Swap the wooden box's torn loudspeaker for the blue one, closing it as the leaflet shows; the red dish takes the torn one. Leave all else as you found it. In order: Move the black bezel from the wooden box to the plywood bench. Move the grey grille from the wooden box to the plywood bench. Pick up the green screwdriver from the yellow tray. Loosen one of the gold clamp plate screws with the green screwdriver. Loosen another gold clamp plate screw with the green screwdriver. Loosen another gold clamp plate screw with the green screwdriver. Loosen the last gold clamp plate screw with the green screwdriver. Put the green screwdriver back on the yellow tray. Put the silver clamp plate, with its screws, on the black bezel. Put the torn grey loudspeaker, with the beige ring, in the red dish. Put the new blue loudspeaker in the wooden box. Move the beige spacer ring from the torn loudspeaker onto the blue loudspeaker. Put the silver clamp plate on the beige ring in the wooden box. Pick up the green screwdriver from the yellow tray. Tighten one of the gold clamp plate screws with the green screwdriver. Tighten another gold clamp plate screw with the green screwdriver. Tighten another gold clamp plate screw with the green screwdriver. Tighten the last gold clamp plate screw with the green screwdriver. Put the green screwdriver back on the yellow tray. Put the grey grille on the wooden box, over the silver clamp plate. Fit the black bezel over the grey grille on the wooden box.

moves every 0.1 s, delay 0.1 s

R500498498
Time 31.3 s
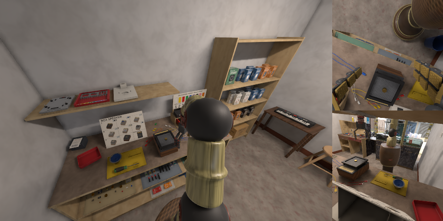C534 R535667396500600500431500428132e527543307

B502500500
B508500500
B517500500
B525500500
B532500500
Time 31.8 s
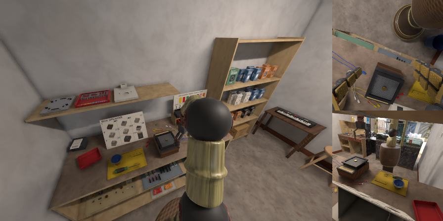C534 R534666397500600500431500428132e527543307

B538500500
B542500500
B544500500
B545500500
R501498498 B544499500
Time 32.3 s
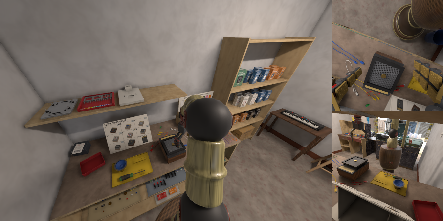C534 R535667396500600500431500428132e529543306

B541499500
B536500500
B529500500
B522500500
B514500500
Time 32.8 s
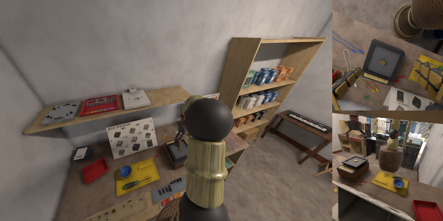C534 R535667395501600500431500428132e528543306

hold
hold
hold
hold
hold
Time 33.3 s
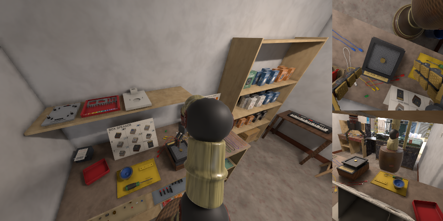C534 R535666396500600500431500428132e527543307

hold
hold
hold
R493505499500504500460
R483513500500508500460
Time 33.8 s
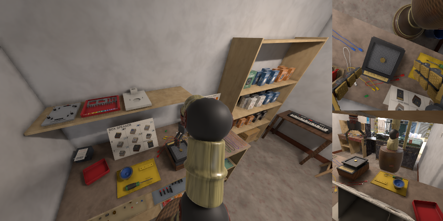C534 R535667396500600500430500428132e527543307

R473523500500515500460
R468527501500521500500
R468527501501522501500
R472523500501519501460
R479517499501513501460
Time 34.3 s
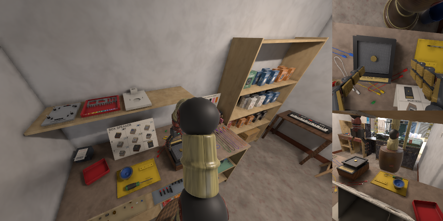C534 R521680397501600500412501453117e524547314

R485511499500508501460
R492505499500503501460
R497501499501501501460
R499499498501500501460
R500498498500500500461
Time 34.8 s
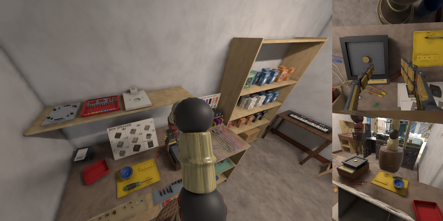C534 R515684397500600500407500462071e522549317

hold
R500498499
hold
hold
hold
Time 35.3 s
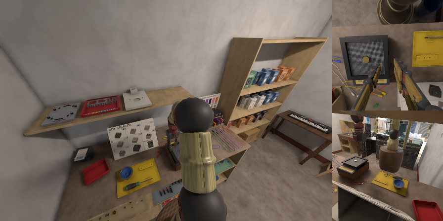C534 R515684397500600500407500462036e521549317

hold
hold
R500497498
hold
R500497497
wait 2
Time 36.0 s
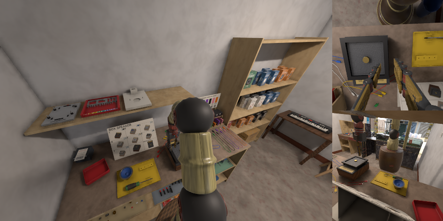C534 R515684397500600500407500462036e522548317

R501508500
R503517500
R504527500
R503529501
R502529499501500500500
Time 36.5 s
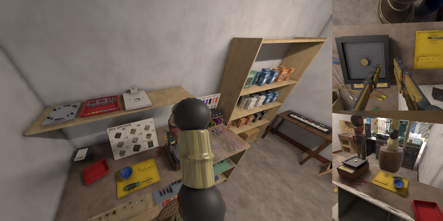C534 R516692398500600499407500462036e522551321

R501524499
R501517498
R500511498
R500505499
hold
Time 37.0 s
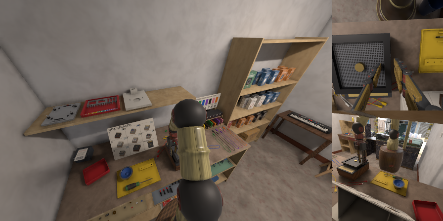C534 R517703398500600500407500462036e521556328

hold
R500498498500500500464
hold
hold
R500498499
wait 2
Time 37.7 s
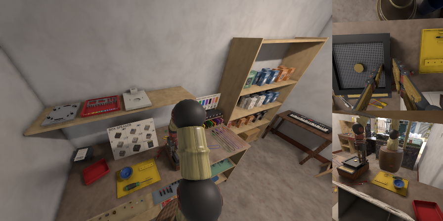C534 R517703398500600500407500462025e521556328

hold
hold
hold
hold
R500489498
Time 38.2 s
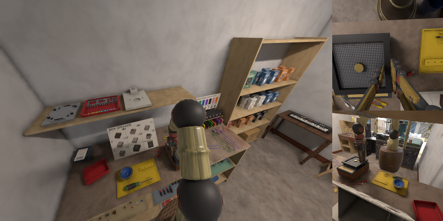C534 R517703398500600500407500462017e521556328

R497479497
R486469492
R473470485
R460480478500500500500
R452491474
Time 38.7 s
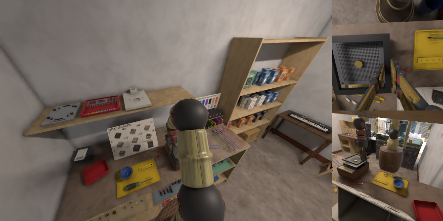C534 R511694395500600500407500462017e519551320

R449500473
R449504473
R450505473
R450506472
R449505473
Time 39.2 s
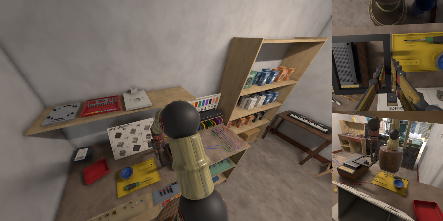C534 R486693383501600501407501463017e511549314

R449506472
R449506473
R450507473
R449507474
R449507474
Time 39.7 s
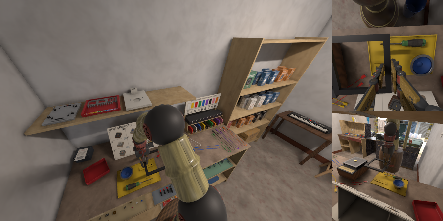C534 R460697369501600501407501463017e501551311

R449507474
R450507474
R450508474
R450508474500499501500
R450508474
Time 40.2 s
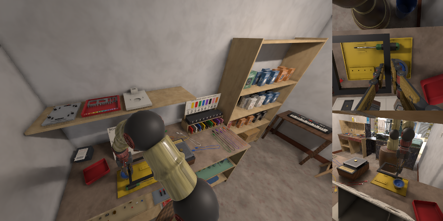C534 R434701356501600501407501463017e488555310

R450508474
R450508475
R450509475
R450509474
R450509474
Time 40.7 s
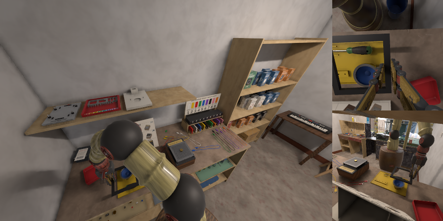C534 R409706344501600501408501462017e472561307

R450508475
R451509475
R452512475
R453517475
R458525478
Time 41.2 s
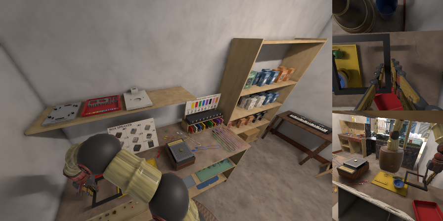C534 R383711331501600501408501462017e456571303

R466533483
R480535490
R491533495
R498525499
R501517500
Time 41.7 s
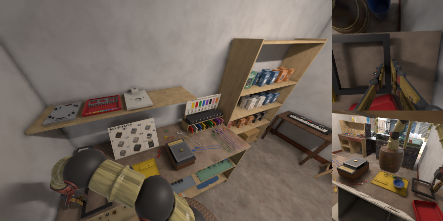C534 R369727323501600501408501462017e443586302

R501507501
R502502500
hold
hold
R502502500500500500519
hold
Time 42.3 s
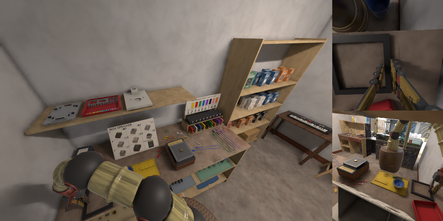C534 R367731323500600501408500462017e441589302

hold
hold
hold
hold
hold
hold
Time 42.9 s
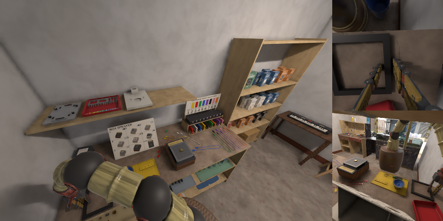C534 R368732323500600501408500462036e441589302

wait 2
R502487500500500500509
R505476502
R517467509
R534468516
R545474522
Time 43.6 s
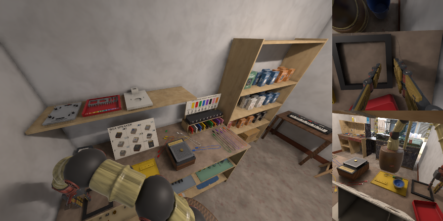C534 R371725324500600501408500462038e445583302

R550481524
R552487526
R552489526
R553489526
R553489526
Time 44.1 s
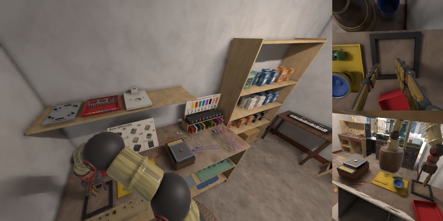C534 R395716336499600500408499462045e461570307

R554488526
R553488526
R553489526
R553490526
R553489526
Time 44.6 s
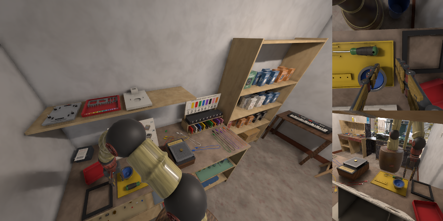C534 R421711349499600500408499462045e477561311

R553489526
R553489526
R553489526
R553489527
R554489527
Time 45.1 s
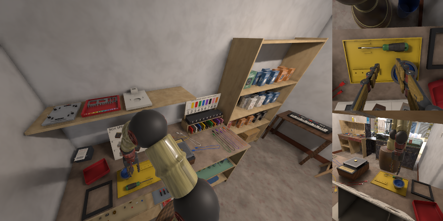C534 R447706362499600500408499462045e492555313

R553489527
R553489526
R552489526
R553489526
R553489526
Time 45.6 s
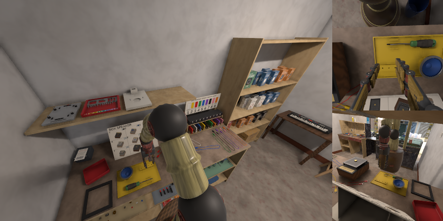C534 R474701375499600500408499462045e505552315

R553489527
R553489527
R553489526
R552489526
R552489526
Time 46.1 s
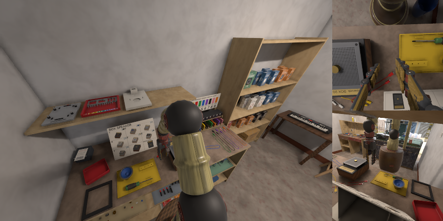C534 R500696388499600500408499462045e516551318

R552489526
R551490525
R546491522
R539492519501501499500
R529495514
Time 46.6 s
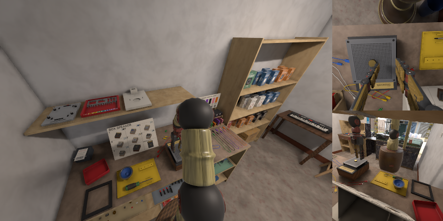C534 R525692400499600500408499462045e525552323

R521497510
R511498505
hold
hold
hold
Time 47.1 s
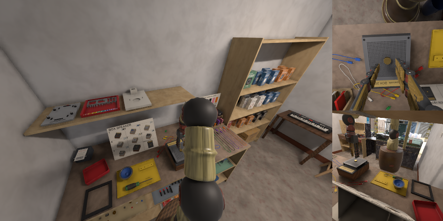C534 R535691405500600500407500463045e528553326

R501508498
R501517498
R501524498499499500500
R501522499
R500518498
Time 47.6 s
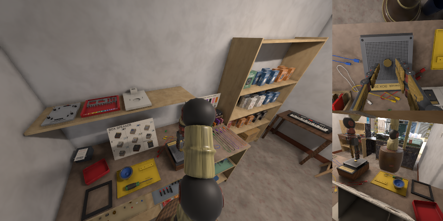C534 R535697405500600500407500462045e529556330

R500511498
hold
R500500498
hold
R500499499500500500460
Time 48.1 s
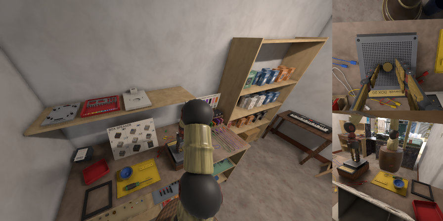C534 R535703405500600500408500462045e529558333

R500499499500500500460
R500498499500500500460
R500498498
R500498498501500500460
hold
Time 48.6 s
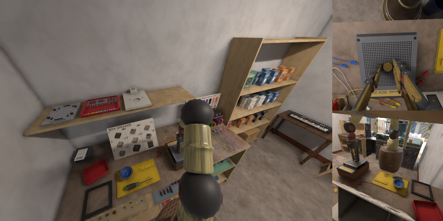C534 R535703405500600500408500462028e529558333

hold
hold
hold
hold
R501489499
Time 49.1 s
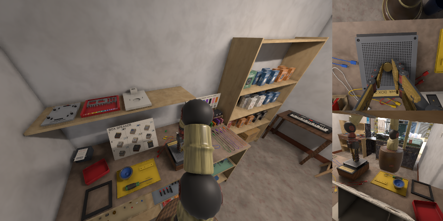C534 R535703405500600500408500462024e529558333

R504480499500501500500
R518476500
R534480500500502500500
R548486504500503500500
R553491508500503499500
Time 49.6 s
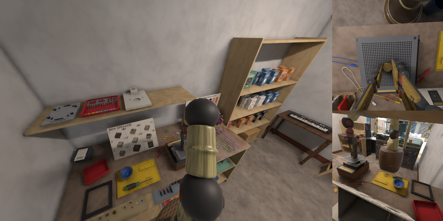C534 R544695405499600500407500464024e532555329

R554491512500503499500
R553489513500504499500
R553493510500504499500
R552503503500504499500
R547518496500504499500
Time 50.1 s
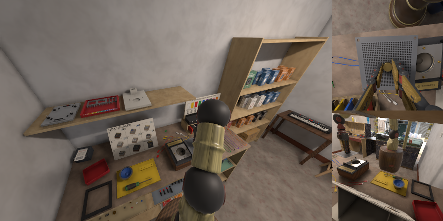C534 R571692411499600499405499470024e543558332

R541532491501504499500
R532543488501504499500
R525547488501504499500
R518549489500503499500
R512548491500503499500
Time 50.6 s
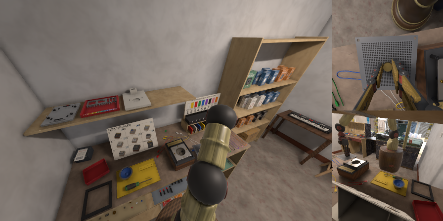C534 R589711407499600500403499477024e555568339

R507543494
R503535496501501499500
R500525497
R499516498
R499507499
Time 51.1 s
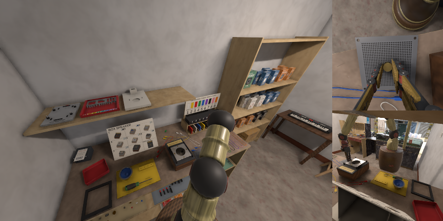C534 R592730404500600499402500479024e561579346

hold
hold
R499501498500500500521
hold
hold
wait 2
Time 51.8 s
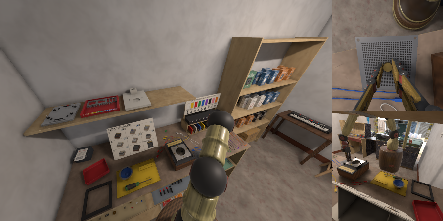C534 R592731405500600500402500479026e561581347

hold
R499500498
hold
hold
hold
R499488498500501500497
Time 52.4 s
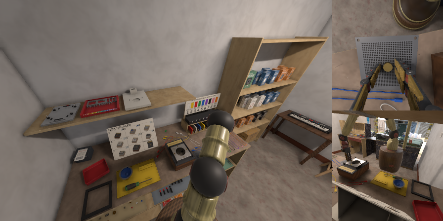C534 R592731405500600500402500479045e561581347

R499475498500502500500
R497458499500504500500
R492449496500506500500
R485445493500508500500
R477448489499509500500
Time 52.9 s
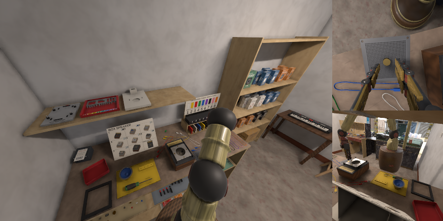C534 R590718404501600500401501484042e557571340

R467455485499510501500
R458464483499511501500
R451476479499512501500
R448484478500512500500
R446489476500513501500
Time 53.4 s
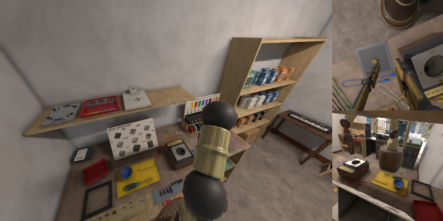C534 R575698399501600500400501500042e544556327

R446491477499513501500
R446493477499514501500
R446495477499514501500
R445496477500515501500
R445497477500515501500
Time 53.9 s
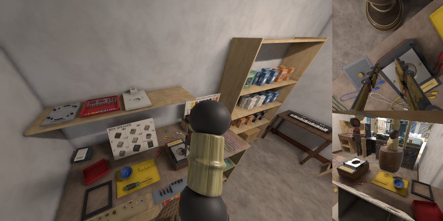C534 R546694387501600500403501526042e531549315

R445499477500515501500
R445501477499515502500
R444502477499515502500
R444503478500515502500
R445504477500515501500
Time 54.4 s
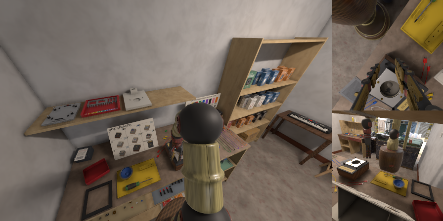C534 R518694377501600500414501550042e522547307

R445505478500515501500
R445505478499515502500
R445506478499515502500
R445506478500514502500
R445506478500513501500
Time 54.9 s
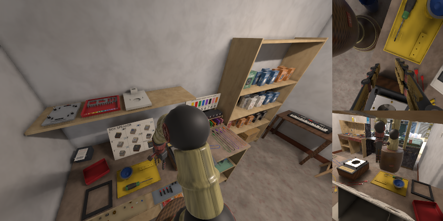C534 R490697366502600500430501571042e514547305

R445505478500513502500
R445506478499513502500
R446507478499512502500
R446508478500511501500
R449513479500510501500
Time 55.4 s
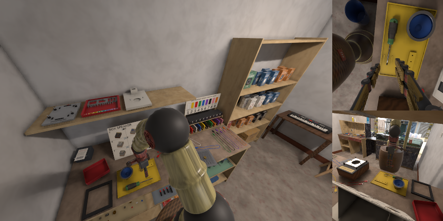C534 R462700356501600500448501585042e502549305

R452519480500509502500
R463526485499508502500
R475530489499506502500
R488527495499504502500
R496521498500503501500
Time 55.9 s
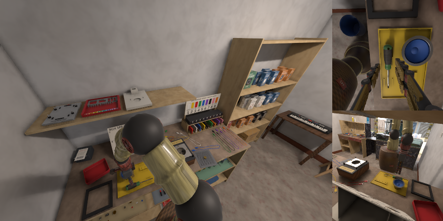C534 R441711347501600500461500592042e487556309

R500511499
hold
hold
R502499500
hold
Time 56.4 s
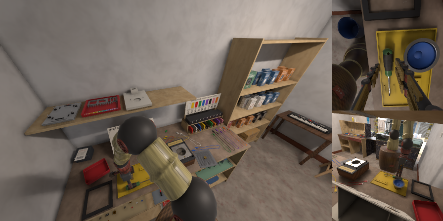C534 R440717346501600500463500593042e483560311

hold
R502499501
hold
R502499501
hold
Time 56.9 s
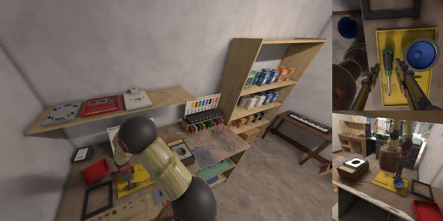C534 R440717347501600500463500593042e483560311

hold
R500508499500500501500
R498517499
R499524499
R499522500
R501518499
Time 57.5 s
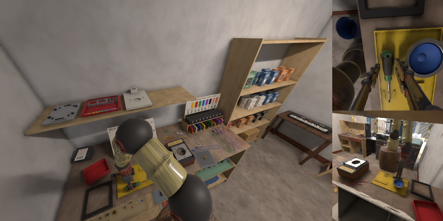C534 R439725347500600500463500593042e480564314

R501511499
R501505499
hold
hold
R501499500500500501460
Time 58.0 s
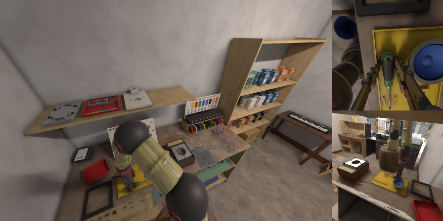C534 R439729346500600500463500593042e477567316

R502499500500500501460
R502499500500500500460
hold
R501499500500500500460
hold
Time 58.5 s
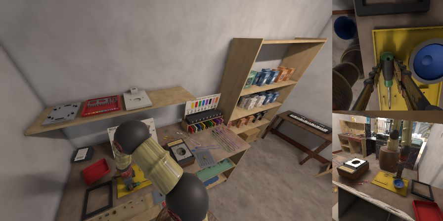C534 R439729346500600500463500593033e477567316

hold
hold
hold
hold
R504483501497500507500
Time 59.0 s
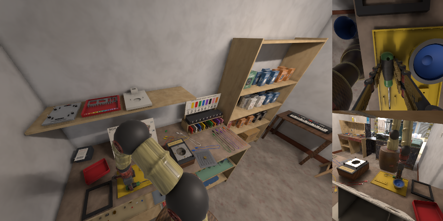C534 R439729346500600500463500593032e477567316

R507467502494500515500
R509456506492501519500
R511457507492502519500
R510463510493505519500
R509471513493507519500
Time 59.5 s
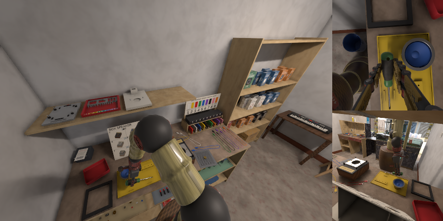C534 R442713348474596490465500594032e494560312

R511475515493508519500
R513476517494509519500
R516477516496510519500
R518478515496511519500
R520480513497512519500
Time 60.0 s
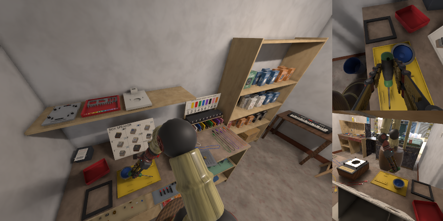C534 R448701356441580488480500598032e511560309

R521482512497512519500
R523484511498511519500
R524485509499511520500
R526487507500511520500
R527489504500510520500
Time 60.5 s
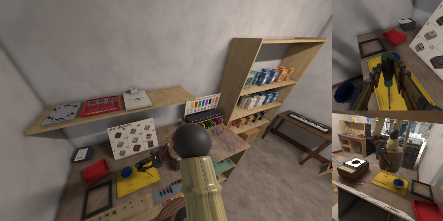C534 R459693362416554500500500600032e521565309

R527492501501509519500
R527495499501508519500
R527501497502505520500
R528507495502503520500
R527513494502501520500
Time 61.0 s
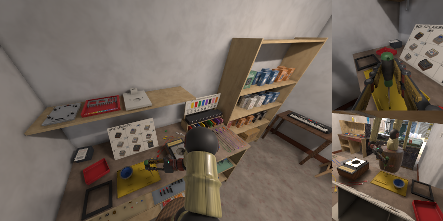C534 R473691363403522513514499599032e532576317

R525514494502501518500
R515512495501500512500
R505507496500499503500
R499503496499499493500
R498502496497499485500
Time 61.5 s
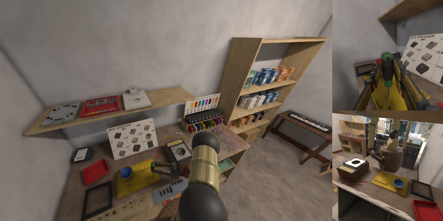C534 R481696361401501515515500599032e542594329

R500502497496499480500
R501502498496499479500
R501502498497499479500
R500502498498500479500
R500502498498500479500
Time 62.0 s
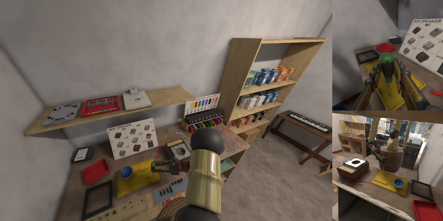C534 R482695362406532513514501599032e537578319

R500503498498500480500
R501503498497499480500
R501503498497500480500
R501503498497500480500
R500504497498500480500
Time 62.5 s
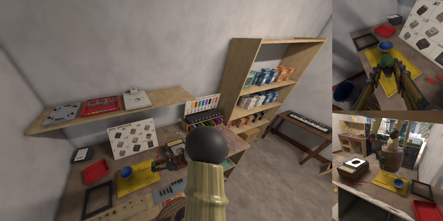C534 R482694362421561511514501599031e529564305

R500504496497500479500
R501504496497500479500
R501505497496499479500
R501505497496499480500
R500505497496500480500
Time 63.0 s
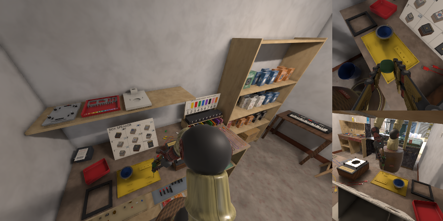C534 R482694362446583508514500599031e524554296

R500505497496500480500
R500505497496499480500
R500505497496499480500
R500505497496500480500
R500505497496500481500
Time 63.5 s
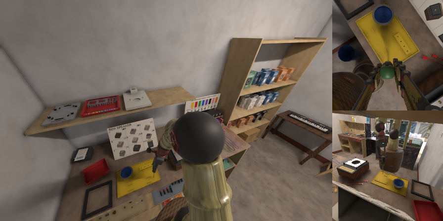C534 R482694362475597504515499599031e519546297

R501504498497499487500
hold
R502504497
R501504497499500499500
hold
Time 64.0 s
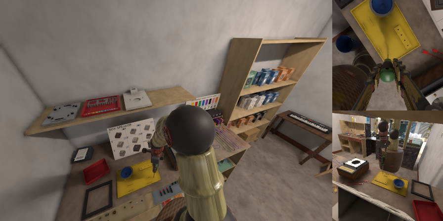C534 R483694362488599502514499599031e515544300

hold
R492495498498500496500
R486487498498500494500
R488478501
R498474503500500499500
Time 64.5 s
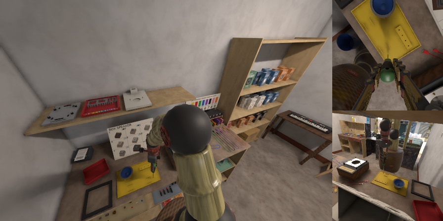C534 R479691361494600501515500599031e514543300

R513470510500502500500
R524469519500504499500
R531471527499505499500
R534474532499506498500
R537478534500507498500
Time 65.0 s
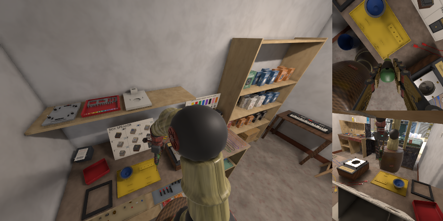C534 R488677370495600500520501598031e518540295

R538479534500507498500
R538480533500507498500
R538480533500507497500
R537482532501506497500
R536483531501506498500
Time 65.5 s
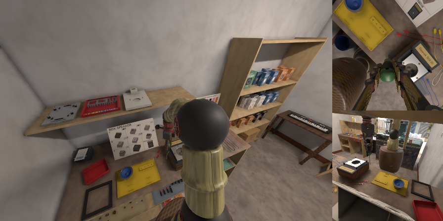C534 R507667386497600499532502595031e521540300

R532485528501505498500
R528488524500504498500
R520494517
R514498512501501499500
R507499505
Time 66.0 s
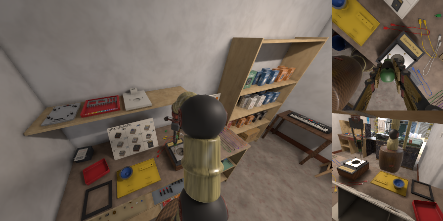C534 R521662398499600499539501592031e523542307

hold
R500498498
hold
hold
hold
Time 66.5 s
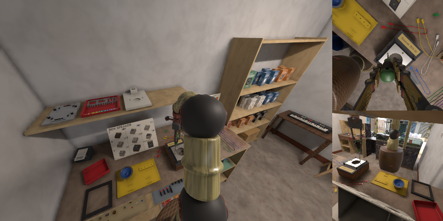C534 R522662399500600500539500592031e524542308

R500498498
R499498497
hold
R499498498
hold
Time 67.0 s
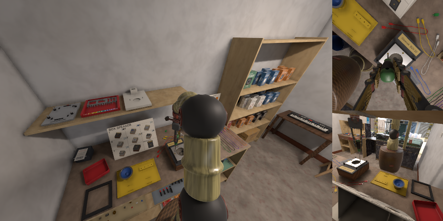C534 R522662399500600500539500592031e524542308

hold
R500507498
R501515498
R500516497
R500508499
R500503498
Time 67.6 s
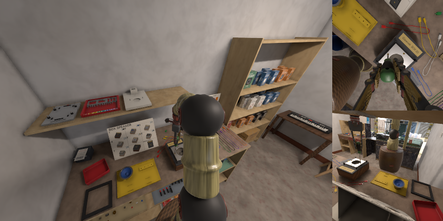C534 R522667399499600500539500592031e524543311

R500503498500496500500
R501503498500476500500
R501503499500454500500
R501503499500441500500
R501503498501437500500
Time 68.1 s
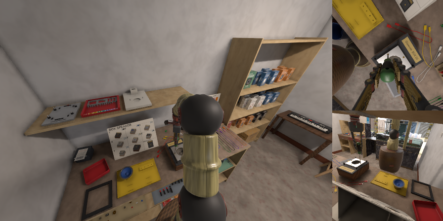C534 R522668400500600500508500600031e524543312

R501503498501437500500
R501502498501437501500
R501502499500437500500
R500502499500437500500
R500502499500437500500
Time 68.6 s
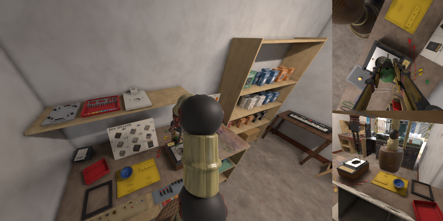C534 R522668400499600500415500552031e524543312

R500502499501437500500
R500502498501437500500
R500502498501437500500
R499502498500438500500
R499502499500438500500
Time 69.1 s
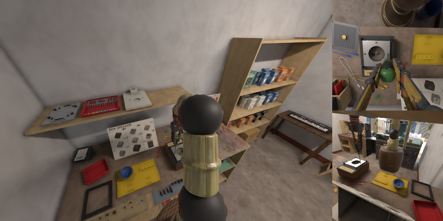C534 R522668400499600500410499457031e524544312

R499502498500437500500
R499502497501437500500
R499502497501437500500
R499502497501437500500
R500502497501437500500
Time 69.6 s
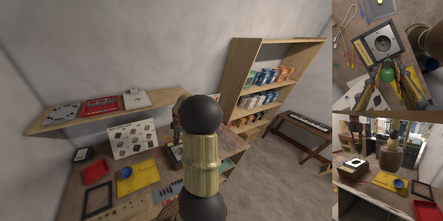C534 R522668400499600500508500400031e524544312

R500502497501437500500
R500502497501437500500
R500502497501441500500
R500502497501462500500
R500502498501484500500
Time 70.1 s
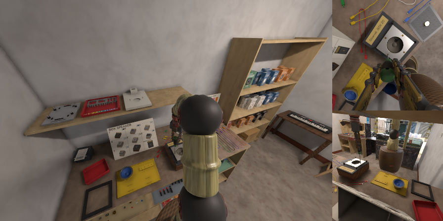C534 R521668400500600499592500461031e524544312

hold
hold
R501497498
R501493498500504500500
R500493499500525500500
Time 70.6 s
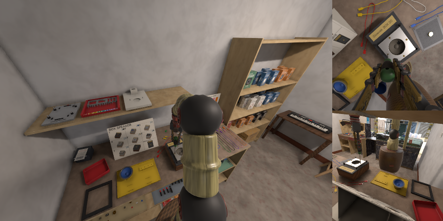C534 R521668400500600500597500474031e524544312

R500495499500547499500
R500497499500559499500
R501498499500561500500
R501498499500562500500
R501498499500562500500
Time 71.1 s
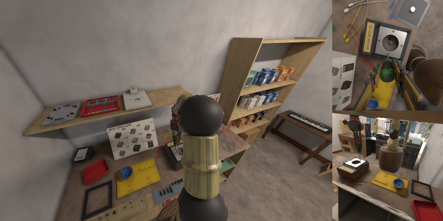C534 R521667400500600500552500415031e524543311

R501498499500562499500
R501498499499562500500
R501498499499562500500
R501498499500562500500
R501498498500562499500
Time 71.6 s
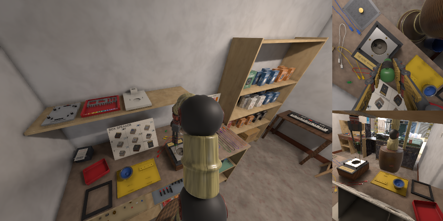C534 R522667400500600499447499415031e524543311

R501498497500562500500
R501498497500562500500
R501499497500563500500
R500498497499563500500
R500498497499562500500
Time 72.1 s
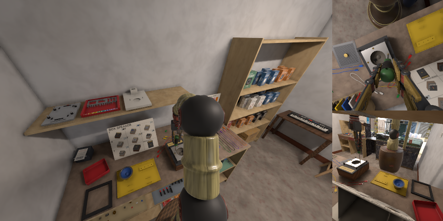C534 R522667400500600500400500509031e524543310

R500498498500562500500
R500498498500562500500
R499498497500562500500
R499498497500562500500
R499498498500562499500
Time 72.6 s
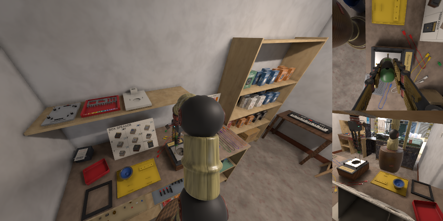C534 R522667399499600500463500593031e524543310

R499498498499558500500
R499498499500538500500
R500499499
R500502498500503500500
R500506498500496500500
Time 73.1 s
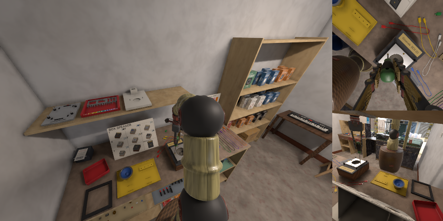C534 R522667399500600500539500592031e524543310

R500505498500476500500
R501501498500453500500
R501501498501440500500
R501501499500437500500
R501501499500437500500
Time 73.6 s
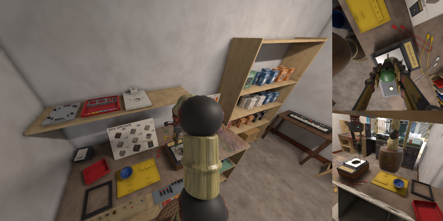C534 R522668399500600500486500599031e524544311

R501501499500437500500
R501501499501437500500
R500501499501437500500
R500501499500437500500
R500501499500437500500
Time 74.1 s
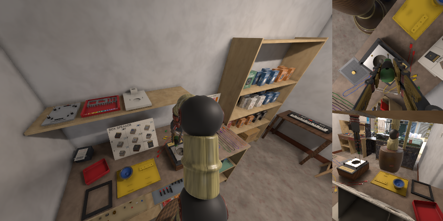C534 R522668400499600500405499532031e524544311

R500501499500437500500
R500501498501437500500
R499501498501437500500
R499501498501437500500
R499501499500437500500
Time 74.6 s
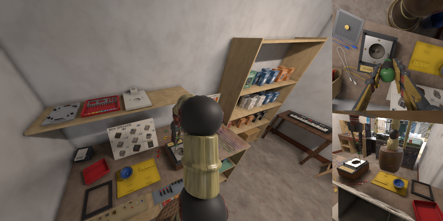C534 R522668400499600500429499430031e524544312

R499501498500437500500
R499501498501437500500
R499501497501437500500
R499501497501437500500
R500501497501437500500
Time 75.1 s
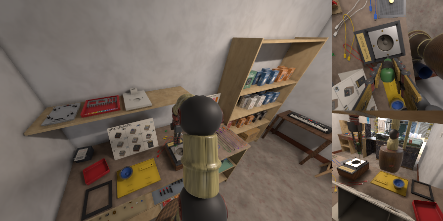C534 R522668400499600499530500405031e524544312

R500501497501437500500
R500501497501441500500
R500501497501461500500
hold
hold
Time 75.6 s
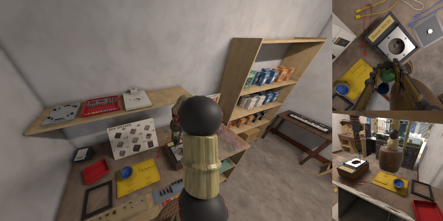C534 R521668400500600499596500472031e524544312

hold
R500497498
R500493498500504500500
R500493499500524500500
R500495499500546500500
R501497499500559500500
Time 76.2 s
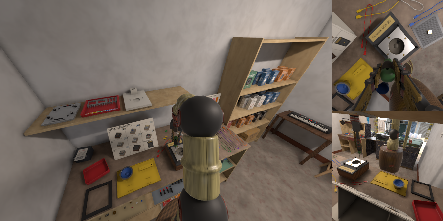C534 R521667400500600500592500462031e524544310

R501498499500562499500
R501498499499562499500
R501498499499562500500
R501498499500562500500
R501498499500562499500
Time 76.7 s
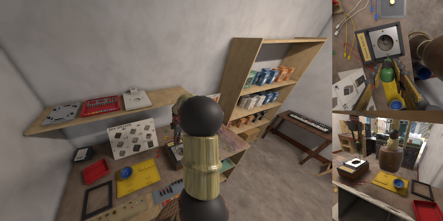C534 R522667400500600500510500401031e524544311

R501498498500562499500
R501498498500562500500
R501498498500562500500
R501498498499562500500
R501498498499562500500
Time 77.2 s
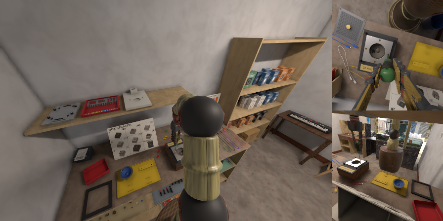C534 R522667400500600500416500446031e524544310

R501499497500563500500
R500498497500563500500
R500498497500562500500
R500498497500562500500
R500498497500562500500
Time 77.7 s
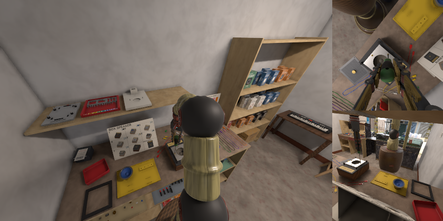C534 R522667399499600500409500541031e524544310

R499498498499562500500
R499498498499562500500
R499498498500562499500
R499498498500558499500
R499498498500538500500
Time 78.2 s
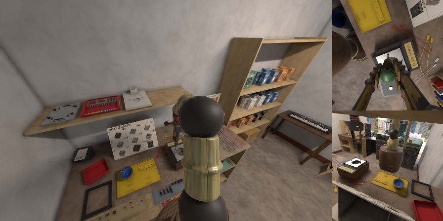C534 R522667399500600500506500600031e524544310

hold
R500502499
R500506498500496500500
R500505498500476500500
R501501498500453500500
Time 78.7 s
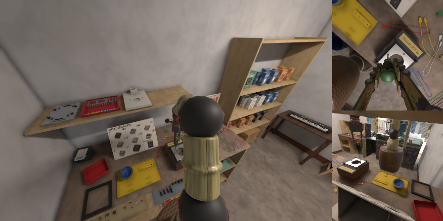C534 R522668399500600500537500593031e524544310

R501501498501440500500
R501501499500438500500
R501501499500437500500
R501501499500437500500
R501501499500437500500
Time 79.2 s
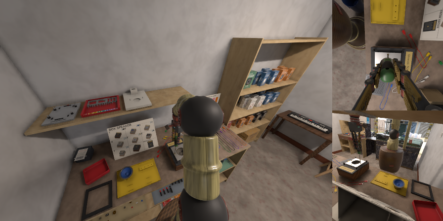C534 R522668400500600500445500584031e524544311

R501501499501437500500
R500501499501437500500
R500501499500437500500
R499501499500437500500
R500501499500437500500
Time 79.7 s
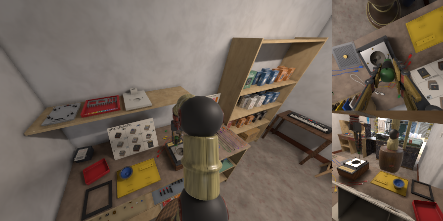C534 R522668400499600500401499489031e524544312

R499501498501437500500
R499501498501437500500
R499501498501437500500
R499501498500437500500
R499501498500437500500
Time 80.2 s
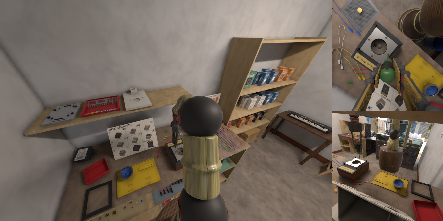C534 R522668400499600500455500411031e524544312

R499501497501437500500
R500501497501437500500
R500501497501437500500
R500501497501437500500
R500501497501441500500
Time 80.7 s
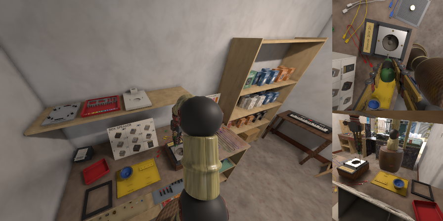C534 R521668400499600500568500426031e524544311

R500501498501461500500
Re499496507
R500501498500496500500
hold
hold
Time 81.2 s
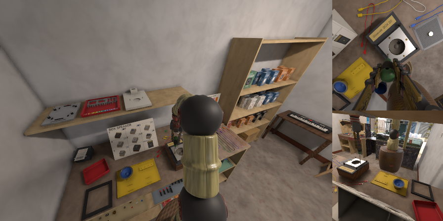C534 R521668400499600500597500474031e524544312

R500497498
R500493498500504500500
R500493499500525500500
R500495499500547499500
R501498499500559499500
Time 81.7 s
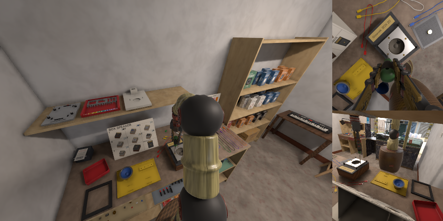C534 R521667400499600500592500462031e524543310

R501498499500562499500
R501498499500562500500
R501498499500562500500
R501498499500562500500
R501498499499562500500
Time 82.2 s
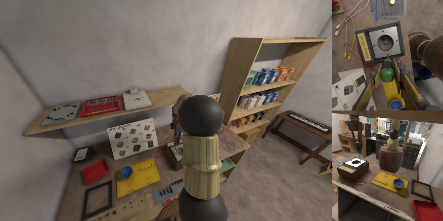C534 R522667400500600500510500401031e524543310

R501498499499562500500
R501498499500562500500
R501498498500562499500
R501498497500562499500
R501498497499562500500
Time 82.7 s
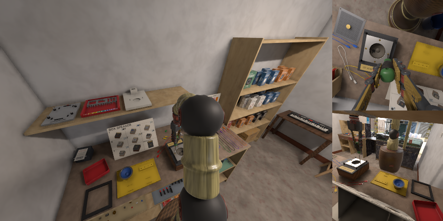C534 R522667400500600500416500446031e524543310

R500498497500562500500
R500498498500562500500
R500498497500562500500
R500498497500563500500
R500498497500563500500
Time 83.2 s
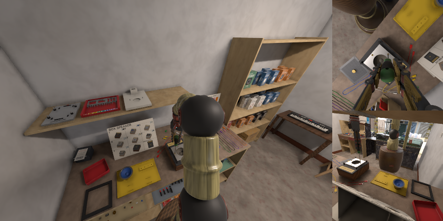C534 R522667399500600500413500550031e524543310

R499498498500562500500
R499498498500562500500
R499498498499562500500
R499498498500558500500
R499498498500538500500
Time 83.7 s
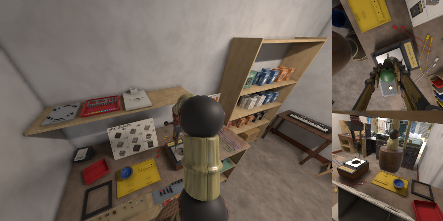C534 R522667399500600500506500600031e524543310

R500499498
R500502498
R500506499500496500500
R500505499500476500500
R501502498500454500500
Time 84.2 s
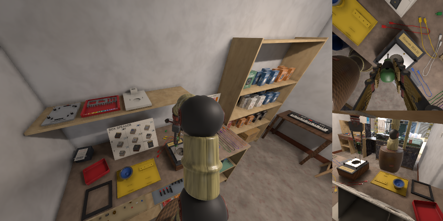C534 R522668399500600500537500593031e524543310

R501501498501441500500
R501501498501437500500
R501501499500437500500
R501501500500437500500
R501501499500437500500
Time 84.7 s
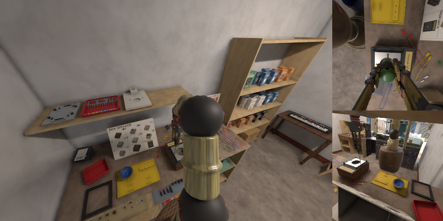C534 R522668400500600500445500584031e524544311

R501501499500437500500
R500501499500437500500
R500501499500437500500
R500501499501437500500
R500501498501437500500
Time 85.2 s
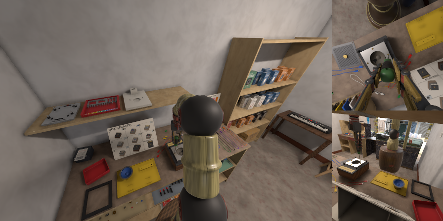C534 R522668400499600500401499489031e524544312

R499501498501437500500
R499501499501437499500
R499501499500437499500
R499501498500437500500
R500501497501437500500
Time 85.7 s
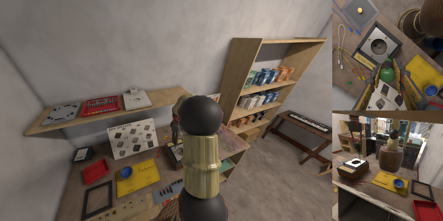C534 R522668400499600500455500411031e524544312

R500501497501437500500
R499501497501437500500
R499501497501437500500
R500501497501437500500
R500501497501441500500
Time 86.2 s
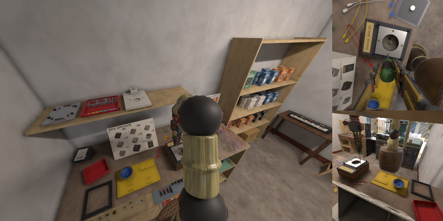C534 R521668400500600499568500427031e524544312

R500501497501462500500
R500501498501484500500
Re499497506
hold
hold
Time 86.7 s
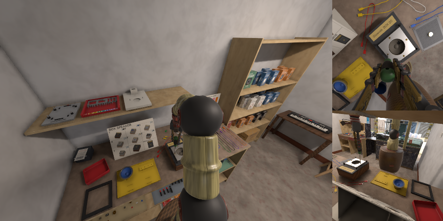C534 R521668400500600500597500474031e524544312

hold
R500497498
R500493498501504500500
R500493499500525500500
R501495499500547500500
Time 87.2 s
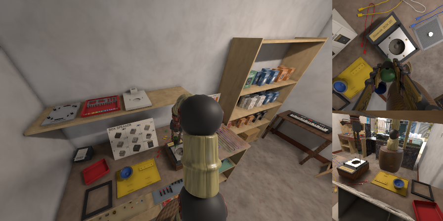C534 R521667400500600500596500473031e524543311

R501498499500559500500
R501498499500562499500
R500498499499562499500
R500498499499562500500
R501498499500562500500
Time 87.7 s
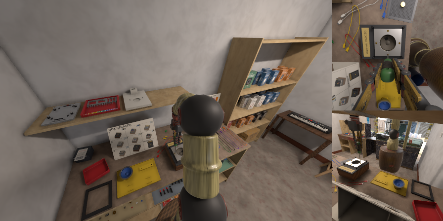C534 R522667400500600500532500405031e524543311

R502498499500562500500
R502497498500562500500
R501498498500562500500
R501498498499562499500
R501498498499562500500
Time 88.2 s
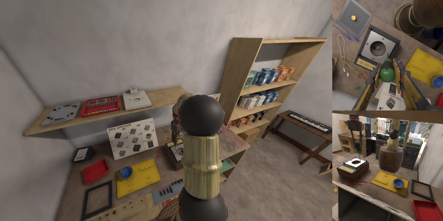C534 R522666400499600500430500429031e524543310

R500498498500562500500
R500498497500562500500
R500498497499562500500
R500498497499562500500
R500499498500562499500
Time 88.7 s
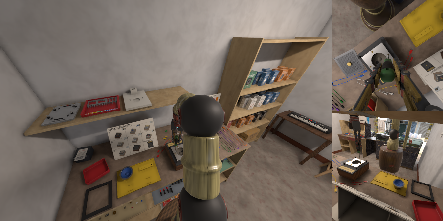C534 R522666399499600500405500530031e524543310

R500498498500562499500
R499498497500563500500
R499498497500563500500
R499498497500562500500
R499498498500558500500
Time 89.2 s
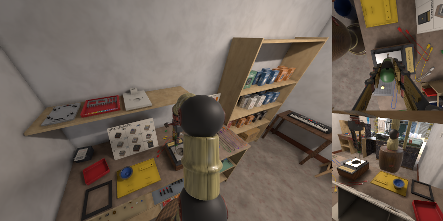C534 R522666399500600500484500599031e524543310

R499498499500538500500
R500499499
R500503498
R500506498500496500500
R501505498500476500500
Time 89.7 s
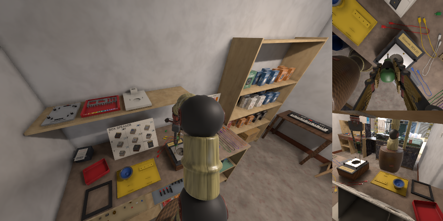C534 R522667399500600500539500592031e524543310

R501502498500454500500
R501501498501441500500
R501501499501437500500
R501501499500437500500
R501501499500437500500
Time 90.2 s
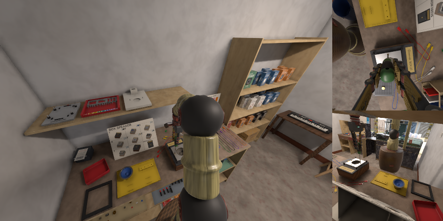C534 R522668400500600500465500594031e524543311

R501501499500437500500
R501501499500437500500
R500501499500437500500
R500501499501437500500
R500501499501437500500
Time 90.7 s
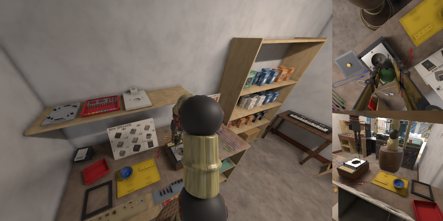C534 R522668400499600500401499511031e524544311

R500501499500437500500e500499505
R499501499500437500500
R499501499501437500500
R499501498501437500500
R499501498501437500500
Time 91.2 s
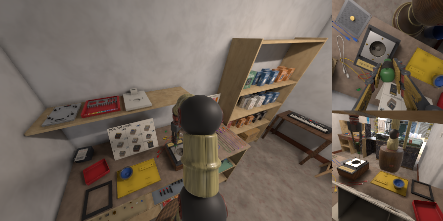C534 R522669400499600500445499416031e524544312

R499501498501437500500
R499501498501437500500
R499501497501437500500
R499501497501437500500
R500501497501437500500
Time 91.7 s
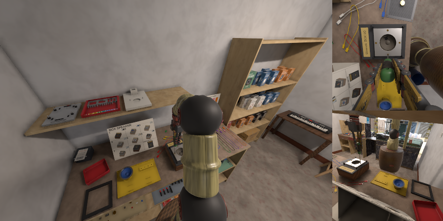C534 R521668400499600499550500414031e524544312

R500501497501441500500
R500501497501462500500
R500501498501484500500
hold
hold
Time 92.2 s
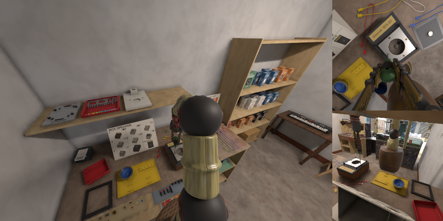C534 R521668400500600500596500474031e524544312

R501497498500500500500
R501493498500504500500
R500493499500524500500
R500494499500547500500
R500497499500559500500
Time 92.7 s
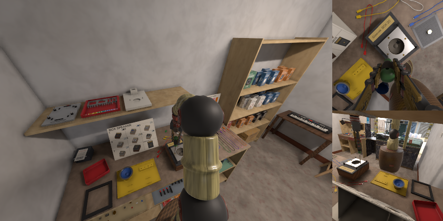C534 R521667399500600500593500462031e524544310

R501498500500562499500
R501498500499562499500
R501498500499562500500
R501498499500562500500
R501498498500562499500
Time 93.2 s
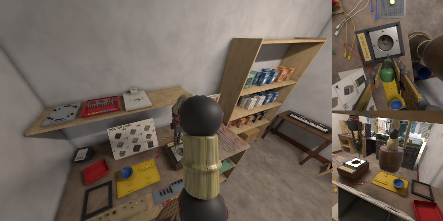C534 R522667400500600499510499401031e524544311

R501498498500562499500
R501498498500562500500
R501498498500562500500
R501498498500562500500
R501498497499562500500
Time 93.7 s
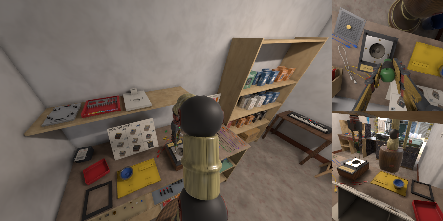C534 R522667400500600500416500446031e524544311

R501498497499562500500
R500498497500562500500
R500498497500562500500
R500498497500563500500
R500498498500563500500
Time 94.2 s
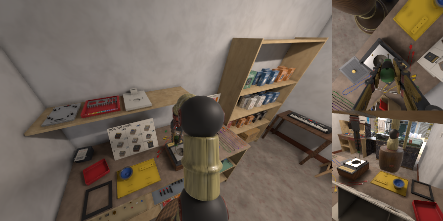C534 R522667399500600500413500550031e524544310

R499498498500562499500
R499498498499562500500
R499498498500562500500
R499498498500558500500
R499498498500538500500
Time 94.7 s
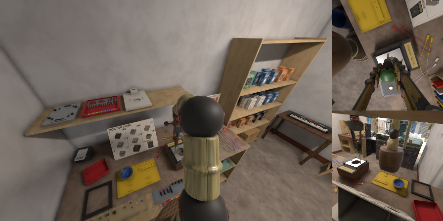C534 R522667399499600500506500600031e524544310

R499499498
R500503499
R500506498500496500500
R501504498500476500500
R501502498500453500500
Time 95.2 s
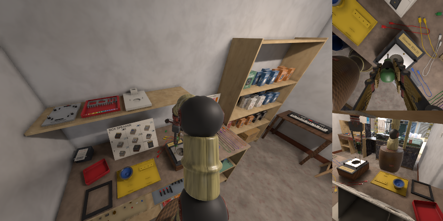C534 R522668399499600500537500593031e524544311

R501501499500441500500
R501501499500438500500
R501501499501437500500
R501501498501437500500
R501501498501437500500
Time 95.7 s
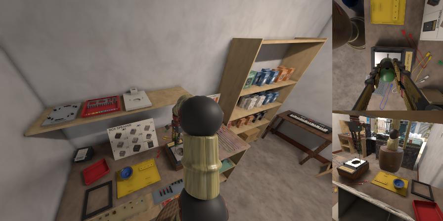C534 R522668400500600500445500584031e524544311

R501501499500437500500
R500501499500437500500
R500501499500438500500
R500501499501438500500
R500501498501437500500
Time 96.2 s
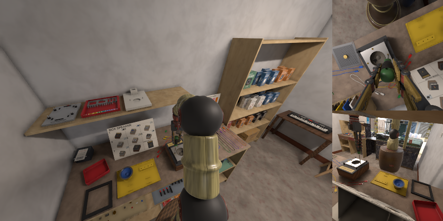C534 R522668400499600500401499490031e524544312

R499501498501437500500
R499501498501437500500
R499501498501437500500
R499501498501437500500
R499501498501437500500
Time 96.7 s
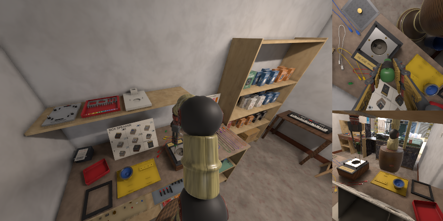C534 R522668400499600500464500407031e524544312

R499501498501437500500
R499501497501437500500
R499501497501442500500
R500501497501462500500
R500501498500484500500
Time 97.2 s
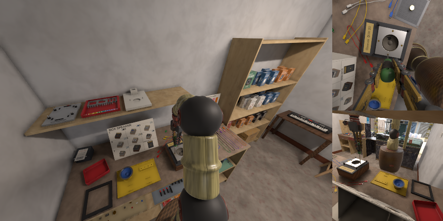C534 R521668400500600500566500425031e524544312

hold
hold
R500496498
R501492497501503500500
R507488495500520500500
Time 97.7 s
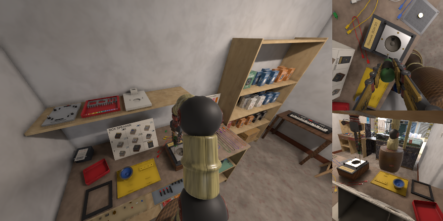C534 R521668400500600499575500434031e524544311

R514488492500540500500
R516490492500554500500
R516492492499558499500
R513492493499559499500
R512492494499560499500
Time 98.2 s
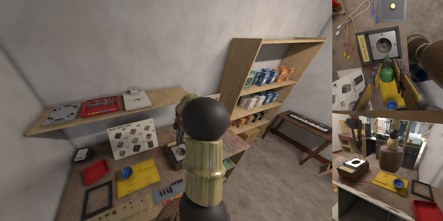C534 R527664397499600500516500401031e525543307

R512493494500560500500
R512493493500560500500
R512493493499560500500
R513492493499560499500
R513492494499560499500
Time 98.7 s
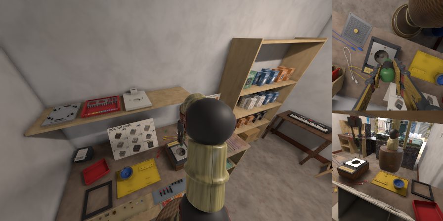C534 R533661395499600500422500438031e526542304

R514492493500559499500
R514491492500554500500
R514491492500545500500
R509493495500527500500
R504497498
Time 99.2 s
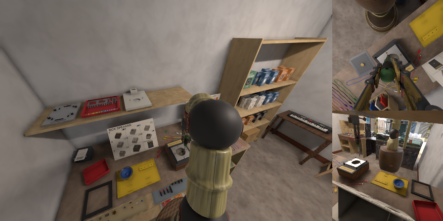C534 R540658392500600500404500529031e528541300

hold
R500499499500500500500
R500498498500505500500
R499500497500525500500
R499503497500547500500
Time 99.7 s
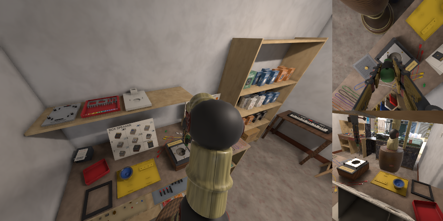C534 R541658392500600500408500540031e528541300

R499505498500558500500
R499504498500561500500
R499503498500561500500
R499503497500562500500
R499504497500562500500
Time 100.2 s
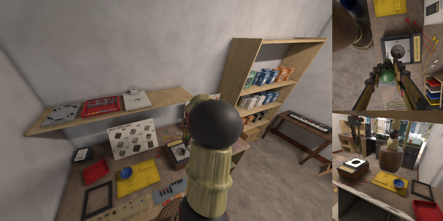C534 R541660391500600500480500598031e528541301

R499504497500557500500
R499502498500537500500
R500500499
hold
R500498498500500500500
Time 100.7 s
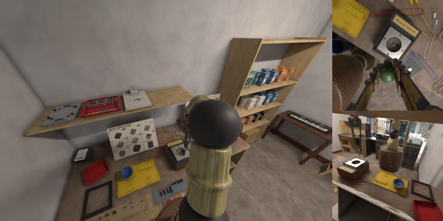C534 R540662391500600500554500584031e528541301

R500498498
hold
R500500498
R500509498
R500518498
R501517498
R501509499
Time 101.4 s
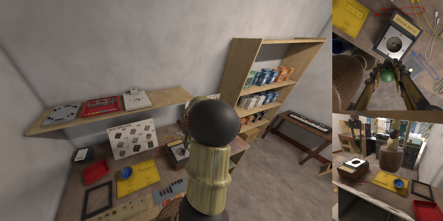C534 R540666391500600500554500584031e528542304

R500503498
R500503498500496500500
R500503498500476500500
R500503499500453500500
R500503499500440500500
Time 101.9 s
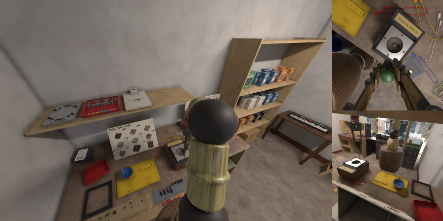C534 R541669391500600500550500587031e528543305

R501503499500438500500
R501503498500438500500
R500503498500437500500
R500502498500437500500
R500502498500437500500
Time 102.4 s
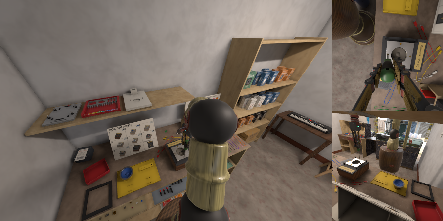C534 R541669392500600500441500581031e528543305

R500502498500437500500
R500502499500437500500
R500502499500438500500
R499502498500438500500
R499502498500437500500
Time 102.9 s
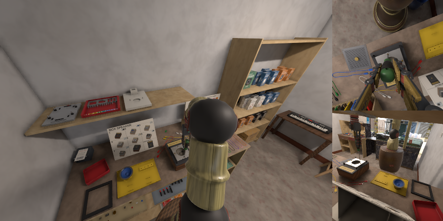C534 R541669392500600500401500484031e529543306

R499502498500437500500
R499502498500437500500
R499502497500437500500
R499502497501437500500
R499502497501438500500
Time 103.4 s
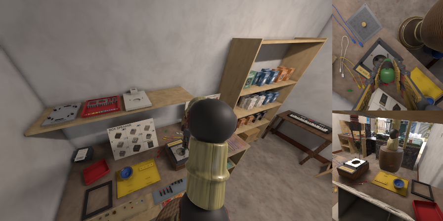C534 R540669392500600500470500404031e528543306

R499502497500438500500
R500502497500437500500
R500502497500437500500
R500502497501441500500
R500502497501462500500
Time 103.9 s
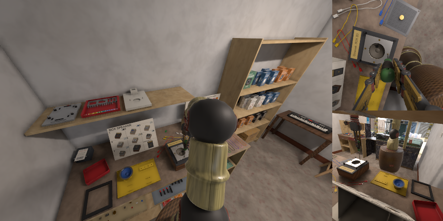C534 R540669392500600499572500430031e528543306

R500502497501484500500
Re500497505
hold
hold
R500497499
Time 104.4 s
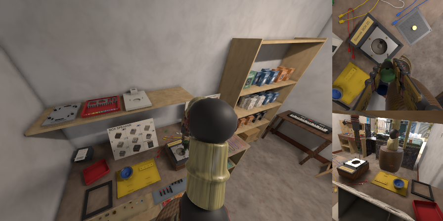C534 R540669392500600500591500459031e528542306

R500494498500504500500
R500493498500525500500
R500495499500547500500
R500497499500559500500
R500498500500562499500
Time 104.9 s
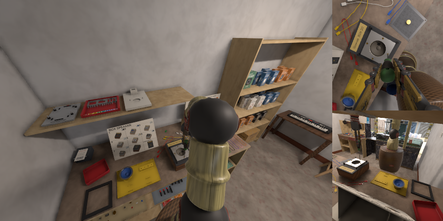C534 R540668391500600500573500431031e528542304

R500498499499562499500
R501498499500562500500
R501498499500562500500
R501498498500562500500
R501498499500562500500
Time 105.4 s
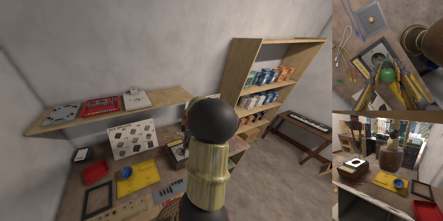C534 R540668392500600500472500404031e528542305

R501498499500562500500
R501498498500562500500
R501498498500562500500
R500498498500562500500
R500498498499562500500
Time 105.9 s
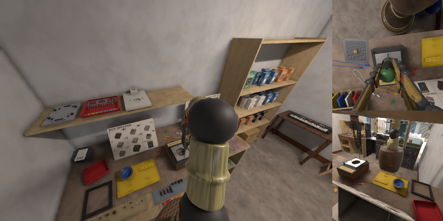C534 R541668392500600500402500481031e528542304

R500498497499562500500
R501498497500563500500
R500498497500563500500
R500498497500562500500
R500498498500562500500
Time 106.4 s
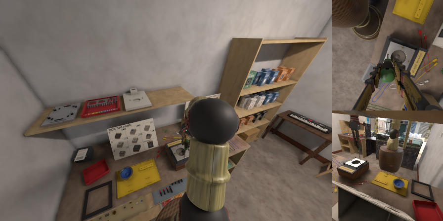C534 R541668391500600500440500580031e528542304

R500498498500562499500
R499498498500562499500
R499498498500558500500
R499498498500538500500
R500499498
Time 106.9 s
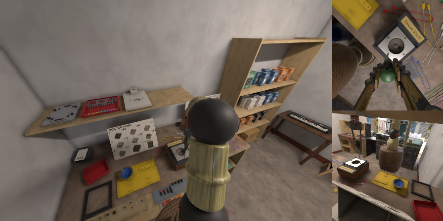C534 R541668391500600500533500594031e528542304

R500503499
R500506499500496500500
R500505499501476500500
R500501498500454500500
R501502498500441500500
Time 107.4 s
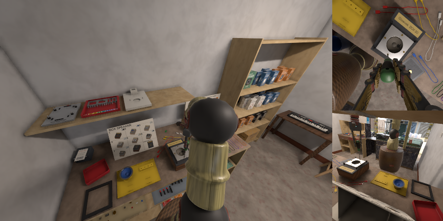C534 R541669391500600500543500590031e528543305

R501502499500437501500
R501502499500437501500
R500502499500437500500
R499502498500437500500
R500502498500437500500
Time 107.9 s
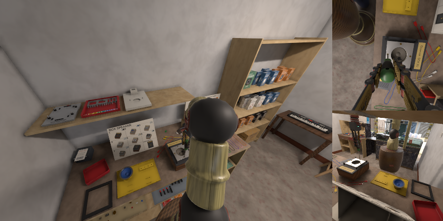C534 R541669392500600500441500581031e528543306

R500502498500437500500
R500502499500437500500
R499502499499437500500
R499501498500437500500
R499502498500437500500
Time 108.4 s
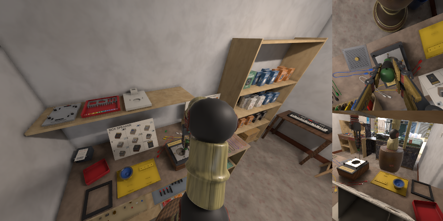C534 R541669392500600500401500484031e528543306

R500502497500437500500
R500502498500437500500
R500502497500437500500
R499502497500437499500
R499502497500437499500
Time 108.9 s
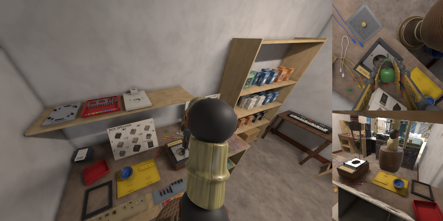C534 R540669392499600500470500405031e528543306

R500502497500437500500
R500502497500437500500
R500502497501437500500
R500502497501441500500
R500502497500461500500
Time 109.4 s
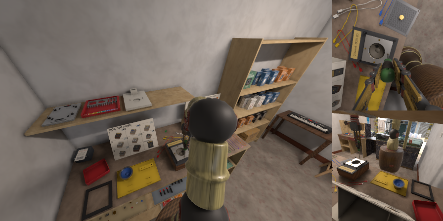C534 R540669392500600500571500430031e528543306

hold
hold
R500502498500499500500
hold
hold
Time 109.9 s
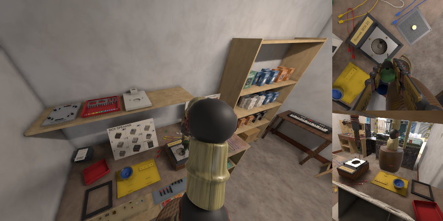C534 R540669392500600499591500458031e528543306

R500497498
R500494498501504500500
R500493498500524500500
R500494498500547500500
R500497499500560499500
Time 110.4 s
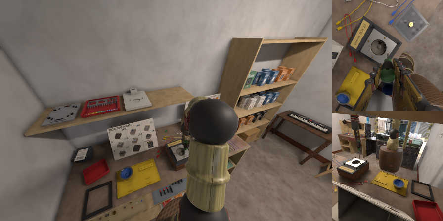C534 R540668391500600500580500440031e528542304

R501498500500562499500
R501498499500562500500
R501498499500562500500
R501498499500562500500
R500498499500562500500
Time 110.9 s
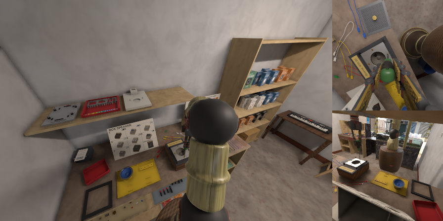C534 R540668392500600500482500402031e528542304

R500498498500562500500
R501498498499562500500
R501498498499562500500
R501498499500562500500
R501499498500562500500
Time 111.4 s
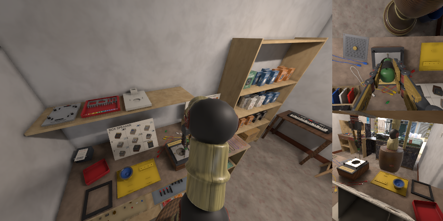C534 R541667392500600500404500471031e528542305

R501498497500562500500
R500498497500562500500
R500498497500562499500
R500498498500562500500
R500498498500562500500
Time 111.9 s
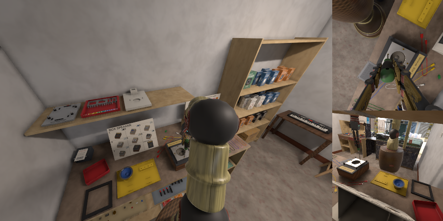C534 R541668391500600500431500572031e528542304

R500498498500562500500
R499498498500562500500
R499498498500563500500
R499498498500559500500
R500498498500538500500
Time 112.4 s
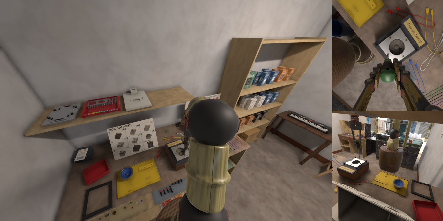C534 R541668391500600500533500594031e528542304

R500499498
R500503498500502500500
R500506498500496500500
R500505499500476500500
R500502498500453500500
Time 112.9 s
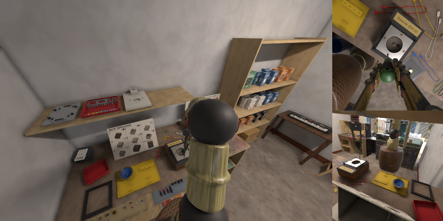C534 R541669391500600500549500587031e528543304

R500501499500440500500
R501501499500438501500
R501501499500437501500
R500501498500437500500
R499501498500437500500
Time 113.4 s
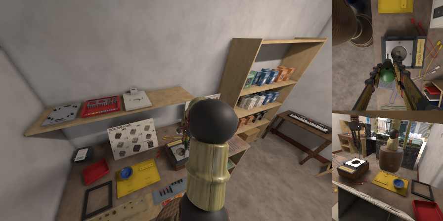C534 R541669392500600500450500586031e528543305

R500501498500437500500
R500501499500437500500
R500501499499438500500
R500501499499438500500
R500501498500437500500
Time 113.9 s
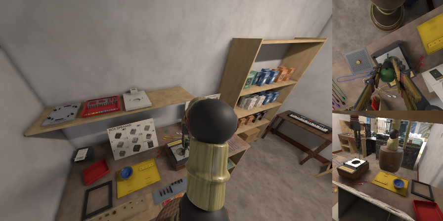C534 R541669392500600500400500495031e528543305

R499501497500437500500
R499501497500437500500
R499501498500437500500
R499501498500437500500
R499501497500437500500
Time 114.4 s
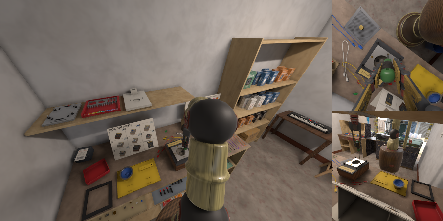C534 R540669392500600500450500413031e528543306

R499501497501437500500
R500501497501437500500
R500501497501437500500
R500501497500437500500
R500501497501441500500
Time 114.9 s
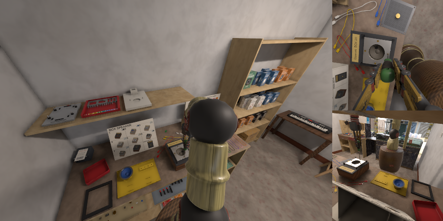C534 R540669392499600500564500423031e528543306

R500501497501462500500
R500501497501484500500
Re501497505
hold
hold
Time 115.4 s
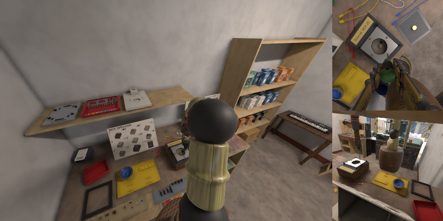C534 R540669391500600500591500458031e528543305

R500497499
R500494498500504500500
R500493499500524500500
R500495499500547500500
R500497499500560499500
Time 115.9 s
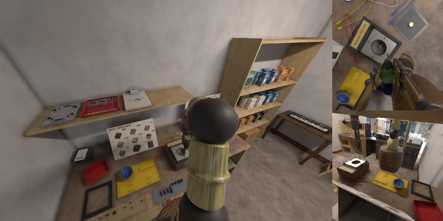C534 R540668391500600500580500440031e528542304

R500498499500562499500
R500498499500562500500
R501498499500562500500
R501498499499562500500
R501499499499562500500
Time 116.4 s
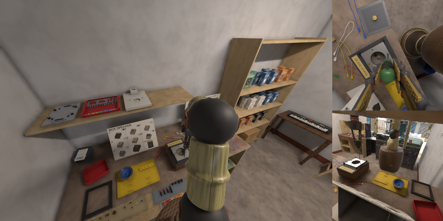C534 R540667392500600500483500402031e528542304

R501499499500562500500
R501498498500562500500
R501497497500562500500
R501498498500562500500
R501499498500562499500
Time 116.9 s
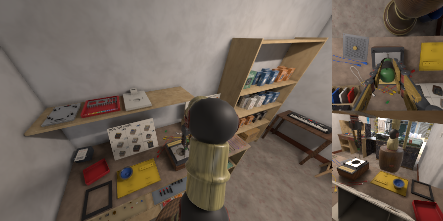C534 R541667392500600500404500471031e528542305

R500499498499562500500
R500498498500562500500
R500498498500562500500
R500498497500562500500
R500498497500562500500
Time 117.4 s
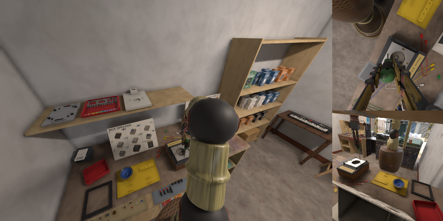C534 R541668391500600500431500572031e528542304

R500498497500562500500
R500498498500563500500
R499498498500563500500
R499498498500558500500
R499498498500537500500
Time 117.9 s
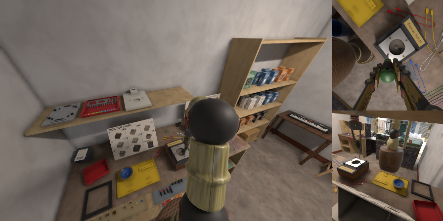C534 R541668391500600500523500597031e528542304

R500498498500515500500
R500502499
R500506499500496500500
R500505499500476500500
R500502498500453500500
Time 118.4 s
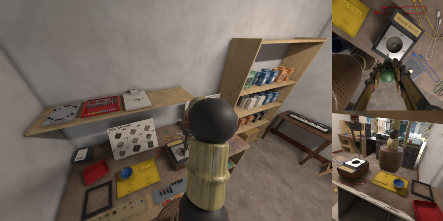C534 R541669391500600500549500587031e528542305

R501502498501440500500
R501502498500438500500
R501502499500437500500
R500501499500437500500
R500502499500437500500
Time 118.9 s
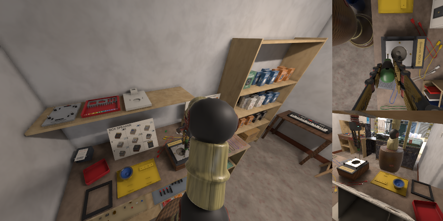C534 R541669392500600500450500587031e528542305

R500502499500437500500
R500502499500437500500
R500501498500437500500
R500501498500437500500
R499501498500437500500
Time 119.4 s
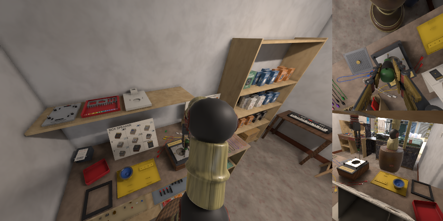C534 R541669392500600500400500494031e528543306

R499501498500437500500
R499502498500437500500
R499501498500437500500
R499501498500437500500
R499501498500437500500
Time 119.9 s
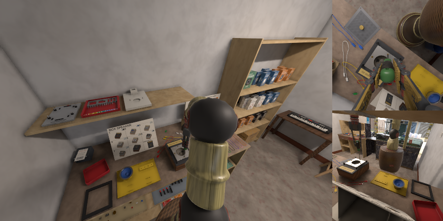C534 R540669392500600500460500408031e528543306

R499502497500437500500
R499501497500437500500
R500501497500437500500
R500502497500437500500
R500502497500441500500
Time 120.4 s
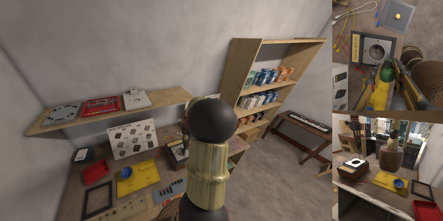C534 R540669392500600500564500423031e528543306

R500502497501462500500
R500502497500484500500
hold
hold
R500497498
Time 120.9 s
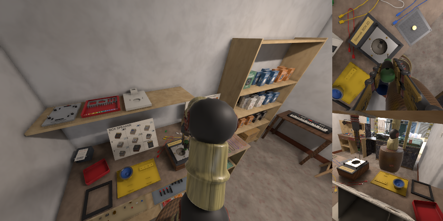C534 R540669392500600500591500458031e528543305

R500494498500504500500
R500493498500524500500
R500494498500547500500
R500497499500559499500
R500498500500562499500
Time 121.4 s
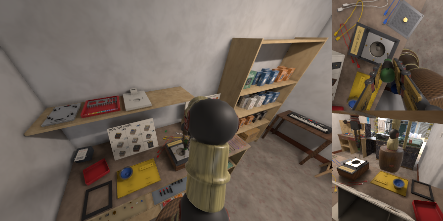C534 R540667391500600500565500424031e528542304

R500498500500562500500
R501498499500562500500
R501498498500562500500
R501498498500562500500
R501498499500562500500
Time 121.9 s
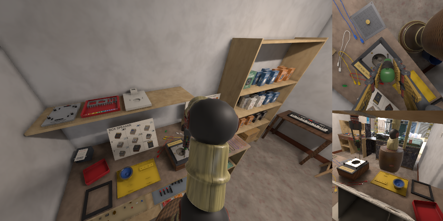C534 R540667392500600500462500408031e528542304

R501498499499562500500
R501498499499562500500
R501498498500562500500
R501498497500562500500
R500498497500562500500
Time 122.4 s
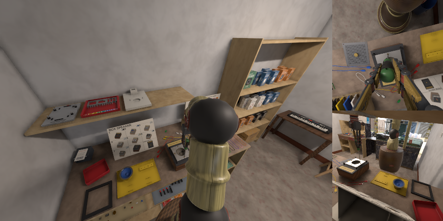C534 R541667392500600500400500492031e528542304

R500498497500563500500
R500499498500563499500
R500498498500562500500
R500498498500562500500
R500498497500562500500
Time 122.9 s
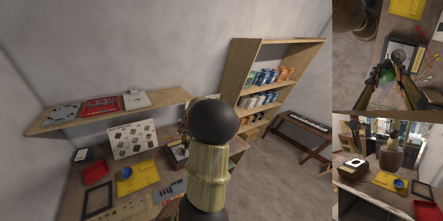C534 R541667391500600500448500586031e528542304

R500498497500562500500
R499498498500562500500
R499498498500558500500
R499498499500538500500
R500499499
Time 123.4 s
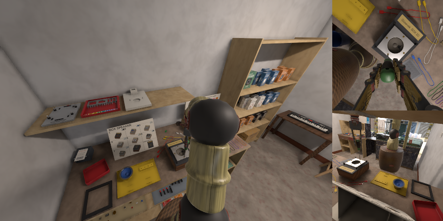C534 R541667391500600500549500587031e528542304

R500503498
R500506498500496500500
R500504498500476500500
R501502499500453500500
R501502499500441500500
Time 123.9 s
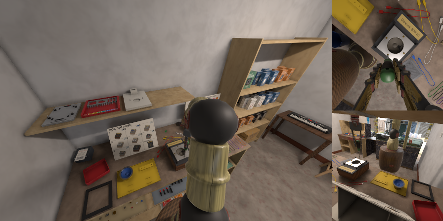C534 R541669391500600500543500590031e528543305

R501502499500438500500
R500502499500437500500
R500502498500437500500
R500502498501437500500
R500502498500437500500
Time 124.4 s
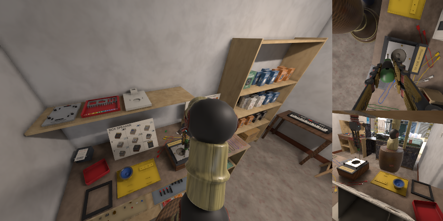C534 R541669392500600500432500574031e528543305

R500502499500437500500
R500502499500437500500
R500502499500437500500
R499502498500438500500
R499502498500438500500
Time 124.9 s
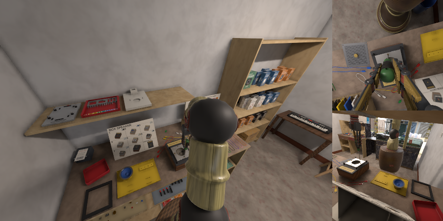C534 R541669392500600500404500472031e528543306

R499502498500437500500
R499502498500437500500
R499502497500437500500
R499502497500437500500
R499502497501437500500
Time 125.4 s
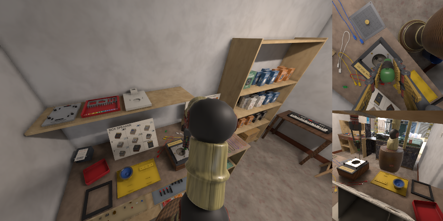C534 R540669392500600500481500402031e528543306

R500502497500437500500
R500502497500437500500
R500502497500437500500
R500502496501441500500
R500502496501462500500
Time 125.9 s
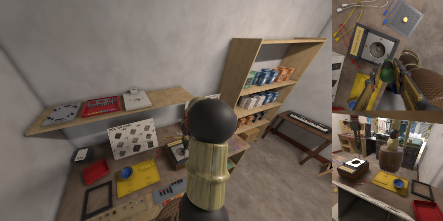C534 R540669392500600500572500430031e528543306

hold
R500502498500497500500
hold
hold
R500497498
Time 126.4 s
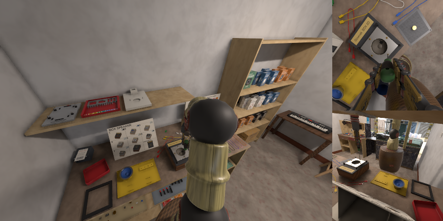C534 R540669392500600500591500458031e528543305

R500494497500504500500
R500493498500524500500
R500495498500547499500
R500497499500559499500
R500498499500562500500
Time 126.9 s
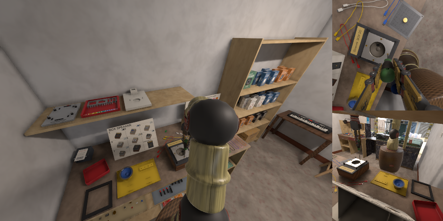C534 R540667391500600500565500424031e528542304

R500498500500562500500
R501499499500562500500
R501498499499562500500
R501498498500562500500
R501498499500562500500
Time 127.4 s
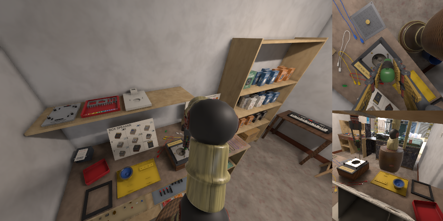C534 R540667392500600500472500404031e528543304

R501498498500562500500
R501498498499562500500
R501498498500562500500
R500499498500562500500
R500498498500562500500
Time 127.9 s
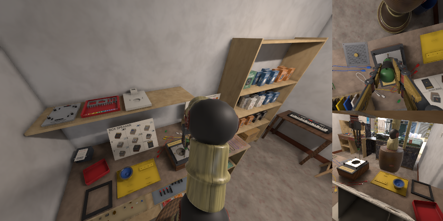C534 R541667392500600500400500492031e528543304

R500498497499562500500
R501498497500562500500
R500498497500563500500
R500498498500563500500
R499498498500562500500
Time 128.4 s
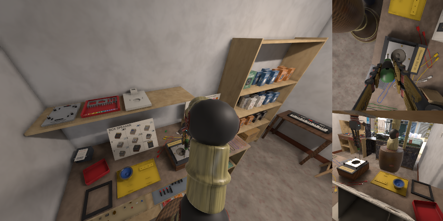C534 R541667391500600500449500586031e528542304

R500498498500562500500
R499498498500562500500
R499498498499558500500
R499498498500538500500
R500499498
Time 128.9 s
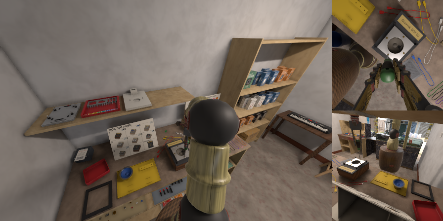C534 R541667391500600500549501587031e528542304

R500503498
R500506498500496500500
R501505499500476500500
R501502499500454500500
R501502499500441500500
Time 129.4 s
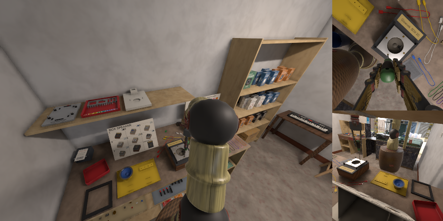C534 R541669391500600500534500594031e528543305

R500502499500437500500
R500502499500437500500
R500502498501437500500
R500502498501437500500
R500502499500437500500
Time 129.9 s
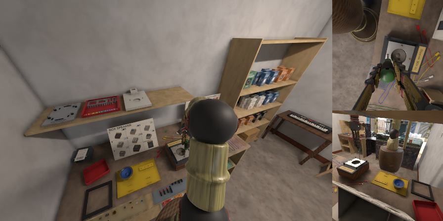C534 R541669392500600500433500574031e528543305

R500502499500437500500
R500502499500437500500
R500502498500438500500
R499502498500438500500
R499502498500437500500
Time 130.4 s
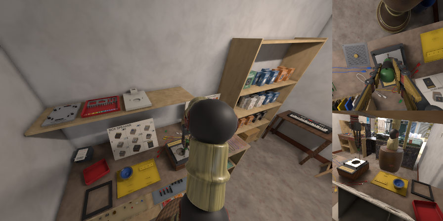C534 R541669392500600500403500474031e528543305

R499502498500437500500
R499502498500437500500
R499502498500437500500
R499502497500437500500
R499502497500437500500
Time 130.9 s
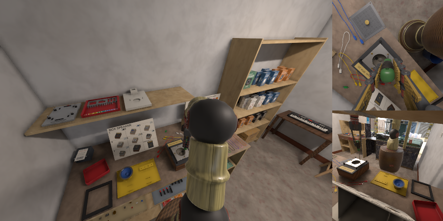C534 R540669392500600500480500402031e528543306

R499502497500437500500
R500502497500442500500
R500502497500462500500
R500502497500484500500
hold
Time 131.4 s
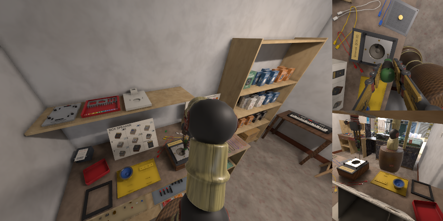C534 R540669392500600500563500422031e528543305

hold
R500497497
R500492498500503500500
R502491503500522500500
R504492507500543500500
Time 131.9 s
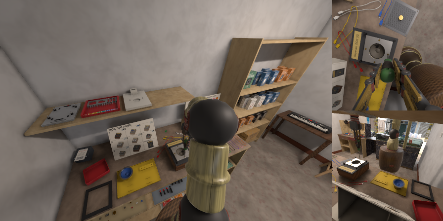C534 R540667392500600500560500420031e528543304

R505496509500554500500
R505496509500557500500
R504496507500557500500
R504496506500557499500
R503496505500557499500
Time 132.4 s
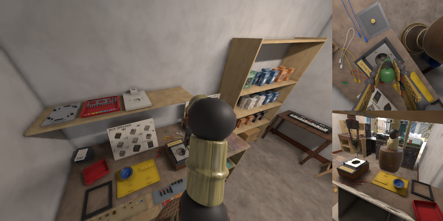C534 R542666396500600500479500402031e529543307

R503496505500557500500
R503496506500557500500
R504497506500558500500
R503497505500558500500
R503497504500557500500
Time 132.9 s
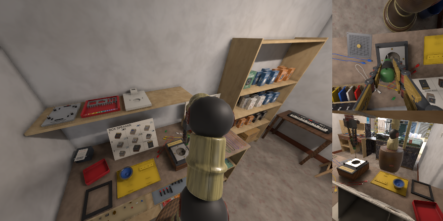C534 R544665400500600500403500477031e530544310

R503496505500557500500
R503497505500557500500
R503497505500557500500
R503497505500557500500
R503496506500558500500
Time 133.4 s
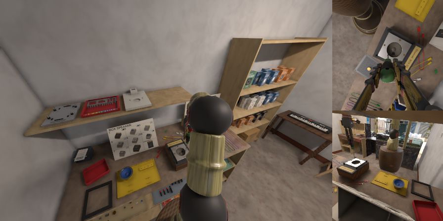C534 R546664403500600500429500570031e530545313

R503496506500558500500
R504496506500557499500
R504496507500557499500
R504495509500555500500
R504496509501550500500
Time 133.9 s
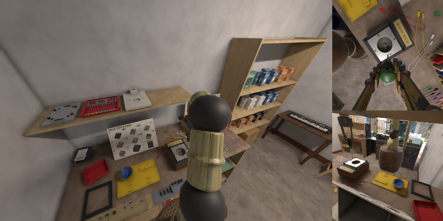C534 R547663407500600500522500597031e531546316

R503497505500532500500
hold
hold
R500498497501500500500
hold
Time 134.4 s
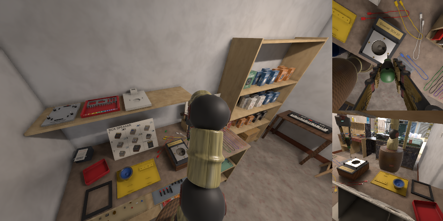C534 R548663410500600500557500582031e532547318

hold
R501508499
R501518499
R501518499
R501509499
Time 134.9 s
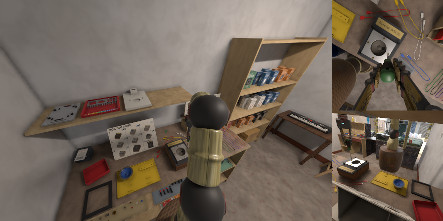C534 R549667410500600500557500582031e532548319

R500504498
R500503497501496499500
R500503498500476499500
R501503499500453499500
R501503499500440500500
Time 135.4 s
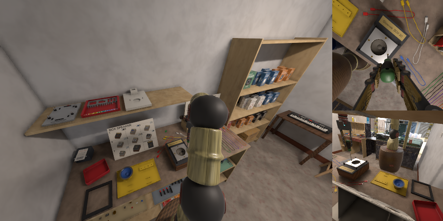C534 R549669410500600500538500593031e533548321

R501503499500438500500
R501503498501438500500
R501503498501437500500
R500502498501437500500
R500502499500437499500
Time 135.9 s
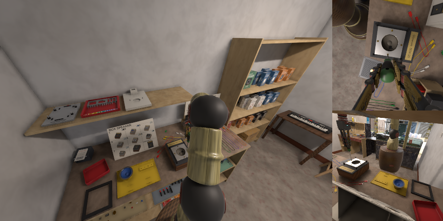C534 R549669410500600500435499576031e533548321

R500502499500437499500
R500502499500437500500
R500502498500437500500
R499502498500437499500
R499502498501438499500
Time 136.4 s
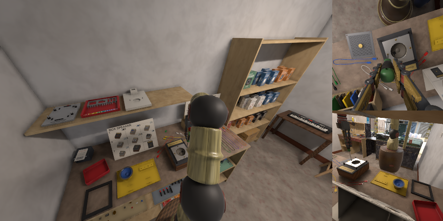C534 R549669411499600500403499476031e533549321

R499502498500438499500
R500502498500437500500
R500502498500437500500
R500502497501437499500
R499502497501437499500
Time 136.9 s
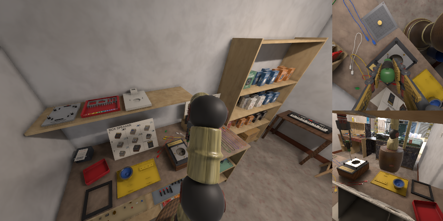C534 R549669411499600500477499403031e533549322

R499502497501437499500
R500502497501437499500
R500502497501437499500
R500502497501442499500
R500502497500462499500
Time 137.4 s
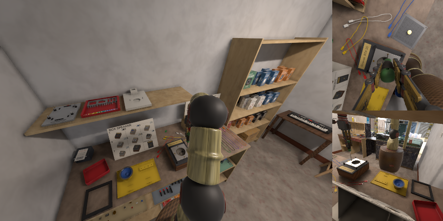C534 R548669411500600500577500436031e532549321

R500502498500484499500
hold
hold
R501497498
R501494498501504500500
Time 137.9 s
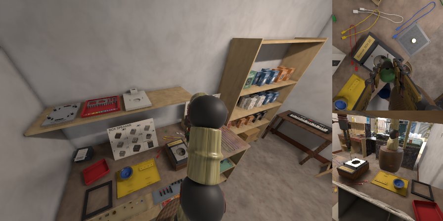C534 R548669410500600500589500455031e532549321

R501493498500524500500
R500494498500547499500
R499497499500559499500
R499498499500562500500
R500498499500562500500
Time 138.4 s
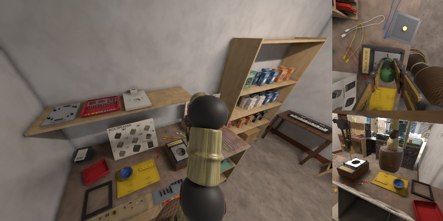C534 R548668410500600500544500410031e532548320

R501498499499562500500
R501498499499562500500
R501498499500562500500
R501498498500562500500
R501498498500562500500
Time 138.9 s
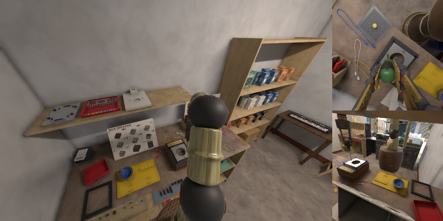C534 R549668410500600500440500420031e532548320

R501498498500562500500
R501498498500562500500
R501498498500562500500
R501498497499562500500
R500498497499563500500
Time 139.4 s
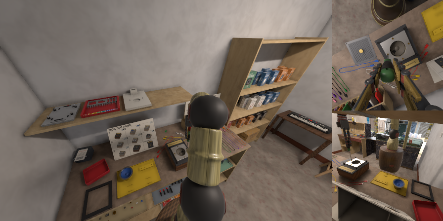C534 R549668410500600500402500518031e532548320

R500498498500563500500
R500498498500562499500
R500498497500562500500
R499498497500562500500
R499498498500562500500
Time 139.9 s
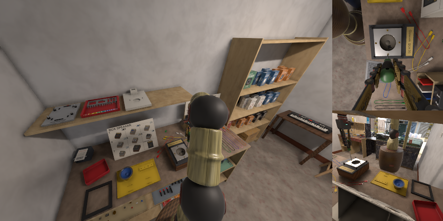C534 R549668410500600500461500592031e532548320

R499498498500562500500
R499498498500558500500
R500498498500538500500
R500499499
R500502499500503500500
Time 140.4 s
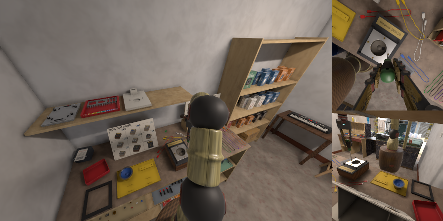C534 R549668410500600500556500583031e532548320

R500506498500496500500
R501504498500476500500
R501502498500453500500
R501502498500440500500
R501502499500437500500
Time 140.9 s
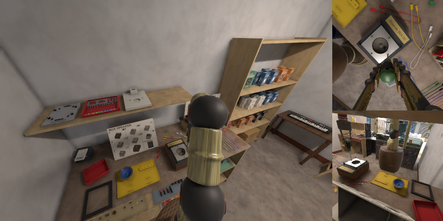C534 R549669410500600500517500598031e533548321

R501502499500437500500
R500502499500437500500
R500502498500437500500
R500502498501437500500
R500502498500437500500
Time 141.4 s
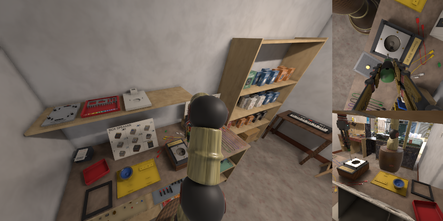C534 R549669411500600500420500560031e533549321

R500502499500437500500
R500502499500437500500
R500502498500437500500
R499502498500437500500
R499502498500437499500
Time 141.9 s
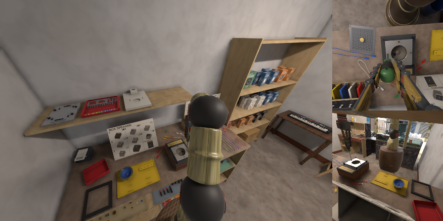C534 R549669411499600500410499455031e533549321

R499502497500437499500
R499502497501437500500
R500502497501437500500
R500502497500437500500
R500502497500437499500
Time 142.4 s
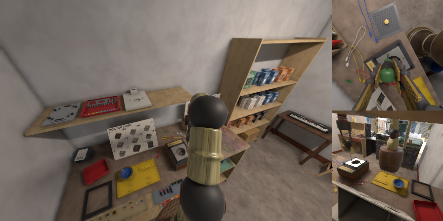C534 R549669411499600500499500400031e533549321

R499502497500437499500
R500502497501437499500
R500502497501441500500
R501502497501462500500
R500502497500484499500
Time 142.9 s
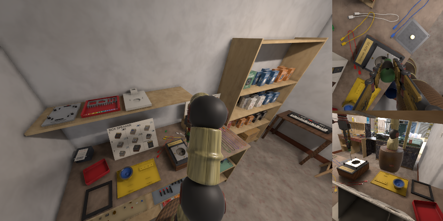C534 R548669411499600500586500450031e533549321

hold
hold
R501497498
R501494498500504500500
R501493498500524500500
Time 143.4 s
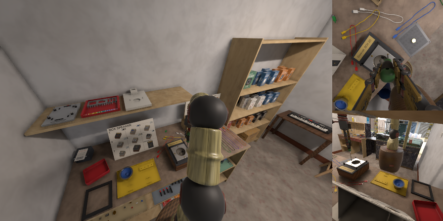C534 R548669410500600500589500455031e532549321

R500494498500547499500
R499497498500559499500
R499498499500562500500
R500498500500562500500
R501498500500562500500
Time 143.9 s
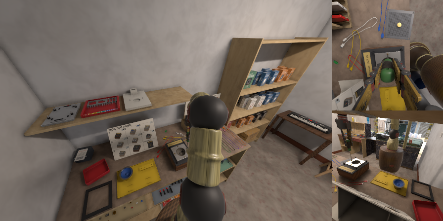C534 R548668410500600500523500403031e532548320

R501498499500562500500
R501498498500562500500
R501498498500562500500
R501498498499562500500
R501498498499562500500
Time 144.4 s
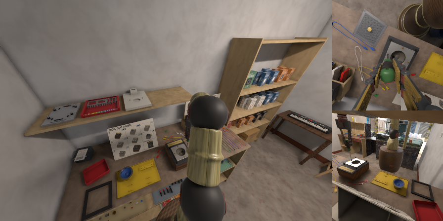C534 R549668410500600500431500427031e532548320

R501498498500562500500
R501498498500562500500
R501498497500562500500
R500498498500562500500
R500498498500562500500
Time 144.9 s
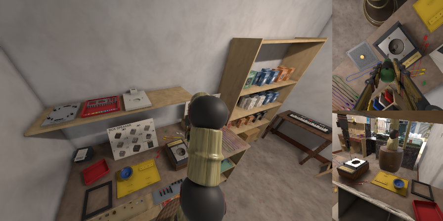C534 R549668410500600500408500539031e532548320

R500498498500563500500
R500498497500563500500
R500498497500562500500
R499498498500562500500
R499498498499562500500
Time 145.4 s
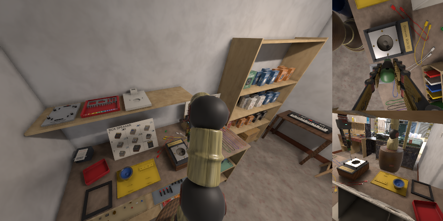C534 R549668410500600500493500600031e532548319

R499498498500558500500
R500498498500538500500
R500498498
R500502499
R500506499500496500500
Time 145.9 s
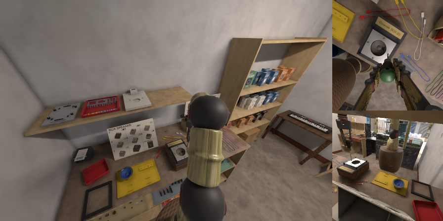C534 R549668410500600500557500582031e532548320

R500505498500476500500
R501502498500453500500
R501501498500440500500
R501502499500438500500
R501501499500437500500
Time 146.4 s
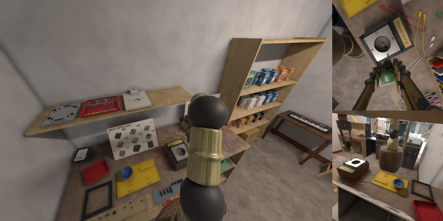C534 R549669410500600500495500600031e533549321

R500501498500437500500
R500501498501437500500
R500502498500437500500
R500502499500437500500
R500501499500437500500
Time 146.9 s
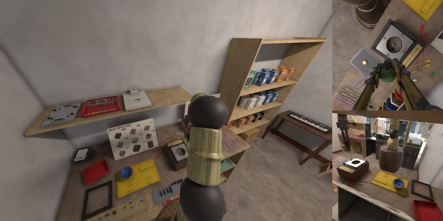C534 R549669411500600500409500541031e533549321

R500502498500437500500
R500502498500437500500
R499502498500437500500
R499501498500437499500
R499501498500437499500
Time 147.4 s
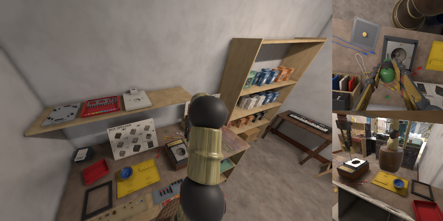C534 R549669411499600500422499437031e533549321

R499501497500437500500
R500501497500437500500
R500502497501437500500
R500501497501437500500
R499501497501437499500
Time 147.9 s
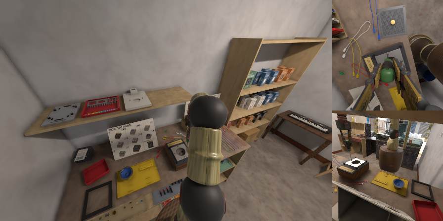C534 R548669411499600500521500402031e533549321

R500501497501437499500
R500502497501441499500
R501502497500461500500
hold
R500502498500496499500
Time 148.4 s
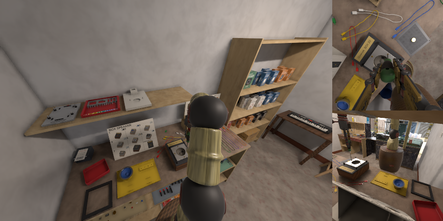C534 R548669410499600500589500454031e532549321

hold
hold
R501497497
R501494498500504500500
R500493498500525500500
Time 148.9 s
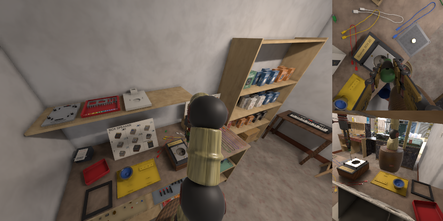C534 R548669410500600500589500455031e532549321

R500494499500547499500
R500497499500559499500
R500498499500562500500
R500498499500562500500
R501498499500562500500
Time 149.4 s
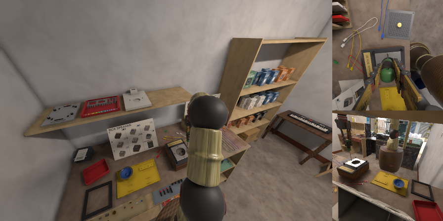C534 R548668410500600500523500403031e532548320

R501498499500562500500
R501498499500562500500
R501498498499562500500
R501498498499562500500
R501498498500562500500
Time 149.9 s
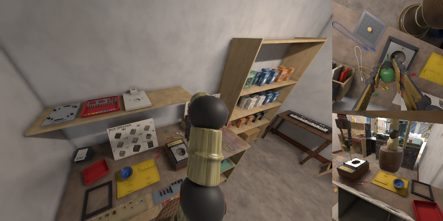C534 R549667410500600500424500435031e532548320

R501498498500562500500
R500498497500562500500
R500498497500562500500
R500498498500562500500
R500498498499563500500
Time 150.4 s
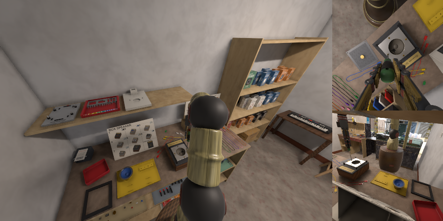C534 R549668410500600500408500539031e532548320

R500498498499563500500
R500498498500562500500
R500498497500562499500
R500498497500562499500
R499498498500562500500
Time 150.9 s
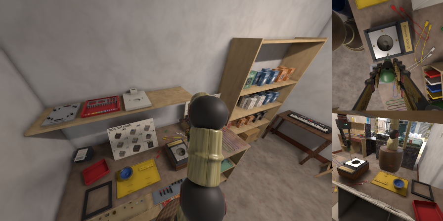C534 R549668410500600499494501600031e532548320

R499498498500558500500
R499498498500538500500
hold
R500502498
R500506498500496500500
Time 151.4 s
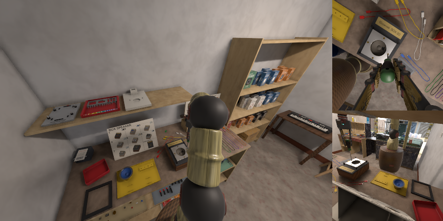C534 R549668410500600500556500583031e532548319

R501505499500476500500
R501502499500454500500
R501501499500441500500
R501501499500437500500
R501501499500437500500
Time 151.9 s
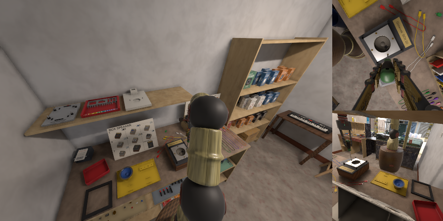C534 R549669410500600500496500600031e532549321

R501501498500437500500
R500501498501437500500
R500501498500437500500
R500501499500437500500
R500501499500437500500
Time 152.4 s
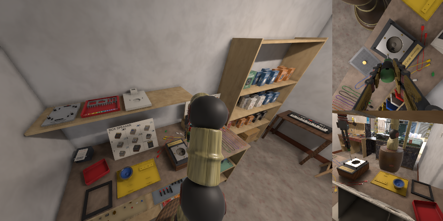C534 R549669411500600500409500541031e532549321

R500501499500437500500
R499501498500437500500
R499501498500437500500
R499501498500437500500
R499501498500437500500
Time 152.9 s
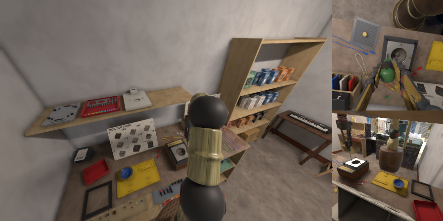C534 R549669411500600500422500437031e532549321

R499501498500437500500
R500501497500437500500
R500501497500437500500
R500501497501437500500
R500501497501437499500
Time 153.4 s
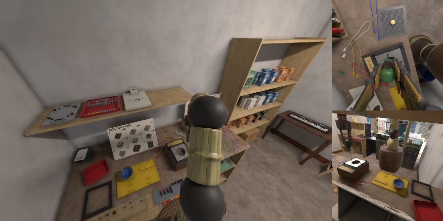C534 R548669411499600500521500402031e532549321

R500501497501437499500
R500501497500441499500
R500502498500461499500
hold
hold
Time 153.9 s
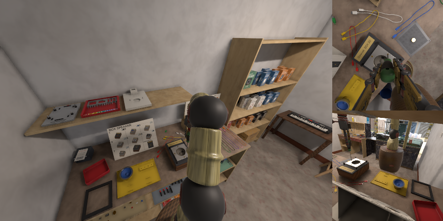C534 R548669410500600500588500453031e532549321

hold
R501497498
R501494498500504500500
R500493498500524500500
R500495498500546499500
R500497498500559499500
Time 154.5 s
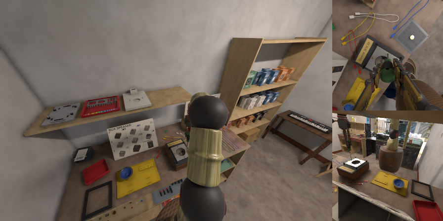C534 R548668410500600500583500444031e532548320

R500498499500562499500
R500498500500562500500
R500498500500562500500
R501498499500562500500
R501498498500562500500
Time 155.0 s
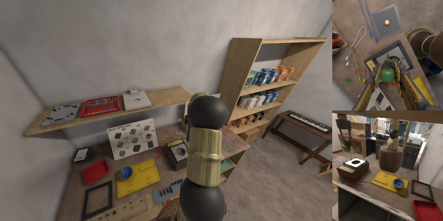C534 R548668410500600500490500400031e532548320

R501498498500562500500
R501497498500562500500
R501498498500562500500
R501498498500562500500
R501498498499563500500
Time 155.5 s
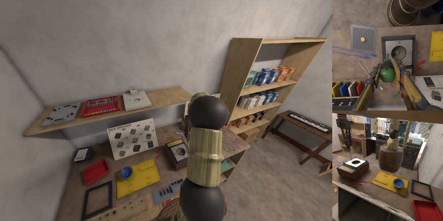C534 R549667410500600500403500474031e532548320

R501498498500563500500
R500498498500562500500
R500498497500562500500
R500498497500562500500
R500498497500562500500
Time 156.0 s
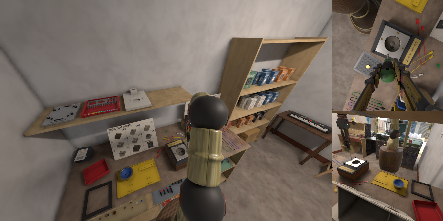C534 R549667410500600500426500567031e532548320

R500498498500562500500
R499498498500562500500
R499498498500562500500
R499498498500558500500
R500498498500538500500
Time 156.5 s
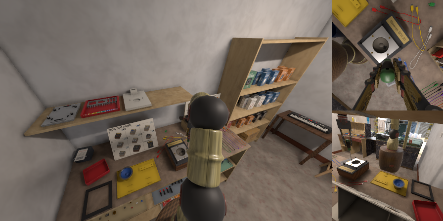C534 R549668410500600500526500597031e532548319

hold
R500502498500503500500
R500506498500497500500
R500505499500476500500
R500502498500453500500
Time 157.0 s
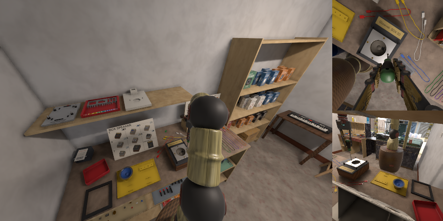C534 R549669410500600500553500585031e532549320

R500502498500440500500
R501502498500437500500
R501502499500437500500
R501502499500437500500
R500502499500437500500
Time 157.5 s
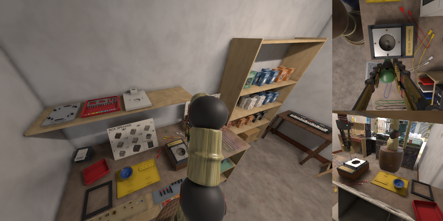C534 R549669410500600500453500588031e533549321

R500502498500437500500
R500502498500437500500
R500502498500437500500
R500502498500437500500
R499502498500437500500
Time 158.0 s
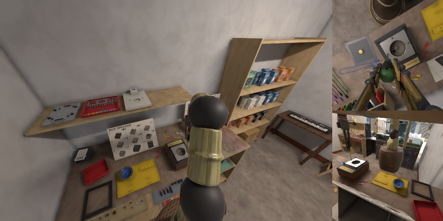C534 R549669411500600500400500498031e533549321

R499502498500437499500
R499502498500437499500
R500502498500437499500
R500502498500437500500
R500502498500437499500
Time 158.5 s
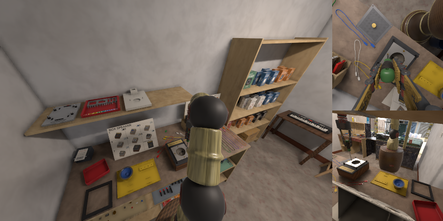C534 R549669411499600500456500410031e533549321

R499502497500437499500
R500502497501437499500
R500502497501437499500
R500501497500437500500
R500501497500441499500
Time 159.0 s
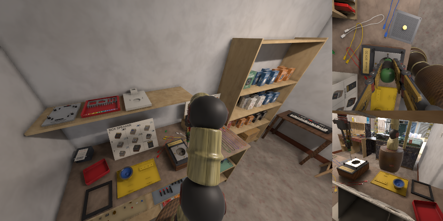C534 R548669411499600500561500420031e533549321

R500502497500461499500
hold
hold
R501502498500499500500
hold
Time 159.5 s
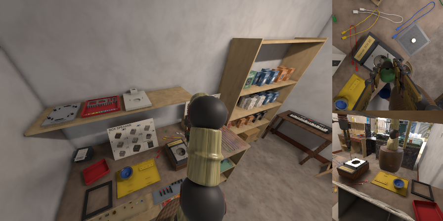C534 R548669410500600500589500455031e532549321

hold
R500497498
R500494498501504499500
R500493498500524499500
R500494498500547499500
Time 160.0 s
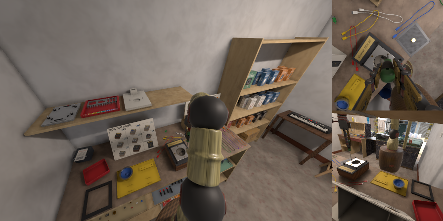C534 R548668410500600500587500451031e532549320

R500497499500560500500
R500498500500562500500
R500498499500562500500
R501498499500562500500
R501498499500562500500
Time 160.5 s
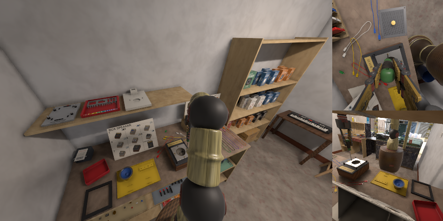C534 R548667410500600500501500400031e532548320

R501498499499562500500
R501498499499562500500
R501498498500562499500
R501498498500562499500
R501498498500562500500
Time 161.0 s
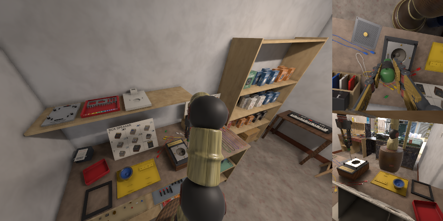C534 R549667410500600500411500454031e532548320

R501498498500562500500
R501498498500562500500
R500498497500562500500
R500498497500562500500
R500498497500562500500
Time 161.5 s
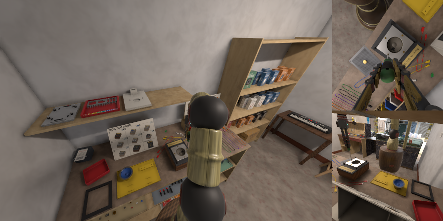C534 R549667410500600500419500558031e532548320

R500498497500563500500
R499498498500563500500
R499498498500562500500
R499498498500562500500
R499498498500558500500
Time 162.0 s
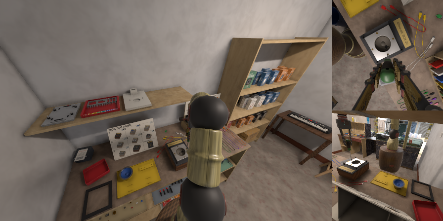C534 R549667410500600500504500600031e532548319

R500498498500538500500
R500498498
R500502498
R500506498500496500500
R500505498500476500500
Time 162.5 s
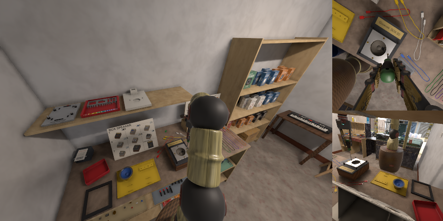C534 R549668410500600500556500583031e532548319

R501502499500454500500
R501501499500441500500
R501501499500438500500
R500501498501437500500
R500501498501437500500
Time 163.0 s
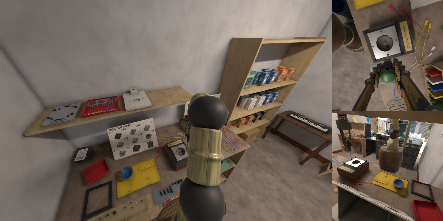C534 R549669410500600500474500597031e532549321

R500501499500437500500
R500501499500437500500
R500501499500437500500
R500501499500437500500
R500501499500437500500
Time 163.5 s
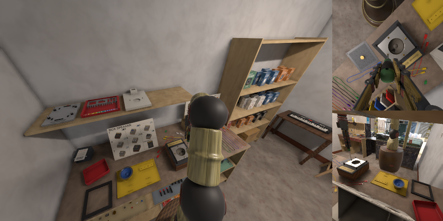C534 R549669411500600500402500521031e532549320

R500501498500437500500
R499501498500438500500
R499501498500438499500
R499501498500437499500
R499501498500437500500
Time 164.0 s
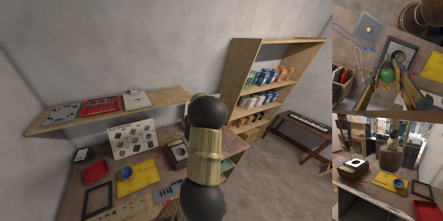C534 R549669411500600500437500422031e532549321

R500501497500437500500
R500501497500437500500
R500501497500437500500
R500501497500441499500
R500501497500462499500
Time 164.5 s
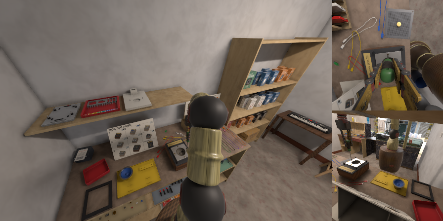C534 R548669411499600500541500409031e532549321

R500501497500484499500
hold
hold
R500496498
R500492498500504500500
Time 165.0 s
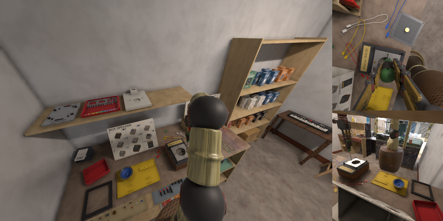C534 R548669410500600500561500421031e532549321

R495491500500523500500
R490492502500545500500
R488495503500557499500
R489495504500560499500
R491496503500561500500
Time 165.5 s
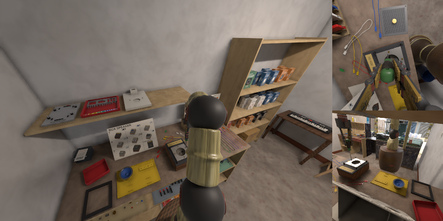C534 R545666411500600500513500401031e531548320

R492496502500561501500
R493496501500560501500
R493496501500560500500
R492496501500561500500
R492497501499561500500
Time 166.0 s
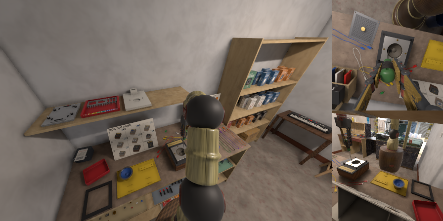C534 R541665413500600500413500450031e530548321

R493497502499561500500
R493497502500560500500
R493496502500560500500
R492495501500561500500
R492496501500561500500
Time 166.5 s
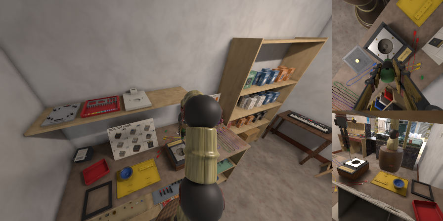C534 R537664415500600499415500553031e529549321

R492497502500561500500
R491496502500561500500
R491496502500560500500
R490495502500558500500
R489496502500553500500
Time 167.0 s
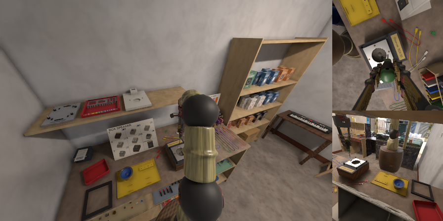C534 R533663417500600500495500600031e527549322

R493496501500534500500
R497498500500514500500
hold
hold
hold
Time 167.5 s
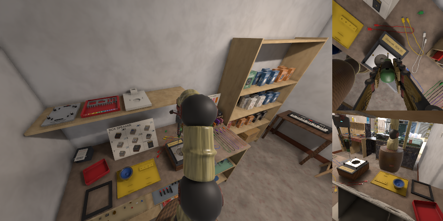C534 R530663418500600500545500589031e526549323

hold
R500497498
R500497497
hold
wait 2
R500508499
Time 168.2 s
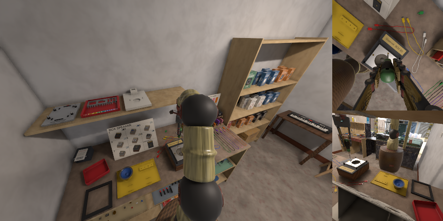C534 R530662417500600500545500589031e526549323

R500518499
R500518498
R501510499
R501503498
R500502497500496500500
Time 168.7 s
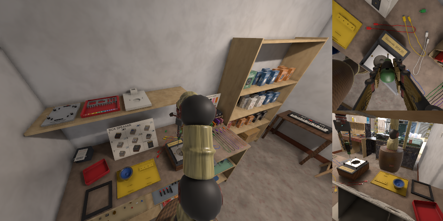C534 R530669417500600500545500589031e527551325

R500502498500476499500
R500502499500453499500
R501502499500440500500
R501502499500438500500
R501502499500438500500
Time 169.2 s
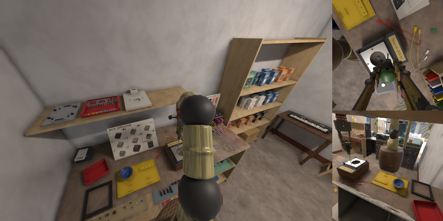C534 R530669418500600500492500600031e527551326

R500502499500437500500
R500501499500437500500
R500501498500437500500
R499501498500438500500
R499501498500438500500
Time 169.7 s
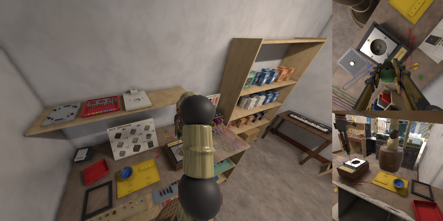C534 R530669419500600500407500538031e527551326

R499501498500437500500
R499501498500437500500
R499501498500438500500
R499501497500438500500
R499501497500437500500
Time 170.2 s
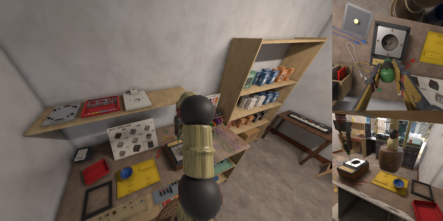C534 R530669419500600500424500435031e526551326

R499501497500437500500
R500501497500438499500
R500501497500438500500
R500501497500437500500
R500501497500437500500
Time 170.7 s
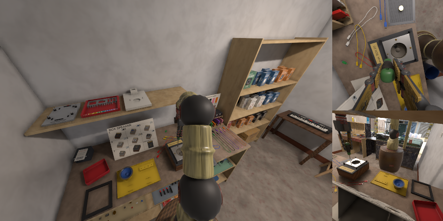C534 R529669419500600500524500403031e526551326

R500501496500438499500
R501501496500442500500
R501501497500462500500
R501501498500484500500
hold
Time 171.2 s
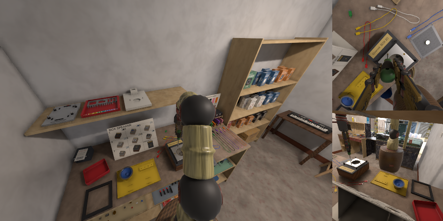C534 R530669418500600500594500465031e527551326

hold
R500497498
R500493498500504499500
R500492498500525499500
R500494498500547499500
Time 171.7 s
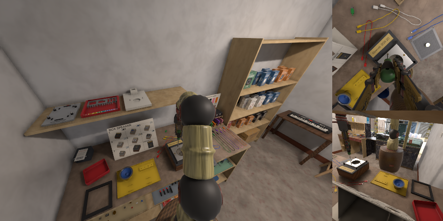C534 R529669418500600500594500467031e526551325

R500497499500560500500
R500498500500562500500
R500498500500562500500
R500498499500562500500
R501498499500562500500
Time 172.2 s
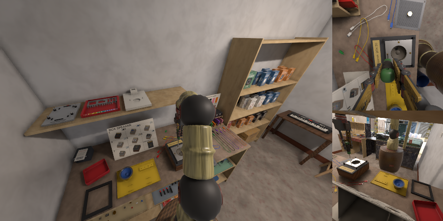C534 R529668418500600500526500403031e526551325

R501498499500562500500
R501498499500562500500
R501498499500562499500
R501498498500562500500
R501498498500562500500
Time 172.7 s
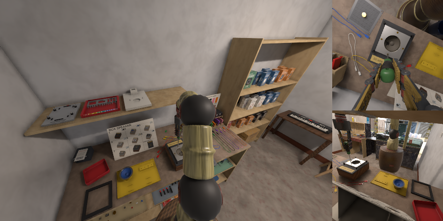C534 R530668418500600500425500433031e526551325

R501498498500562500500
R501498498500562500500
R501498498500562500500
R501498497500562500500
R500498497500562500500
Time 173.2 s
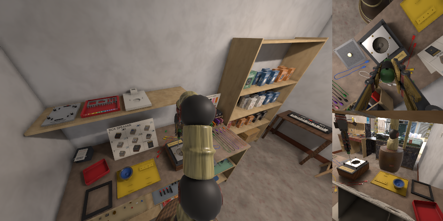C534 R530668418500600500407500536031e526550325

R500498497500562500500
R500498498500562500500
R500498498500562500500
R499498498500563500500
R499497497500559500500
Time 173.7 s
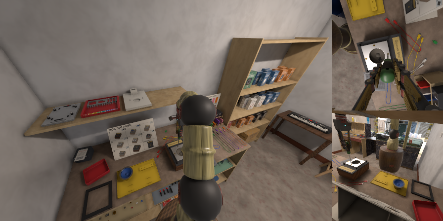C534 R530668418500600500490500599031e527550325

R499497497500538500500
R500499498
R500503499500502500500
R500506499500496500500
R500504499500476500500
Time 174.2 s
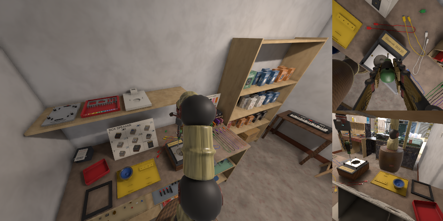C534 R530668418500600500544500590031e526550325

R501501498500453500500
R501501498501440500500
R501501499500438500500
R500501499500437500500
R500501499500437500500
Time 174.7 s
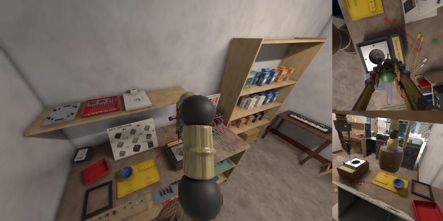C534 R530669418500600500471500596031e527551326

R500501499500437500500
R500501498500437500500
R499501498500437500500
R499501498500437500500
R499501498500437500500
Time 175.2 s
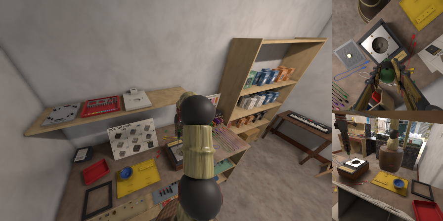C534 R530669419500600500404500528031e527551326

R499501498500437500500
R499501498500437500500
R499501497500437500500
R499501497500437500500
R500501497500437500500
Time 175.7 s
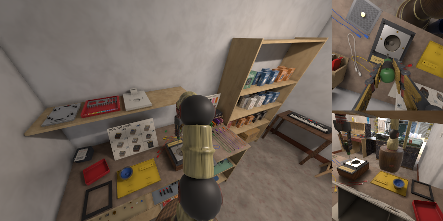C534 R530669419500600500440500420031e526551326

R500501497500437499500
R500501497500437499500
R500501497500437499500
R501501497500437500500
R501501496500437500500
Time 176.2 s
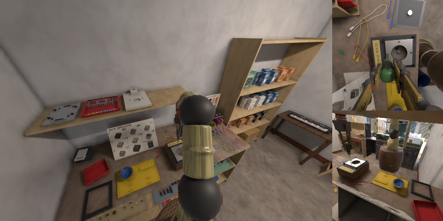C534 R529669419500600500534500406031e526551326

R501501496501441500500
R500501497501461499500
R500501498500484499500
hold
R501501498
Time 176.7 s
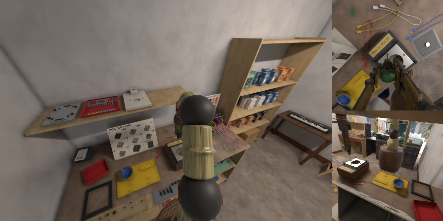C534 R529669418500600500595500468031e526551326

hold
R501497497
R501493498500504500500
R500493498500524499500
R500495499500546499500
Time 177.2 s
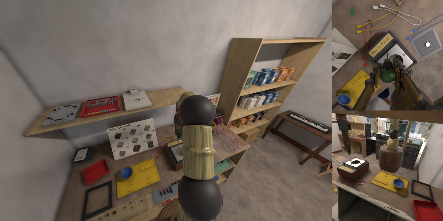C534 R529668418500600500594500466031e526551325

R499497499500559500500
R500497500500562500500
R501498499500562500500
R501498499500562500500
R500498499500562500500
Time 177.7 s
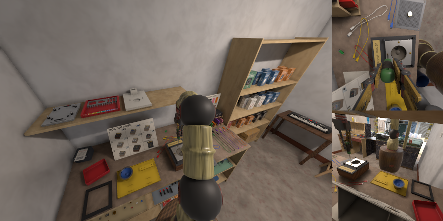C534 R529668418500600500526500403031e526550325

R500498499500562500500
R501498499500562500500
R501498499500562500500
R501498499499562500500
R501498498499562500500
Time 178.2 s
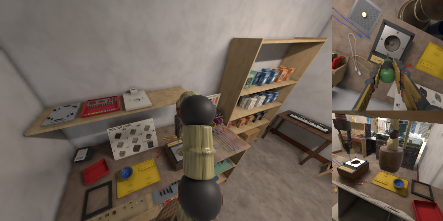C534 R530668418500600500426500433031e526550325

R501498498500563500500
R501498498500563499500
R501498497500562500500
R501498498500562500500
R500498497500562500500
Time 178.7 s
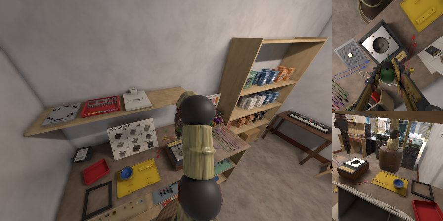C534 R530668418500600500407500536031e526551325

R500498497500562500500
R500498497500562500500
R500497497500562500500
R499498498500562500500
R499498498500558500500
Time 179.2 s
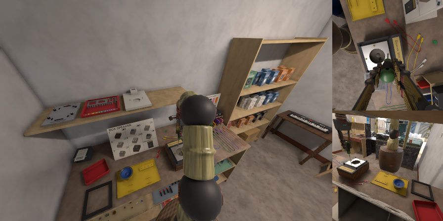C534 R530668418500600500490500600031e527550325

R499498498500538500500
R500499498
R500502498500503500500
R500506498500496500500
R501504499500476500500
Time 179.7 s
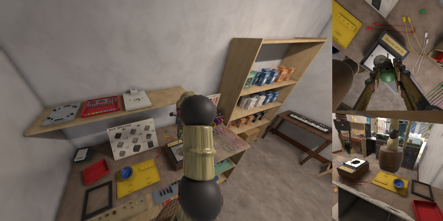C534 R530668418500600500545500590031e526550325

R501502499500453500500
R501501499500440500500
R500501499500437500500
R500501499500437500500
R500501499500437500500
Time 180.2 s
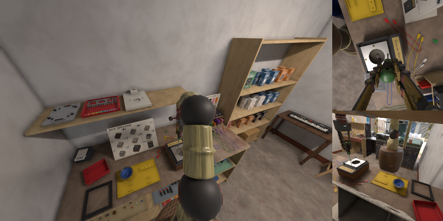C534 R530669418500600500471500596031e527551326

R500501498500437500500
R500501498500437500500
R500501498500437500500
R499501498500437500500
R499501498500437500500
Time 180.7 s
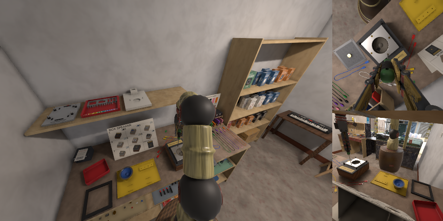C534 R530669419500600500401500517031e527551326

R499501498500437500500
R499501498500437500500
R499501498500437500500
R499501497500437499500
R499501497500437499500
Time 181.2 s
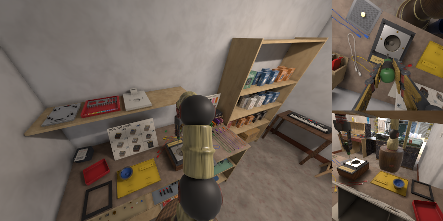C534 R530669419500600500441500420031e526551326

R500501497500437500500
R500501497500437500500
R501501497500437500500
R500501497500437499500
R501501497500437499500
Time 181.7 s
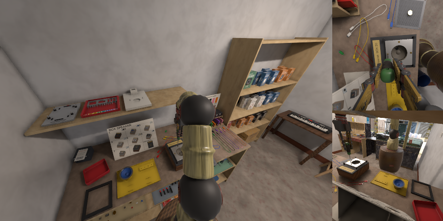C534 R529669419500600500545500411031e526551326

R501501497501441500500
R501501497500462500500
hold
R500501498500497499500
hold
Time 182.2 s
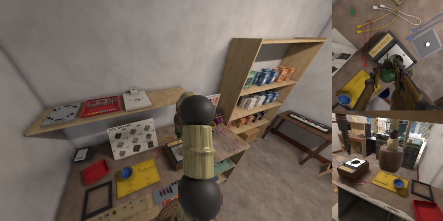C534 R529669418500600500595500467031e526551326

hold
R501497497
R501493498500504500500
R500492498500524500500
R500494499500546499500
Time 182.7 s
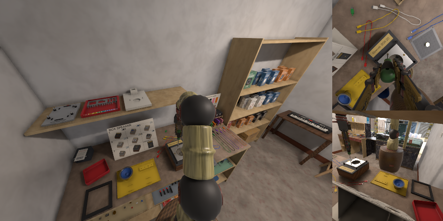C534 R530668418500600500594500466031e526550325

R499498499500559499500
R500498500500562500500
R500498500500562500500
R501498499500562500500
R501498499500562500500
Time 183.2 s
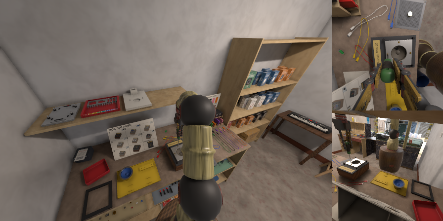C534 R529667418500600500536500407031e526550325

R501498499500562500500
R501498499500562500500
R501498499500562500500
R501498498500562500500
R501497498500562500500
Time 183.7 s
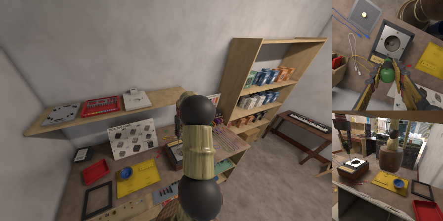C534 R530668418500600500426500433031e526551325

R501498498500563500500
R501498498500563500500
R501498498499562500500
R500498497499562500500
R500498497500562500500
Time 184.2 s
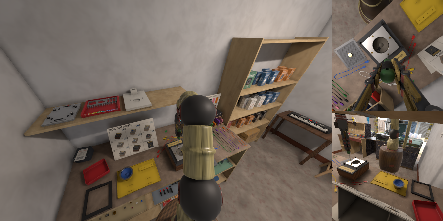C534 R530668418500600500407500536031e527550325

R500498497500562500500
R500497497500562500500
R500498497500562500500
R499498498500562499500
R499498498500558499500
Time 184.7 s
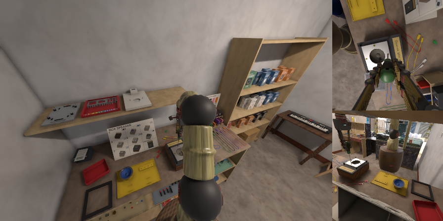C534 R530667418500600500490500600031e527550325

R499498498500538500500
R500499498
R501503498500503500500
R501506498500496500500
R500505499500476500500
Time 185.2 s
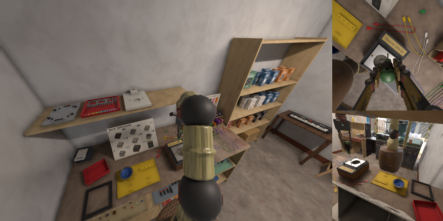C534 R530668418500600500544500590031e527550325

R500502499500453500500
R500501499500440500500
R500501499500437500500
R500501499500437500500
R500501499500437500500
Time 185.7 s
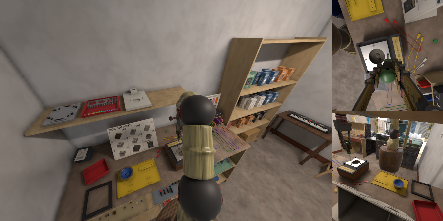C534 R530669418500600500471500596031e526551326

R500501498500437500500
R500501498500437500500
R500501498500437500500
R500501498499437500500
R499501498499437500500
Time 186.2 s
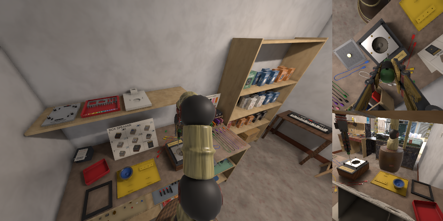C534 R530669419500600501401500517031e527551326

R499501498500437499500
R499501497500437499500
R499501497500437499500
R500501498500437500500
R500501498500437500500
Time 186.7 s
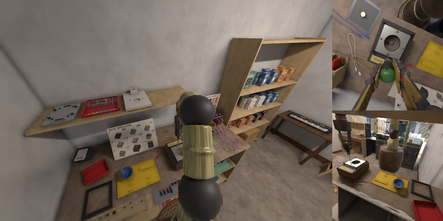C534 R530669419500600501432500427031e526551326

R500501497500437499500
R499501497500437499500
R500501497500437499500
R501501497500437500500
R501501497501437500500
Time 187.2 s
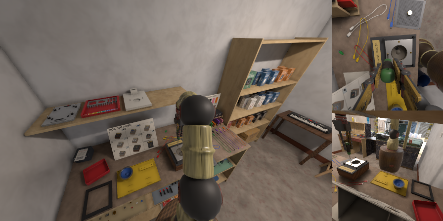C534 R529669419500600500545500411031e526551326

R501501497501441500500
R500501497501462499500
R500501498500484499500
hold
hold
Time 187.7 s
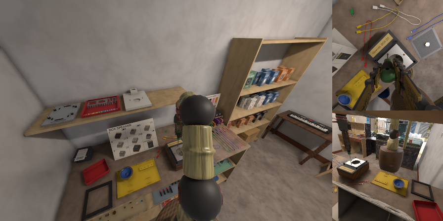C534 R529669418500600500595500468031e526551326

R501497498
R501493498501504500500
R500492498500524500500
R500494499500547499500
R499498499500560499500
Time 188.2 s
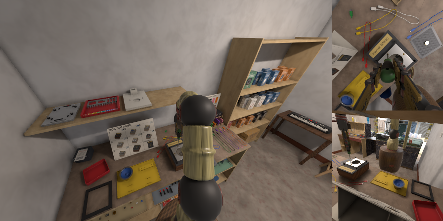C534 R530667418500600500590500456031e526550324

R500498500500562500500
R500498499500562500500
R501498499500562500500
R501498499500562500500
R501498499500562500500
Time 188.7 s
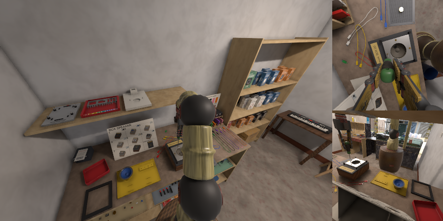C534 R529667418500600500504500400031e526550325

R501498499500562500500
R501498499500562500500
R501498499500562500500
R501498498500562500500
R501498498499562500500
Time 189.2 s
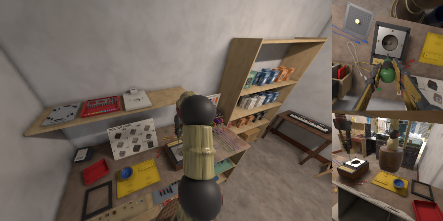C534 R530667418500600500413500451031e526550325

R501497498500562500500
R500498498500562500500
R500498497500562500500
R500498497500562500500
R501498497500562500500
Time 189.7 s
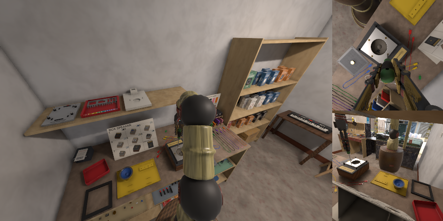C534 R530667418500600500417500556031e526550325

R500498497500562500500
R500498497500563500500
R499498498500563500500
R499498498500558500500
R499498498500537500500
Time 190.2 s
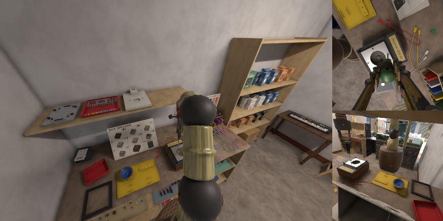C534 R530667418500600500502500600031e526550324

R500498498500515500500
R500502498
R500506498500496500500
R500505499500476500500
R501502499500453500500
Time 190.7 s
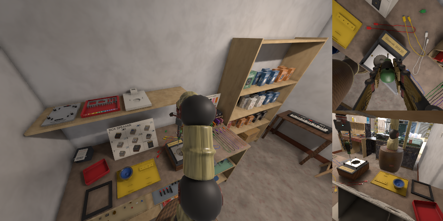C534 R530669418500600500543500590031e526550325

R501501499500440500500
R501501499500438500500
R500501499500438500500
R500501499500437500500
R500501499500437500500
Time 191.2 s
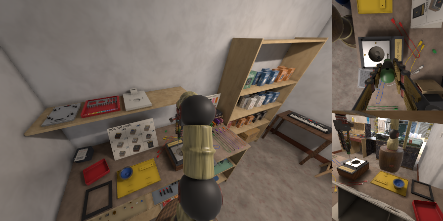C534 R530669418500600500461500592031e527551326

R500501498500437500500
R499501498500437500500
R499501498500437500500
R499501498500437500500
R499501498500437500500
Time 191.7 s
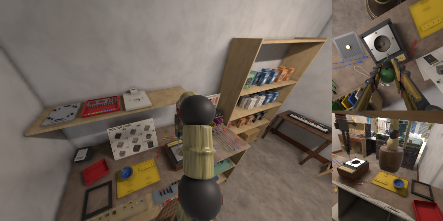C534 R530669419500600501400500495031e526551326

R499501498500437500500
R499501498500437499500
R500501497500437499500
R500501497500437500500
R500501497500438500500
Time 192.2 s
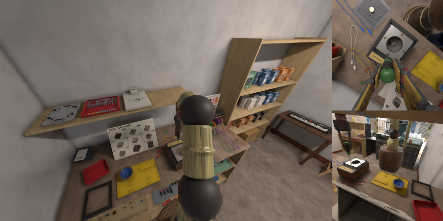C534 R529669419500600500460500408031e526551326

R500501497500438499500
R500501497500437499500
R500501497500437499500
R501501497500437500500
R501501497500441500500
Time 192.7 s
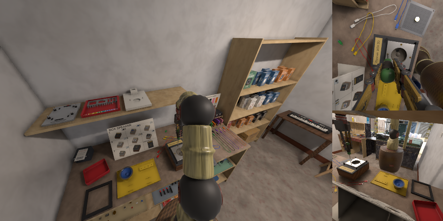C534 R529669418500600500563500422031e526551326

R501501497501461500500
hold
hold
hold
R501497499
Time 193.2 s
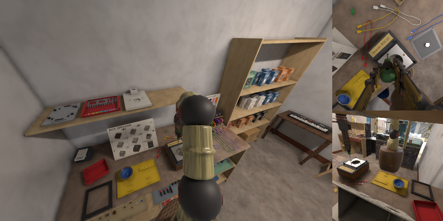C534 R529669418500600500595500468031e526551326

R501493498500504500500
R500492498500524500500
R500494498500547499500
R499497499500559499500
R500498500500562500500
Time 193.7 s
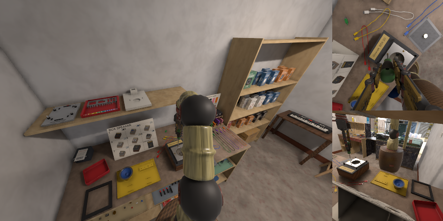C534 R529667418500600500579500439031e526550324

R500498500500562500500
R501499499500562500500
R501498499500562500500
R501498499500562500500
R501497499500562500500
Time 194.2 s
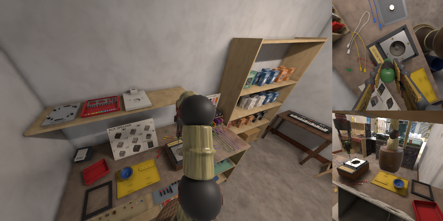C534 R530667418500600500482500402031e526550325

R501498499500562500500
R501498499500562500500
R501498498500562500500
R501498498500562500500
R501498498500562500500
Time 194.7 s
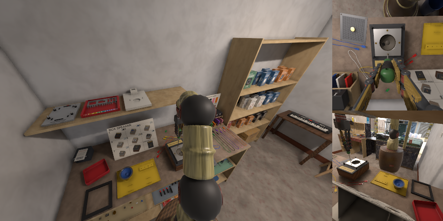C534 R530667418500600500404500471031e526550325

R500498498500562500500
R500498497500562500500
R500498497500562500500
R500498497500563500500
R500498497500563500500
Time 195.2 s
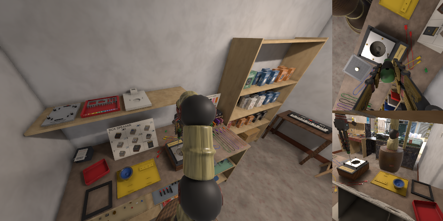C534 R530667418500600500431500572031e526550325

R500498497500562500500
R500498498500562500500
R499498498500558500500
R499498498500538500500
hold
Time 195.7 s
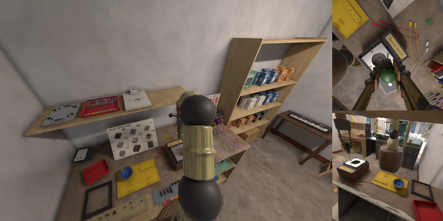C534 R530667418500600500523500597031e526550325

R500502498
R501506498500496500500
R501505499500476500500
R501502499500454500500
R500501499500441500500
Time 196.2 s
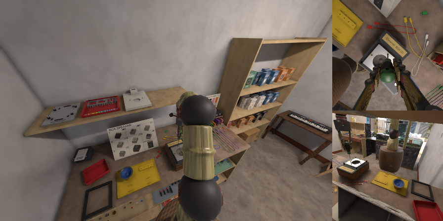C534 R530669418500600500533500594031e527551325

R500501499500437500500
R500501499500437500500
R500501499500437500500
R500501498500437500500
R500501498500437500500
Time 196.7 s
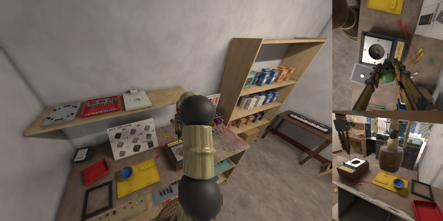C534 R530669419500600500433500574031e527551326

R500501498500438500500
R499501499500438500500
R499501498499437500500
R499501498500437499500
R499501497500437500500
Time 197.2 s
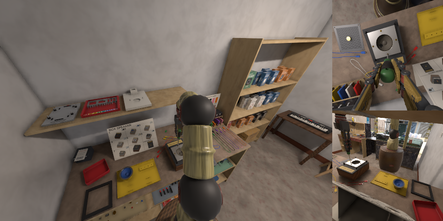C534 R530669419500600500403500474031e526551326

R499501497500437500500
R499501498500437500500
R500501498500437499500
R500501497500437499500
R500501497500437500500
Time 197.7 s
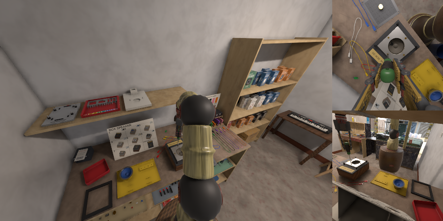C534 R529669419500600500479500402031e526551326

R500501497500437500500
R500501497500441500500
R500501497500462499500
R500501497500484499500
hold
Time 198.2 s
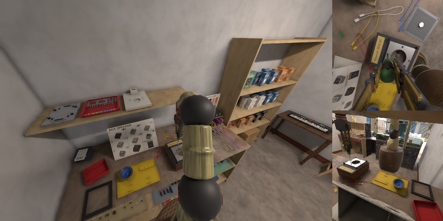C534 R529669418500600500569500428031e526551326

R501501498500500500500
hold
hold
R500496498
R500490497
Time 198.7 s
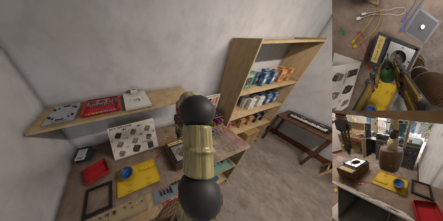C534 R529669418500600500571500430031e526551326

R498481496500504500500
R493475491500511500500
R481481478500526500500
R470491466500540500500
R464501460500550500500
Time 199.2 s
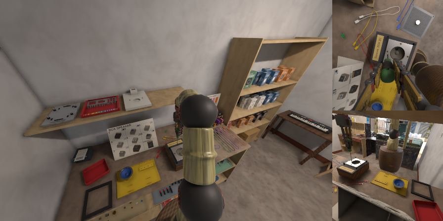C534 R527662416500600500563500422031e525547319

R465504462499555500500
R469508465499557500500
R471509468499558501500
R472508469499558501500
R473507469499558501500
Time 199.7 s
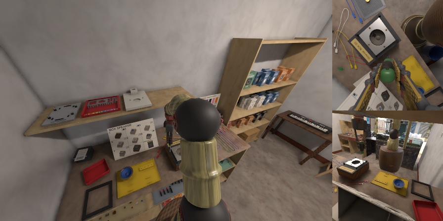C534 R509665397501600501467501406031e521544306

R473507469500557500500
R472508469500557500500
R472507469500557501500
R472508469500556501500
R472509468499555501500
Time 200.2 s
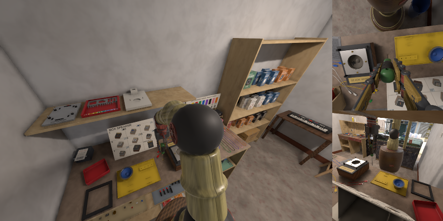C534 R495669382501600501402501479031e519542298

R470511466499554501500
R470513467500551501500
R473516469500545501500
R478519474499535501500
R487519484499523501500
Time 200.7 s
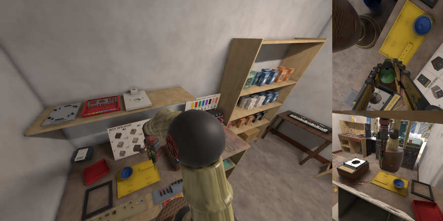C534 R480676366501600501423500564031e517542293

R494516493500513501500
R499509498
hold
hold
hold
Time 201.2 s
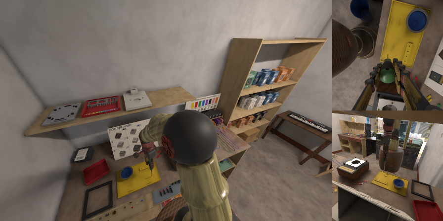C534 R476683361500600500440500580031e515544295

hold
hold
R501499501
R502499502
hold
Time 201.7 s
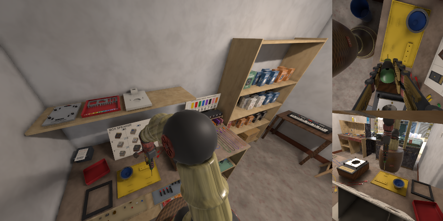C534 R476683362500600500440500580031e515544295

hold
hold
R504507499
R507516499
R507522499
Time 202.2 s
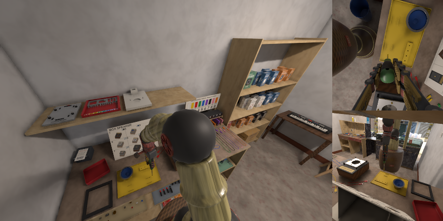C534 R477686362500600500440500580031e514544296

R504521499500501500500
R502517499
R501512498
R495505495500500501500
R488501490
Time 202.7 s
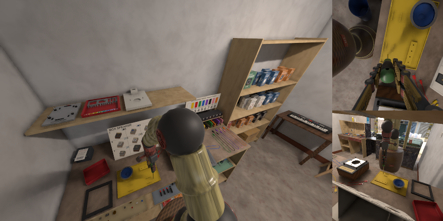C534 R478695362500600500440500580031e511547302

R481502485499500502500
R477505481498499503500
R474510478497499504500
R472516476496500504500
R472524476496500504500
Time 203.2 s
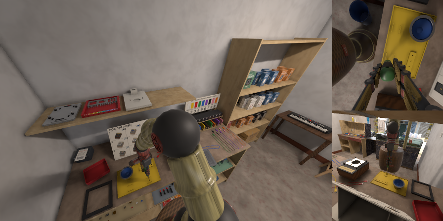C534 R466695355498600499440500580031e508547301

R475531478496500504500
R479538479496500504500
R484542482497500504500
R490544485498500502500
R490539488498500503500
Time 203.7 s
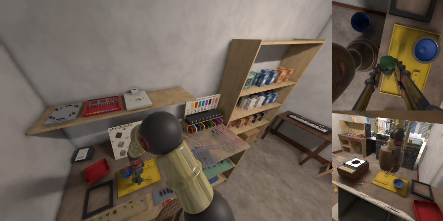C534 R454708346493600494440501580031e500551307

R489527489499500504500
R492524488499500504500
R495520491
R497516495
R499508498502500496500
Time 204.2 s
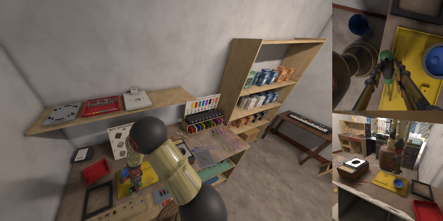C534 R449722340489599492440500580031e491560312

R501500499506500490500
R500488502507501491500
R498477503505502495500
R493480510502507498500
R485495521500514500500
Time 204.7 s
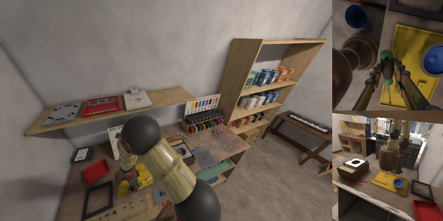C534 R448718340500600500442500581030e487558310

R483515523499517500500
R489528515500515500500
R497528504501510500500
R501520499501505501500
R502510498
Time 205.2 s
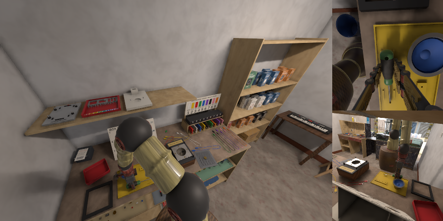C534 R443728347501600499462501593030e480565316

hold
hold
hold
R502500500499501501514
hold
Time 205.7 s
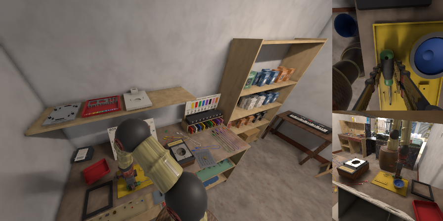C534 R442730347501600500462500593030e477567318

hold
R501499500500500501500
hold
hold
hold
hold
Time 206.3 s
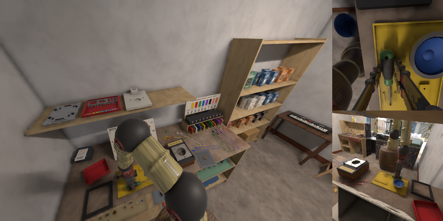C534 R442730347501600500463500593030e477567318

hold
hold
hold
hold
R502488500
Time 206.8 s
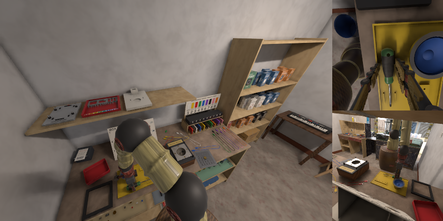C534 R442730347500600500463500593044e477567318

R505477502500498500500
R515469509500492500500
R529469517500487500500
R538473525500482500500
R544478528500479500500
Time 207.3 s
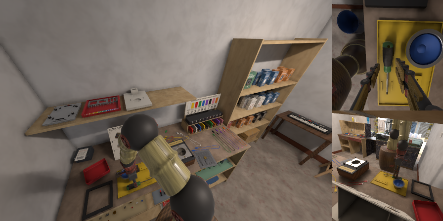C534 R446721350500600500456500590044e486560315

R546483529500476500500
R546485529500474499500
R546486530500472499500
R547486530500471499500
R547485529500470499500
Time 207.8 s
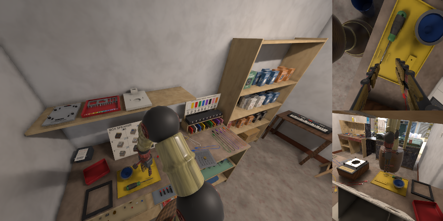C534 R470711365499600500421499561044e501554317

R547485529501469499500
R547485529501470499500
R546486530501471499500
R546485530501471499500
R546486529501472499500
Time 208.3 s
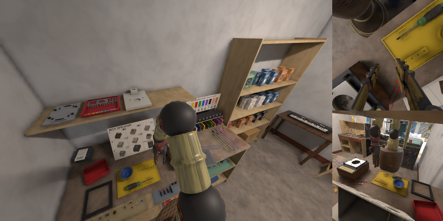C534 R491705378499600499402499519044e512552319

R546486529501475499500
R544486528501478499500
R539488525501483498500
R533490520500487498500
R525493515500491499500
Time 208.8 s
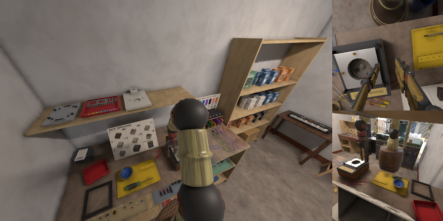C534 R515698394499600500404499472044e521552323

R518495511501494499500
R510497505501497499500
hold
hold
Re498499507
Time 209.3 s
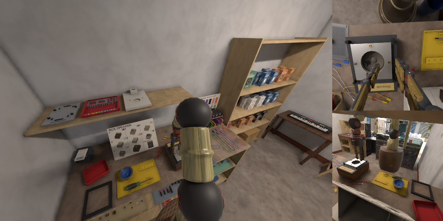C534 R523696399500600500407499463044e524553325

hold
hold
R499508499
R498516500
R498522500500499500500
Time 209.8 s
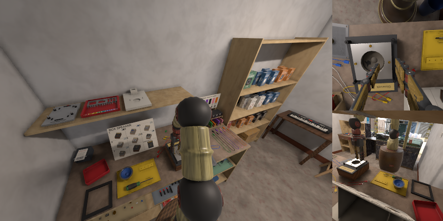C534 R523697400500600500407500463044e524553327

R499521500
R500517499
R500511498
R500504498
R500500498
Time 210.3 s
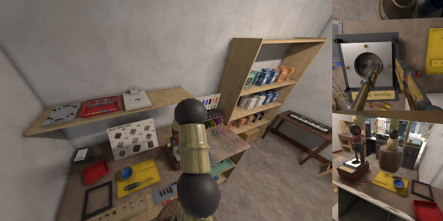C534 R522707400500600499407500462044e524558333

hold
R500498499500500500474
hold
hold
hold
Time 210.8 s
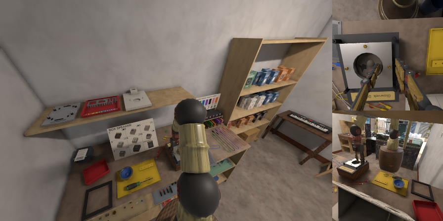C534 R522708400500600500407500462044e524558333

hold
hold
hold
hold
hold
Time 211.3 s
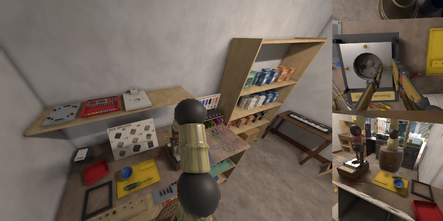C534 R522708400500600500407500462026e524558333

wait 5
R500498498
hold
hold
R500496498
R500495498
R500493498
R500492498
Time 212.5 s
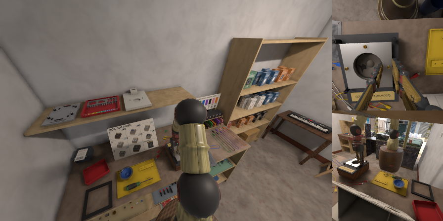C534 R522707399500600500407500462026e524558333

R500491499
R500492499
R500494499
hold
hold
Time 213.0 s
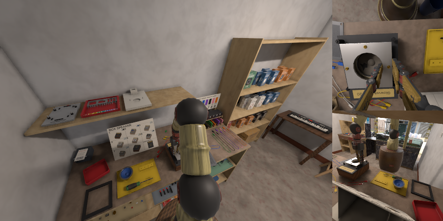C534 R522704399500600500407500462026e524556331

hold
R498487497501501499500
R493476495
R477471489501503500500
R462476481500504500500
R450485478500505500500
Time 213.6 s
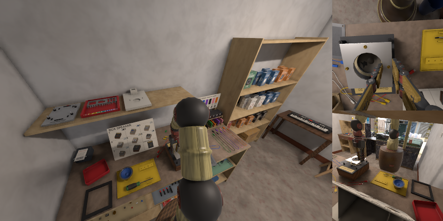C534 R518697397500600500407500464026e522552325

R446494476499506500500
R445501475499507500500
R446503475499507501500
R446503475500507501500
R446503474500508501500
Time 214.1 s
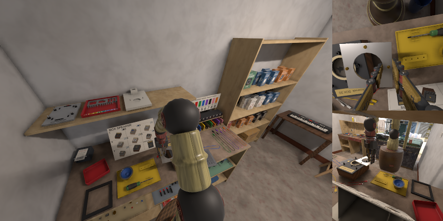C534 R492695387501600500403501475026e512550318

R445504474500509501500
R445505474500509501500
R445506475500509501500
R446506475500509501500
R446505475499509501500
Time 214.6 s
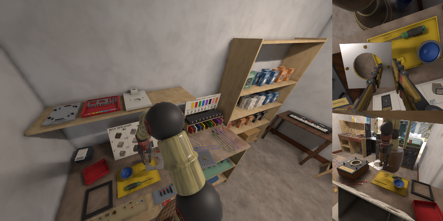C534 R464698374501600501401501490026e501551315

R446505475499509501500
R446506475500510501500
R446507476500510501500
R446507476500509501500
R446507476499509501500
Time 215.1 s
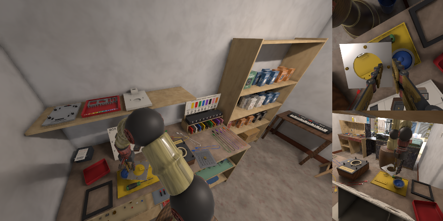C534 R436701362501600501400501507026e487555313

R446506476499509501500
R446506476500509501500
R446506476500508501500
R447507476500508501500
R447507476499508501500
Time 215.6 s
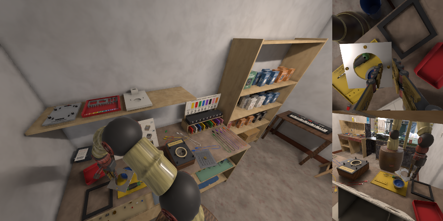C534 R408705350501600501403501522026e471562311

R447507476500507501500
R447510477500506501500
R451515478500506501500
R460521482499505501500
R470524487500504501500
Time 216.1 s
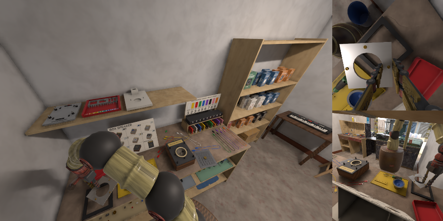C534 R382711338501600501406501534026e454573308

R484524493
R494519497500501501500
R500510499
R502503500
hold
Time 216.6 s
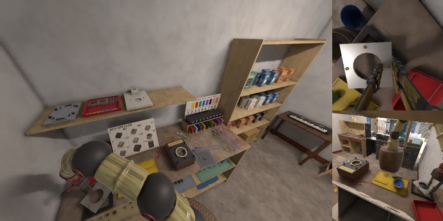C534 R373722335501600500407501538026e447582307

hold
hold
hold
R502497501
hold
R503498501
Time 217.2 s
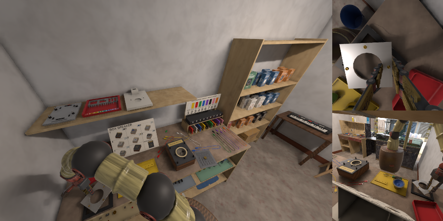C534 R373722335500600500407500538026e446582307

hold
hold
R501497500
R501500500
R501506501499500501500
R501512501
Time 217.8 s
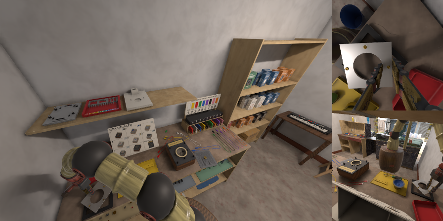C534 R373723335500600500407500538026e446582308

R502514501
R501511500
R501507500
R501503500
hold
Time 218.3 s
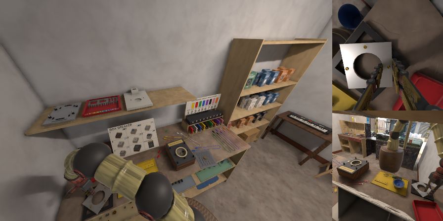C534 R373729335500600500407500538026e444586309

hold
R502500500500501500518
hold
R502500500500500500500
hold
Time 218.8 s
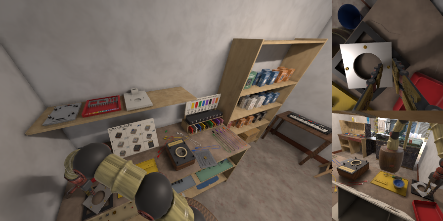C534 R373730336499600500408500538026e444587309

hold
hold
hold
hold
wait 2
R503488500500499500540
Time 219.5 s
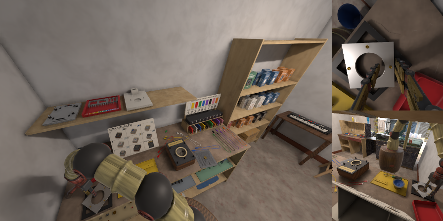C534 R373730336499600500408499538043e444587309

R506476502500498500540
R519468508500496500540
R536470514500493500540
R548476520500491500540
R553483522499489500540
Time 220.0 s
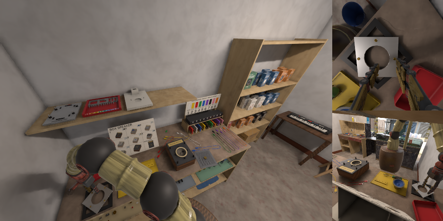C534 R380720339499600500405499533051e452578309

R555489523499488499540
R554491524500487499540
R554491523501486499534
R555491523501485499500
R556491523500485499500
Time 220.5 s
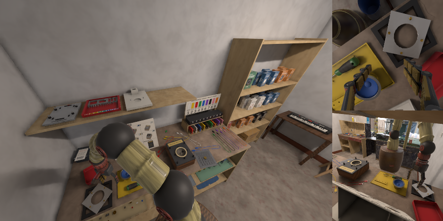C534 R407714350499600500401499511094e468567313

R555491523500484499500
R555491524500483499500
R555492524500483499500
R555492524501483499500
R555493523501483499500
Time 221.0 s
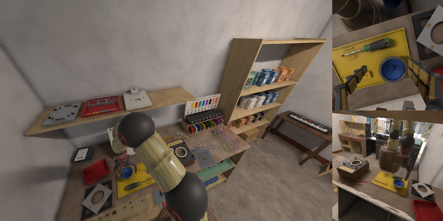C534 R434710361499600499402499482110e483560317

R555492523501482499500
R555492524500482499500
R555492524500482499500
R555493524501483499500
R555493523501483499500
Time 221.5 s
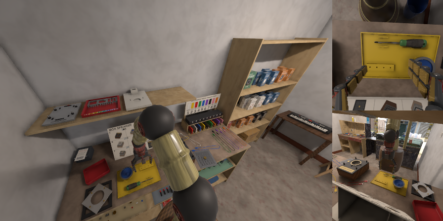C534 R461707373499600499412498452110e498555320

R555493523501483499500
R555493524501483499500
R555493524501484499500
R554493524501485499500
R554493524501485498500
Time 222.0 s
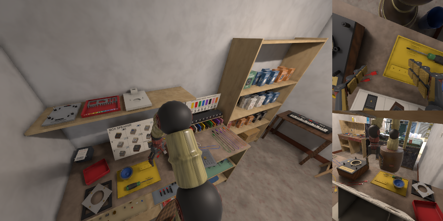C534 R489704385498600499430498428110e510554322

R554493523500486498500
R554492523500487499500
R554492523501488499500
R553493522501489499500
R548495520501491499500
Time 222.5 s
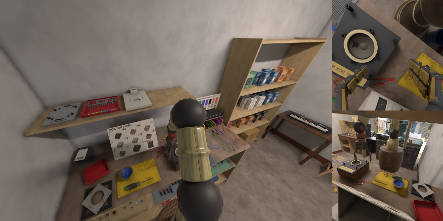C534 R516701396498600499450498413110e522554327

R540496518501493499500
R530499513501495498500
R521501509501497498500
R511502503
hold
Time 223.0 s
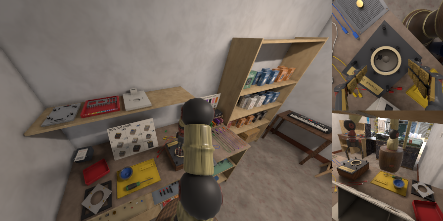C534 R534700404499600499461499408110e529557331

R500498499
hold
R500498499500500500500
hold
R500503500
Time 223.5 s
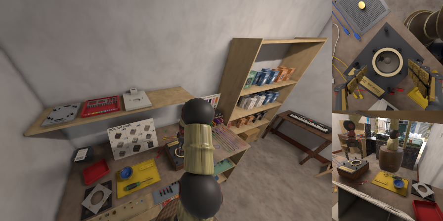C534 R535701405500600500461499408110e529557332

R499511499
R499518499
R499521499
R500518498
R500513498501500499500
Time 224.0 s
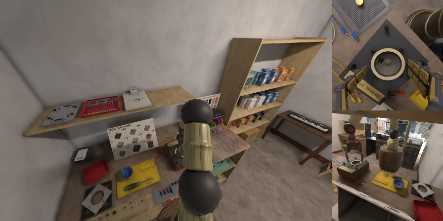C534 R535707405499600499461499408110e530560336

R500507498
hold
hold
R500498499500500500482
hold
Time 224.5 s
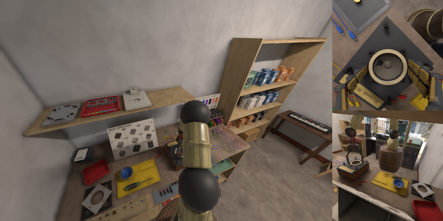C534 R535712405500600500461500408110e530562338

hold
hold
hold
hold
hold
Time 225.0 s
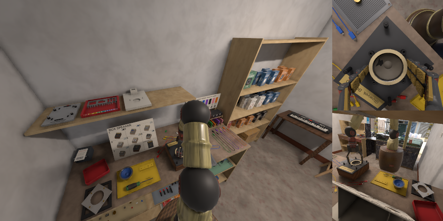C534 R535712405500600500461500408099e530562338

hold
hold
hold
R500487499
R500474499
R499458499
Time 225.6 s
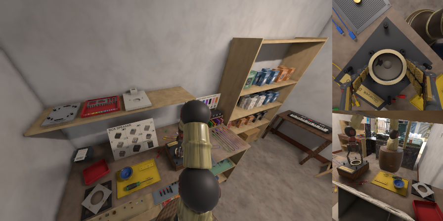C534 R535709405500600499461500408098e529562337

R496450498
R484448497
R470455496
R456470494
R447485493
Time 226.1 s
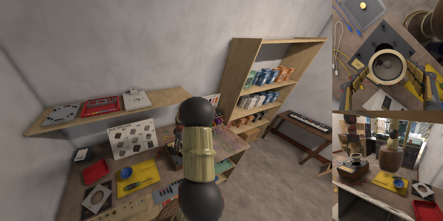C534 R529689404501600500461500408098e526552325

R443496492500499501500
R443501491
R444504490
R444504489
R444505489
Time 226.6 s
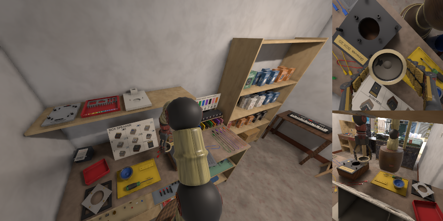C534 R499688400501600500461500408098e516551322

R444506489
R444507489
R444508488
R444508487
R445508486
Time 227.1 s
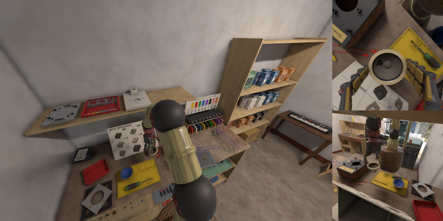C534 R470692395501600500461500408098e504553324

R445508486
R445509487
R445509487
R445509487
R445508487500500501500
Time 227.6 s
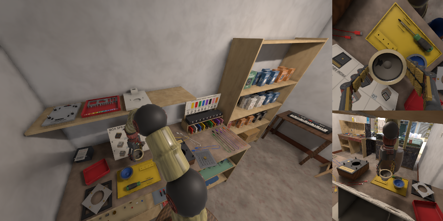C534 R442698389501600500461500408098e491559325

R445507487
R444506488
R444505488
R444505488
R445504489
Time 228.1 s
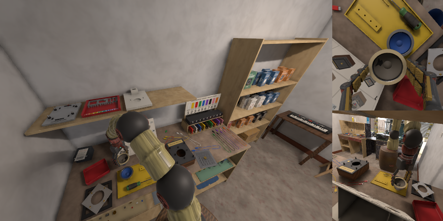C534 R414702383501600500461500408098e475567326

R444502490
R444501491
R444499491
R445499492
R445499492
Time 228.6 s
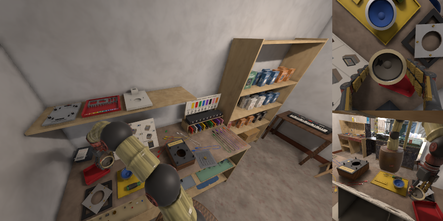C534 R385704378501600500461500408098e459578326

R447502493
R454505494
R463509495
R478512497
R491513498
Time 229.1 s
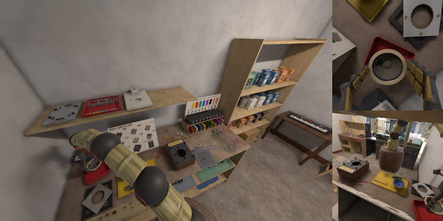C534 R362708375501600500461500408098e445592326

R499507500
hold
hold
hold
hold
R503507500
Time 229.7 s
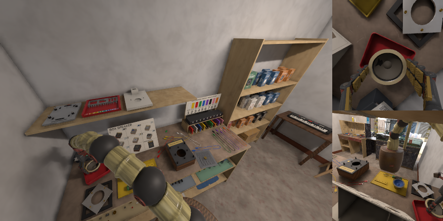C534 R360711375500600500461500408098e443596326

R505515500
R506522500
R504520501
R503516500
R502510500
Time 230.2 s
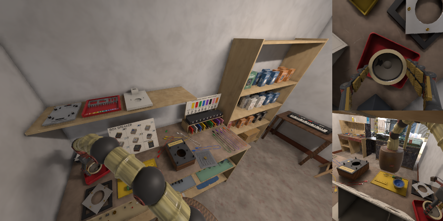C534 R361720375500600500461500408098e442600328

R502503499
R502503499
hold
hold
R502504499500500500512
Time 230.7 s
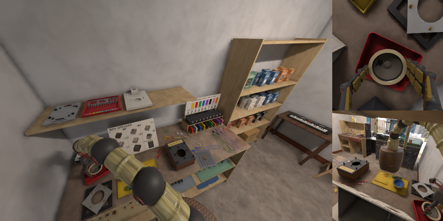C534 R360722376500600500461500408098e440602328

hold
hold
hold
hold
hold
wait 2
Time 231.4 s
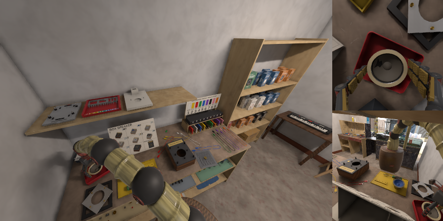C534 R361724375500600500461500408109e441603328

hold
hold
hold
R502488500
R505477499
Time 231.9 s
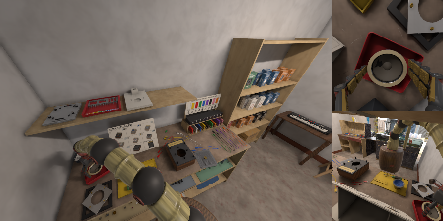C534 R361723375500600500461500408110e441602328

R520470498500500500503
R537475495
R550482494
R554489493
R556494493
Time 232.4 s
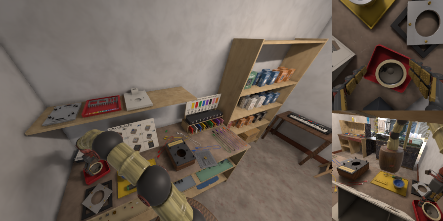C534 R373713374500600501461500408113e450587326

R556495494
R556496493
R556495493
R556496493
R554496494
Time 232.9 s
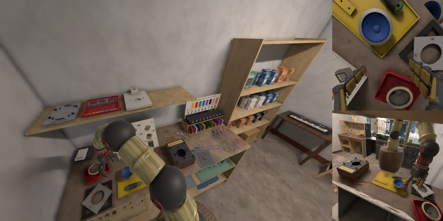C534 R401711370499600500461500408113e465572323

R548496494
R540496495
R531497497
R522498498
R512498499
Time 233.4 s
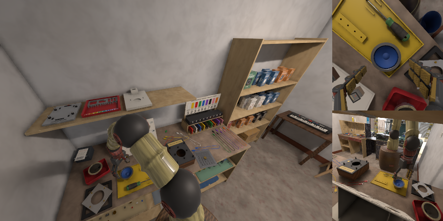C534 R423710367500600500461500408113e477564320

hold
hold
hold
R501508499
R501517499
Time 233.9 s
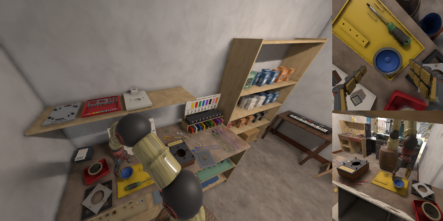C534 R425710367500600500461500408113e478563320

R502524500500501500500
R501522501
R502517500
R501511500
R502505500
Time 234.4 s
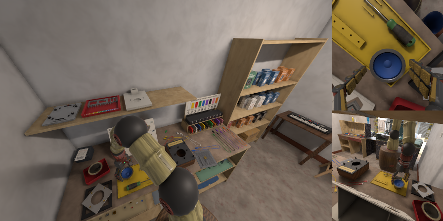C534 R426721367501600500461500408113e474569323

R502501499
hold
R501498500500500500479
hold
hold
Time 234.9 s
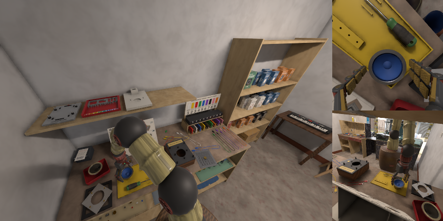C534 R425722367501600500461500408113e473570324

hold
hold
hold
hold
hold
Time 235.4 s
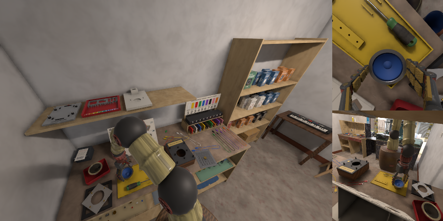C534 R425722367501600500461500408098e473570324

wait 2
R501487500
R502474500
R506459502
R515453505
R529459511500499501500
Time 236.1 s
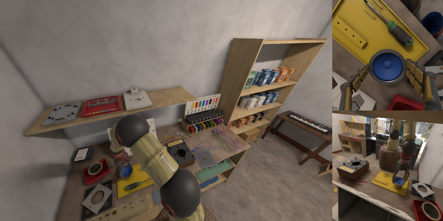C534 R427714367501600500461500408098e478565321

R543471516
R553483518499499500500
R555487519
R555490519500499499500
R555491519
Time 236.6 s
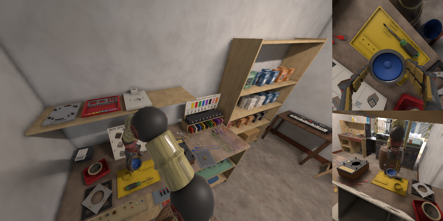C534 R447701374499600499462499407098e493556318

R556491519501498499500
R556491519
R556491519
R555491519500499499500
R555491519500498499500
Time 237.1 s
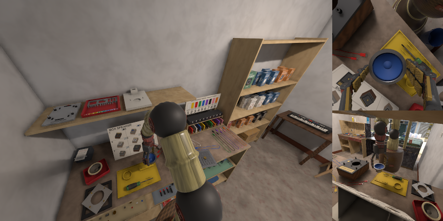C534 R474698384499600500464499407098e506552319

R555491518
R555492518501499498500
R555491518501499499500
R555491519
R555491519500499499500
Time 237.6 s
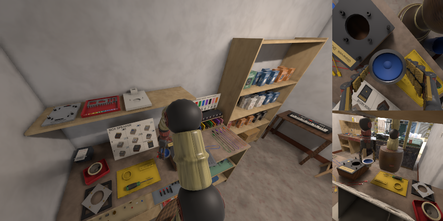C534 R502694393499600500467499406098e517551320

R554492519
R553494518501499499500
R547498515501499499500
R539503512
R525508508
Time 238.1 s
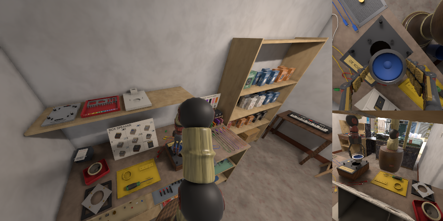C534 R528692402499600499468499405098e526553325

R513512504
R504508501501499499500
hold
hold
hold
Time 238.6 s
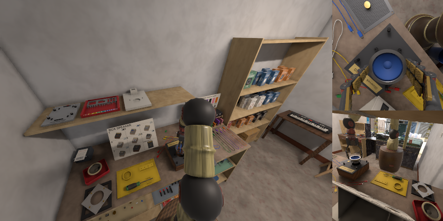C534 R535697404500600500469500405098e529555329

hold
hold
hold
R499497498
hold
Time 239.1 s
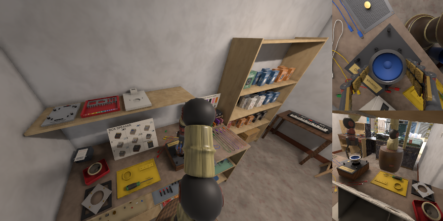C534 R535697404500600500469500405098e529555329

hold
hold
R500505499
R500513500
R500518499
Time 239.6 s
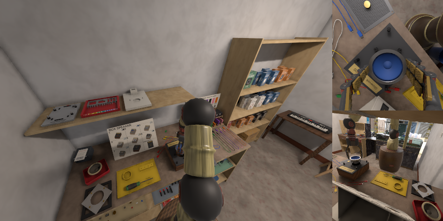C534 R535699405500600500469500405098e529556330

R500516500
R500513498
R500509498
R500503498
hold
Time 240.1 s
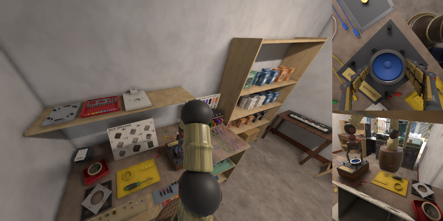C534 R535707405500600500469500405098e529560334

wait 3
R500498499
R499499499
hold
R500500498
R500500498
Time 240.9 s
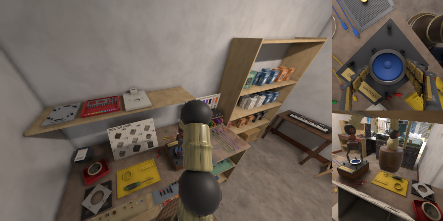C534 R535707405500600500469500405098e529560335

R500501498
R500501499
R500502499
hold
hold
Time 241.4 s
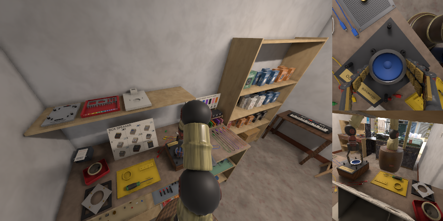C534 R535709405500600500469500405098e529561336

hold
Re499496505
hold
hold
R500499499
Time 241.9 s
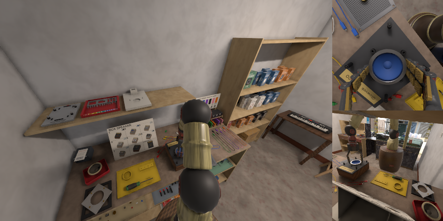C534 R535709405500600500469500405098e529561337

R500501498
R500502498
R500501498
R500501499
R500501499
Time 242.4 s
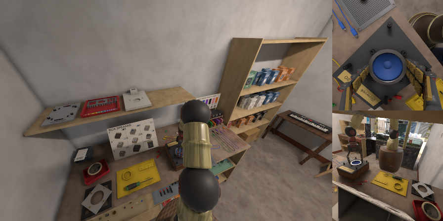C534 R535711405500600500469500405098e530562338

R500501499
R500501498
R500500498
R500500498500500500500
hold
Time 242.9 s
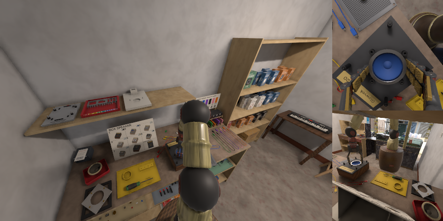C534 R535712405500600500469500405098e530562339

hold
R501501498500500500514
hold
hold
hold
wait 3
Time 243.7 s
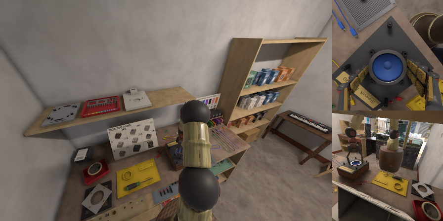C534 R535713405500600500469500405107e530563339

hold
R499498499
hold
R500498499
hold
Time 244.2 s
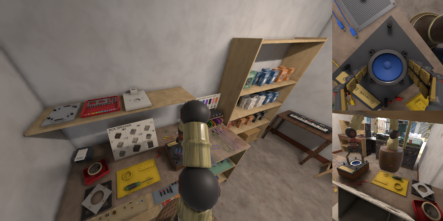C534 R535713405500600500469500405112e529563339

hold
hold
hold
R500498498
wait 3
R499486499500500500497
R495475498
R481467496
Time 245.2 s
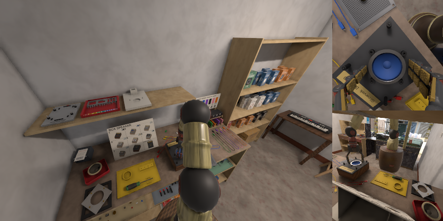C534 R535712404500600500469500405112e529562338

R465470492
R452479490
R445490489500501500500
R442498489
R442500489
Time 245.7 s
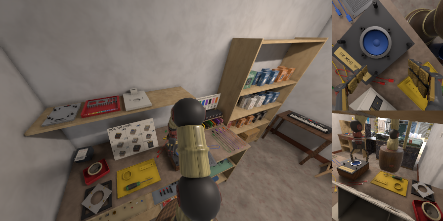C534 R514700401501600501468501405109e521555329

R442502488499500501500
R442502487499501501500
R442502487
R442502487
R442502487500501501500
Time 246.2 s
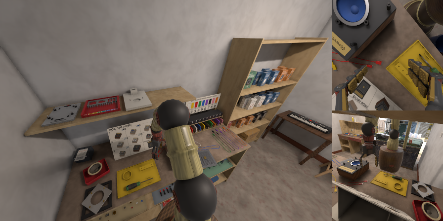C534 R484701396502600500467501406109e508556328

R442502488
R442502488
R442502488500501502500
R442503488
R442503488
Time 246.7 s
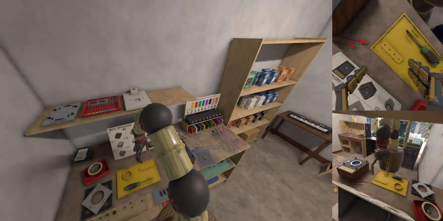C534 R455703390501600501465501406109e495559327

R442503488499501501500
R442502488
R442502489500501501500
R442502489
R442501489
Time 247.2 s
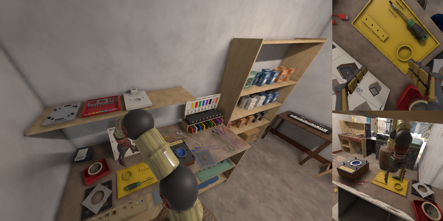C534 R425704385502600500464501407109e480565327

R443501489500501501500
R442501490
R442501491
R443500491
R443499492500501501500
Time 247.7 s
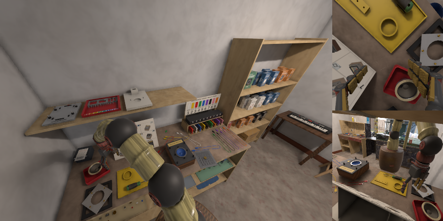C534 R395705380502600500463501407109e464574327

R444500492
R445501492
R451503492
R459504493500500502500
R472507496
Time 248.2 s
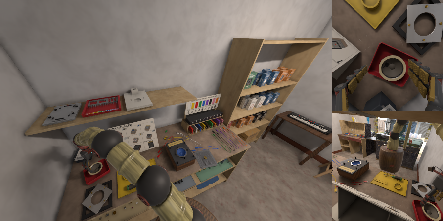C534 R368707376502600500462501408109e448588326

R483507498
R493505499
hold
hold
hold
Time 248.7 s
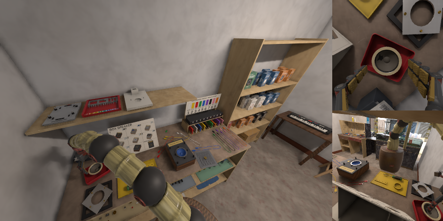C534 R361710375501600500462501408109e443595326

hold
hold
R503498502
hold
hold
hold
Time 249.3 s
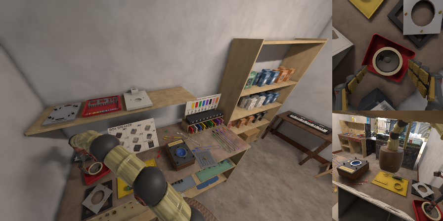C534 R361710375500600500462500408109e443595326

R502507500500501500500
R502515500
R502522500
R501520500
R502516500
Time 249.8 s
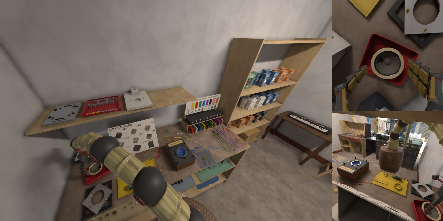C534 R361716375501600500461500408109e442598327

R502509500
R502504500
hold
hold
R502498499500500500487
hold
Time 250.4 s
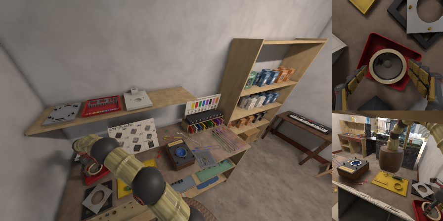C534 R361721375500600500461500408109e441601328

hold
hold
hold
hold
hold
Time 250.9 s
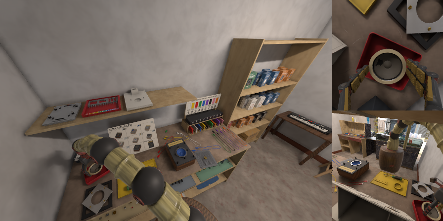C534 R361721375501600500461501408099e441601328

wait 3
R502493500
R502489500
R501490500
R502495500
hold
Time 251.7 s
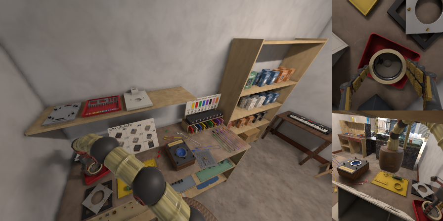C534 R361718375501600500461501408098e442600327

hold
R506488501
R514479502
R530475505500500501500
R546480507
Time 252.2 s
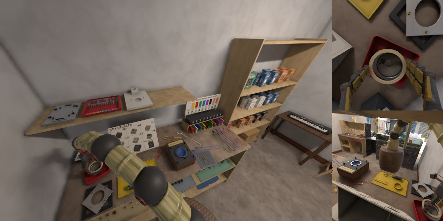C534 R365713376500600501461501408098e444596327

R556485509499499500500
R558490510
R559494509
R558494510
R559493510500499499500
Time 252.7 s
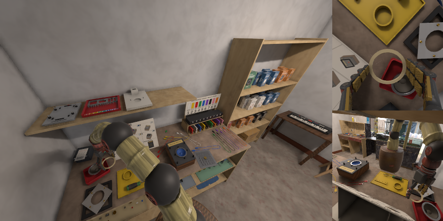C534 R392708380499600500462500408098e459579328

R559493510
R559493509500499499500
R559494509500499499500
R559493510
R559493510500499499500
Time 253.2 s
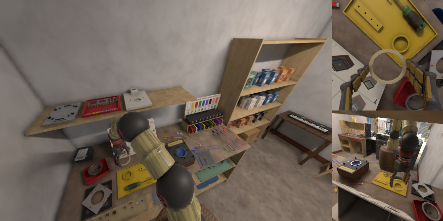C534 R421706385499600500463500407098e475568328

R559493511
R559494510500499499500
R559494510
R558493510500499499500
R558494510
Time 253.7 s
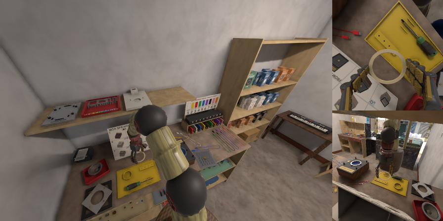C534 R451703390499600500465500406098e491561328

R558494510500499499500
R559494509
R558493510500499499500
R558493510
R558494510
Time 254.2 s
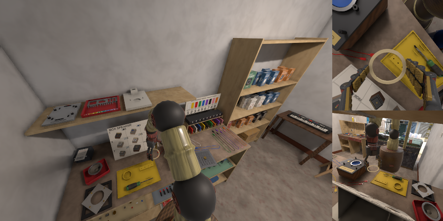C534 R480701395499600499467499406098e505557327

R558494509501499499500
R558494509
R558493509
R558493510500499498500
R557495510
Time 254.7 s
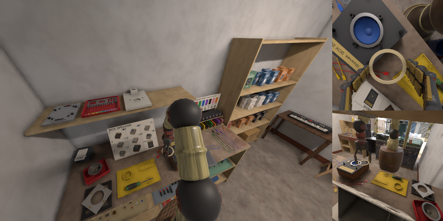C534 R509699400499600500468499405098e518555327

R556498510
R550503508
R540508506
R525514503500500499500
R512515502
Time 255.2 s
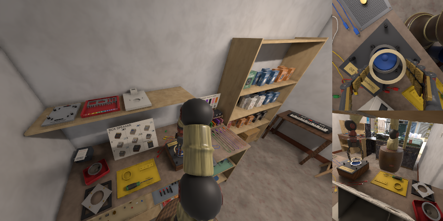C534 R533701404499600499469499405098e528556331

R503509501
hold
R500498499
hold
hold
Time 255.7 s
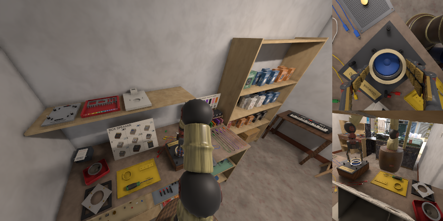C534 R535704404500600499469500405098e529559334

Re501497505
hold
hold
R499504499501499500500
R499509500
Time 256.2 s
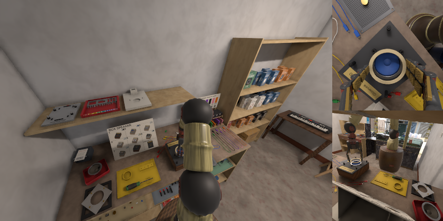C534 R535705404500600500469500405098e529558334

R499511499
R500508500
R500503499
hold
R500498498
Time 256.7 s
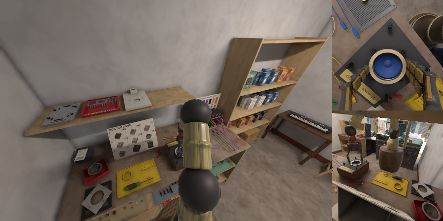C534 R535709405500600500469500405098e529561337

hold
hold
hold
R499498498
hold
hold
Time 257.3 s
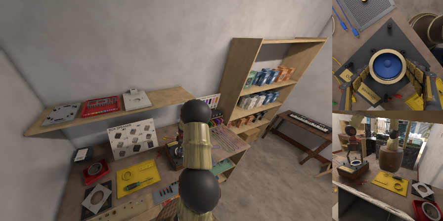C534 R535709405500600500469500405098e529561337

hold
R500499499
hold
R500500499
R500501498
R500502498
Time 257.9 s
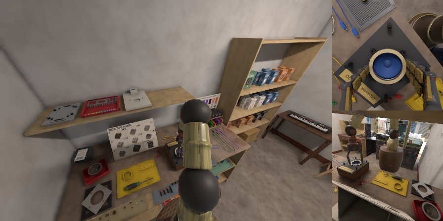C534 R535710405500600500469500405098e529561337

R500501498
R500501499
R500502499
hold
hold
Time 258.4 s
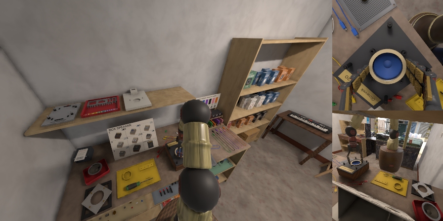C534 R535711405500600501469501405098e529561338

R500501498499500501511
hold
hold
hold
hold
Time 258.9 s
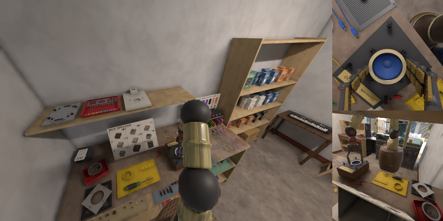C534 R535711405500600500469500405104e530562338

hold
hold
hold
hold
R499487498500501500460
R495475497500502500460
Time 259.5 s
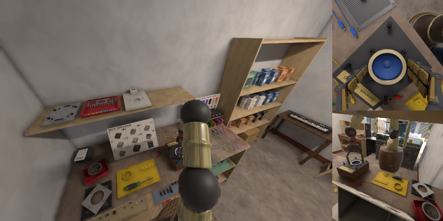C534 R535711404499600500469500405109e530562338

R481470491501504500460
R465475483500507500500
R452486477500510500500
R447495476499512500460
R446502475499513500460
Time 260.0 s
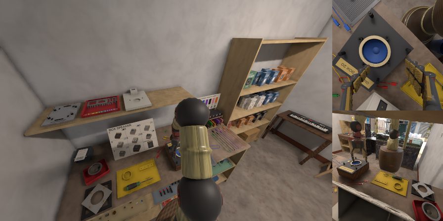C534 R519701399500600501458501409092e523554328

R446503476499513501460
R446503475499514501465
R446503476500516501500
R446503475500517501500
R446504474500517501500
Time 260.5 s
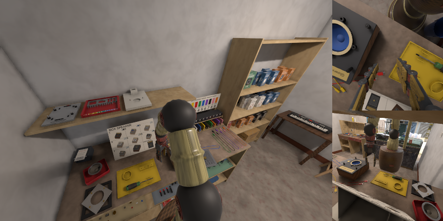C534 R492703387501600501436501423047e512553323

R446504475500517502500
R446504475499518502500
R447504475499519501500
R446504476499519501500
R446504476500519501500
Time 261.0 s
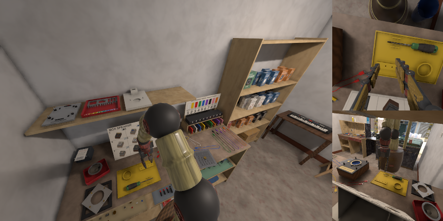C534 R465705375501600501415501447044e500554319

R446504475500519502500
R447505475500519502500
R447504476499519502500
R447504476499519501500
R446504476499518501500
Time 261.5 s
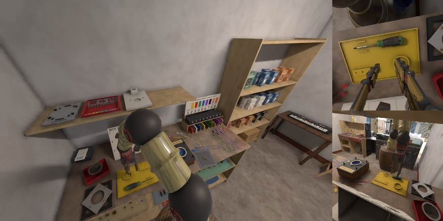C534 R437708363501600501403501478044e487557316

R446505476500518501500
R446504476500517502500
R447504476500517502500
R447504476499516501500
R447504477499515501500
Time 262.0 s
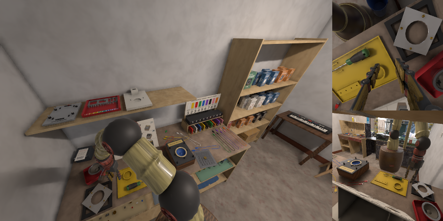C534 R410710351501600501400501508044e472563313

R446504477499514501500
R447504477500513502500
R450505477500512501500
R455506480500510502500
R462507483500508501500
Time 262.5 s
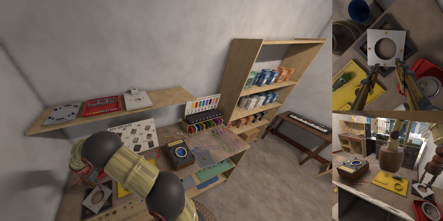C534 R383713339501600501405501531044e456572309

R473508488500505501500
R483508493499503501500
R494506497
R499501499
hold
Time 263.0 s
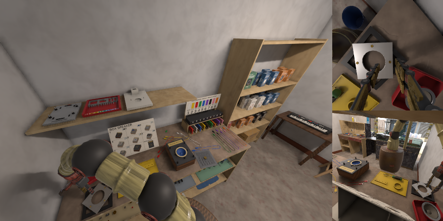C534 R373717335501600500407501538044e448580307

hold
hold
hold
R502499501
hold
R502498501
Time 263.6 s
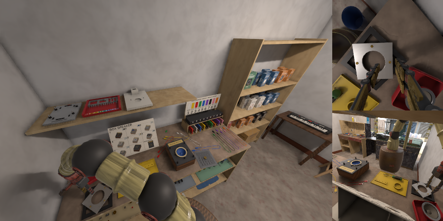C534 R373717335500600500407500538044e448580307

hold
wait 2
R500507502
R499517503501501501500
R499524502
R499522501
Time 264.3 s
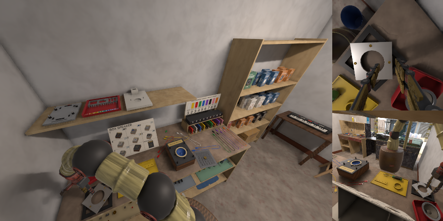C534 R372721336500600500407500538044e446582308

R500517501
R502511500
R502504500
hold
hold
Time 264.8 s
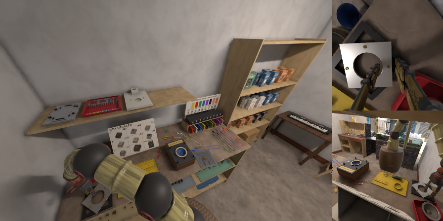C534 R372729336500600501408499538044e444587309

R501499500500500500474
hold
hold
hold
hold
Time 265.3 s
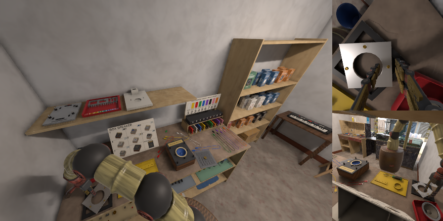C534 R372730336500600501408499538040e443587309

hold
R502498500
hold
hold
hold
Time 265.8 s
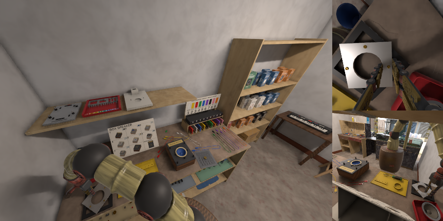C534 R372730336500600501408499538026e443587309

R502487500
R504475501
R514464506500498500500
R528462511499496500500
R541468517499495500500
R549476521500495499500
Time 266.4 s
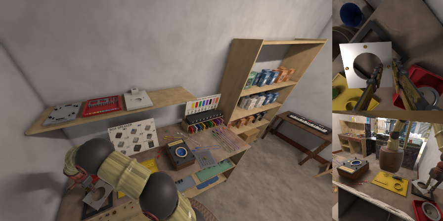C534 R378718338499600501407499536026e451578309

R553485522500494499500
R552488522500494499500
R553490522500493499500
R553489522500493498500
R554489522500492498500
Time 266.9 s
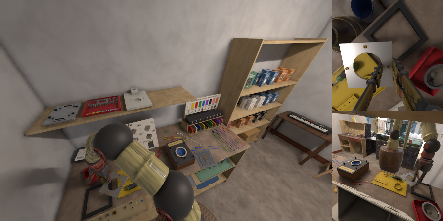C534 R402711349498600500403498526026e467566312

R554489522500492499500
R554490522500492499500
R553489523500491499500
R553489523500491499500
R553489523501491499500
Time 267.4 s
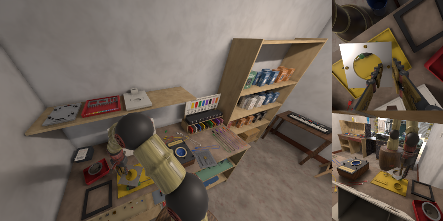C534 R429706360498600500401498511026e482558315

R554490522501491498500
R554490522500491498500
R554490523500491499500
R553489523500491499500
R553489523501492499500
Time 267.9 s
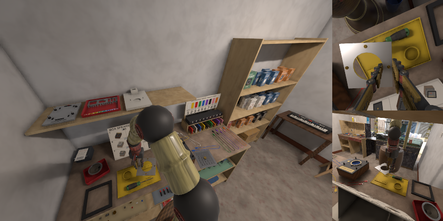C534 R455702371498600500400498495026e497553316

R553489522501492498500
R554490522501492498500
R553490522500491498500
R553490523500492499500
R553489523500493499500
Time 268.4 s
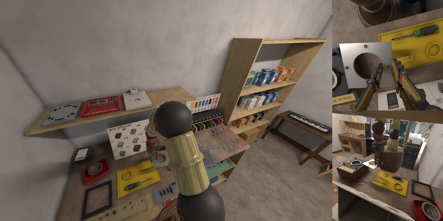C534 R482697382498600500402498480026e509551317

R553489523501493499500
R553489523501493498500
R553492522501494498500
R551497521501495498500
R543505518501496498500
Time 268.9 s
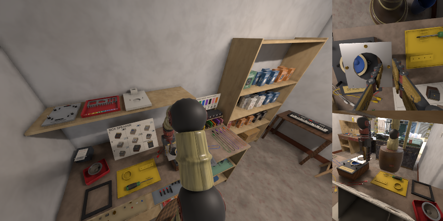C534 R508693393498600500405498468026e519550320

R534512514500496498500
R520516508
R509516503501499499500
R502510500
hold
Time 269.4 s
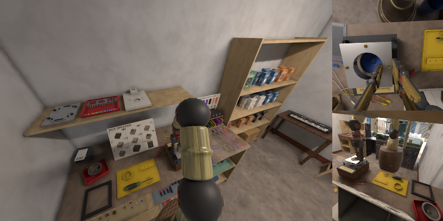C534 R522699399499600499407499463026e524555327

hold
hold
hold
hold
R499497498
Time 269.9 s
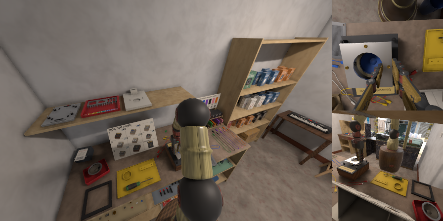C534 R523701400499600500407500463026e524555328

hold
hold
hold
R500498499
R500499499
R499503500500499499500
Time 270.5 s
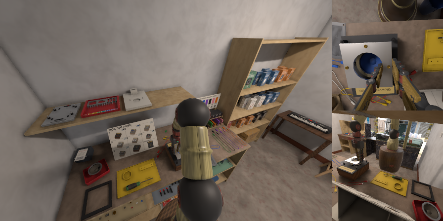C534 R523701399499600500407500463026e524555328

R499506500
R499507500
R500506499
R500503498
hold
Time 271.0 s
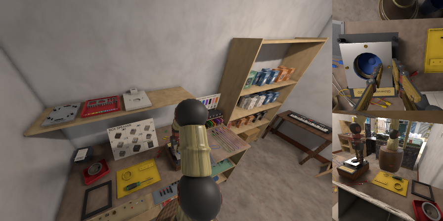C534 R522704400500600500408500462026e524557330

hold
hold
hold
R500498498
R500499498499501499500
R500500498
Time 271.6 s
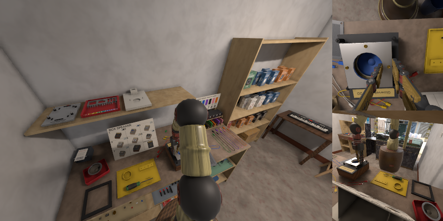C534 R522705400500600500407500462026e524557331

R500501499500500500500
R500502498
R500502498
R500502498
R500502499
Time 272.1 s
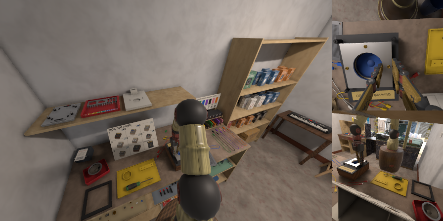C534 R522706400500600499407500462026e524558332

R500502499
R500501499
hold
hold
hold
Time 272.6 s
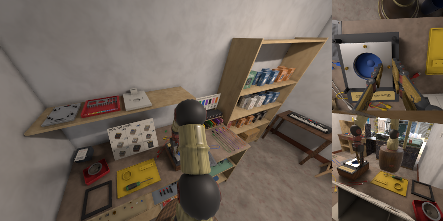C534 R522708400500600500407500462026e523558333

R500500498499500500518
hold
hold
hold
hold
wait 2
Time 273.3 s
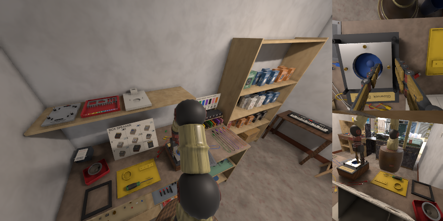C534 R522708400500600499407500462043e524559333

hold
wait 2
R499488499500501500500
R496477497500503500500
R484473489501508500500
R471479478500513500500
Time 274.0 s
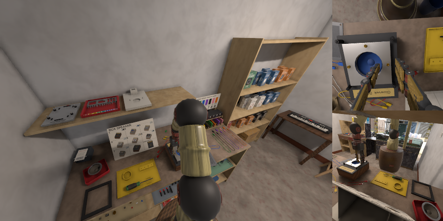C534 R521703399500600499406500465044e523557330

R460489472500518500500
R455499469500521500500
R454507468499524500500
R454509469499526500500e480498495
R455509469500528501500
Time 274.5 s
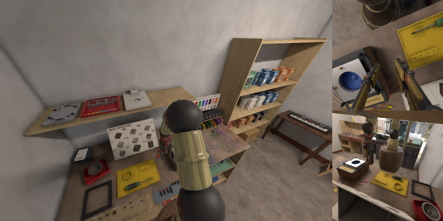C534 R500701386501600500400501500044e516552321

R454509468500529501500
R454510468500530501500
R454509468500530501500
R454509469500530501500
R455509469500530501500
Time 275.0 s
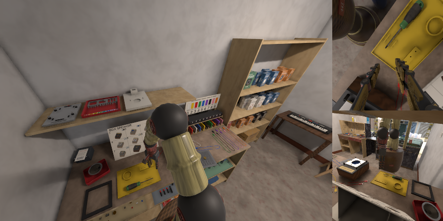C534 R477707370502600500413501550044e505553317

R455510469500529501500
R454510469499527502500
R455510469499524502500
R457511471500522501500
R462511474500518501500
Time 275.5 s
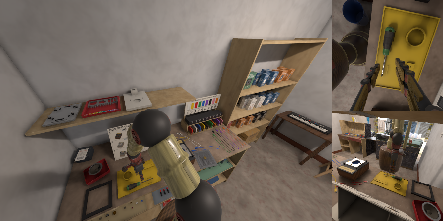C534 R456712357501600500442501582044e493555314

R468510478500513501500
R478510485499509502500
R487509490499506502500
R494506496
R498501499500501501500
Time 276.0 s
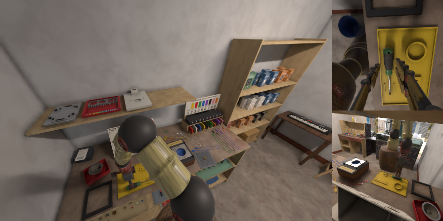C534 R441718347501600500462501593044e483560312

hold
hold
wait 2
R502499501
hold
hold
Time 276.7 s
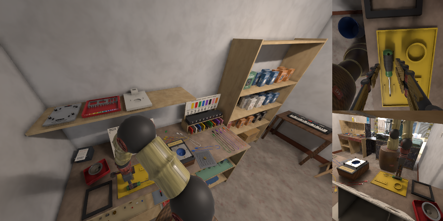C534 R440718347500600500462500593044e483560312

hold
R501508500
R500517500500499500500
R500524500
R499523501
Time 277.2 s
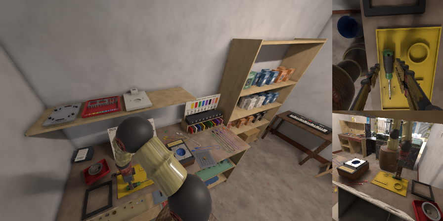C534 R440723347501600500462501592044e480562314

R501518500
R502512499
R502505499
hold
R501498500500499501460
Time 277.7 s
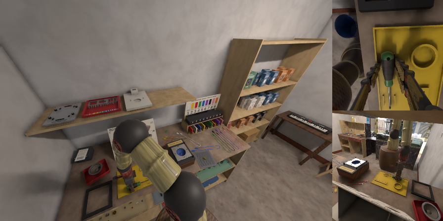C534 R440731347500600500462501592044e476568318

R501499500500499501460
R501499500500500500460
hold
hold
R502499500500500500460
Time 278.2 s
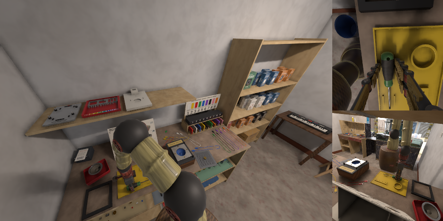C534 R440731347500600500461500592039e476568318

hold
hold
hold
hold
hold
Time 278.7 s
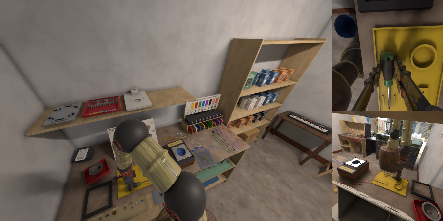C534 R440731347500600500461500592032e476568318

hold
R504483501497500507500
R507466502494500515500
R508455506493501519500
R510457507492503519500
R508464511492505519500
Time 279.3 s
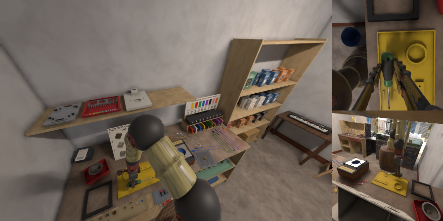C534 R442719348481598493462500593032e489561315

R508470513492506519500
R509475515493508519500
R512475516495510519500
R515477515496510519500
R518478514496511519500
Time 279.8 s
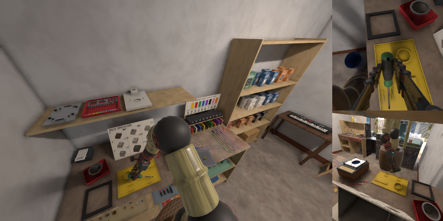C534 R447705354448584486475500597032e507560311

R519480513496511519500
R520482512497511519500
R522484511498511519500
R524485509498511520500
R525487506499511520500
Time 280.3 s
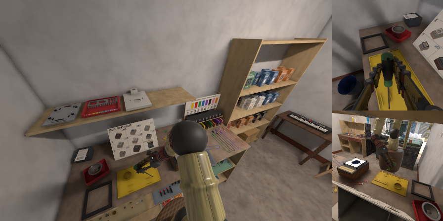C534 R457696361421561495494500600032e519564311

R526489503500510519500
R526491501501509519500
R527494499501508520500
R527501497501506520500
R527508496501503520500
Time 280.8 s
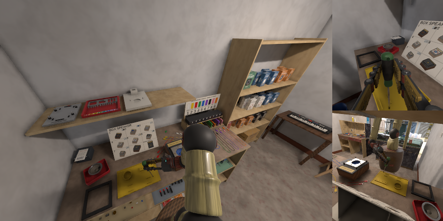C534 R469691363406533509509499600032e529573317

R527512495502501520500
R526514495502500518500
R516512495501500512500
R505508496500500503500
R498502496499499493500
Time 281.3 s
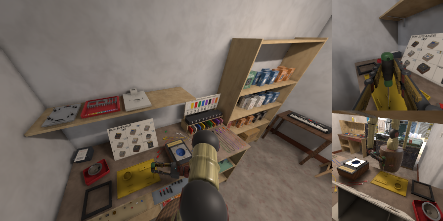C534 R481697361401501513513500599032e543594331

R498501497498499485500
R500501497497499480500
R501501498497499479500
R501501498498499479500
R501502499498500480500
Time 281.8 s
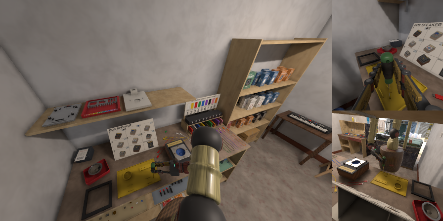C534 R481697362404526512512501599032e539582324

R501502498498500480500
R501502498498500479500
R501502498498500479500
R501502498498499480500
R501502498498499480500
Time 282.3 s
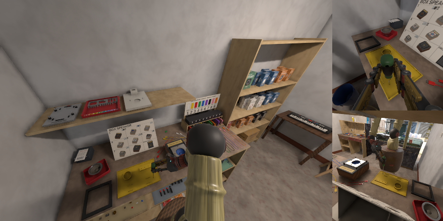C534 R482696362418556510513501599032e531566310

R501503498498500479500
R501503497498500479500
R501503497498500479500
R501504497497500480500
R501504497497500480500
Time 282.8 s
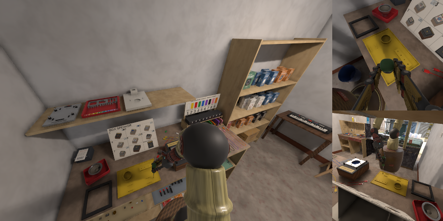C534 R482695362441580508512500599031e524555299

R501504497497500480500
R500504498497500480500
R500504498497499480500
R500504498497499480500
R500504498497499480500e483495513
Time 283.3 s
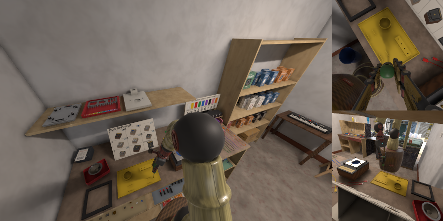C534 R482695362469595504512500599031e520547298

R501504498497500481500
R501503498498500487500
hold
hold
hold
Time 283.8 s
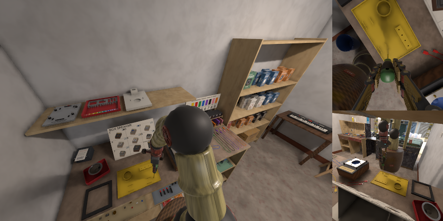C534 R483695361489599502513500599031e515545301

R493494498499500497500
R487486499499498494500
R489477503500491495500
R499473504501480498500
R511472509502465500500
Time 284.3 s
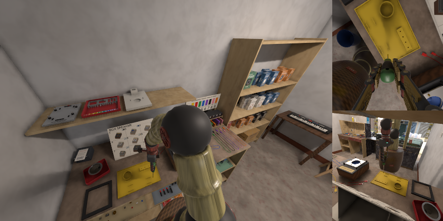C534 R480690361495600500504500600031e514544299

R518474515502451500500
R521479518502443499500
R520483519503441499500
R519486518503440499500
R519487516503440499500
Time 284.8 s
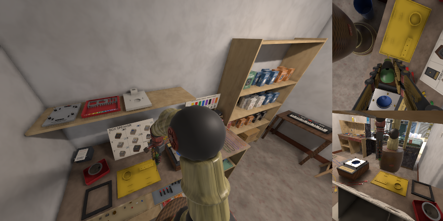C534 R488679369495600500424496565031e518541295

R518488515503439498500
R518489515503439499500
R517490515502440499500
R518490515502440499500
R517490515503440499500
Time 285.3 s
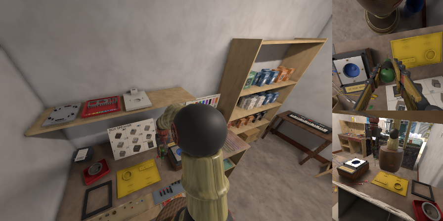C534 R497674378497600500406497465031e519541297

R517490514502439499500
R517489514502440499500
R517489514502440499500
R518489515502440500500
R519490515502439500500
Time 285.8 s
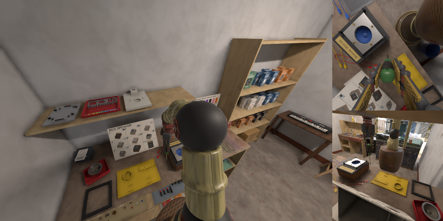C534 R505669385498600500486500401031e521541300

R520489516501439499500
R521488517502440499500
R522487519501441499500
R523488520501444499500
R520491517501455499500
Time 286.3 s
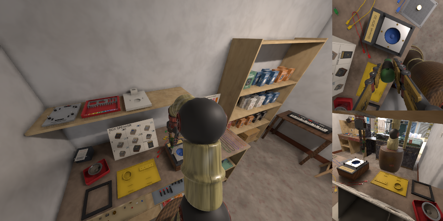C534 R516664395499600499579500439031e522542305

R516495513501469500500
R510497507501483500500
hold
hold
hold
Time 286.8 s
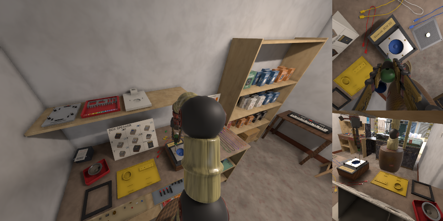C534 R522663400499600500597501474031e524543308

hold
hold
R499498497
hold
hold
hold
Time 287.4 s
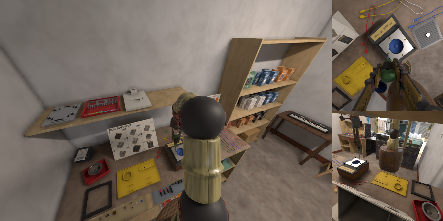C534 R521663399500600500597500474031e524543308

hold
R500508498
R500517497500500499500
R499518497
R499509498
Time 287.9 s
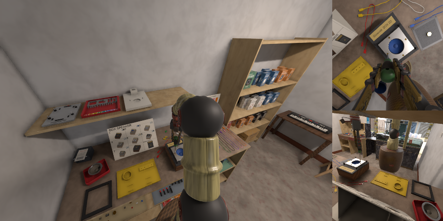C534 R521666399500600500597500474031e524544310

R500504498
R501504497501504500500
R500504498500524500500
R500504499500547500500
R499504500499560500500
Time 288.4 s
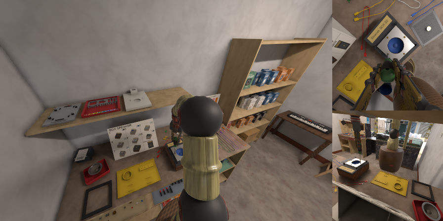C534 R521669400500600500589500454031e524544312

R500504500499563500500
R500503500500563500500
R501503499500563500500
R501503499500562500500
R501504499500562500500
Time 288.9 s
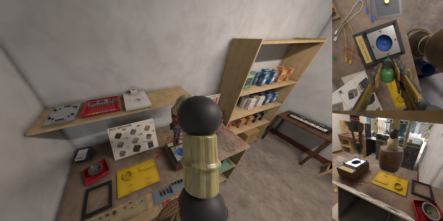C534 R521669400500600500499500400031e523544312

R501503499500563500500
R502503498500563500500
R502503498500563500500
R502503498500563500500
R502503498500563500500
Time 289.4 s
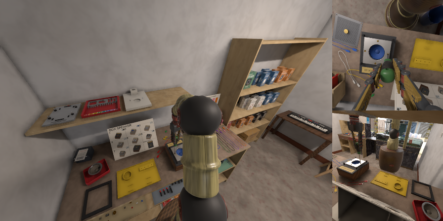C534 R522669401500600500411500455031e524545313

R502503497500563500500
R501503497501563500500
R501503496500563499500
R501503496500562499500
R501503496500562500500
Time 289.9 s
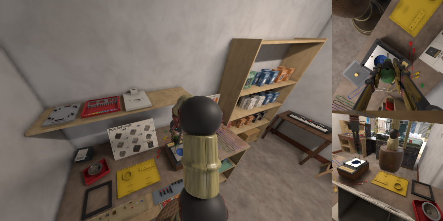C534 R522669401500600500420500560031e524545312

R500503496500563500500
R500503496500563500500
R499503496500563500500
R499503496500559500500
R499503497500538500500
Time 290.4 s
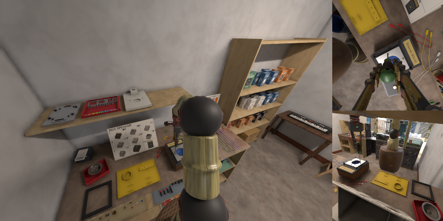C534 R522669400500600500517500599031e524544312

R500503498500516500500
hold
hold
R500498498
R500494498501496500500
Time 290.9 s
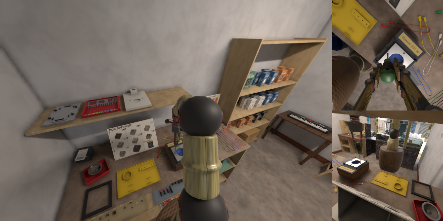C534 R522669400500600499539500592031e524544312

R500493498501475500500
R501494499501453501500
R501497499500441500500
R501498500500438500500
R500498500500438500500
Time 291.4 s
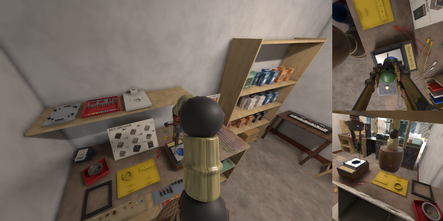C534 R522668399500600500475500597031e524544310

R499498500500438500500
R499498500500438500500
R499498500500438500500
R499498499500438500500
R499498499500438500500
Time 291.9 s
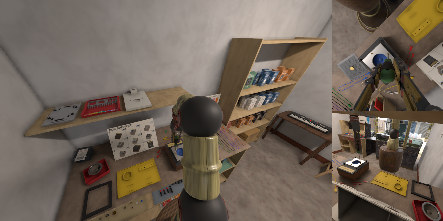C534 R522668400500600500402500522031e524544311

R499498499500438501500
R499498499500438501500
R499498498501438500500
R498498498501438500500
R498498497500438500500
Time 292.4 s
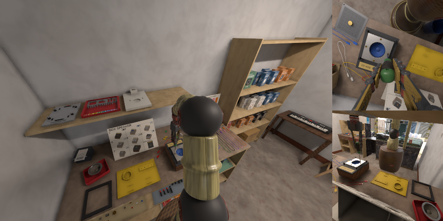C534 R521668400500600500436500423031e524544311

R499498497500438500500
R500498497500438500500
R500498497500438501500
R500498497500437501500
R500498497501437501500
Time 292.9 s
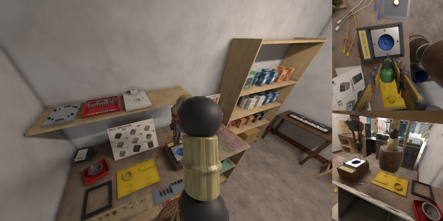C534 R521668399500600499540499408031e523544311

R501498497501438500500
R501498497501442500500
R501498498500462500500
R500499498
R500503498
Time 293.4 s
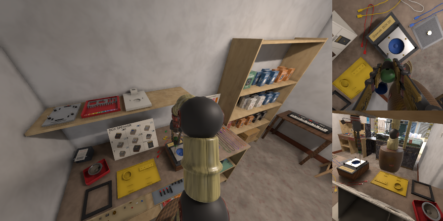C534 R521668399500600500596500473031e524544310

R500506498500504500500
R500504499500524500500
R499503499500547500500
R499502500500560500500
R500502500500562500500
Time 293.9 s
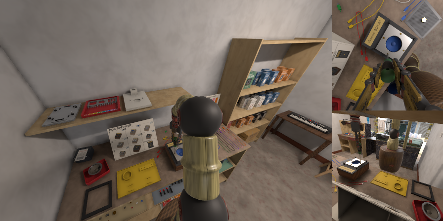C534 R521669400500600500577500436031e523545312

R500502500500563500500
R500502500500563500500
R501502500500563499500
R501502499501563500500
R502502499501563500500
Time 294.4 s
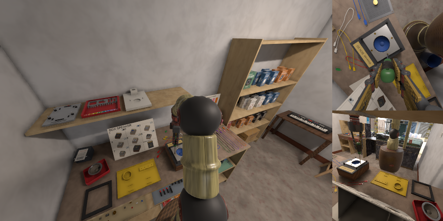C534 R521669400500600499478499403031e524545312

R502502499500563500500
R502502499500563500500
R502502498500563499500
R502502498500563499500
R502502497500563499500
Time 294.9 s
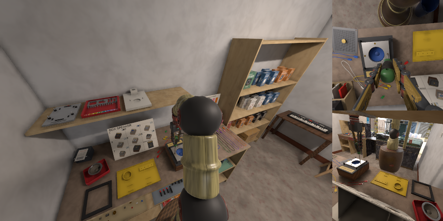C534 R522669401500600500403500476031e524545312

R502502497500563499500
R502502497500562499500
R501502496500562500500
R501502496500563500500
R500502496500563499500
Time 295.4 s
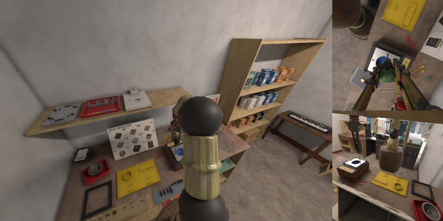C534 R522669400500600500435500576031e524545312

R500502496500563499500
R499502496500563500500
R500502496500559500500
R499502497500538500500
R500502498500516500500
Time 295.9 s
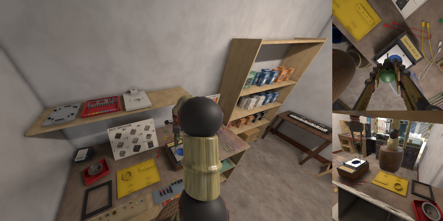C534 R522669400500600500533500594031e524545311

hold
R500502498
R500501498
R500497498
R500494498500496500500
R500493498500476500500
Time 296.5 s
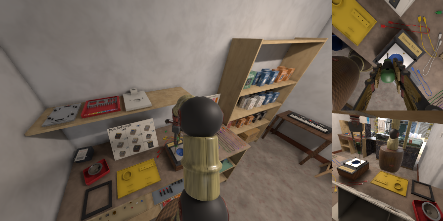C534 R522669399500600500539500592031e524545311

R500495499500453500500
R500497499501440500500
R500498500500438500500
R500498500500438500500
R500498500500438500500
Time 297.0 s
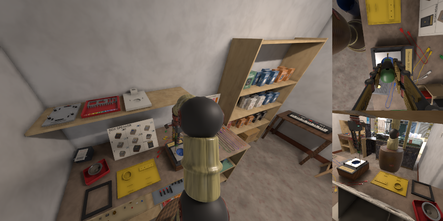C534 R522668400501600500454500589031e524544310

R500498500500438501500
R500498499500438501500
R499498499500438500500
R499498500501438500500
R498498499501438500500
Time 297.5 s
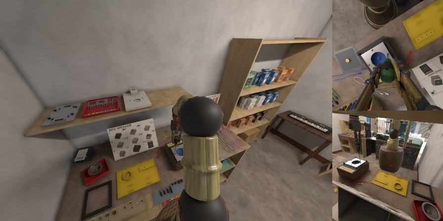C534 R522668400500600500401500511031e524544311

R498498499500438500500
R498498498500438500500
R499498498500438500500
R499498497500438500500
R499498497500438500500
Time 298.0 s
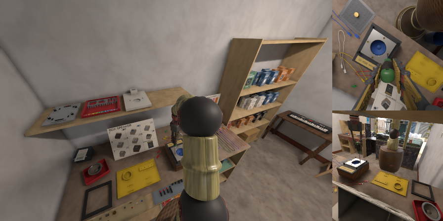C534 R521668400500600500455500411031e524544311

R500498497500438501500
R500498497501438501500
R500498497501438501500
R500498497501438500500
R501498497500438500500
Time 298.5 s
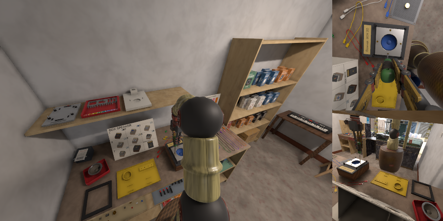C534 R521668399500600500559500419031e524544310

R501499497500442500500
R501499498500462500500
R500499498500484500500
R500502498
R500506498500504500500
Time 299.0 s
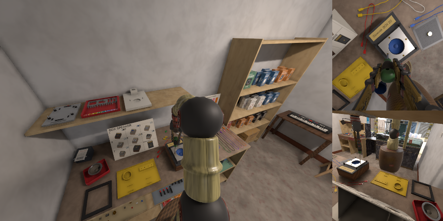C534 R521668399500600500597500474031e524544310

R500505499500525500500
R499503499500547500500
R499502499500560500500
R499502500500562500500
R500502500500563500500
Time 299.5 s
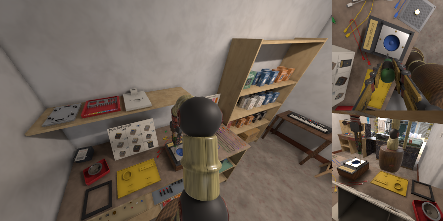C534 R521669400500600500561500421031e523545312

R501502500500563500500
R501502500500563500500
R501502499500563500500
R501502499500563500500
R502502499501563500500
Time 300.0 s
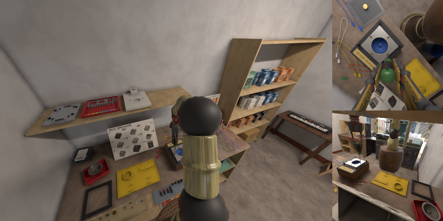C534 R521669400500600499457500410031e523545312

R502502499500563500500
R502502498500563499500
R502502498500563499500
R502502497500563499500
R502502497500563499500
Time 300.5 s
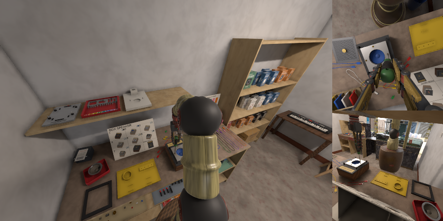C534 R522669401500600500400500498031e524545312

R502502496500563499500
R501502496500563499500
R501502496500563499500
R500502496500563499500
R500502496500563500500
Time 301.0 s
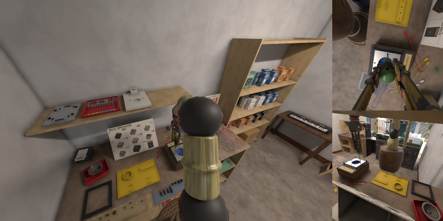C534 R522669400500600500453500588031e524545312

R500502496500563500500
R500502497500559500500
R499502497500539500500
hold
R500502498500503500500
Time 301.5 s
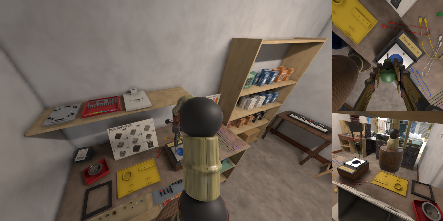C534 R522669399500600500538500592031e524545311

R500502498
R500501498
R500497498
R500494498500496500500
R500493498500476500500
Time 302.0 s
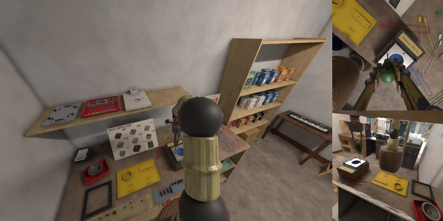C534 R522669399500600500539500592031e524545311

R500495499500453500500
R501497499501441500500
R501498500500438500500
R500498500500438500500
R499498500500438500500
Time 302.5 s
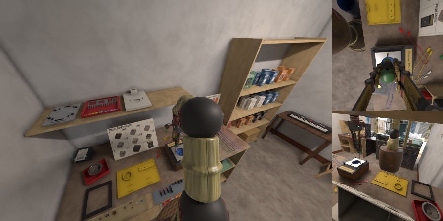C534 R522668400500600500454500589031e524544310

R499498500500438501500
R499498500500438500500
R499498500501438500500
R499498499501438500500
R499498498500438500500
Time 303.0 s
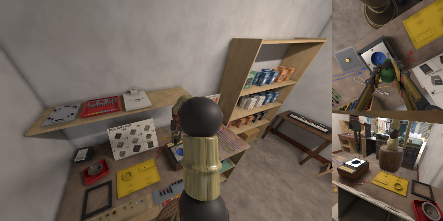C534 R522668400500600500400500500031e524545311

R499498498500438500500
R499498499500438500500
R499498498500438500500
R499498497500438500500
R499498497500438501500
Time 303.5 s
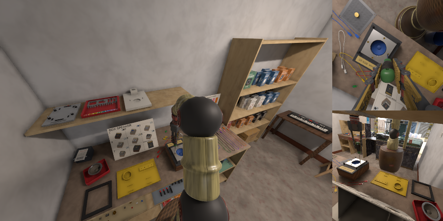C534 R521668400501600500455500411031e524545311

R499498497500438501500
R500498497500438500500
R500498497501438500500
R500498497501438500500
R501498497500438501500
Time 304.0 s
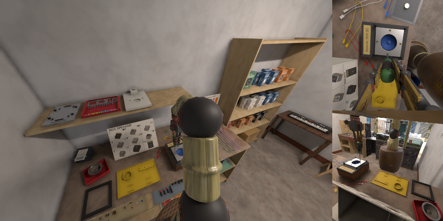C534 R521668399500600500559500419031e523544310

R501498497500441500500
R501499498500462500500
R500499498500485500500
R500503498
R500506499500504500500
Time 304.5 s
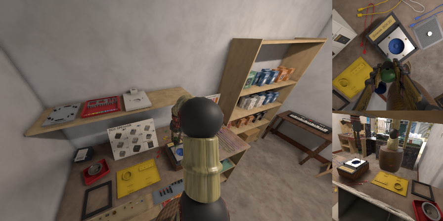C534 R521668399500600500596500474031e524544310

R500505499500524500500
R499502499500547500500
R499502499500560500500
R499502500500562500500
R500502500500563500500
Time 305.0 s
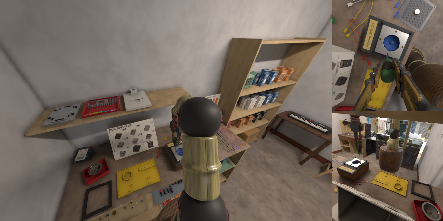C534 R521669400500600500561500421031e523545312

R500502500500563500500
R501502500500563500500
R501502499500563500500
R502502499501563500500
R502502499501563499500
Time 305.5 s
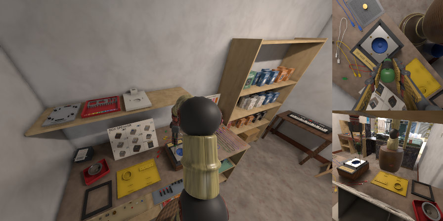C534 R521669400500600499457499410031e524545312

R502502499500563499500
R502502499500563499500
R502502498500563499500
R502502497501563499500
R502502496501563499500
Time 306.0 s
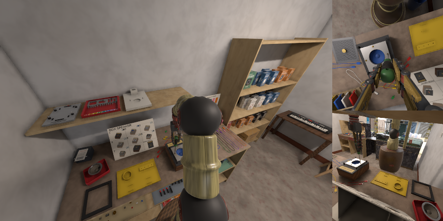C534 R522669401500600499401500487031e524545313

R502502496500563500500
R501502497500563500500
R501502497499563499500
R500502496500563499500
R500502496500563500500
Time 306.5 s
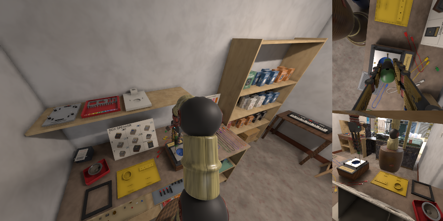C534 R522669400500600500453500588031e524545312

R500502496500563500500
R499502496500559500500
R499502497500539500500
hold
R500502498500503500500
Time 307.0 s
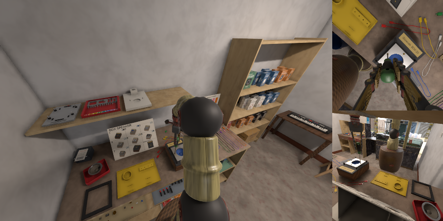C534 R522669400500600500539500592031e524545311

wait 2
R500498498
R500494498500496500500
R500493498500476500500
R500494499500453500500
R500497499500441500500
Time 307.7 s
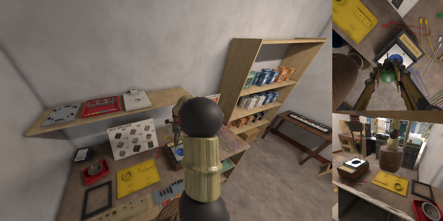C534 R522668399500600500527500596031e524544310

R500498500500438500500
R500499500500438501500
R500498500500438501500
R500498500501438500500
R500498500501438500500
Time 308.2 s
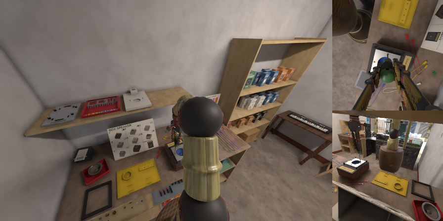C534 R522668400500600499428500570031e524545311

R499498499500438500500
R499498499500438500500
R498498499500438500500
R498498498500438500500
R498498498500438500500
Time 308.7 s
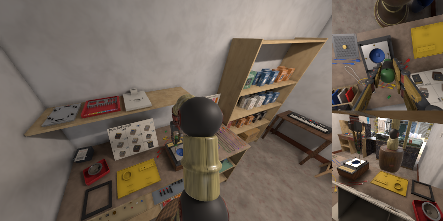C534 R522668400500600500405500467031e524545311

R499498498500438501500
R499498498500438501500
R500498498501438501500
R500498497501438500500
R500498496501438500500
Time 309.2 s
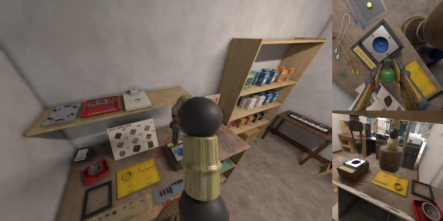C534 R521668400500600500486500401031e524545311

R499498497500437500500
R500498497500437500500
R501498497500438500500
R501498497501442500500
R501498498500463500500
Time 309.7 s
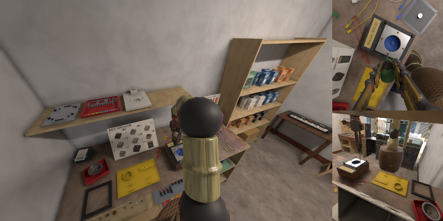C534 R521668399500600500582499443031e524544310

R500499498500485500500
R500503498
R500506498500504500500
R500504499500524500500
R500503499500547500500
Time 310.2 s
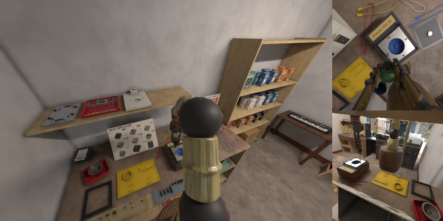C534 R521669399501600500596499472031e523545311

R499502500500560500500
R499502500500563500500
R500502500500563500500
R501502500501563500500
R501502500501563500500
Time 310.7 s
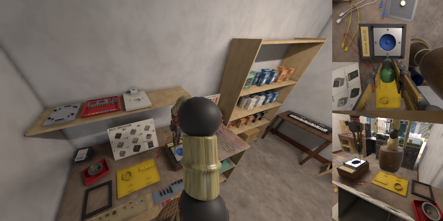C534 R521670400500600499532499405031e523545312

R501502500501563500500
R502502500500562500500
R502502499500562499500
R502502499500563499500
R502502498501563499500
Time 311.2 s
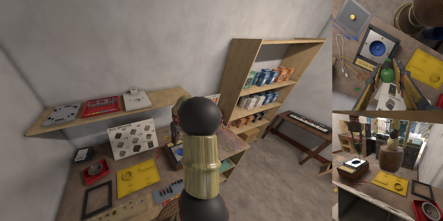C534 R521670401500600499430499428031e524545313

R502502497501563499500
R502502497501563499500
R502502497500563499500
R502502497500563499500
R502502497500563499500
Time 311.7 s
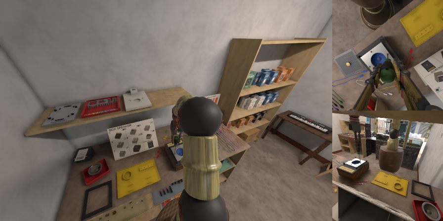C534 R522670401500600500405500530031e524545312

R501502496500563499500
R501502496500563500500
R500502496500563500500
R499502496500563500500
R499502496500559500500
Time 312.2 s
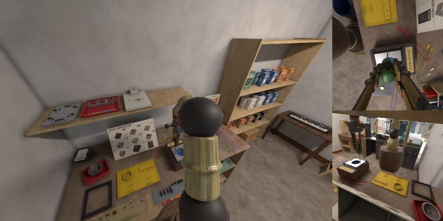C534 R522670400500600500484500599031e524545312

R499502497500538500500
R499502498500516500500
hold
R500502498
R500501498
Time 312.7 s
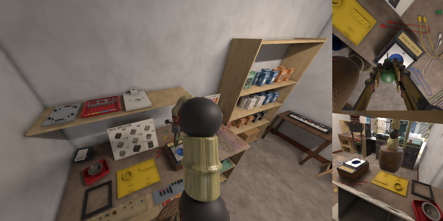C534 R522670400501600500539500592031e524545311

R500497498
R500494498500496500500
R500493498500477500500
R501495499500456501500
R501497499500445501500
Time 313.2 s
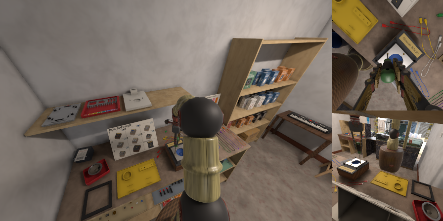C534 R522669399501600500535500594031e524545310

R501498500500443500500
R500498500500443500500
R499498500500442500500
R499498500501442500500
R499498500501442500500
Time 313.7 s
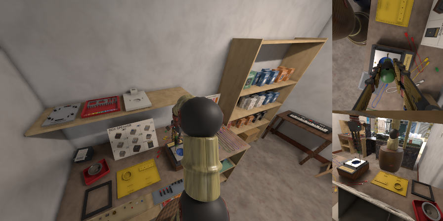C534 R522668400500600499434501575031e524545311

R499498499500442500500
R499498499500442500500
R499498499500443500500
R499498499500443500500
R499498498500442500500
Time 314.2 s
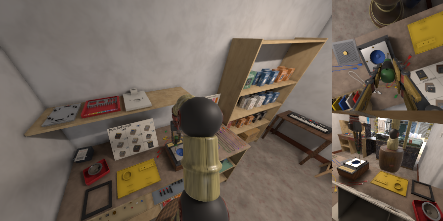C534 R522668400500600500401500483031e524545311

R499498498500442501500
R499498498500442501500
R499498498500446500500
R499498498501465500500
R499499498501486500500
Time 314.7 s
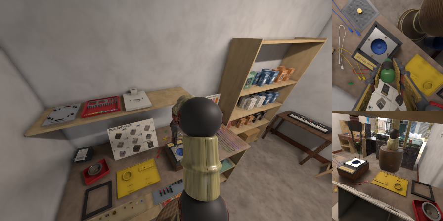C534 R521668400500600500462500407031e524545311

R500503498
R501506498500504500500
R501505499500524500500
R502503499500547499500
R502502499500559499500
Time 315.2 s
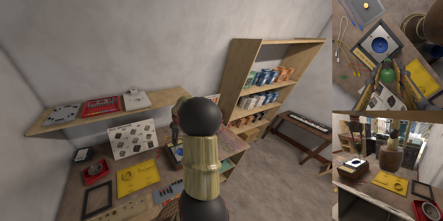C534 R521670400500600500462500407031e524545312

R502502499500562499500
R502502498500563499500
R502502497500563499500
R502502497500562499500
R502502497500562500500
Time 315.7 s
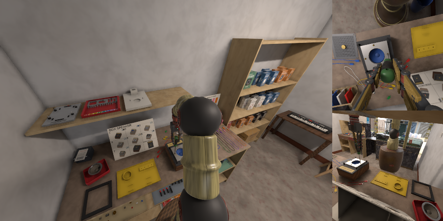C534 R522670401500600500401500489031e524545312

R502502496500563500500
R501502496500563499500
R500502496500562499500
R500502496500562499500
R500502496500563500500
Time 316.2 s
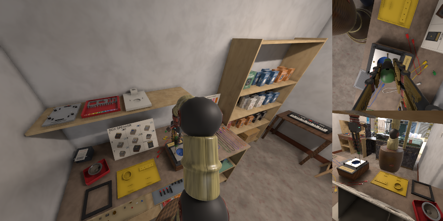C534 R522670400500600500444500583031e524545312

R500502496500564500500
R499502497500564500500
R499502497500559500500
R499502497500539500500
R500502498500518500500
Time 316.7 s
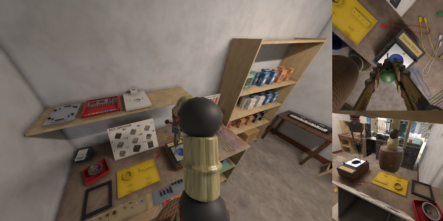C534 R522670400500600500546500589031e524545312

R500502498
hold
R500502498500505500500
R499502498500520500500
R499502497500537500500
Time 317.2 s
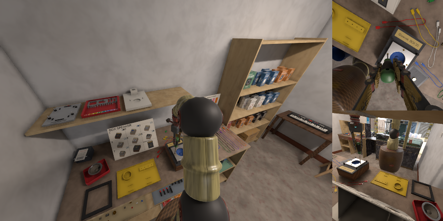C534 R522670399500600500559500581031e524545311

R499502497500547500500
R499502498501546500500
R499502498500532500500
hold
hold
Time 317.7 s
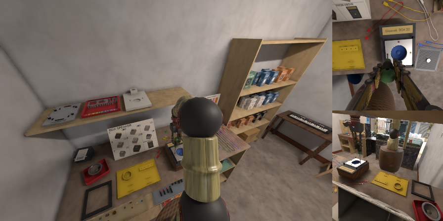C534 R522670399501600500595499532031e524545311

hold
R500501497500497501500
R500500497500492501500
R500496498500493501500
R500493498500493500500
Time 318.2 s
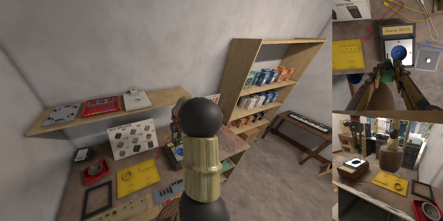C534 R522670399500600500593500536031e524545311

R505491500500477500500
R511492503500457500500
R514494504500444501500
R513496504500441500500
R511496503500441500500
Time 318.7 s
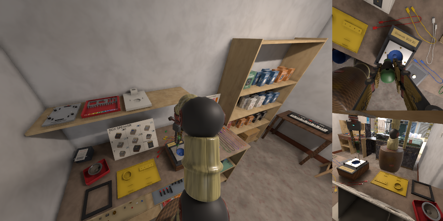C534 R525667400500600500563500578031e525545311

R509496503500441500500
R509496502500440500500
R509496502501440500500
R509496502501440500500
R509496502500440500500
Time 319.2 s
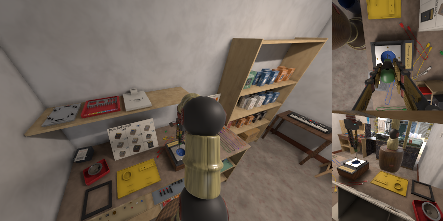C534 R531666403500600500454500589031e526545312

R509496502500440500500
R508497503500440500500
R508497502501441500500
R508496502501441500500
R508495502501440500500
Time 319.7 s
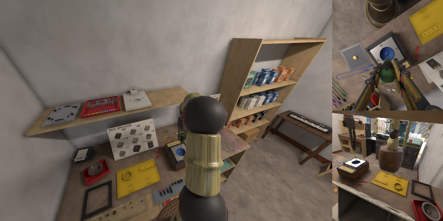C534 R535665404500600500400500503031e527545313

R508496502500440499500
R508497502500440499500
R508496502500440500500
R509496502500440500500
R509496502500440500500
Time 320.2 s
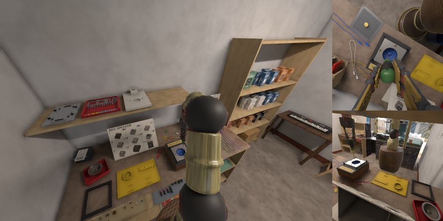C534 R539664406500600500440500420031e528546314

R509496502501440500500
R510496503501441500500
R511496503500441500500
R511496503500441500500
R512495504500443500500
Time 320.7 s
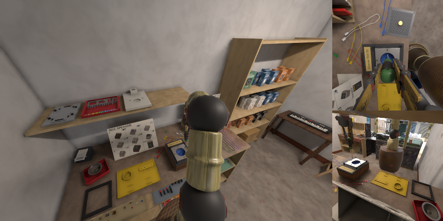C534 R544663408500600500549500413031e530546316

R512495503500449500500
R508496501500468500500
hold
R500498499501498500500
hold
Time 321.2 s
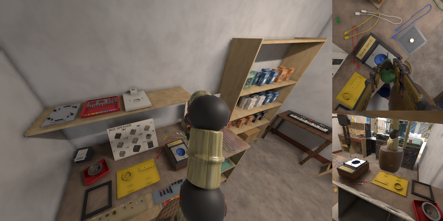C534 R548662410500600500589500455031e531547317

hold
R501508497
R502518497
R501518496
R501509498500500500500
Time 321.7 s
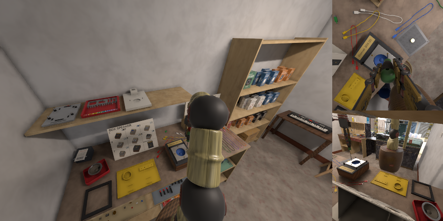C534 R548667410500600500589500455031e532548319

R500503498
R500502498500504500500
R500503498500524500500
R499503499500547500500
R499503500499560500500
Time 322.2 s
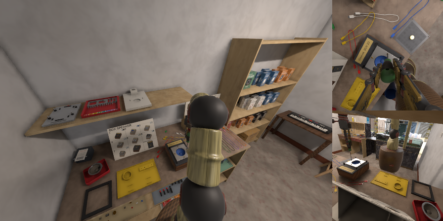C534 R548669410500600500578500437031e532548320

R499502500499562500500
R500502499500562500500
R500502498500563500500
R500502499500563500500
R500502499500563500500
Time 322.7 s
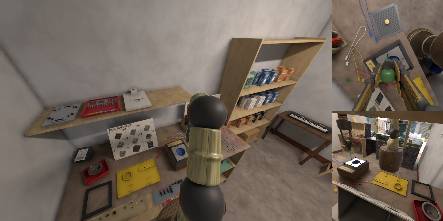C534 R548669410500600500480500402031e532549321

R500502499500563500500
R500502499500563500500
R501502499500563500500
R501502499500563500500
R501502498500563500500
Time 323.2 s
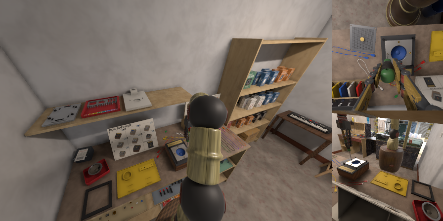C534 R548669411500600500403500474031e532549321

R501502498500562500500
R501502498500562500500
R501502497500563500500
R501502497500563500500
R501502497500563500500
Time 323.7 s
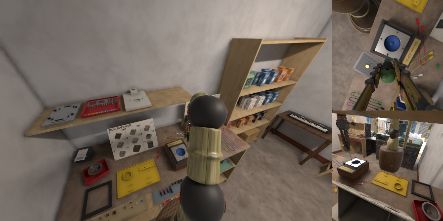C534 R549669411500600500433500574031e532549322

R501502497500563500500
R500502497500563500500
R500502496500563500500
R500502496500559499500
R500502497500538500500
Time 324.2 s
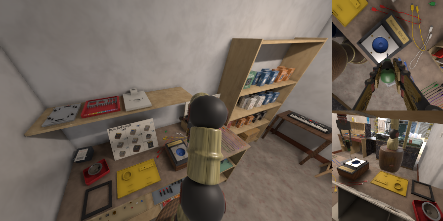C534 R549669411500600500536500593031e533549322

R500502498500516500500
R500502498e500497503
hold
hold
R500497498
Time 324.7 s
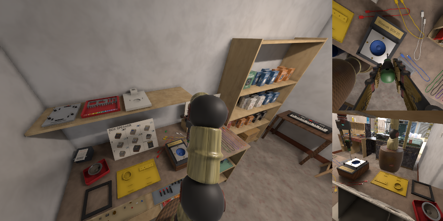C534 R549669410500600499557501582031e533548322

R500494498501496500500
R500493498501475500500
R500494499501453500500
R500497499500441500500
R500498500500438500500
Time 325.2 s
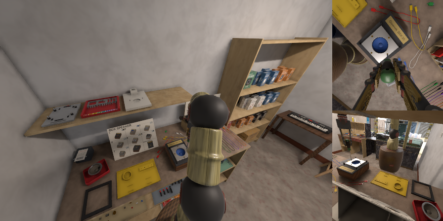C534 R549668410500600500527500596031e532548320

R500498500500438500500
R499498499500438500500
R499498499500438500500
R499498499500438500500
R499497499500438500500
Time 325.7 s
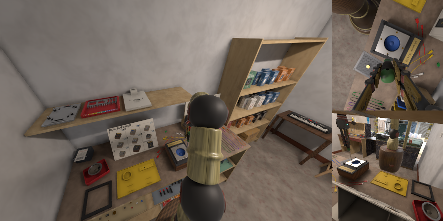C534 R549668411500600500420500560031e532548321

R499498498501438500500
R499498498501438501500
R499498497500438500500
R499498498500438500500
R499498498500438500500
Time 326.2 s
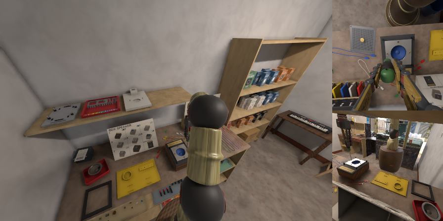C534 R548668410500600500406500466031e532548320

R499498498500438500500
R499498497501438500500
R500498497501438500500
R500498497500438500500
R501498497500437500500
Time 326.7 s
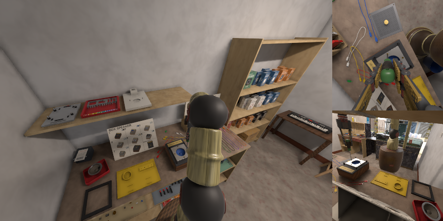C534 R548668410500600500499500400031e532548320

R501499497500437501500
R501498497500438501500
R501498498501442500500
R501498498501462500500
R500499498
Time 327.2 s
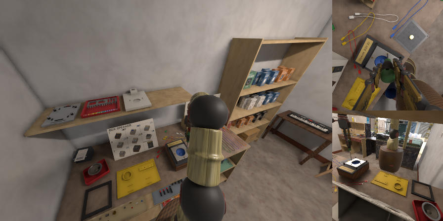C534 R548668410500600500587500450031e532548319

R500502498500498500500
R500506499500504500500
R500505499500524500500
R499503499500547500500
R499502499500560500500
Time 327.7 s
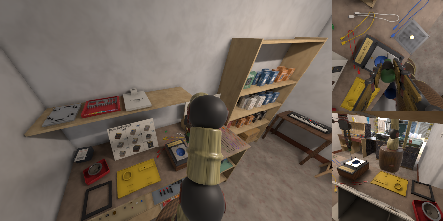C534 R548669410500600500578500437031e532548321

R499502499500562500500
R499502499500563500500
R500502499500563500500
R500502499500563500500
R500502499500563500500
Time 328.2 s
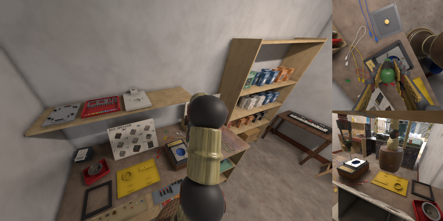C534 R548669410500600500480500402031e532548321

R500502499500563500500
R501502499500563500500
R501502499500563500500
R501502499500563500500
R501502499500563500500
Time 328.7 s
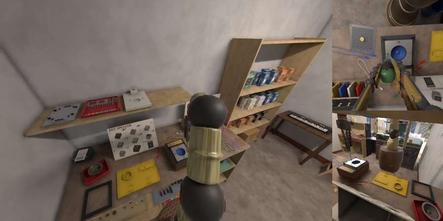C534 R548669411500600500403500474031e532549322

R501502498500563500500
R501502497500563500500
R501502497500563500500
R501502497500563500500
R501502497500563500500
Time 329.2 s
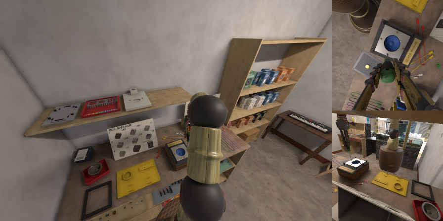C534 R549669411500600500433500574031e533549322

R501502497500563500500
R500502496500563500500
R500502496500563500500
R500502496500559499500
R500502497500538500500
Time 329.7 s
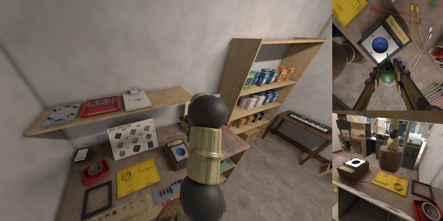C534 R549669411500600500536500593031e533549322

R500502498500516500500
hold
hold
R500497498
R500494498501496500500
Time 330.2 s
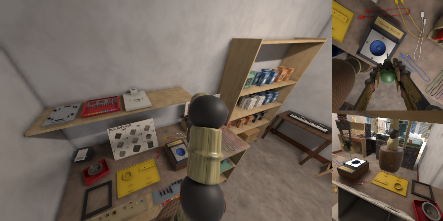C534 R549669410500600500557500582031e533549322

R500493498501476500500
R500494499500453500500
R500497499500441500500
R500498500500438500500
R500498499500438500500
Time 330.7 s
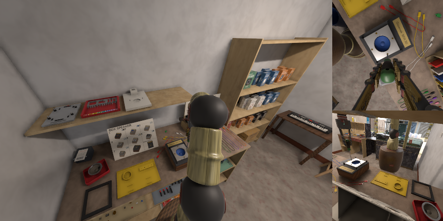C534 R549668410500600500495500600031e532548320

R499498499500438500500
R499498499500438500500
R499498499500438501500
R499498499500438501500
R499498498501438500500
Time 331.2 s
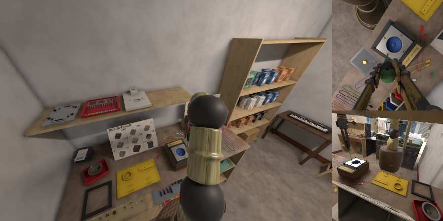C534 R549668411500600499409500541031e532548321

R498498498501438500500
R498498497501438500500
R499498498500438500500
R500498498500438500500
R500498498500438500500
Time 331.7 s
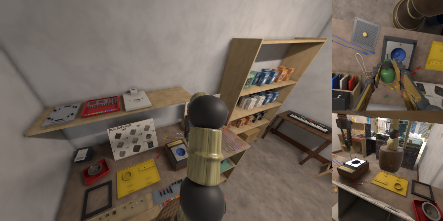C534 R548668410500600500422500437031e532548320

R499498497501438500500
R499498497501437500500
R500498497500437500500
R501498497500438500500
R501498498500438500500
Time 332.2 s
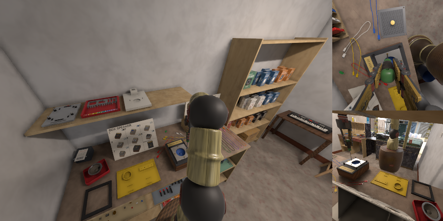C534 R548668410500600500522500402031e532548320

R501498498501438501500
R501498498500442501500
R501498497500462500500
hold
R500502498
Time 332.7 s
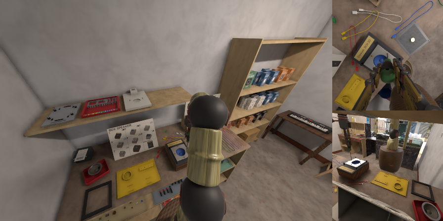C534 R548668409500600500589500455031e532548320

R500506499500504500500
R500505499500524500500
R499502499500547500500
R499502499500560500500
R499502499500562500500
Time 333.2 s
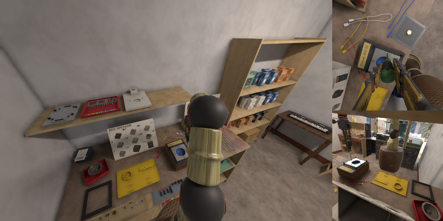C534 R548669410500600500571500429031e532548321

R500502500500563500500
R500502500500563500500
R500502500500563500500
R500502499500563500500
R500502499500563500500
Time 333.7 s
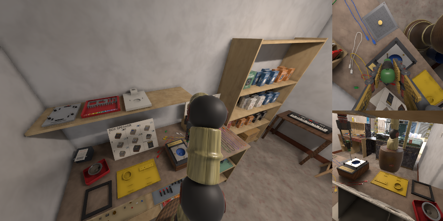C534 R548669411500600500459500409031e532549321

R501502499500563500500
R501502499500563500500
R501502498500563500500
R501502498500563500500
R501502498500563500500
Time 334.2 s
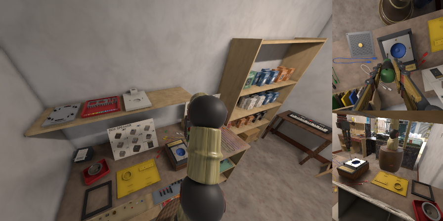C534 R548669411500600500400500496031e532549322

R501502498500563500500
R501502497500563500500
R501502497500563500500
R501502497500563500500
R501502497500563500500
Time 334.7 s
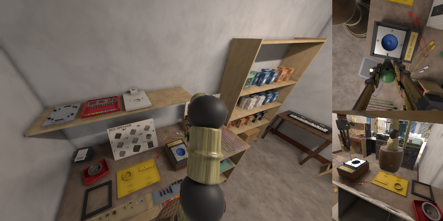C534 R549669411500600500451500587031e533549322

R500502496500563500500
R500502496500563500500
R500502496500559500500
R500502497500538500500
R500502498500516500500
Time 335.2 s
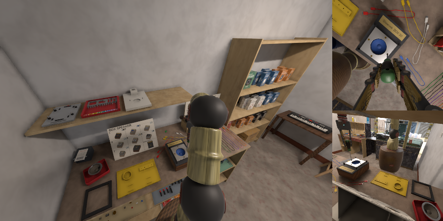C534 R549669410500600500552500586031e533549321

hold
hold
R500497498
R500494498501496500500
R500493498501476500500
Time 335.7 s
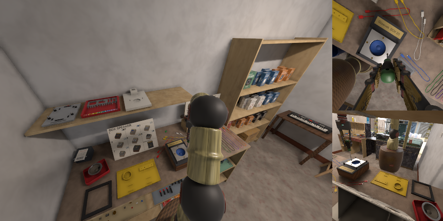C534 R549669410500600500557500582031e533549321

R500494498501453500500
R500497499500440500500
R500498500500438500500
R499498500500438500500
R499498499500438500500
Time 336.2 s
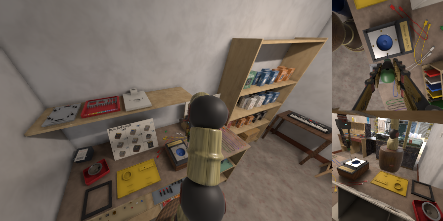C534 R549668410500600500473500596031e532548320

R499498499500438500500
R499498499500438500500
R499498499500438500500
R499498498500438500500
R498498498500438501500
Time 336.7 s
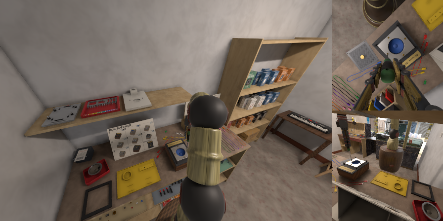C534 R549668411500600500402500520031e532548321

R498498498500438501500
R499498498501438500500
R500499497501438500500
R500498496501438500500
R500498497500438500500
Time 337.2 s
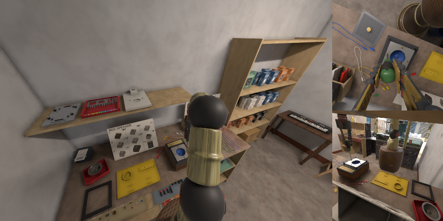C534 R548668410500600500438500421031e532548320

R500498498500438500500
R500498498500438500500
R500498497501438500500
R501498497501437500500
R501497497501437500500
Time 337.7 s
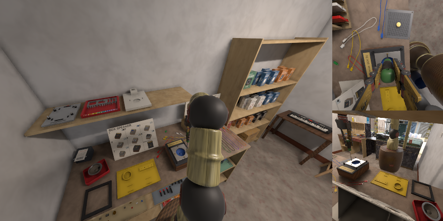C534 R548668409500600500542500409031e532548320

R501497498500442500500
R501498499500463500500
R500499499500485501500
R500502499
R500505498500504500500
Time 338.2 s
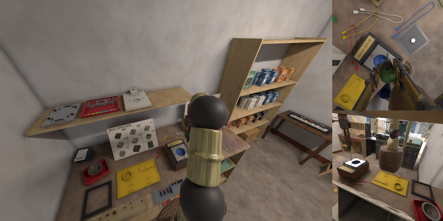C534 R548668410500600500589500455031e532548320

R500505498500524499500
R499502499500547500500
R499502499500560500500
R499502499500562500500
R499502499500562500500
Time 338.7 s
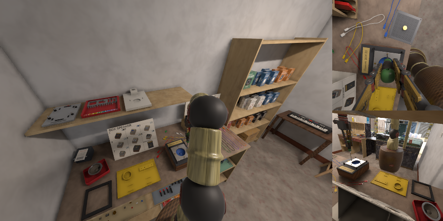C534 R548669410500600500544500410031e532549321

R500502500500563500500
R500502500500563500500
R500502499500563500500
R500502499500563500500
R501502499500563500500
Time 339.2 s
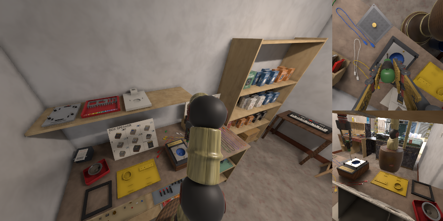C534 R548669411500600500440500420031e532549321

R501502499500563500500
R501502498500563500500
R501502498500563500500
R501502498500563500500
R501502497500563500500
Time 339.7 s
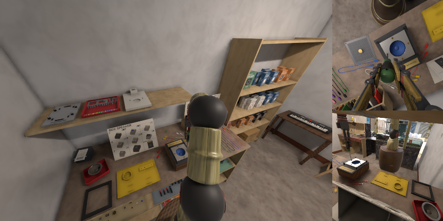C534 R548670411500600500400500507031e532549322

R501502497500563500500
R501502497500563500500
R501502497500563500500
R500502497500563500500
R500502496500563500500
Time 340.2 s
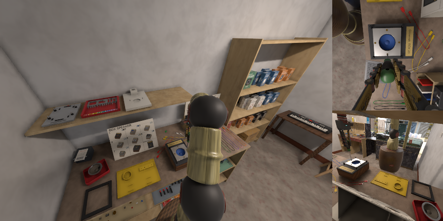C534 R549670411500600500471500596031e533549322

R500502496500563500500
R500502496500559500500
R500502497500539500500
hold
hold
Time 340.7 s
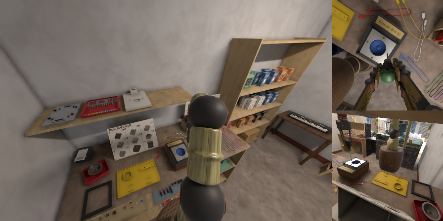C534 R549670410500600500556500583031e533549321

hold
R500497498
R500493498500496500500
R500493498501476500500
R500495499501454500500
R500497499500441500500
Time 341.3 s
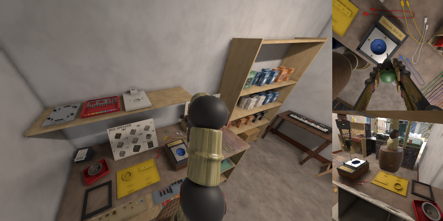C534 R549668410500600500537500593031e532548320

R500497500500438500500
R499498500500438500500
R499499499500438500500
R499498499500438500500
R499498499500438500500
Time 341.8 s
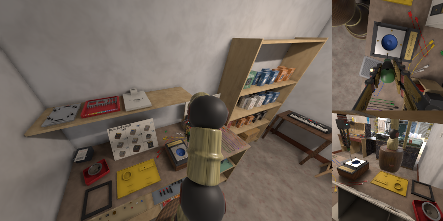C534 R549668411500600500435500576031e532548320

R499498499500438500500
R499498498500438501500
R499498498500438501500
R499498498501438500500
R499498497501438500500
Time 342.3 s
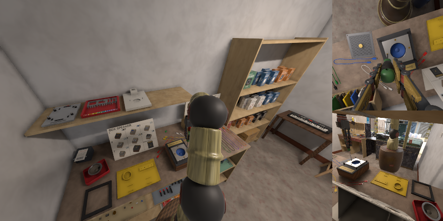C534 R548668411500600500403500476031e532549321

R499498497501438500500
R499498497500438500500
R500498497500437500500
R500498498500437500500
R500498497501438500500
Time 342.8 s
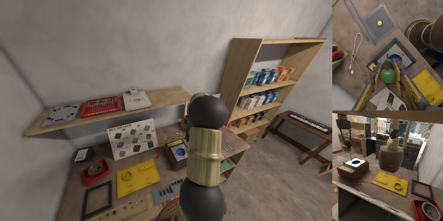C534 R548668410500600500478500402031e532548320

R500498497501438500500
R501498497501438500500
R501498498500438500500
R501498498500442500500
R501498499500462500500
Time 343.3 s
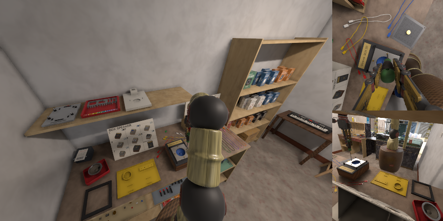C534 R548668410500600500569500428031e532548320

hold
R500502498
R500506498500504500500
R499505498500524500500
R499502499500546500500
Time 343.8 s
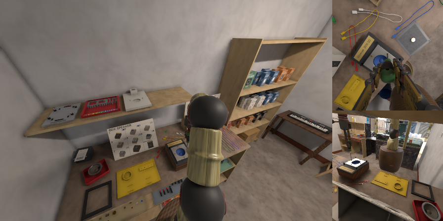C534 R548670410500600500587500451031e532549320

R499502499500559500500
R499502499500563500500
R500502500500563500500
R500502500500563500500
R500502500500563500500
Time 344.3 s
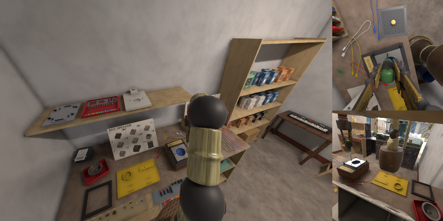C534 R548670410500600500502500400031e532549321

R500502499500563499500
R501502499500563500500
R501502499500563500500
R501502498500563500500
R501502498500562499500
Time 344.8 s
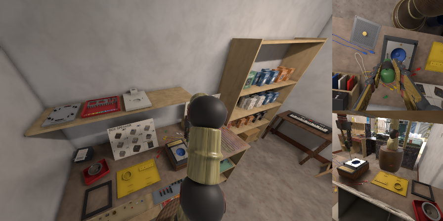C534 R548670411500600500411500454031e532549322

R501502498500562500500
R501502498500563500500
R501502498500563500500
R501502497500563500500
R501502497500563500500
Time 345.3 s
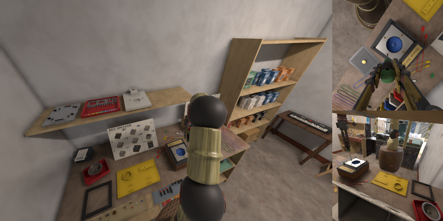C534 R549670411500600500413500549031e532549322

R501501497500563500500
R501502497500563500500
R500502496500563500500
R500502496500563500500
R500502496500559500500
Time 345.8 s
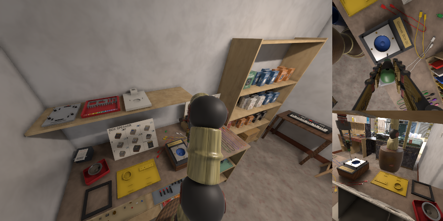C534 R549670411500600500515500599031e533549322

R500502497500539500500
hold
hold
hold
R500497498
R500494498500497500500
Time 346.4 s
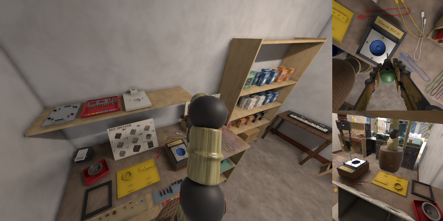C534 R549670410500600500556500583031e533549321

R500493499501478500500
R500495499501456500500
R500497499500444500500
R500498499500443500500
R499498500500443500500
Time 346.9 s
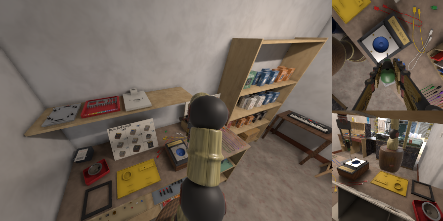C534 R549668410500600500519500598031e532548320

R499498499500443500500
R499498499500442500500
R499498499500442501500
R499498499500442500500
R499498499500442500500
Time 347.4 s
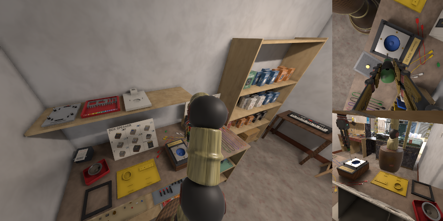C534 R549668411500600500420500560031e532549321

R499498498500442500500
R499498498500443500500
R499498498501443500500
R499498497501442501500
R499498497500442501500
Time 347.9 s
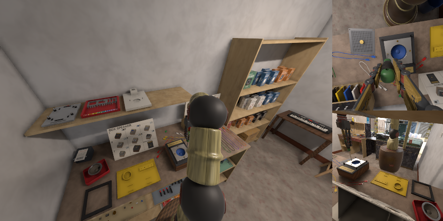C534 R548668411500600500407500463031e532549320

R500498497500446500500
R500498498500465500500
R500499498501486500500
R500502498
R500506498500504500500
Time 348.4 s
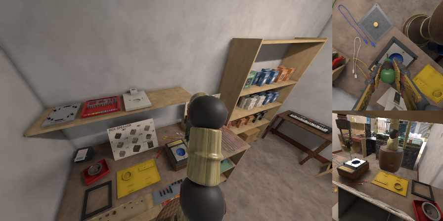C534 R548669410500600500455500411031e532549320

R500504499500524500500
R500502499499546500500
R501502499499559500500
R501502499499562500500
R501502498500563500500
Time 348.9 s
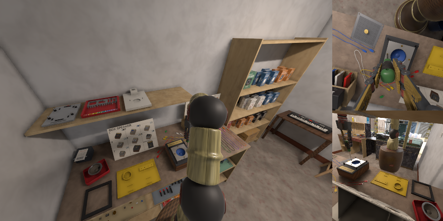C534 R548670411500600500422500437031e532549321

R501502498500563500500
R501502498500562500500
R501502498499562500500
R501502498500563500500
R501502497500563500500
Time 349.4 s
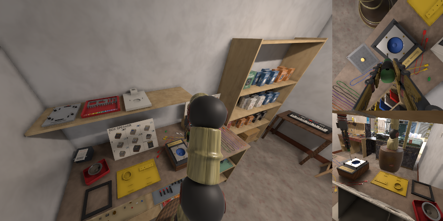C534 R549670411500600500413500550031e532549322

R501502496500563500500
R501502497500563500500
R500502497500563500500
R500502497500563500500
R500502496500563500500
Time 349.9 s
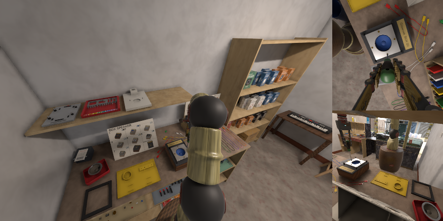C534 R549670411500600500504500600031e533549322

R500502496500560500500
R500502497500540500500
hold
R500502498500505500500
hold
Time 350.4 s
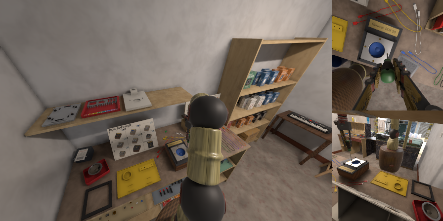C534 R549670410500600500572500569031e533549321

hold
R500501498501496500500
R500500498501491500500
R500496498
R499493498500493500500
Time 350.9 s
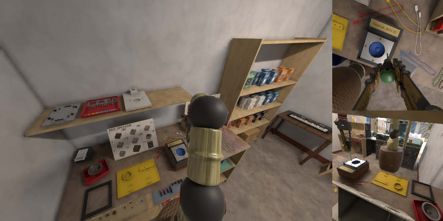C534 R549670410500600500568500573031e532549321

R498491494500476500500
R496492489500455500500
R496493487500444500500
R496494489500442501500
R496496491500441501500
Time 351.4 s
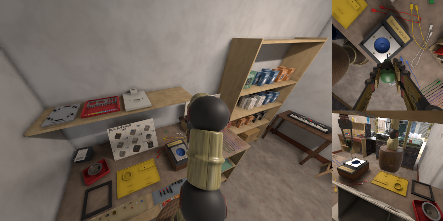C534 R548668407500600500531500595031e531547317

R497496492500441500500
R497496492500441500500
R497496491500441500500
R497496491500441500500
R497496492500440500500
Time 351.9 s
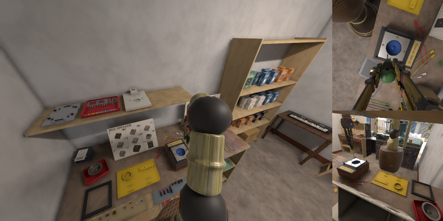C534 R546666403500600500426500567031e531546313

R497496492500440501500
R497496492500441501500
R498496492500441500500
R498496492500441500500
R497496492500441500500
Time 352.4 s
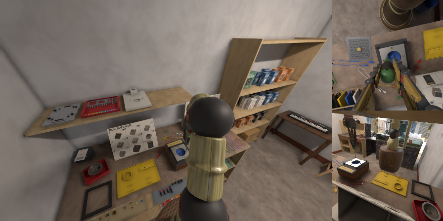C534 R545665400500600500402500479031e530545310

R497496493501441500500
R497496492501441500500
R497496492500441501500
R497496491500441500500
R497496492500441500500
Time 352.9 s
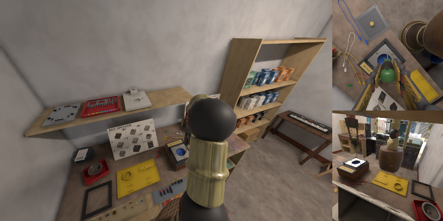C534 R543664397500600500480500402031e529544307

R497496491500440500500
R496495490500441501500
R496495488500443501500
R496495488501448501500
R497496492501466500500
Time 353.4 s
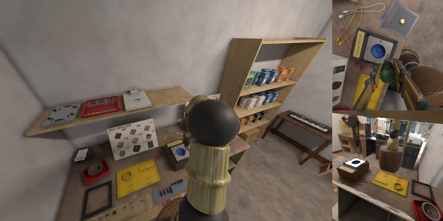C534 R541663392500600500574500433031e528542303

R499497496500486500500
hold
hold
R500509498
R499517496
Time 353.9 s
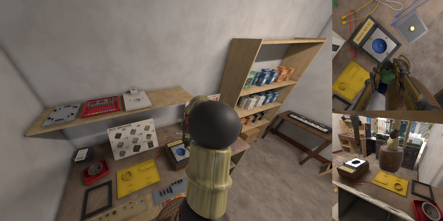C534 R541662391500600500591500459031e528542301

R499517496
R500509499
R500504499
R500503498501504500500
R499502498500524500500
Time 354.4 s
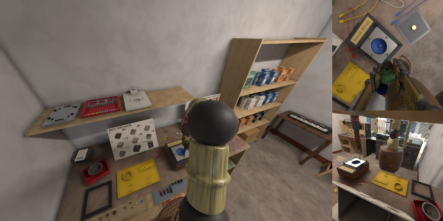C534 R540669391500600500591500458031e528543304

R499502499500547500500
R498502499499559500500
R499502500499562500500
R499501500500563500500
R500501499500563500500
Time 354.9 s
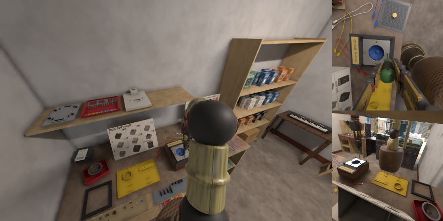C534 R540669391500600500538500407031e528543305

R500501499500563500500
R500501500500563500500
R500501500500563500500
R501501500500562500500
R501501499500562500500
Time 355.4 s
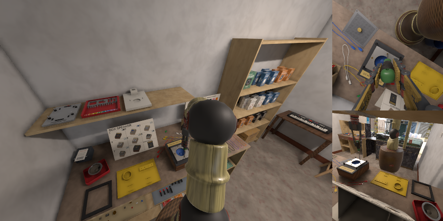C534 R540669392500600500434500425031e528544305

R502501499500563500500
R502501498500563500500
R502501498500563500500
R501501498500563500500
R501501497500563500500
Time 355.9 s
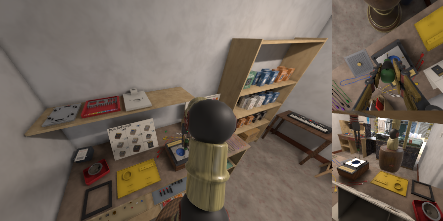C534 R541669393500600500403500525031e528544306

R501501497500563500500
R501501497500563500500
R501501497500562500500
R501501496500562500500
R500501496500563500500
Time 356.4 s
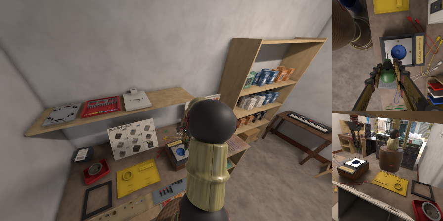C534 R541669392500600499478501598031e528544306

R500501496500559500500
R500501497500538500500
R500501498500516500500
hold
Re500496503
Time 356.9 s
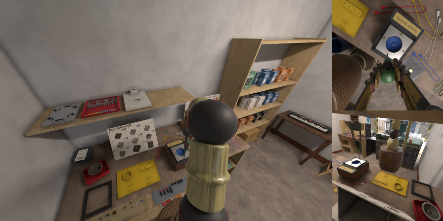C534 R541669392500600500553500585031e528543305

hold
hold
R500497498
R500494498501496500500
R500493499501475500500
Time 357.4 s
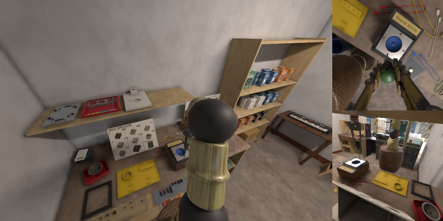C534 R541669392500600499554501584031e529543306

R500495499501453500500
R500497500500441500500
R500498500500439500500
R499498500500438500500
R499498499500438500500
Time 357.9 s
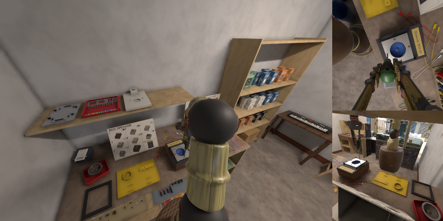C534 R541668392500600500480500598031e528543305

R499498499500438500500
R498498499501438500500
R498498499501438500500
R498498498500438500500
R499498498500438500500
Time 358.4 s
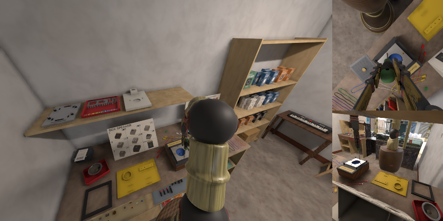C534 R540668392500600500404500527031e528543305

R499498498500438500500
R499498497500438500500
R499498497500437500500
R499499497501437500500
R500499497501438500500
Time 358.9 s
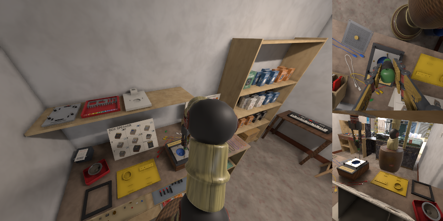C534 R540668392500600500433500426031e528543305

R500498496500438500500
R500498497500438500500
R501498497500438500500
R501498497500438500500
R502498497500438501500
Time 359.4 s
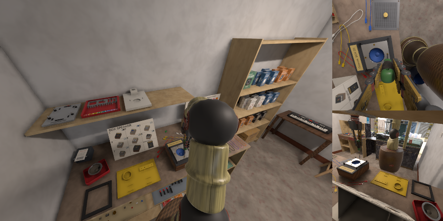C534 R540668391500600500536500407031e528543304

R501498498500442501500
R501498498501462500500
R500499498
R500503498500497500500
R500506499500504500500
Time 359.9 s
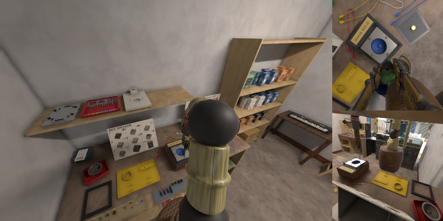C534 R540668390500600500591500458031e528542303

R500505500500524500500
R499502499500547500500
R499502499500560500500
R499502499500563500500
R499502500500563500500
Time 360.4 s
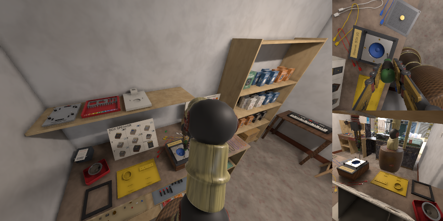C534 R540669391500600500557500418031e528543305

R499502500500563500500
R500502500500563500500
R500502500500563500500
R501502499500563500500
R501502499500563500500
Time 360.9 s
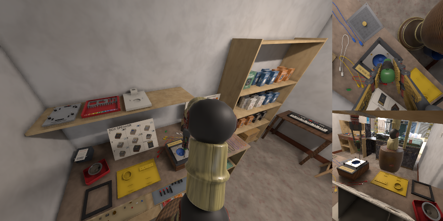C534 R540669392500600500452500412031e528543306

R502502499500563500500
R502502499500563500500
R502502498500563500500
R501502498500563500500
R501502498500563500500
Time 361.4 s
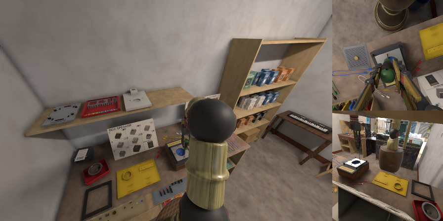C534 R540669393500600500400500503031e528543306

R501502497500563500500
R501502497500563500500
R501502497500563500500
R501502497500563500500
R501502496501563500500
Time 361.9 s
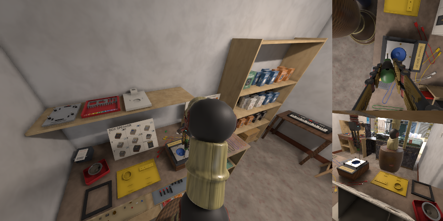C534 R541669393500600500448500585031e528543307

R500502496501563500500
R500502496501560500500
R500502497500539500500
R500502498500516500500
hold
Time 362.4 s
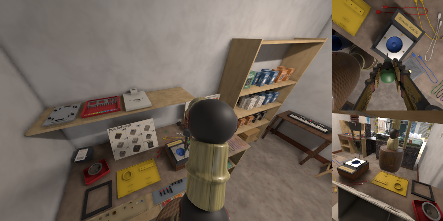C534 R541669392500600500551500586031e529543306

hold
R500497498
R500494498501496500500
R500493499501476500500
R500495499501454500500
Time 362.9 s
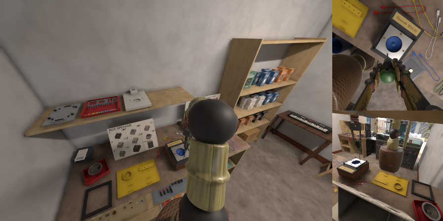C534 R541669391500600500553500585031e528543305

R500497499500441500500
R500498500500438500500
R499498501500438500500
R499498500500438500500
R499498499500438500500
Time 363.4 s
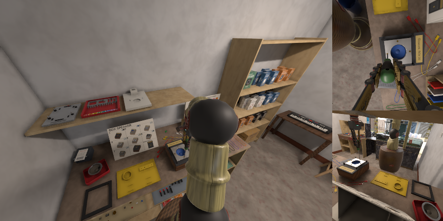C534 R541668392500600500459500591031e528543305

R499498498500438500500
R498498498501438500500
R498498498501438500500
R498498498500438500500
R499498498500438500500
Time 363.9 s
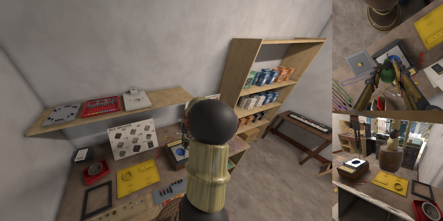C534 R540668392500600500400500505031e528543304

R499498498500438500500
R499498497500438500500
R499498497500438500500
R500499497501438500500
R500499497501437500500
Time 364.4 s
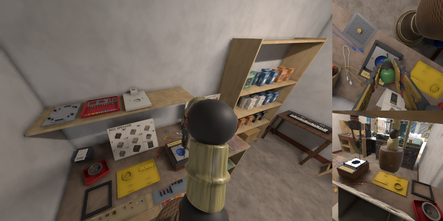C534 R540668392500600500450500413031e528543304

R501498496500437500500
R501498497500438500500
R501498497500438500500
R501498497500438500500
R501498498500442500500
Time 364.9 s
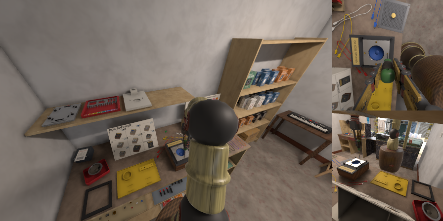C534 R540668391500600500555500417031e528543304

R501498498500462501500
R501499498
R500502498
R500506498501504500500
R499505499500524500500
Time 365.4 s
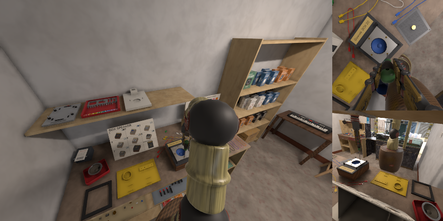C534 R540669391500600500591500458031e528543304

R499502499500547499500
R499502500499560500500
R499502500500562500500
R499502499500563500500
R499502499500563500500
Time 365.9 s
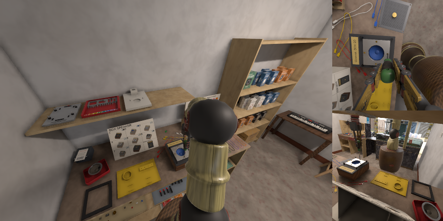C534 R540669391500600500537500407031e528543305

R500502500500563500500
R500502500500563500500
R501502500500563500500
R501502499500563500500
R502502499500563500500
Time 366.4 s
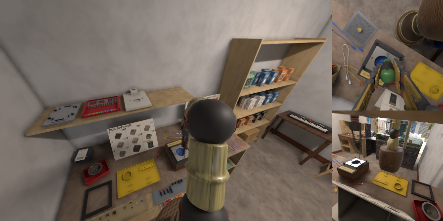C534 R540669392501600500434500425031e528543306

R502502499500563500500
R502502499500563500500
R502502498500563500500
R501502498500563500500
R501502497500563500500
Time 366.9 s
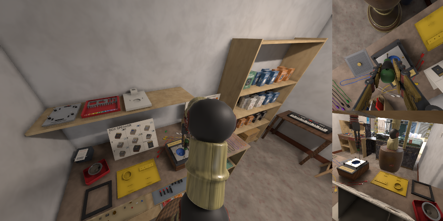C534 R541670393500600500403500525031e528543306

R501502497500563500500
R501502497500563500500
R501502497500563500500
R501502497500563500500
R500502496500563500500
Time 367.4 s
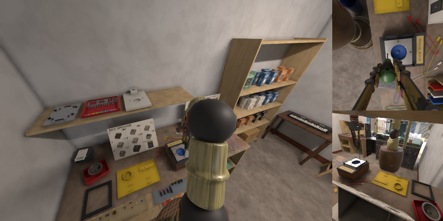C534 R541670392500600500478500598031e529543306

R500502496501559500500
R500502497501539500500
hold
R500502499500503500500
hold
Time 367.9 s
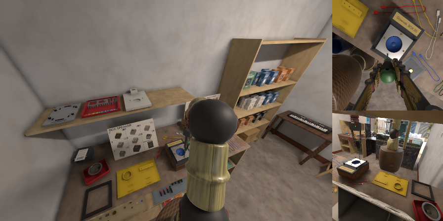C534 R541670392500600500553500585031e529543306

hold
R500497498
R500494498501497500500
R500493499501476500500
R500494500501453500500
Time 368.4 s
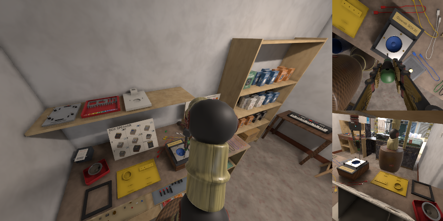C534 R541669391500600500552500585031e528543305

R500497500500441500500
R500498500500438500500
R499499500500438500500
R499498500500438500500
R499498499500438500500
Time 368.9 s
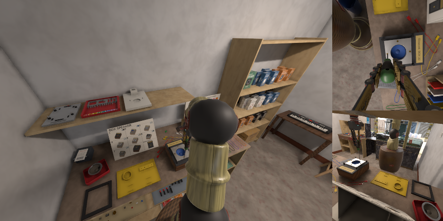C534 R541668392500600500459500591031e528543305

R498498499501438500500
R498498498501438500500
R498498498500438500500
R499498498500438500500
R499498498500438500500
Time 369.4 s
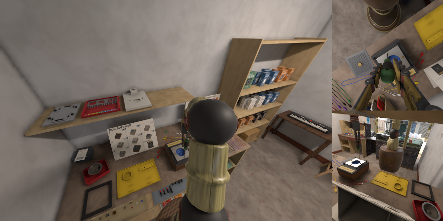C534 R540668392500600500400500505031e528543305

R499498497500438500500
R499498497500438500500
R499498497501438500500
R500498497501438501500
R500498496500438500500
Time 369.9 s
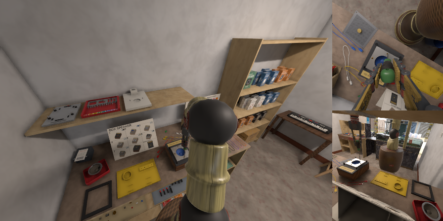C534 R540668392500600500450500413031e528543304

R501499497500438500500
R501499497500437500500
R501498497500437500500
R501498497501438500500
R501498498501442500500
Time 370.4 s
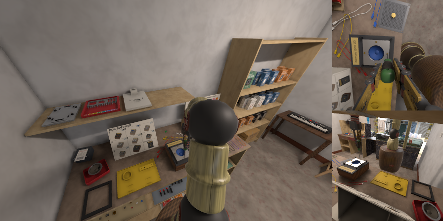C534 R540668391500600500555500417031e528543304

R501498498500462500500
R501498499500485500500
R500503499
R500506498500504500500
R499505498500524500500
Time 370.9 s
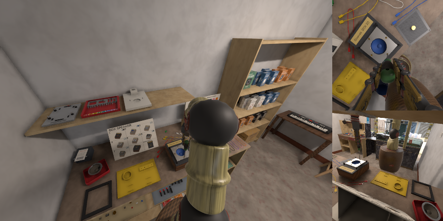C534 R540669391500600500591500458031e528543304

R499503498500547500500
R499502499500560500500
R499502500500562500500
R499502500499562500500
R499502500500563500500
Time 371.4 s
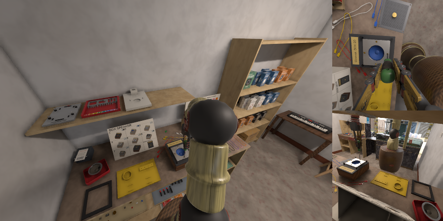C534 R540670391500600500537500407031e528543305

R500502499500563500500
R500502499500563500500
R501502500500563500500
R501502500500563500500
R501502499500563500500
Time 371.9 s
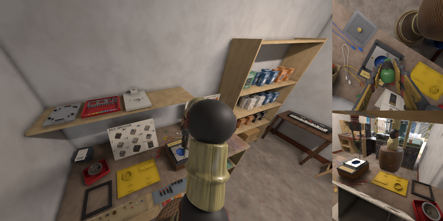C534 R540670392500600500434500425031e528543306

R502502499500563500500
R502502498500563500500
R502502498500563500500
R502502498500563500500
R501502498500563500500
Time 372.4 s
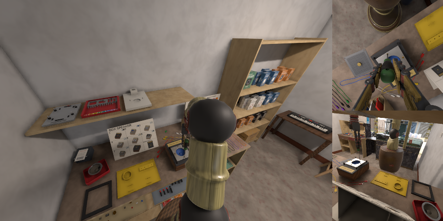C534 R541670393500600500403500525031e528544306

R501502497500563500500
R501502497500563500500
R501502496501563500500
R501502496500563500500
R500502497500563500500
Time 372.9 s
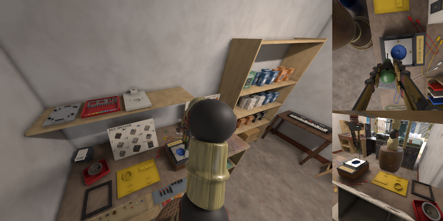C534 R541670392500600500478500598031e528543306

R500502497500559500500
R500502497500539500500
hold
hold
hold
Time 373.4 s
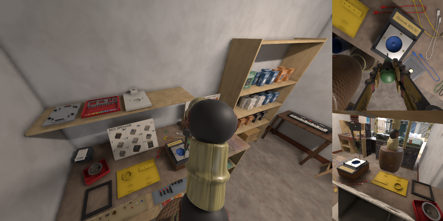C534 R541670392500600500553500585031e529543306

R500497498
R500494498501496500500
R500493499501476500500
R500495500501454500500
R500497500500441500500
R500498500500438500500
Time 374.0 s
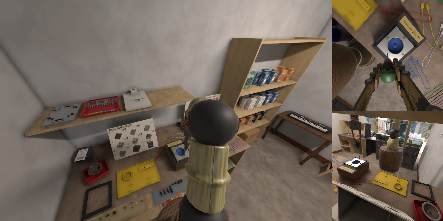C534 R541668392500600501524500597031e528543304

R499498500500438500500
R499498500500438500500
R499498499501438500500
R498498499501438500500
R498498498501438500500
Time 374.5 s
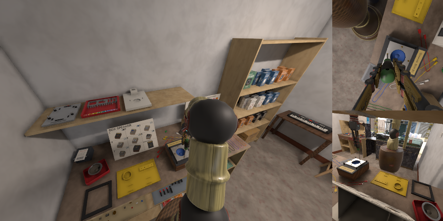C534 R541668392500600500424500565031e528543305

R498498498500438500500
R499498498500438500500
R499498498500438500500
R499498498500438500500
R499498497501438500500
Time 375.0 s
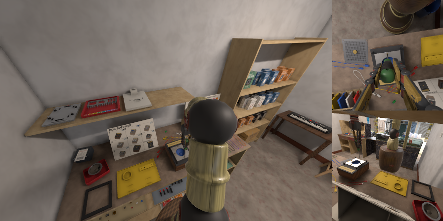C534 R540668392500600500407500462031e528543305

R499498497501437500500
R500498496501437500500
R500499496500438500500
R500499497500438500500
R501498497500438500500
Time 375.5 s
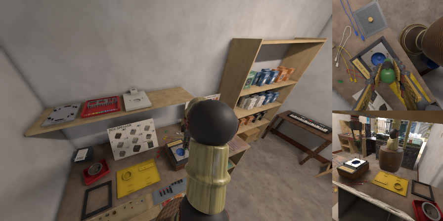C534 R540668391500600500482500402031e528543304

R501498497501438500500
R502498497501438500500
R501498498500442500500
R501498499500462500500
R500499499
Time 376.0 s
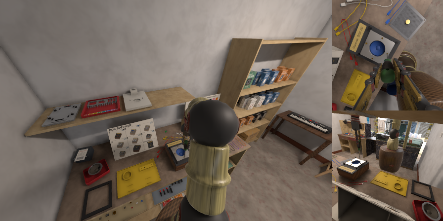C534 R540668391500600500584500446031e528543304

R500503498
R500506498500504500500
R500505498500524500500
R499503499500547500500
R499502499500559500500
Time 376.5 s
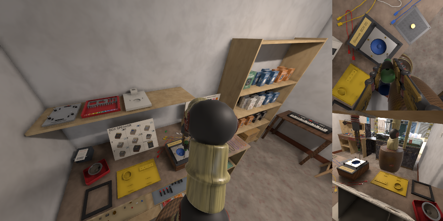C534 R540670391500600500585500447031e528543305

R499502499500562500500
R499502499500563500500
R499502500500563500500
R500502500500563500500
R500502500500563500500
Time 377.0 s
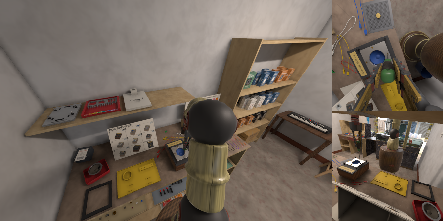C534 R540670392500600500494500400031e528543305

R501502500500563500500
R501502500500563500500
R501502499500563500500
R502502499500563500500
R502502498501563500500
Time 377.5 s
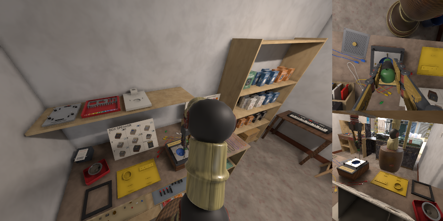C534 R540670393500600500408500460031e528544306

R502502498500563500500
R502502498500563500500
R502502498500563500500
R501502497500563500500
R501502497500563500500
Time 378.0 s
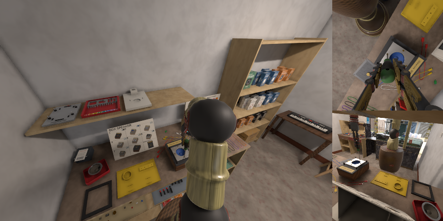C534 R541670393500600500423500564031e529544307

R501502497500563500500
R501502497500563500500
R500502496500563499500
R500502496500559499500
R500502497500538500500
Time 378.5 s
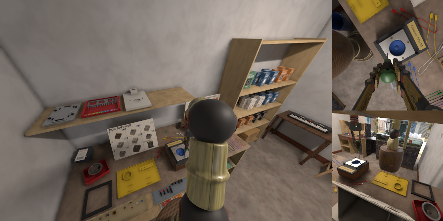C534 R541670392500600500522500597031e529544306

R500502498500516500500
R500502498
hold
R500501498
R500497498
R500494498501496500500
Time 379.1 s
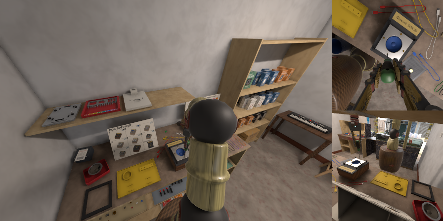C534 R541670392500600500554500584031e529543306

R501493499501477500500
R501494499500457500500
R500497499500445500500
R499498500500443500500
R499499500500442500500
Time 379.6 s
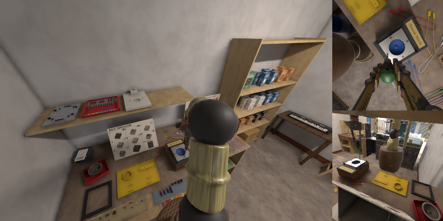C534 R541668392500600500506500600031e528543305

R499498500500442500500
R499498500500443500500
R499498499501443500500
R498498499501442500500
R498498498500442500500
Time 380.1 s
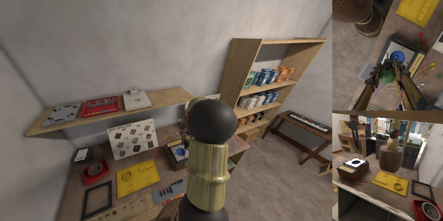C534 R541669392500600500418500557031e528543305

R498498498500442500500
R499498498500442500500
R499498498500442500500
R499498497500443500500
R499498497500443500500
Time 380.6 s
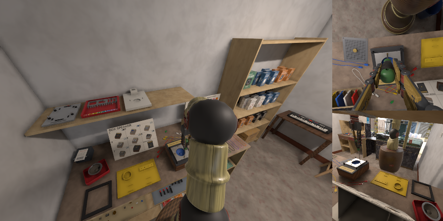C534 R540668392500600500409500459031e528543305

R500498497500446500500
R500498498500465500500
R500499498500486501500
R500503498
R500506498501504500500
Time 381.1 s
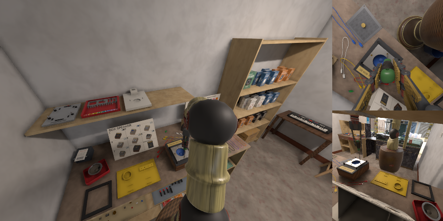C534 R540669392500600500458500409031e528543305

R500505499501524499500
R500503499500546500500
R501502500499559500500
R502502500499562500500
R502502499500563500500
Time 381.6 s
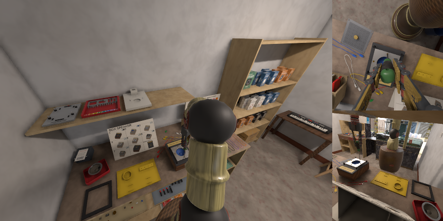C534 R540670392500600500418500443031e528544306

R502502498500563500500
R502502497500563500500
R501502498500562500500
R501502497500562500500
R501502497500562500500
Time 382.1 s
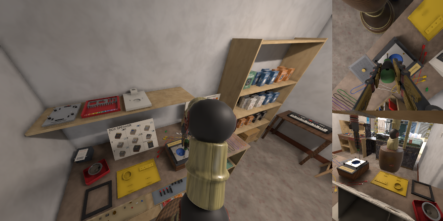C534 R541670393500600500412500547031e528544307

R501502497500563500500
R501502497500563500500
R500502497500563500500
R500502496500563500500
R500502496501563500500
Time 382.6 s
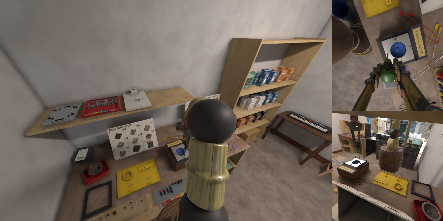C534 R541670392500600500501500600031e529544307

R500502496501559500500
R500502497500540500500
hold
hold
R500502498
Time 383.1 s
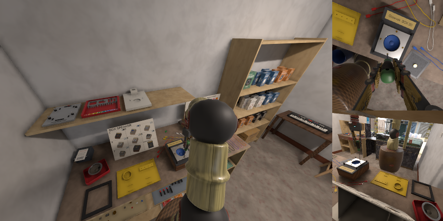C534 R541670392500600500570500571031e529543306

R500502498501505500500
R499502498501519500500
R499502498500535500500
R499502498500544500500
R499502497500543500500
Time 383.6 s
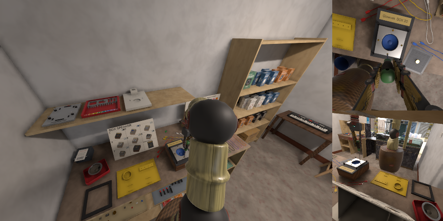C534 R541670391500600500584500554031e528543306

R500502497501529500500
R500502498
hold
hold
R500501498500497500500
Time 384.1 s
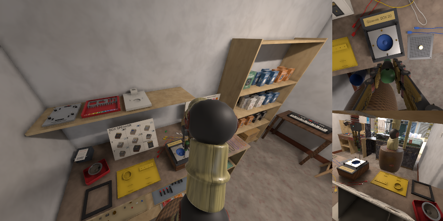C534 R541670391500600500598500519031e528543306

R500500498500492500500
R500496498500493500500
R500493499500493500500
R498491503501477500500
R495492508501457500500
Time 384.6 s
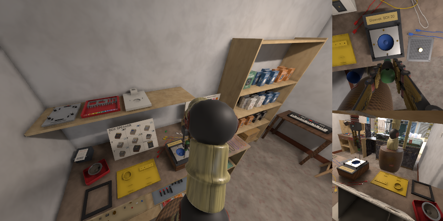C534 R541669391500600500596500528031e528543304

R494495511500446500500
R495496511500443500500
R496496509500443501500
R497495508501442501500
R497496507501442500500
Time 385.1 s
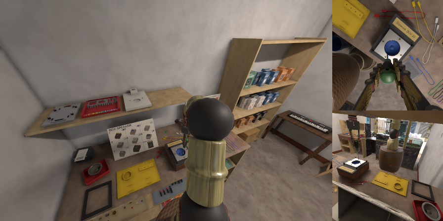C534 R538667396500600500538500592031e528544308

R496496506501442500500
R496497506500442500500
R496496507500442500500
R497497507500443500500
R497496506501443500500
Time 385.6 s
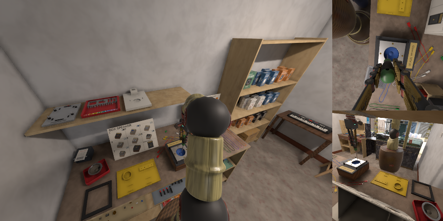C534 R537666401500600500441500580031e528545311

R497496506501442500500
R497496506501442500500
R497497506500442500500
R497497506500442500500
R497496507500442500500
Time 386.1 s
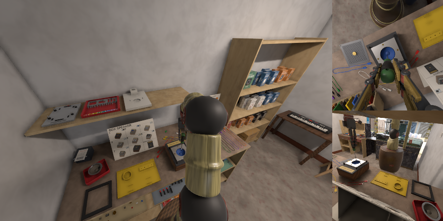C534 R535665405500600500400500491031e527545313

R497496506501442500500
R496496506501442500500
R496496506501442500500
R496496507500442500500
R497497507500442500500
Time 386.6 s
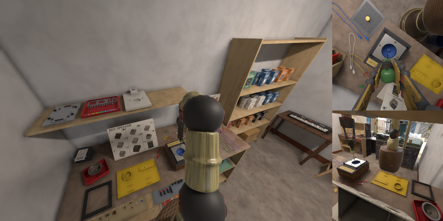C534 R533664409500600500456500410031e527546316

R497497507500442500500
R496496507501442500500
R496495508501442500500
R495495509501443500500
R495495510500445500500
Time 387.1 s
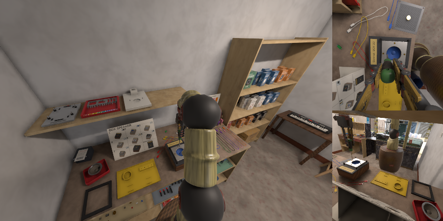C534 R531663413500600500555500416031e527547319

R495496510500451500500
R497497506500469501500
R499497502
hold
hold
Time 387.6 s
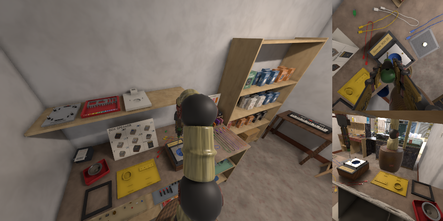C534 R530662417500600500595500468031e526549322

hold
hold
R500509498500499499500
R500518498
R500518498
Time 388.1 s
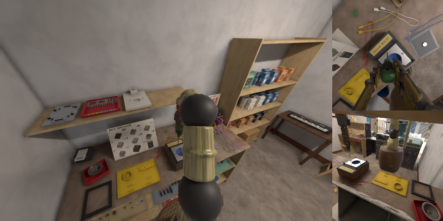C534 R530663418500600500595500468031e526549323

R500509499
R500503498
R500502497501504500500
R500503498500525500500
R499503499500547500500
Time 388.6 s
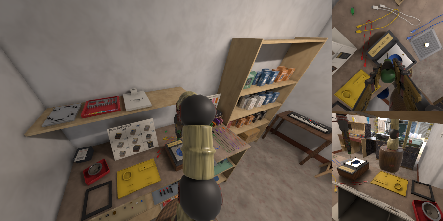C534 R530669418500600501594500467031e526550325

R499503499499560500500
R499503499500562500500
R499502499500563500500
R499502499500563500500
R500502499500563500500
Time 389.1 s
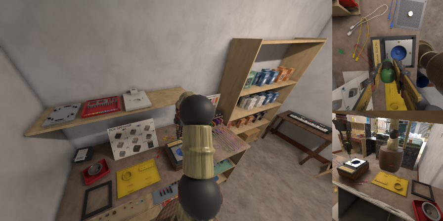C534 R529669418500600500527500404031e526551326

R500502499500562500500
R501502499500563500500
R501502499500563500500
R501502499500563500500
R501502499500563500500
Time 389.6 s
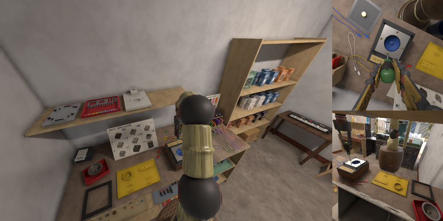C534 R529669419500600500426500433031e526551327

R501502498500563500500
R502502498500563500500
R502502498501562500500
R502502498500562500500
R501502497500563500500
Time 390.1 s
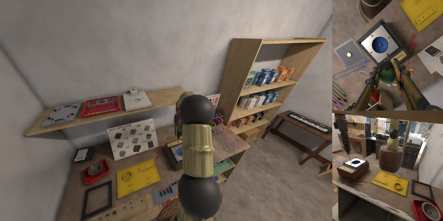C534 R530669419500600500407500536031e526551327

R501502497500563500500
R501502496501563500500
R501502496500563500500
R500502496500563500500
R500502497500559500500
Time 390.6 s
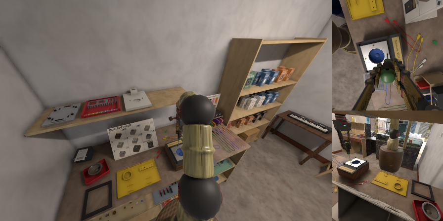C534 R530669419500600500490500599031e527551327

R500502497500538500500
R500502497500516500500
hold
hold
R500497498
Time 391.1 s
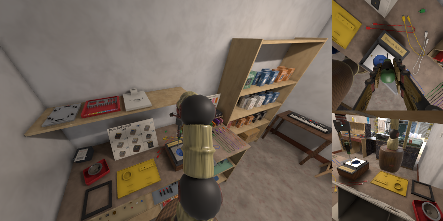C534 R530669418500600500545500589031e527551326

R500494498500496500500
R500493499501475500500
R499494499501453500500
R499496499500440500500
R499498499500438500500
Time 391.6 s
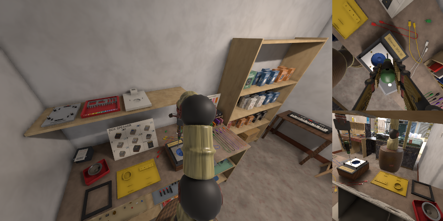C534 R530668418500600500523500597031e527550325

R499499500500438500500
R499498499500438500500
R499497499500438500500
R499498499501438500500
R499498498501438500500
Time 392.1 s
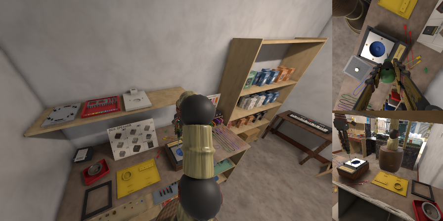C534 R530668419500600500418500557031e526550326

R499498498500438500500
R499498498500438500500
R499499498500438500500
R499498497500438500500
R499498497500438500500
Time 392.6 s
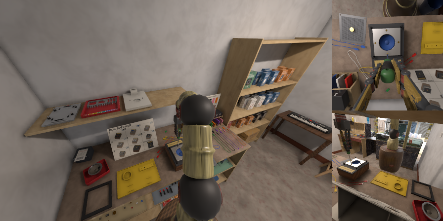C534 R529668419500600500412500452031e526550326

R499498497501438500500
R500498496501438500500
R501497496500438500500
R501497497500438500500
R501498498500438500500
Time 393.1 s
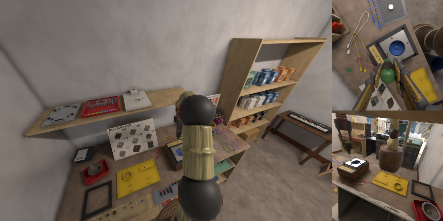C534 R529668418500600500492500400031e526550325

R501499498500438500500
R501498498500438500500
R501498498500442501500
R501498498501462501500
Re500498505
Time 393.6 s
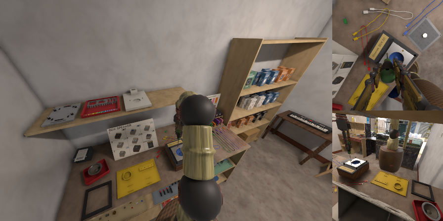C534 R529668417501600500585499447031e526550325

R500502498500497500500
R500505498500503500500
R500505499500524500500
R499503498500547499500
R499502499499560499500
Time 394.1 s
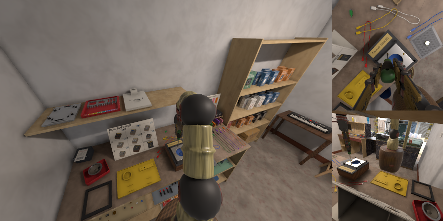C534 R530669418500600500590501457031e526550326

R499502499499563500500
R500502499500563500500
R499502499500563500500
R499502499500563500500
R500502499500563500500
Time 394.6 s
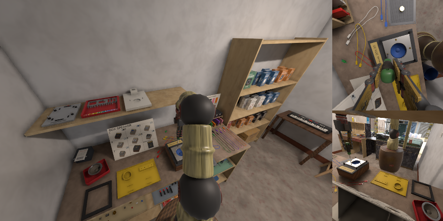C534 R529669418500600500505500400031e526550326

R501502499500563500500
R501502499500563500500
R501502499500563500500
R501502499500563500500
R501502499500563500500
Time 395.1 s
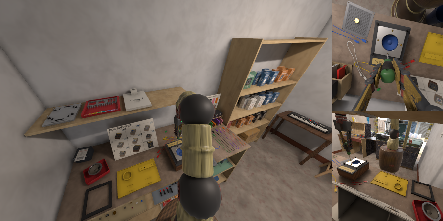C534 R529669419500600500419501442031e526551327

R502502498500563500500
R502502498500562500500
R502502497500563500500
R501502497500563500500
R501502497501563500500
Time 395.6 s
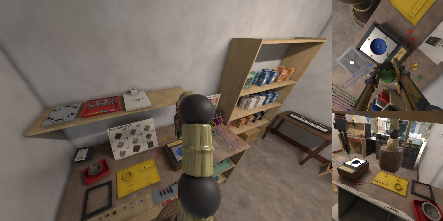C534 R530669419500600500417500555031e526551327

R501502497500563500500
R501502497500563500500
R500502497500563500500
R500502496501559500500
R500502497501538500500
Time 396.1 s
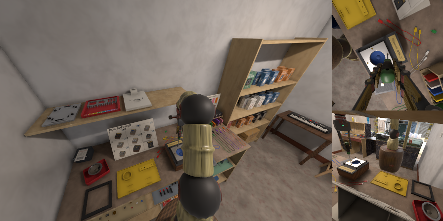C534 R530669419500600499512501599031e527551327

R500502498500516500500
hold
hold
R500497497
R500494497501496500500
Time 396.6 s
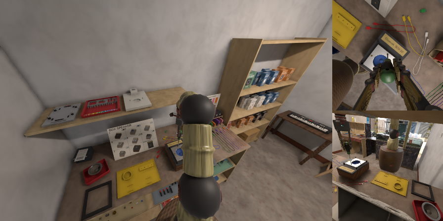C534 R530669418500600499545501589031e527551327

R500493498501475500500
R500494499500453500500
R499497500500441500500
R499498501500438500500
R499498500501438500500
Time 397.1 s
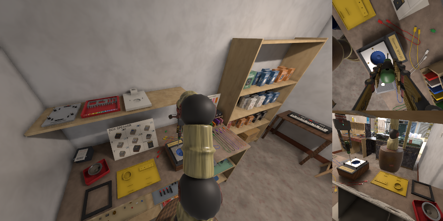C534 R530668418500600500502500600031e527550326

R499498499501438500500
R499498498500438500500
R498498499500438500500
R498498499500438500500
R499498498500438500500
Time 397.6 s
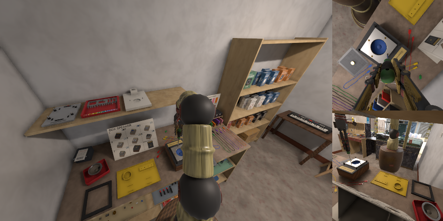C534 R530668419500600500407500538031e526550326

R499498497500438500500
R499498497501438500500
R499498497501438500500
R500497498500438500500
R500497498500438500500
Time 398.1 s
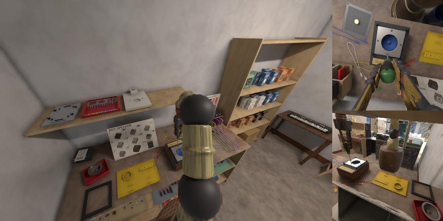C534 R529668418500600500425501434031e526550325

R500498497500438500500
R500499496500438500500
R500498497500438500500
R501498497500438500500
R502498498501437501500
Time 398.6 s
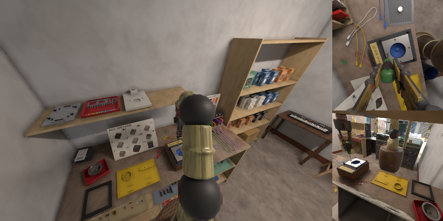C534 R529668418501600500524500403031e526550325

R502498498501437501500
R501497498500442500500
R501498497500463499500
R500499498500485500500
R500502498
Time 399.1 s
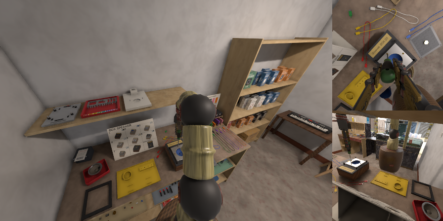C534 R530668417501600500594499466031e526550325

R500505499500504500500
R500505499500524500500
R499503498500547500500
R499502498500560500500
R499502499500562500500
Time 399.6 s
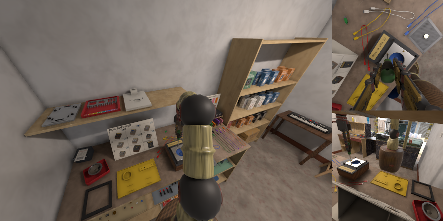C534 R530669418500600500580500440031e526550326

R499502499499562500500
R499502499499563500500
R499502499500563500500
R500502499500563500500
R500502499500563500500
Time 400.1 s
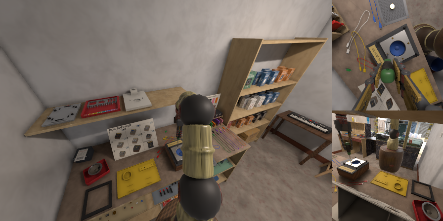C534 R529669418500600500483500401031e526550326

R501502499500563500500
R501502499500563500500
R502502499500563501500
R502502499500563501500
R501502498500563500500
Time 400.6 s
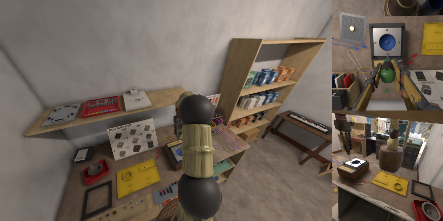C534 R529669419500600500404500471031e526551327

R501502498500563500500
R501502497500563500500
R501502497500563500500
R501502497500563500500
R501502497500563500500
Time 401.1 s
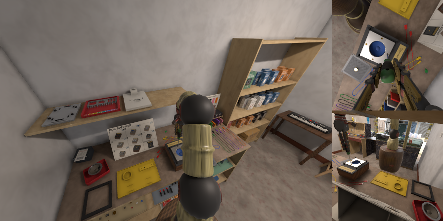C534 R530670419500600500431500572031e526551327

R501502496501563500500
R500502496501563500500
R500502496500559500500
R500502498500539500500
hold
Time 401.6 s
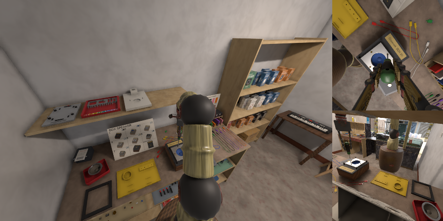C534 R530670419500600500531500595031e527551327

hold
hold
R500497498
R500494498501497500500
R500493499501476500500
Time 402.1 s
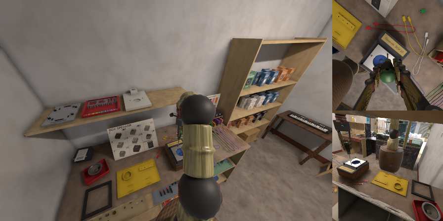C534 R530669418500600500544500590031e527551326

R500495499501453500500
R499497499500440500500
R499497499500438500500
R499498500500438500500
R499498500500438500500
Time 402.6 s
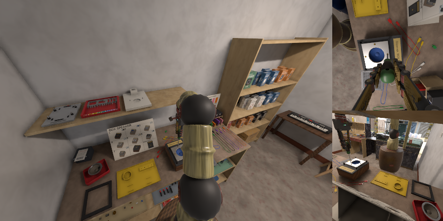C534 R530668418500600500459500591031e527550326

R499498499500438500500
R498498498501438500500
R498498498501438500500
R499498498500438500500
R499498498500438500500
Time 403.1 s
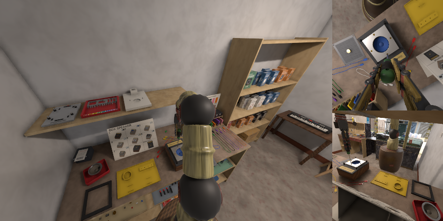C534 R529668419500600500401500516031e526550326

R499499498500438500500
R499498497501438500500
R500498497501438500500
R500498496500438500500
R500498497500438500500
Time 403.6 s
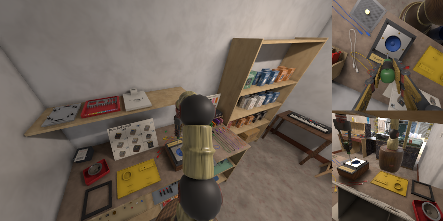C534 R529668418500600500450500413031e526550325

R500498497500438500500
R501498497500438500500
R501498497500438500500
R501497498501438500500
R501497498501438500500
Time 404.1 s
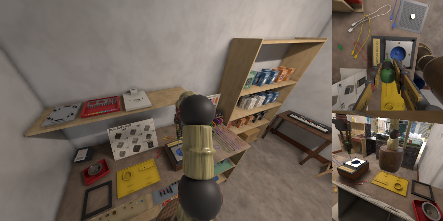C534 R529668417500600500555500416031e526550325

R502498498500442500500
R501498498500462500500
R500499498500484501500
R500502498
R500506498500504500500
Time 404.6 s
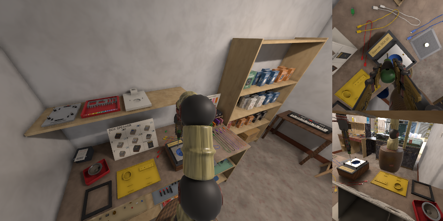C534 R530668417500600500595500469031e526550325

R500505498500525500500
R499503498499547499500
R499502499499559500500
R499502499499562500500
R499502499499563500500
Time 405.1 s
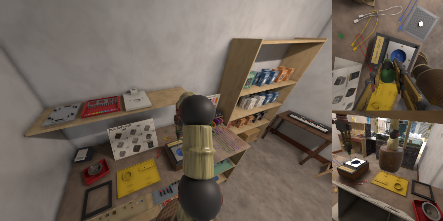C534 R529670418500600501557501418031e526550326

R499502499499563500500
R499502499500563500500
R500502499500563500500
R500502499500563500500
R501502499500563500500
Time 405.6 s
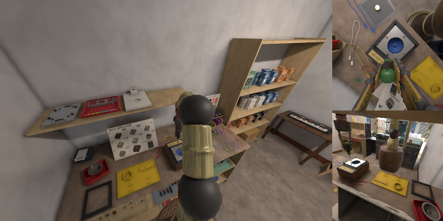C534 R529670419501600500452501412030e526551326

R501502499500563500500
R501502499500563501500
R501502498500563500500
R501502498500563500500
R501502498500563500500
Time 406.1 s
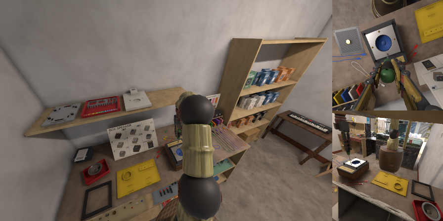C534 R529670419501600500400501504030e526551327

R502502498501563500500
R502502497501563500500
R502502497501563500500
R501502497500563500500
R501502497500563500500
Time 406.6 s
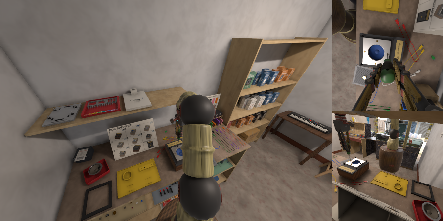C534 R530670419500600500458500591031e527551327

R500502497500563500500
R500502496501559499500
R500502497501538499500
hold
R500502498500503500500
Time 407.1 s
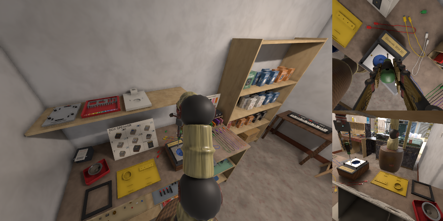C534 R531670419500600500543500590031e527551327

hold
hold
R500497498
R500494498501496499500
R500493499501476500500
R500494499501453500500
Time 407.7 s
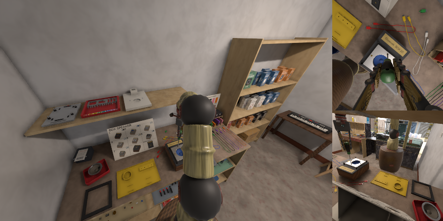C534 R530669418500600500543500590031e527551326

R499497499500441500500
R499498500500438500500
R499498500500438500500
R499498499500438500500
R499498499500438500500
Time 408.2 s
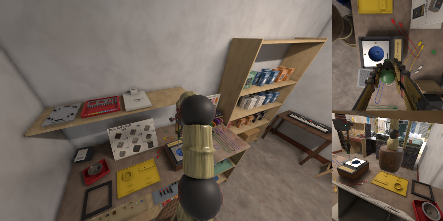C534 R530668419500600500450500586031e527551326

R499498498500438500500
R499498498501438500500
R498498498501438500500
R498498498500438500500
R499498498500438500500
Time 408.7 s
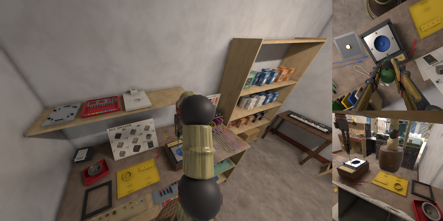C534 R529668419500600500400500495031e526551325

R500498498500438500500
R500498497500438500500
R500498496500438500500
R499498496501438500500
R500498497501438500500
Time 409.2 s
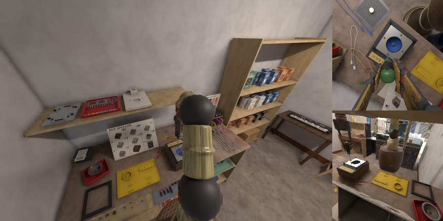C534 R529668418500600500450500413031e526550325

R501498497500438500500
R501498497500437500500
R501498498500437500500
R501498498500438500500
R501498498500442500500
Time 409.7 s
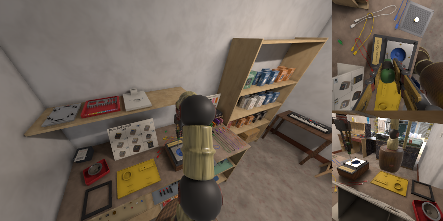C534 R529669417500600500564500423031e526550325

R501498498500462501500
hold
R501502498
R500505499501504500500
R499505499500524499500
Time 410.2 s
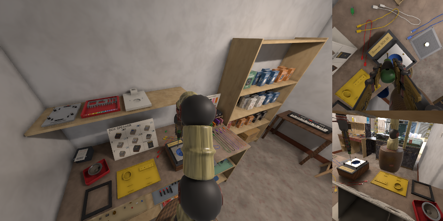C534 R530669417500600500595500468030e526550325

R499503498500547499500
R499502498500560500500
R499502499500562500500
R499502499499563500500
R499502500499563500500
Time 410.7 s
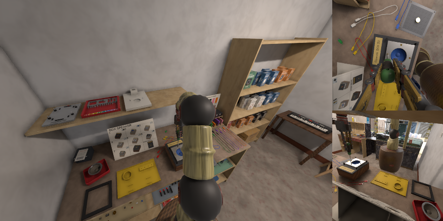C534 R529670418500600501547501412031e526551326

R500502499500563500500
R500502499500563500500
R501502499500563500500
R501502499500563500500
R501502499500563500500
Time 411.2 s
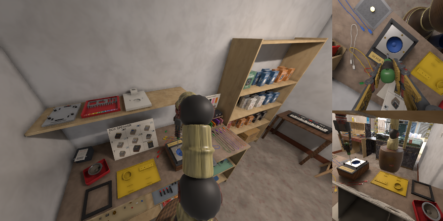C534 R529670419501600500443500418030e526551327

R501502498500563500500
R501502498500563500500
R501502498501563500500
R502502498500563500500
R502502498500563500500
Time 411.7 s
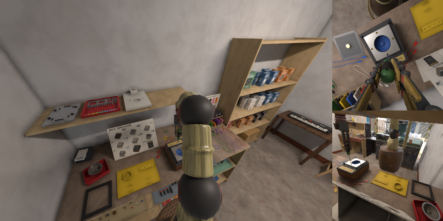C534 R529670419501600500401501514030e526551327

R502502497500563500500
R501502497501563500500
R501502496501563500500
R501502497500563500500
R500502497500563500500
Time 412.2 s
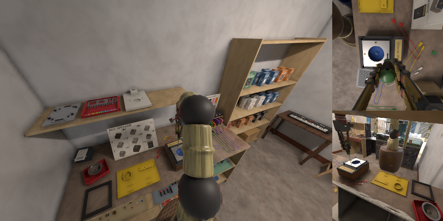C534 R530670419500600500468500595030e527551327

R500502497500559499500
R500502497500539499500
R500502497
hold
hold
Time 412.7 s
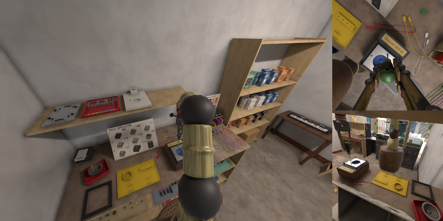C534 R531670419500600500544500590031e527551327

R500497498
R500494498501497500500
R500493498501478500500
R500494498501457500500
R500497499500445499500
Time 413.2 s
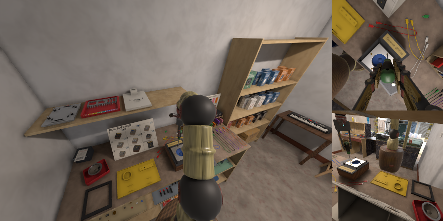C534 R530669418500600500525500597031e527551325

R499498500500443500500
R499498500500442500500
R499498500500442500500
R499498499500442500500
R499498499500443500500
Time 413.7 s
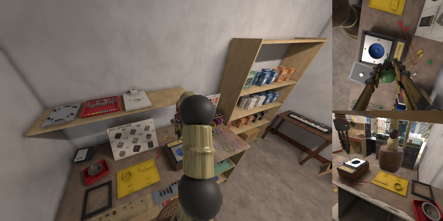C534 R530669419500600500431500572031e526551326

R499498499500443500500
R498498498500442500500
R498498498500442500500
R499498497501442500500
R499498497501442501500
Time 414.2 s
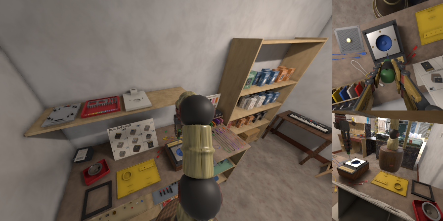C534 R529669419501600500402501478031e526551326

R500498497500442500500
R500498497500443500500
R500498498500446500500
R500498498500465500500
R500498498500486500500
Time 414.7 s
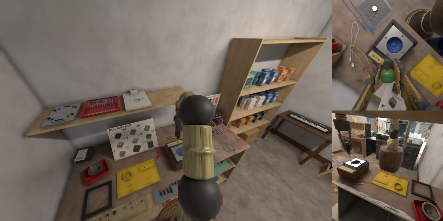C534 R529669418500600500464500407031e526551325

R500502498
R500506498501504500500
R500505499500524500500
R500503499500546500500
R500502500499559500500
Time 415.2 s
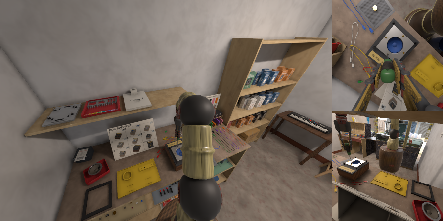C534 R529670419500600500449501414031e526551326

R501502499500562500500
R501502499500563500500
R502502498500563500500
R502502498500563500500
R502502498500563500500
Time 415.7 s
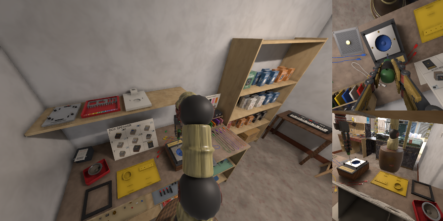C534 R530670419500600500400500505030e526551327

R501502498500562500500
R501502497500562500500
R501502497501563500500
R501502497501563500500
R501502497500562500500
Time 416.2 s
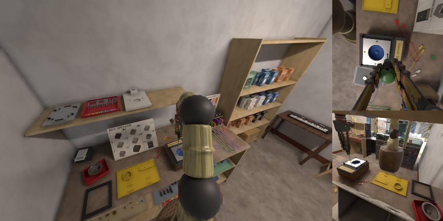C534 R530670419500600500459500591030e526551327

R501502497500563500500
R500502497500563500500
R500502496500560499500
R500502497500539499500
R500502497500517499500
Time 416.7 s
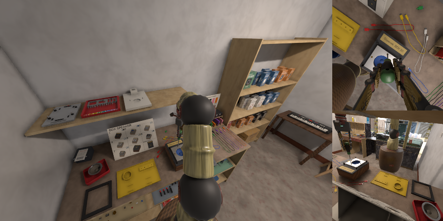C534 R530670418500600500557500582031e527551327

hold
hold
R500501498500497500500
R500500498501492500500
R500496498501492499500
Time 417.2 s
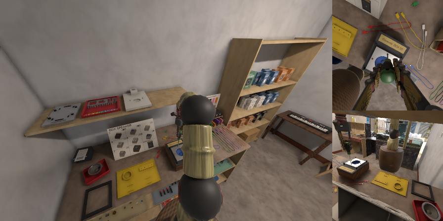C534 R530670418500600500559500580030e527551327

R500491497
R498481496500498500500
R494475492500497500500
R482479480500493500500
R470489466500488500500
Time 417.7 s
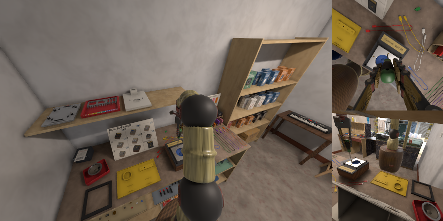C534 R529664417500600500553500585030e526549322

R462499459500484500500
R460505457499481500500
R461509457499479500500
R461511458499478501500
R461511457499477501500
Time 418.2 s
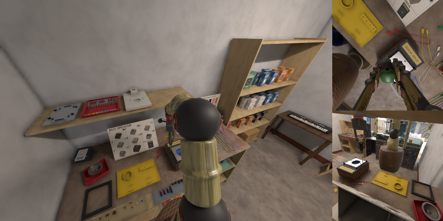C534 R510665396501600501524499597031e521544308

R461511457499477501500
R461511457499477501500
R461511457499478501500
R461513458499479501500
R463515460500481501500
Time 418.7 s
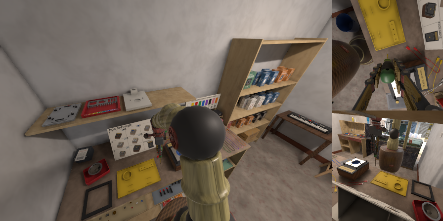C534 R489672375501600501484500599031e518542296

R469518466499485501500
R476520473499489501500
R486521484499493501500
R494518492499496501500
R499510498
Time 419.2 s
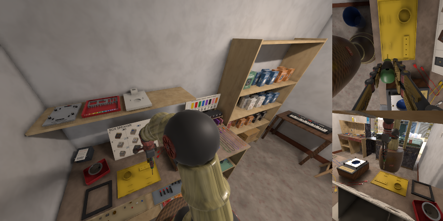C534 R477682362501600500463500593030e515543294

hold
Re497494505
hold
hold
R501508500
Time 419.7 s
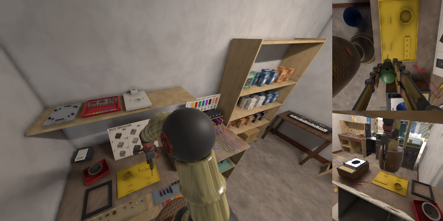C534 R476684362500600500463500593030e514543296

R502518500
R503524500
R502521500501499501500
R502517499
R500511498
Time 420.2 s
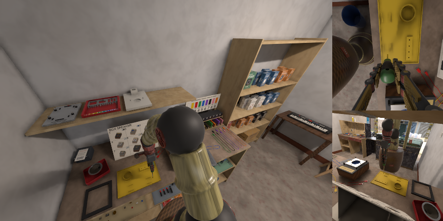C534 R477694362500600500462500592030e511546301

R493505495
R484502491
R474504487
R469508485
R465513484
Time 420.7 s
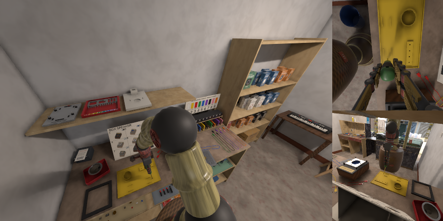C534 R469696359501600501462499592031e507547303

R465518484
R466524484
R469529485
R473533486
R477535488
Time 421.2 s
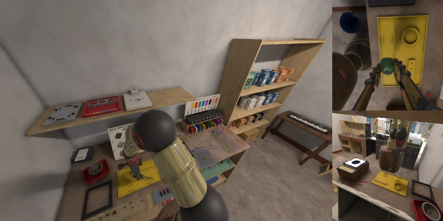C534 R451706352501600501462500592031e496552308

R480535490
R484534491
R488532493
R492529495
R495524497
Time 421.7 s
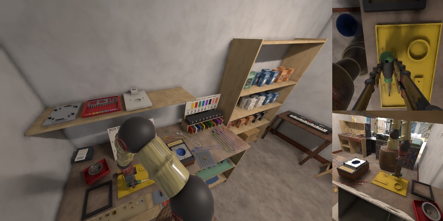C534 R442724347501600501462500592031e482562314

R497519498
R499511499
hold
hold
R501499500499500501513
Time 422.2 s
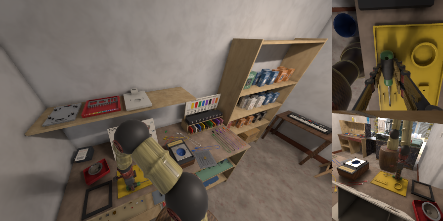C534 R441731347501600501462500592031e477568317

hold
hold
hold
hold
R501499500
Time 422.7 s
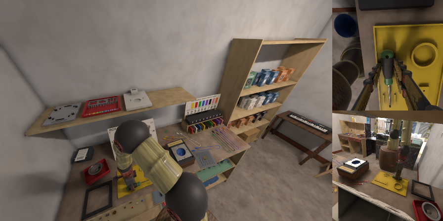C534 R441731347500600500462500592039e477568317

hold
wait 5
R502499501
hold
R502499501
hold
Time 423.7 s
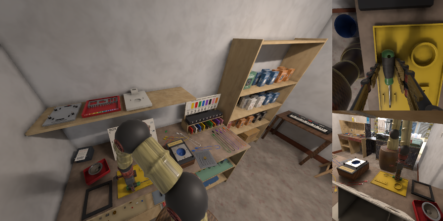C534 R441731347500600500462500592044e477568318

hold
R502487500
R502474500501499500500
R504458502501496501500
R510450502500494500500
R517446507500493500500
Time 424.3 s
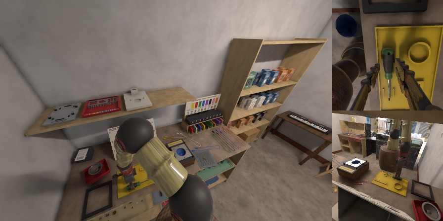C534 R442722347500600501460499591044e483562313

R527450510499491500500
R538461515499490499500
R547472519499489499500
R553484521500489499500
R555490522500488499500
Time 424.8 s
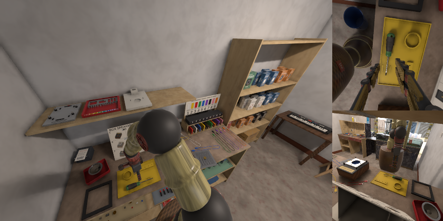C534 R456700353499600500446499584044e501549305

R557494521500487499500
R557495522500486499500
R557496522500486499500
R556496522501486498500
R556496522501486498500
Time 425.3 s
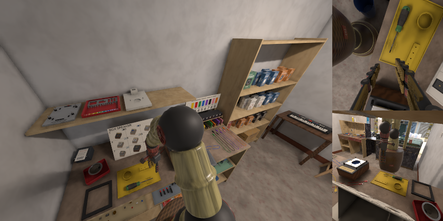C534 R484697364498600499428499569044e512547305

R556496522501485498500
R557496522501485499500
R557497522501485499500
R557498521501485498500
R556499521500485498500
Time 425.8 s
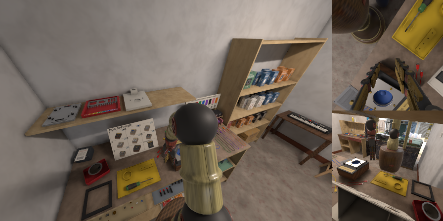C534 R512696375498600500413498549044e521547308

R556500521500485498500
R556501521501485499500
R556501521501485499500
R556501521501485498500
R556502521501486498500
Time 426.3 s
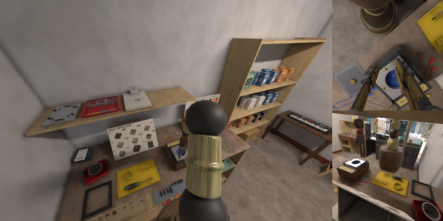C534 R540696386498600500403498524044e531550316

R555502521501487498500
R555503521500487499500
R556504521500487499500
R556507521501488499500
R554511520501489499500
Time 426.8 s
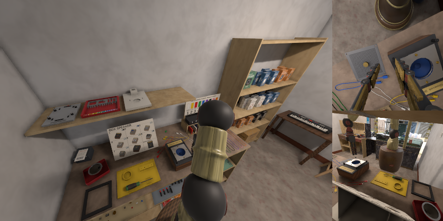C534 R568698397498600499400498500044e543556327

R548522517501490499500
R541532515501491498500
R529538510501492498500
R517537506501494499500
R508531501501496499500
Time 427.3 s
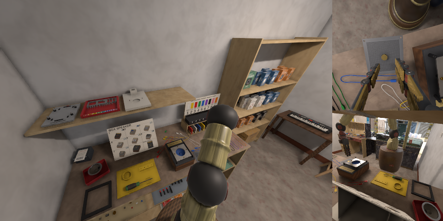C534 R589711405499600500401499483044e556568339

R503523499501497499500
R501511499
R500503499
hold
hold
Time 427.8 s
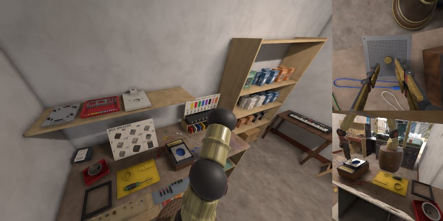C534 R592721406500600500402500479044e559574343

hold
hold
R499499498
hold
R499498498
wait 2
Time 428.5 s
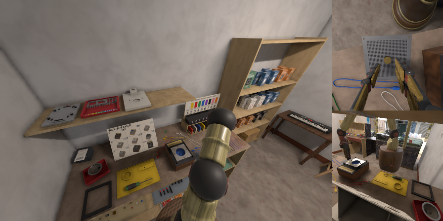C534 R592721406500600500402500479044e559574343

R500507497
R501516495
R501522495
R501521497500501499500
R500517498
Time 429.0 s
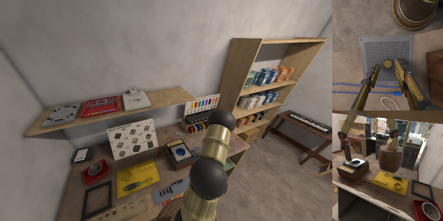C534 R592728405500600500402500479044e561578345

R499511499500500500500
R500503499
R500500498
hold
R500498499500500500460
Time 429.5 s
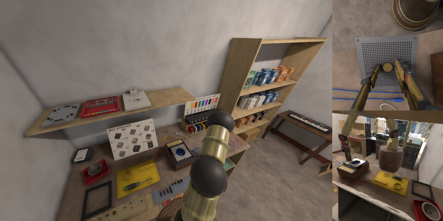C534 R592733405500600500402500479044e562581347

R500499499500500500460
R500499499500500500460
hold
hold
R500498499500500500462
hold
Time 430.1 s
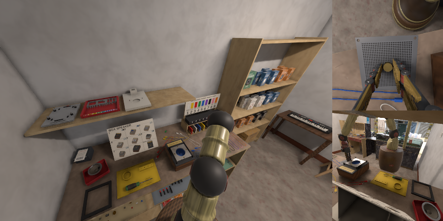C534 R592733405500600499402500479026e562581348

Re502498504
hold
hold
hold
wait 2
R499487499
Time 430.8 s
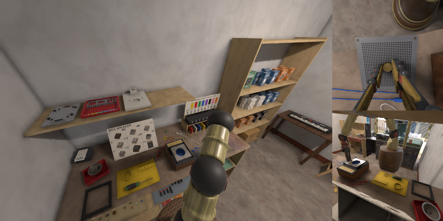C534 R592733405500600499402500479024e562581348

R498475499
R495459502501499500500
R490452504500498500500
R485446508500497500500
R481446509499496500500
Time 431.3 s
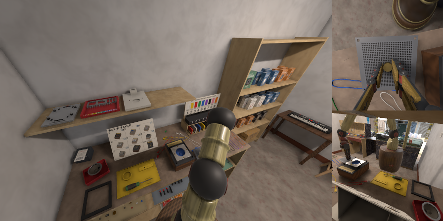C534 R589719406500600500402500478024e557572343

R477447510500496501500
R473451509500496501500
R463464506500495501500
R454479503499495500500
R448498498499496500500
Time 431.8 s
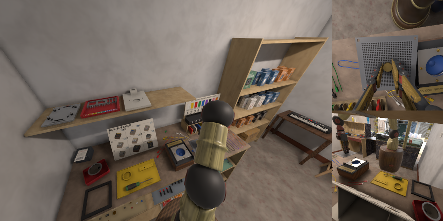C534 R577695411500600500404500471024e547560335

R448509494500496501500
R448506492500496501500
R450494495500497501500
R456488498500497501500
R465493499
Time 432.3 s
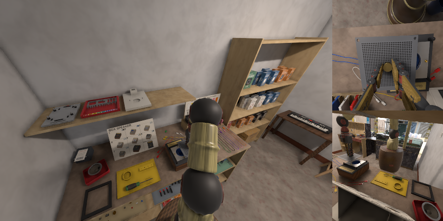C534 R551695409501600500406501465024e535557332

R479503500
R492511500500499501500
R499510499
R501502499
hold
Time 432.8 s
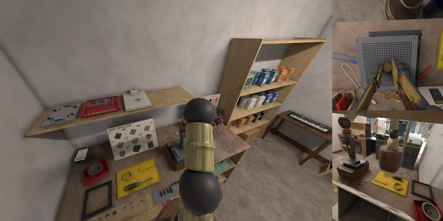C534 R541698410500600499407499462024e532558334

R500497498
hold
hold
R494501493
R487504487501500500500
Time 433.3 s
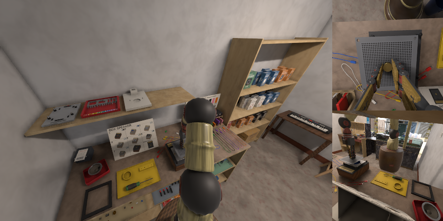C534 R541698410500600499407500462024e532558334

R485509484
R487512487
R493513492500500500500
R498511497
R500505499
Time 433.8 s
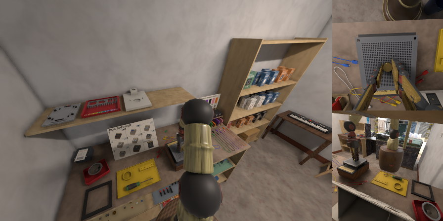C534 R535703405500600500407500462024e529558333

hold
hold
R500500499500500500521
hold
hold
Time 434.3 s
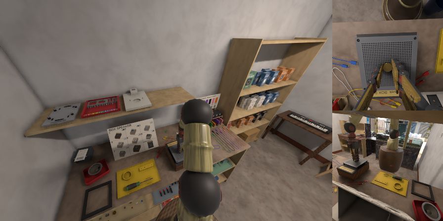C534 R535704405500600500408500462024e529559334

hold
R500500498
hold
hold
hold
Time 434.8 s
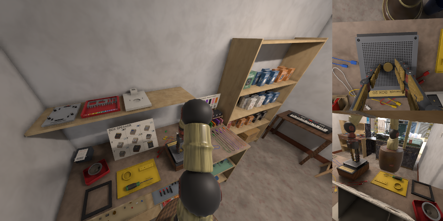C534 R535705405500600500408500462045e529559334

hold
hold
R499489497500500500490
R495478495
R481472490501500500491
R465476481
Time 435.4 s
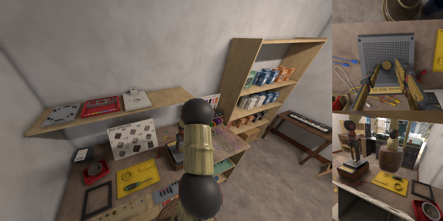C534 R534699404500600500407500462045e529557331

R454487475
R449497474
R448504474
R448506474499500501500
R449506472
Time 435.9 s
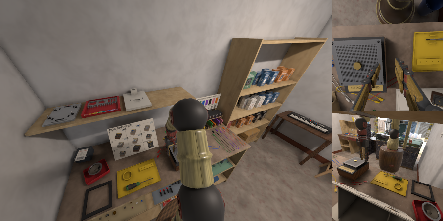C534 R510696393501600501407502462038e520551322

R448506472
R448506472
R448507473
R448507473
R448507473
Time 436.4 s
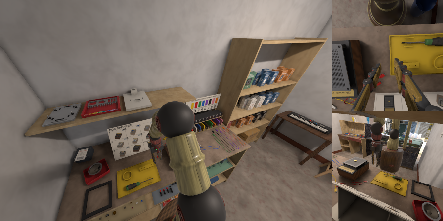C534 R483700380501600501407502462036e509551317

R448506473
R448507473
R448507473
R448507473
R448507474
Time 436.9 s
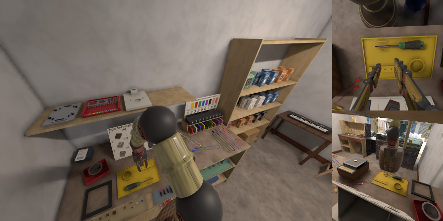C534 R457704366501600501407502462036e497553314

R448507474
R449507474
R449506474
R449507474
R448507474
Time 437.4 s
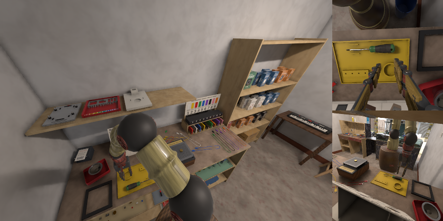C534 R430708353501600501407502462036e483557312

R448507475
R448507475
R449507475
R449507475
R449506475
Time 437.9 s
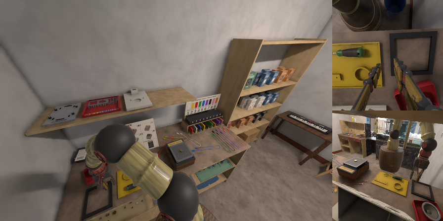C534 R404712340501600501407501462036e468565308

R448506475
R449507475
R451508475
R456508478
R464509482
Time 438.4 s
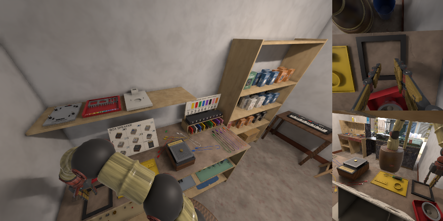C534 R378716328501600501407501462036e452575303

R475510488
R485509492
R494506497
hold
R501498500
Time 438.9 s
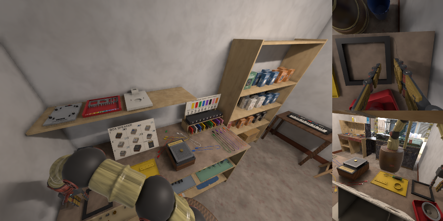C534 R368721323500600501407501462036e444583301

hold
hold
hold
R502499501
R503498501
R503498501
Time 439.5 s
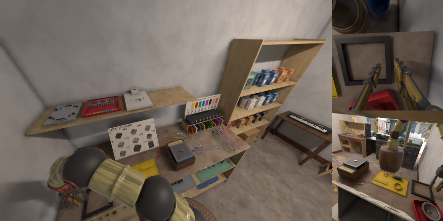C534 R367721323500600501407500462036e444583301

hold
hold
hold
R500506500
R499515500500499500500
R499521500
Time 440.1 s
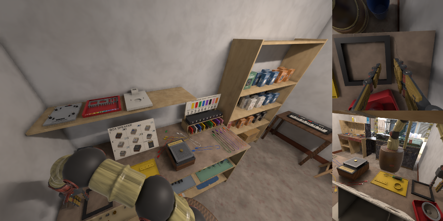C534 R367723323500600500407500462036e444583301

R500520500
R501516500499500500500
R502511499
R502504500
hold
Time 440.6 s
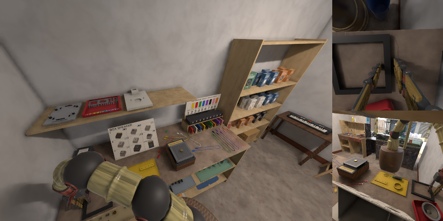C534 R367732323501600499408501461036e440590303

hold
R501498500500500500464
hold
hold
hold
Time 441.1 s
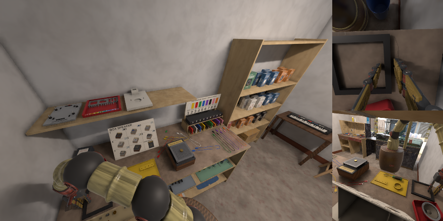C534 R367732323501600499408501461036e440590303

hold
hold
hold
hold
hold
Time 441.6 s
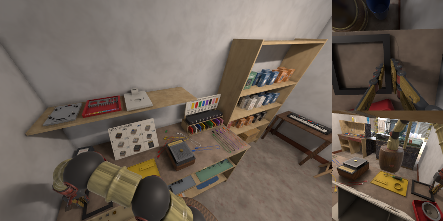C534 R367732323501600499408501461017e440590303

hold
hold
hold
R503487501
R506475503
R519466510
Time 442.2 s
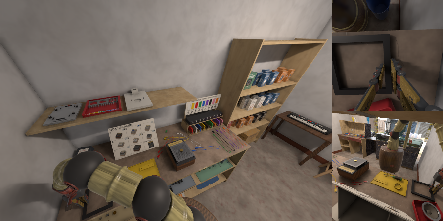C534 R368730323501600499408500461017e441589303

R535467517500500500500
R546473523
R549479526
R552485527
R551486527
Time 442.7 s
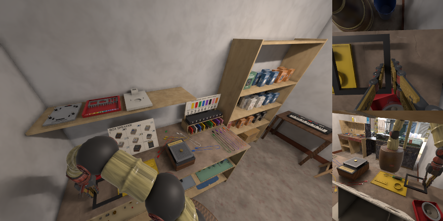C534 R386717333499600499408499461017e454574306

R552486527
R553486527
R553486528
R553486527
R552487527
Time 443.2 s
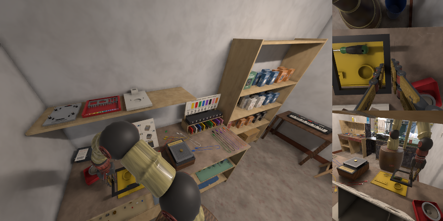C534 R412711347499600499408499461017e470564310

R552486528
R552486528
R552486528
R553487528501501499500
R553487528
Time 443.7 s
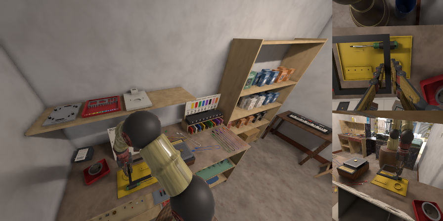C534 R438704361499600499408499461017e486557313

R552486528
R552486528
R552486528
R553487528
R553487528
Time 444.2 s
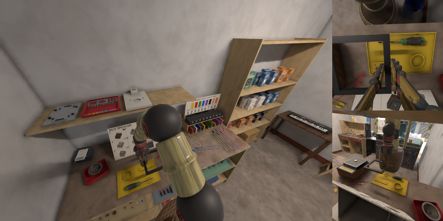C534 R464698375499600500408499462017e501552315

R552486528
R552486528
R552487527
R552489527
R550490527
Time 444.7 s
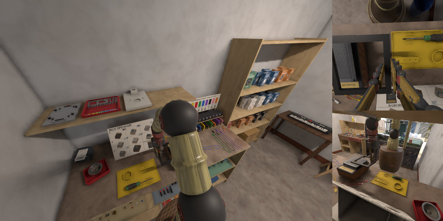C534 R490693388499600499408499462017e512550317

R545497524
R537505520
R524513512
R511514505
R503509501
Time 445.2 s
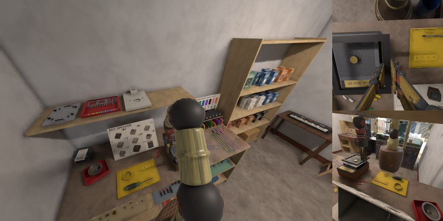C534 R508695398500600499407499462017e518552323

hold
R500498499
hold
hold
hold
hold
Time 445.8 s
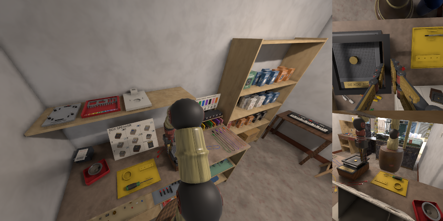C534 R509697398500600500408500462017e518553325

R499498498
hold
hold
hold
R510501498
R518505497
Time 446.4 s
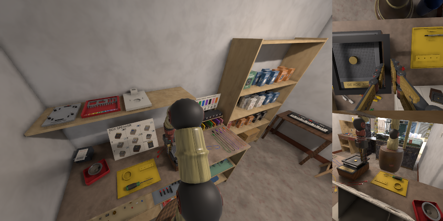C534 R509697398500600500408500462017e518553325

R522510497
R518513498501501500500
R510513498
R503511498
hold
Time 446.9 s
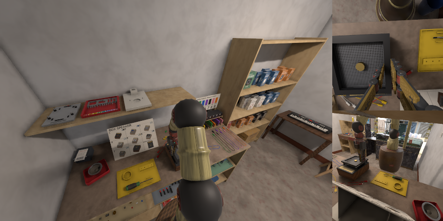C534 R516703398499600500407499463017e521556328

R500500498
hold
hold
R500499499500500501519
hold
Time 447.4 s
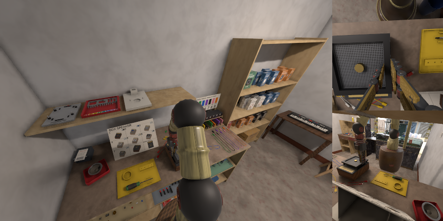C534 R517704398500600500407500463017e521556329

hold
hold
hold
hold
hold
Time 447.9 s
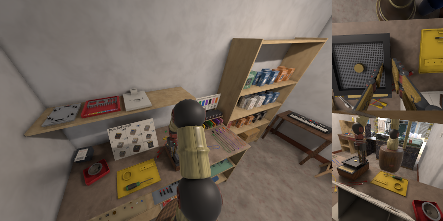C534 R517704398500600500407500463030e521556329

hold
hold
hold
R500490499500500500540
R501482499500500500540
R505478500500500500540
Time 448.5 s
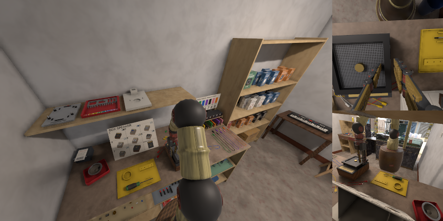C534 R517702398500600500407500463036e521556328

R510481501500500500540
R515489505500500500540
R519496508500500499540
R521502508500500499540
R520504507500500500540
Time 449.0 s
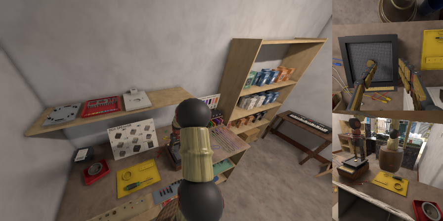C534 R524697401500600500407500462068e524554326

R520506506500500500540
R520506506500500500540
R518505505501500499540
R515504504501500499533
R509504502
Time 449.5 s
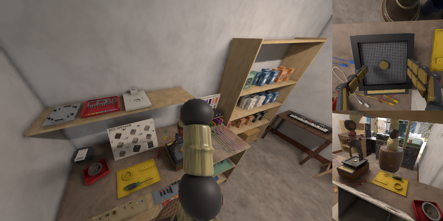C534 R533700404500600500407500463112e528557330

R503505500
R500506499
R500505499
R500503498
hold
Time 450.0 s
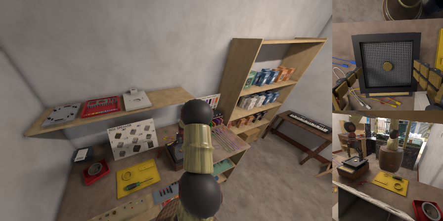C534 R535703405500600500407500462132e529558333

hold
hold
hold
hold
R500504499
R501508499500500501500
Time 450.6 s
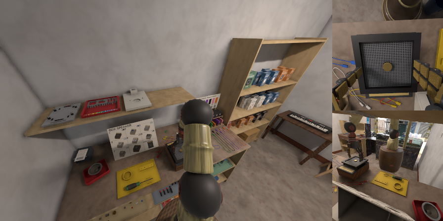C534 R535704405500600500407500462132e529558333

R501510499
R501508500
R500507498
R499508498
R499511498
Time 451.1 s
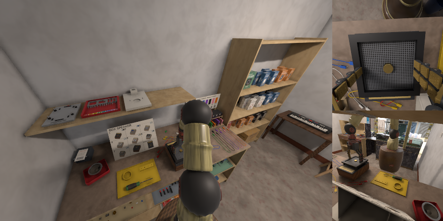C534 R535707406500600501407500463132e529560336

R499513498
R499513498
R499512498
R499507498
R499502498
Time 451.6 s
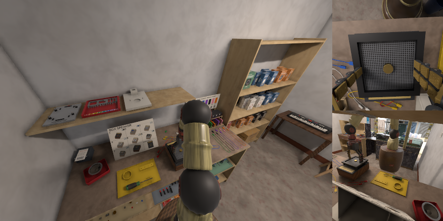C534 R535708407500600500407500463132e529561338

R499496498
R499490498
R500487498
R501487497
hold
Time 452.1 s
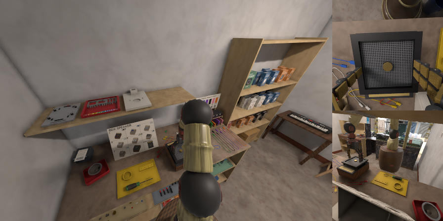C534 R535705405500600500407500462132e529559334

hold
hold
hold
R500487498
R500475498
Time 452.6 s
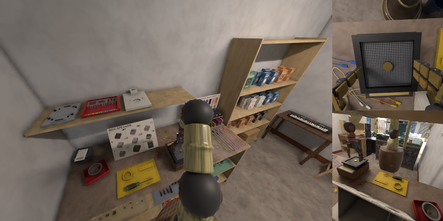C534 R535704405499600500407499462132e529559333

R500460499
R500454499
R500453500
R500459499
R500469499
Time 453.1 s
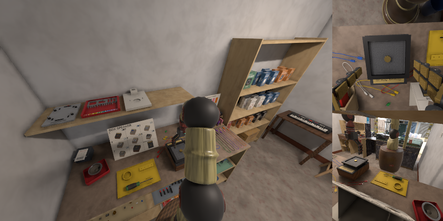C534 R535684405500600501407500462132e528551323

R500477500
R500488499
R500494499
hold
hold
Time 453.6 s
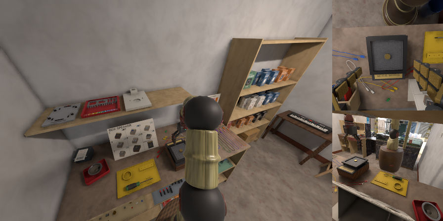C534 R535676405500600500407500462132e528548319

hold
hold
hold
R501498497
hold
R500498498
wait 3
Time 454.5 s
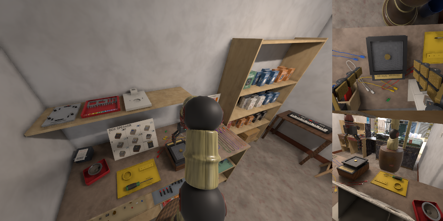C534 R535676405500600500407500463132e528548319

hold
hold
hold
hold
hold
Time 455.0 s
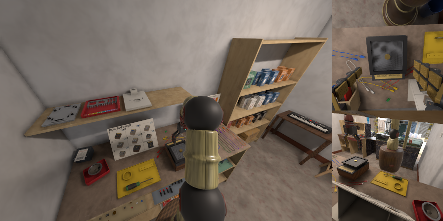C534 R535676405500600500407500463132e528548319

hold
hold
hold
hold
hold
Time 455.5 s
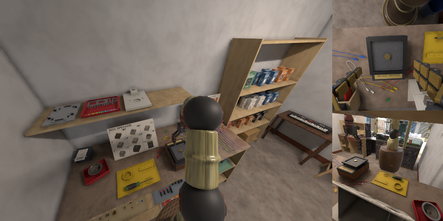C534 R535676405500600500407500463132e528548319

done
